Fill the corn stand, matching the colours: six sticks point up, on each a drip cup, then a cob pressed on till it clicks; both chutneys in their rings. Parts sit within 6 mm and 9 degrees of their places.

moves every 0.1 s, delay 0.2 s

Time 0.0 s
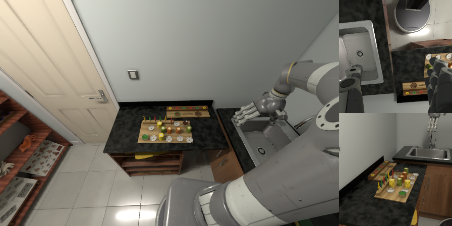C548 R618623348500600500401500512152t500408676i530590678m500590678r470590678e565528268

hold
Ri500503499r500503499
Ri500513494r500513494
Ri500520490r500520490
Ri500527483r500527483
Ri500521485r500521485
Ri500514489r500514489
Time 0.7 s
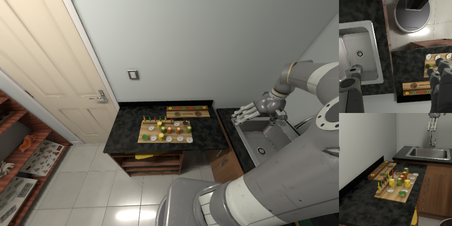C548 R618623348500600500401500513152t500407676i530610668m500590678r470610668e565528268

Ri500507494r500507494
hold
Rt500501500m500499500
R500500500500495500500t500509500m500491500
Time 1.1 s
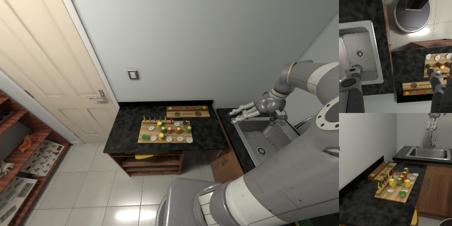C548 R618623348500600500401500513152t500407676i530624658m500590678r470624658e565528268

R500500500500488500500t500512500m500488500
R500500500500488500500t500511499m500489499
Rt500509499m500490499
R500500500500499500500t500507500m500489500
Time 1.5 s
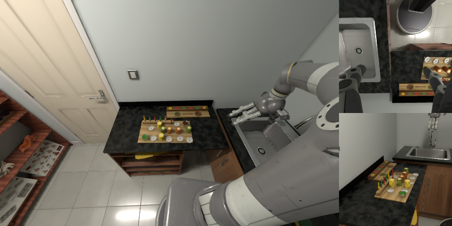C548 R618623348500600500400500500136t500419676i530624657m500578678r470624657e565528268

Rt500507500m500488500
Rt500507500m500488500
Rt500507500m500488500
R500501500t500508500m500488500
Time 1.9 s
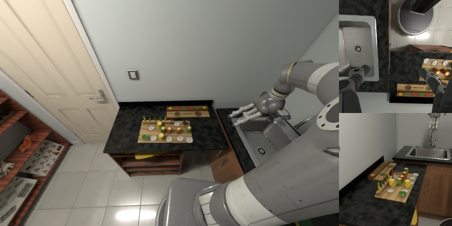C548 R618623348500600500400500499116t500426676i530624657m500566678r470624657e565528268

R500506500t500508499m500488500e500506500
R500513500t500509500m500488500e500514500
R500520500t500509500m500488500e500519500
R500524500t500510500m500488500e501520500
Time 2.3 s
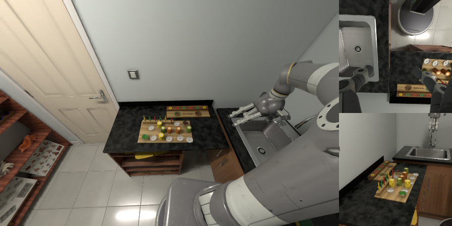C548 R618624348500600500400500499090t500436676i530624657m500549678r470624657e565528268

R500524500t500510500m500488500e501520500
R500521500t500510500m500488500e500520500
R499519500t500510500m500488500e499520500
R499519500t500511500m500488500e500520500
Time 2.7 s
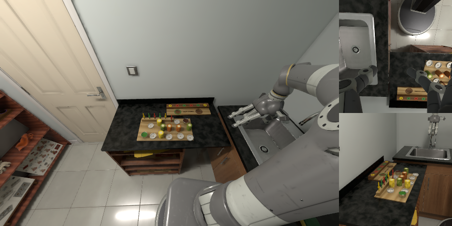C548 R618625348500600500400500499065t500446676i530624657m500535678r470624657e566529268

R500519500t500512500m500488500e500520500
R501520500t500512500m500495500e500520500
R500520500t500512500m500495500e500520500
R500519500t500513500e500520500
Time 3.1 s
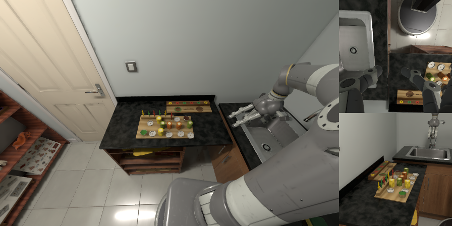C548 R618625348500600500400500499039t500459676i530624657m500522678r470624657e566529269

R500517500t500513500e499520499
R500512500t500513500e498518499
Rt500506498i500498502m500490497r500498502
Rt500503500i500501500m500499500r500501500
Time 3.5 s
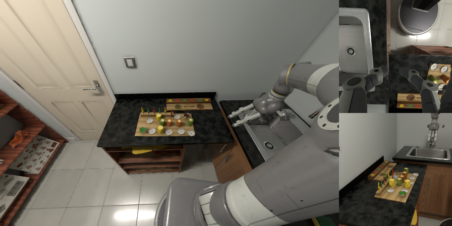C548 R618624348500600500400500499022t500474676i530624657m500519678r470624657e565528268

Rt500506498i500499501m500493497r500499501
Rt500502500i500500499m500504501r500500499
Ri500501499m500504501r500501499
Rt500500501i500504496r500504496 B500500501
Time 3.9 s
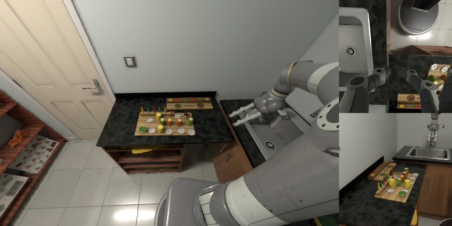C548 R618623348500600500400500499012t500478675i530623658m500514676r470623658e565528268

B500500511
B500500528
Ri500504496r500504496 B500500544
R498500501 B500500549
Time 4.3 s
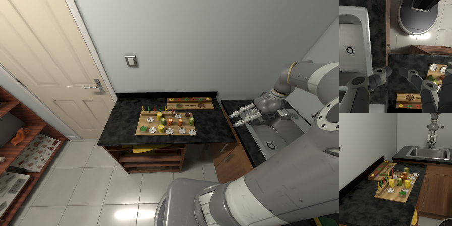C548 R618623348500600500400500499016t500479676i530622660m500518678r470622660e565528268

B500500542
B500500526
R501500499 B503500508
B513500499
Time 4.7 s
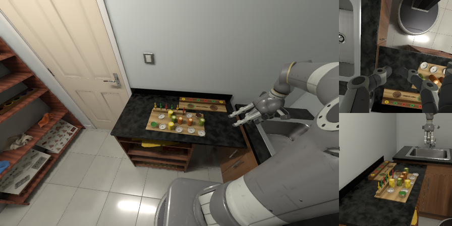C548 R617623348500600500400500499016t500479676i530622660m500519678r470622660e565528268

R501501500 B528500498
B542500499
B551500499
B554500499
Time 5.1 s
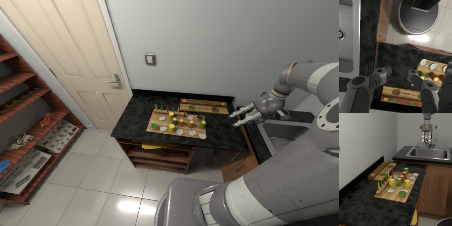C547 R618623348500600500400500499016t500479676i530622660m500519678r470622660e565528266

B553500499
B546500500
B534500500
B519500500
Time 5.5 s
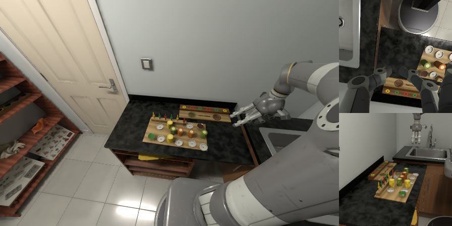C548 R618624348500600500400500499016t500479676i530622660m500519678r470622660e565528268

hold
hold
hold
hold
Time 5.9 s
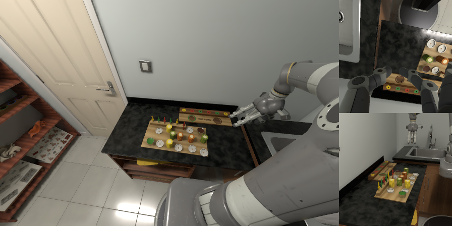C548 R618624348500600500400500499016t500479676i530622660m500519678r470622660e565528268

hold
hold
R494496502500499500500
R487494505500498500500
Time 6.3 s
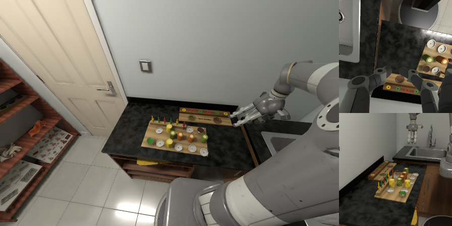C548 R618624348500600500400500499016t500479676i530622660m500519678r470622660e565528268

R478497508501495500500
R470504511502493501500
R463510514502491501500
R457515517502489502500
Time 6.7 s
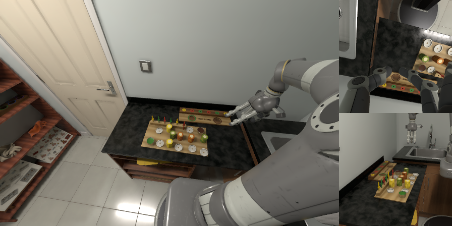C548 R610622351500600501400500493016t500479676i530622660m500519678r470622660e562528268

R454517518503487502500
R454518518503487502500
R453518518503488502500
R453519518503487503500
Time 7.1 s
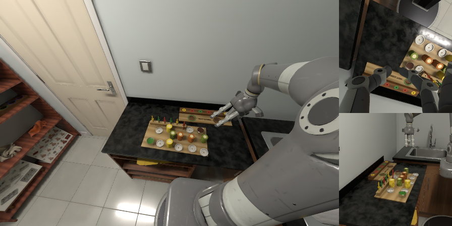C548 R591629358497600504403498476016t500479676i530622660m500519678r470622660e558527269

R454519518502487503500
R453519519502488503500e514505512
R453519519503488503500e515506515
R454518518503487503500
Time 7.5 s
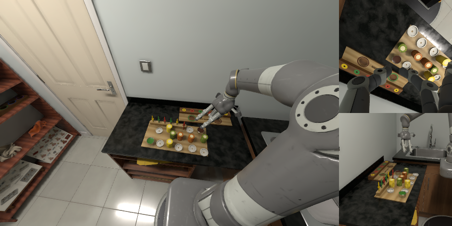C548 R570638367493600506410496457016t500479676i530622660m500519678r470622660e560528273

R454518518502487503500
R454519519502487503500
R457519518502488503500
R460519515502490503500
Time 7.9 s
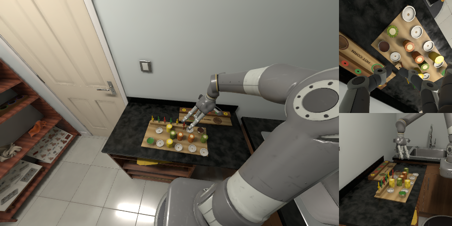C548 R546647376487599507422494438016t500479676i530622660m500519678r470622660e568533285

R468518513502492502500
R476516510501494501500
R485514506501496501500
R492511503
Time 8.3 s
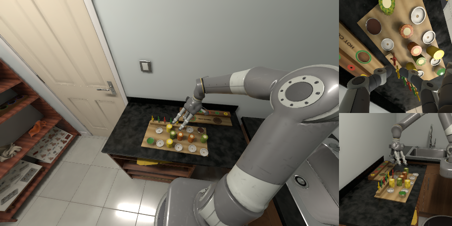C548 R532655382483598506430493429016t500479676i530622660m500519678r470622660e571538296

R498506501
hold
hold
hold
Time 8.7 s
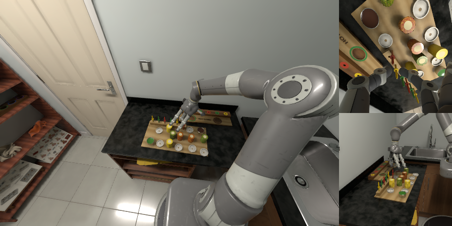C548 R530659382483598507432493428016t500479676i530622660m500519678r470622660e572540299

R501505500
R502511501
R502517501
R502519500
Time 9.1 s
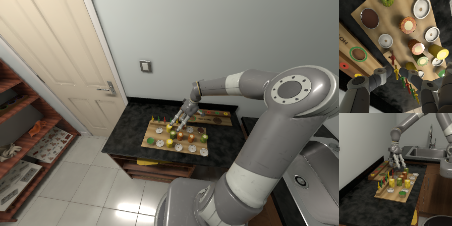C548 R530661383483598507431493428016t500479676i530622660m500519678r470622660e573540300

R501518500
R500514500
R500510500
R500507500
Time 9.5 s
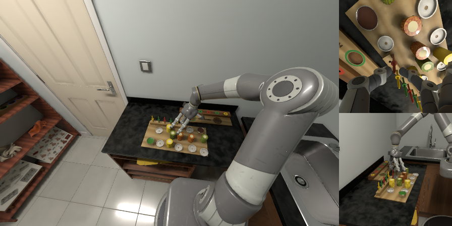C548 R530669383482598506432493427016t500479676i530622660m500519678r470622660e574543304

hold
hold
hold
R500500500
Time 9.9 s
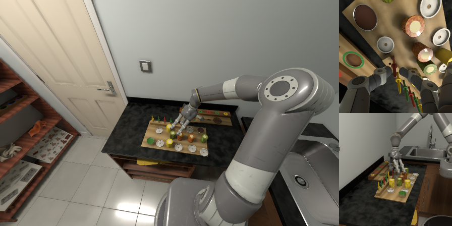C548 R530670383482598507431493428016t500479676i530622660m500519678r470622660e574544305

Rt500504500i500503497m500496500r500503497
Rt500505500
Rt500505500m500496500
Rt500505500m500495500
Rt500505500
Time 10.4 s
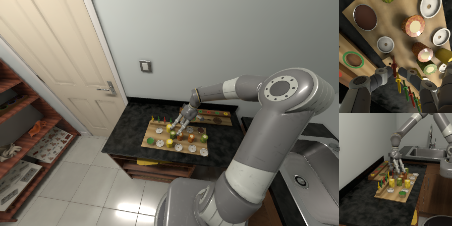C548 R530670383483598507431493428010t500482676i530621660m500516678r470621660e574544305

Rt500505500m500495500
Rt500503498i500503497m500496498r500503497
Rt500506497i500500499m500489495r500500499
Rt500510495i500496503m500483492r500496503
Ri500494505r500494505
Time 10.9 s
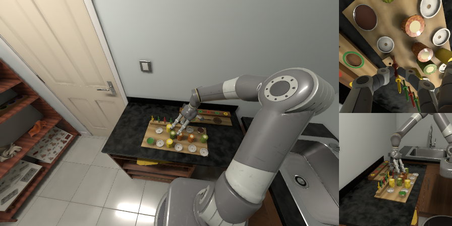C548 R530670383482598507431493428003t500486676i530619662m500512678r470619662e574544305

R500499500t500511495i500495504m500483492r500495504
R500494500i500496503m500484493r500496503
R500487500
R500480499i500497502r500497502
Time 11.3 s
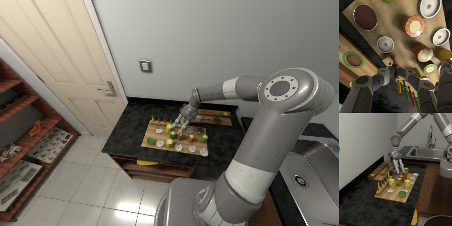C548 R530670383482598507431493428002t500487675i530612667m500512677r470612667e574544305

R502476501
R511477509500502500500
R521480517500503501500
R532486524499505501500i500498501r500498501
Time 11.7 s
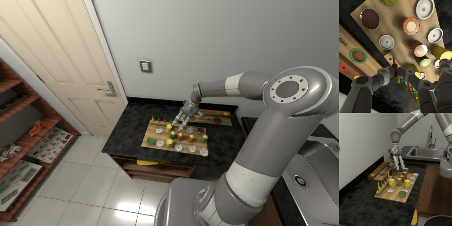C547 R532660385483598507431493428002t500487675i530608670m500512677r470608670e573541300

R539491529499506500500
R541495532500507500500
R542497533500507500500i500497502r500497502
R542497532500507499500
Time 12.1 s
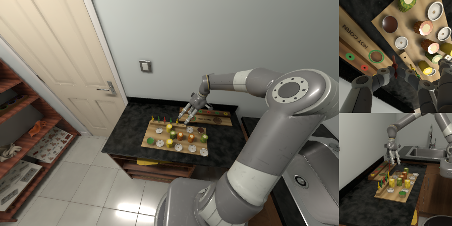C548 R546655395482598508426492433002t500487675i530606671m500512677r470606671e577543302

R542497532501507499500
R541497532501507500500
R542497532501507500500
R540499531501506499500
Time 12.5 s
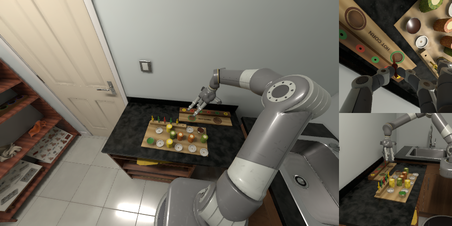C548 R567654411483598510418492443002t500487675i530604673m500512677r470604673e585553311

R537500528500506499500
R530502523500505499500
R524505519501503499500
R515507513501502500500
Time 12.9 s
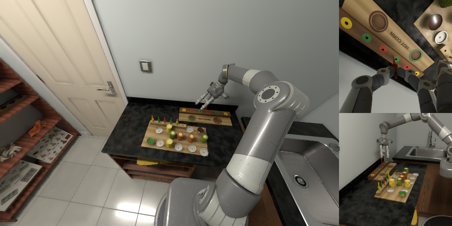C548 R582653422484598510414492450002t500487675i530604673m500512677r470604673e587561318

R508508507
R504505503
R501501500501500499500
hold
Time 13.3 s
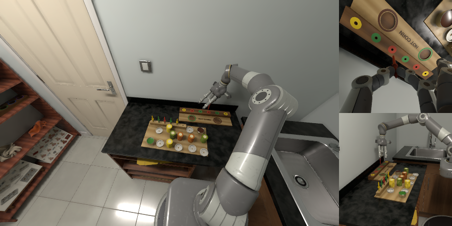C548 R588657427484598511413492452002t500487675i530604673m500512677r470604673e589568323

hold
R503508496
R505515492
R505515492
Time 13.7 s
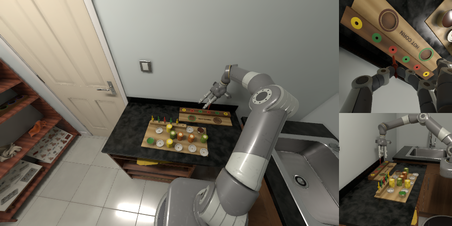C548 R589658426485598512413493452002t500487675i530604673m500512677r470604673e589567322

R502510495
R500507498
R500506500
R500506500
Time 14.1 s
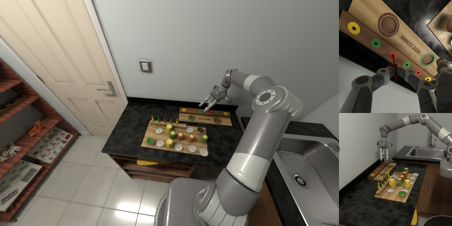C548 R590663424485598512413493452002t500487675i530604673m500512677r470604673e591568321

R500505500
R500503500
hold
hold
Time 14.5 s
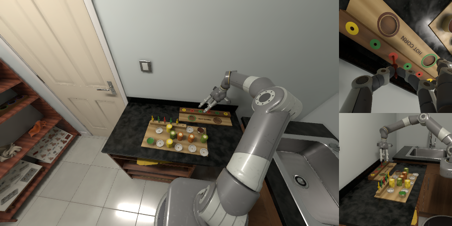C548 R590665424485598512413493452002t500487675i530604673m500512677r470604673e591568322

hold
R500504500
R500509500
R501512501
R501512501
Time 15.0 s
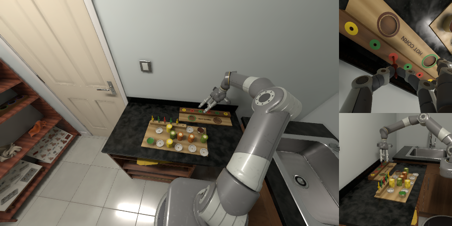C548 R590667424485598512413493452002t500487675i530604673m500512677r470604673e592569322

R500509500
R500506500
hold
hold
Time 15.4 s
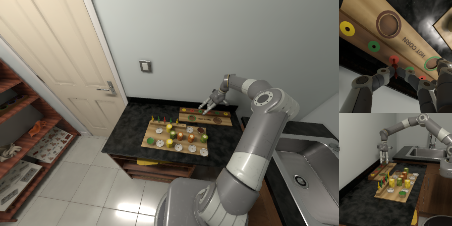C548 R590671424485598512413493452002t500487675i530604673m500512677r470604673e592571323

Rt500508497i500501499m500487495r500501499
Rt500503499i500501500m500496498r500501500
Rt500499500i500501500m500501500r500501500
Rt500498500m500502500
Rt500496500i500498501m500503500r500498501
Rt500496500i500499500m500503500r500499500
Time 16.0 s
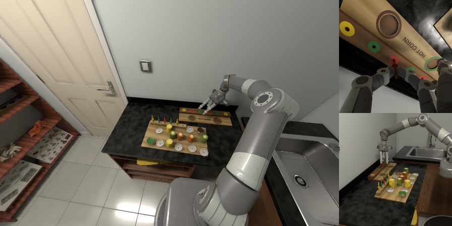C548 R590671424485598512413493452004t500486675i530605672m500513678r470605672e592571323

Rt500495500i500506496m500504500r500506496
Rt500496500i500517489r500517489
hold
Ri500519485m500501500r500519485
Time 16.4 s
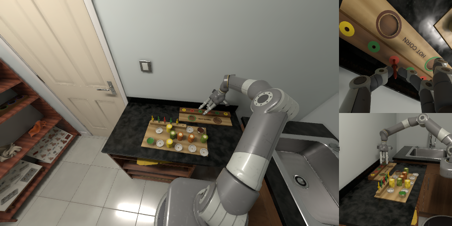C548 R590672424485598512413493452012t500481676i530602674m500517678r470602674e592571323

hold
hold
R500498500i500507494r500507494
R500493500
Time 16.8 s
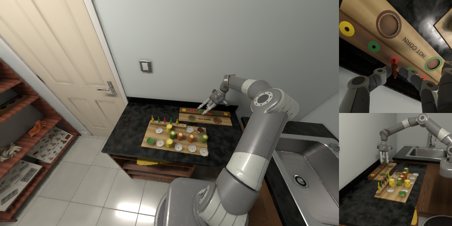C548 R590672424485598512413493452016t500479676i530618663m500518678r470618663e592571323

R500487500i500503497r500503497
R500480500i500504496r500504496
R498475499i500504496r500504496
R488476494500499500500i500503497r500503497
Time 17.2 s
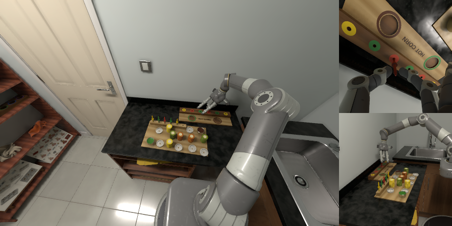C548 R590668424485598512413493452016t500479676i530620661m500518678r470620661e591569322

R476481488499497500500i500503497r500503497
R465487483499495500500e493481487
R458492480500494500500i500503497r500503497
R456495478500494500500i500503497r500503497
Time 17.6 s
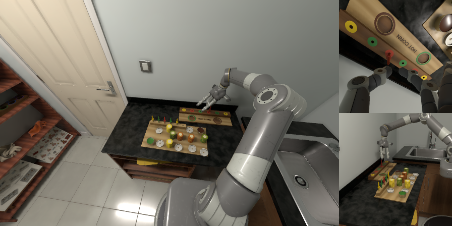C548 R583658421485598511414493449016t500479676i530619662m500518678r470619662e588561317

R454496478500494500500i500503497r500503497
R453498479499494501500i500503497r500504497
R453499478499494501500
R454498478500494500500i500505496
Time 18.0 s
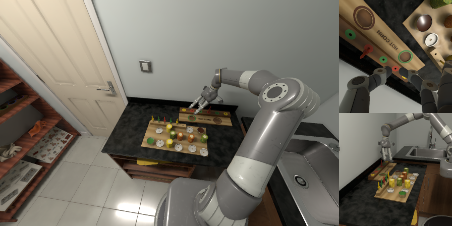C548 R563656411484598510419493442016t500479676i530617664m500518678r470616664e583553312

R454498478500494500500r500505496
R454498478499494501500i500506495r500505496
R455499479499493501500i500505496r500504496
R458500480500494500500i500504496
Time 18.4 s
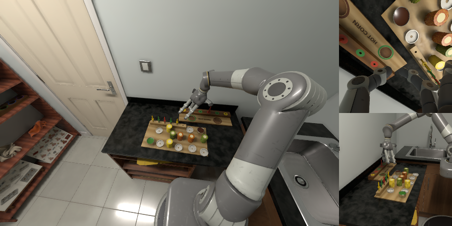C548 R545655403484598509424493435016t500479676i530619662m500518678r470621661e577548309

R461501481500495500500r500503497
R468503484499496501500
R476505488499497501500
R484508493500498500500
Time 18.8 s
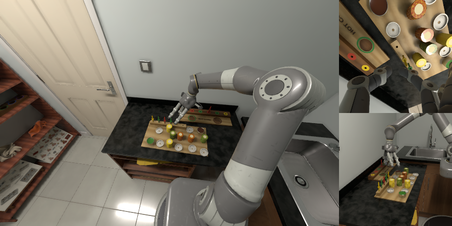C548 R524656393483598507431493428016t500479676i530624658m500518678r470622660e570543307

R491508496
R496505498
hold
hold
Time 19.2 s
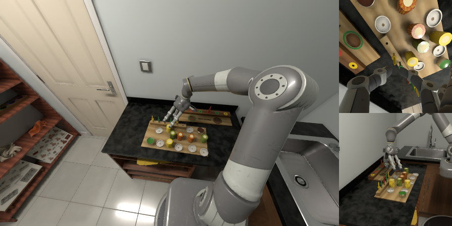C548 R518659390483598507432493427016t500479676i530624657m500518678r470622659e569543308

hold
R500506500
R500512501
R500517501
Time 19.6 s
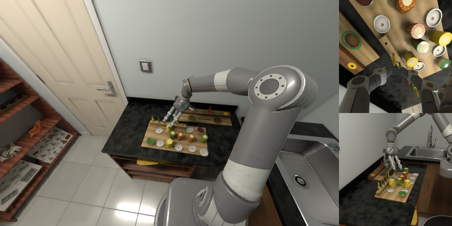C548 R517659390482598506432493427016t500479676i530624657m500518678r470622659e568544308

R500519500
R500518500
R500515500
R500511500
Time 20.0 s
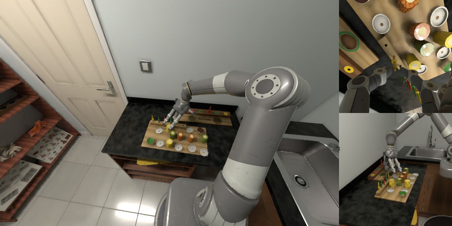C548 R517667390482598506432492427016t500479676i530624657m500518678r470622659e569547312

R500507500
hold
hold
hold
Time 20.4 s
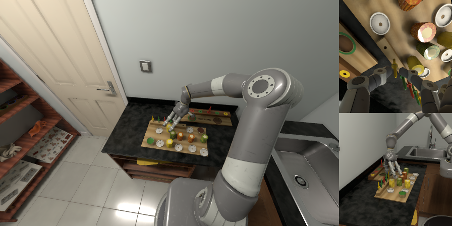C548 R517671390482598506432493427016t500479676i530624657m500518678r470622659e569548314

Rt500504500m500496500r500502498
hold
Rt500504500m500496500
Rt500504500m500496500
Rt500504500m500496500
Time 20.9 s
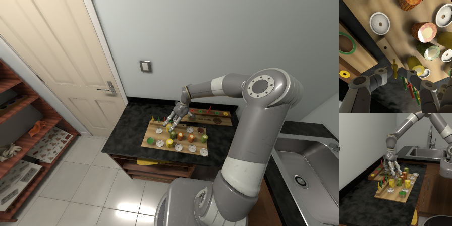C548 R517671390482598506432493427008t500483675i530624657m500515678r470622660e569548314

Rt500504500m500495500
Rt500501500m500497499
Rt500505498i500495504m500491496r500500499
Rt500509495i500493506m500484492r500496503
Rt500510495i500492506m500484492r500493505
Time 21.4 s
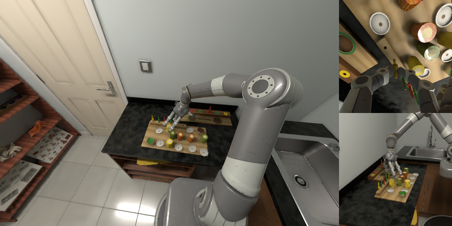C548 R517671390482598506432493427004t500485676i530624657m500513678r470621660e569548314

R500497500t500511496i500492506m500483493r500494504
R500491500i500492506m500484493r500497502
R500483500i500492505r500499500
R500478499i500492505
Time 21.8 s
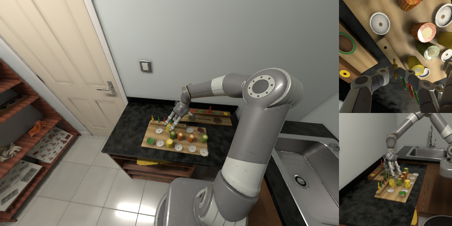C548 R517669390482598506432493427002t500486675i530613666m500511677r470607671e569548313

R508477501i500492505
R521478506500502500500i500492505r500504497
R534483511500505501500i500492504
R545489515499507500500t500510495i500492504
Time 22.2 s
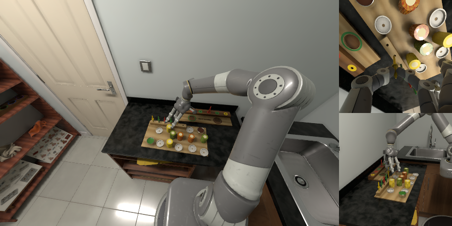C548 R520661391483598507432493427002t500486676i530605671m500511677r470603674e569545309

R551495516499507500500
R553497516500507500500
R553498516500508500500
R553498516500508500500
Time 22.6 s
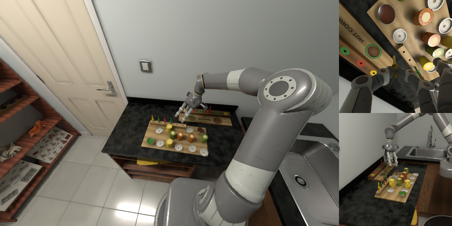C548 R543656398483598508424492435002t500486675i530596676m500511677r470602674e577546306

R553498517500508500500
R553498516500508499500
R552498516501507499500
R552498516501507500500
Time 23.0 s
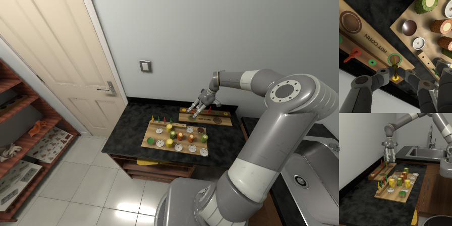C548 R564655404483598510418492444002t500486675i530596676m500511677r470602674e582549306

R553498516500508500500
R554498516500508499500
R553498516500508499500
R552498516500508500500
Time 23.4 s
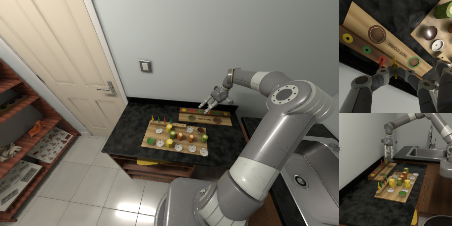C548 R590654412485598512411492455002t500486675i530596676m500511677r470602674e591557310

R551499516501507499500
R548501516501507499500
R542502513500506499500
R535505511500505499500
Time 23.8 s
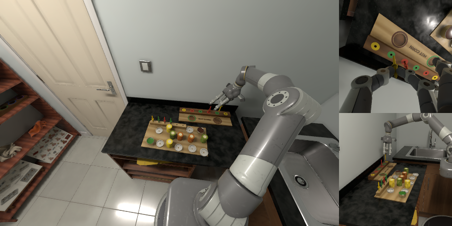C548 R613654420486598514407492465002t500486675i530596676m500511677r470602674e596567317

R524507508
R515508504
R507506502
R502503501500501500500
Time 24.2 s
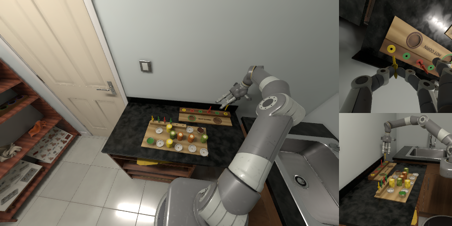C548 R624656423487598514405492470002t500486675i530596676m500511677r470602674e598575321

hold
hold
hold
R502507494
R504513490
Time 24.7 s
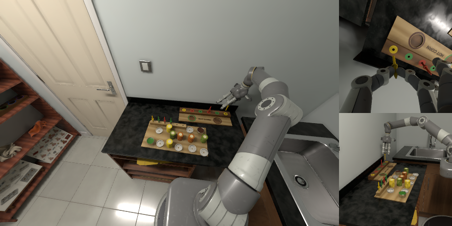C548 R626658423487598514405492470002t500486675i530596676m500511677r470602674e599577322

R504513491e509499489
R501510495e507501494
R500508498
R500506500
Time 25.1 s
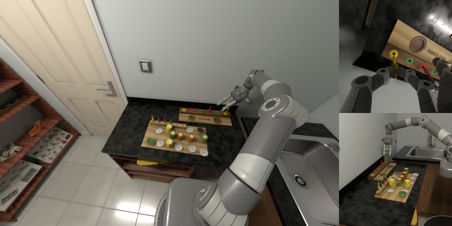C548 R627662420488598514405492470002t500486675i530596676m500511677r470602674e602576319

R500506500
R500505500
hold
hold
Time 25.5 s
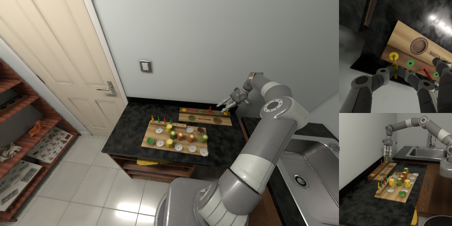C548 R627665420487598514405492470002t500486675i530596676m500511677r470602674e603577319

hold
R500500500
R500501500
R500504500
R500508500
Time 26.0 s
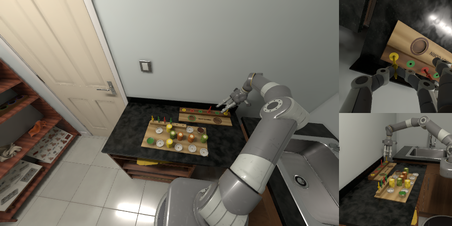C548 R627666420488598514405492470002t500486675i530596676m500511677r470602674e603577319

R499512500
R499513500
R500510500
R500506500
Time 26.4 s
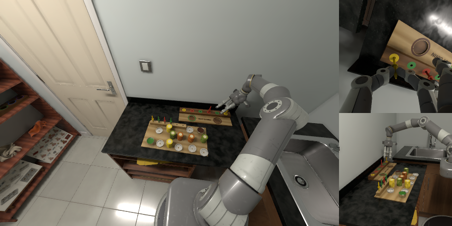C548 R627669420488598514405492470002t500486675i530596676m500511677r470602674e603578319

R500502500
hold
hold
Rt500508497i500499500m500488495r500505497
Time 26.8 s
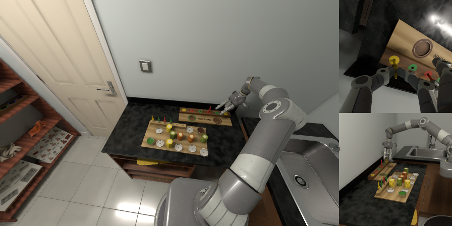C548 R627672420488598514405492470002t500486675i530596676m500511677r470602674e604580320

Rt500503499m500496498r500502499
Rt500499500i500501500m500501500r500501500
Rt500498500i500501500m500502500
Rt500496500m500502500r500499500
Rt500496500m500503500r500498501
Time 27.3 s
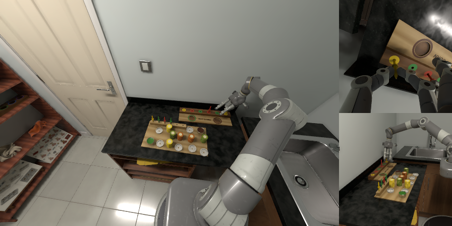C548 R627672420488598514405492470005t500485675i530596676m500514678r470602674e604580320

Rt500496500i500505497m500504500r500502499
Ri500516491r500512492
Rt500498500i500519489r500517488
Ri500519487m500502500r500515489
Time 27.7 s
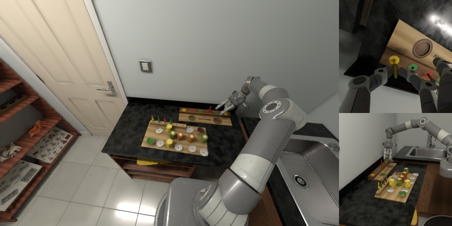C548 R627672420488598514405492470013t500481675i530602673m500517678r470605672e604580320

Rt500499500i500513490r500512490
Ri500509493r500508494
R500498500i500505496
R500493500i500503498r500503498
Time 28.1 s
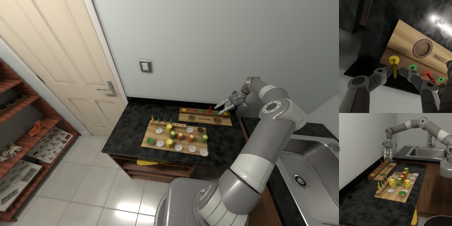C548 R627672420488598514405492470016t500480675i530620660m500519678r470621660e604580320

R500486500
R500480500
R497476499
R487476497500499500500
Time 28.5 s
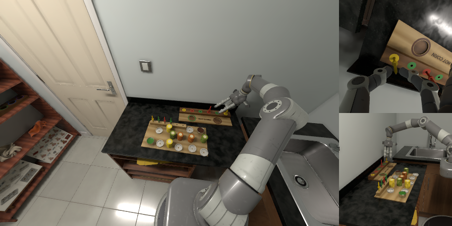C548 R627668420488598514405492470016t500479675i530625657m500519678r470625657e603578319

R474480494500497500500
R462487491500495500500
R455493490500494500500
R451496489500494500500
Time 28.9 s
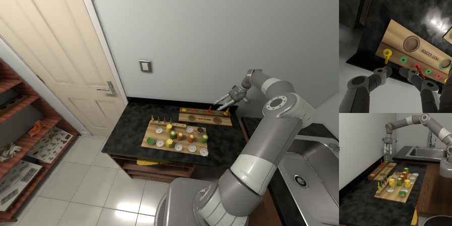C548 R616658417487598514406493466016t500479675i530625657m500519678r470625657e599568315

R450497489500494500500
R450498489500493501500
R450499489499493501500
R450499489499494500500
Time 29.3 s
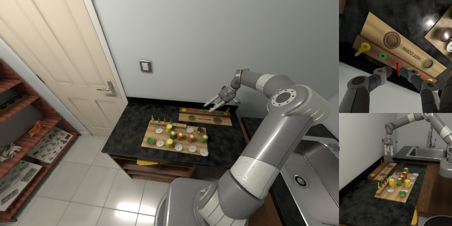C548 R594657413486598513410493457016t500479675i530625657m500519678r470625657e593558310

R449498489500494500500
R450498488500493501500
R451499488500493501500
R451499489499494500500
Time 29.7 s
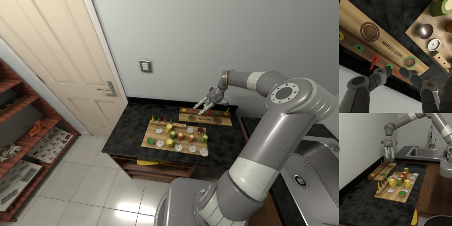C548 R575656408485598512414493450016t500479675i530625657m500519678r470625657e587553308

R450498489499494500500e488493499
R449498489500493501500e488494500
R452499489500493501500e486494501
R451499489500494500500e485495502
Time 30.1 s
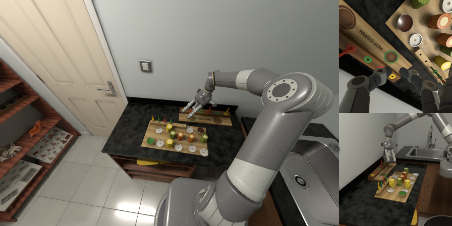C548 R552656403484598510419493442016t500479675i530625657m500519678r470625657e581548307

R450499489500494500500e484496503
R450498489500493501500
R451499489500493501500
R454501489500494500500
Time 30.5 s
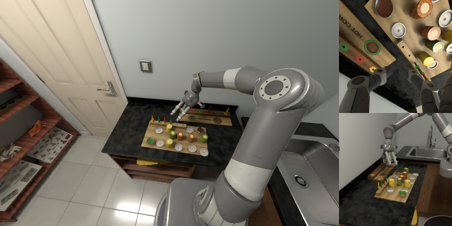C548 R527655398483598508426493433016t500479675i530625657m500519678r470625657e572545308

R459502490500495500500
R467504492500496500500
R474506495
R483508497499499501500
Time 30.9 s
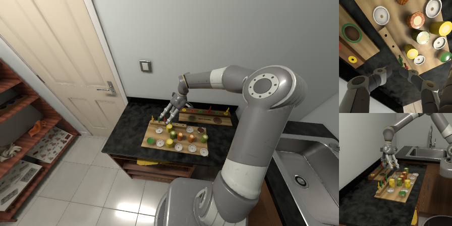C548 R509656393483598507432493427016t500479675i530625657m500519678r470625657e565545311

R491508498
hold
R500501499
hold
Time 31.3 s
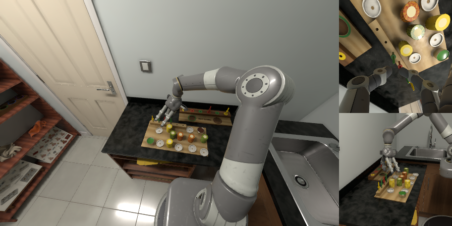C548 R504659392482598506433492427016t500479675i530625657m500519678r470625657e563546314

hold
R502505501
R502511501
R502517501
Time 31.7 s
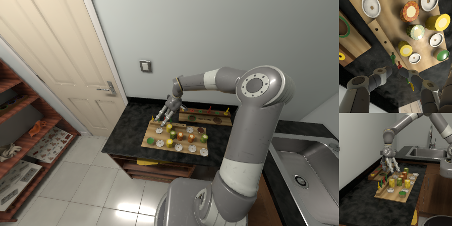C548 R504659392482598506433492427016t500479675i530625657m500519678r470625657e563546313

R501519500
R500518500
R500515500
R500511499
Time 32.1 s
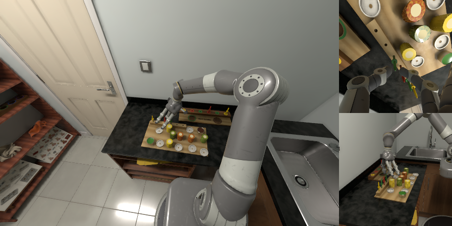C548 R505667393482598506433492427016t500479675i530625657m500519678r470625657e564549316

R501507499
R501503500
hold
hold
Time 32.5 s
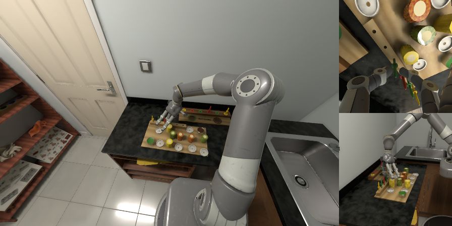C548 R505671392482598506433492427016t500479675i530625657m500519678r470625657e564551319

R500500500
Rt500503500m500496500
Rt500504500
Rm500496500
Rt500504500m500495500
Rt500504500
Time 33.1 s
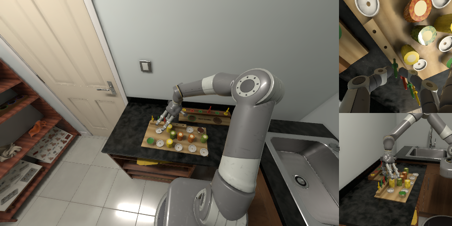C548 R505671393482598506433492427012t500481675i530625657m500517678r470625657e564551319

Rt500504500m500495500
Rt500501500m500497499
Rt500504498i500498502m500491496r500497502
Rt500508496i500494506m500485493r500493506
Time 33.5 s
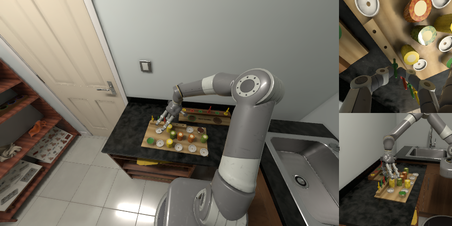C548 R505671393482598506433492427005t500485676i530625657m500513678r470625657e564551319

Rt500510495i500492507m500484492r500493506
R500499500t500511496i500492506m500483493r500492506
R500494500t500510496i500492506m500484493r500492506
R500487500i500492506r500492506
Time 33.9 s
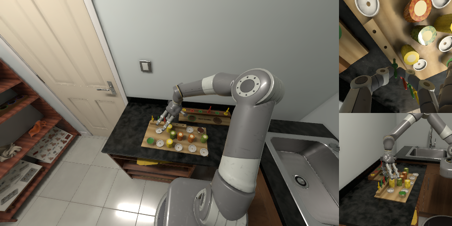C548 R505671393482598506433492427002t500486675i530618662m500511677r470618663e564551319

R500480500i500492505r500492505
R502476500i500492505r500492505
R512476503r500493504
R524477508500502500500i500494504r500492504
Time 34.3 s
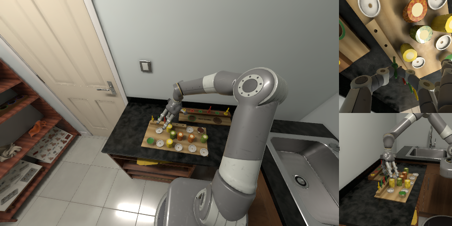C548 R505666393482598506433492427002t500486675i530610669m500511677r470610669e564549316

R537481512500504500500
R545485515500505500500i500496502r500494503
R549489517500505500500i500500499r500494502
R550491517500505500500i500501499
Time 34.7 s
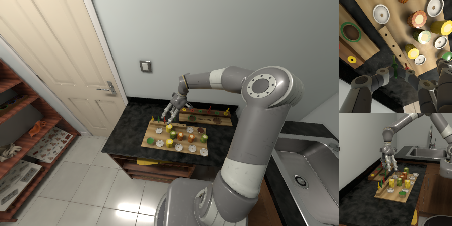C548 R518655397482598507430493429002t500486675i530602674m500511677r470599674e569546310

R550491516500506500500i500498501
R550490516500506500500i500495502
R550491516500505499500
R550492516500505499500
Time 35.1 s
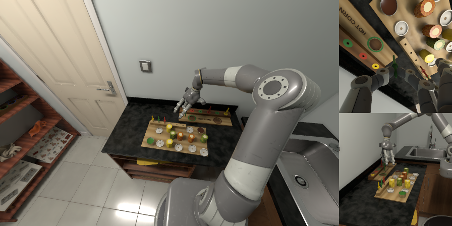C548 R540651404482598509424492435002t500486675i530600674m500511677r470594676e576547309

R549491516500506500500i500498501
R549491516500506500500
R550491517500505500500
R550491517500505499500
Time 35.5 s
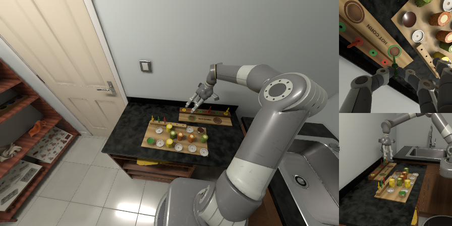C548 R562647411483598510419492442002t500486675i530596676m500511677r470594676e582551310

R549491516500506499500
R549492516500506500500
R550495517500505500500
R549501516500505499500
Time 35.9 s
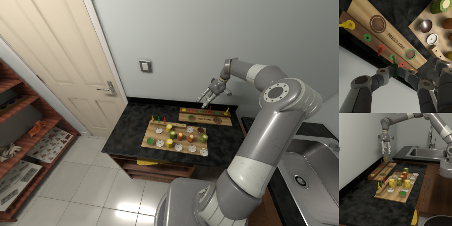C548 R581643418484598511415492448002t500486675i530595676m500511677r470594676e586556313

R541513514501504499500
R530523511501503499500
R518529506
R505528502
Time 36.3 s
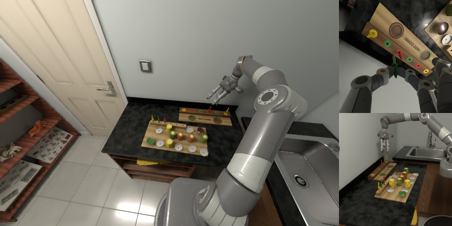C548 R604645425485598512411492454002t500486675i530595676m500511677r470594676e592569322

R500521499
R500513499
R500506500
hold
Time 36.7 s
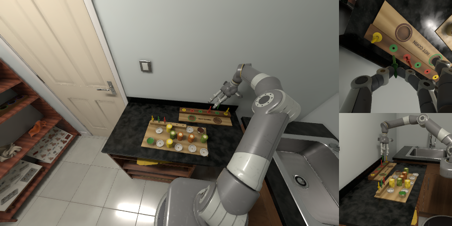C548 R607656426486598512411493455002t500486675i530595676m500511677r470594676e594572322

R499500500
hold
R500501499
R502506494e507500495
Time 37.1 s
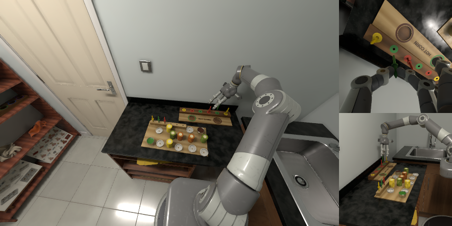C548 R607657426486598512411493455002t500486675i530595676m500511677r470594676e595572323

R503512490
R504513491
R501510495
R500507498
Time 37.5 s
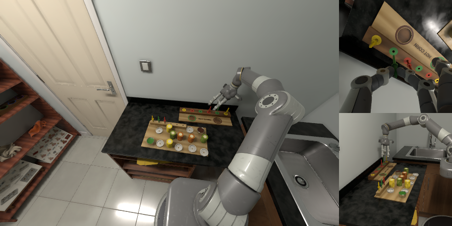C548 R608661423486598512411493455002t500486675i530595676m500511677r470594676e597572320

R500506499
R501505500
R500505500
R500503500
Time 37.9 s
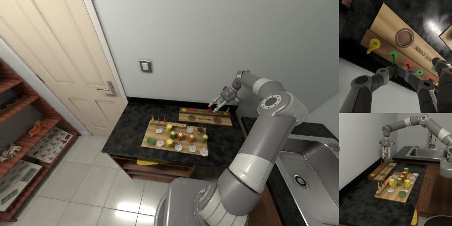C548 R608664422486598512411493455002t500486675i530595676m500511677r470594676e598573320

hold
hold
hold
hold
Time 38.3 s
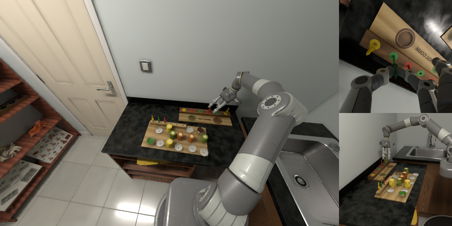C548 R608665422486598512411493455002t500486675i530595676m500511677r470594676e598573320

R500504500
R500509500
R500512500
R501512500
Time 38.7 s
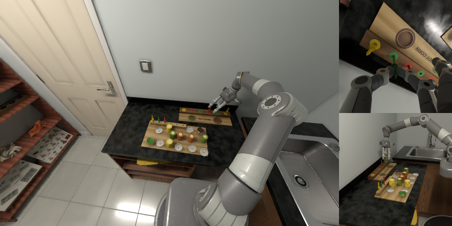C548 R608666422486598512411493455002t500486675i530595676m500511677r470594676e598573320

R501509500
R500506500
hold
hold
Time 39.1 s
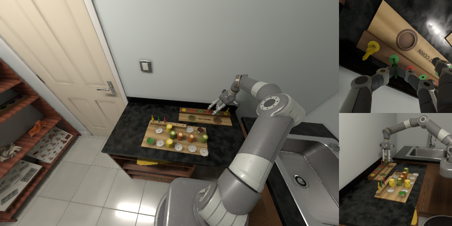C548 R608671422486598512411493455002t500486675i530595676m500511677r470594676e599575321

hold
Rt500505498m500492497
Rt500499500m500499500
Rt500498500m500501500
Rt500497500m500503500
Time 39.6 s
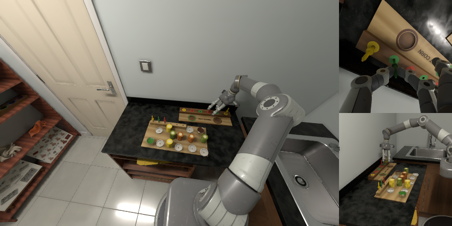C548 R608671422486598512411493455003t500486675i530595676m500512678r470594676e599575321

Rt500497500m500504500
Rt500497500i500502499m500504500r500502499
Rt500497500i500513493m500504500r500513494
Ri500519489r500520489
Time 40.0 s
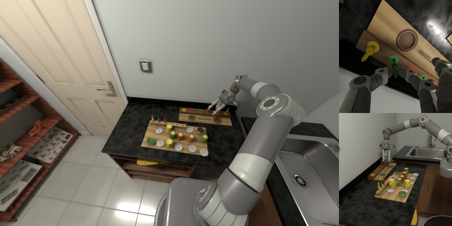C548 R608671422486598512411493455009t500483675i530595676m500515678r470594676e599575321

Rt500498500i500519488r500522487
Ri500515489r500517488
Ri500512491r500511492
Rr500506495
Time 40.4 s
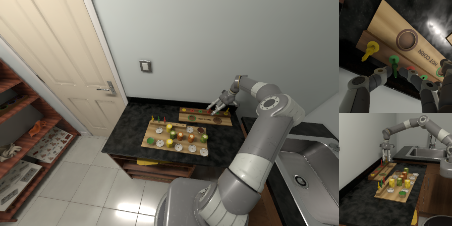C548 R608671422486598512411493455016t500480675i530614665m500518678r470616664e599575321

R500496500
R500490500i500501499r500501499
R500483500r500501499
R500477500
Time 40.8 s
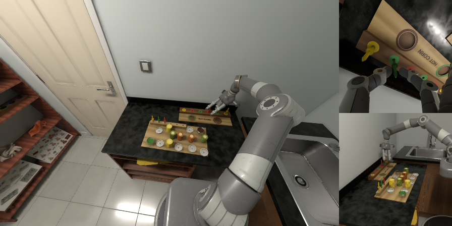C548 R608670422486598512411493455016t500479675i530624658m500519678r470624658e599575320

R493475498
R479478495500499501500
R466483492500497500500
R456490489499496500500
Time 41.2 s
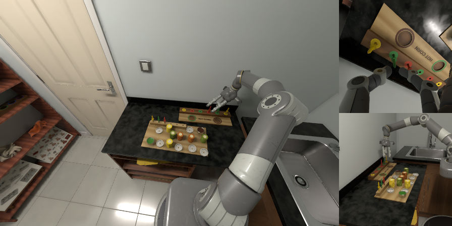C548 R607662422486598512411493455016t500479675i530624657m500519678r470625657e597571319

R450495488499495500500
R448497488500495500500
R448498487500495501500
R448498487500495501500
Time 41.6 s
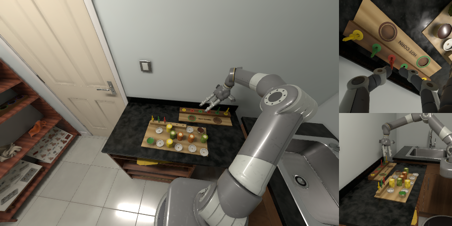C548 R589657418485598511414493450016t500479675i530624657m500519678r470625657e591561315

R448499488500495500500
R448499487499495500500
R448498487499495501500
R449498488500495501500e487492499
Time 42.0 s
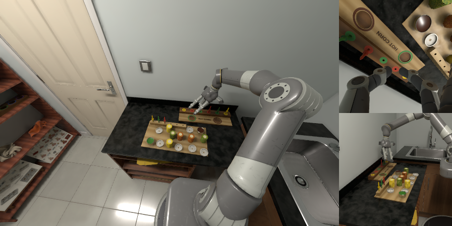C548 R566656412484598511418493444016t500479675i530624657m500519678r470625657e584554312

R448499488500495500500e486493500
R448499488500495500500
R448498488500495500500
R449498487500495501500
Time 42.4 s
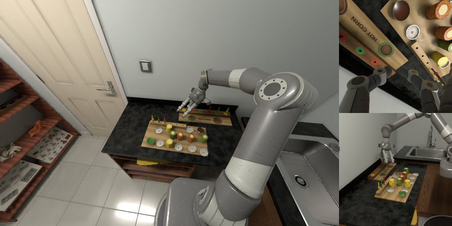C548 R539656406484598509423493437016t500479675i530624657m500519678r470625657e575549312

R449499487500495501500
R449499488500495500500
R450499488500495500500
R453501488500496500500
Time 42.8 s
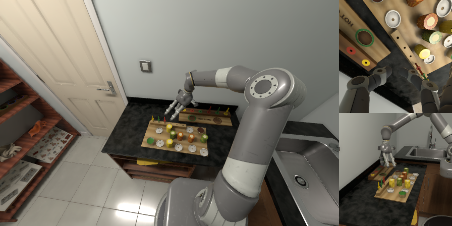C548 R516655400483598508427493432016t500479675i530624657m500519678r470625657e566547314

R460503490500497501500
R467505492499497501500
R477507495
R487508497
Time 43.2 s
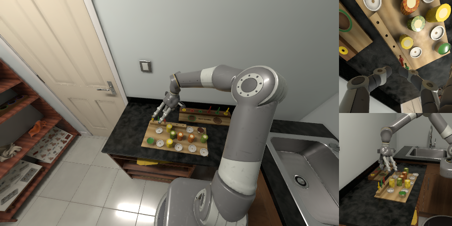C548 R497656396482598507432493427016t500479675i530624657m500519678r470625657e559548317

R494506498
R498503499
hold
hold
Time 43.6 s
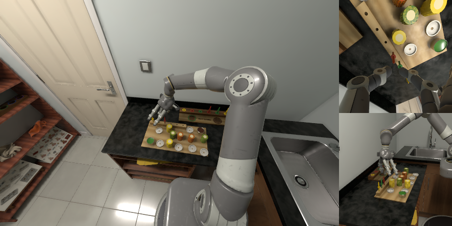C548 R491659394482598506432492427016t500479675i530624657m500519678r470625657e557549319

hold
R502505500
R503511500
R503517500
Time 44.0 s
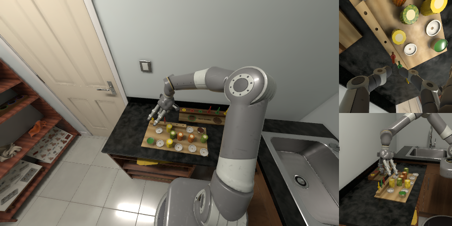C548 R492660394482598506432492427016t500479675i530624657m500519678r470625657e558549319

R502519501
R501518500
R500515500
R500510500
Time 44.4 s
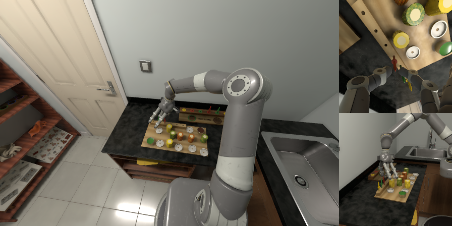C548 R493667395482598506432492427016t500479675i530624657m500519678r470625657e558551321

R500507500
hold
hold
hold
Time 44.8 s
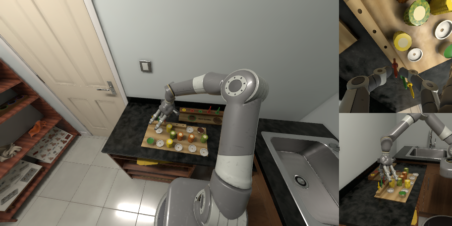C548 R493671394482598506432492427016t500479675i530624657m500519678r470625657e558553323

Rt500504500m500495500
hold
Rt500504500m500495500
Rt500504500m500495500
Rt500504500m500495500
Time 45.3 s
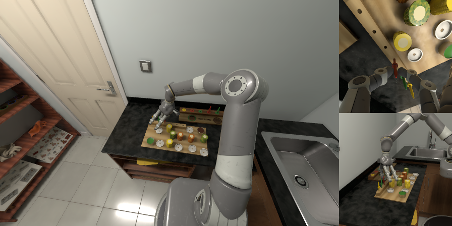C548 R493671394482598506432492427009t500482675i530624657m500515678r470625657e558553323

Rt500504500m500495500
Rt500503499i500499501m500494497r500499501
Rt500506497i500494505m500488494r500494505
Rt500510495i500493506m500483491r500493506
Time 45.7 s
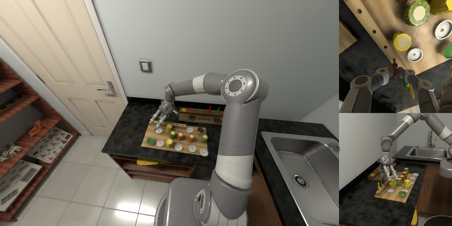C548 R493671394482598506432492427004t500484676i530624657m500512679r470625657e558553323

Ri500492506r500492506
R500497500t500511496i500492506m500483493r500492506
R500491500i500492506r500492506
R500483500i500492505r500492505
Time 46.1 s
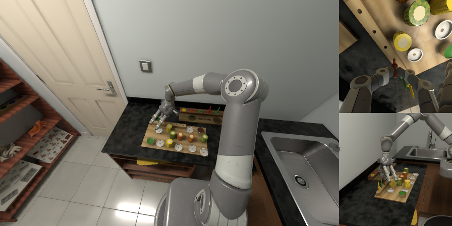C548 R493671394482598506432492427002t500485675i530615665m500511677r470615664e558553323

R500477499i500492505r500492505
R506476503i500492505m500483492r500492505
R516478511i500492505r500492505
R528483519500501500500i500492504r500492505
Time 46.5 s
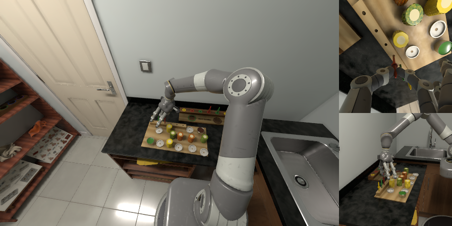C548 R494662395482598506432492427002t500485675i530606671m500511678r470606671e559550319

R536489524500502500500
R541493527500503500500
R543495528i500496501r500499500
R543497528500502500500
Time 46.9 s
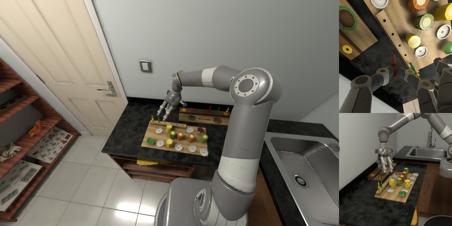C548 R508656405482598507430492429002t500485675i530598675m500511678r470598675e564551319

R543497528500503500500
R543497528r500498501
R543497529501502499500
R541498528501503499500
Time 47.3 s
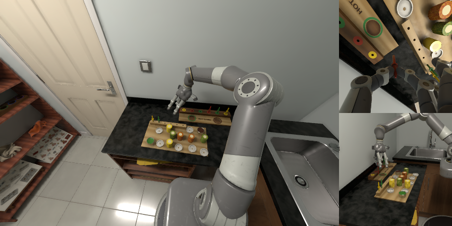C548 R528654417482598507428492431002t500485675i530594676m500511678r470598675e570557323

R538500525
R533502522500502500500
R528504518
R520506513
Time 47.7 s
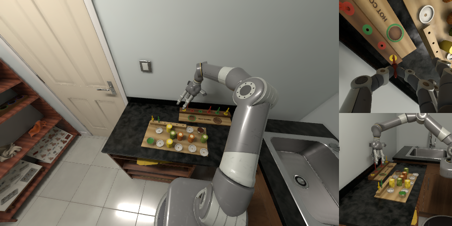C548 R545654429482598507426492433002t500485675i530594676m500511678r470596676e574565328

R511507508
R505506504
R502503501
hold
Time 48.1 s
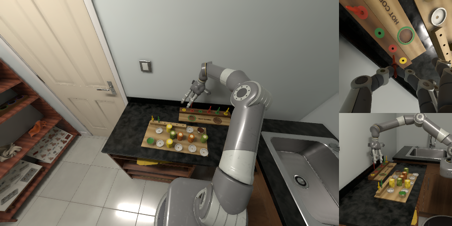C548 R551657433482598508426492434002t500485675i530594676m500511678r470596676e575569331

hold
hold
R503507496500501500500
R507514492
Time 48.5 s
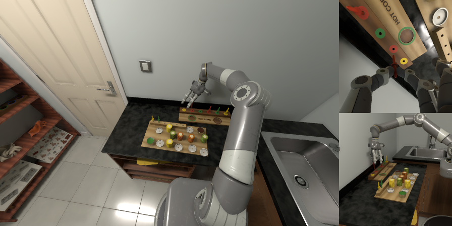C548 R551657433483598508426492434002t500485675i530594676m500511678r470596676e575569331

R507514492
R503510495
R500507498
R500506500
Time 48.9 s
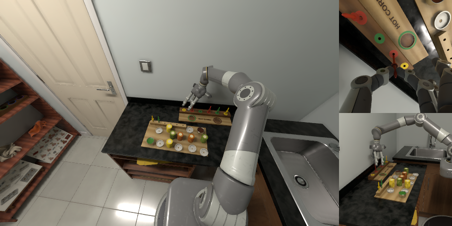C548 R553663430483598508425492434002t500485675i530594676m500511678r470596676e578569330

R501506500
R501505500e504504501
hold
R500501500
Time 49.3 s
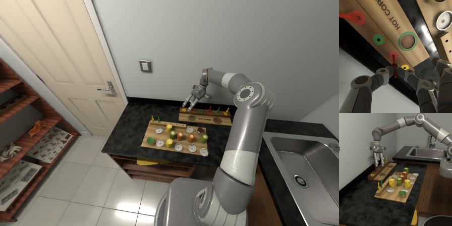C548 R553665430483598508425492434002t500485675i530594676m500511678r470596676e579570330

hold
hold
R500504500
R500509500
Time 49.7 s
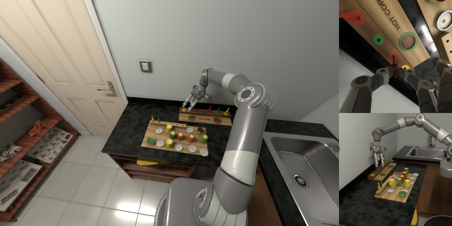C548 R553665430483598508425492434002t500485675i530594676m500511678r470596676e579570330

R500512499
R500512499
R501509500
R500506500
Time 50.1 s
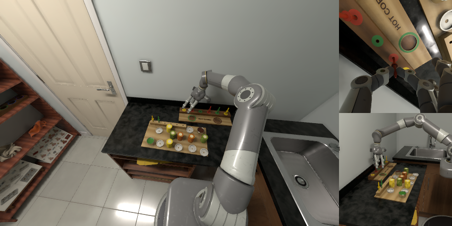C548 R553670430483598508425492434002t500485675i530594676m500511678r470596676e580572331

hold
hold
hold
hold
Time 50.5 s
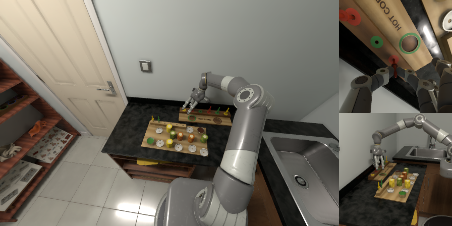C548 R553672430483598508425492434002t500485675i530594676m500511678r470596676e580572332

Rt500505498m500491497
Rt500500499m500499500
Rt500498500m500501500
Rt500497500m500503500
Rt500497500m500504499
Rt500495500i500509496m500507499r500508496
Rt500497500i500519490m500505500r500517490
Ri500518490r500521487
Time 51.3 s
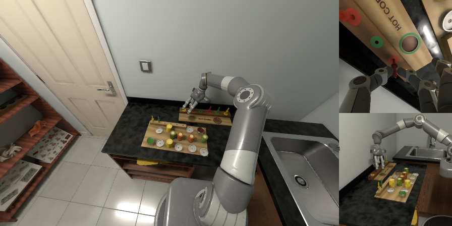C548 R553672430483598508425492434010t500482676i530594676m500515678r470596676e580572331

Ri500516489r500519487
Ri500513491r500512490
R500496500i500510493r500507494
R500490500i500506495
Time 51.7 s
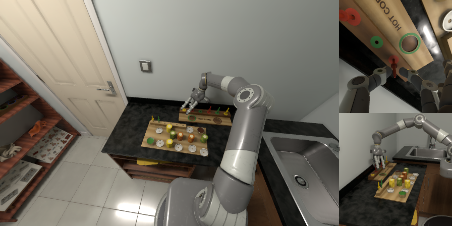C548 R553672430483598508425492434016t500479676i530618662m500519678r470620661e580572331

R500482500r500503498
R500476500
R494476497
R482479491500499500500
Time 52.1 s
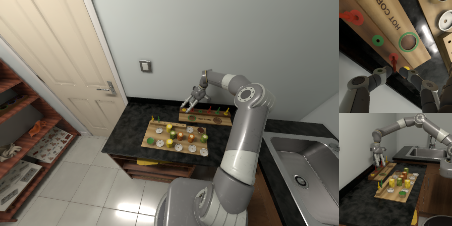C548 R553666430483598508425492434016t500479676i530624658m500519678r470625657e579571330

R469483486500498500500
R460489482500498500500r500502498
R456494479500498500500
R455496478500498500500
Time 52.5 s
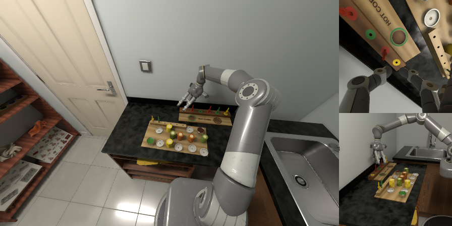C548 R541657424483598508426493433016t500479676i530624657m500519678r470623659e575562326

R453497478499498500500
R454498479499498500500
R454498479500498500500
R454498479500498500500
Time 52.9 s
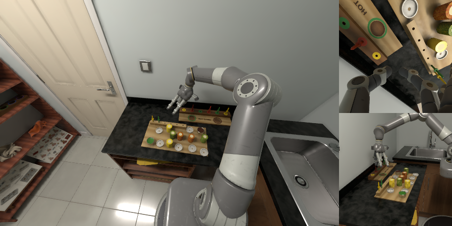C548 R521656414483598507428493431016t500479676i530624657m500519678r470623659e568556323

R453498478500498501500
R453498478500498501500
R456499479500498500500e485496500
R459500481499498500500
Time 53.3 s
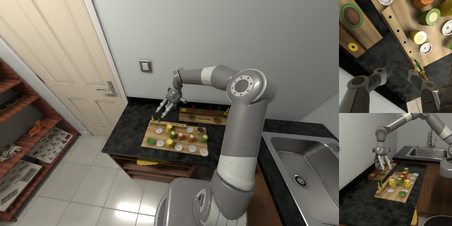C548 R502655406482598507430493429016t500479676i530624657m500519678r470623659e562552321

R465502484r500503497
R472505487500499500500
R480506490
R488508494500499501500
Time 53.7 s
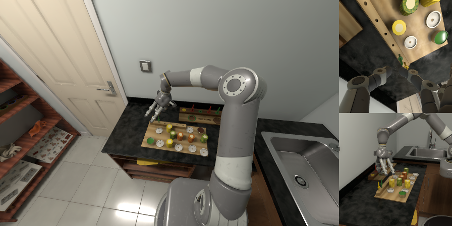C548 R484656398483598506432493427016t500479676i530624657m500519678r470623659e553551322

R494507497
hold
hold
hold
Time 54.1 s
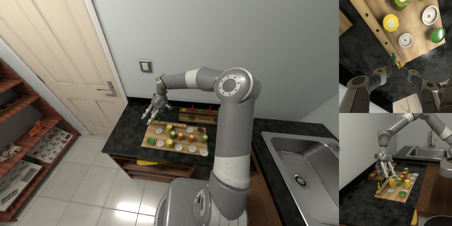C548 R480659396482598506432492427016t500479676i530624657m500519678r470622659e552552322

R501506501
R500512501
R500517501
R500519501
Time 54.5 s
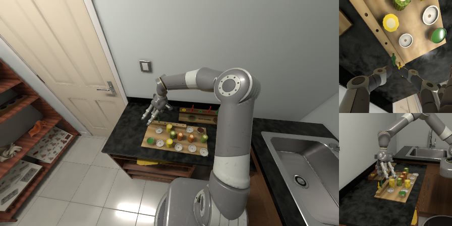C548 R480661396482598506432492427016t500479676i530624657m500519678r470622659e552553324

R500518500
R500515500
R500511499
R500507500
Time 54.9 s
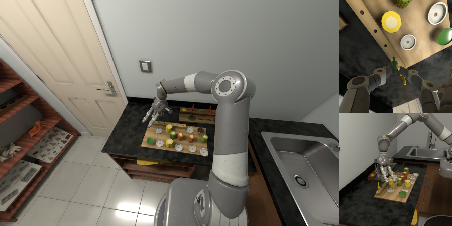C548 R480669396482598506433492427016t500479676i530624657m500519678r470622659e552556327

hold
hold
hold
hold
R500500500t500504500m500496500r500502498
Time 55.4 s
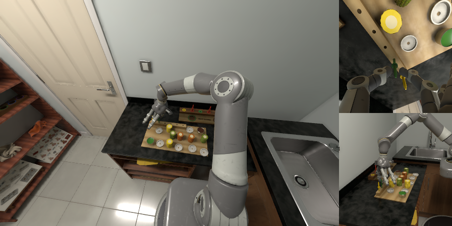C548 R480671396482598506432492427016t500479676i530624657m500519678r470622659e551556327

Rm500495500
Rt500504500m500495500
Rt500504500m500495500
Rt500504500m500495500
Rt500504500m500495500
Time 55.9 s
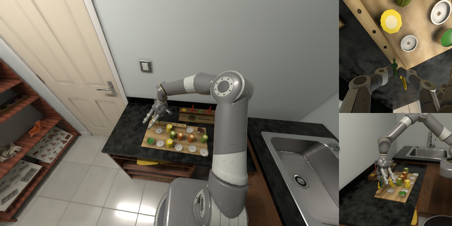C548 R480671396482598506432492427008t500483676i530624657m500514678r470621660e551556327

Rt500503499i500499501m500494497
Rt500507497i500493506m500488494r500499501
R500499500t500510495m500483491r500495504
R500494500i500492506r500492506
R500487500t500511495i500492506m500483492r500491506
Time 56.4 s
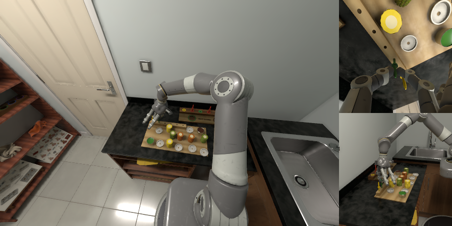C548 R480671396482598506432492427003t500485676i530619661m500511678r470619662e551556327

R501480499i500492506m500483493r500492506
R502476500i500492505r500492505
R512476505500501500500i500492505r500492505
R523477509i500492505r500496503
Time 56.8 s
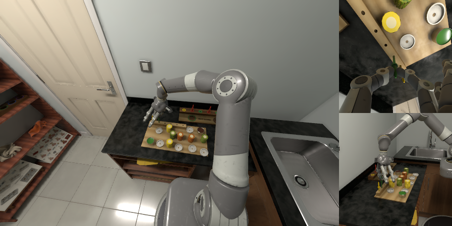C548 R481663396482598506432492427002t500485675i530610668m500511678r470609669e552553324

R536481514500502500500i500492505r500495503
R544485517500503500500i500493504r500497501
R547488518499504500500r500502498
R548490518499504500500
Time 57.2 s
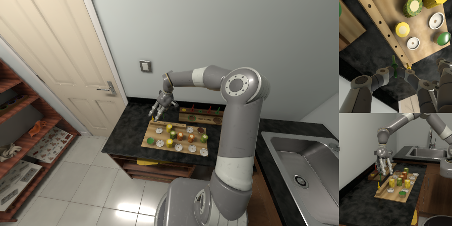C548 R495654402482598507430493429002t500485675i530601674m500511678r470600675e558550320

R549491519500503499500
R549491519500503499500i500498501
R548490519500504500500
R548490519500504500500
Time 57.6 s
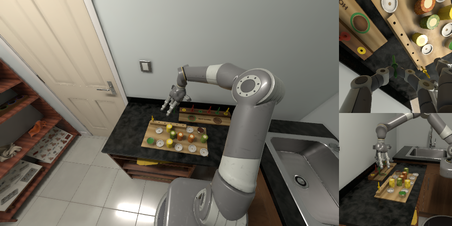C548 R517650410483598508427492433002t500485675i530598675m500511678r470601675e566551319

R549490518500503500500
R549491518500503500500
R548491519500504499500
R549491519500504499500
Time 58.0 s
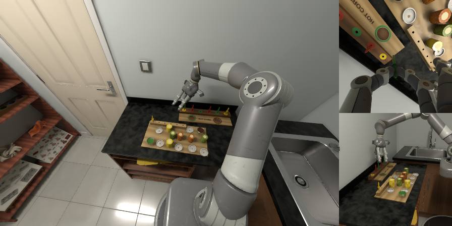C548 R538645418482598509423492436002t500485675i530597676m500511678r470601674e573554319

R549494519500503500500
R548499518500503500500
R542510516500503499500
R532519513501502499500
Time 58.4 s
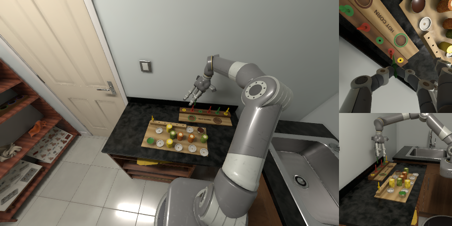C548 R558643426483598509420492440002t500485675i530597676m500511678r470601674e577558322

R518526508
R507527503e509512504
R501521500
R500513500500501500500
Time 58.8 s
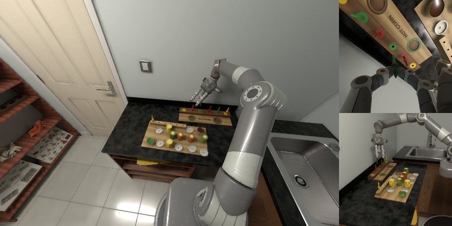C548 R569652430484598510419492442002t500485675i530597676m500511678r470601674e581566326

R500507499
hold
hold
hold
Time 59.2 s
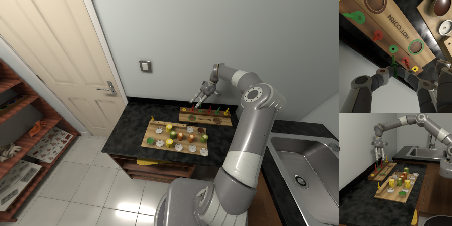C548 R570657430484598510419492442002t500485675i530597676m500511678r470601674e583569327

hold
R502508496
R505516491
R505515492
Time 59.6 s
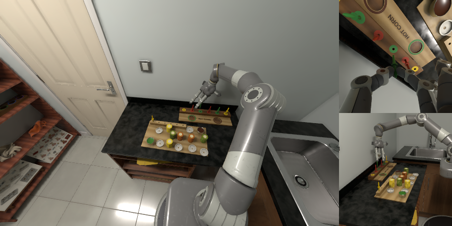C548 R570657430484598510419492442002t500485675i530597676m500511678r470601674e583568327

R502510496
R500507499
R500506499
R501506500
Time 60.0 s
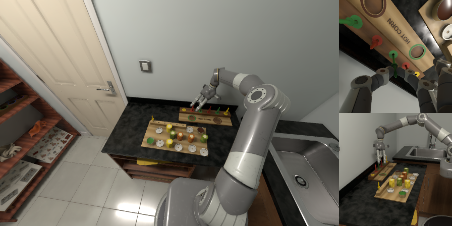C548 R571663428484598510419492442002t500485675i530597676m500511678r470601674e586569326

R501505500
R500505500
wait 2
R500502500
R500499500
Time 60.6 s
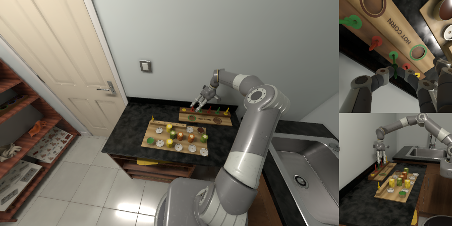C547 R571664428484598510419492443002t500486675i530597676m500511678r470601674e586569326

R500499500
hold
R500500499
R500502500
R500504500
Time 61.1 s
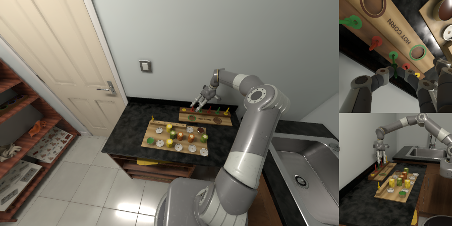C548 R571664427484598510419492443002t500486675i530597676m500511678r470601674e586569326

R500505500
R501505500
hold
hold
hold
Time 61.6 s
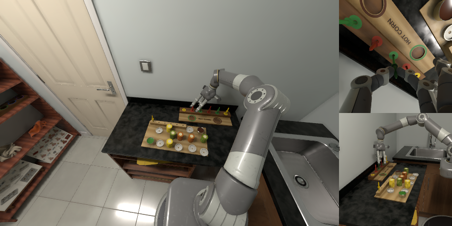C547 R572664428484598510419492442002t500486675i530597676m500511678r470601674e586569326

R500502500
R500500500
R499499500
R498499500
R498501500
R499502500
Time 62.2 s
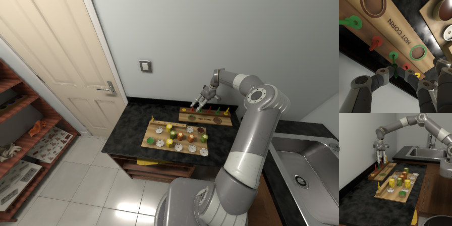C548 R571664427484598510419492443002t500486675i530597676m500511678r470601674e586569326

R500504500
R500505500
R500505500
hold
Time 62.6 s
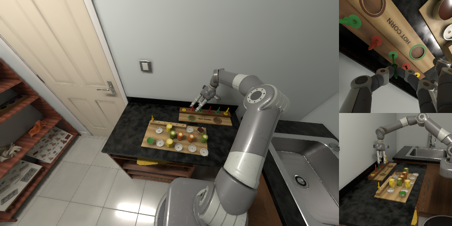C547 R571664428484598510419492442002t500486675i530597676m500511678r470601674e586569326

hold
R500502499
R500499499
hold
R500499499
R500500499
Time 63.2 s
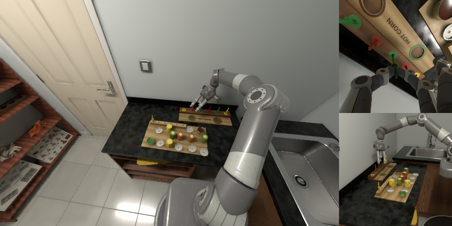C548 R571664427484598510419492443002t500486675i530597676m500511678r470601674e586569326

R500502500
R500504500
R500504500
R500503500
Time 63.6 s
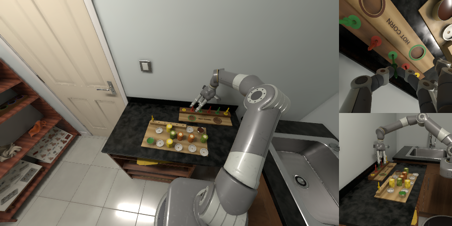C548 R571664427484598510419492443002t500486675i530597676m500511678r470601674e586569326

hold
Rt500510497i500499500m500482492
hold
hold
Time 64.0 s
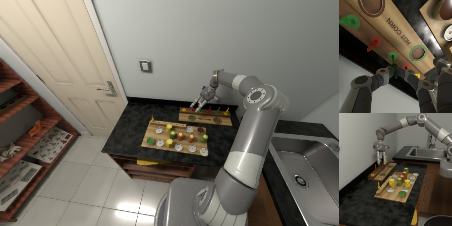C548 R571666427484598510419492443002t500486675i530597676m500511678r470601674e586569326

R500504499t500510496i500498500
R501509499
R502512500
R502512500
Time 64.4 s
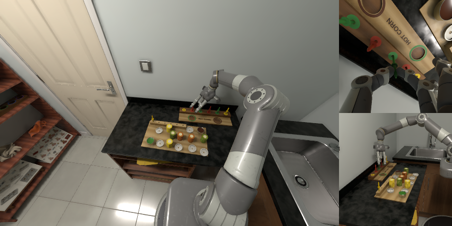C548 R571666427484598510419492442002t500486676i530595676m500511678r470601674e586569326

R501510500
R501506500
hold
hold
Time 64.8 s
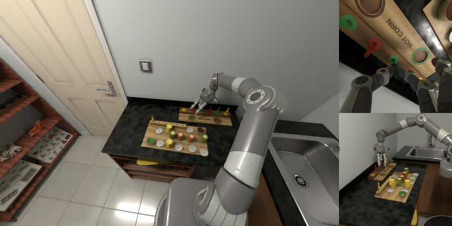C548 R572672427484598510419492442002t500486676i530594676m500511678r470601674e587572327

hold
Rt500505498m500491496r500504498
Rt500499500m500499500r500501500
Rt500498500m500501500
Rt500497500m500502500
Rt500497500m500504500
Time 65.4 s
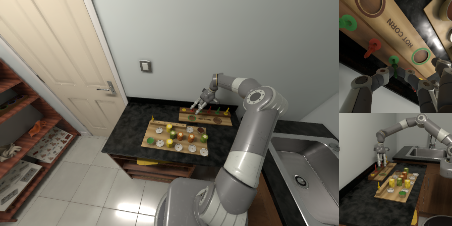C548 R572672427484598510419492442004t500485676i530594676m500512678r470602674e587572327

Rt500495500i500509496m500506500r500508495
Rt500496500i500519490r500516489
Rr500513492
Rt500499500i500516489r500515489
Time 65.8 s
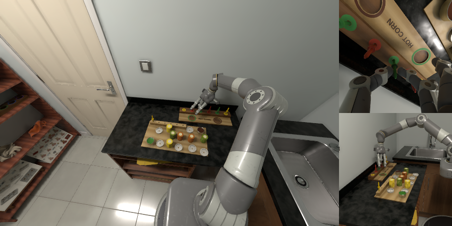C548 R572672427484598510419492442013t500480676i530599674m500517678r470603673e587572327

Ri500513490r500508493
Ri500510492r500508493
Rr500507494
R500496500i500504497
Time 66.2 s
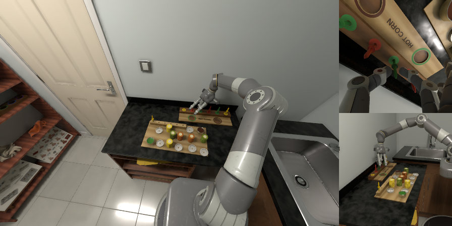C548 R572672427484598510419492442017t500479676i530619661m500519678r470618663e587572327

R500490500
R500483500r500501499
R500477500
R492475498500499500500
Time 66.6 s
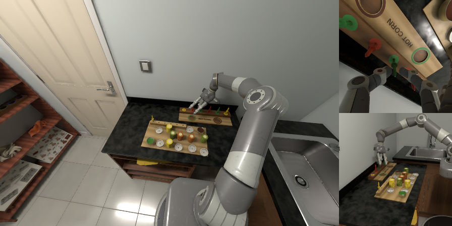C548 R572669427484598510419492442017t500479676i530625657m500519678r470624657e586570326

R479478494
R466484490500498500500
R457489488500497500500
R451494486500497500500
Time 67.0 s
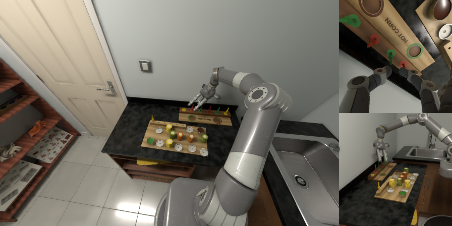C548 R567660426484598510419492442017t500479676i530625657m500519678r470625657e584565324

R448497485500497500500
R448498485499497500500e486490498
R450498486499497500500
R450499486500497500500
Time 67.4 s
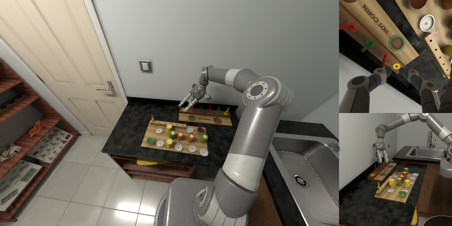C548 R544656419484598510422493438017t500479676i530625657m500519678r470625657e576557321

R448498485500497501500
R448497485500497501500
R450498486500497500500
R450498486500496500500
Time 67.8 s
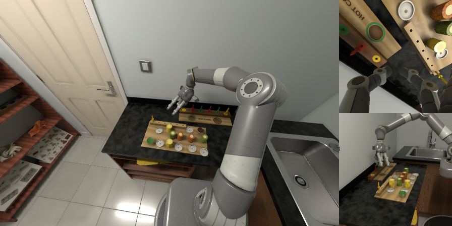C548 R521656413483598508425493434017t500479676i530625657m500519678r470625657e567554321

R449498485500496500500
R449498485500497500500
R449498486500497501500
R451499487500497501500
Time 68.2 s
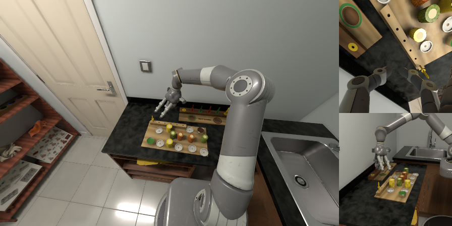C548 R501655407483598508428493431017t500479676i530625657m500519678r470625657e560553322

R455501487500497500500
R460503488
R467505491500498501500
R477506494
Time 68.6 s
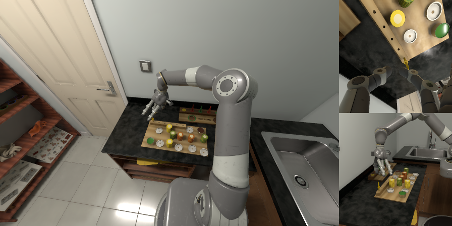C548 R477655400483598507432493427017t500479676i530625657m500519678r470625657e547554325

R488507496
R494506498
hold
R500501500
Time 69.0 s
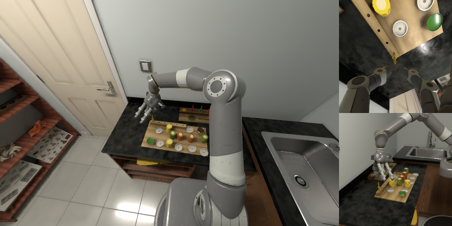C548 R468658398482598506433493427017t500479676i530625657m500519678r470625657e544555326

hold
hold
R501505500
R501512500
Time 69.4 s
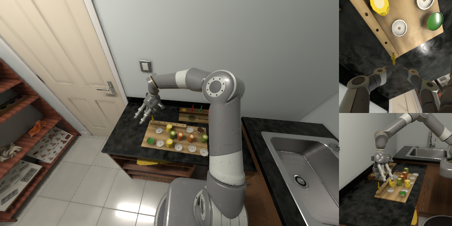C548 R468659398482598507433492427017t500479676i530625657m500519678r470625657e544555327

R501517500
R500519500
R500518499
R500516500
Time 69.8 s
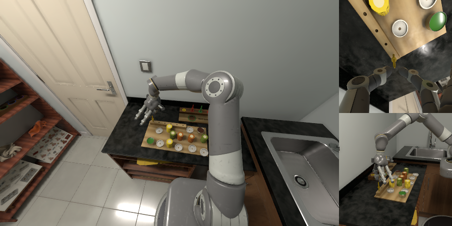C548 R468664398482598506433492427017t500479676i530625657m500519678r470625657e544558329

R501511500
R501506500
R500503500
hold
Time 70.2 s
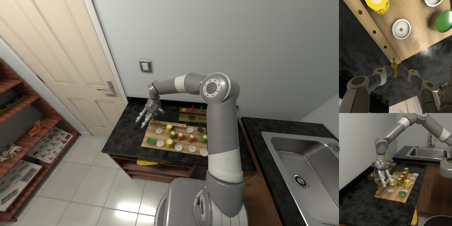C548 R468671398482598506433492427017t500479676i530625657m500519678r470625657e544560330

R500500500
hold
hold
hold
Rt500505500m500494500
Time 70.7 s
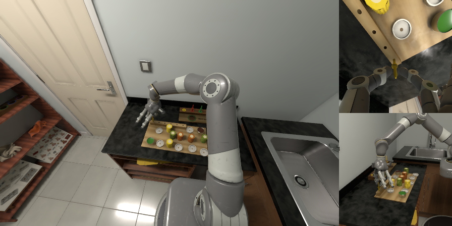C548 R468671398482598507433492427017t500479676i530625657m500519678r470625657e544560331

hold
Rt500505500m500494500
Rt500505500m500494500
Rt500505500m500494500
Rt500501499m500496498
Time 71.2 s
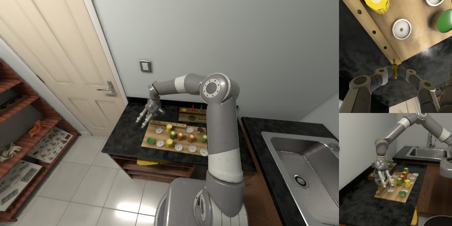C548 R468671398482598507433492427006t500483676i530625657m500513679r470625657e544560331

Rt500505497i500496504m500490495r500496503
Rt500509496i500493506m500484492r500493506
R500497500t500511495i500493506m500483492r500493506
R500490500t500511495i500492506r500492506
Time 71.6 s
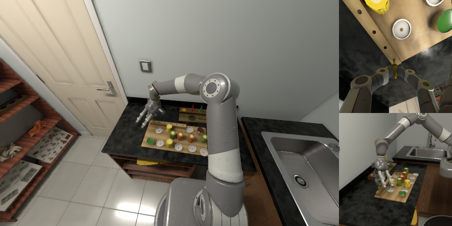C548 R468671398482598507433492427004t500484676i530624657m500511678r470624658e544560331

R500483500i500492506r500492506
R500477500t500511496i500492506r500492506
R507476503i500492505r500492505
R518478510i500492505r500492505
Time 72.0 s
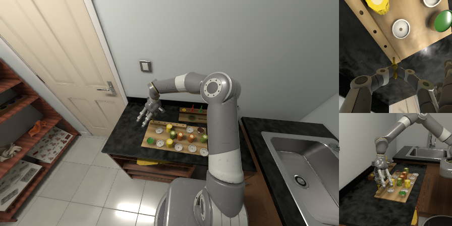C548 R468667398482598507433492427002t500485675i530614665m500511678r470614665e544558329

R530483517i500493504r500492505e517500499
R540489523i500492504r500492504
R546493526
R546495527i500494503r500496502
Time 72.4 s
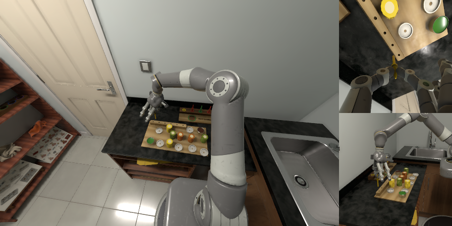C548 R478657403482598507433493426002t500485675i530604672m500511678r470604672e551556327

R546496527i500494503r500495502
R547497527
R547498527
R547497527
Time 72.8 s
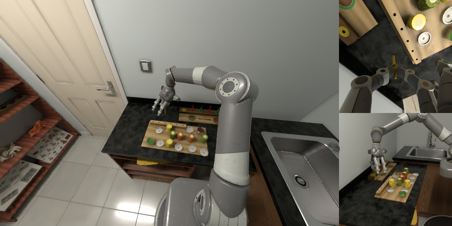C548 R498655415482598506433492426002t500485675i530596676m500511678r470596676e559559329

R545498526
R543499525
R537501522
R531504518
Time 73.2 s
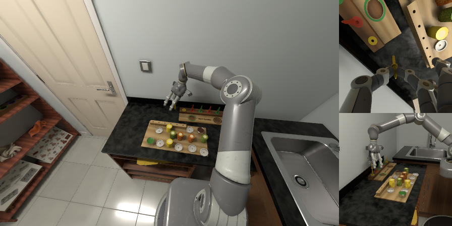C548 R517654426481598506433492426002t500485675i530595677m500511678r470595676e564564331

R522506513
R514508508
R507507504
hold
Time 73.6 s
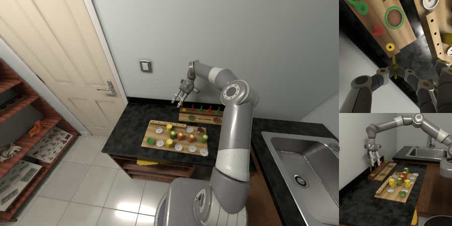C548 R530655434481598506433492426002t500485675i530595677m500511678r470595676e567570335

hold
hold
hold
R505507496
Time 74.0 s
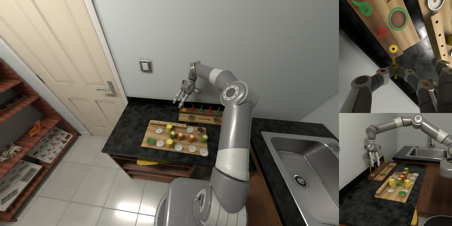C548 R532657435482598506433492427002t500485675i530595677m500511678r470595676e567571336

R509514492
R508514493
R504510496
R501507498
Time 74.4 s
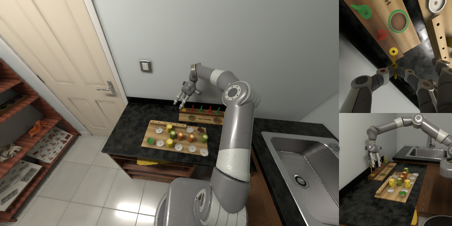C548 R535661433482598507433492427002t500485675i530595677m500511678r470595676e570571334

R500506499
R500505500
R500505500
R500503500
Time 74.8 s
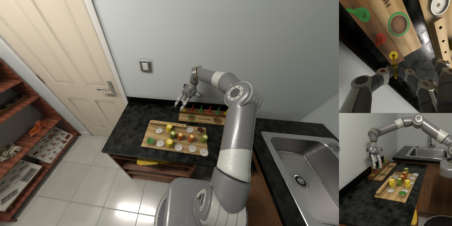C548 R535664432482598506433492427002t500485675i530595677m500511678r470595676e571572335

R500501500
hold
hold
R500500500
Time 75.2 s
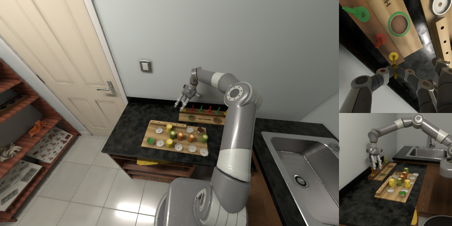C548 R535665432482598506433492427002t500485675i530595677m500511678r470595676e571572335

R500504500
R500509500
R499512500
R499512500
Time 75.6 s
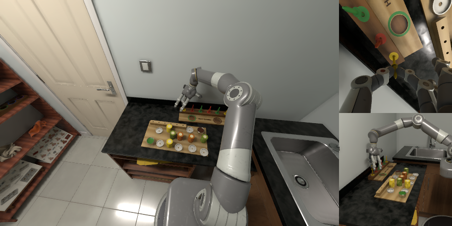C548 R535667432482598506433492427002t500485675i530595677m500511678r470595676e571573335

R500509500
R500506500
hold
hold
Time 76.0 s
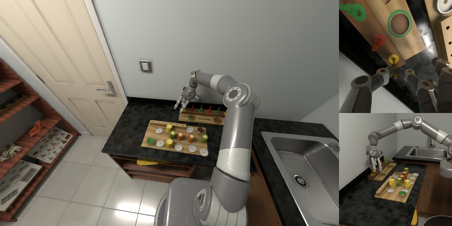C548 R535671432482598506433492427002t500485675i530595677m500511678r470595676e571574336

hold
Rt500505498m500492497
Rt500501500m500499500
Rt500498500m500501500
Rt500497500m500502500
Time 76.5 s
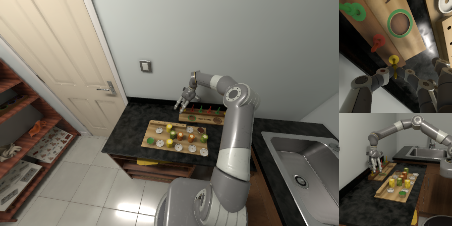C548 R535672432482598506433492427002t500485675i530595677m500511678r470595676e571574336

Rt500496499m500503499
Rt500492500i500509496m500509500r500509496
Rt500484500i500517491m500517500r500517491
Rt500478500i500517490m500523500r500517490
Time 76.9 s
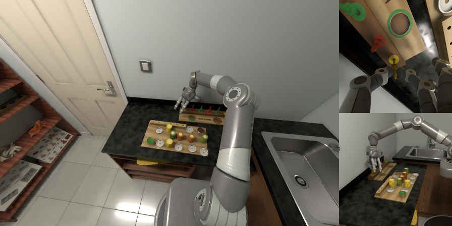C548 R535671432482598506433492427008t500482676i530595677m500513678r470595676e571574336

Rt500480500i500514490m500521500r500516489
Rt500486500i500512491r500514489
Ri500511491r500511492
Ri500508493r500507495
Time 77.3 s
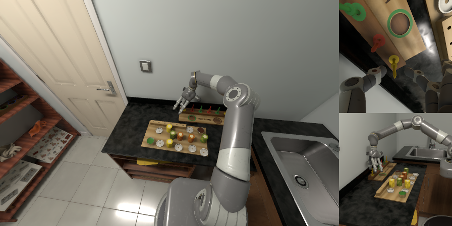C548 R535671432482598506433492427054t500461676i530614665m500538678r470615664e571574336

hold
hold
hold
Ri500501500r500500499
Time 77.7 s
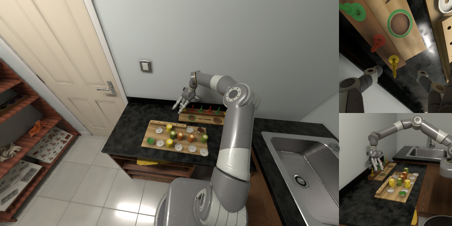C548 R535671432482598506433492427062t500456676i530623658m500542678r470624657e571574336

R500496500
R500490500r500502498
R500482500r500503497
R500477499r500503497
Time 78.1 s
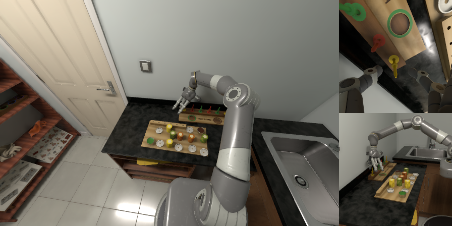C548 R535670432482598507433492427062t500456676i530625657m500542678r470621661e571574336

R496476493500499500500r500505496
R490478483500498499500e502481487
R482485471500497499500r500505496
R476494461500496499500
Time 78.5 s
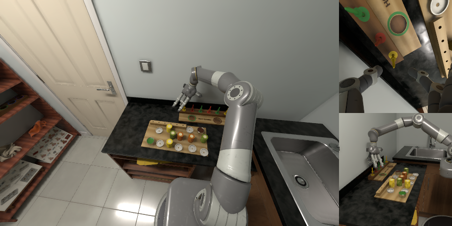C548 R534661430482598507433493426062t500456676i530625657m500542678r470621660e571567332

R473501456500495499500
R472504455501494500500
R472506455500494500500
R473506455500495500500
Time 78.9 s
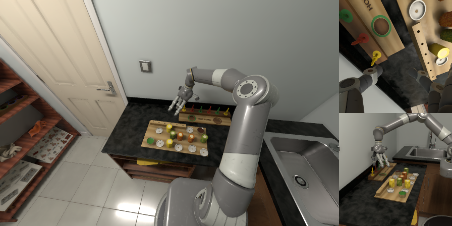C548 R523659413483598507438495421062t500456676i530625657m500542678r470625657e571555321

R471506455500494500500
R472506455500494499500
R472506455500495500500
R472506455500495500500
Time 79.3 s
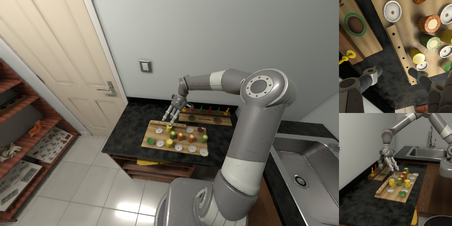C548 R510662393483598507446496416062t500456676i530625657m500542678r470625657e567547313

R473506455501494500500
R472507455501494500500
R473507457500494499500
R474508460500495499500
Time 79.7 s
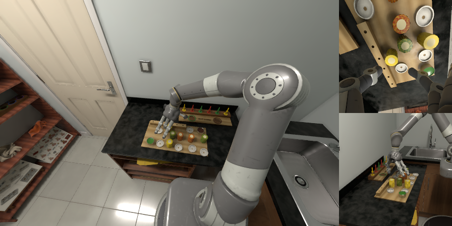C548 R498665372483598507453498412062t500456676i530625657m500542678r470625657e562540305

R478509465500496500500
R483509471500497501500
R488510480500498501500
R493510488
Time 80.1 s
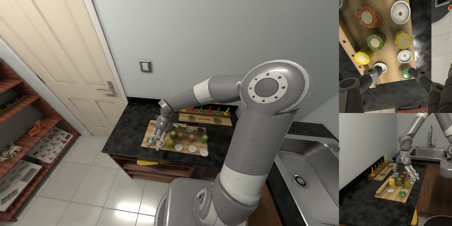C548 R487668356484598507459500409062t500456676i530625657m500542678r470625657e556537301

R496508494499499500500
hold
hold
hold
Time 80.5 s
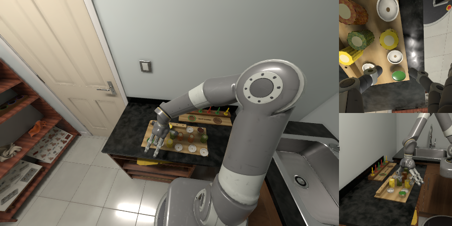C548 R484672351484598506461499408062t500456676i530625657m500542678r470625657e554537302

hold
R501508501
R501516501
R500522501
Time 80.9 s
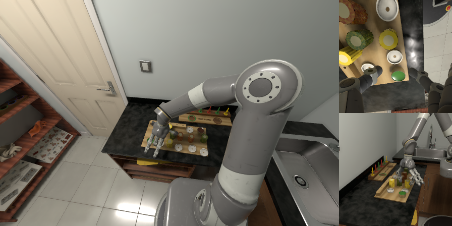C547 R484674351484598506460499408062t500456676i530625657m500542678r470625657e554538304

R500526500
R500525499
R501521500
R501515500
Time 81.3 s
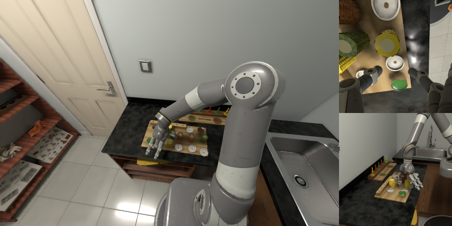C548 R484684351484598506461499408062t500456676i530625657m500542678r470625657e551542311

R500510499
R500505500
hold
hold
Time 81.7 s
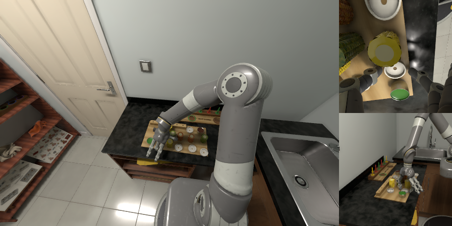C548 R485689351484598506460499408062t500456676i530625657m500542678r470625657e549544314

Rt500504500m500496500
Rt500505500m500495500
Rm500495500
Rt500505500m500499500
Rt500505500
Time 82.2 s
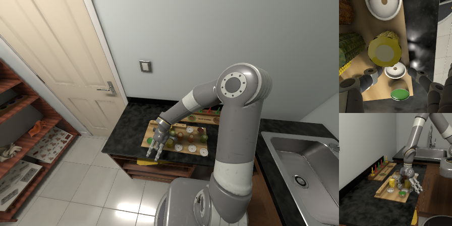C548 R484689351484598506461499408059t500458676i530625657m500539678r470625657e549544314

Rt500505500
Rt500505500
Rt500505500
Rt500505500
Rt500505500
Rt500506500
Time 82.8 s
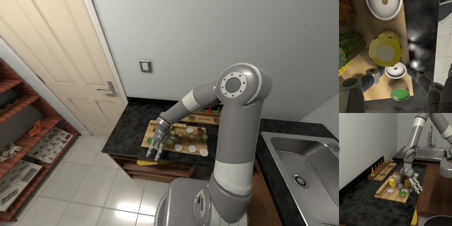C548 R485689351484598507461500408055t500461676i530625657m500540678r470625657e549544314

R500501499
Rt500506500
Rt500506500
Rt500503500
Rt500504499i500499501m500495499r500498502
Rt500505498i500495504m500493498r500494505
R500501499t500506498i500493506m500493499r500493506
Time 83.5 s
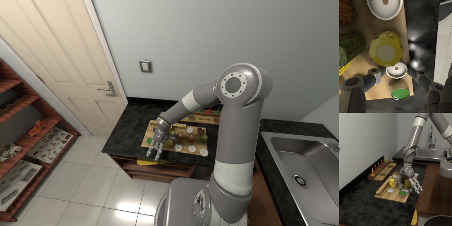C548 R485689351484598507461500408051t500464677i530625657m500539678r470625657e549544314

R500499499i500493506r500493506
R500495499i500492506r500492506
R500490500i500495504
R500484500i500497502m500493499r500497502
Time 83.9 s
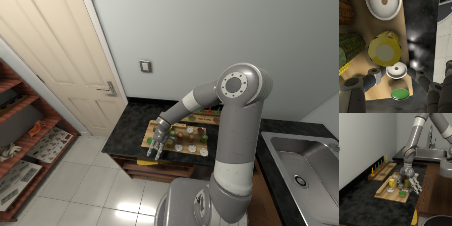C548 R485688351484598506460499408049t500465676i530616664m500538678r470616664e549544313

R500479500i500497502r500496502
R501472501r500496503
R504468503i500497502r500495503
R514468510500502500500
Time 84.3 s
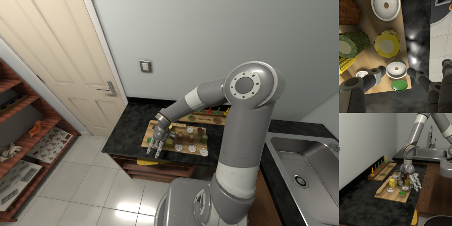C548 R485679351484598506460499408049t500465676i530612667m500538678r470610668e553540307

R524471519500504500500
R533478526500506500500i500498501r500498501
R538486530499507500500
R540492532499507500500
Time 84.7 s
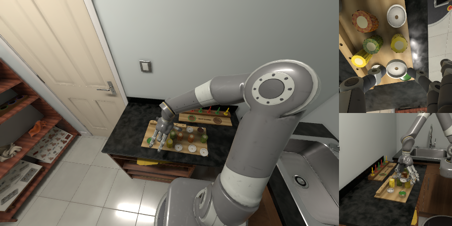C548 R494666359484598508455500410049t500465676i530610669m500538678r470606670e559536298

R541495533500507500500i500497501
R541495532501508500500
R541495531500508499500
R540496531500507499500
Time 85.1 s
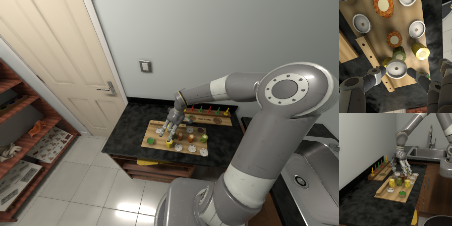C548 R512663373484598509446499416049t500465676i530606670m500538678r470606671e567538299

R540496532500507500500
R540496532500508500500
R541496532501508499500
R540496532501507499500
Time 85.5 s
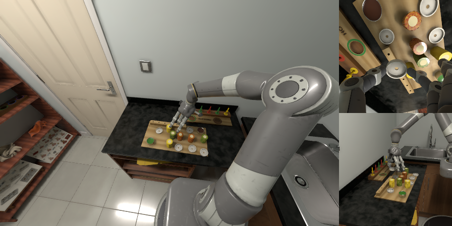C548 R528661385485598510438498422049t500465676i530605670m500538678r470606671e572541301

R539495531500507500500
R541496531500508500500
R541496532501508499500
R539496532501507499500
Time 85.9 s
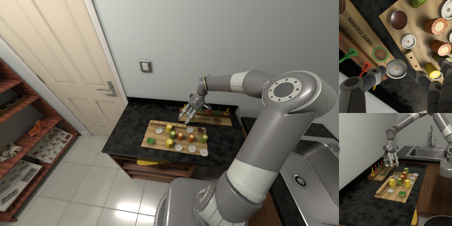C548 R549659401487598511428498431049t500465676i530605670m500538678r470606671e580548307

R539495531501507499500
R540496531500507500500
R539496531500507500500
R538498530501507499500
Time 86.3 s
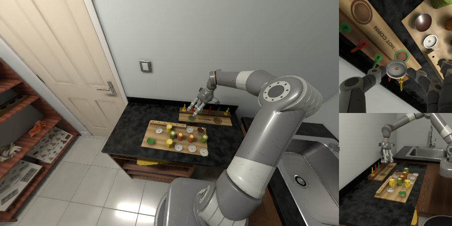C548 R566657415488598513421498439049t500465676i530605670m500538678r470606671e584555314

R533499526501506499500
R527502521501504499500
R522505517501503500500
R513507511501502500500
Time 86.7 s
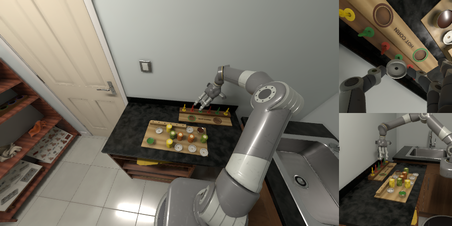C548 R580657426490599514416499445049t500465676i530605670m500538678r470606671e586562320

R507507506
R502504502
hold
R500500500
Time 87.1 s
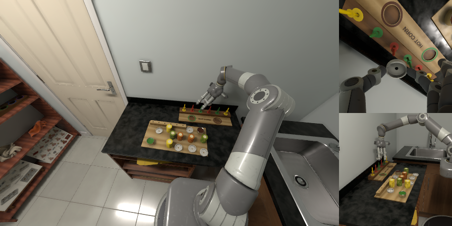C548 R585660430490598515415499447049t500465676i530605670m500538678r470606671e588568324

hold
R501500499
R506501495
R510502491
R511503490
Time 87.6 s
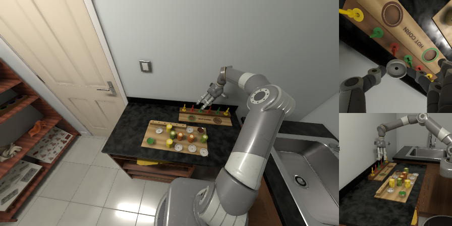C548 R586660430490598515415499447049t500465676i530605670m500538678r470606671e588568324

R510504491
R507504495
R503505497
R501506499
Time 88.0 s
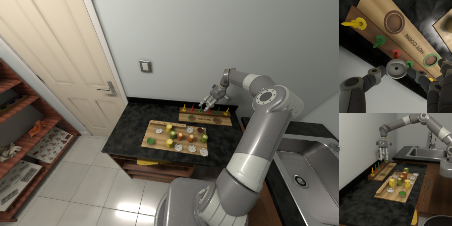C548 R591662426490598515415499447049t500465676i530605670m500538678r470606671e591567321

R501507500
R500508500
R500509499
R500511499
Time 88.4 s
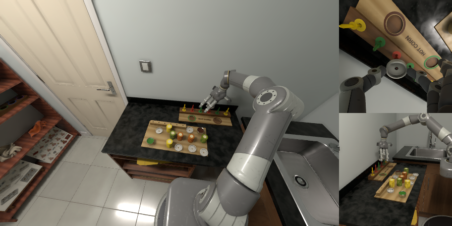C548 R591665425490598515415499447049t500465676i530605670m500538678r470606671e591568321

R500514499
R500515500e505508502
R500512500
R500509500
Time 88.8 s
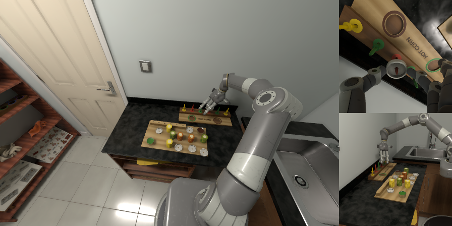C548 R591670425490598515415499447049t500465676i530605670m500538678r470606671e593570322

R499506500
hold
hold
hold
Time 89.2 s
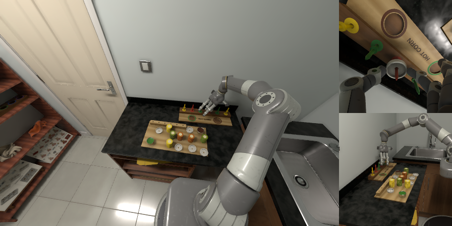C548 R591673425490598515415499447049t500465676i530605670m500538678r470606671e593571322

hold
hold
Rt500504500m500494499
Rt500501500m500497500
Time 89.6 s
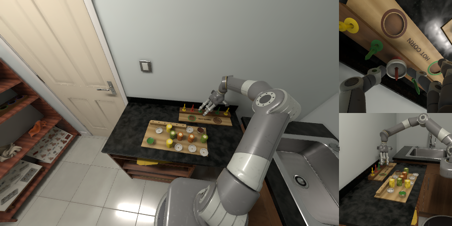C548 R591673425490598515415499447049t500465676i530605670m500538678r470606671e593571322

Rt500499500m500501500
Rt500498500m500502500
Rt500497500m500503500
Rt500496500m500504500
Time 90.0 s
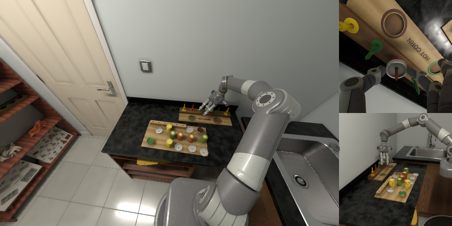C548 R591673425490598515415499447052t500464676i530605670m500539678r470606671e593571322

Rt500492500i500508495r500508495
Ri500512492m500501500r500513491
Ri500512492r500514490
Ri500510493r500511492
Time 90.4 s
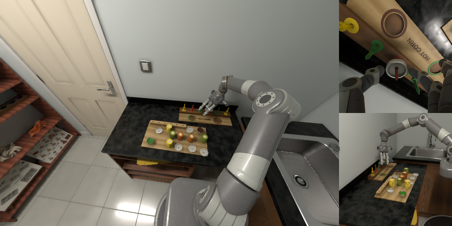C548 R591673425490598515415499447061t500458676i530612666m500543678r470612667e593571322

Ri500508494r500507494
hold
Rr500502498
R500494500i500502499
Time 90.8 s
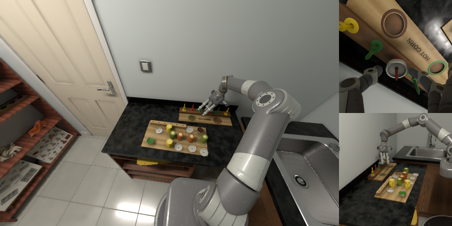C548 R591673425490598515415499447063t500456676i530623658m500543678r470623658e593571322

R500486500
R500477500
R500472499
R492474489500499500500
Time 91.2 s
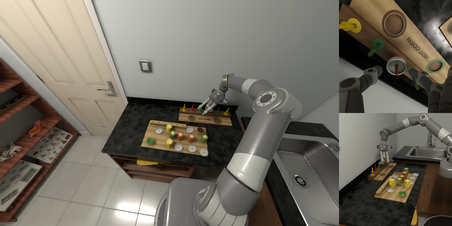C548 R591669425490598515415499447063t500456676i530624657m500543678r470624657e593570322

R482481476499498500500
R475489467499497500500
R472497461500497500500
R469501458500497500500
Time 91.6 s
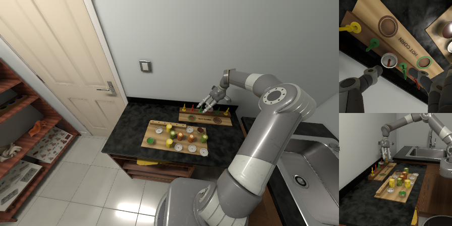C548 R584659416490598514416500445063t500456676i530624658m500543678r470624657e590558313

R469503458500496500500
R469504459499496500500
R469504458499496501500
R469504458499496501500
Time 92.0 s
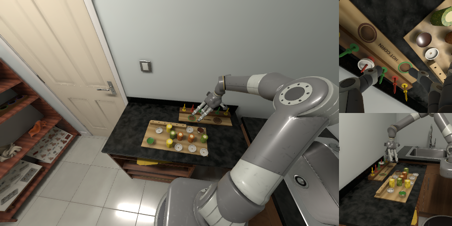C548 R570660398490598515419501441063t500456676i530624658m500543678r470624657e585546300

R469504458499496500500
R469504459499496500500
R469504459499496501500
R471504461500496501500e485487479
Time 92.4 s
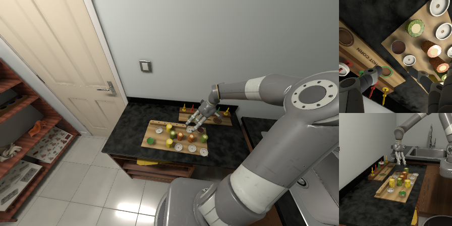C548 R558662381489598514423501437063t500456676i530624658m500543678r470624657e579539292

R474506464500497500500e485489481
R478508470499497500500e486492487
R482509476
R488509485
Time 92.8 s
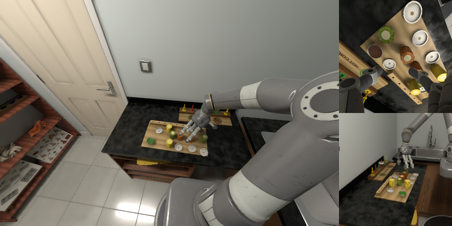C548 R546664364489598514426501433063t500456676i530624658m500543678r470624657e571533282

R493509491
R497506496500499501500
hold
hold
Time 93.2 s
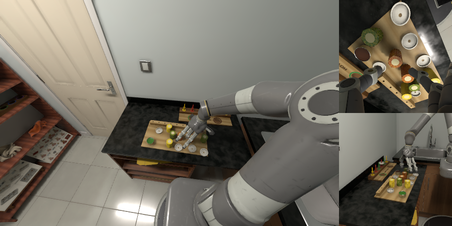C548 R541668358488598513427500432063t500456676i530624658m500543678r470624657e568531280

R500500500
Rt500503500m500497500
R501505500t500502499m500497499
R502511500t500505499i500498502m500493499r500494505
R501517500t500501500i500501499m500499500r500501500
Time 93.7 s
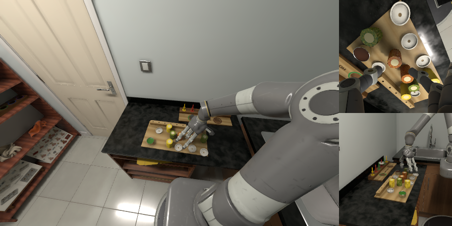C548 R541668358488598513427500431061t500457676i530624658m500541678r470624657e569532281

R501520500t500503500i500500499m500496500r500499501
R500520500t500501500i500502498m500500501r500503498
R500517500t500502500i500502498m500496500r500501500
R500512500t500501500i500505496m500501500r500501499
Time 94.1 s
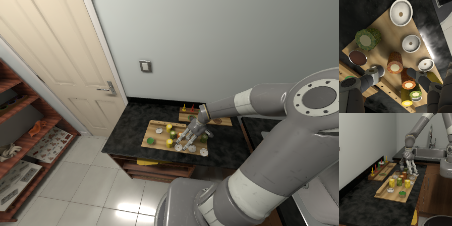C548 R541676358488598513427500431054t500460676i530621660m500537678r470623658e572535288

R500508500m500501500
R500504500i500503497r500501499
Rr500504496
Rr500504496
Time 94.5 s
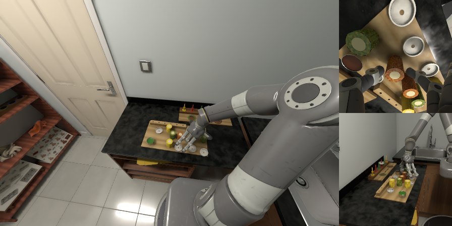C548 R541681358488598513427500431053t500460676i530624658m500537678r470622659e573536291

hold
Rt500502500m500497500r500503498
Rt500505500m500495500
Rm500495500
Rt500505500m500495500
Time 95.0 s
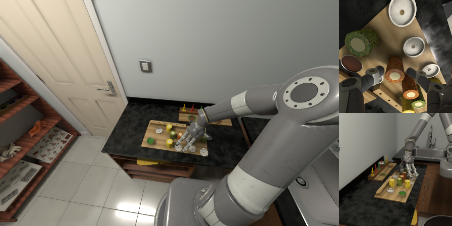C548 R541681358488598513427500431051t500461676i530625657m500536678r470623659e573536291

Rt500505500m500495500
Rt500505500m500495500
Rt500501500m500499500
Rt500504499i500497503m500492498r500497503
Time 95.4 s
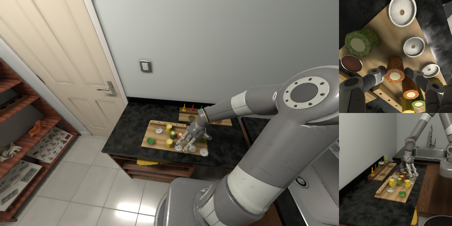C548 R541681358488598513427500431040t500467676i530625657m500530678r470625657e573536291

Rt500508497i500493506m500485495r500493506
Rt500511497i500493506m500482494r500493506
Ri500492506r500492506
R500495500t500512497i500492506m500483495r500492506
R500489500i500492506r500492506
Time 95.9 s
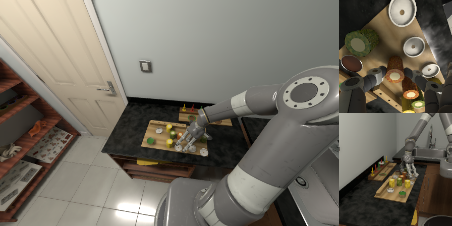C548 R541682358488598513427500431037t500468675i530618662m500528677r470618662e573536291

R500482500i500492505r500492505
R500478501i500492505r500492505
R506476508500501500500i500492505r500492505
R512475519i500492505r500492505
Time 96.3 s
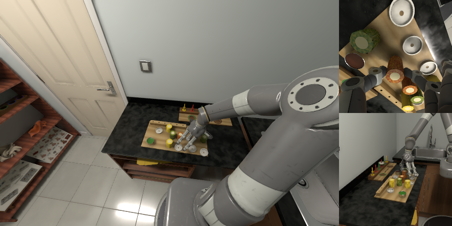C548 R541676358488598513427500431035t500469675i530608669m500528677r470608669e571534285

R519478531499502500500
R524482539499503500500
R526485544500504500500
R528486545501504500500
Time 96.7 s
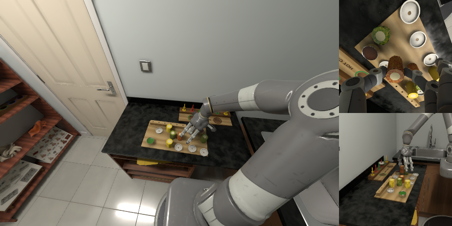C548 R548665369489599513426500433035t500469675i530600674m500528677r470600674e574535286

R528487545500504500500
R528487545500504500500
R527487546501503499500
R527487545501503499500
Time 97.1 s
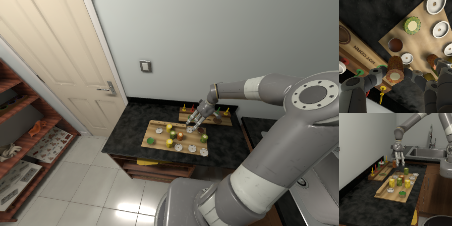C548 R560659389489599513422499438035t500469675i530599675m500528677r470599675e582542296

R527487545501504500500
R528488545501504500500
R527489544501504499500
R525490541501503499500
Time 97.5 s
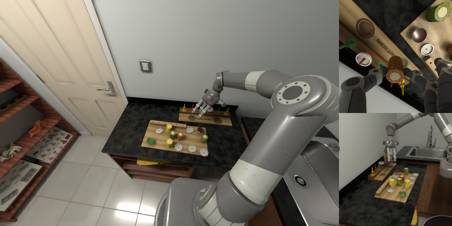C548 R571654406489598514419499441035t500469675i530599675m500528677r470599675e585549305

R521493535501503499500
R518497529
R512502521501501500500
R508506512
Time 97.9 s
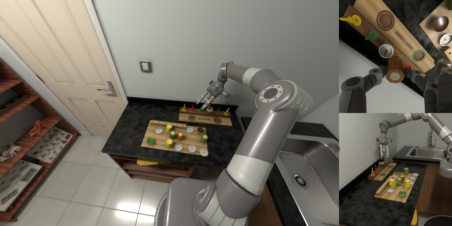C548 R583650425490599514416500446035t500469675i530599675m500528677r470599675e586563320

R503504505
R501501501
hold
hold
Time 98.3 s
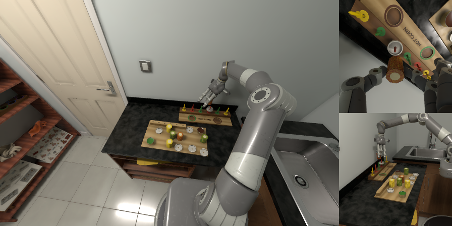C548 R586652430490598514416499446035t500469675i530599675m500528677r470599675e587566323

R504501495t500513496m500481494
R507502490t500515496m500478493
R508503488t500515495m500477492
R507504489t500516495m500476492
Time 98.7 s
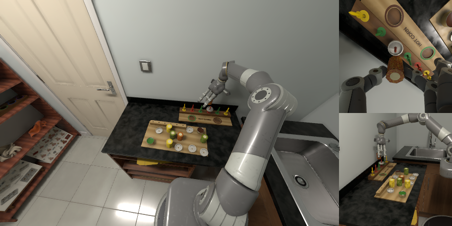C548 R587652429491598515416500446035t500469675i530599675m500528677r470599675e587566322

R505504494
R503504497
R501506499
R500507499
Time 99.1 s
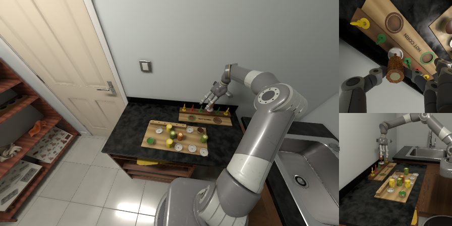C548 R590654425491598515416500446034t500469675i530599675m500527677r470599675e590564319

R500508500
R500510500
R500514500
R500516500
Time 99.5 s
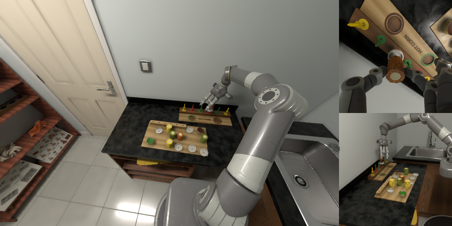C548 R590657425491598515416500446036t500469675i530599675m500528678r470599675e590565319

R500516500
R500515499
R500513499
R501512499
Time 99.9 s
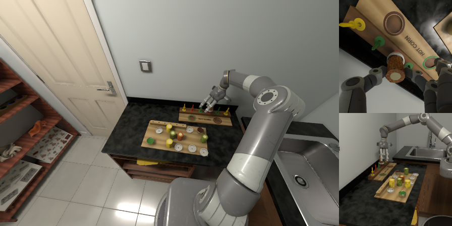C548 R590665425490598515416500446036t500469675i530599675m500529678r470599675e591567321

R501514500
R501514500
R500509499
R500502499
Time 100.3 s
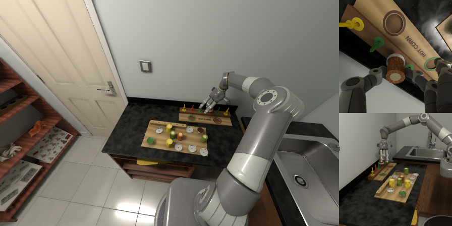C547 R590666426491598516416501446036t500469675i530599675m500529677r470599675e592568321

R501496500
R500490500
R500490500
hold
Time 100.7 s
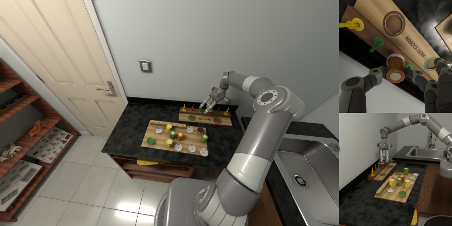C548 R590665425490598515416500446037t500469675i530599675m500529678r470599675e591567320

hold
hold
hold
R500503500
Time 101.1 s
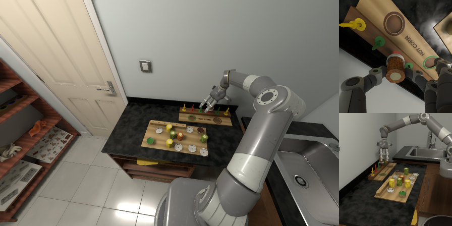C548 R590663425490598515416500446037t500469675i530599675m500529678r470599675e591566320

R500506500
R500506500
R500503499
R500501499
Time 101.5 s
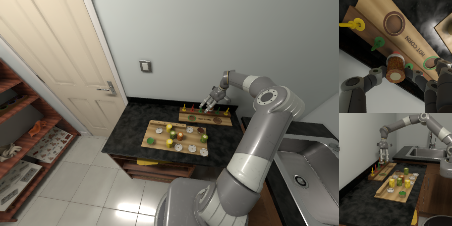C548 R590665425490598515416500446037t500469675i530599675m500529678r470599675e591567321

hold
hold
R500500500
hold
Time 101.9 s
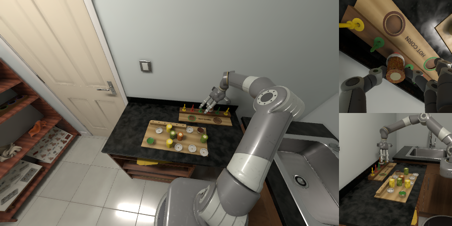C548 R590665425490598515416500446037t500469675i530599675m500529678r470599675e591567320

Rt500509498m500485496
Rt500501500m500498500
Rt500499500m500501500
Rt500498500m500502500
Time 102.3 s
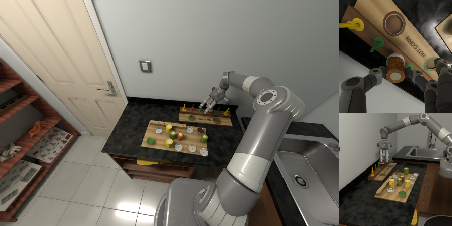C548 R590665425490598515416500446038t500468675i530599675m500530678r470599675e591567321

Rt500496500m500503500
Rt500493500i500506497m500507500r500506497
Rt500489500i500514491m500510500r500514491
Rt500492500i500518488r500514491
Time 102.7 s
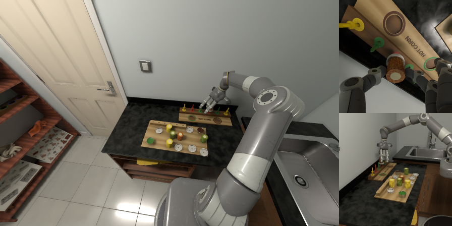C548 R590665425490598515416500446046t500464676i530601674m500534678r470601674e591567321

Ri500515489r500512491
Ri500511491r500513490
Rr500510492
Ri500505496r500507494
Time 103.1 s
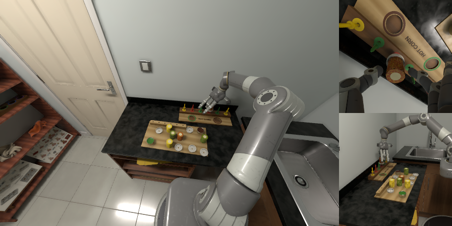C548 R590665425490598515416500446061t500457675i530618663m500542678r470617663e591567321

R500496500
R500490500i500505496
R500483500i500504496e500496497
R500476500e499494496
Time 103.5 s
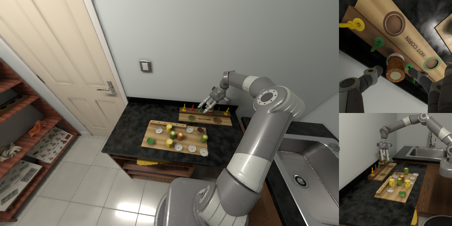C548 R590663425490598515416500446062t500457675i530622660m500542678r470624657e591566320

R495475494
R485481483t500499500
R475489472500499500500
R469497465500497500500
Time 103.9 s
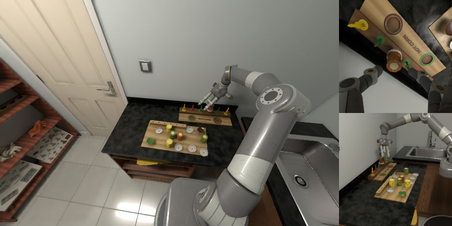C548 R587654421491598515416500446062t500457675i530624657m500542678r470624657e590561315

R465504461499497500500
R464507460499497500500
R465508460499497501500
R465508460499497501500
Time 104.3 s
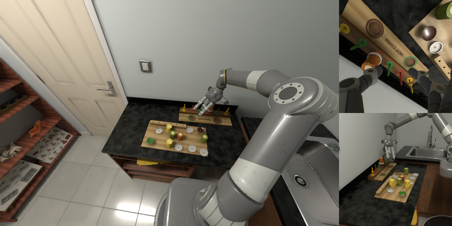C548 R574654407491598515418501443062t500456675i530624657m500542678r470624657e586551307

R465508460499497501500
R464508460499497500500
R465509460500497500500
R465509461500497501500
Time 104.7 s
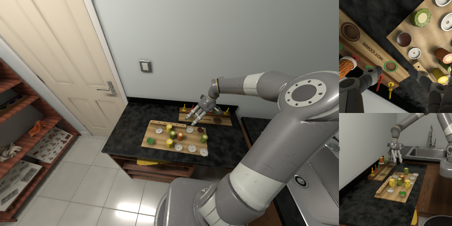C548 R556658387490598514421500439062t500456675i530624657m500542678r470624657e578539294

R465508460499497501500
R465508460499497501500
R465508460499497501500
R465508461499497500500
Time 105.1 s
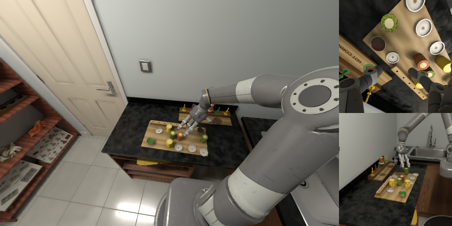C548 R541662369489598514423500436062t500456675i530624657m500542678r470624657e569533285

R466509462499497500500
R468510464499497501500
R472511468499497501500
R478511475
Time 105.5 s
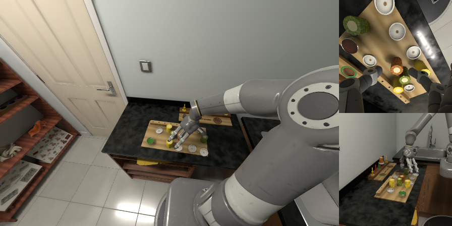C548 R526666352488598513426500433062t500456675i530624657m500542678r470624657e558529278

R483511482
R490511489
R495508494500499501500
R498504498
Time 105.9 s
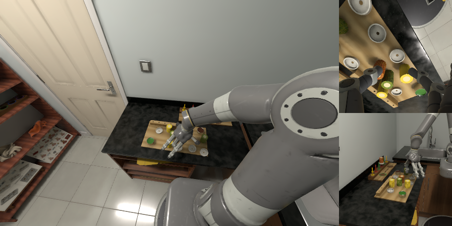C548 R518671344488599512427500432062t500456675i530624657m500542678r470624657e555528278

R500501500
hold
hold
hold
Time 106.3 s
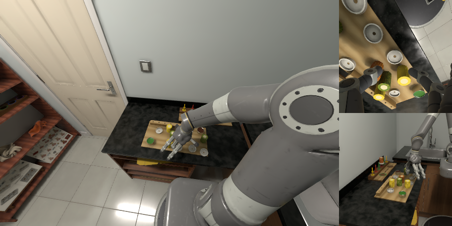C548 R517672343487598512428499431062t500456675i530624657m500542678r470624657e555528278

R501507500
R501515500
R501522501
R501526500
R500525499
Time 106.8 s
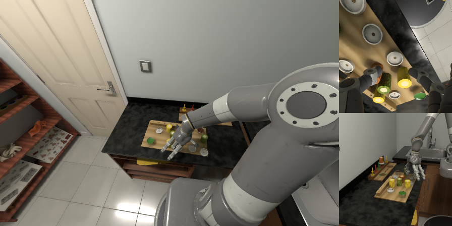C548 R518677343487598512428499431062t500456675i530624657m500542678r470624657e558531285

R500521499
R500515500
R500509500
R500504500
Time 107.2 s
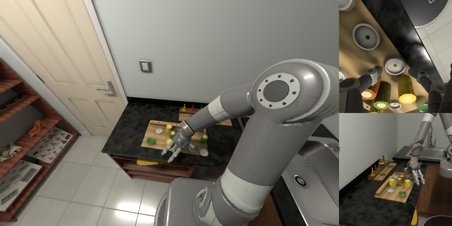C548 R518687343487598512428499431062t500456675i530624657m500542678r470624657e557534294

hold
hold
Rt500504501m500496500
Rm500495500
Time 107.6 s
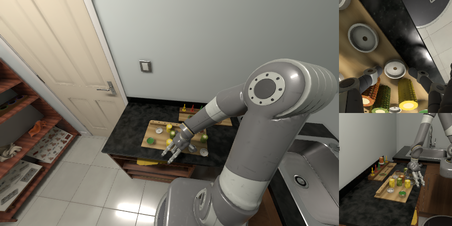C548 R518689343487598512428499431063t500456675i530624657m500542678r470624657e556535296

Rt500505500m500495500
Rt500505500m500495500
Rt500506500m500495500
Rm500495500
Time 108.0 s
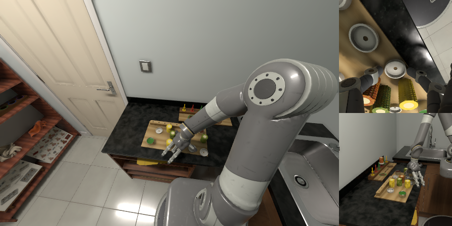C548 R518689343488598513427500431056t500458676i530624657m500537678r470624657e555534296

Rt500506500m500495500
Rt500503499m500497499
Rt500505499i500495505m500493498r500495505
Ri500493506r500493506
Ri500493506r500493506
R500500500i500493506r500493506
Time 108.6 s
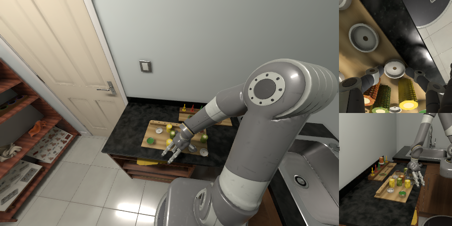C548 R518689343488598513428500431050t500460676i530623659m500533678r470622659e555534296

R500499500i500492506r500493505
R500495500t500505499i500494504r500495503
R500490500i500498501
R500484500i500498501r500496503
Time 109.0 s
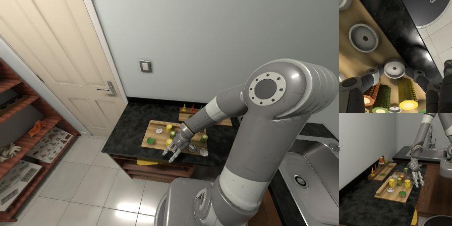C548 R518688343487598512428499431050t500460676i530613667m500533678r470613667e556534295

R500479500i500496503r500494504
R501472501e498490470
R504468504r500498501e493489466
R512468512i500499500r500499500
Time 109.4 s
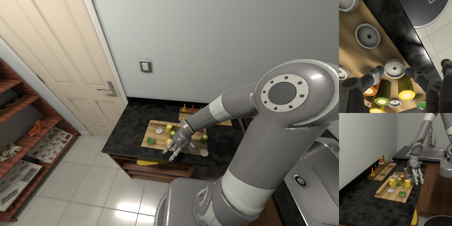C548 R518682343487598513427499431050t500460676i530610668m500533678r470609669e558532289

R521471521i500501499r500499500
R530477529i500500499
R534484533i500498501
R537489535
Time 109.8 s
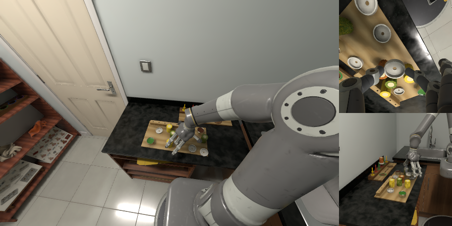C548 R525667350487598513428500431050t500460676i530608670m500533678r470605671e557528276

R538492536
R537492536e530513518
R537493537
R537493536
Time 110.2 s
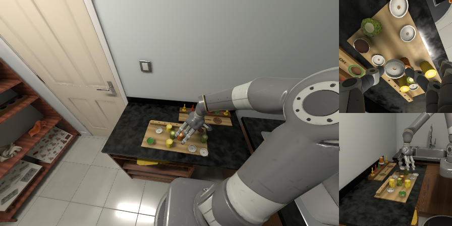C548 R539662363487598512428499431050t500460676i530606671m500533678r470605671e566531281

R536493536
R537493536
R537493536
R537492536500499499500
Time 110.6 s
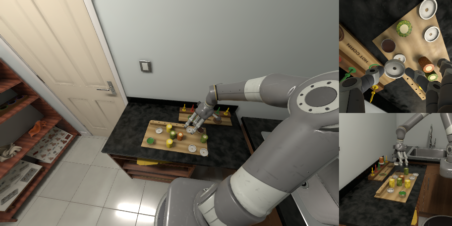C548 R557659382487598512428499431050t500460676i530605671m500533678r470605671e581540291

R536492536
R536493536
R537493536
R536493536
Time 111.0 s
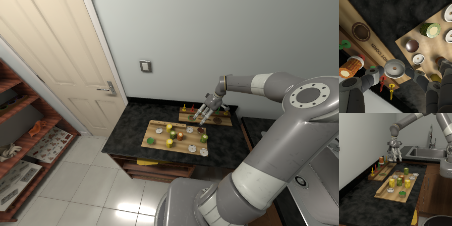C548 R574655398487599511428498430050t500460676i530605671m500533678r470605671e589548301

R536494535
R534495533
R531496531
R527499526
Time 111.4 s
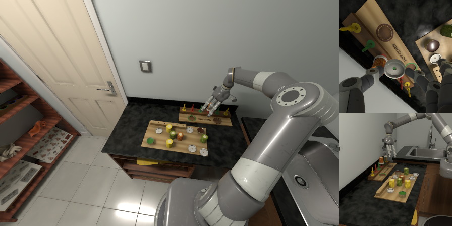C548 R590652413487599511428498430050t500460676i530605671m500533678r470605671e593560312

R521503520
R513505513
R507506508
R503505504
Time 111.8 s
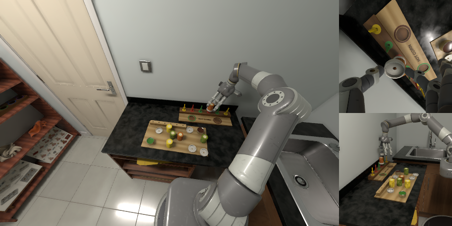C548 R600652423487599511428498430050t500460676i530605671m500533678r470605671e594568319

R501502501501500500500
hold
hold
R506506497
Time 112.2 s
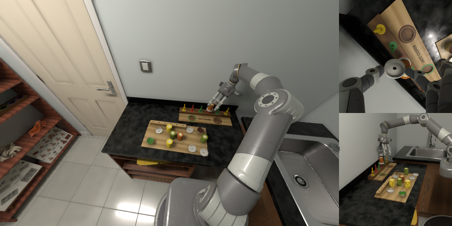C548 R602654425487598512428499430050t500460676i530605671m500533678r470605671e595570321

R511512495
R508514495
R503512498
R505509498
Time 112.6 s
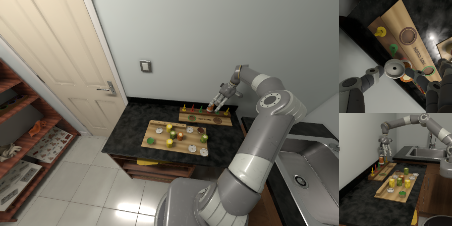C548 R605657424487598512428499430050t500460676i530605671m500533678r470605671e596571320

R509506495
R508504495
R503504498
R500506500
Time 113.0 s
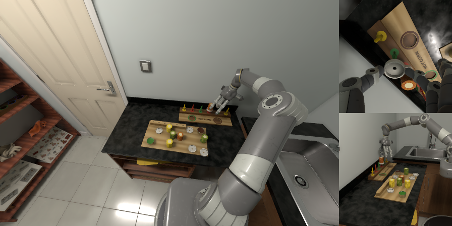C548 R608661422487598512428499430050t500460676i530605671m500533678r470605671e598572319

R500507500
R501508500
R500509500
R500512500
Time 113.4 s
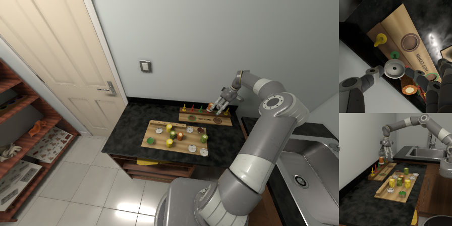C548 R608664422487598512428499430050t500460676i530605671m500533678r470605671e599573319

R500514500
R500514500
R500512500
R499509500
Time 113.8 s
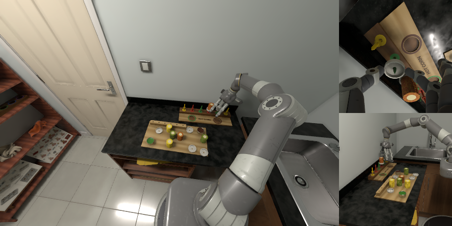C548 R608670422487598512428499430050t500460676i530605671m500533678r470605671e600575320

R500506500
hold
hold
hold
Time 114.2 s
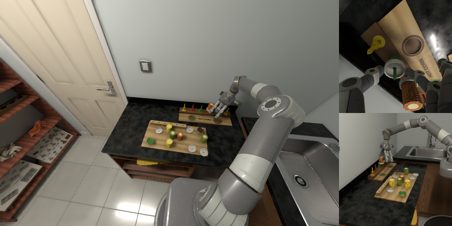C548 R608673422487598512428499430050t500460676i530605671m500533678r470605671e600577321

hold
Rt500504499m500496499
Rt500501500m500499500
Rt500499500m500501500
Rt500497500m500502500
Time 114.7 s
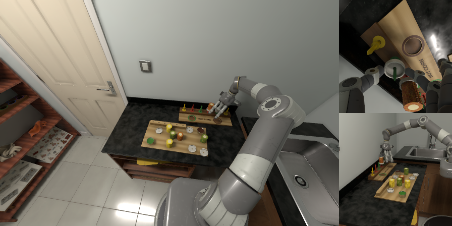C548 R608673422487598512428499430050t500460676i530605671m500534678r470605671e600577321

Rt500496500m500503500
Rt500495500m500504500
Rt500497500i500509494m500506500r500509494
Ri500514490r500513491
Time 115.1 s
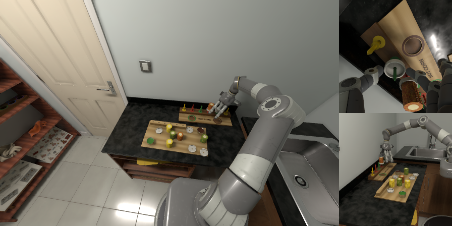C548 R608673422487598512428499430057t500457676i530605671m500537678r470605671e600577321

Ri500514490r500513491
Ri500511492r500509493
Rr500507495
Ri500503497r500505496
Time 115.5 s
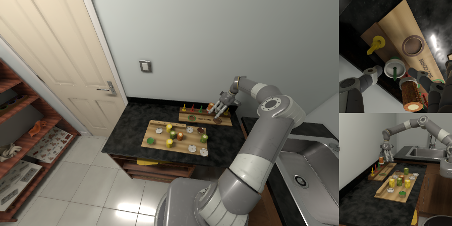C548 R608673422487598512428499430062t500456676i530619661m500541678r470618662e600577321

R500498500i500501499r500503497
R500492500
R500485500i500501499
R499477500
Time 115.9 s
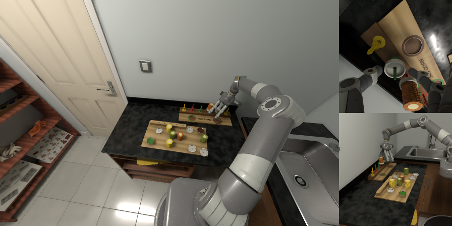C548 R608672422487598512428499430062t500456676i530624657m500542678r470623657e600576320

R498472498r500501500
R491472489500498500500
R483477478500497500500
R475486468500496500500e499470472
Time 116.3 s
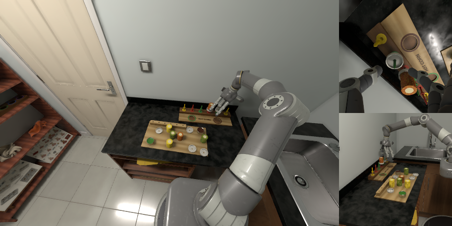C548 R608662421487598512429499430063t500456676i530624657m500542678r470625656e599572319

R469496462499496500500e498471469
R468502460499495500500
R467505460499495500500
R467506460499495501500
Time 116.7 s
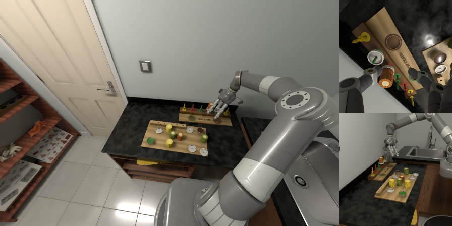C548 R594658405487598512434500425063t500456676i530624657m500542678r470625657e596556304

R468506460500495501500
R468506460500495501500
R467506459499495501500
R468507460499495501500
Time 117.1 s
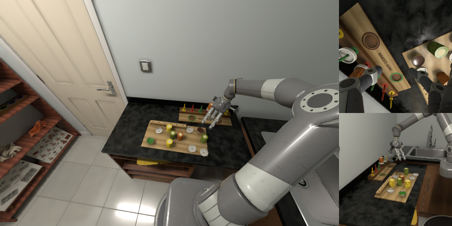C548 R581660389486598511439500421063t500456676i530624657m500542678r470625657e593548295

R468507460499495500500
R468506460499495500500
R467506461499495501500
R467506461499495501500
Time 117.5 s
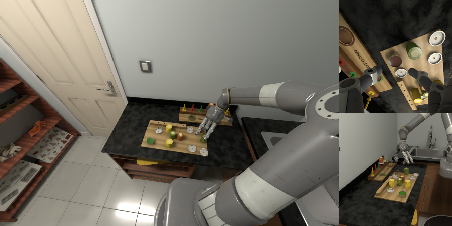C548 R565663369486599510446500416063t500456676i530624657m500542678r470625657e583537282

R468507461499495501500e486489481
R470507463499495501500e492493482
R474508466499496501500e492494485
R479509473500497500500e491495491
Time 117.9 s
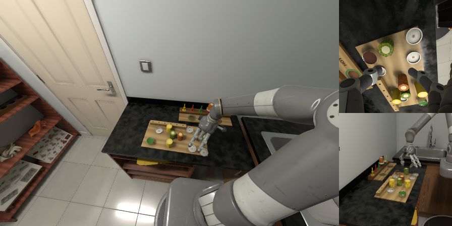C548 R552666353485599508451500413063t500456676i530624657m500542678r470625657e577533276

R483510479500498500500e494497496
R488510487e498500502
R494509493499499501500e502502505
R498505497
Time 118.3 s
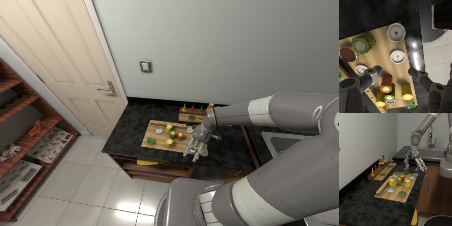C548 R543671342485599508455500411063t500456676i530624657m500542678r470625657e572531272

hold
hold
R500508501
R500516501
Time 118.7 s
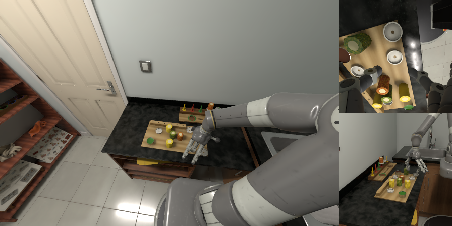C548 R542672341484598507455499411063t500456676i530624657m500542678r470625657e573531272

R500522501
R500525500
R500525500
R500521500
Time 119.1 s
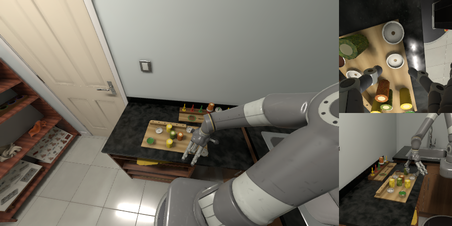C548 R542681341484598507455499410063t500456676i530624657m500542678r470625657e577535282

R500515499
R500509499
R500504500
hold
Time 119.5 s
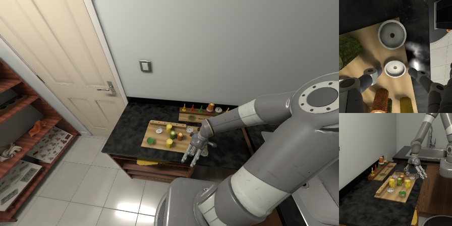C548 R542689341484598507455499410063t500456676i530624657m500542678r470625657e578538289

hold
R500501500500500500500t500504500m500496500
Rt500505500m500495500
Rm500495500
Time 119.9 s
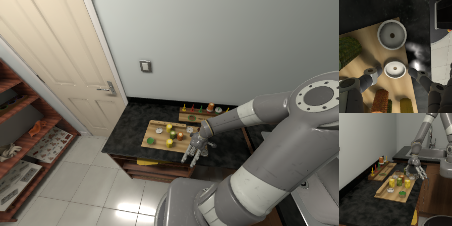C548 R542689341484598507455499410062t500456676i530624657m500542678r470625657e578537289

Rt500505500m500495500
Rt500505500m500495500
Rt500505500
Rt500505500m500494500
Rt500506500
R500501500
Rt500506499m500493499
Rt500506499
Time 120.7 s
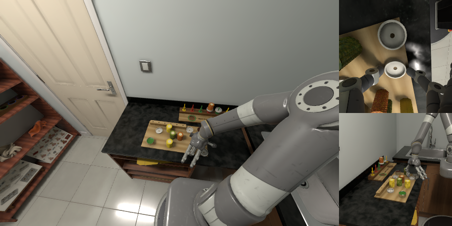C548 R542689341484598507455500410053t500460676i530624657m500537679r470625657e578537289

hold
Rt500503499i500499501m500494498r500499501
Rt500504499i500493506m500492498r500495504
Rr500493506
R500500500i500492506r500493506
R500499500i500492506r500492506
R500495500i500492506r500495504
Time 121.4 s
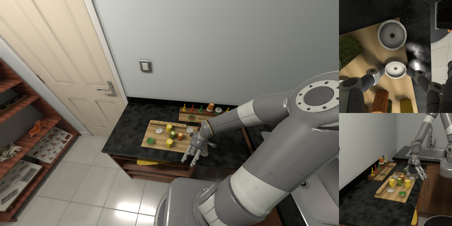C548 R542689341484598507455500410051t500462676i530619662m500536678r470619662e578537289

R500490500i500492505r500497502
R500484500r500497502
R501479501i500496502
R505474505500501500500i500498501r500497502
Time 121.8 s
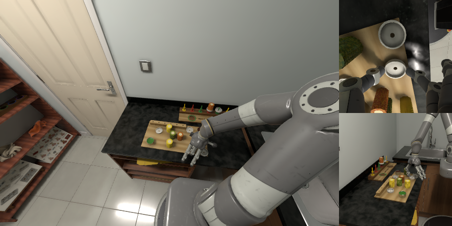C548 R542686341484599507455499411050t500462676i530609669m500535678r470613666e577536284

R511472511
R520474521500503501500
R529478531500505501500i500499501r500498501
R534484536499506500500
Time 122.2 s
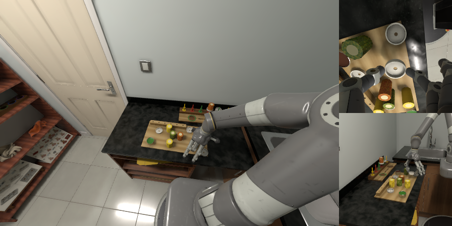C547 R546674345485599508454500411050t500462676i530606670m500535678r470610668e577533275

R536489537499506500500
R536492538500506500500r500497501
R536493538501506500500
R536493539501506499500
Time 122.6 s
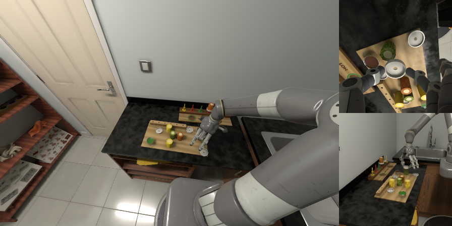C548 R561667360484598508446498416050t500462676i530605671m500535678r470608669e586538280

R536492539501506499500
R536492538500506499500
R536492538500506499500
R536492539501506499500
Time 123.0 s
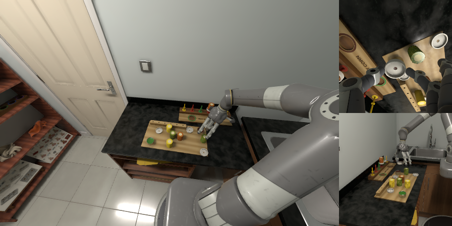C548 R577664378485598510439499421050t500462676i530605671m500535678r470605670e593545288

R536492538501506500500
R536492537501506500500
R536493538501506499500
R535493538501506499500
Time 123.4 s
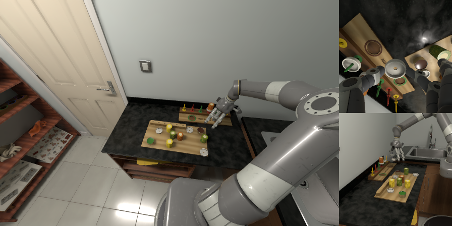C548 R591661393486598511433498426050t500462676i530605671m500535678r470605670e598552295

R535493538501506499500
R534494536500506499500
R531496534501506499500
R525499528501504499500
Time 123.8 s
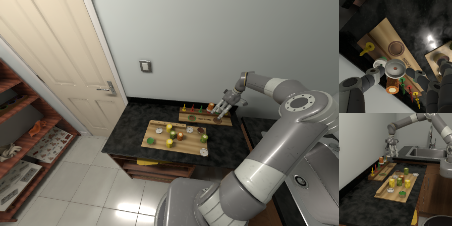C548 R609657411487598512426498433050t500462676i530605671m500535678r470605670e601566311

R520502521501502499500
R513505515501502500500
R508507508
R504505503
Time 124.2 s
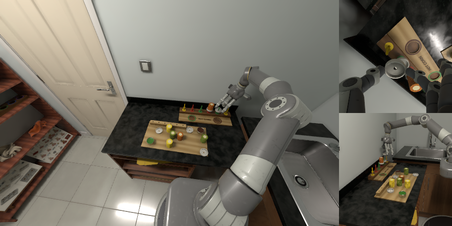C548 R620657423488598513422499437050t500462676i530605671m500535678r470605670e601577320

hold
hold
R505501496
R511502492
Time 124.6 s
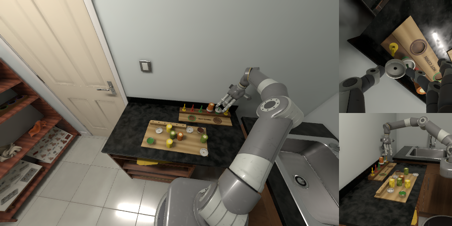C548 R621659424488598513422499438050t500462676i530605671m500535678r470605670e601578321

R512503491
R510504493
R506505495
R504505497
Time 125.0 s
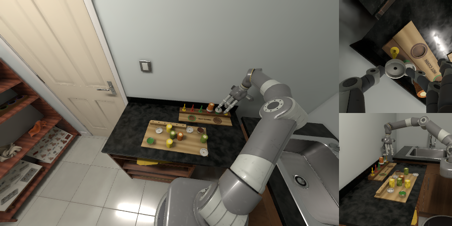C548 R625660421488598513422499438050t500462676i530605671m500535678r470605670e603578319

R502506499
R500507500
R499508500
R500509500
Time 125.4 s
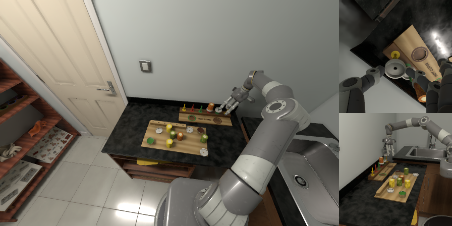C548 R627663420488598513422499438050t500462676i530605671m500535678r470605670e604578318

R500512500
R500514500
R500514500
R500512500
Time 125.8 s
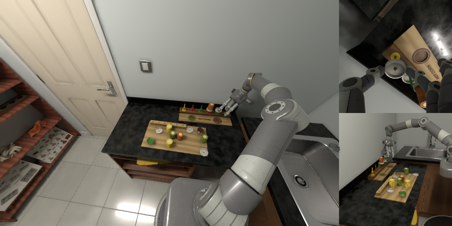C548 R627668420488598513422499438050t500462676i530605671m500535678r470605670e605580319

R500509500
R500506500
R500503500
hold
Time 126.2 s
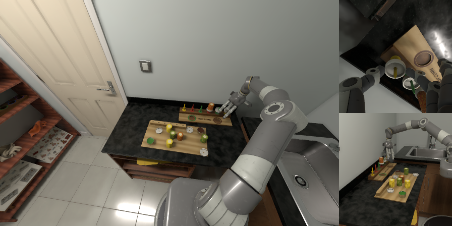C548 R627673420488598513422499438050t500462676i530605671m500535678r470605670e606582319

hold
Rm500495499
Rt500501500m500498500
Rt500499500m500501500
Rt500498500m500502500
Rt500496500m500503500
Rt500495500m500504500
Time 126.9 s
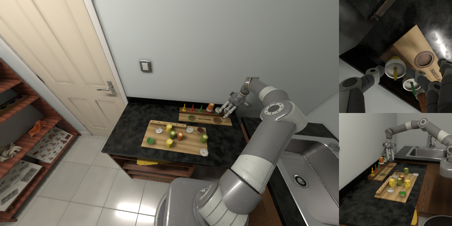C548 R627673420488598513422499438052t500461676i530605671m500536678r470605670e606582319

Ri500509494m500505500r500509494
Ri500514490r500512492
Ri500515490r500512492
Ri500511492r500509494
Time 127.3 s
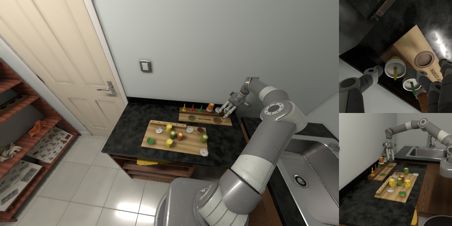C548 R627673420488598513422499438061t500457676i530612666m500541678r470612666e606582319

Ri500506495r500507495
Ri500503497r500505496
R500498500
R500492500r500502498
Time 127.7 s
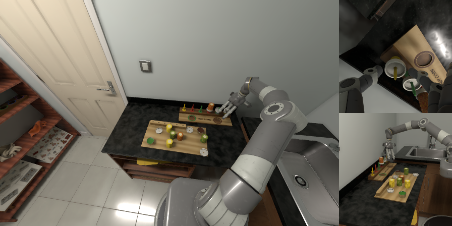C548 R627673420488598513422499438062t500456676i530623659m500542678r470622659e606582319

R500484500i500503497
R500476499
R498472498i500503497
R489473489i500503497
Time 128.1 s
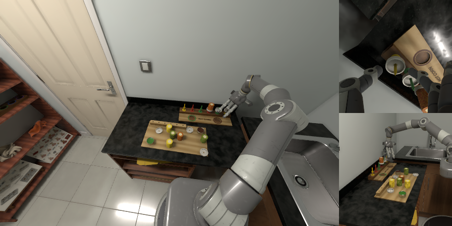C548 R627668420488598513422499438062t500456676i530620661m500542678r470624657e605580319

R478479477500501500500i500503497
R469488468500502500500i500506494
R465496464500502500500i500507494e495464466
R463502462499502500500e493467467
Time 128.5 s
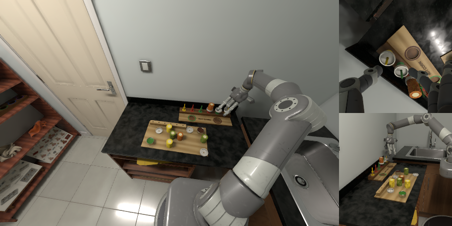C547 R618658411489598514421500439062t500456676i530618663m500542678r470625657e602565309

R462504461499502500500i500505496
R461504461500502501500i500502498
R461505461500502501500i500501499
R462505461499502501500
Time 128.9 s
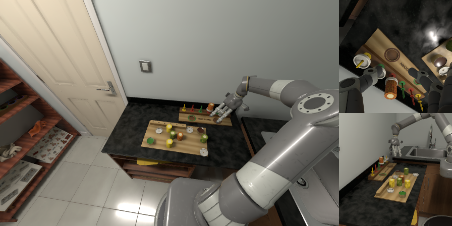C548 R601659394490598515418501442062t500456676i530624658m500542678r470625657e597551294

R462505461499502501500
R461504461499502500500
R462505461
R464506464499501501500
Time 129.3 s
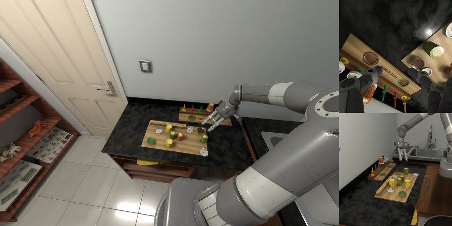C548 R584661377491598515416501445062t500456676i530624657m500542678r470625657e586539283

R466507466499502501500
R472508471
R478509477500501500500
R485510486
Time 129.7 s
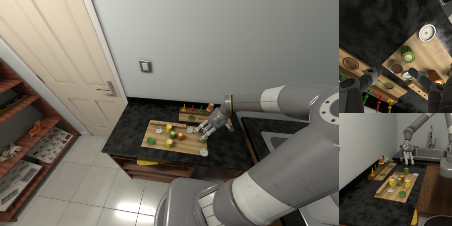C548 R570664362492599515415501447062t500456676i530625657m500542678r470625657e575532276

R492509492
R497506497
hold
hold
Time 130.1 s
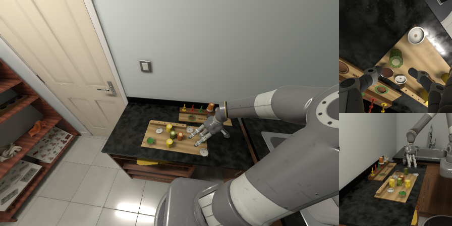C548 R565668357492598515415501448062t500456676i530625657m500542678r470625657e572531275

hold
R500506500t500501500m500498500
R500513500t500504500i500497502m500493499r500496503
R500518500t500503500i500500499m500496500r500500501
R500520500t500503500i500499500m500497500
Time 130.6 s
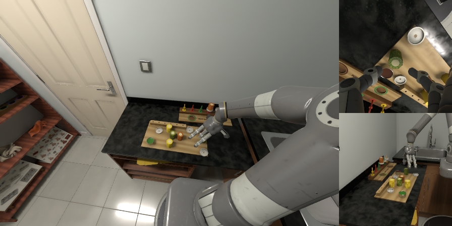C548 R565670357491598515415500448061t500456676i530624657m500541678r470625657e574533278

R500519500t500505499i500496504m500494499r500496504
R500516500t500501500i500501499m500501500r500501499
R501511499i500502498m500501500
R500508499r500503497
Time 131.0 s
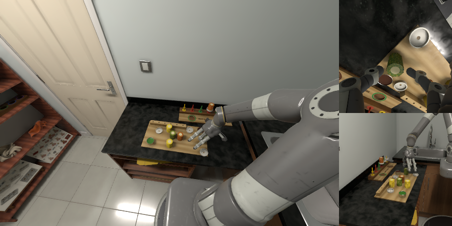C548 R565679357491598515415500448051t500461676i530622659m500535678r470622659e578536283

hold
Rm500501500
hold
hold
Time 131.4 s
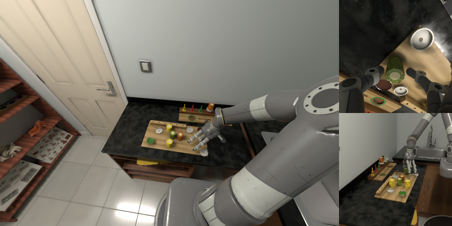C548 R565682357491598515415500448053t500460676i530624657m500537678r470624657e579537285

Rt500505500m500495500
hold
Rt500505500
Rt500505500m500496500
Rt500505500m500496500
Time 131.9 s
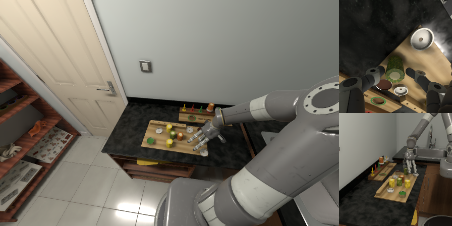C548 R565681357491598515415501448046t500464676i530624657m500533678r470624657e579537285

Rt500505500m500496500
Rt500501500m500499500
Rt500504499i500499501m500493498r500498502
Rt500509497i500496504m500486496r500493505
Rt500511497i500493506m500482495r500493506
R500497500t500511497i500492506r500492506
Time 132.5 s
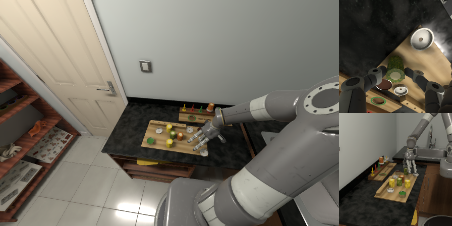C548 R565681357491598515415501448039t500468676i530623658m500530678r470622659e579537285

R500491500t500512497i500492506m500482495r500492506
R500484500i500492506m500483495r500492505
R500479500i500492505r500492505
R503476505i500492505r500492505
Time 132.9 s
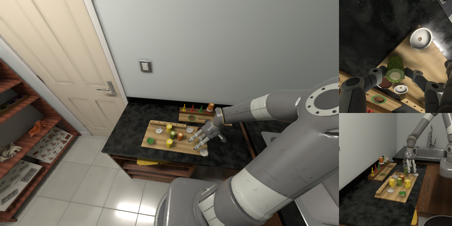C548 R565678357491598515415501448037t500468676i530614665m500529678r470612666e577535282

R508474515500499501500i500492505r500492505
R515474526500498501500i500493504r500492504
R521476536500497500500i500492504r500492504
R523479542500497500500i500493504r500493504
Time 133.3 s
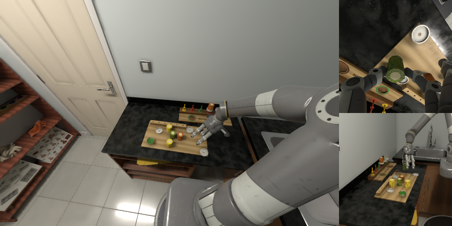C548 R569666363491598515415500447037t500468676i530604671m500529678r470602672e577534278

R523481544500497500500
R525481544500497500500i500495503r500496502
R525482544500497500500
R524482545500497499500
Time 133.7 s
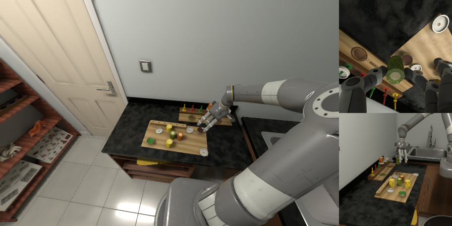C548 R577658380490598514418500443037t500468676i530598675m500529678r470596676e583538284

R524482544501497499500
R524482544501497500500
R525482544501497500500
R524484545501497499500
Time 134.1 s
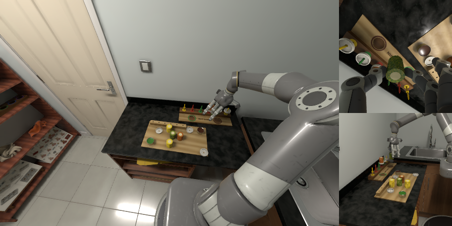C548 R590649402489599513421499438037t500468676i530595676m500529678r470594676e592550299

R523487543501497499500
R520494537
R517503529501498500500
R511509520
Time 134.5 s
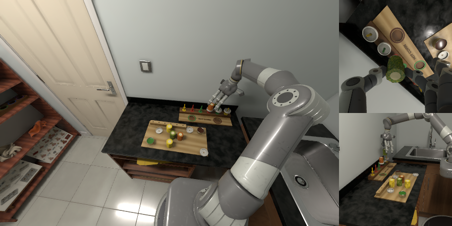C548 R600644420488599512424499435037t500469676i530595676m500529678r470594676e594563315

R506512511501500499500
R502509504
hold
R500500499
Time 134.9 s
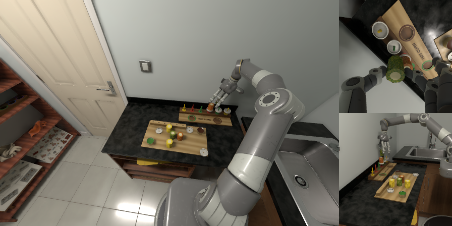C548 R603649426488599513425500434037t500469676i530595676m500529678r470594676e594570321

hold
hold
R504506497t500517495i500501499m500474491r500502499
R509513493t500522493m500468488
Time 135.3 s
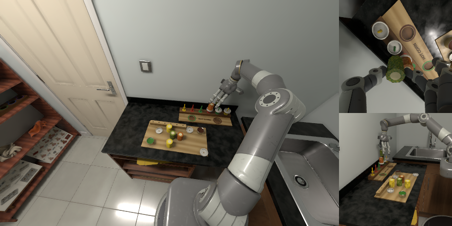C548 R603649426489598513425500434037t500469676i530595676m500529678r470594676e594569320

R511512491t500522492m500467487r500501500
R509506493i500500501
R505504495i500499501
R502505498
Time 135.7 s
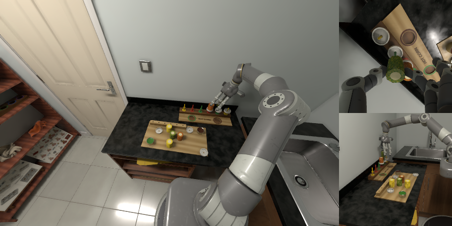C548 R607654423489598513425500434036t500469675i530596676m500529677r470596676e597569318

R501506499
R501507500
R500508500
R500510500
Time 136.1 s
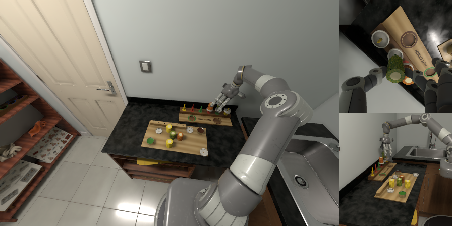C548 R608656422489598513425500434036t500469675i530595677m500529677r470595676e598570318

R501513500
R501515501
R501516500
R500516500
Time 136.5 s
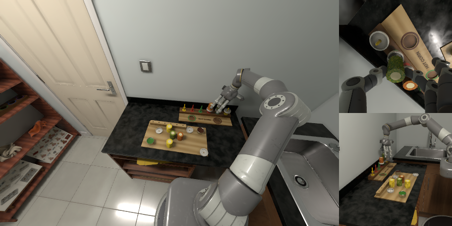C548 R608662423489598513425500434036t500469675i530595677m500529677r470595676e599572319

R500516500e506508501
R500516499
R501519499
hold
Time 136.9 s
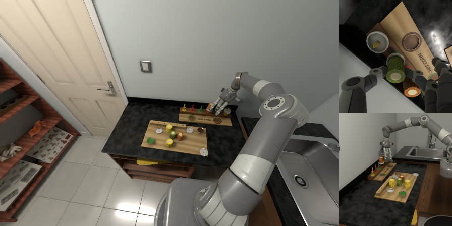C547 R609666423489598514425501434036t500470675i530595677m500529677r470595676e601574320

R500510500
R500502500
R500495500
R499490500
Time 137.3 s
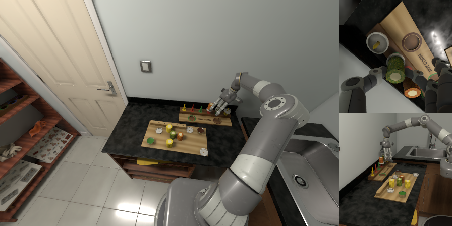C547 R609666423488598514425500434036t500470675i530595677m500529676r470595676e601574319

R499490500
hold
R501499500
hold
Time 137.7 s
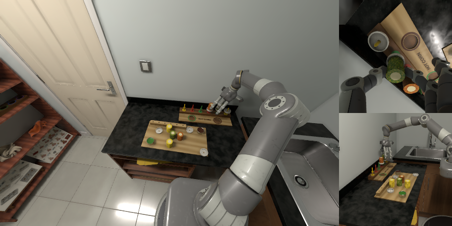C548 R608663423489598513425500434036t500469675i530595677m500529677r470595676e600573319

hold
hold
hold
R500504500
R500507500
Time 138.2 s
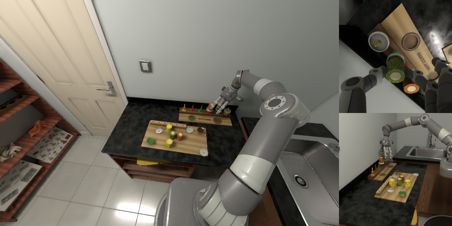C548 R608663423489598513425500434036t500469675i530595677m500529677r470595676e600573318

R500507500
R500504499
hold
hold
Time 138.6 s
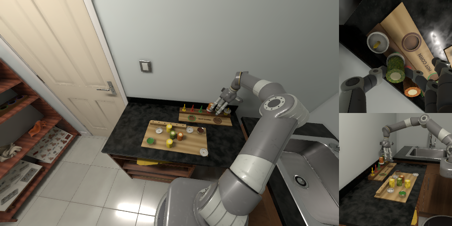C548 R608666423489598513425500434036t500469675i530595677m500529677r470595676e600574319

hold
Rt500516495m500474491r500499500
Rt500506499m500491498r500499500
Rt500499500m500501500r500501500
Rt500498500m500502500r500501500
Rt500497500m500502500
Rt500496500m500503500
Rt500494500i500515492m500505500r500514492
Ri500519489r500520488
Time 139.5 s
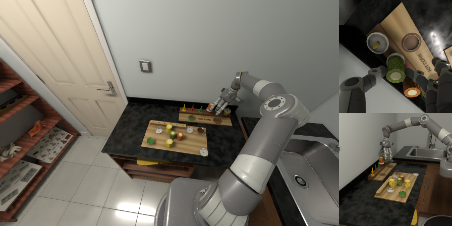C548 R608666423489598513425500434042t500466675i530595677m500532677r470596676e600574319

Rt500496501i500519489r500522486
Ri500516489r500515489
Ri500511491m500501501r500510492
Ri500507494
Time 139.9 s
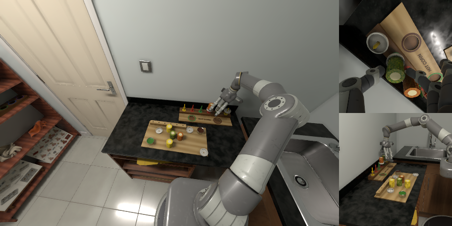C548 R608666423489598513425500434052t500461676i530615665m500537677r470617664e600574319

R500498500i500505496
R499493500
R499486500r500501499
R500479500
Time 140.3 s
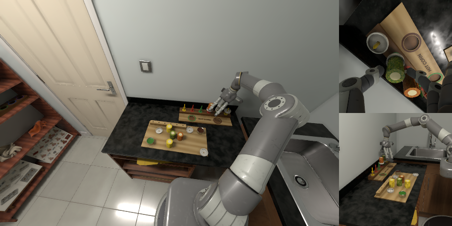C548 R609665423489598513425500434054t500460676i530622659m500538678r470623658e600574319

R498475499
R487476495500501500500
R474480490500503500500
R462489485500504500500
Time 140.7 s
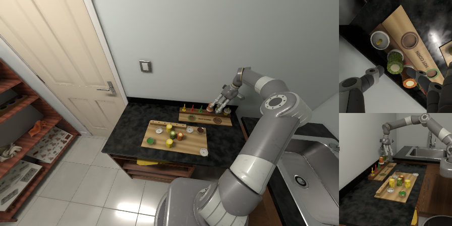C548 R607656422489598513425500434054t500460676i530623659m500538678r470624657e597568316

R454498482500505500500
R452504481499506500500
R452505480499506500500e486480487
R452506481500506501500
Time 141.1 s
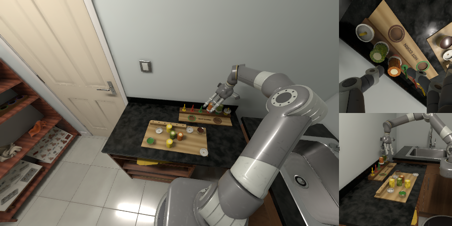C548 R592652417490598514421501439054t500460676i530623659m500538678r470624657e593559311

R453506481500506501500
R452506481500506501500
R451506481500505500500
R452506481499505500500
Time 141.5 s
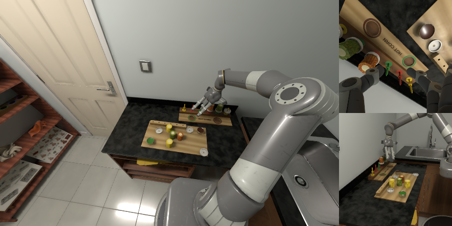C548 R571654408491598515415501447054t500460676i530623659m500538678r470624657e586550306

R452506481499506501500
R453506481500506501500
R452505481500506500500
R452505481500506500500
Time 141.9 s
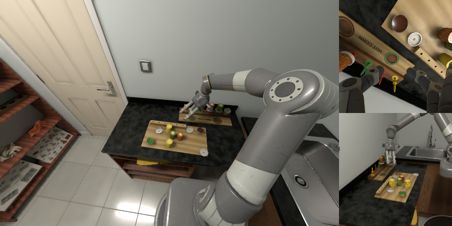C548 R550657400492598516411500455054t500460676i530623659m500538678r470624657e576544303

R452506481500505501500
R453507481500505501500
R454507481499506500500
R456507482499506500500
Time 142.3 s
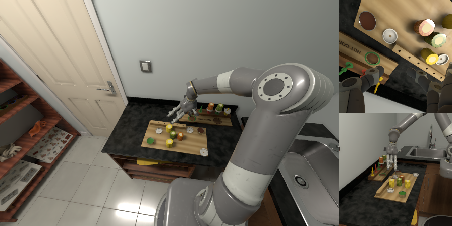C548 R528660391494598517407501463054t500460676i530623659m500538678r470624657e565539302

R460508484500504500500
R468509487500503501500
R476510490500502501500
R485510494500501500500
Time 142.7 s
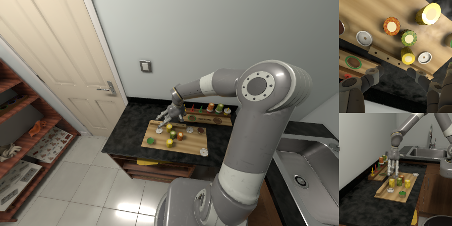C548 R509663383496598517404501471054t500460676i530623659m500538678r470624657e555538303

R492509497
R497506499
hold
hold
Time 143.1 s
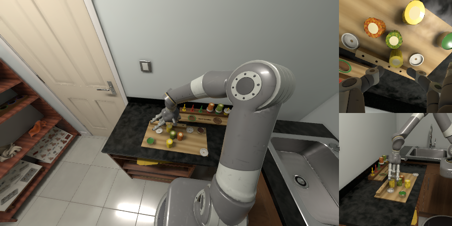C548 R501668380496598517404501474054t500460676i530623659m500538678r470624657e551539306

hold
R500506500
R500512499
R500518499
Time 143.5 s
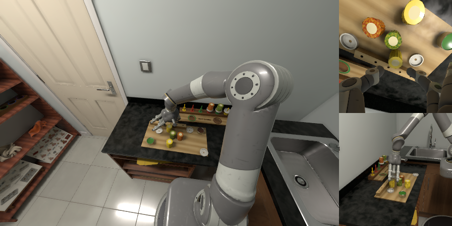C548 R501669380496598517404500473054t500460676i530623659m500538678r470624657e551540307

R501520500
R500519500
R501516500
R500512500
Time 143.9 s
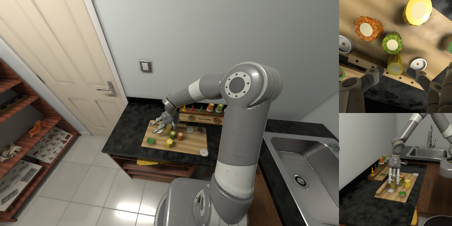C548 R501678380496599517404500473054t500460676i530623659m500538678r470624657e550543312

R500508500
hold
hold
hold
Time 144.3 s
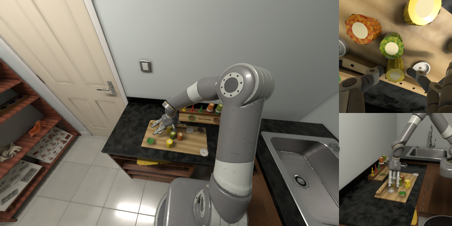C548 R501681380496598517404500473054t500460676i530623659m500538678r470624657e549544314

hold
Rt500504500m500495500
Rt500505500m500494500
Rt500505500m500494500
Rt500505500m500494500
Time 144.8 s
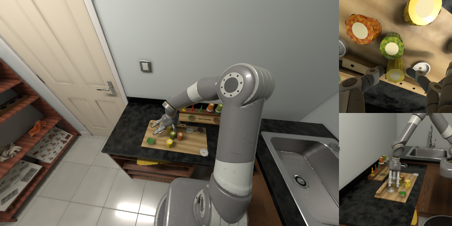C548 R501681380496598517404500473048t500463676i530623659m500534678r470624657e549544314

Rt500505500m500494500
Rt500502500m500499500
Rt500504499i500501499m500493498r500499501
Rt500509497i500497502m500486495r500493506
R500499500t500512496i500493506m500481493
R500494500i500492506m500482494r500492506
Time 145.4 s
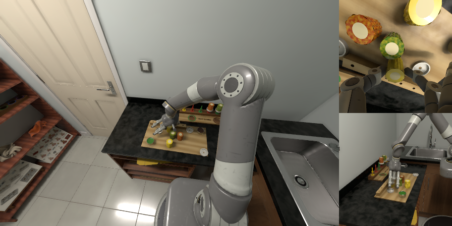C548 R501681380496598517404500473041t500466676i530622659m500530678r470624658e549544314

R500488500t500512497i500494505m500482495r500492506
R500481500i500495504r500492506
R502476500i500493504r500492505
R509474503i500496502r500492505e512492486
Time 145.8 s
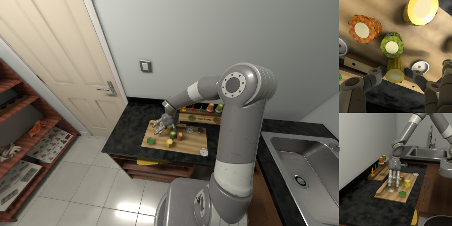C548 R501678380496598517404500473039t500467676i530612667m500529678r470614666e550542311

R519474507500499500500r500492505e516493486
R532477512500497500500r500492505e518494486
R540480515500496500500r500492504
R546484517499495500500
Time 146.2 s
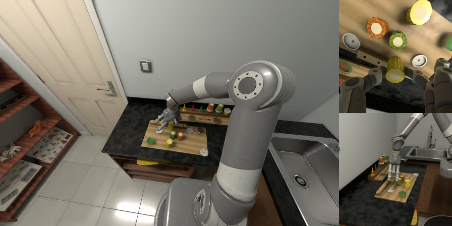C548 R507666382496598517404501472039t500467676i530602674m500529678r470604672e556539304

R548487518499495500500
R548489518500496500500r500496501
R547489517500496500500
R548489517500495500500
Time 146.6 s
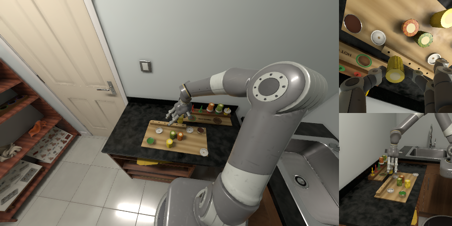C548 R527660390494598516406500465039t500467676i530602674m500529678r470597675e566539301

R549489518500495500500
R548489518500496500500
R548489518500496499500
R548489518500496499500
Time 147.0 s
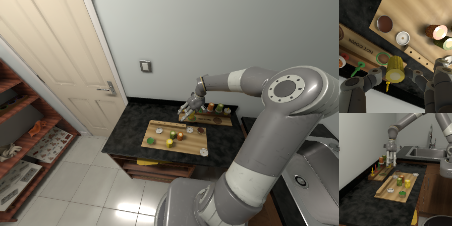C548 R546655396492598516409499459039t500467676i530602674m500529678r470594676e573541301

R548489518501496500500
R548489518501495500500
R548489517500495499500
R547489517500496499500
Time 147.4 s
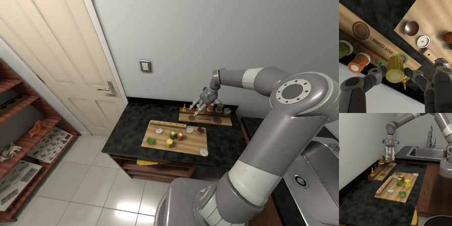C548 R570650405491598515412500452039t500467676i530602674m500529678r470594676e585547303

R547488518500496500500
R548488518500496500500
R548489518501496499500
R547491518501495499500
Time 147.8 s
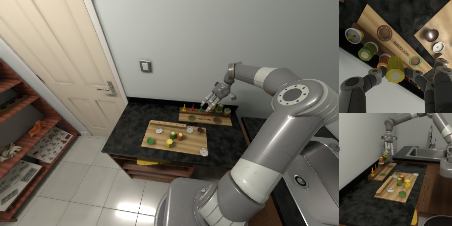C548 R589645412490598514416500446039t500467676i530602674m500529678r470594676e590553306

R547494517500495500500
R544502516500497500500
R538510515501498499500
R525516510501498499500
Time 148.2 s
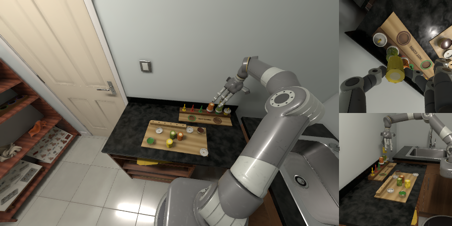C548 R610641420489598514420499440039t500467676i530602674m500529678r470594676e596564315

R512521505
R504519502
R501512500
R500505500
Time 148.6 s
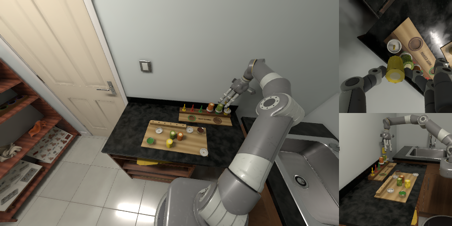C548 R622648424488598514422499438039t500467676i530602674m500529678r470594676e599575321

hold
hold
hold
R504501495t500514496m500478493r500502500
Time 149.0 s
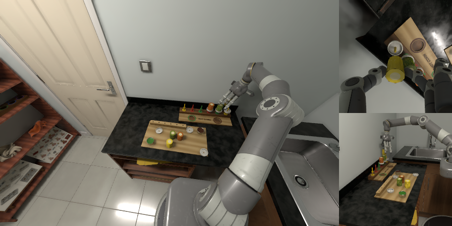C548 R622652424489598514422500438039t500467676i530602674m500529678r470594676e599576321

R508503491t500521493i500507496m500468487e508499492
R510503489t500522493i500506496m500467487r500501500e509498491
R509504490m500466487r500499500e507498492
R505504494
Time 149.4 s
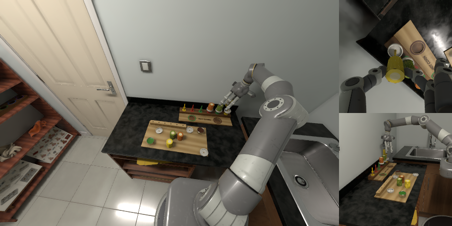C548 R625653421489598514422500438038t500468675i530604673m500529678r470596676e602575318

R502505497
R501505499
R500507500
R500509500
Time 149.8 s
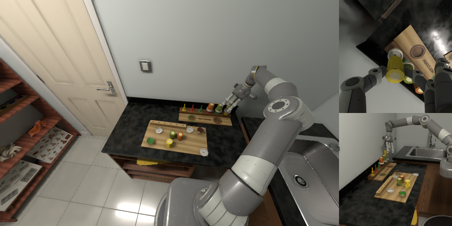C548 R627655420489598514422500438038t500468675i530603673m500529678r470595676e603575317

R500511500
R501513500
R500515500
R500516500
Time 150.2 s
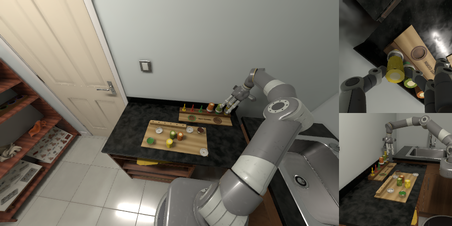C548 R627660420489598514422500438038t500468675i530603673m500529678r470595676e604577317

R500516500
R500515499
R500516499
R500519499
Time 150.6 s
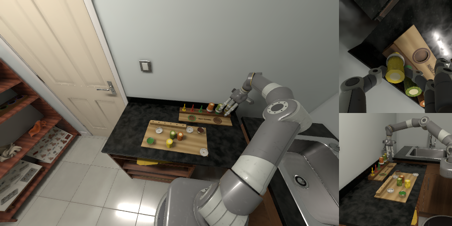C547 R627665420489598514422500438037t500468675i530603673m500529678r470595676e605579318

hold
R501510499
R500502500
R500495501
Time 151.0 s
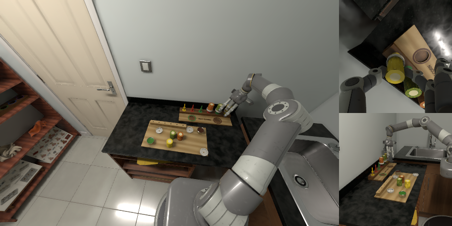C547 R627666420489598515422501438037t500468675i530603673m500529677r470595676e606579318

R500490500
R500490499
hold
hold
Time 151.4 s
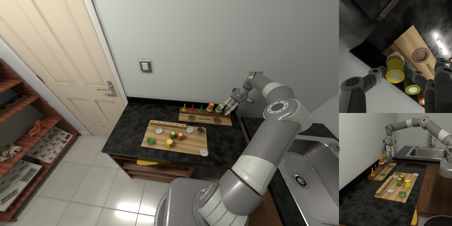C548 R627662420489598514422500438038t500468675i530603673m500529678r470595676e605577317

hold
hold
R500503500
R500507500
R500506500
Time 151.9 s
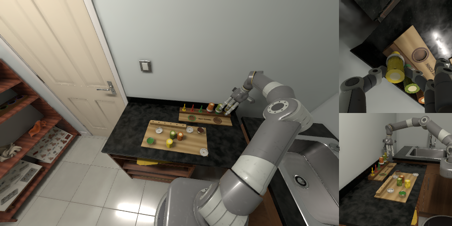C548 R627662420489598514422500438038t500468675i530603673m500529678r470595676e605577317

R500503500
hold
R500501500
hold
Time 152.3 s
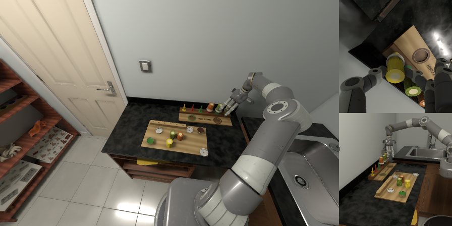C548 R627665420489598514422500438038t500468675i530603673m500529678r470595676e605578317

hold
Rt500517495i500504498m500474491
Rt500506499i500501499m500491498
Rt500499500i500499500m500501500
Rt500498500i500499501m500502500
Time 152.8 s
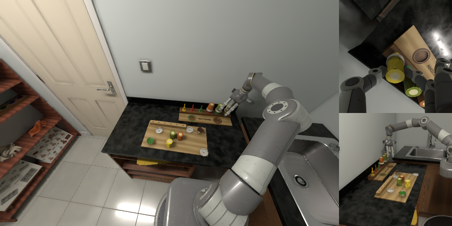C548 R627665420489598514422500438038t500468675i530605673m500529678r470595676e605578317

Rt500497500i500496502m500502500
Rt500496500m500503500
Rt500489500i500511493m500512500r500514493
Rt500491500i500516489m500510500r500517491
Rt500494500i500514490r500520488
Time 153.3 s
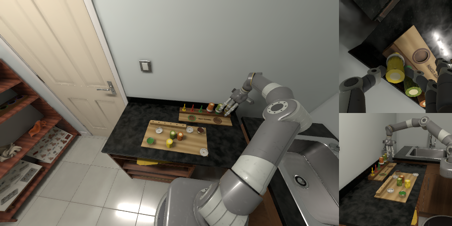C548 R627665420489598514422500438046t500464676i530600675m500533678r470595676e605578317

Ri500511492m500502500r500516489
Ri500510492r500512491
Rr500507494
R500498500i500504496r500504496
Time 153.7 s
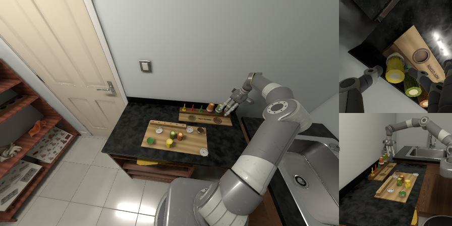C548 R627665420489598514422500438062t500457676i530619662m500542678r470619662e605578317

R500493500
R499486500
R499479500i500501499
R499474498500501500500
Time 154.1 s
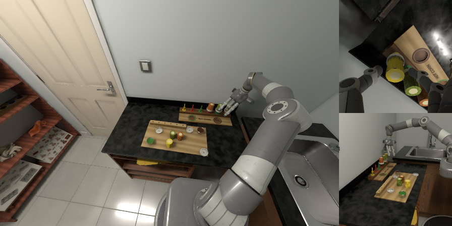C548 R627663420489598514422500438062t500456676i530624658m500542678r470624657e604577317

R493476490500507500500
R485482481499512500500
R481489476500516500500e496467472
R481497475500518500500
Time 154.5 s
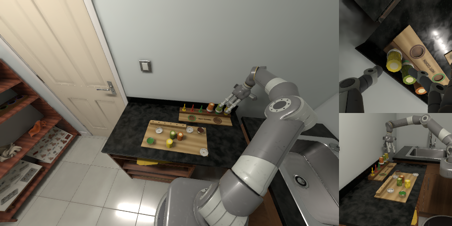C548 R625653417490598515417500444062t500456676i530624657m500542678r470624657e602568312

R481502475500518501500
R481504476499518501500
R481504476499518500500
R481504476500518500500
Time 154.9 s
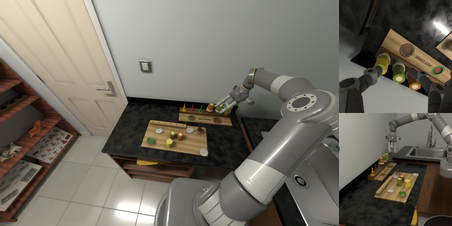C548 R617652407494598517406500465062t500456676i530624657m500542678r470624657e599558303

R481505476500518501500
R482505476500518501500
R481505477499518500500
R481504477499518500500
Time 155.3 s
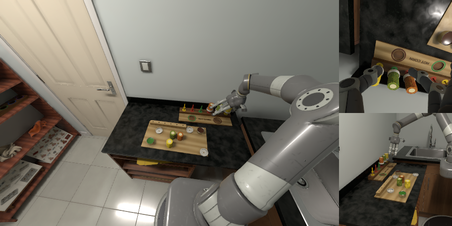C548 R608654395499598518400500496062t500456676i530624657m500542678r470624657e590545293

R481505476500518501500
R482505476500518501500
R482505476499518500500
R480505477499517500500
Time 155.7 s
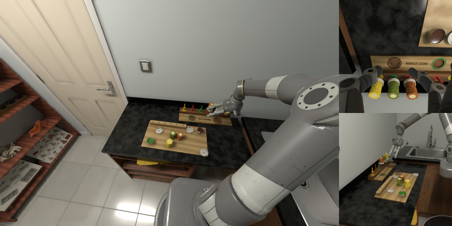C548 R600657385504598518403500525062t500456676i530624657m500542678r470624657e580538288

R481505477500518500500
R482504477500518500500
R482505476499518501500
R481505477499518501500
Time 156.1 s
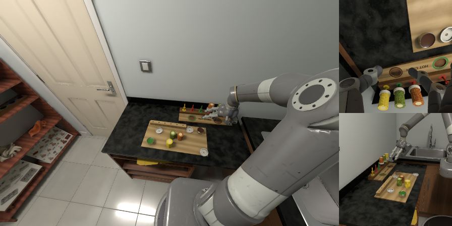C548 R592659374509598516414500551062t500456676i530624657m500542678r470624657e569533284

R481505477500518500500
R481505476500518500500
R481505476500518500500
R482505477500518500500
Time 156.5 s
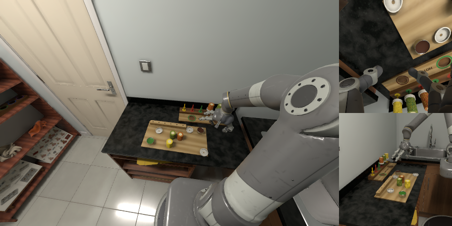C548 R584661365512598513429499570062t500456676i530624657m500542678r470624657e562530281

R482505477499518501500
R481505477499518501500
R481506477500518500500
R482506477500518500500
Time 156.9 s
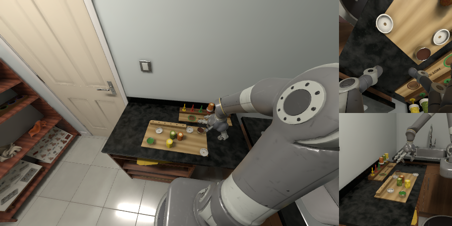C548 R575663353515598509454499589062t500456676i530624657m500542678r470624657e554528275

R482507477499518500500
R482508477499518501500
R483510478500516501500
R485511481500512500500
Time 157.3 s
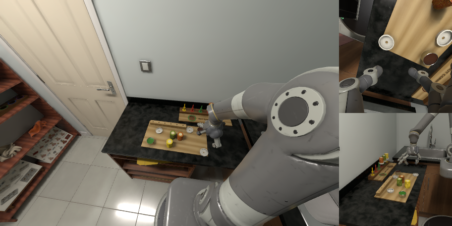C548 R567666343518598504481499598062t500456676i530624657m500542678r470624657e549527272

R489511487500507500500
R494509493500504500500
R497506496
R499502499
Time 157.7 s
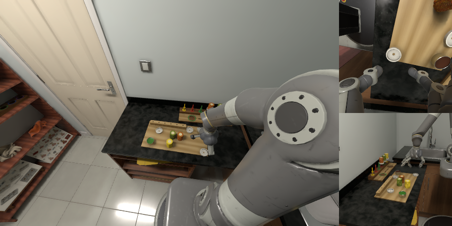C548 R561671335518598502497499600062t500456676i530624657m500542678r470624657e548527272

hold
hold
R501507500
R501516499
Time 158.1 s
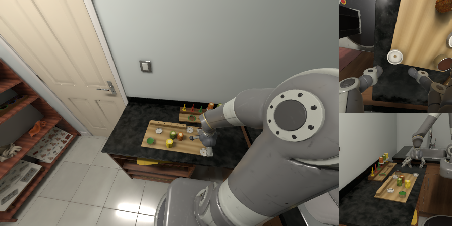C548 R561672335518598501498499600062t500456676i530624657m500542678r470624657e548527272

R501523500
R500526500
R500525499
R500521499e513509523
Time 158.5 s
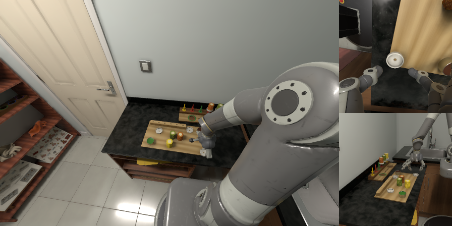C548 R561681335518598501498499600062t500456676i530624657m500542678r470624657e554529282

R500515500e510507517
R500510500e504504511
Re500502505
hold
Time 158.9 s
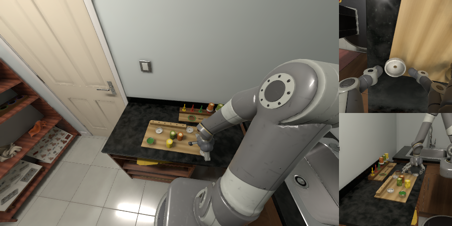C548 R561688335518598501498499600062t500456676i530624657m500542678r470624657e557532289

hold
hold
Rt500505500m500495500
R500500500
Rm500495500
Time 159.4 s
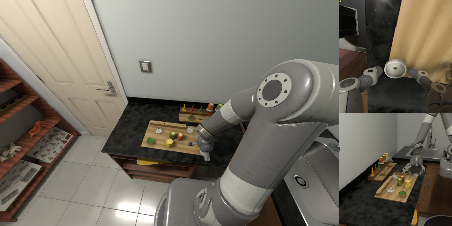C548 R561689335518598501498499600061t500457676i530624657m500541678r470624657e558532290

Rt500505500m500495500
Rt500505500m500495500
Rm500495500
Rt500501500i500499501m500495499r500499501
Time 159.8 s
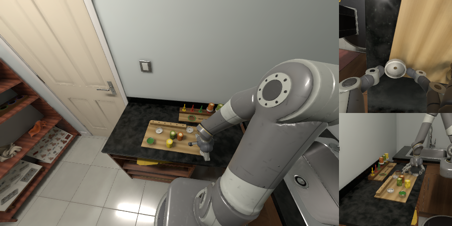C548 R561689335518598501498499600051t500462676i530624657m500537678r470624657e558532290

Rt500502499i500495504m500493498r500495504
Ri500493506r500493506
R500499500t500505499i500492506m500493498r500492506
R500496500i500493505m500494499r500493506
R500492500i500493505r500493505
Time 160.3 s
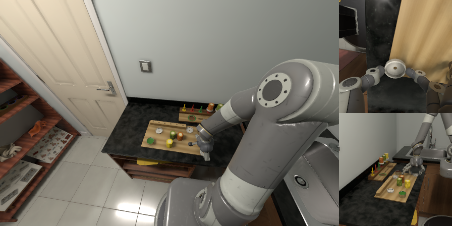C548 R561689335518598501498499600050t500462676i530619661m500535678r470619661e557532290

R500487500i500494504r500493505
R500482500i500495504r500492505
R500479506499497500500i500495504r500494504
R499478515499491500500i500495503
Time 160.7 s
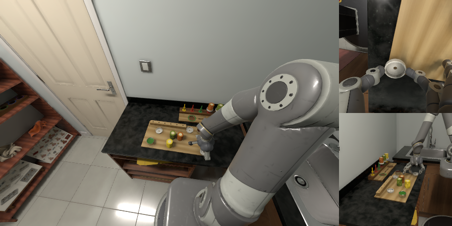C548 R561684335518598501498499600049t500462676i530611667m500535678r470611668e555530284

R497481523500486501500
R496486527500483501500
R497490529500482500500
R497492529500482500500
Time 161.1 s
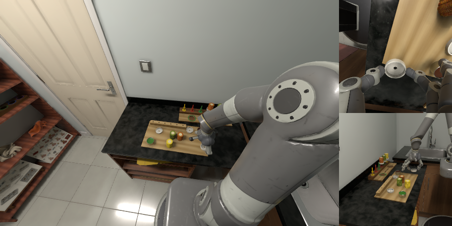C548 R560675342517598504482499598049t500462676i530605671m500535678r470606671e554529280

R496492529500481500500
R496493529500481500500
R497494530500482500500
R497494530501482500500
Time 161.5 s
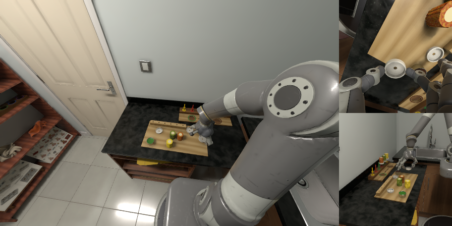C548 R559672354515599508458500591049t500462676i530605671m500535678r470606671e557530283

R497493529501482500500
R497493528501482500500
R497494529500481500500
R497494530500481500500
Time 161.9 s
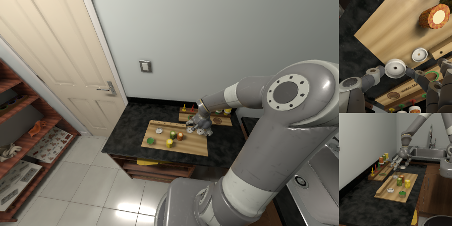C548 R557669369512598512432499573049t500462676i530605671m500535678r470606671e562533290

R496494530501482500500e515510513
R496493529501482500500
R497493529500482500500
R497494530500482500500
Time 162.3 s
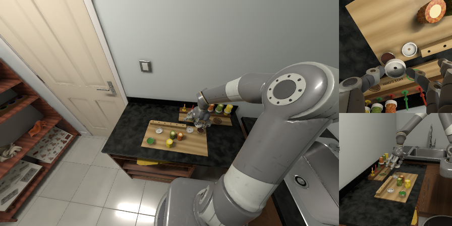C548 R555666382508598515413499550049t500462676i530605671m500535678r470606671e569537296

R496494530501481500500
R497494529501481500500
R497493529501482500500
R497493530500482500500
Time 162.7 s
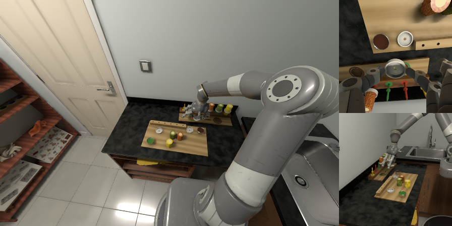C548 R554664393504599517404500527049t500462676i530605671m500535678r470606671e573542302

R496494530500482500500
R496494530501481500500
R497494529501481500500
R497494529500482500500
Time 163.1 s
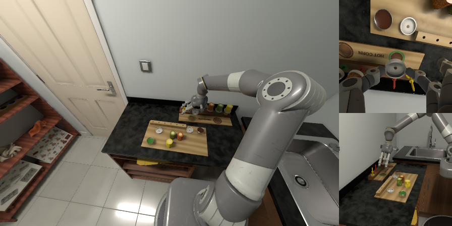C548 R552660408499599517400499495049t500462676i530605671m500535678r470606671e579551312

R497495530500482500500
R496495531501482500500
R496497530501483500500
R496499529500485500500
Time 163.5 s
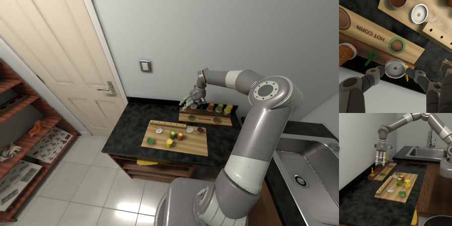C548 R551658422494599516406499466049t500462676i530605671m500535678r470606671e580560321

R497503525500488500500
R498506516501494500500
R499505507501498500500
R500502502
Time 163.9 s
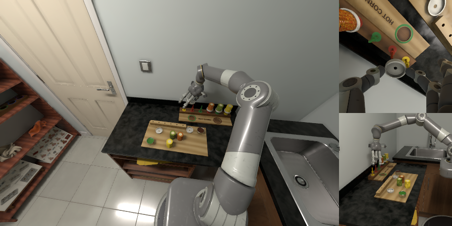C548 R549658432490599514414499448049t500462676i530605671m500535678r470606671e578568329

hold
hold
hold
hold
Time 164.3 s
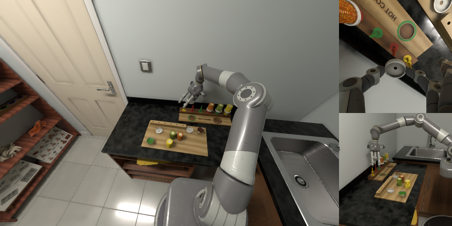C548 R549659434490598514415499447049t500462676i530605671m500535678r470606671e578570331

R505501496
R509503491e511497493
R510503490
R508504491
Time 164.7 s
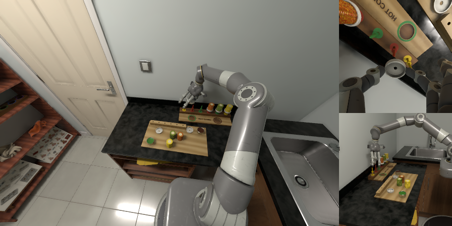C548 R550660433490598514415499447049t500462676i530605671m500535678r470606671e580569329

R505505494
R503505497
R501506499
R500507500
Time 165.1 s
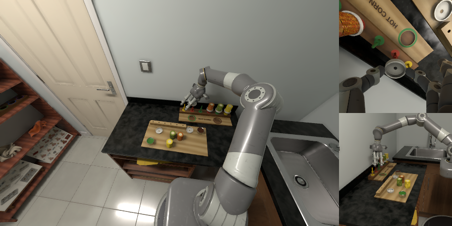C548 R553662430490598514415499447049t500462676i530605671m500535678r470606671e583568327

R500507500
R500509500
R500512500
R500514500
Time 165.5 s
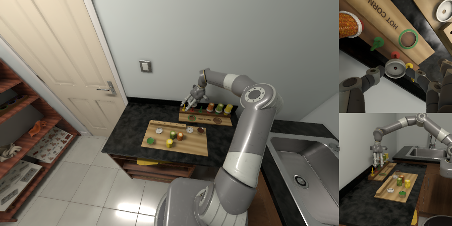C548 R553665430490598514415499447049t500462676i530605671m500535678r470606671e583570328

R500514500
R500512500
R500509500
R500506500
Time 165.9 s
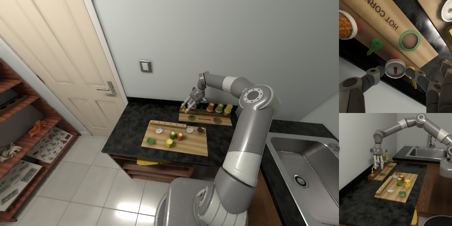C548 R553671430490598514415499447049t500462676i530605671m500535678r470606671e584572329

R500503500
hold
hold
Rt500504499m500495499
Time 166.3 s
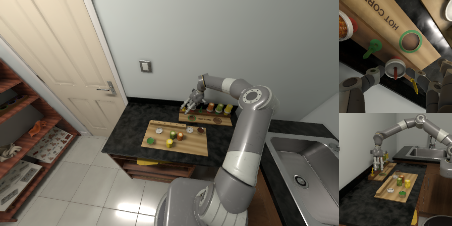C548 R553673430490598514415499447050t500462676i530605671m500535678r470606671e584573330

Rt500501500m500498500
Rt500499500m500501500
Rt500498500m500502500
Rt500496500m500503500
Rt500495500m500504500
Ri500509494m500505500r500509494
Ri500513492r500514491
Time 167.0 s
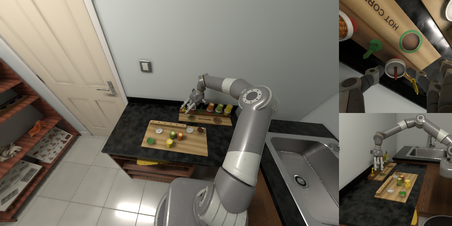C548 R553673430490598514415499447056t500459676i530605671m500539678r470606671e584573330

Ri500512492m500502500r500514490
Rt500499500i500510492r500510492
Ri500507494r500506495
hold
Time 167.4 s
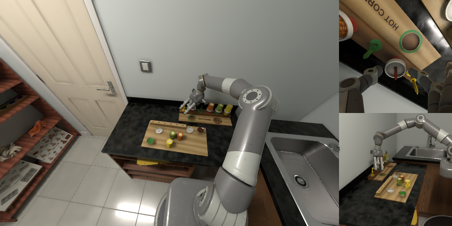C548 R553673430490598514415499447062t500457676i530618663m500542678r470619662e584573330

R500498499i500503498r500502498
R500492499
R500484500
R500476500r500503497
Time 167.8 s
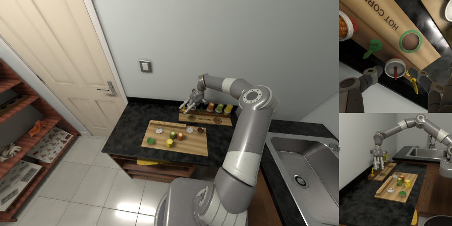C548 R553672430490598514415499447062t500456676i530625657m500542678r470623659e584572329

R498472498
R486474491500502500500
R473481482500504500500
R462491474500505500500e491479486
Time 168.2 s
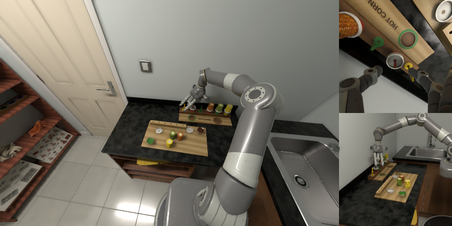C548 R551661428490598515415499448062t500456676i530624657m500542678r470622660e581566326

R457499469500506500500e489480487
R455505468500506500500r500504496e485481489
R455506468499506500500e483483492
R455507469499506500500e481485493
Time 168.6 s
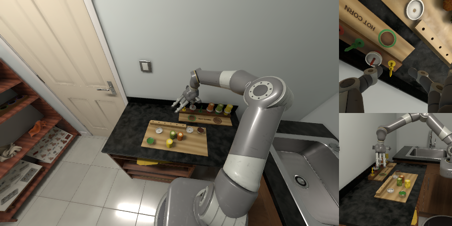C548 R535659417492598516411500455062t500456676i530624657m500542678r470622660e578559321

R455507469500506500500r500503497e479487494
R455507468500507501500
R455506468499507501500
R455507468499506500500
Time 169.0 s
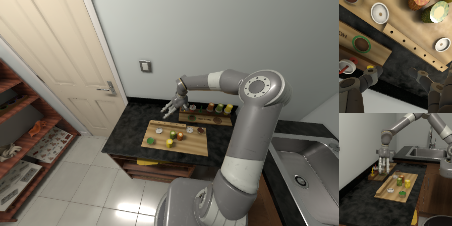C548 R515662403494598517407500464062t500456676i530624657m500542678r470621660e569551318

R455508469500506500500r500503497
R457508470500506501500
R461508472499505501500
R468510477500504500500r500503497
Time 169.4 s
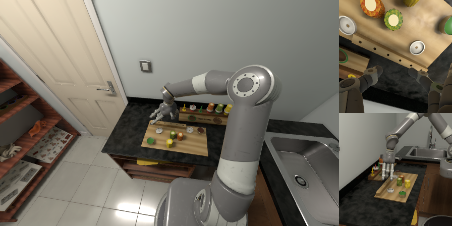C548 R493666388495598517403500475062t500456676i530624657m500542678r470620661e555546316

R475511483500503500500
R483510489500502500500r500503497
R491510494r500503497
R497506497r500503497
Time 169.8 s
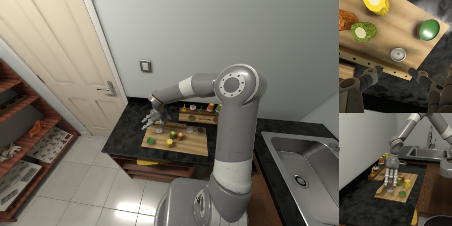C548 R482670380496598517402500480062t500456676i530624657m500542678r470619662e549546316

Rr500503497
hold
hold
R500508500
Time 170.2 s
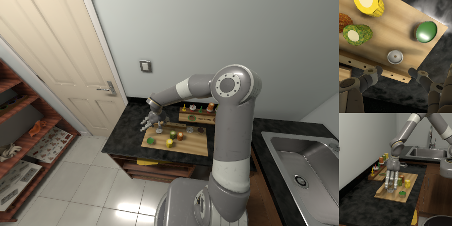C548 R480672379496598517402500480062t500456676i530624657m500542678r470616664e546547317

R501516500
R500523500
R500526500
R500525500
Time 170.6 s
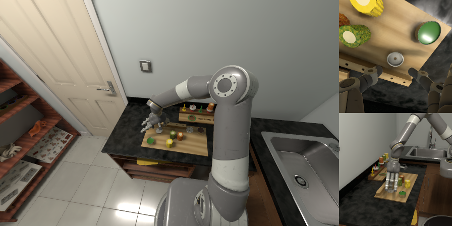C548 R480677379496598517402500480062t500456676i530624657m500542678r470616665e546548319

R501521500e499511512
R501515500e500508509
R500509500
R499504499
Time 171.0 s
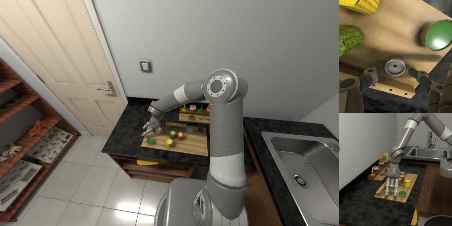C548 R481688379496598517402500480062t500456676i530624657m500542678r470616665e544554325

R500501500
R501500500
hold
Rt500504500m500496500r500509492
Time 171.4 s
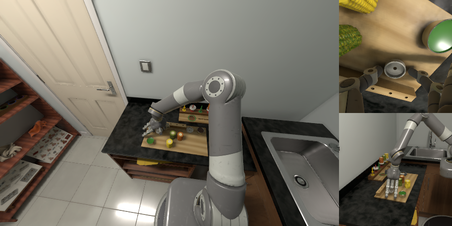C548 R481689379496598517402500480062t500456676i530624657m500542678r470616665e543554326

Rt500505500m500495500
Rm500495500
Rt500505500m500495500
Rt500505500m500495500
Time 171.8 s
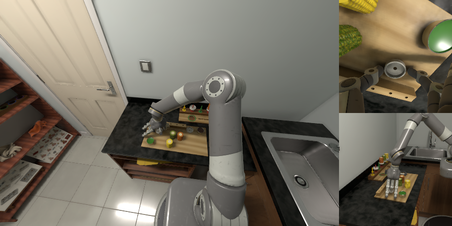C548 R481689379496598517402500480056t500460676i530624657m500539678r470620661e544554326

Rt500505500m500495500
Rt500501500m500497499
Rt500503499i500497502m500493498r500502499
Ri500494505r500498501
Rt500504499i500493506m500493499r500496503
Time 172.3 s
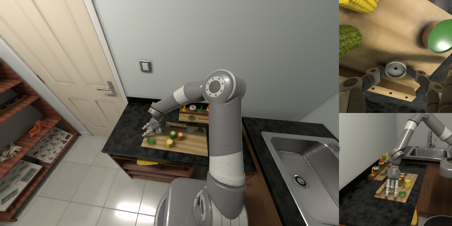C548 R481689379496598517402500480051t500462676i530624657m500537678r470620661e544554326

R500498500i500492506r500493505
R500494500i500492506r500492506
R500490500r500492505
R500484500i500495503r500493504
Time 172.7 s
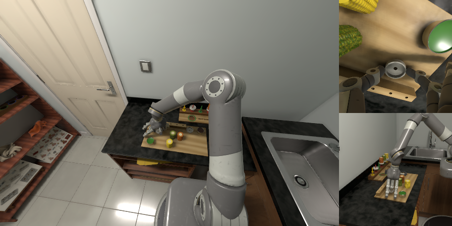C548 R481688379496598517402500480050t500462676i530615665m500536678r470615665e544554325

R501479501i500496503r500495503
R507477507500498500500i500496502r500497502
R513478515499496500500
R521480525499494500500
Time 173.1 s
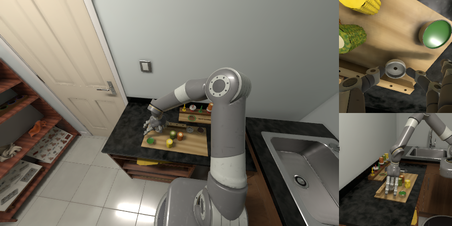C548 R481682379496598518402500480050t500462676i530610669m500536678r470607669e545551322

R527482531500492500500i500498501
R530483534500490501500
R531485536500490500500
R531487537500490500500
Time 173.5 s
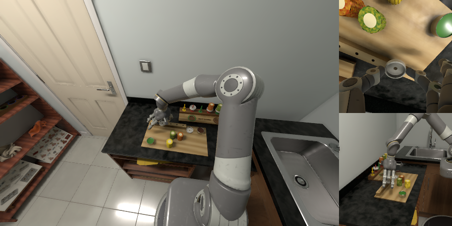C548 R491672391494598517405500469050t500462676i530606670m500536678r470606671e556551321

R531487537500490500500
R532486536500490500500
R532486536500490500500e517516510
R531487537501490500500e515518511
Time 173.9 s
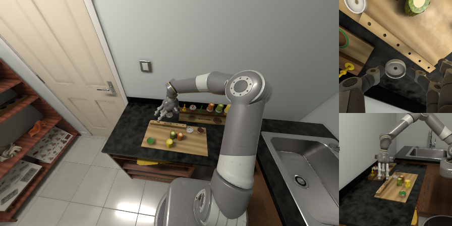C548 R503666405491598515410499456050t500462676i530606671m500536678r470606671e563555324

R531487536501491500500e511518511
R529489533501491499500e507517512
R526491530500492499500
R521495526500494500500
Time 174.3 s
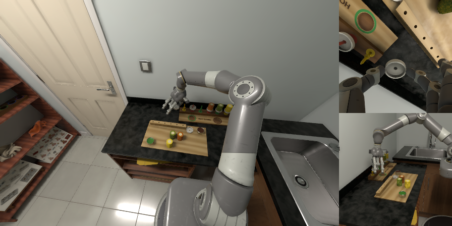C548 R517660421489598514418499443050t500462676i530606671m500536678r470606671e569563328

R517499521501495500500
R513503514
R507506508
R502504503
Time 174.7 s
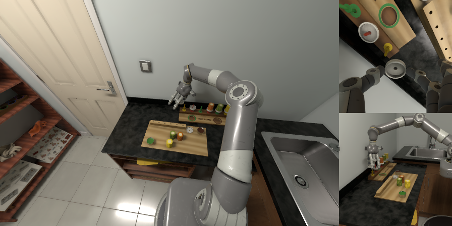C548 R528658433487598512425499434050t500462676i530606671m500536678r470606671e571571334

hold
hold
R501500500
hold
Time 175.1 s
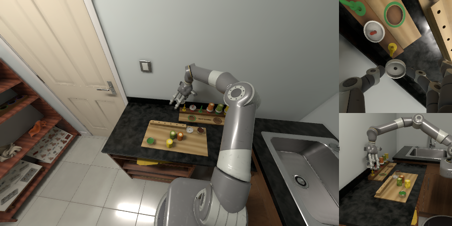C548 R529659435488598513425499434050t500462676i530606671m500536678r470606671e571572335

hold
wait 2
R507501498
R513503495
R515503494
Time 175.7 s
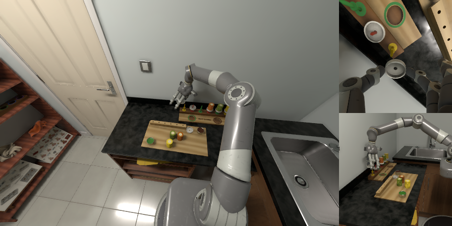C548 R529660435488598513425499434050t500462676i530606671m500536678r470606671e571572335

R512503494
R507505496
R503505499
R502506500
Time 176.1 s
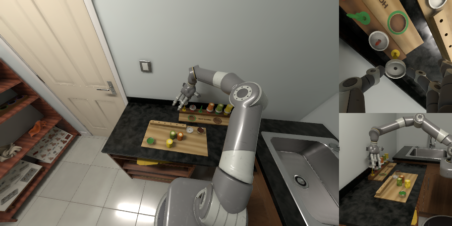C548 R535662432488598513425499434050t500462676i530606671m500536678r470606671e575571332

R501507499
R500508499
R500509500
R500512500
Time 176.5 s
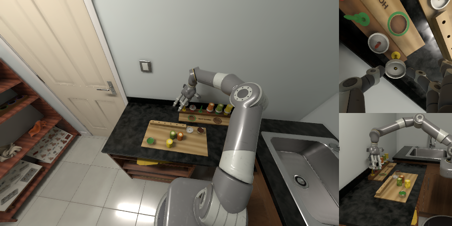C548 R536664432488598513425499434050t500462676i530606671m500536678r470606671e576571333

R500514499
R500514499
R500512500
R500509500
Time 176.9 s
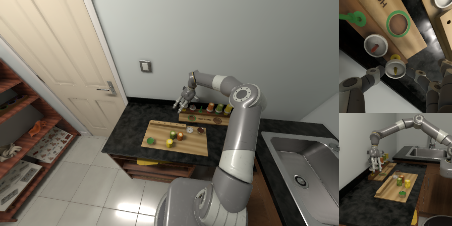C548 R536670432488598513425499434050t500462676i530606671m500536678r470606671e576574334

R500506500
R500503500
hold
hold
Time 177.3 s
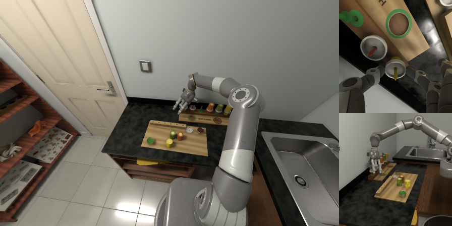C548 R536673432488598513425499434050t500462676i530606671m500536678r470606671e576575335

hold
hold
hold
R500499499
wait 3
Rt500502500m500497500
Rt500501500m500499500
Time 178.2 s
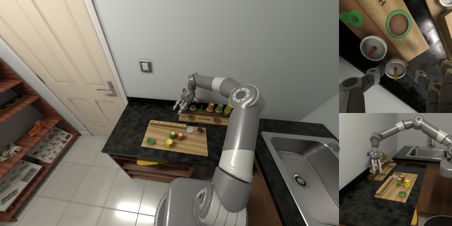C548 R536673432488598513425499434050t500462676i530606671m500536678r470606671e576575334

Rt500498500m500501500
Rt500497500m500503500
Rt500496500m500504500
Rt500495500i500505497m500504500r500505497
Ri500512492r500512492
Ri500514491r500514490
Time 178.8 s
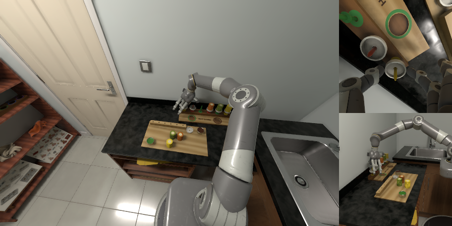C548 R536673432488598513425499434056t500460676i530606671m500539678r470606671e576575334

Ri500512491r500512491
Ri500508494r500508494
Rr500505496
Ri500503497
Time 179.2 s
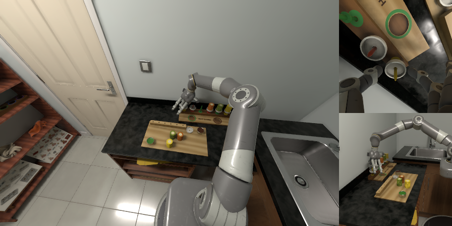C548 R536673432488598513425499434062t500456676i530621661m500541678r470621660e576575334

R500495500r500501499
R500488500
R500480500
R500473500
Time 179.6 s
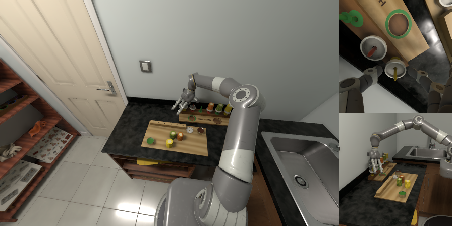C548 R536672432488598513425499434062t500456676i530624658m500541678r470624658e576574334

R497473492e500487491
R491479479e504481484
R486486467500502500500e504474478
R483493458500503500500e503471475
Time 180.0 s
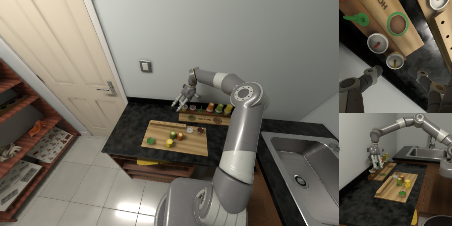C548 R535661429488598513425499434062t500456676i530624657m500541678r470625657e577567329

R482499454500502500500e502473474
R482502453499503500500e500475475
R481504454499503500500
R481504454499502500500
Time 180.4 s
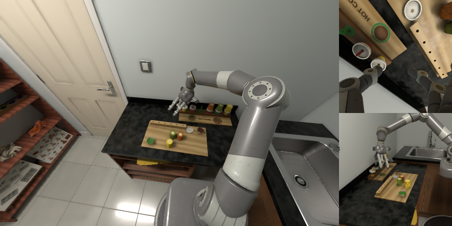C548 R527659411489598514422500437062t500456676i530624657m500541678r470625657e577554317

R481504453499502500500
R482503454499503500500
R482503454499503500500
R481503453499503500500
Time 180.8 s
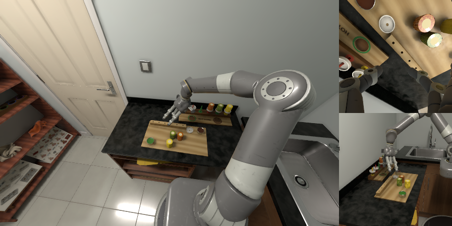C548 R518661390490598514419500441062t500456676i530624657m500541678r470625657e573544306

R481503454500502500500
R482504454500502500500
R482505456499502501500
R483506460499503501500e488490481
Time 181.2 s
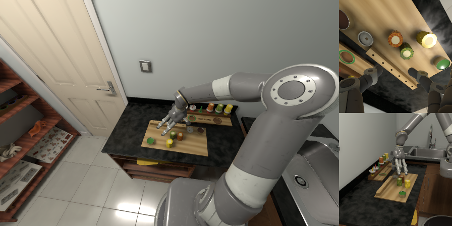C548 R511662372491598515417501444062t500456676i530624657m500541678r470625657e568538297

R487507466
R489508472499501500500
R492508480
R495509489
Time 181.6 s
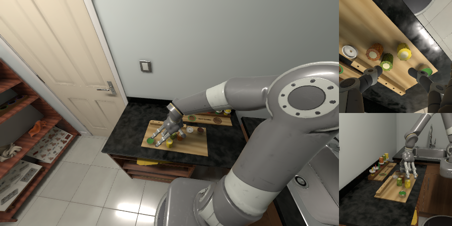C548 R503665353491598516415501447062t500456676i530624657m500541678r470625657e560531287

R498507495
hold
hold
hold
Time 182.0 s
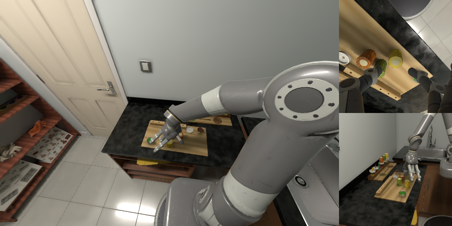C548 R502668348491598515415500448062t500456676i530624657m500541678r470625657e558531287

R500506500t500501500m500498500
R500513500t500504500i500496504m500493499r500496503
R500518500t500501500i500500501m500498500r500499500
R500521500t500505499i500497503m500494499r500498502
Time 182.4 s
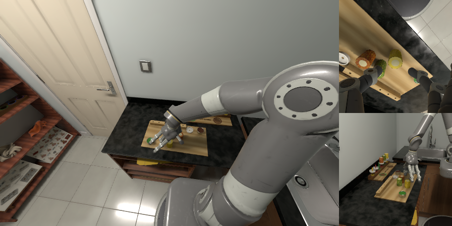C548 R501669348491598515415500448062t500456676i530624657m500541678r470625657e558532288

R500520500t500502500i500501499m500500501r500503498
R500516500t500503500i500501499m500496500r500500501
R500511500t500501500i500504497m500502500r500501499
R500507499
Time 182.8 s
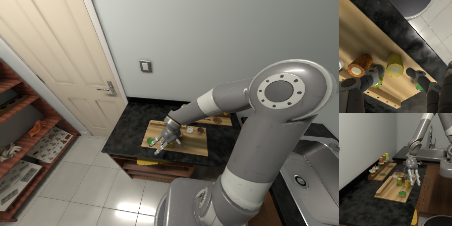C548 R501679348491599515415500448053t500460676i530622660m500536678r470624658e557535297

R500503499i500502498
R500501500m500501500
hold
hold
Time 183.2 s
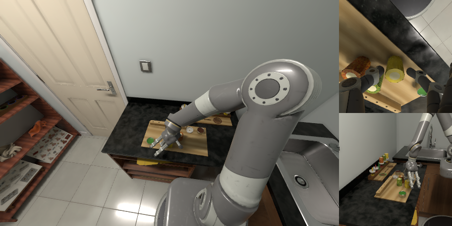C548 R501681348491598515415500448054t500461676i530625657m500538678r470624657e556536299

Rt500504500m500496500
Rm500495500
Rt500504500m500495500
Rt500504500m500495500
Rt500504500m500495500
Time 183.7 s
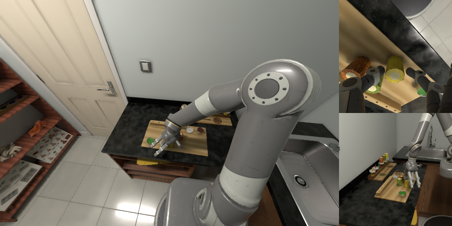C548 R501681348491598515415500448049t500463676i530625657m500535678r470624657e556536299

Rt500504500m500495500
Rt500501500m500497500
Rt500505499i500495504m500491498r500496503
Rt500510497i500493506m500484495r500493506
Rt500511497i500493506m500483494r500493506
R500499500t500513497i500492506m500482495r500492506
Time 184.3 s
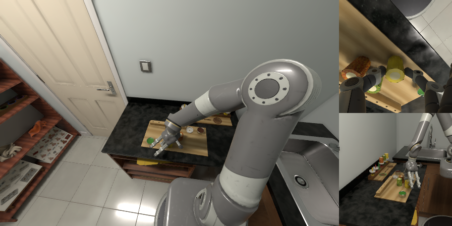C548 R501681348491598515415500448040t500466676i530622659m500530678r470622659e556536299

R501494500i500492506r500492506
R501487500i500492506m500483495r500492506
R500481499i500492505m500482494r500492505
R500477500i500492505r500492505
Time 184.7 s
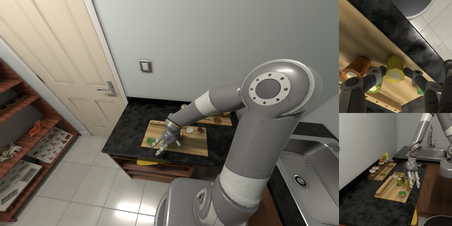C548 R502680348491598515415500448039t500467676i530614666m500529678r470614666e556535298

R501471503i500492505r500493504
R502467507i500492504r500493504
R506468519
R511472533r500495502
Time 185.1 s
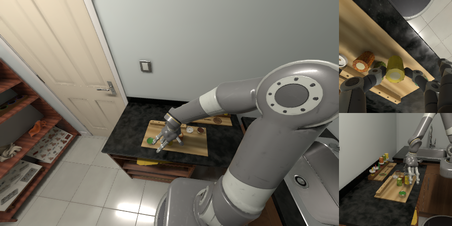C548 R502670348491598515415500448039t500467676i530604672m500529678r470605672e558532289

R514480542i500496502
R515487546i500496502r500497501
R515491548r500497501
R516493548
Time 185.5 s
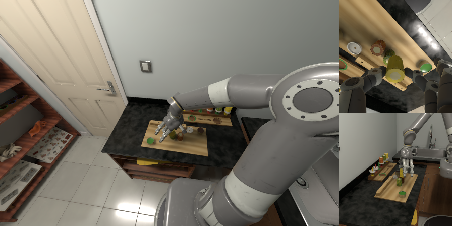C548 R507657363491598515415500448039t500467676i530597675m500529678r470598675e565534291

R516493548
R515493548
R515494548e510520528
R516494548
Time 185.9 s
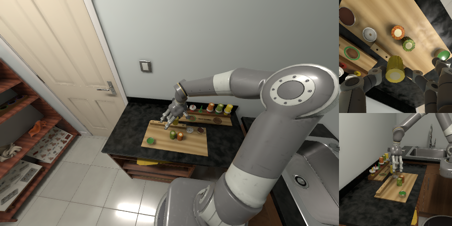C548 R514654385491599514415499447039t500467676i530595676m500529678r470595676e570542304

R516493548501499500500
R515493547
R515494547
R515494547
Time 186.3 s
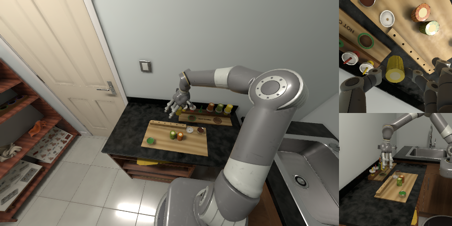C548 R521651406490599514415499447039t500467676i530595676m500529678r470595676e573552317

R515496545
R513498540
R510500533
R508502526
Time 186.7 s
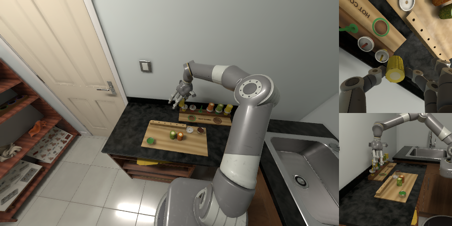C548 R527649427490599514415499447039t500467676i530595676m500529678r470595676e570563328

R506505517
R503506509
R502504504
hold
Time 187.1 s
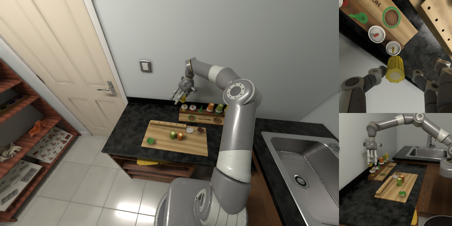C548 R531651437490599514415499447039t500467676i530595676m500529678r470595676e568569334

hold
hold
R504501495t500517495i500501499m500473490r500501500
R507503490t500522493m500467487
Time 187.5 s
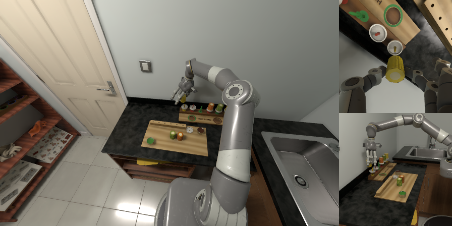C548 R531652437491598515415500447039t500467676i530595676m500529678r470595676e568569334

R509503489m500466487r500499500e512495492
R507503491t500522493i500499500e511497494
R505505494
R503505497
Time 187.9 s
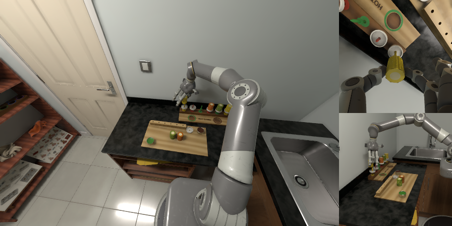C548 R534653434491598515415500447038t500468676i530596676m500529678r470595676e571567332

R501506499
R500507499
R500509499
R500510500
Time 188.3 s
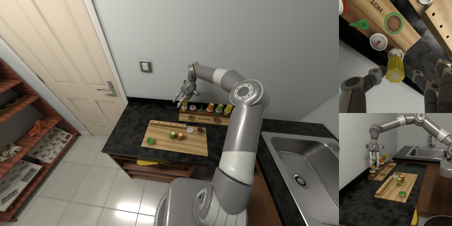C548 R535656432490598515415500447038t500468676i530594676m500529678r470594676e573567331

R500513500
R501515500
R501516499
R501516500
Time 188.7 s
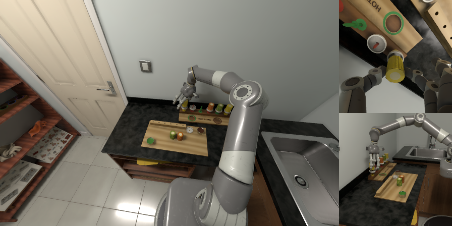C548 R535661432491598515415500447038t500468676i530594676m500529678r470594676e574569332

R500516500
R500516499
R500519499
hold
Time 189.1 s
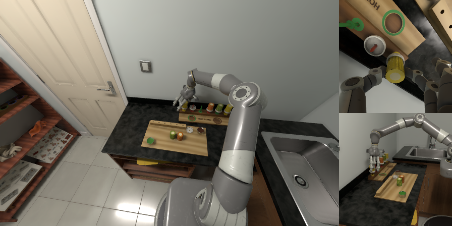C547 R535666433490598516415500447037t500468675i530594676m500529677r470594676e574571334

R500511499
R500503499
R500496500
R500490500
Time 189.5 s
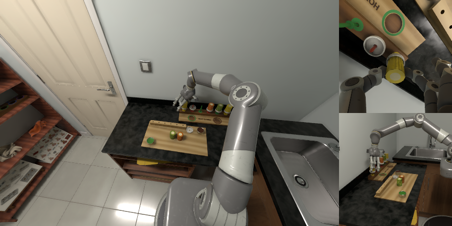C547 R535666432491598515415500447037t500468675i530594676m500529677r470594676e574570333

R500490500
hold
hold
hold
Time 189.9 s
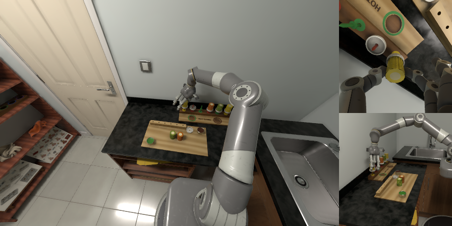C548 R535663432490598515415500447038t500468675i530594676m500529678r470594676e574569332

hold
R500503500
R500507500
R500506500
R500503500
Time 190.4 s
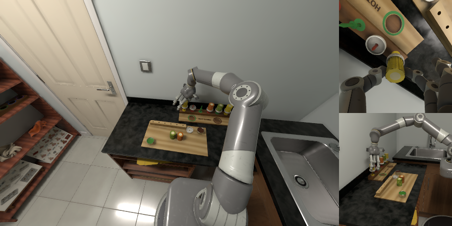C548 R535663432490598515415500447038t500468675i530594676m500529678r470594676e574570332

hold
hold
hold
Rt500511497m500482495
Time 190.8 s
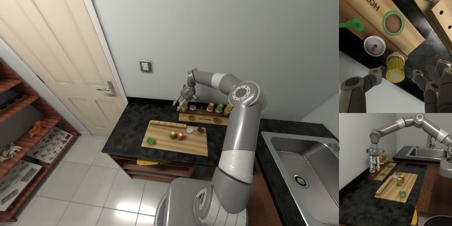C548 R535665432490598515415500447039t500468675i530594676m500529678r470594676e574570333

Rt500501500m500499500
Rt500498500m500501500
Rt500497500m500502500
R500501500t500496500m500503500
Rt500494500i500509496m500506500r500509496
Ri500519490r500519490
Rt500497500r500517490
Ri500516489r500516489
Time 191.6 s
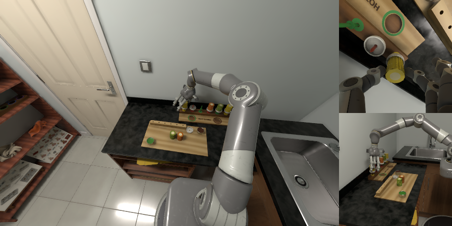C548 R535666432490598515415500447050t500462676i530599674m500535678r470599674e574570333

Ri500513490r500512491
Ri500511492
Rr500506496
R500496500i500503498r500504497
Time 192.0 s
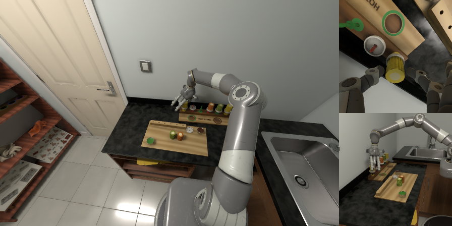C548 R535666432491598515415500447054t500460676i530620661m500537678r470619661e574570333

R500489500
R500482500
R500476499r500503497
R499475492500499500500i500501499e502488490
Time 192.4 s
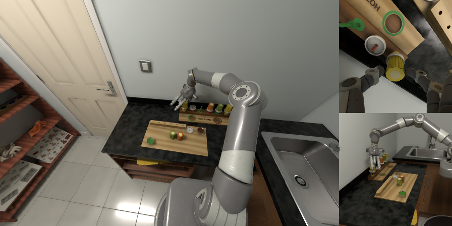C548 R535662432491598515415500447054t500460676i530624658m500537678r470622659e573569332

R496478478500497500500e507481482
R494488464500496500500e509475475
R492498454500495500500e510474471
R490505450499495500500e510476470
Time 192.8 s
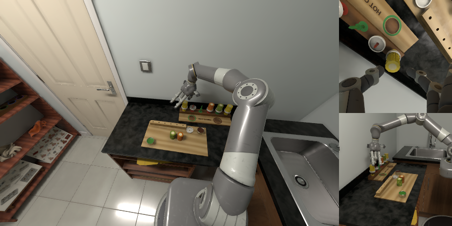C548 R534653426490598515417500444054t500460676i530623658m500537678r470622659e576560324

R490509449499495500500e508478471
R490510449499494500500e506480471
R490510449499494500500e504481472
R490511449499494500500
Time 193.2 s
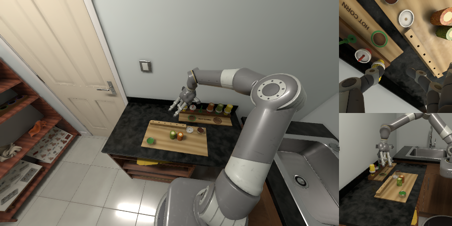C548 R529655404489598514422501438054t500460676i530623658m500537678r470622659e579550310

R491511449499495500500
R491511451499495501500
R491511454499495501500
R493512460499495500500
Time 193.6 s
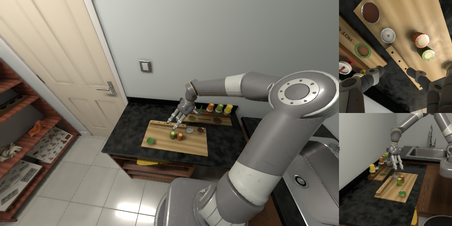C548 R525660381489598514427501431054t500460676i530623658m500537678r470622659e578542298

R494513469499496500500
R495512478
R497511487
R499508493500499500500
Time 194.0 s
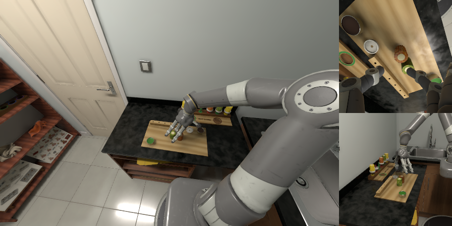C548 R522665365488598512432501427054t500460676i530623658m500537678r470622659e577538292

hold
hold
hold
hold
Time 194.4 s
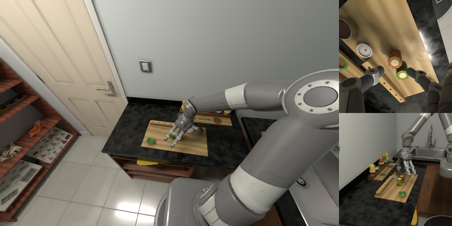C548 R521668362487598512432501426054t500460676i530623658m500537678r470622659e576538292

R500507500
R500513500
R500518501
R501521500
R500520500
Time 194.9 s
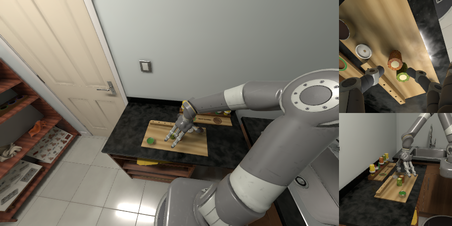C548 R521671362487598512432500426054t500460676i530623658m500537678r470622659e576539294

R500516500
R500511500500500500500
R501507500
R500504500
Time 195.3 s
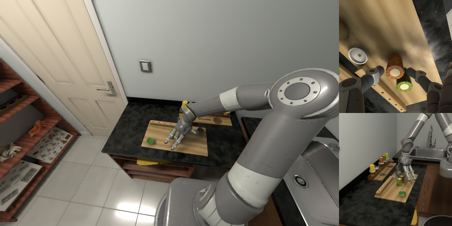C548 R521680362487598512432500426054t500460676i530623658m500537678r470622659e576542300

hold
hold
hold
Rt500504501m500495500r500502498
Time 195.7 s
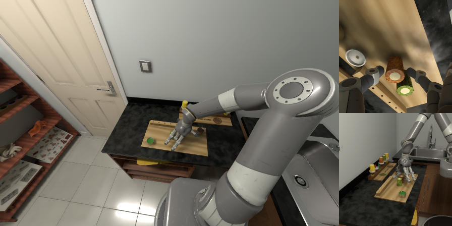C548 R521682362487598512432500427054t500460676i530623658m500537678r470622659e576543302

hold
Rt500505500m500494500
Rt500506500m500494500r500503497
Rt500506500m500494500
Rt500506500m500494500
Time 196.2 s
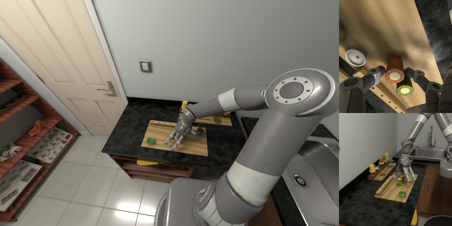C548 R521682362487598512432500426044t500464676i530623658m500532678r470621660e576543302

Rt500503499i500501499m500495498r500503497
Rt500507498i500498502m500488496r500500499
Rt500511496i500494505m500482494r500496503
Ri500491507m500482494r500494505
R500496500t500512496i500491507m500482494r500495504
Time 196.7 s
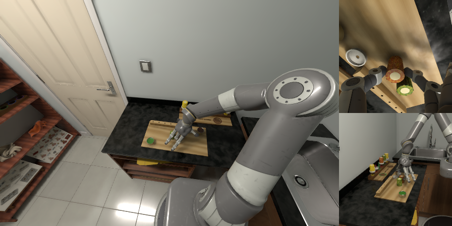C548 R522682362487598512432500427038t500467676i530622659m500529678r470620662e576543302

R500491500i500494504r500496503
R501485500t500511497i500497502
R500479499m500482495r500497502
R501472501
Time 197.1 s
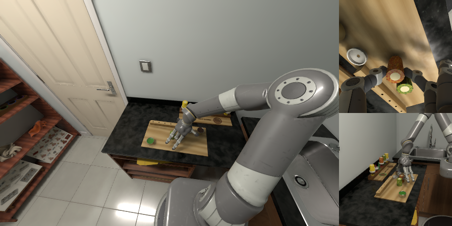C548 R522680362487598512432500426036t500469675i530609670m500528678r470612668e576542301

R501465502
R504462510i500502498r500499501e506495482
R509463524500501500500
R514469538499502500500
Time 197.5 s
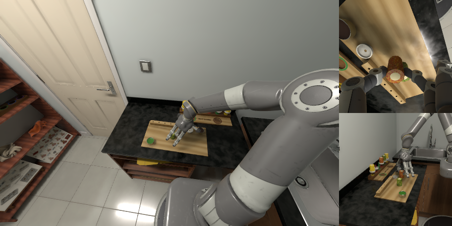C548 R522666363488598512432501426035t500469675i530606672m500528678r470609670e577538290

R516478545499502500500
R518484549500502500500
R519487550501502500500
R519489550501502500500
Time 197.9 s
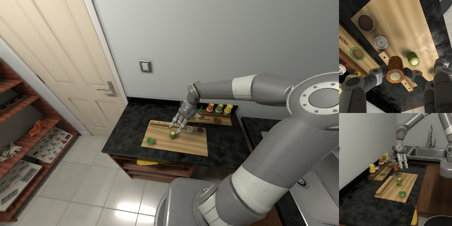C548 R528653380488599512430500428035t500469675i530602674m500528678r470606671e581542296

R519490551500503500500
R519490551
R519489550501502499500
R518490549501503499500
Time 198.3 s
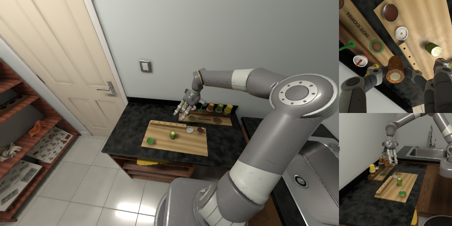C548 R537648403487599512428499431035t500469675i530602674m500528678r470606672e583551310

R517493547
R516498542501502500500
R513503534
R509508523
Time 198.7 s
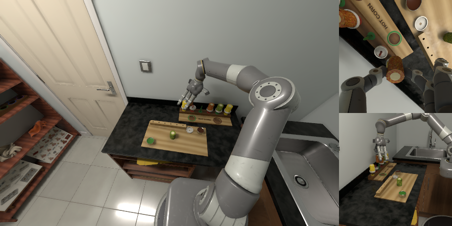C548 R545645424488599512426499433035t500469675i530602674m500528678r470606672e580562323

R505511513e502513509
R502508505
R501503501501501500500
hold
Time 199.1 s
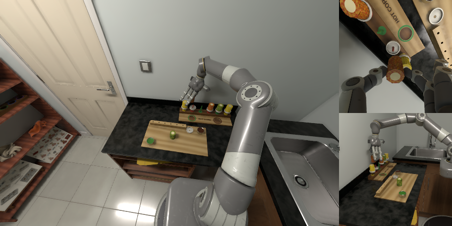C548 R548649433488599512425499433035t500469675i530602674m500528678r470606672e579568329

hold
hold
R505507497t500515496m500477492
R509514494m500475491
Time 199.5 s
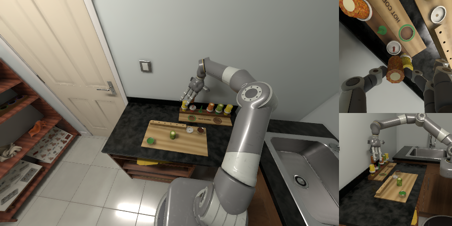C548 R548649433488598513425500434035t500469675i530602674m500528678r470606672e579568329

R511512493t500516495
R509506494
R505504496
R503504499
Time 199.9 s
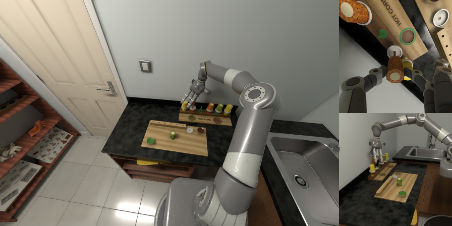C548 R552654431488598513425500434034t500469675i530602674m500527678r470606672e583568327

R502506500
R501507499
R500509499
R500511500
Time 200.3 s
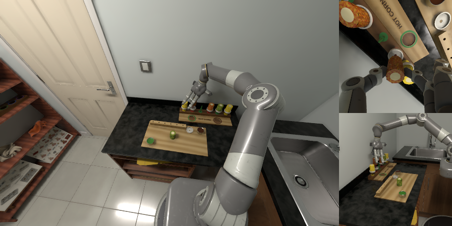C548 R553656430488598513425500434035t500469675i530602674m500528678r470606672e584568326

R500513501
R501515500
R501516500
R500515500
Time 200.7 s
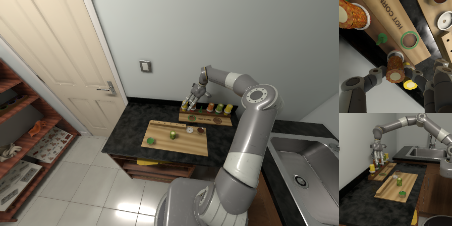C548 R553662430488598513425500434036t500469675i530602674m500528678r470606672e585571328

R500513500
R500512499
R501514500
R501514500
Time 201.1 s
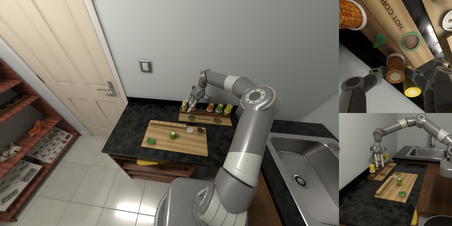C547 R553666431488598514425500434037t500469675i530602674m500529678r470606672e585572329

R501508499
R500502499
R500496500
R500490500
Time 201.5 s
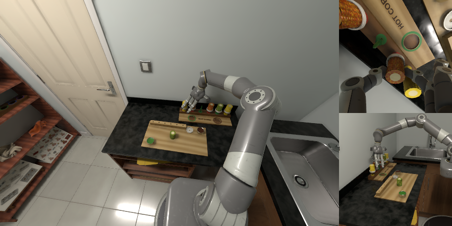C547 R553666430488598514425500434037t500469675i530602674m500529677r470606672e585572329

R500490500
hold
hold
hold
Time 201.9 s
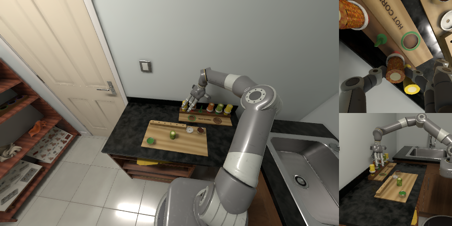C548 R553663430488598513425500434037t500469675i530602674m500529678r470606672e584571328

hold
R500503499
R500506500
R501506500e504505501
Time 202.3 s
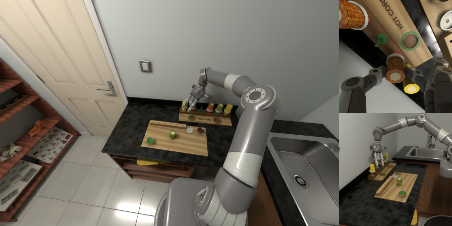C548 R553664430488598513425500434037t500469675i530602674m500529678r470606672e584571328

R500504500
hold
hold
Rt500512497i500505497m500480494
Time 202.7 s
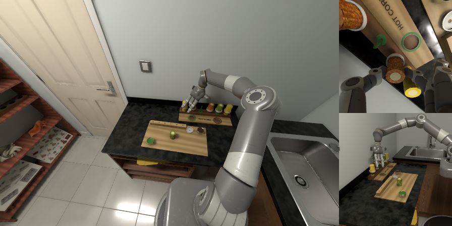C548 R553666430488598513425500434037t500469675i530602674m500529678r470606672e585572329

Rt500504499i500502499m500493498r500501500
Rt500499500i500501500m500501500
Rt500498500i500499500m500502500
Rt500497500m500503500r500500501
Rt500496500i500497502m500503500r500498502
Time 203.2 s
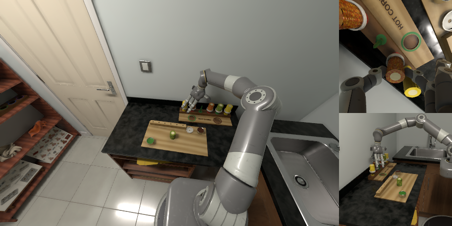C548 R553666430488598513425500434040t500467675i530602674m500531678r470606671e585572328

Rt500489500i500510494m500510500r500508494
Rt500491500i500515490r500513491
Ri500515489r500510493
Ri500508494r500510492
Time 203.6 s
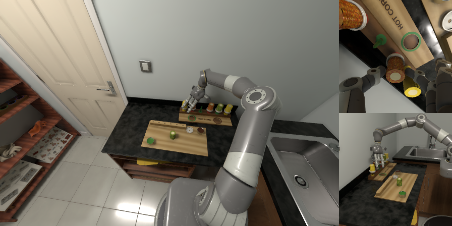C548 R553666430488598513425500434053t500461675i530606672m500537678r470609670e585572328

Ri500505496r500508493
Ri500505496r500505495
R500498500i500505496r500505496
R500493500i500505496r500505496
R500486500i500505496
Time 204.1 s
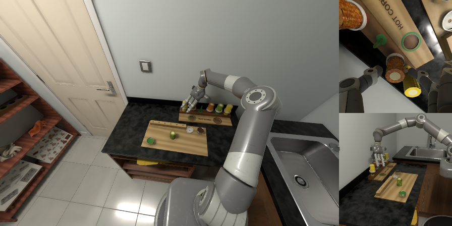C548 R553666430488598513425500434062t500457675i530616665m500542678r470619662e585572328

R500479499i500505496
R500474498i500505495r500502498
R498474489500498500500
R495480477500497500500i500504496
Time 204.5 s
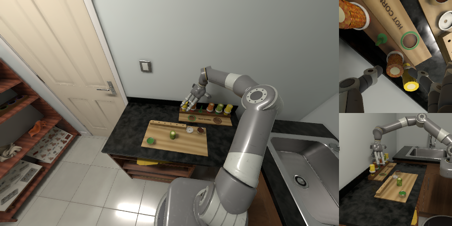C548 R553660430488598513425500434062t500457675i530621661m500542678r470624658e584570327

R493493464500496500500
R491506457500494500500
R490514455499493500500e513484473
R490517454499493500500
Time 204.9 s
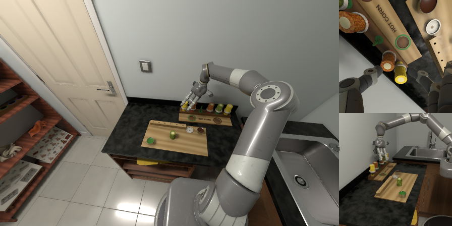C548 R551653418488598513429500430062t500456675i530621661m500542678r470625657e587558316

R491518455499494500500
R491518456499494501500i500505496
R491518460499494501500
R492519464499494500500
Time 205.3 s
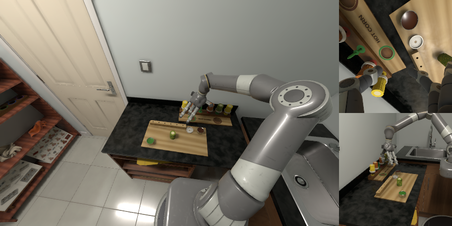C548 R546660398487598512436501423062t500456675i530621660m500542678r470625657e591552305

R493518471499495500500i500501499
R495516479499497501500
R498514488
R499511494499499500500
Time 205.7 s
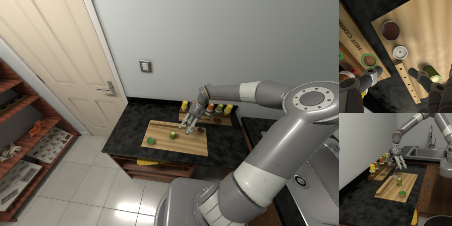C548 R543668383486598510442500418062t500456675i530625657m500542678r470625657e592550300

R499506497
hold
hold
hold
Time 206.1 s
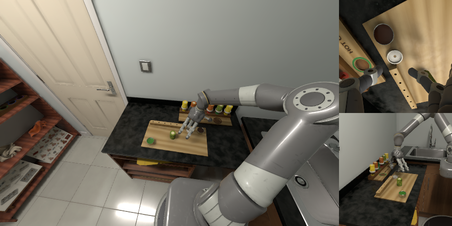C548 R542672380485599509443499418062t500456675i530625657m500542678r470625657e592551301

R501508501500501500500
R501516501500502500500
R500523501500502500500
R500526501500502500500
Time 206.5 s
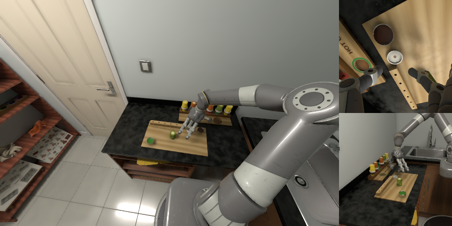C548 R543674381486599509442499418062t500456675i530625657m500542678r470625657e593552303

R500525500e504512512
R500521499
R501515500
R500510500
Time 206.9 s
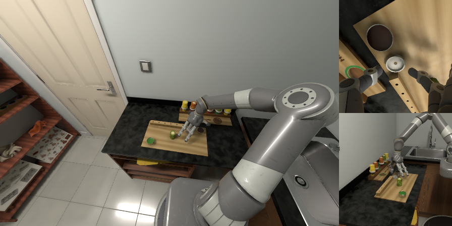C548 R543685381486599509440499420062t500456675i530625657m500542678r470625657e594557308

R500505500
hold
Rt500499501
hold
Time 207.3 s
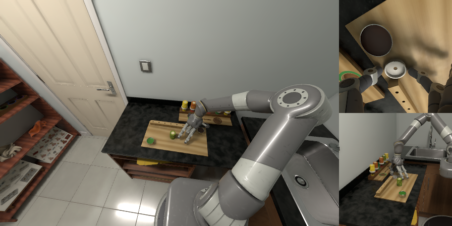C548 R543689381486599509441499420062t500457675i530625657m500542678r470625657e594558309

Rt500503500m500496500
Rt500505500m500495500
hold
Rt500505500m500495500
Rt500505500m500495500
Rt500505500m500495500
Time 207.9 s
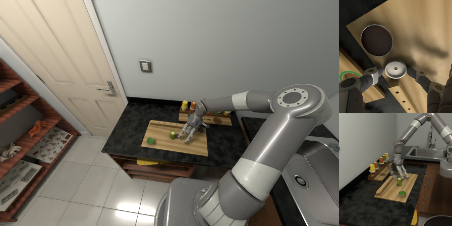C548 R543689381486599510441500420055t500459676i530625657m500537678r470625657e593558309

Rt500501500m500499500
R499501499t500503499i500497502m500496499r500497502
Rt500504499i500494505m500494499r500493506
R499500499t500505499i500493506r500493506
R499498499i500492506r500492506
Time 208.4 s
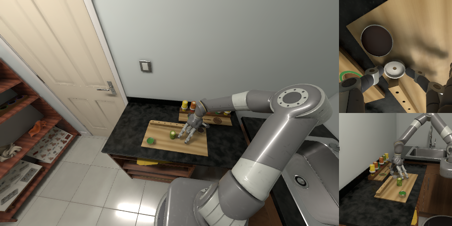C548 R543689381486599510441500420051t500459676i530623658m500534678r470623658e593558309

R500495500t500506499i500492506r500492506
R500490501i500492506r500492506
R500484500i500492505r500492505
R501479501
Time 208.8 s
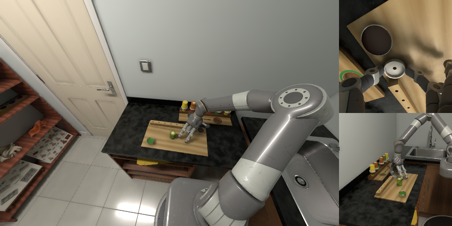C548 R543686381486599510441499420050t500461676i530613666m500534678r470612667e593557308

R504474508500501500500
R508471517500502500500t500504500i500498501r500498501
R512470528500502501500
R517470537500502500500
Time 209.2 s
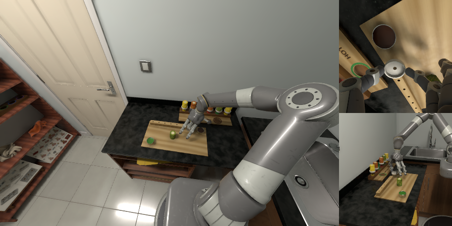C548 R545675384486599510439499420050t500461676i530606670m500534678r470606670e593553304

R519471541500503500500
R519473543500503500500
R519473543500503500500
R519474544500503500500
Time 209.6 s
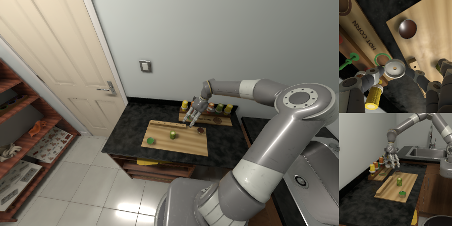C548 R553662402486598510436499423050t500461676i530606670m500534678r470606671e593557309

R519476543501502499500
R518481540501502499500
R517490535501502499500e495520522
R513500528501502500500
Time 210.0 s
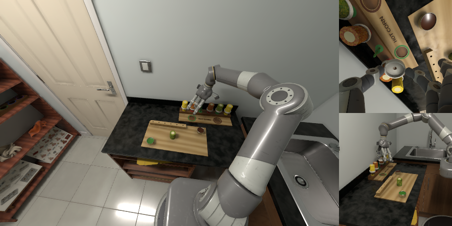C548 R560653418486598510434499425050t500461676i530606670m500534678r470606671e590561316

R508509518
R504511508
R501507502
hold
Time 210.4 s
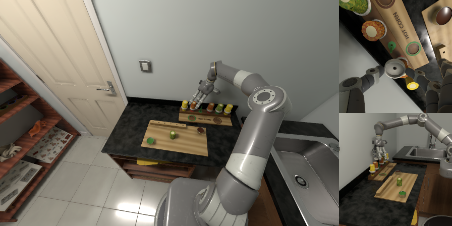C548 R565653429486598511433498426050t500461676i530606670m500534678r470606671e588569324

R500500499
hold
R501502500
R507510498
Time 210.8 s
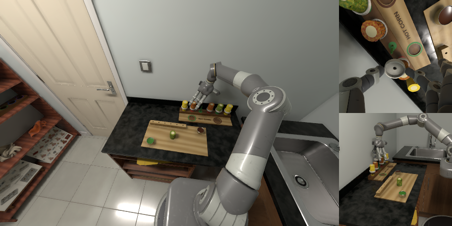C548 R565655429486598511432499426050t500461676i530606670m500534678r470606671e589570325

R512518496
R514515496
R512509496
R508505497
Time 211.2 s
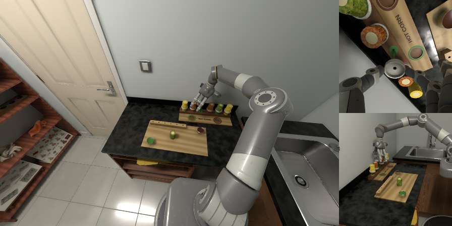C548 R569660428486598511432499426050t500461676i530606670m500534678r470606671e591572324

R504505499
R501506500
R500507500
R500507499
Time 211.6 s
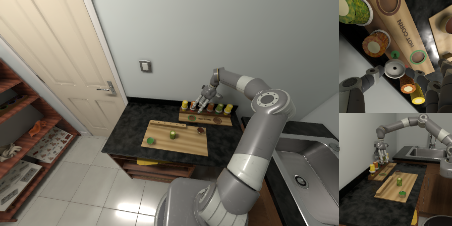C548 R572663427486598511432499426050t500461676i530606670m500534678r470606671e593573324

R500508500
R500512500
R499515500
R499514500
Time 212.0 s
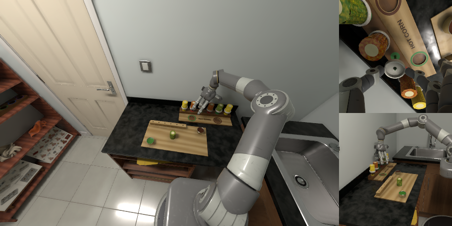C548 R572667427486598511432499426050t500461676i530606670m500534678r470606671e594574324

R500512500
R500509500
R500506500
hold
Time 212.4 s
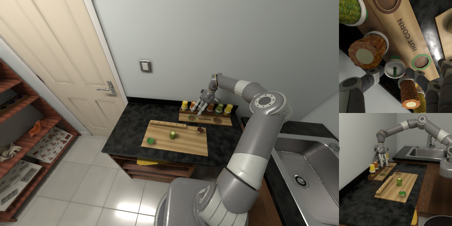C548 R572672427486598511432499426050t500461676i530606670m500534678r470606671e594576325

hold
hold
hold
Rt500502499m500497499
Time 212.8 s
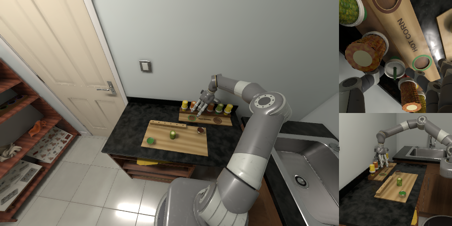C548 R571673427486598512432499426050t500461676i530606670m500534678r470606671e594577325

Rt500500501m500499500
Rt500498500m500501500
Rt500497500m500503500
Rt500496500m500504500
Rt500495500i500505497m500507500r500505497
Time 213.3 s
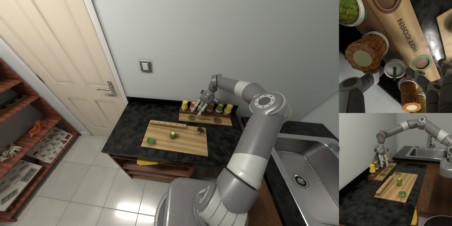C548 R572673427486598512432499426052t500460677i530606670m500535678r470606671e594577325

Rt500498500i500512492r500512492
Ri500513491r500513491
Ri500511492r500512492
Ri500508494r500508494
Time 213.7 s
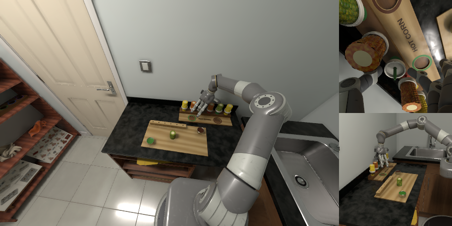C548 R572673427486598512432499426062t500456676i530611667m500541678r470610668e594577325

Ri500505496r500505496
Ri500503497r500503498
R501495500
R500488500
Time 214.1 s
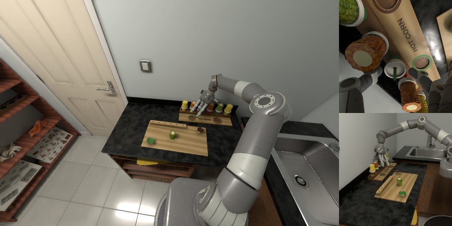C548 R571673427486598512432499426063t500456676i530623658m500542678r470623659e594577325

R500480500
R500473500r500502498
R495471495r500502498
R486474486e498481487
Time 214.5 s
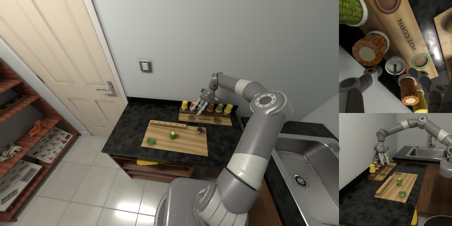C548 R572667427486598512432499426063t500456676i530624657m500542678r470623659e593573324

R476481477e499478483
R470490470e498476481
R465498466e496477481
R464502465e495479482
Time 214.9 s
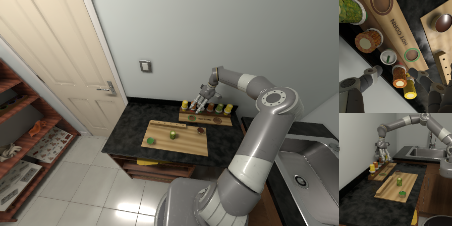C548 R566657422486598512432500426063t500456676i530624657m500542678r470623659e592566319

R464504465r500503497e494481484
R464505465e492483485
R464505466e491484486
R465505465e490485487
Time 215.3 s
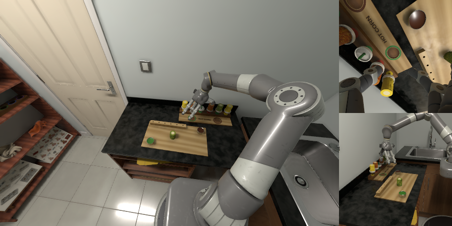C548 R548658404487598512432500426063t500456676i530624657m500542678r470623659e589554309

R464504465e488485488
R464505465e487486490
R464505466500499500500e486486491
R465505466e485487491
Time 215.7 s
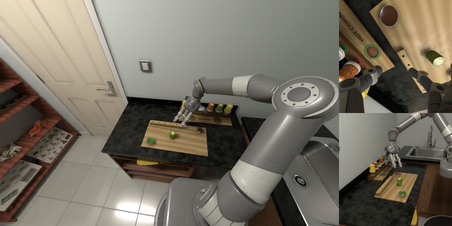C548 R534660391487598512432500427063t500456676i530624657m500542678r470622659e585548304

R466505467e485489493
R469506470e485491495
R474508474e487494497
R479509479e489497500
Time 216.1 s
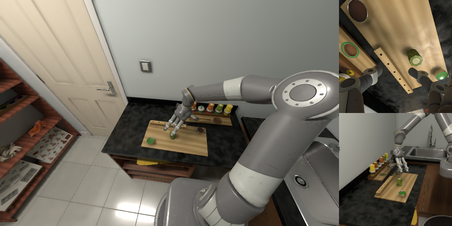C548 R518663376487598512433500426063t500456676i530624657m500542678r470622659e578543300

R485509485e492499503
R491509492e496501505
R496507496e499502505
R499503499500500500500
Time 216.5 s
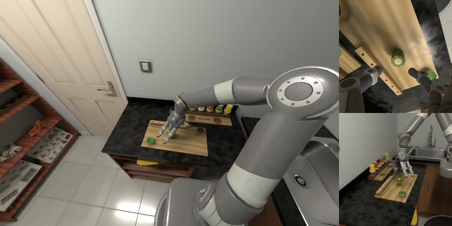C548 R509666366487598512433500426063t500456676i530624657m500542678r470622659e572540299

hold
hold
R501506500t500505500m500496500r500502498
R501513500t500503499i500499501m500496499r500501499
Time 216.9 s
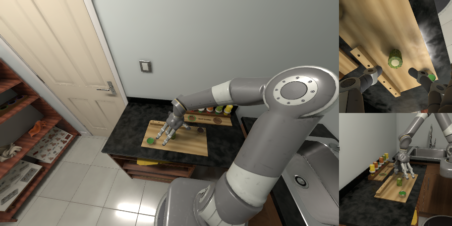C548 R508668365487598512433500426063t500456676i530624657m500542678r470622659e572541301

R500518500t500504500i500501500m500497500r500502498
R500520500t500503499i500499501m500496499
R500520499t500505499i500494505m500494499r500499500
R501517500t500501500i500500501m500499500r500505496
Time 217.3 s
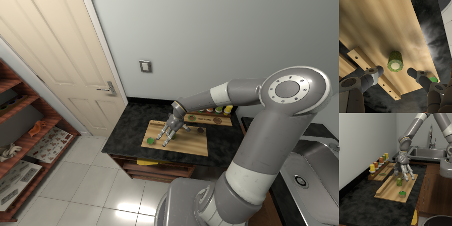C548 R508674365487598512433500426056t500459676i530625657m500539678r470621660e571543305

R500512500i500502498r500505496
R500507500r500505496
R500503500t500499500r500503497
hold
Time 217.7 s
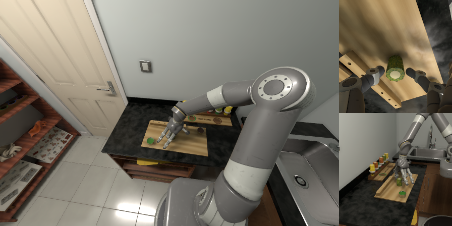C548 R508681365487598512433500426052t500461676i530623658m500536678r470622660e570545309

Rr500502498
hold
Rt500504500m500496500r500503497
Rt500505500
Rt500505500m500496500
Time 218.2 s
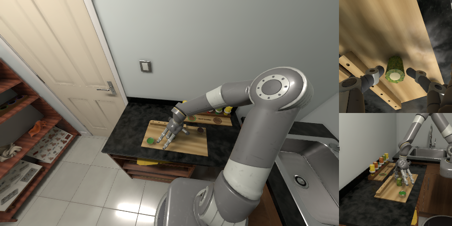C548 R508682365487598512433500426052t500461676i530625657m500536678r470622659e570545309

Rt500505500m500496500
Rt500505500m500496500
Rt500505500m500496500
Rt500501500m500499500
Rt500504498i500497503m500493498r500502498
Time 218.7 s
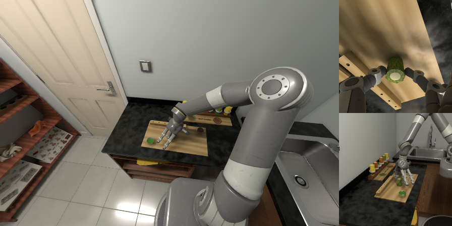C548 R508682365487598512433500426041t500467676i530625657m500531678r470621660e570545309

Rt500509497i500494505m500486496r500498502
Rt500511497i500493506m500482495r500494505
R500499500i500492506r500492506
R500494500t500511497i500492506m500483495r500492506
R500488500i500492506r500494504
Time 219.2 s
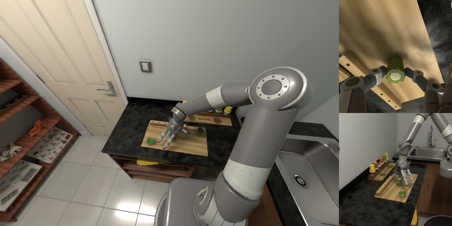C548 R508682365487598512433500426038t500468675i530620661m500530677r470618663e570545309

R500481499i500492505r500494504
R502476501i500492505r500494504
R508475508i500492505r500494503
R515476517499501500500i500492505r500496502
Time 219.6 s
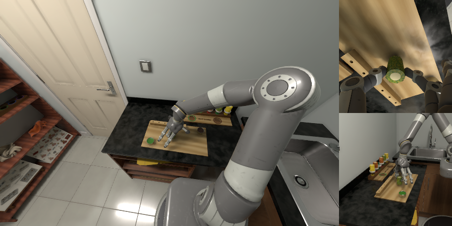C548 R508675365487598512433500426038t500468675i530609669m500529677r470609670e571542304

R523477526i500492504r500497502
R529479532500502500500i500493503r500495503
R532482536i500495502r500496502
R533484537500502500500i500497502r500499500
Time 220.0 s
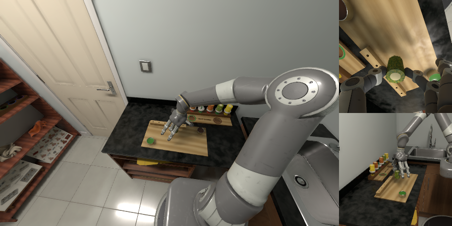C548 R514666372487598512432500427038t500468675i530600674m500529677r470604672e575542301

R533485537500502500500i500498501r500499500
R533484538500502500500r500498501
R533484537500502499500
R533485537501502499500r500497501
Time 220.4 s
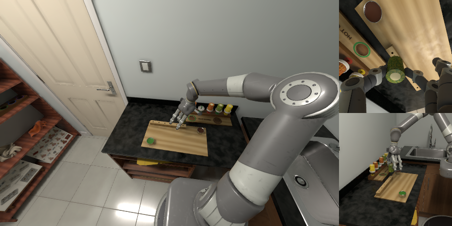C548 R530657390487598512430499429038t500468675i530595676m500529677r470600674e583548304

R533484537501502500500e509515513
R533484537501502500500e508517515
R534485538r500498501
R533485537500502499500
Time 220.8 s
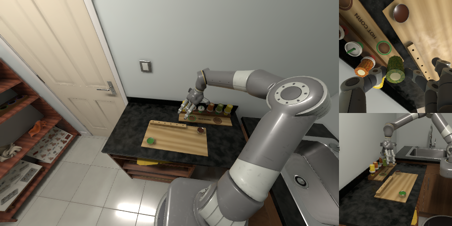C548 R545650407487598512428499431038t500468675i530594676m500529677r470596676e587554310

R530488535
R528493533501502499500
R524501527
R519508520501501500500
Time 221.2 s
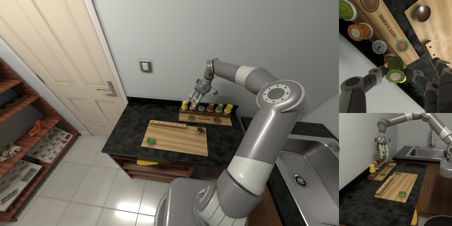C548 R558645421488599512427499432038t500468675i530594676m500529677r470595676e586560317

R510511511
R504510505
R500506501
hold
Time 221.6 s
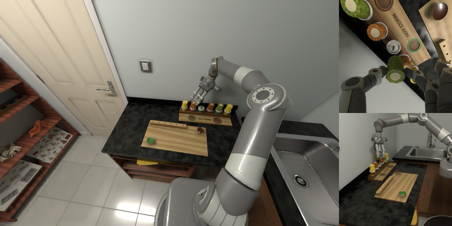C548 R566648430488598513425499433038t500468675i530594676m500529677r470595677e586568324

hold
hold
R505506497t500517495i500502499m500474491r500502499
R510513494t500521493i500501499m500468488r500501499
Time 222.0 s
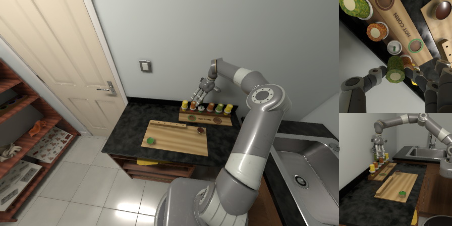C548 R567649431488598513425500433038t500468675i530594676m500529677r470595677e587568324

R513512493t500522493m500468487
R511506493m500468487
R506503496i500499501r500499500
R503504498
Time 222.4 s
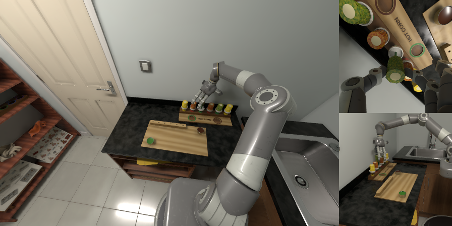C548 R571653428488598513425500433037t500469675i530595675m500529677r470595676e590568322

R501506499
R501507500
R500509500
R500511500
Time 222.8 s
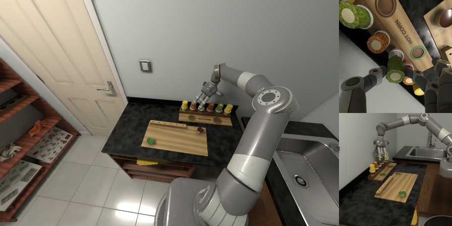C548 R572656427488598513425500433037t500469675i530594676m500529677r470594676e591568322

R500514500e505507503
R501515501e506509503
R501516501
R500516500
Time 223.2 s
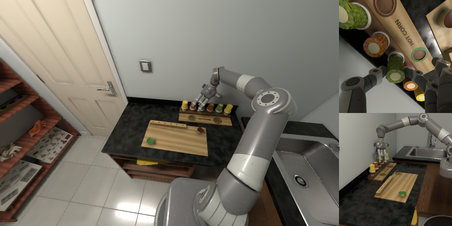C548 R572662428488598513425500433037t500469675i530594676m500529677r470594676e593572323

R499515500
R501516500
R501518499
R501517499
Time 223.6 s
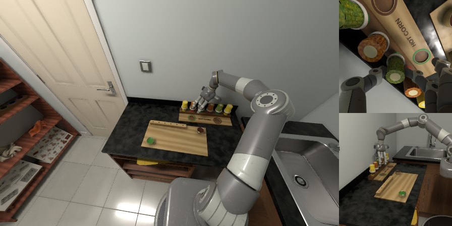C547 R572666429488598514425501433036t500469675i530594676m500529676r470594676e594574325

R500510500
R500502500
R500495500
R501490500
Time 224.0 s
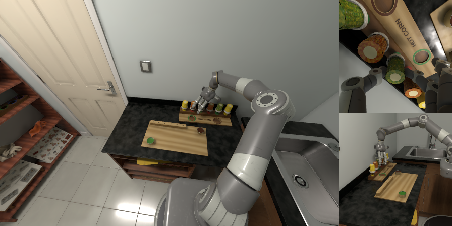C548 R572666428488598514425500433037t500469675i530594676m500529676r470594676e593573324

R500490500
R500495500
R500499500
hold
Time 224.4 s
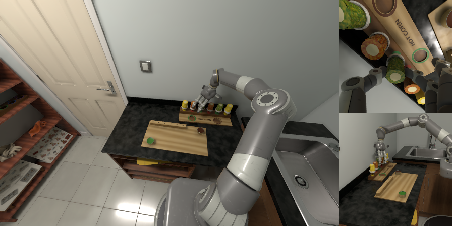C548 R572663428488598513425500433037t500469675i530594676m500529676r470594676e593572323

hold
R500503500
R500507500
R500507500
R500504500
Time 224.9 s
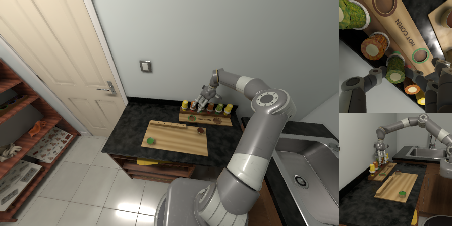C548 R572664428488598513425500433037t500469675i530594676m500529676r470594676e593572324

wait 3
Rt500511497m500483495
Rt500500499m500499500
Rt500499500m500501500
Rt500497500m500502500
Rt500497500m500503500
Rt500491500i500509496m500508500r500509496
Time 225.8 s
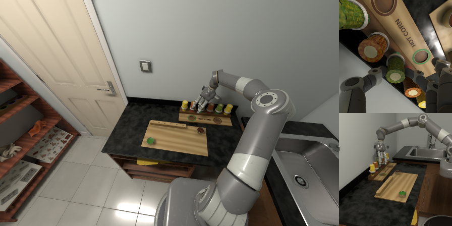C548 R572665428488598513425500433042t500467675i530594676m500532677r470594676e593573324

Rt500490501i500519490m500510501r500519490
Ri500523486m500507501r500517490
Ri500518487r500516489
Rt500498500r500512491
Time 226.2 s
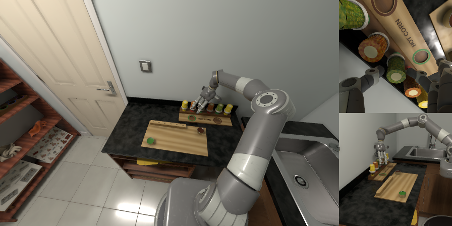C548 R572665428488598513425500433059t500458676i530611668m500541678r470609668e593573324

Ri500507494m500501500r500511492
Ri500505496r500506496
R500496500r500504497
R500490500r500501499
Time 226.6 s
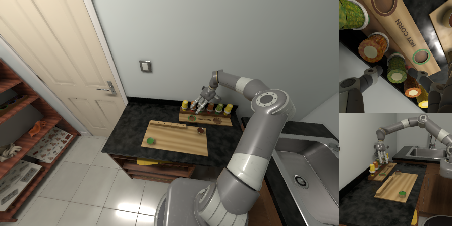C548 R572665428488598513425500433062t500456676i530623658m500542678r470624658e593573324

R500482500
R500476500
R498475493499502499500r500503497
R496479481498504499500
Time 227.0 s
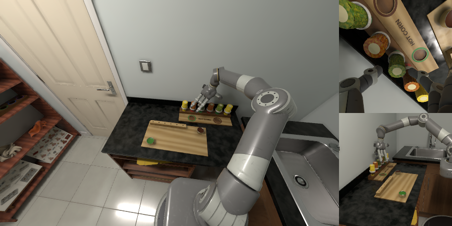C548 R572660428488598513425500433062t500456676i530625657m500542678r470622659e592571323

R494489468498507498500e501476478
R493501459497509497500e501475474
R491510455496510498500
R490514455495510498500
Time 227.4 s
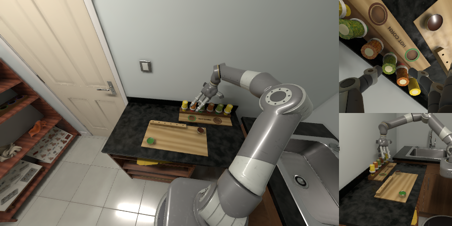C548 R570653415493599511419501441062t500456676i530625657m500542678r470622659e591559313

R491516455495510498500
R491517455496510498500
R491516457496510498500
R492516462495509499500
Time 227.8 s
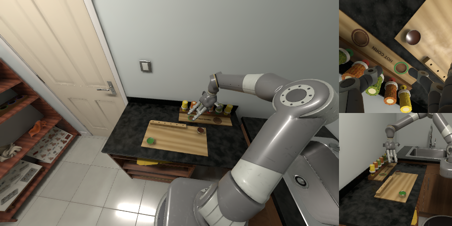C548 R566659397497600507412501453062t500456676i530625657m500542678r470622659e589552305

R494516468496508499500e498494492
R496516475497506499500e499497495
R496514482497504500500
R497511490
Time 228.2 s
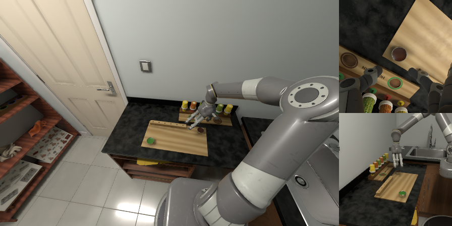C548 R563668380500600502406501466062t500456676i530625657m500542678r470622659e586546299

R499508495
hold
hold
hold
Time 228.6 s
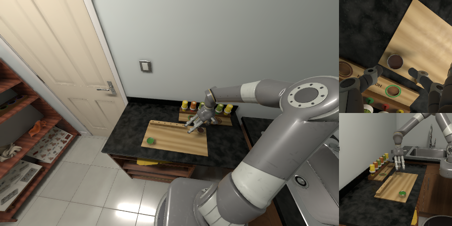C548 R562671377500600500405500468062t500456676i530625657m500542678r470622659e586546299

R500507500
R500514500
R500520500
R500524500
R500523500
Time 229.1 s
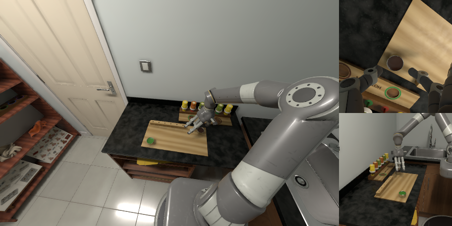C548 R562675377500600500405500468062t500456676i530625657m500542678r470622659e587548302

R500519500
R500513500
R500508499
R500504500
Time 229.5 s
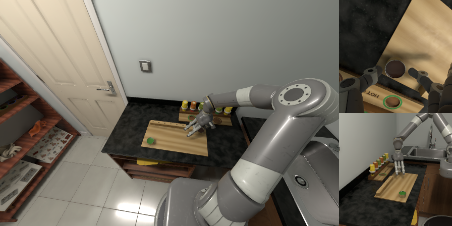C548 R562684377500600500405500468062t500456676i530625657m500542678r470622659e588552306

hold
hold
hold
Rt500505500m500495500r500502498
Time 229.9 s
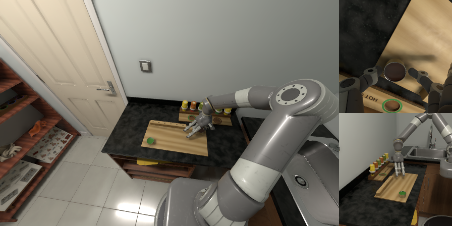C548 R562686377500600500405500468062t500456676i530625657m500542678r470622659e589553307

hold
Rt500505500m500495500
Rt500505500m500495500r500503497
Rt500505500m500495500
Rt500505500m500495500
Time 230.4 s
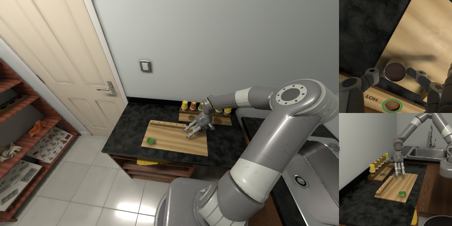C548 R562686377500600500405500468053t500460676i530625657m500537678r470621660e589553307

Rt500502499m500497499
Rt500505499i500497502m500492498r500501499
Rt500508498i500493506m500487497r500496503
Ri500493506m500488497r500493505
R500497500t500509498i500492506m500487497r500493505
R500494500i500492506r500496503
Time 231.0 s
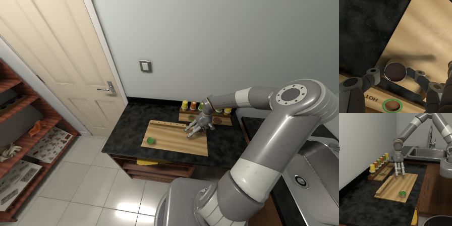C548 R562686377500600500405500468048t500463676i530620661m500534678r470616664e589553307

R500489500i500492506
R500485500i500492505r500501499
R504482502500501500500i500492505
R511481507500502500500
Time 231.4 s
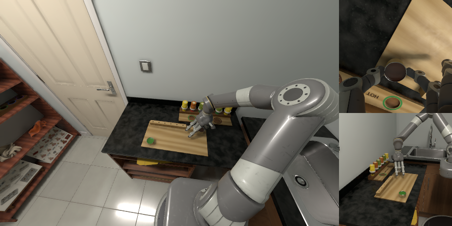C548 R562683377500600500405500468048t500463676i530611668m500534678r470608670e588551305

R520483514500504500500i500494503
R528487520500506500500
R534491524500507500500i500495502r500504497
R539492527500507500500i500495502e514515509
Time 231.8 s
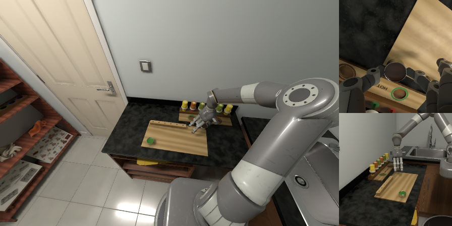C548 R571674383500600500404500473048t500463676i530601673m500534678r470604673e589550303

R540493528500508500500i500495502
R541495528500508500500
R538496527500507499500
R535497525500507499500
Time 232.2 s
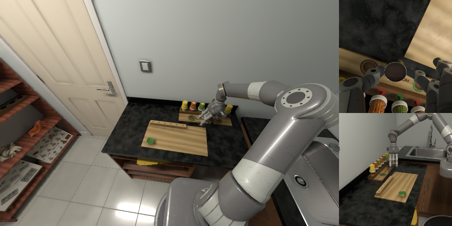C548 R588672395499600500401499485048t500463676i530596676m500534678r470602674e595557307

R530499521501506499500
R526502517501504499500
R518504513500503499500
R511507509
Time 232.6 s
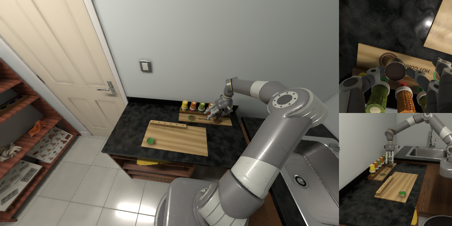C548 R601671404500600500400500493048t500463676i530595676m500534678r470602674e597563312

R505506504
R502502501501500500500
hold
hold
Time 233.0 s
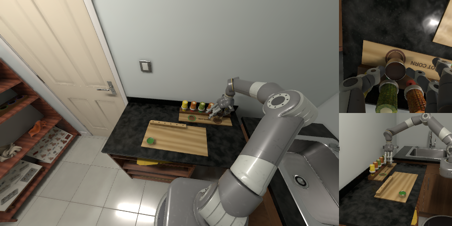C548 R605674407500600500400500495048t500463676i530595676m500534678r470602674e598568316

R500506498
R501512496
R501514496
R500514497
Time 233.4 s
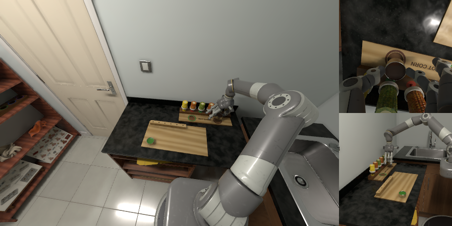C548 R605676407500600500400500495048t500463676i530595676m500534678r470602674e598568316

R500513498
R500511500
R500509500
R500508500
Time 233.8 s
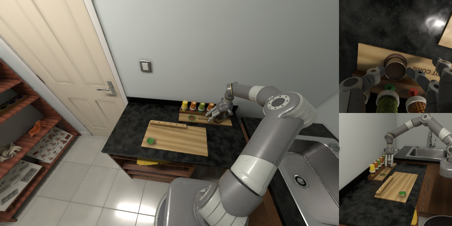C548 R606682406500600500400500495048t500463676i530595676m500534678r470602674e600570316

R500506500
R500504500
R500502500
hold
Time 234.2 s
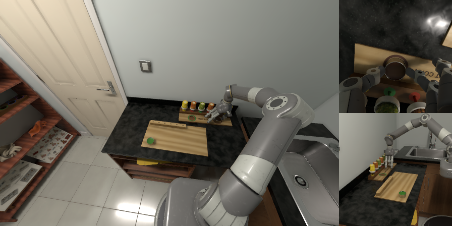C548 R606685405500600500400500495048t500463676i530595676m500534678r470602674e600572317

hold
hold
Rt500508498m500488497r500506497
Rt500504499m500494499r500503498
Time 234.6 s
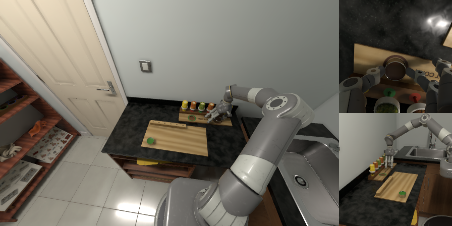C548 R606685406500600500400500495048t500463676i530595676m500534678r470602674e600572317

Rt500499500m500500501r500499500
Rt500498500m500502500r500496503
Rt500497500m500503500r500499501
Rt500496500m500504499
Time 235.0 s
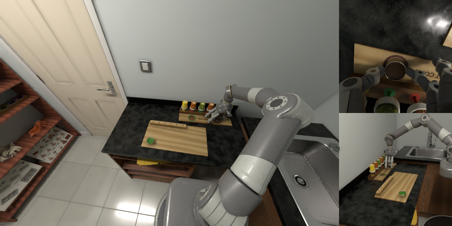C548 R606685406500600500400500495051t500462676i530595676m500536678r470602673e600572317

Rt500495500i500510495m500505500r500507495
Ri500519489r500514490
Ri500520488r500511492
Ri500517488r500517487
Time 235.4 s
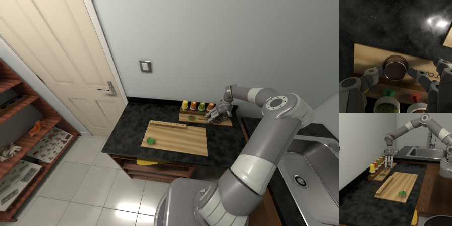C548 R606685406500600500400500495059t500458676i530601673m500540678r470604673e600572317

Ri500511491
Ri500508494r500509493
Rr500505496
R500495500r500505496e502500498
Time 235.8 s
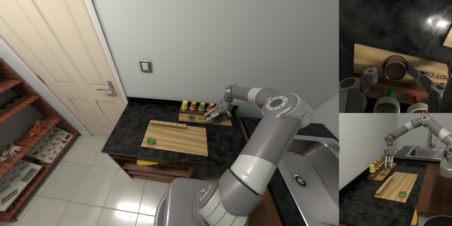C548 R606685406500600500400500495062t500456676i530622659m500541678r470619662e600572317

R500489500r500505496
R500482500
R500475500
R491474496i500500499
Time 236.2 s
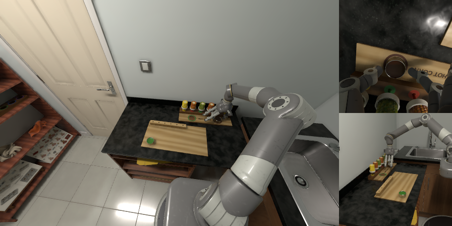C548 R606681406500600500400500495062t500456676i530624657m500541678r470624658e600570316

R477477491
R463484486i500502498
R453490483i500503497
R449495481i500503497e485481491
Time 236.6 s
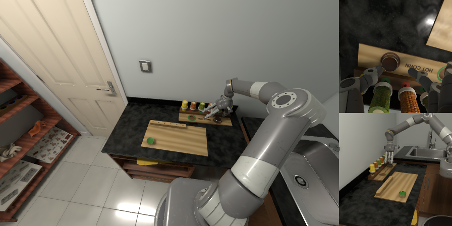C548 R599672403500600501400500495062t500456676i530621661m500541678r470625657e597564313

R448498481i500505496e486483493
R449499481e484484495
R449498481i500505496e482486496
R448498481e482487496
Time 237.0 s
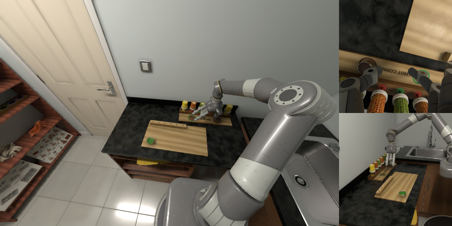C548 R574670394501600501400501495062t500456676i530622659m500541678r470625657e588553308

R449498481
R449499481
R448499481
R448498482
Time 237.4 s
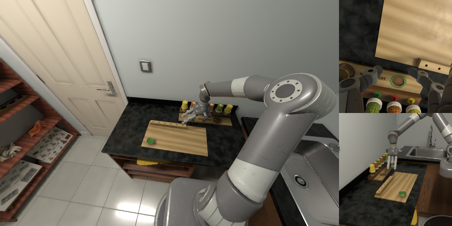C548 R550669385501600500400501495062t500456676i530625657m500541678r470625657e579547307

R448498481
R449498481
R450498482e483497503
R449498482
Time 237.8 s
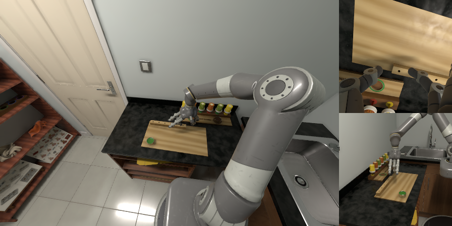C548 R530668378501600500400501495062t500456676i530625657m500541678r470625657e572544307

R448499481
R448499481
R448499481
R449498481
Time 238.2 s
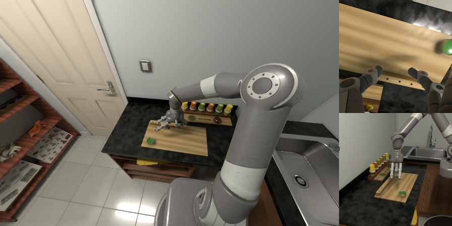C548 R505668369501600500400501495062t500456676i530625657m500541678r470625657e560542309

R449498481
R451499482
R454501483e479506511
R461503485e482508512
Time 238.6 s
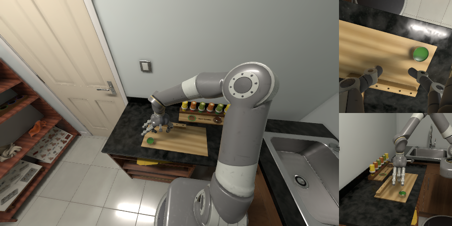C548 R484667361501600500400501495062t500456676i530625657m500541678r470625657e551543311

R468505488
R478507492
R488508496
R495507498
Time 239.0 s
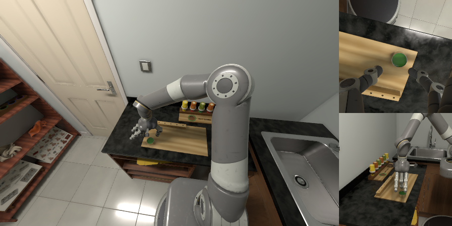C548 R467669355501600500400501495062t500456676i530625657m500541678r470625657e541546317

hold
hold
R500500500
R501506500
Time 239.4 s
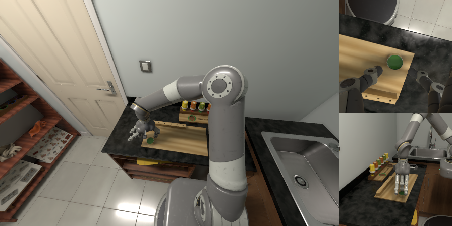C548 R466671354500600500400500495062t500456676i530625657m500541678r470625657e540547318

R501513500
R500520500
R500523500
R501522500
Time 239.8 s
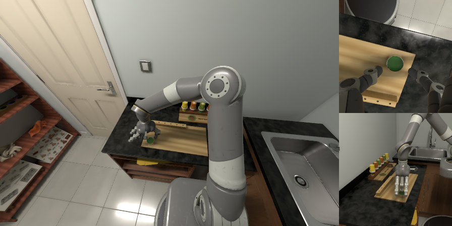C548 R466675354500600500400500495062t500456676i530625657m500541678r470625657e539548319

R501519500
R500514500
R500509499
hold
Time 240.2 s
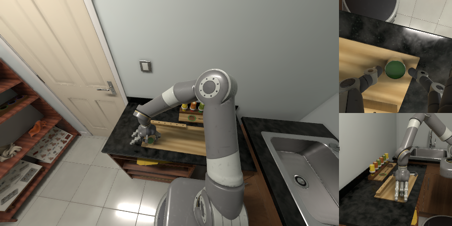C548 R466685354500600500400500495062t500456676i530625657m500541678r470625657e536553324

hold
hold
Rt500505500m500495500
hold
Rt500505500m500495500
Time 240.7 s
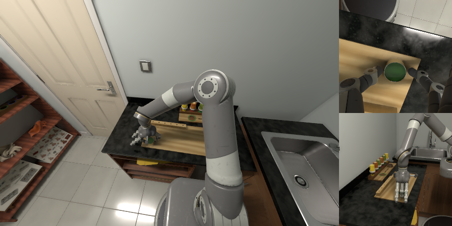C548 R466686354500600500400500495062t500456676i530625657m500541678r470625657e536554325

Rt500505500m500495500
Rt500505500m500495500
Rt500501500m500499500
Rt500504499i500498502m500494498r500498501
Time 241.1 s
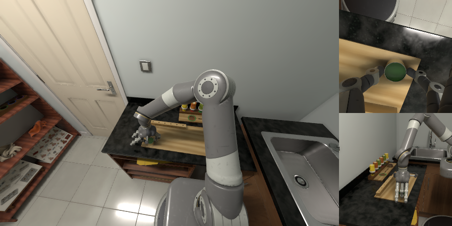C548 R466686354500600500400500495051t500462676i530625657m500536678r470625657e536554325

Rt500508498i500494505m500487497r500494505
Rt500511497i500493506m500483495r500493506
Ri500493506r500492506
R500498500t500511498i500492506m500483496r500492506
R500494500i500492506r500492506
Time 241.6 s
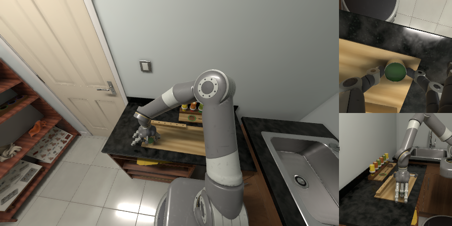C548 R466686354500600500400500495048t500463676i530619662m500534678r470619662e536554325

R500489500i500492506r500492505
R500485500i500492505r500492505
R505482503i500494504r500492505
R513481509i500497502r500492505
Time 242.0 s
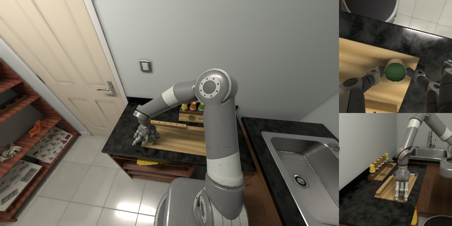C548 R466682354500600500400500495048t500463676i530609670m500534678r470607670e537552323

R522484516i500496502r500492504
R531489522i500498501
R538493526
R542495529i500497501r500497501e526501499
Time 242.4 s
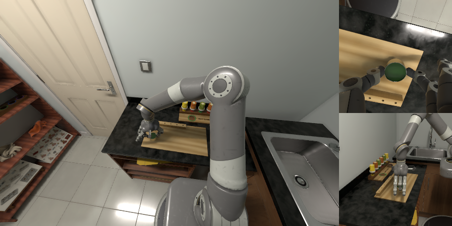C548 R473675359500600500400500495048t500463676i530604673m500534678r470599675e542549320

R543496530e525503501
R543496531
R543496530i500496502
R543497530i500495502
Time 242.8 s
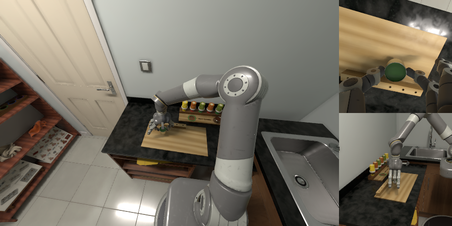C548 R494673374500600500400500495048t500463676i530600674m500534678r470595676e555549319

R543497530
R543497530
R543497530
R542497530
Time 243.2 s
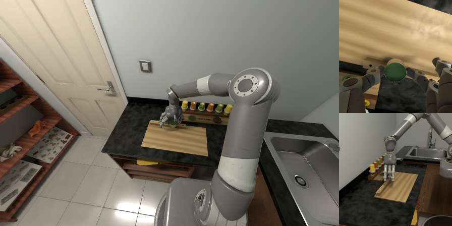C548 R513672387500600500400500495048t500463676i530595676m500534678r470595676e564551319

R543497530
R543497530e517513506
R541497529e516514507
R538499527
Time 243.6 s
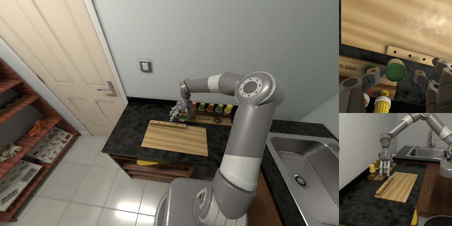C548 R530670399500600500400500495048t500463676i530595676m500534678r470595676e569554321

R533501524
R527504519
R519506513
R512507508
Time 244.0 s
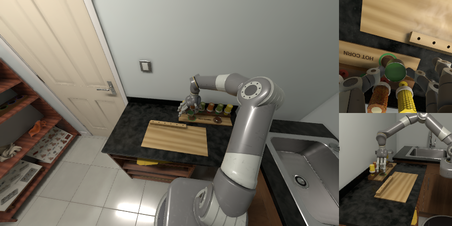C548 R547671411500600500400500495048t500463676i530595676m500534678r470595676e576562325

R505506504
hold
R500500500
hold
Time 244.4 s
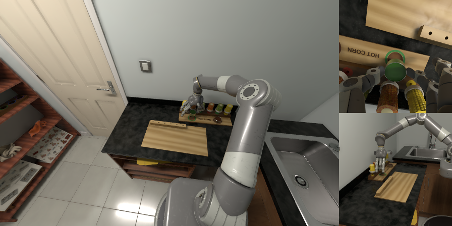C548 R551673414500600500400500495048t500463676i530595676m500534678r470595676e577565327

hold
R500508498
R501516497
R501519497
R501517498
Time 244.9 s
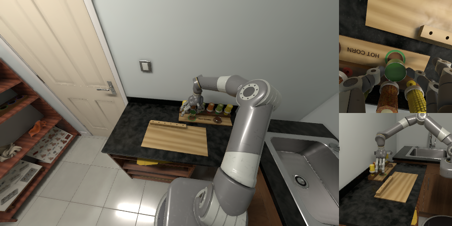C548 R551675414500600500400500495048t500463676i530595676m500534678r470595676e577565327

R500514498
R500512499
R500510500
R500507500
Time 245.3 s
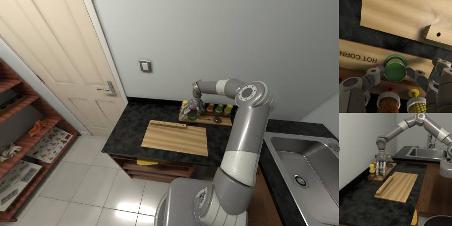C548 R551683412500600500400500495048t500463676i530595676m500534678r470595676e578568329

R500505500
R500504500
hold
hold
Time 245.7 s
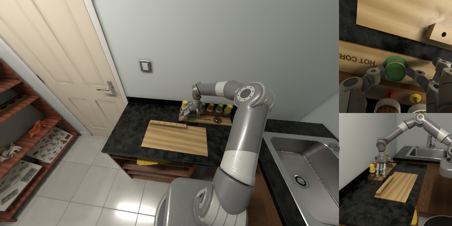C548 R551686412500600500400500495048t500463676i530595676m500534678r470595676e578569330

hold
Rt500508498i500499500m500487497
Rt500503499i500499500m500496499
Rt500499500i500501500m500501500
Rt500498500i500501500m500502500
Rt500497500m500503500
Rt500496500m500504500
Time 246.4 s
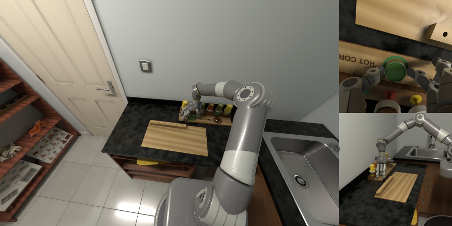C548 R551687412500600500400500495052t500461676i530596676m500537678r470595676e578569330

Rt500488500i500514492m500512500r500514493
Rt500486500i500517491m500514500r500517491
Ri500516490r500516490
Ri500515489r500516489
Ri500513490r500513490
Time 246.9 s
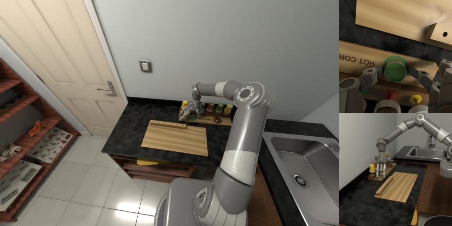C548 R551687412500600500400500495075t500450676i530609669m500548678r470609669e578570330

Ri500509493r500509493
Ri500505496r500503497
Rr500505496
R500499500
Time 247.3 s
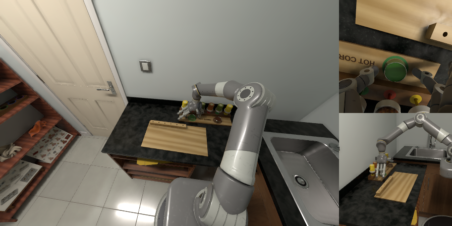C548 R551687412500600500400500495082t500447676i530623658m500552678r470621660e578570330

R500493500r500503497
R500486500
R500479500
R502474498e502489491
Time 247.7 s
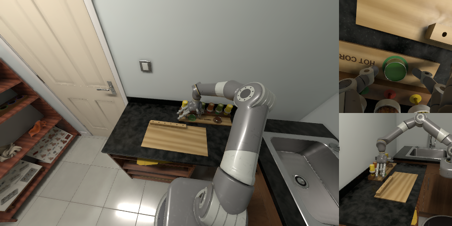C548 R551685412500600500400500495082t500446676i530625657m500552678r470625657e578568329

R510472491
R521474483
R530478475
R536482470
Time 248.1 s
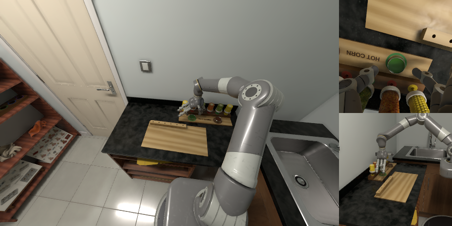C548 R553675411500600500400500495082t500446676i530625657m500552678r470625657e579563325

R539484468
R540486468
R540487468
R539487467e511485467
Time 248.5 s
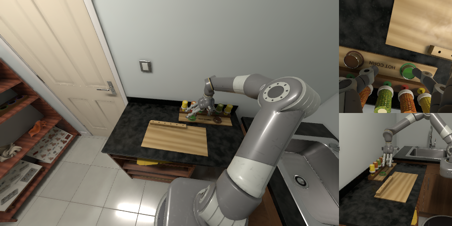C548 R570665397500600501400500495082t500446676i530625657m500552678r470625657e586551307

R539487467
R540487468
R540487468
R539487468
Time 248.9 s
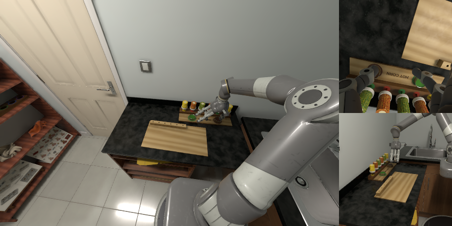C548 R585660384500600501400500495082t500446676i530625657m500552678r470625657e589546295

R539487467
R539487468
R537487470
R534489472
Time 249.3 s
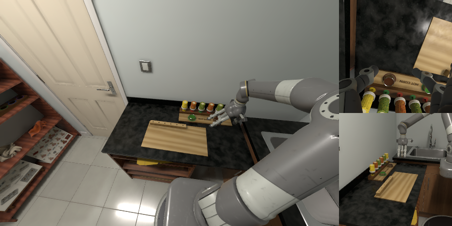C548 R605654367500600501400500495082t500446676i530625657m500552678r470625657e589539279

R529491477e501497483
R523493481
R517494487
R510496491
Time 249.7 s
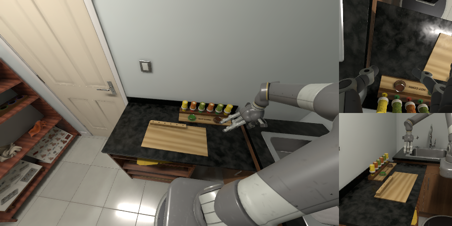C548 R619649356500600501400500495082t500446676i530625657m500552678r470625657e588537271

R505498496
hold
hold
hold
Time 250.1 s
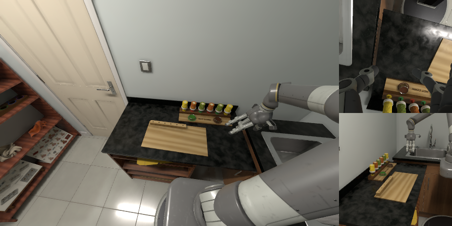C548 R623648353500600500400500495082t500446676i530625657m500552678r470625657e588537270

hold
hold
hold
hold
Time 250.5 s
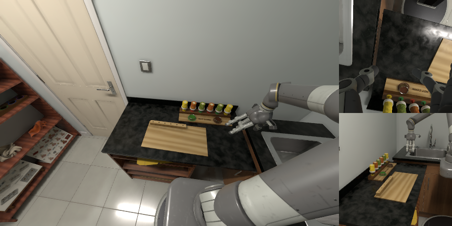C548 R623648353500600500400500495082t500446676i530625657m500552678r470625657e588537270

hold
hold
hold
hold
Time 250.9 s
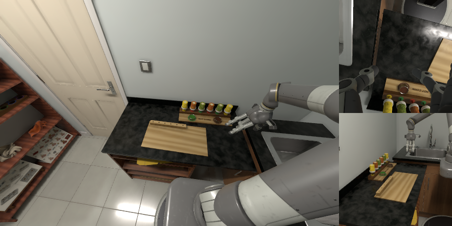C548 R623648353500600500400500495082t500446676i530625657m500552678r470625657e588537270

hold
hold
hold
hold
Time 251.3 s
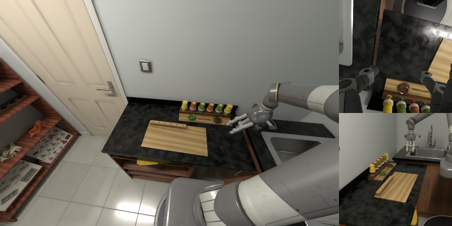C548 R623648353500600500400500495082t500446676i530625657m500552678r470625657e588537270

done
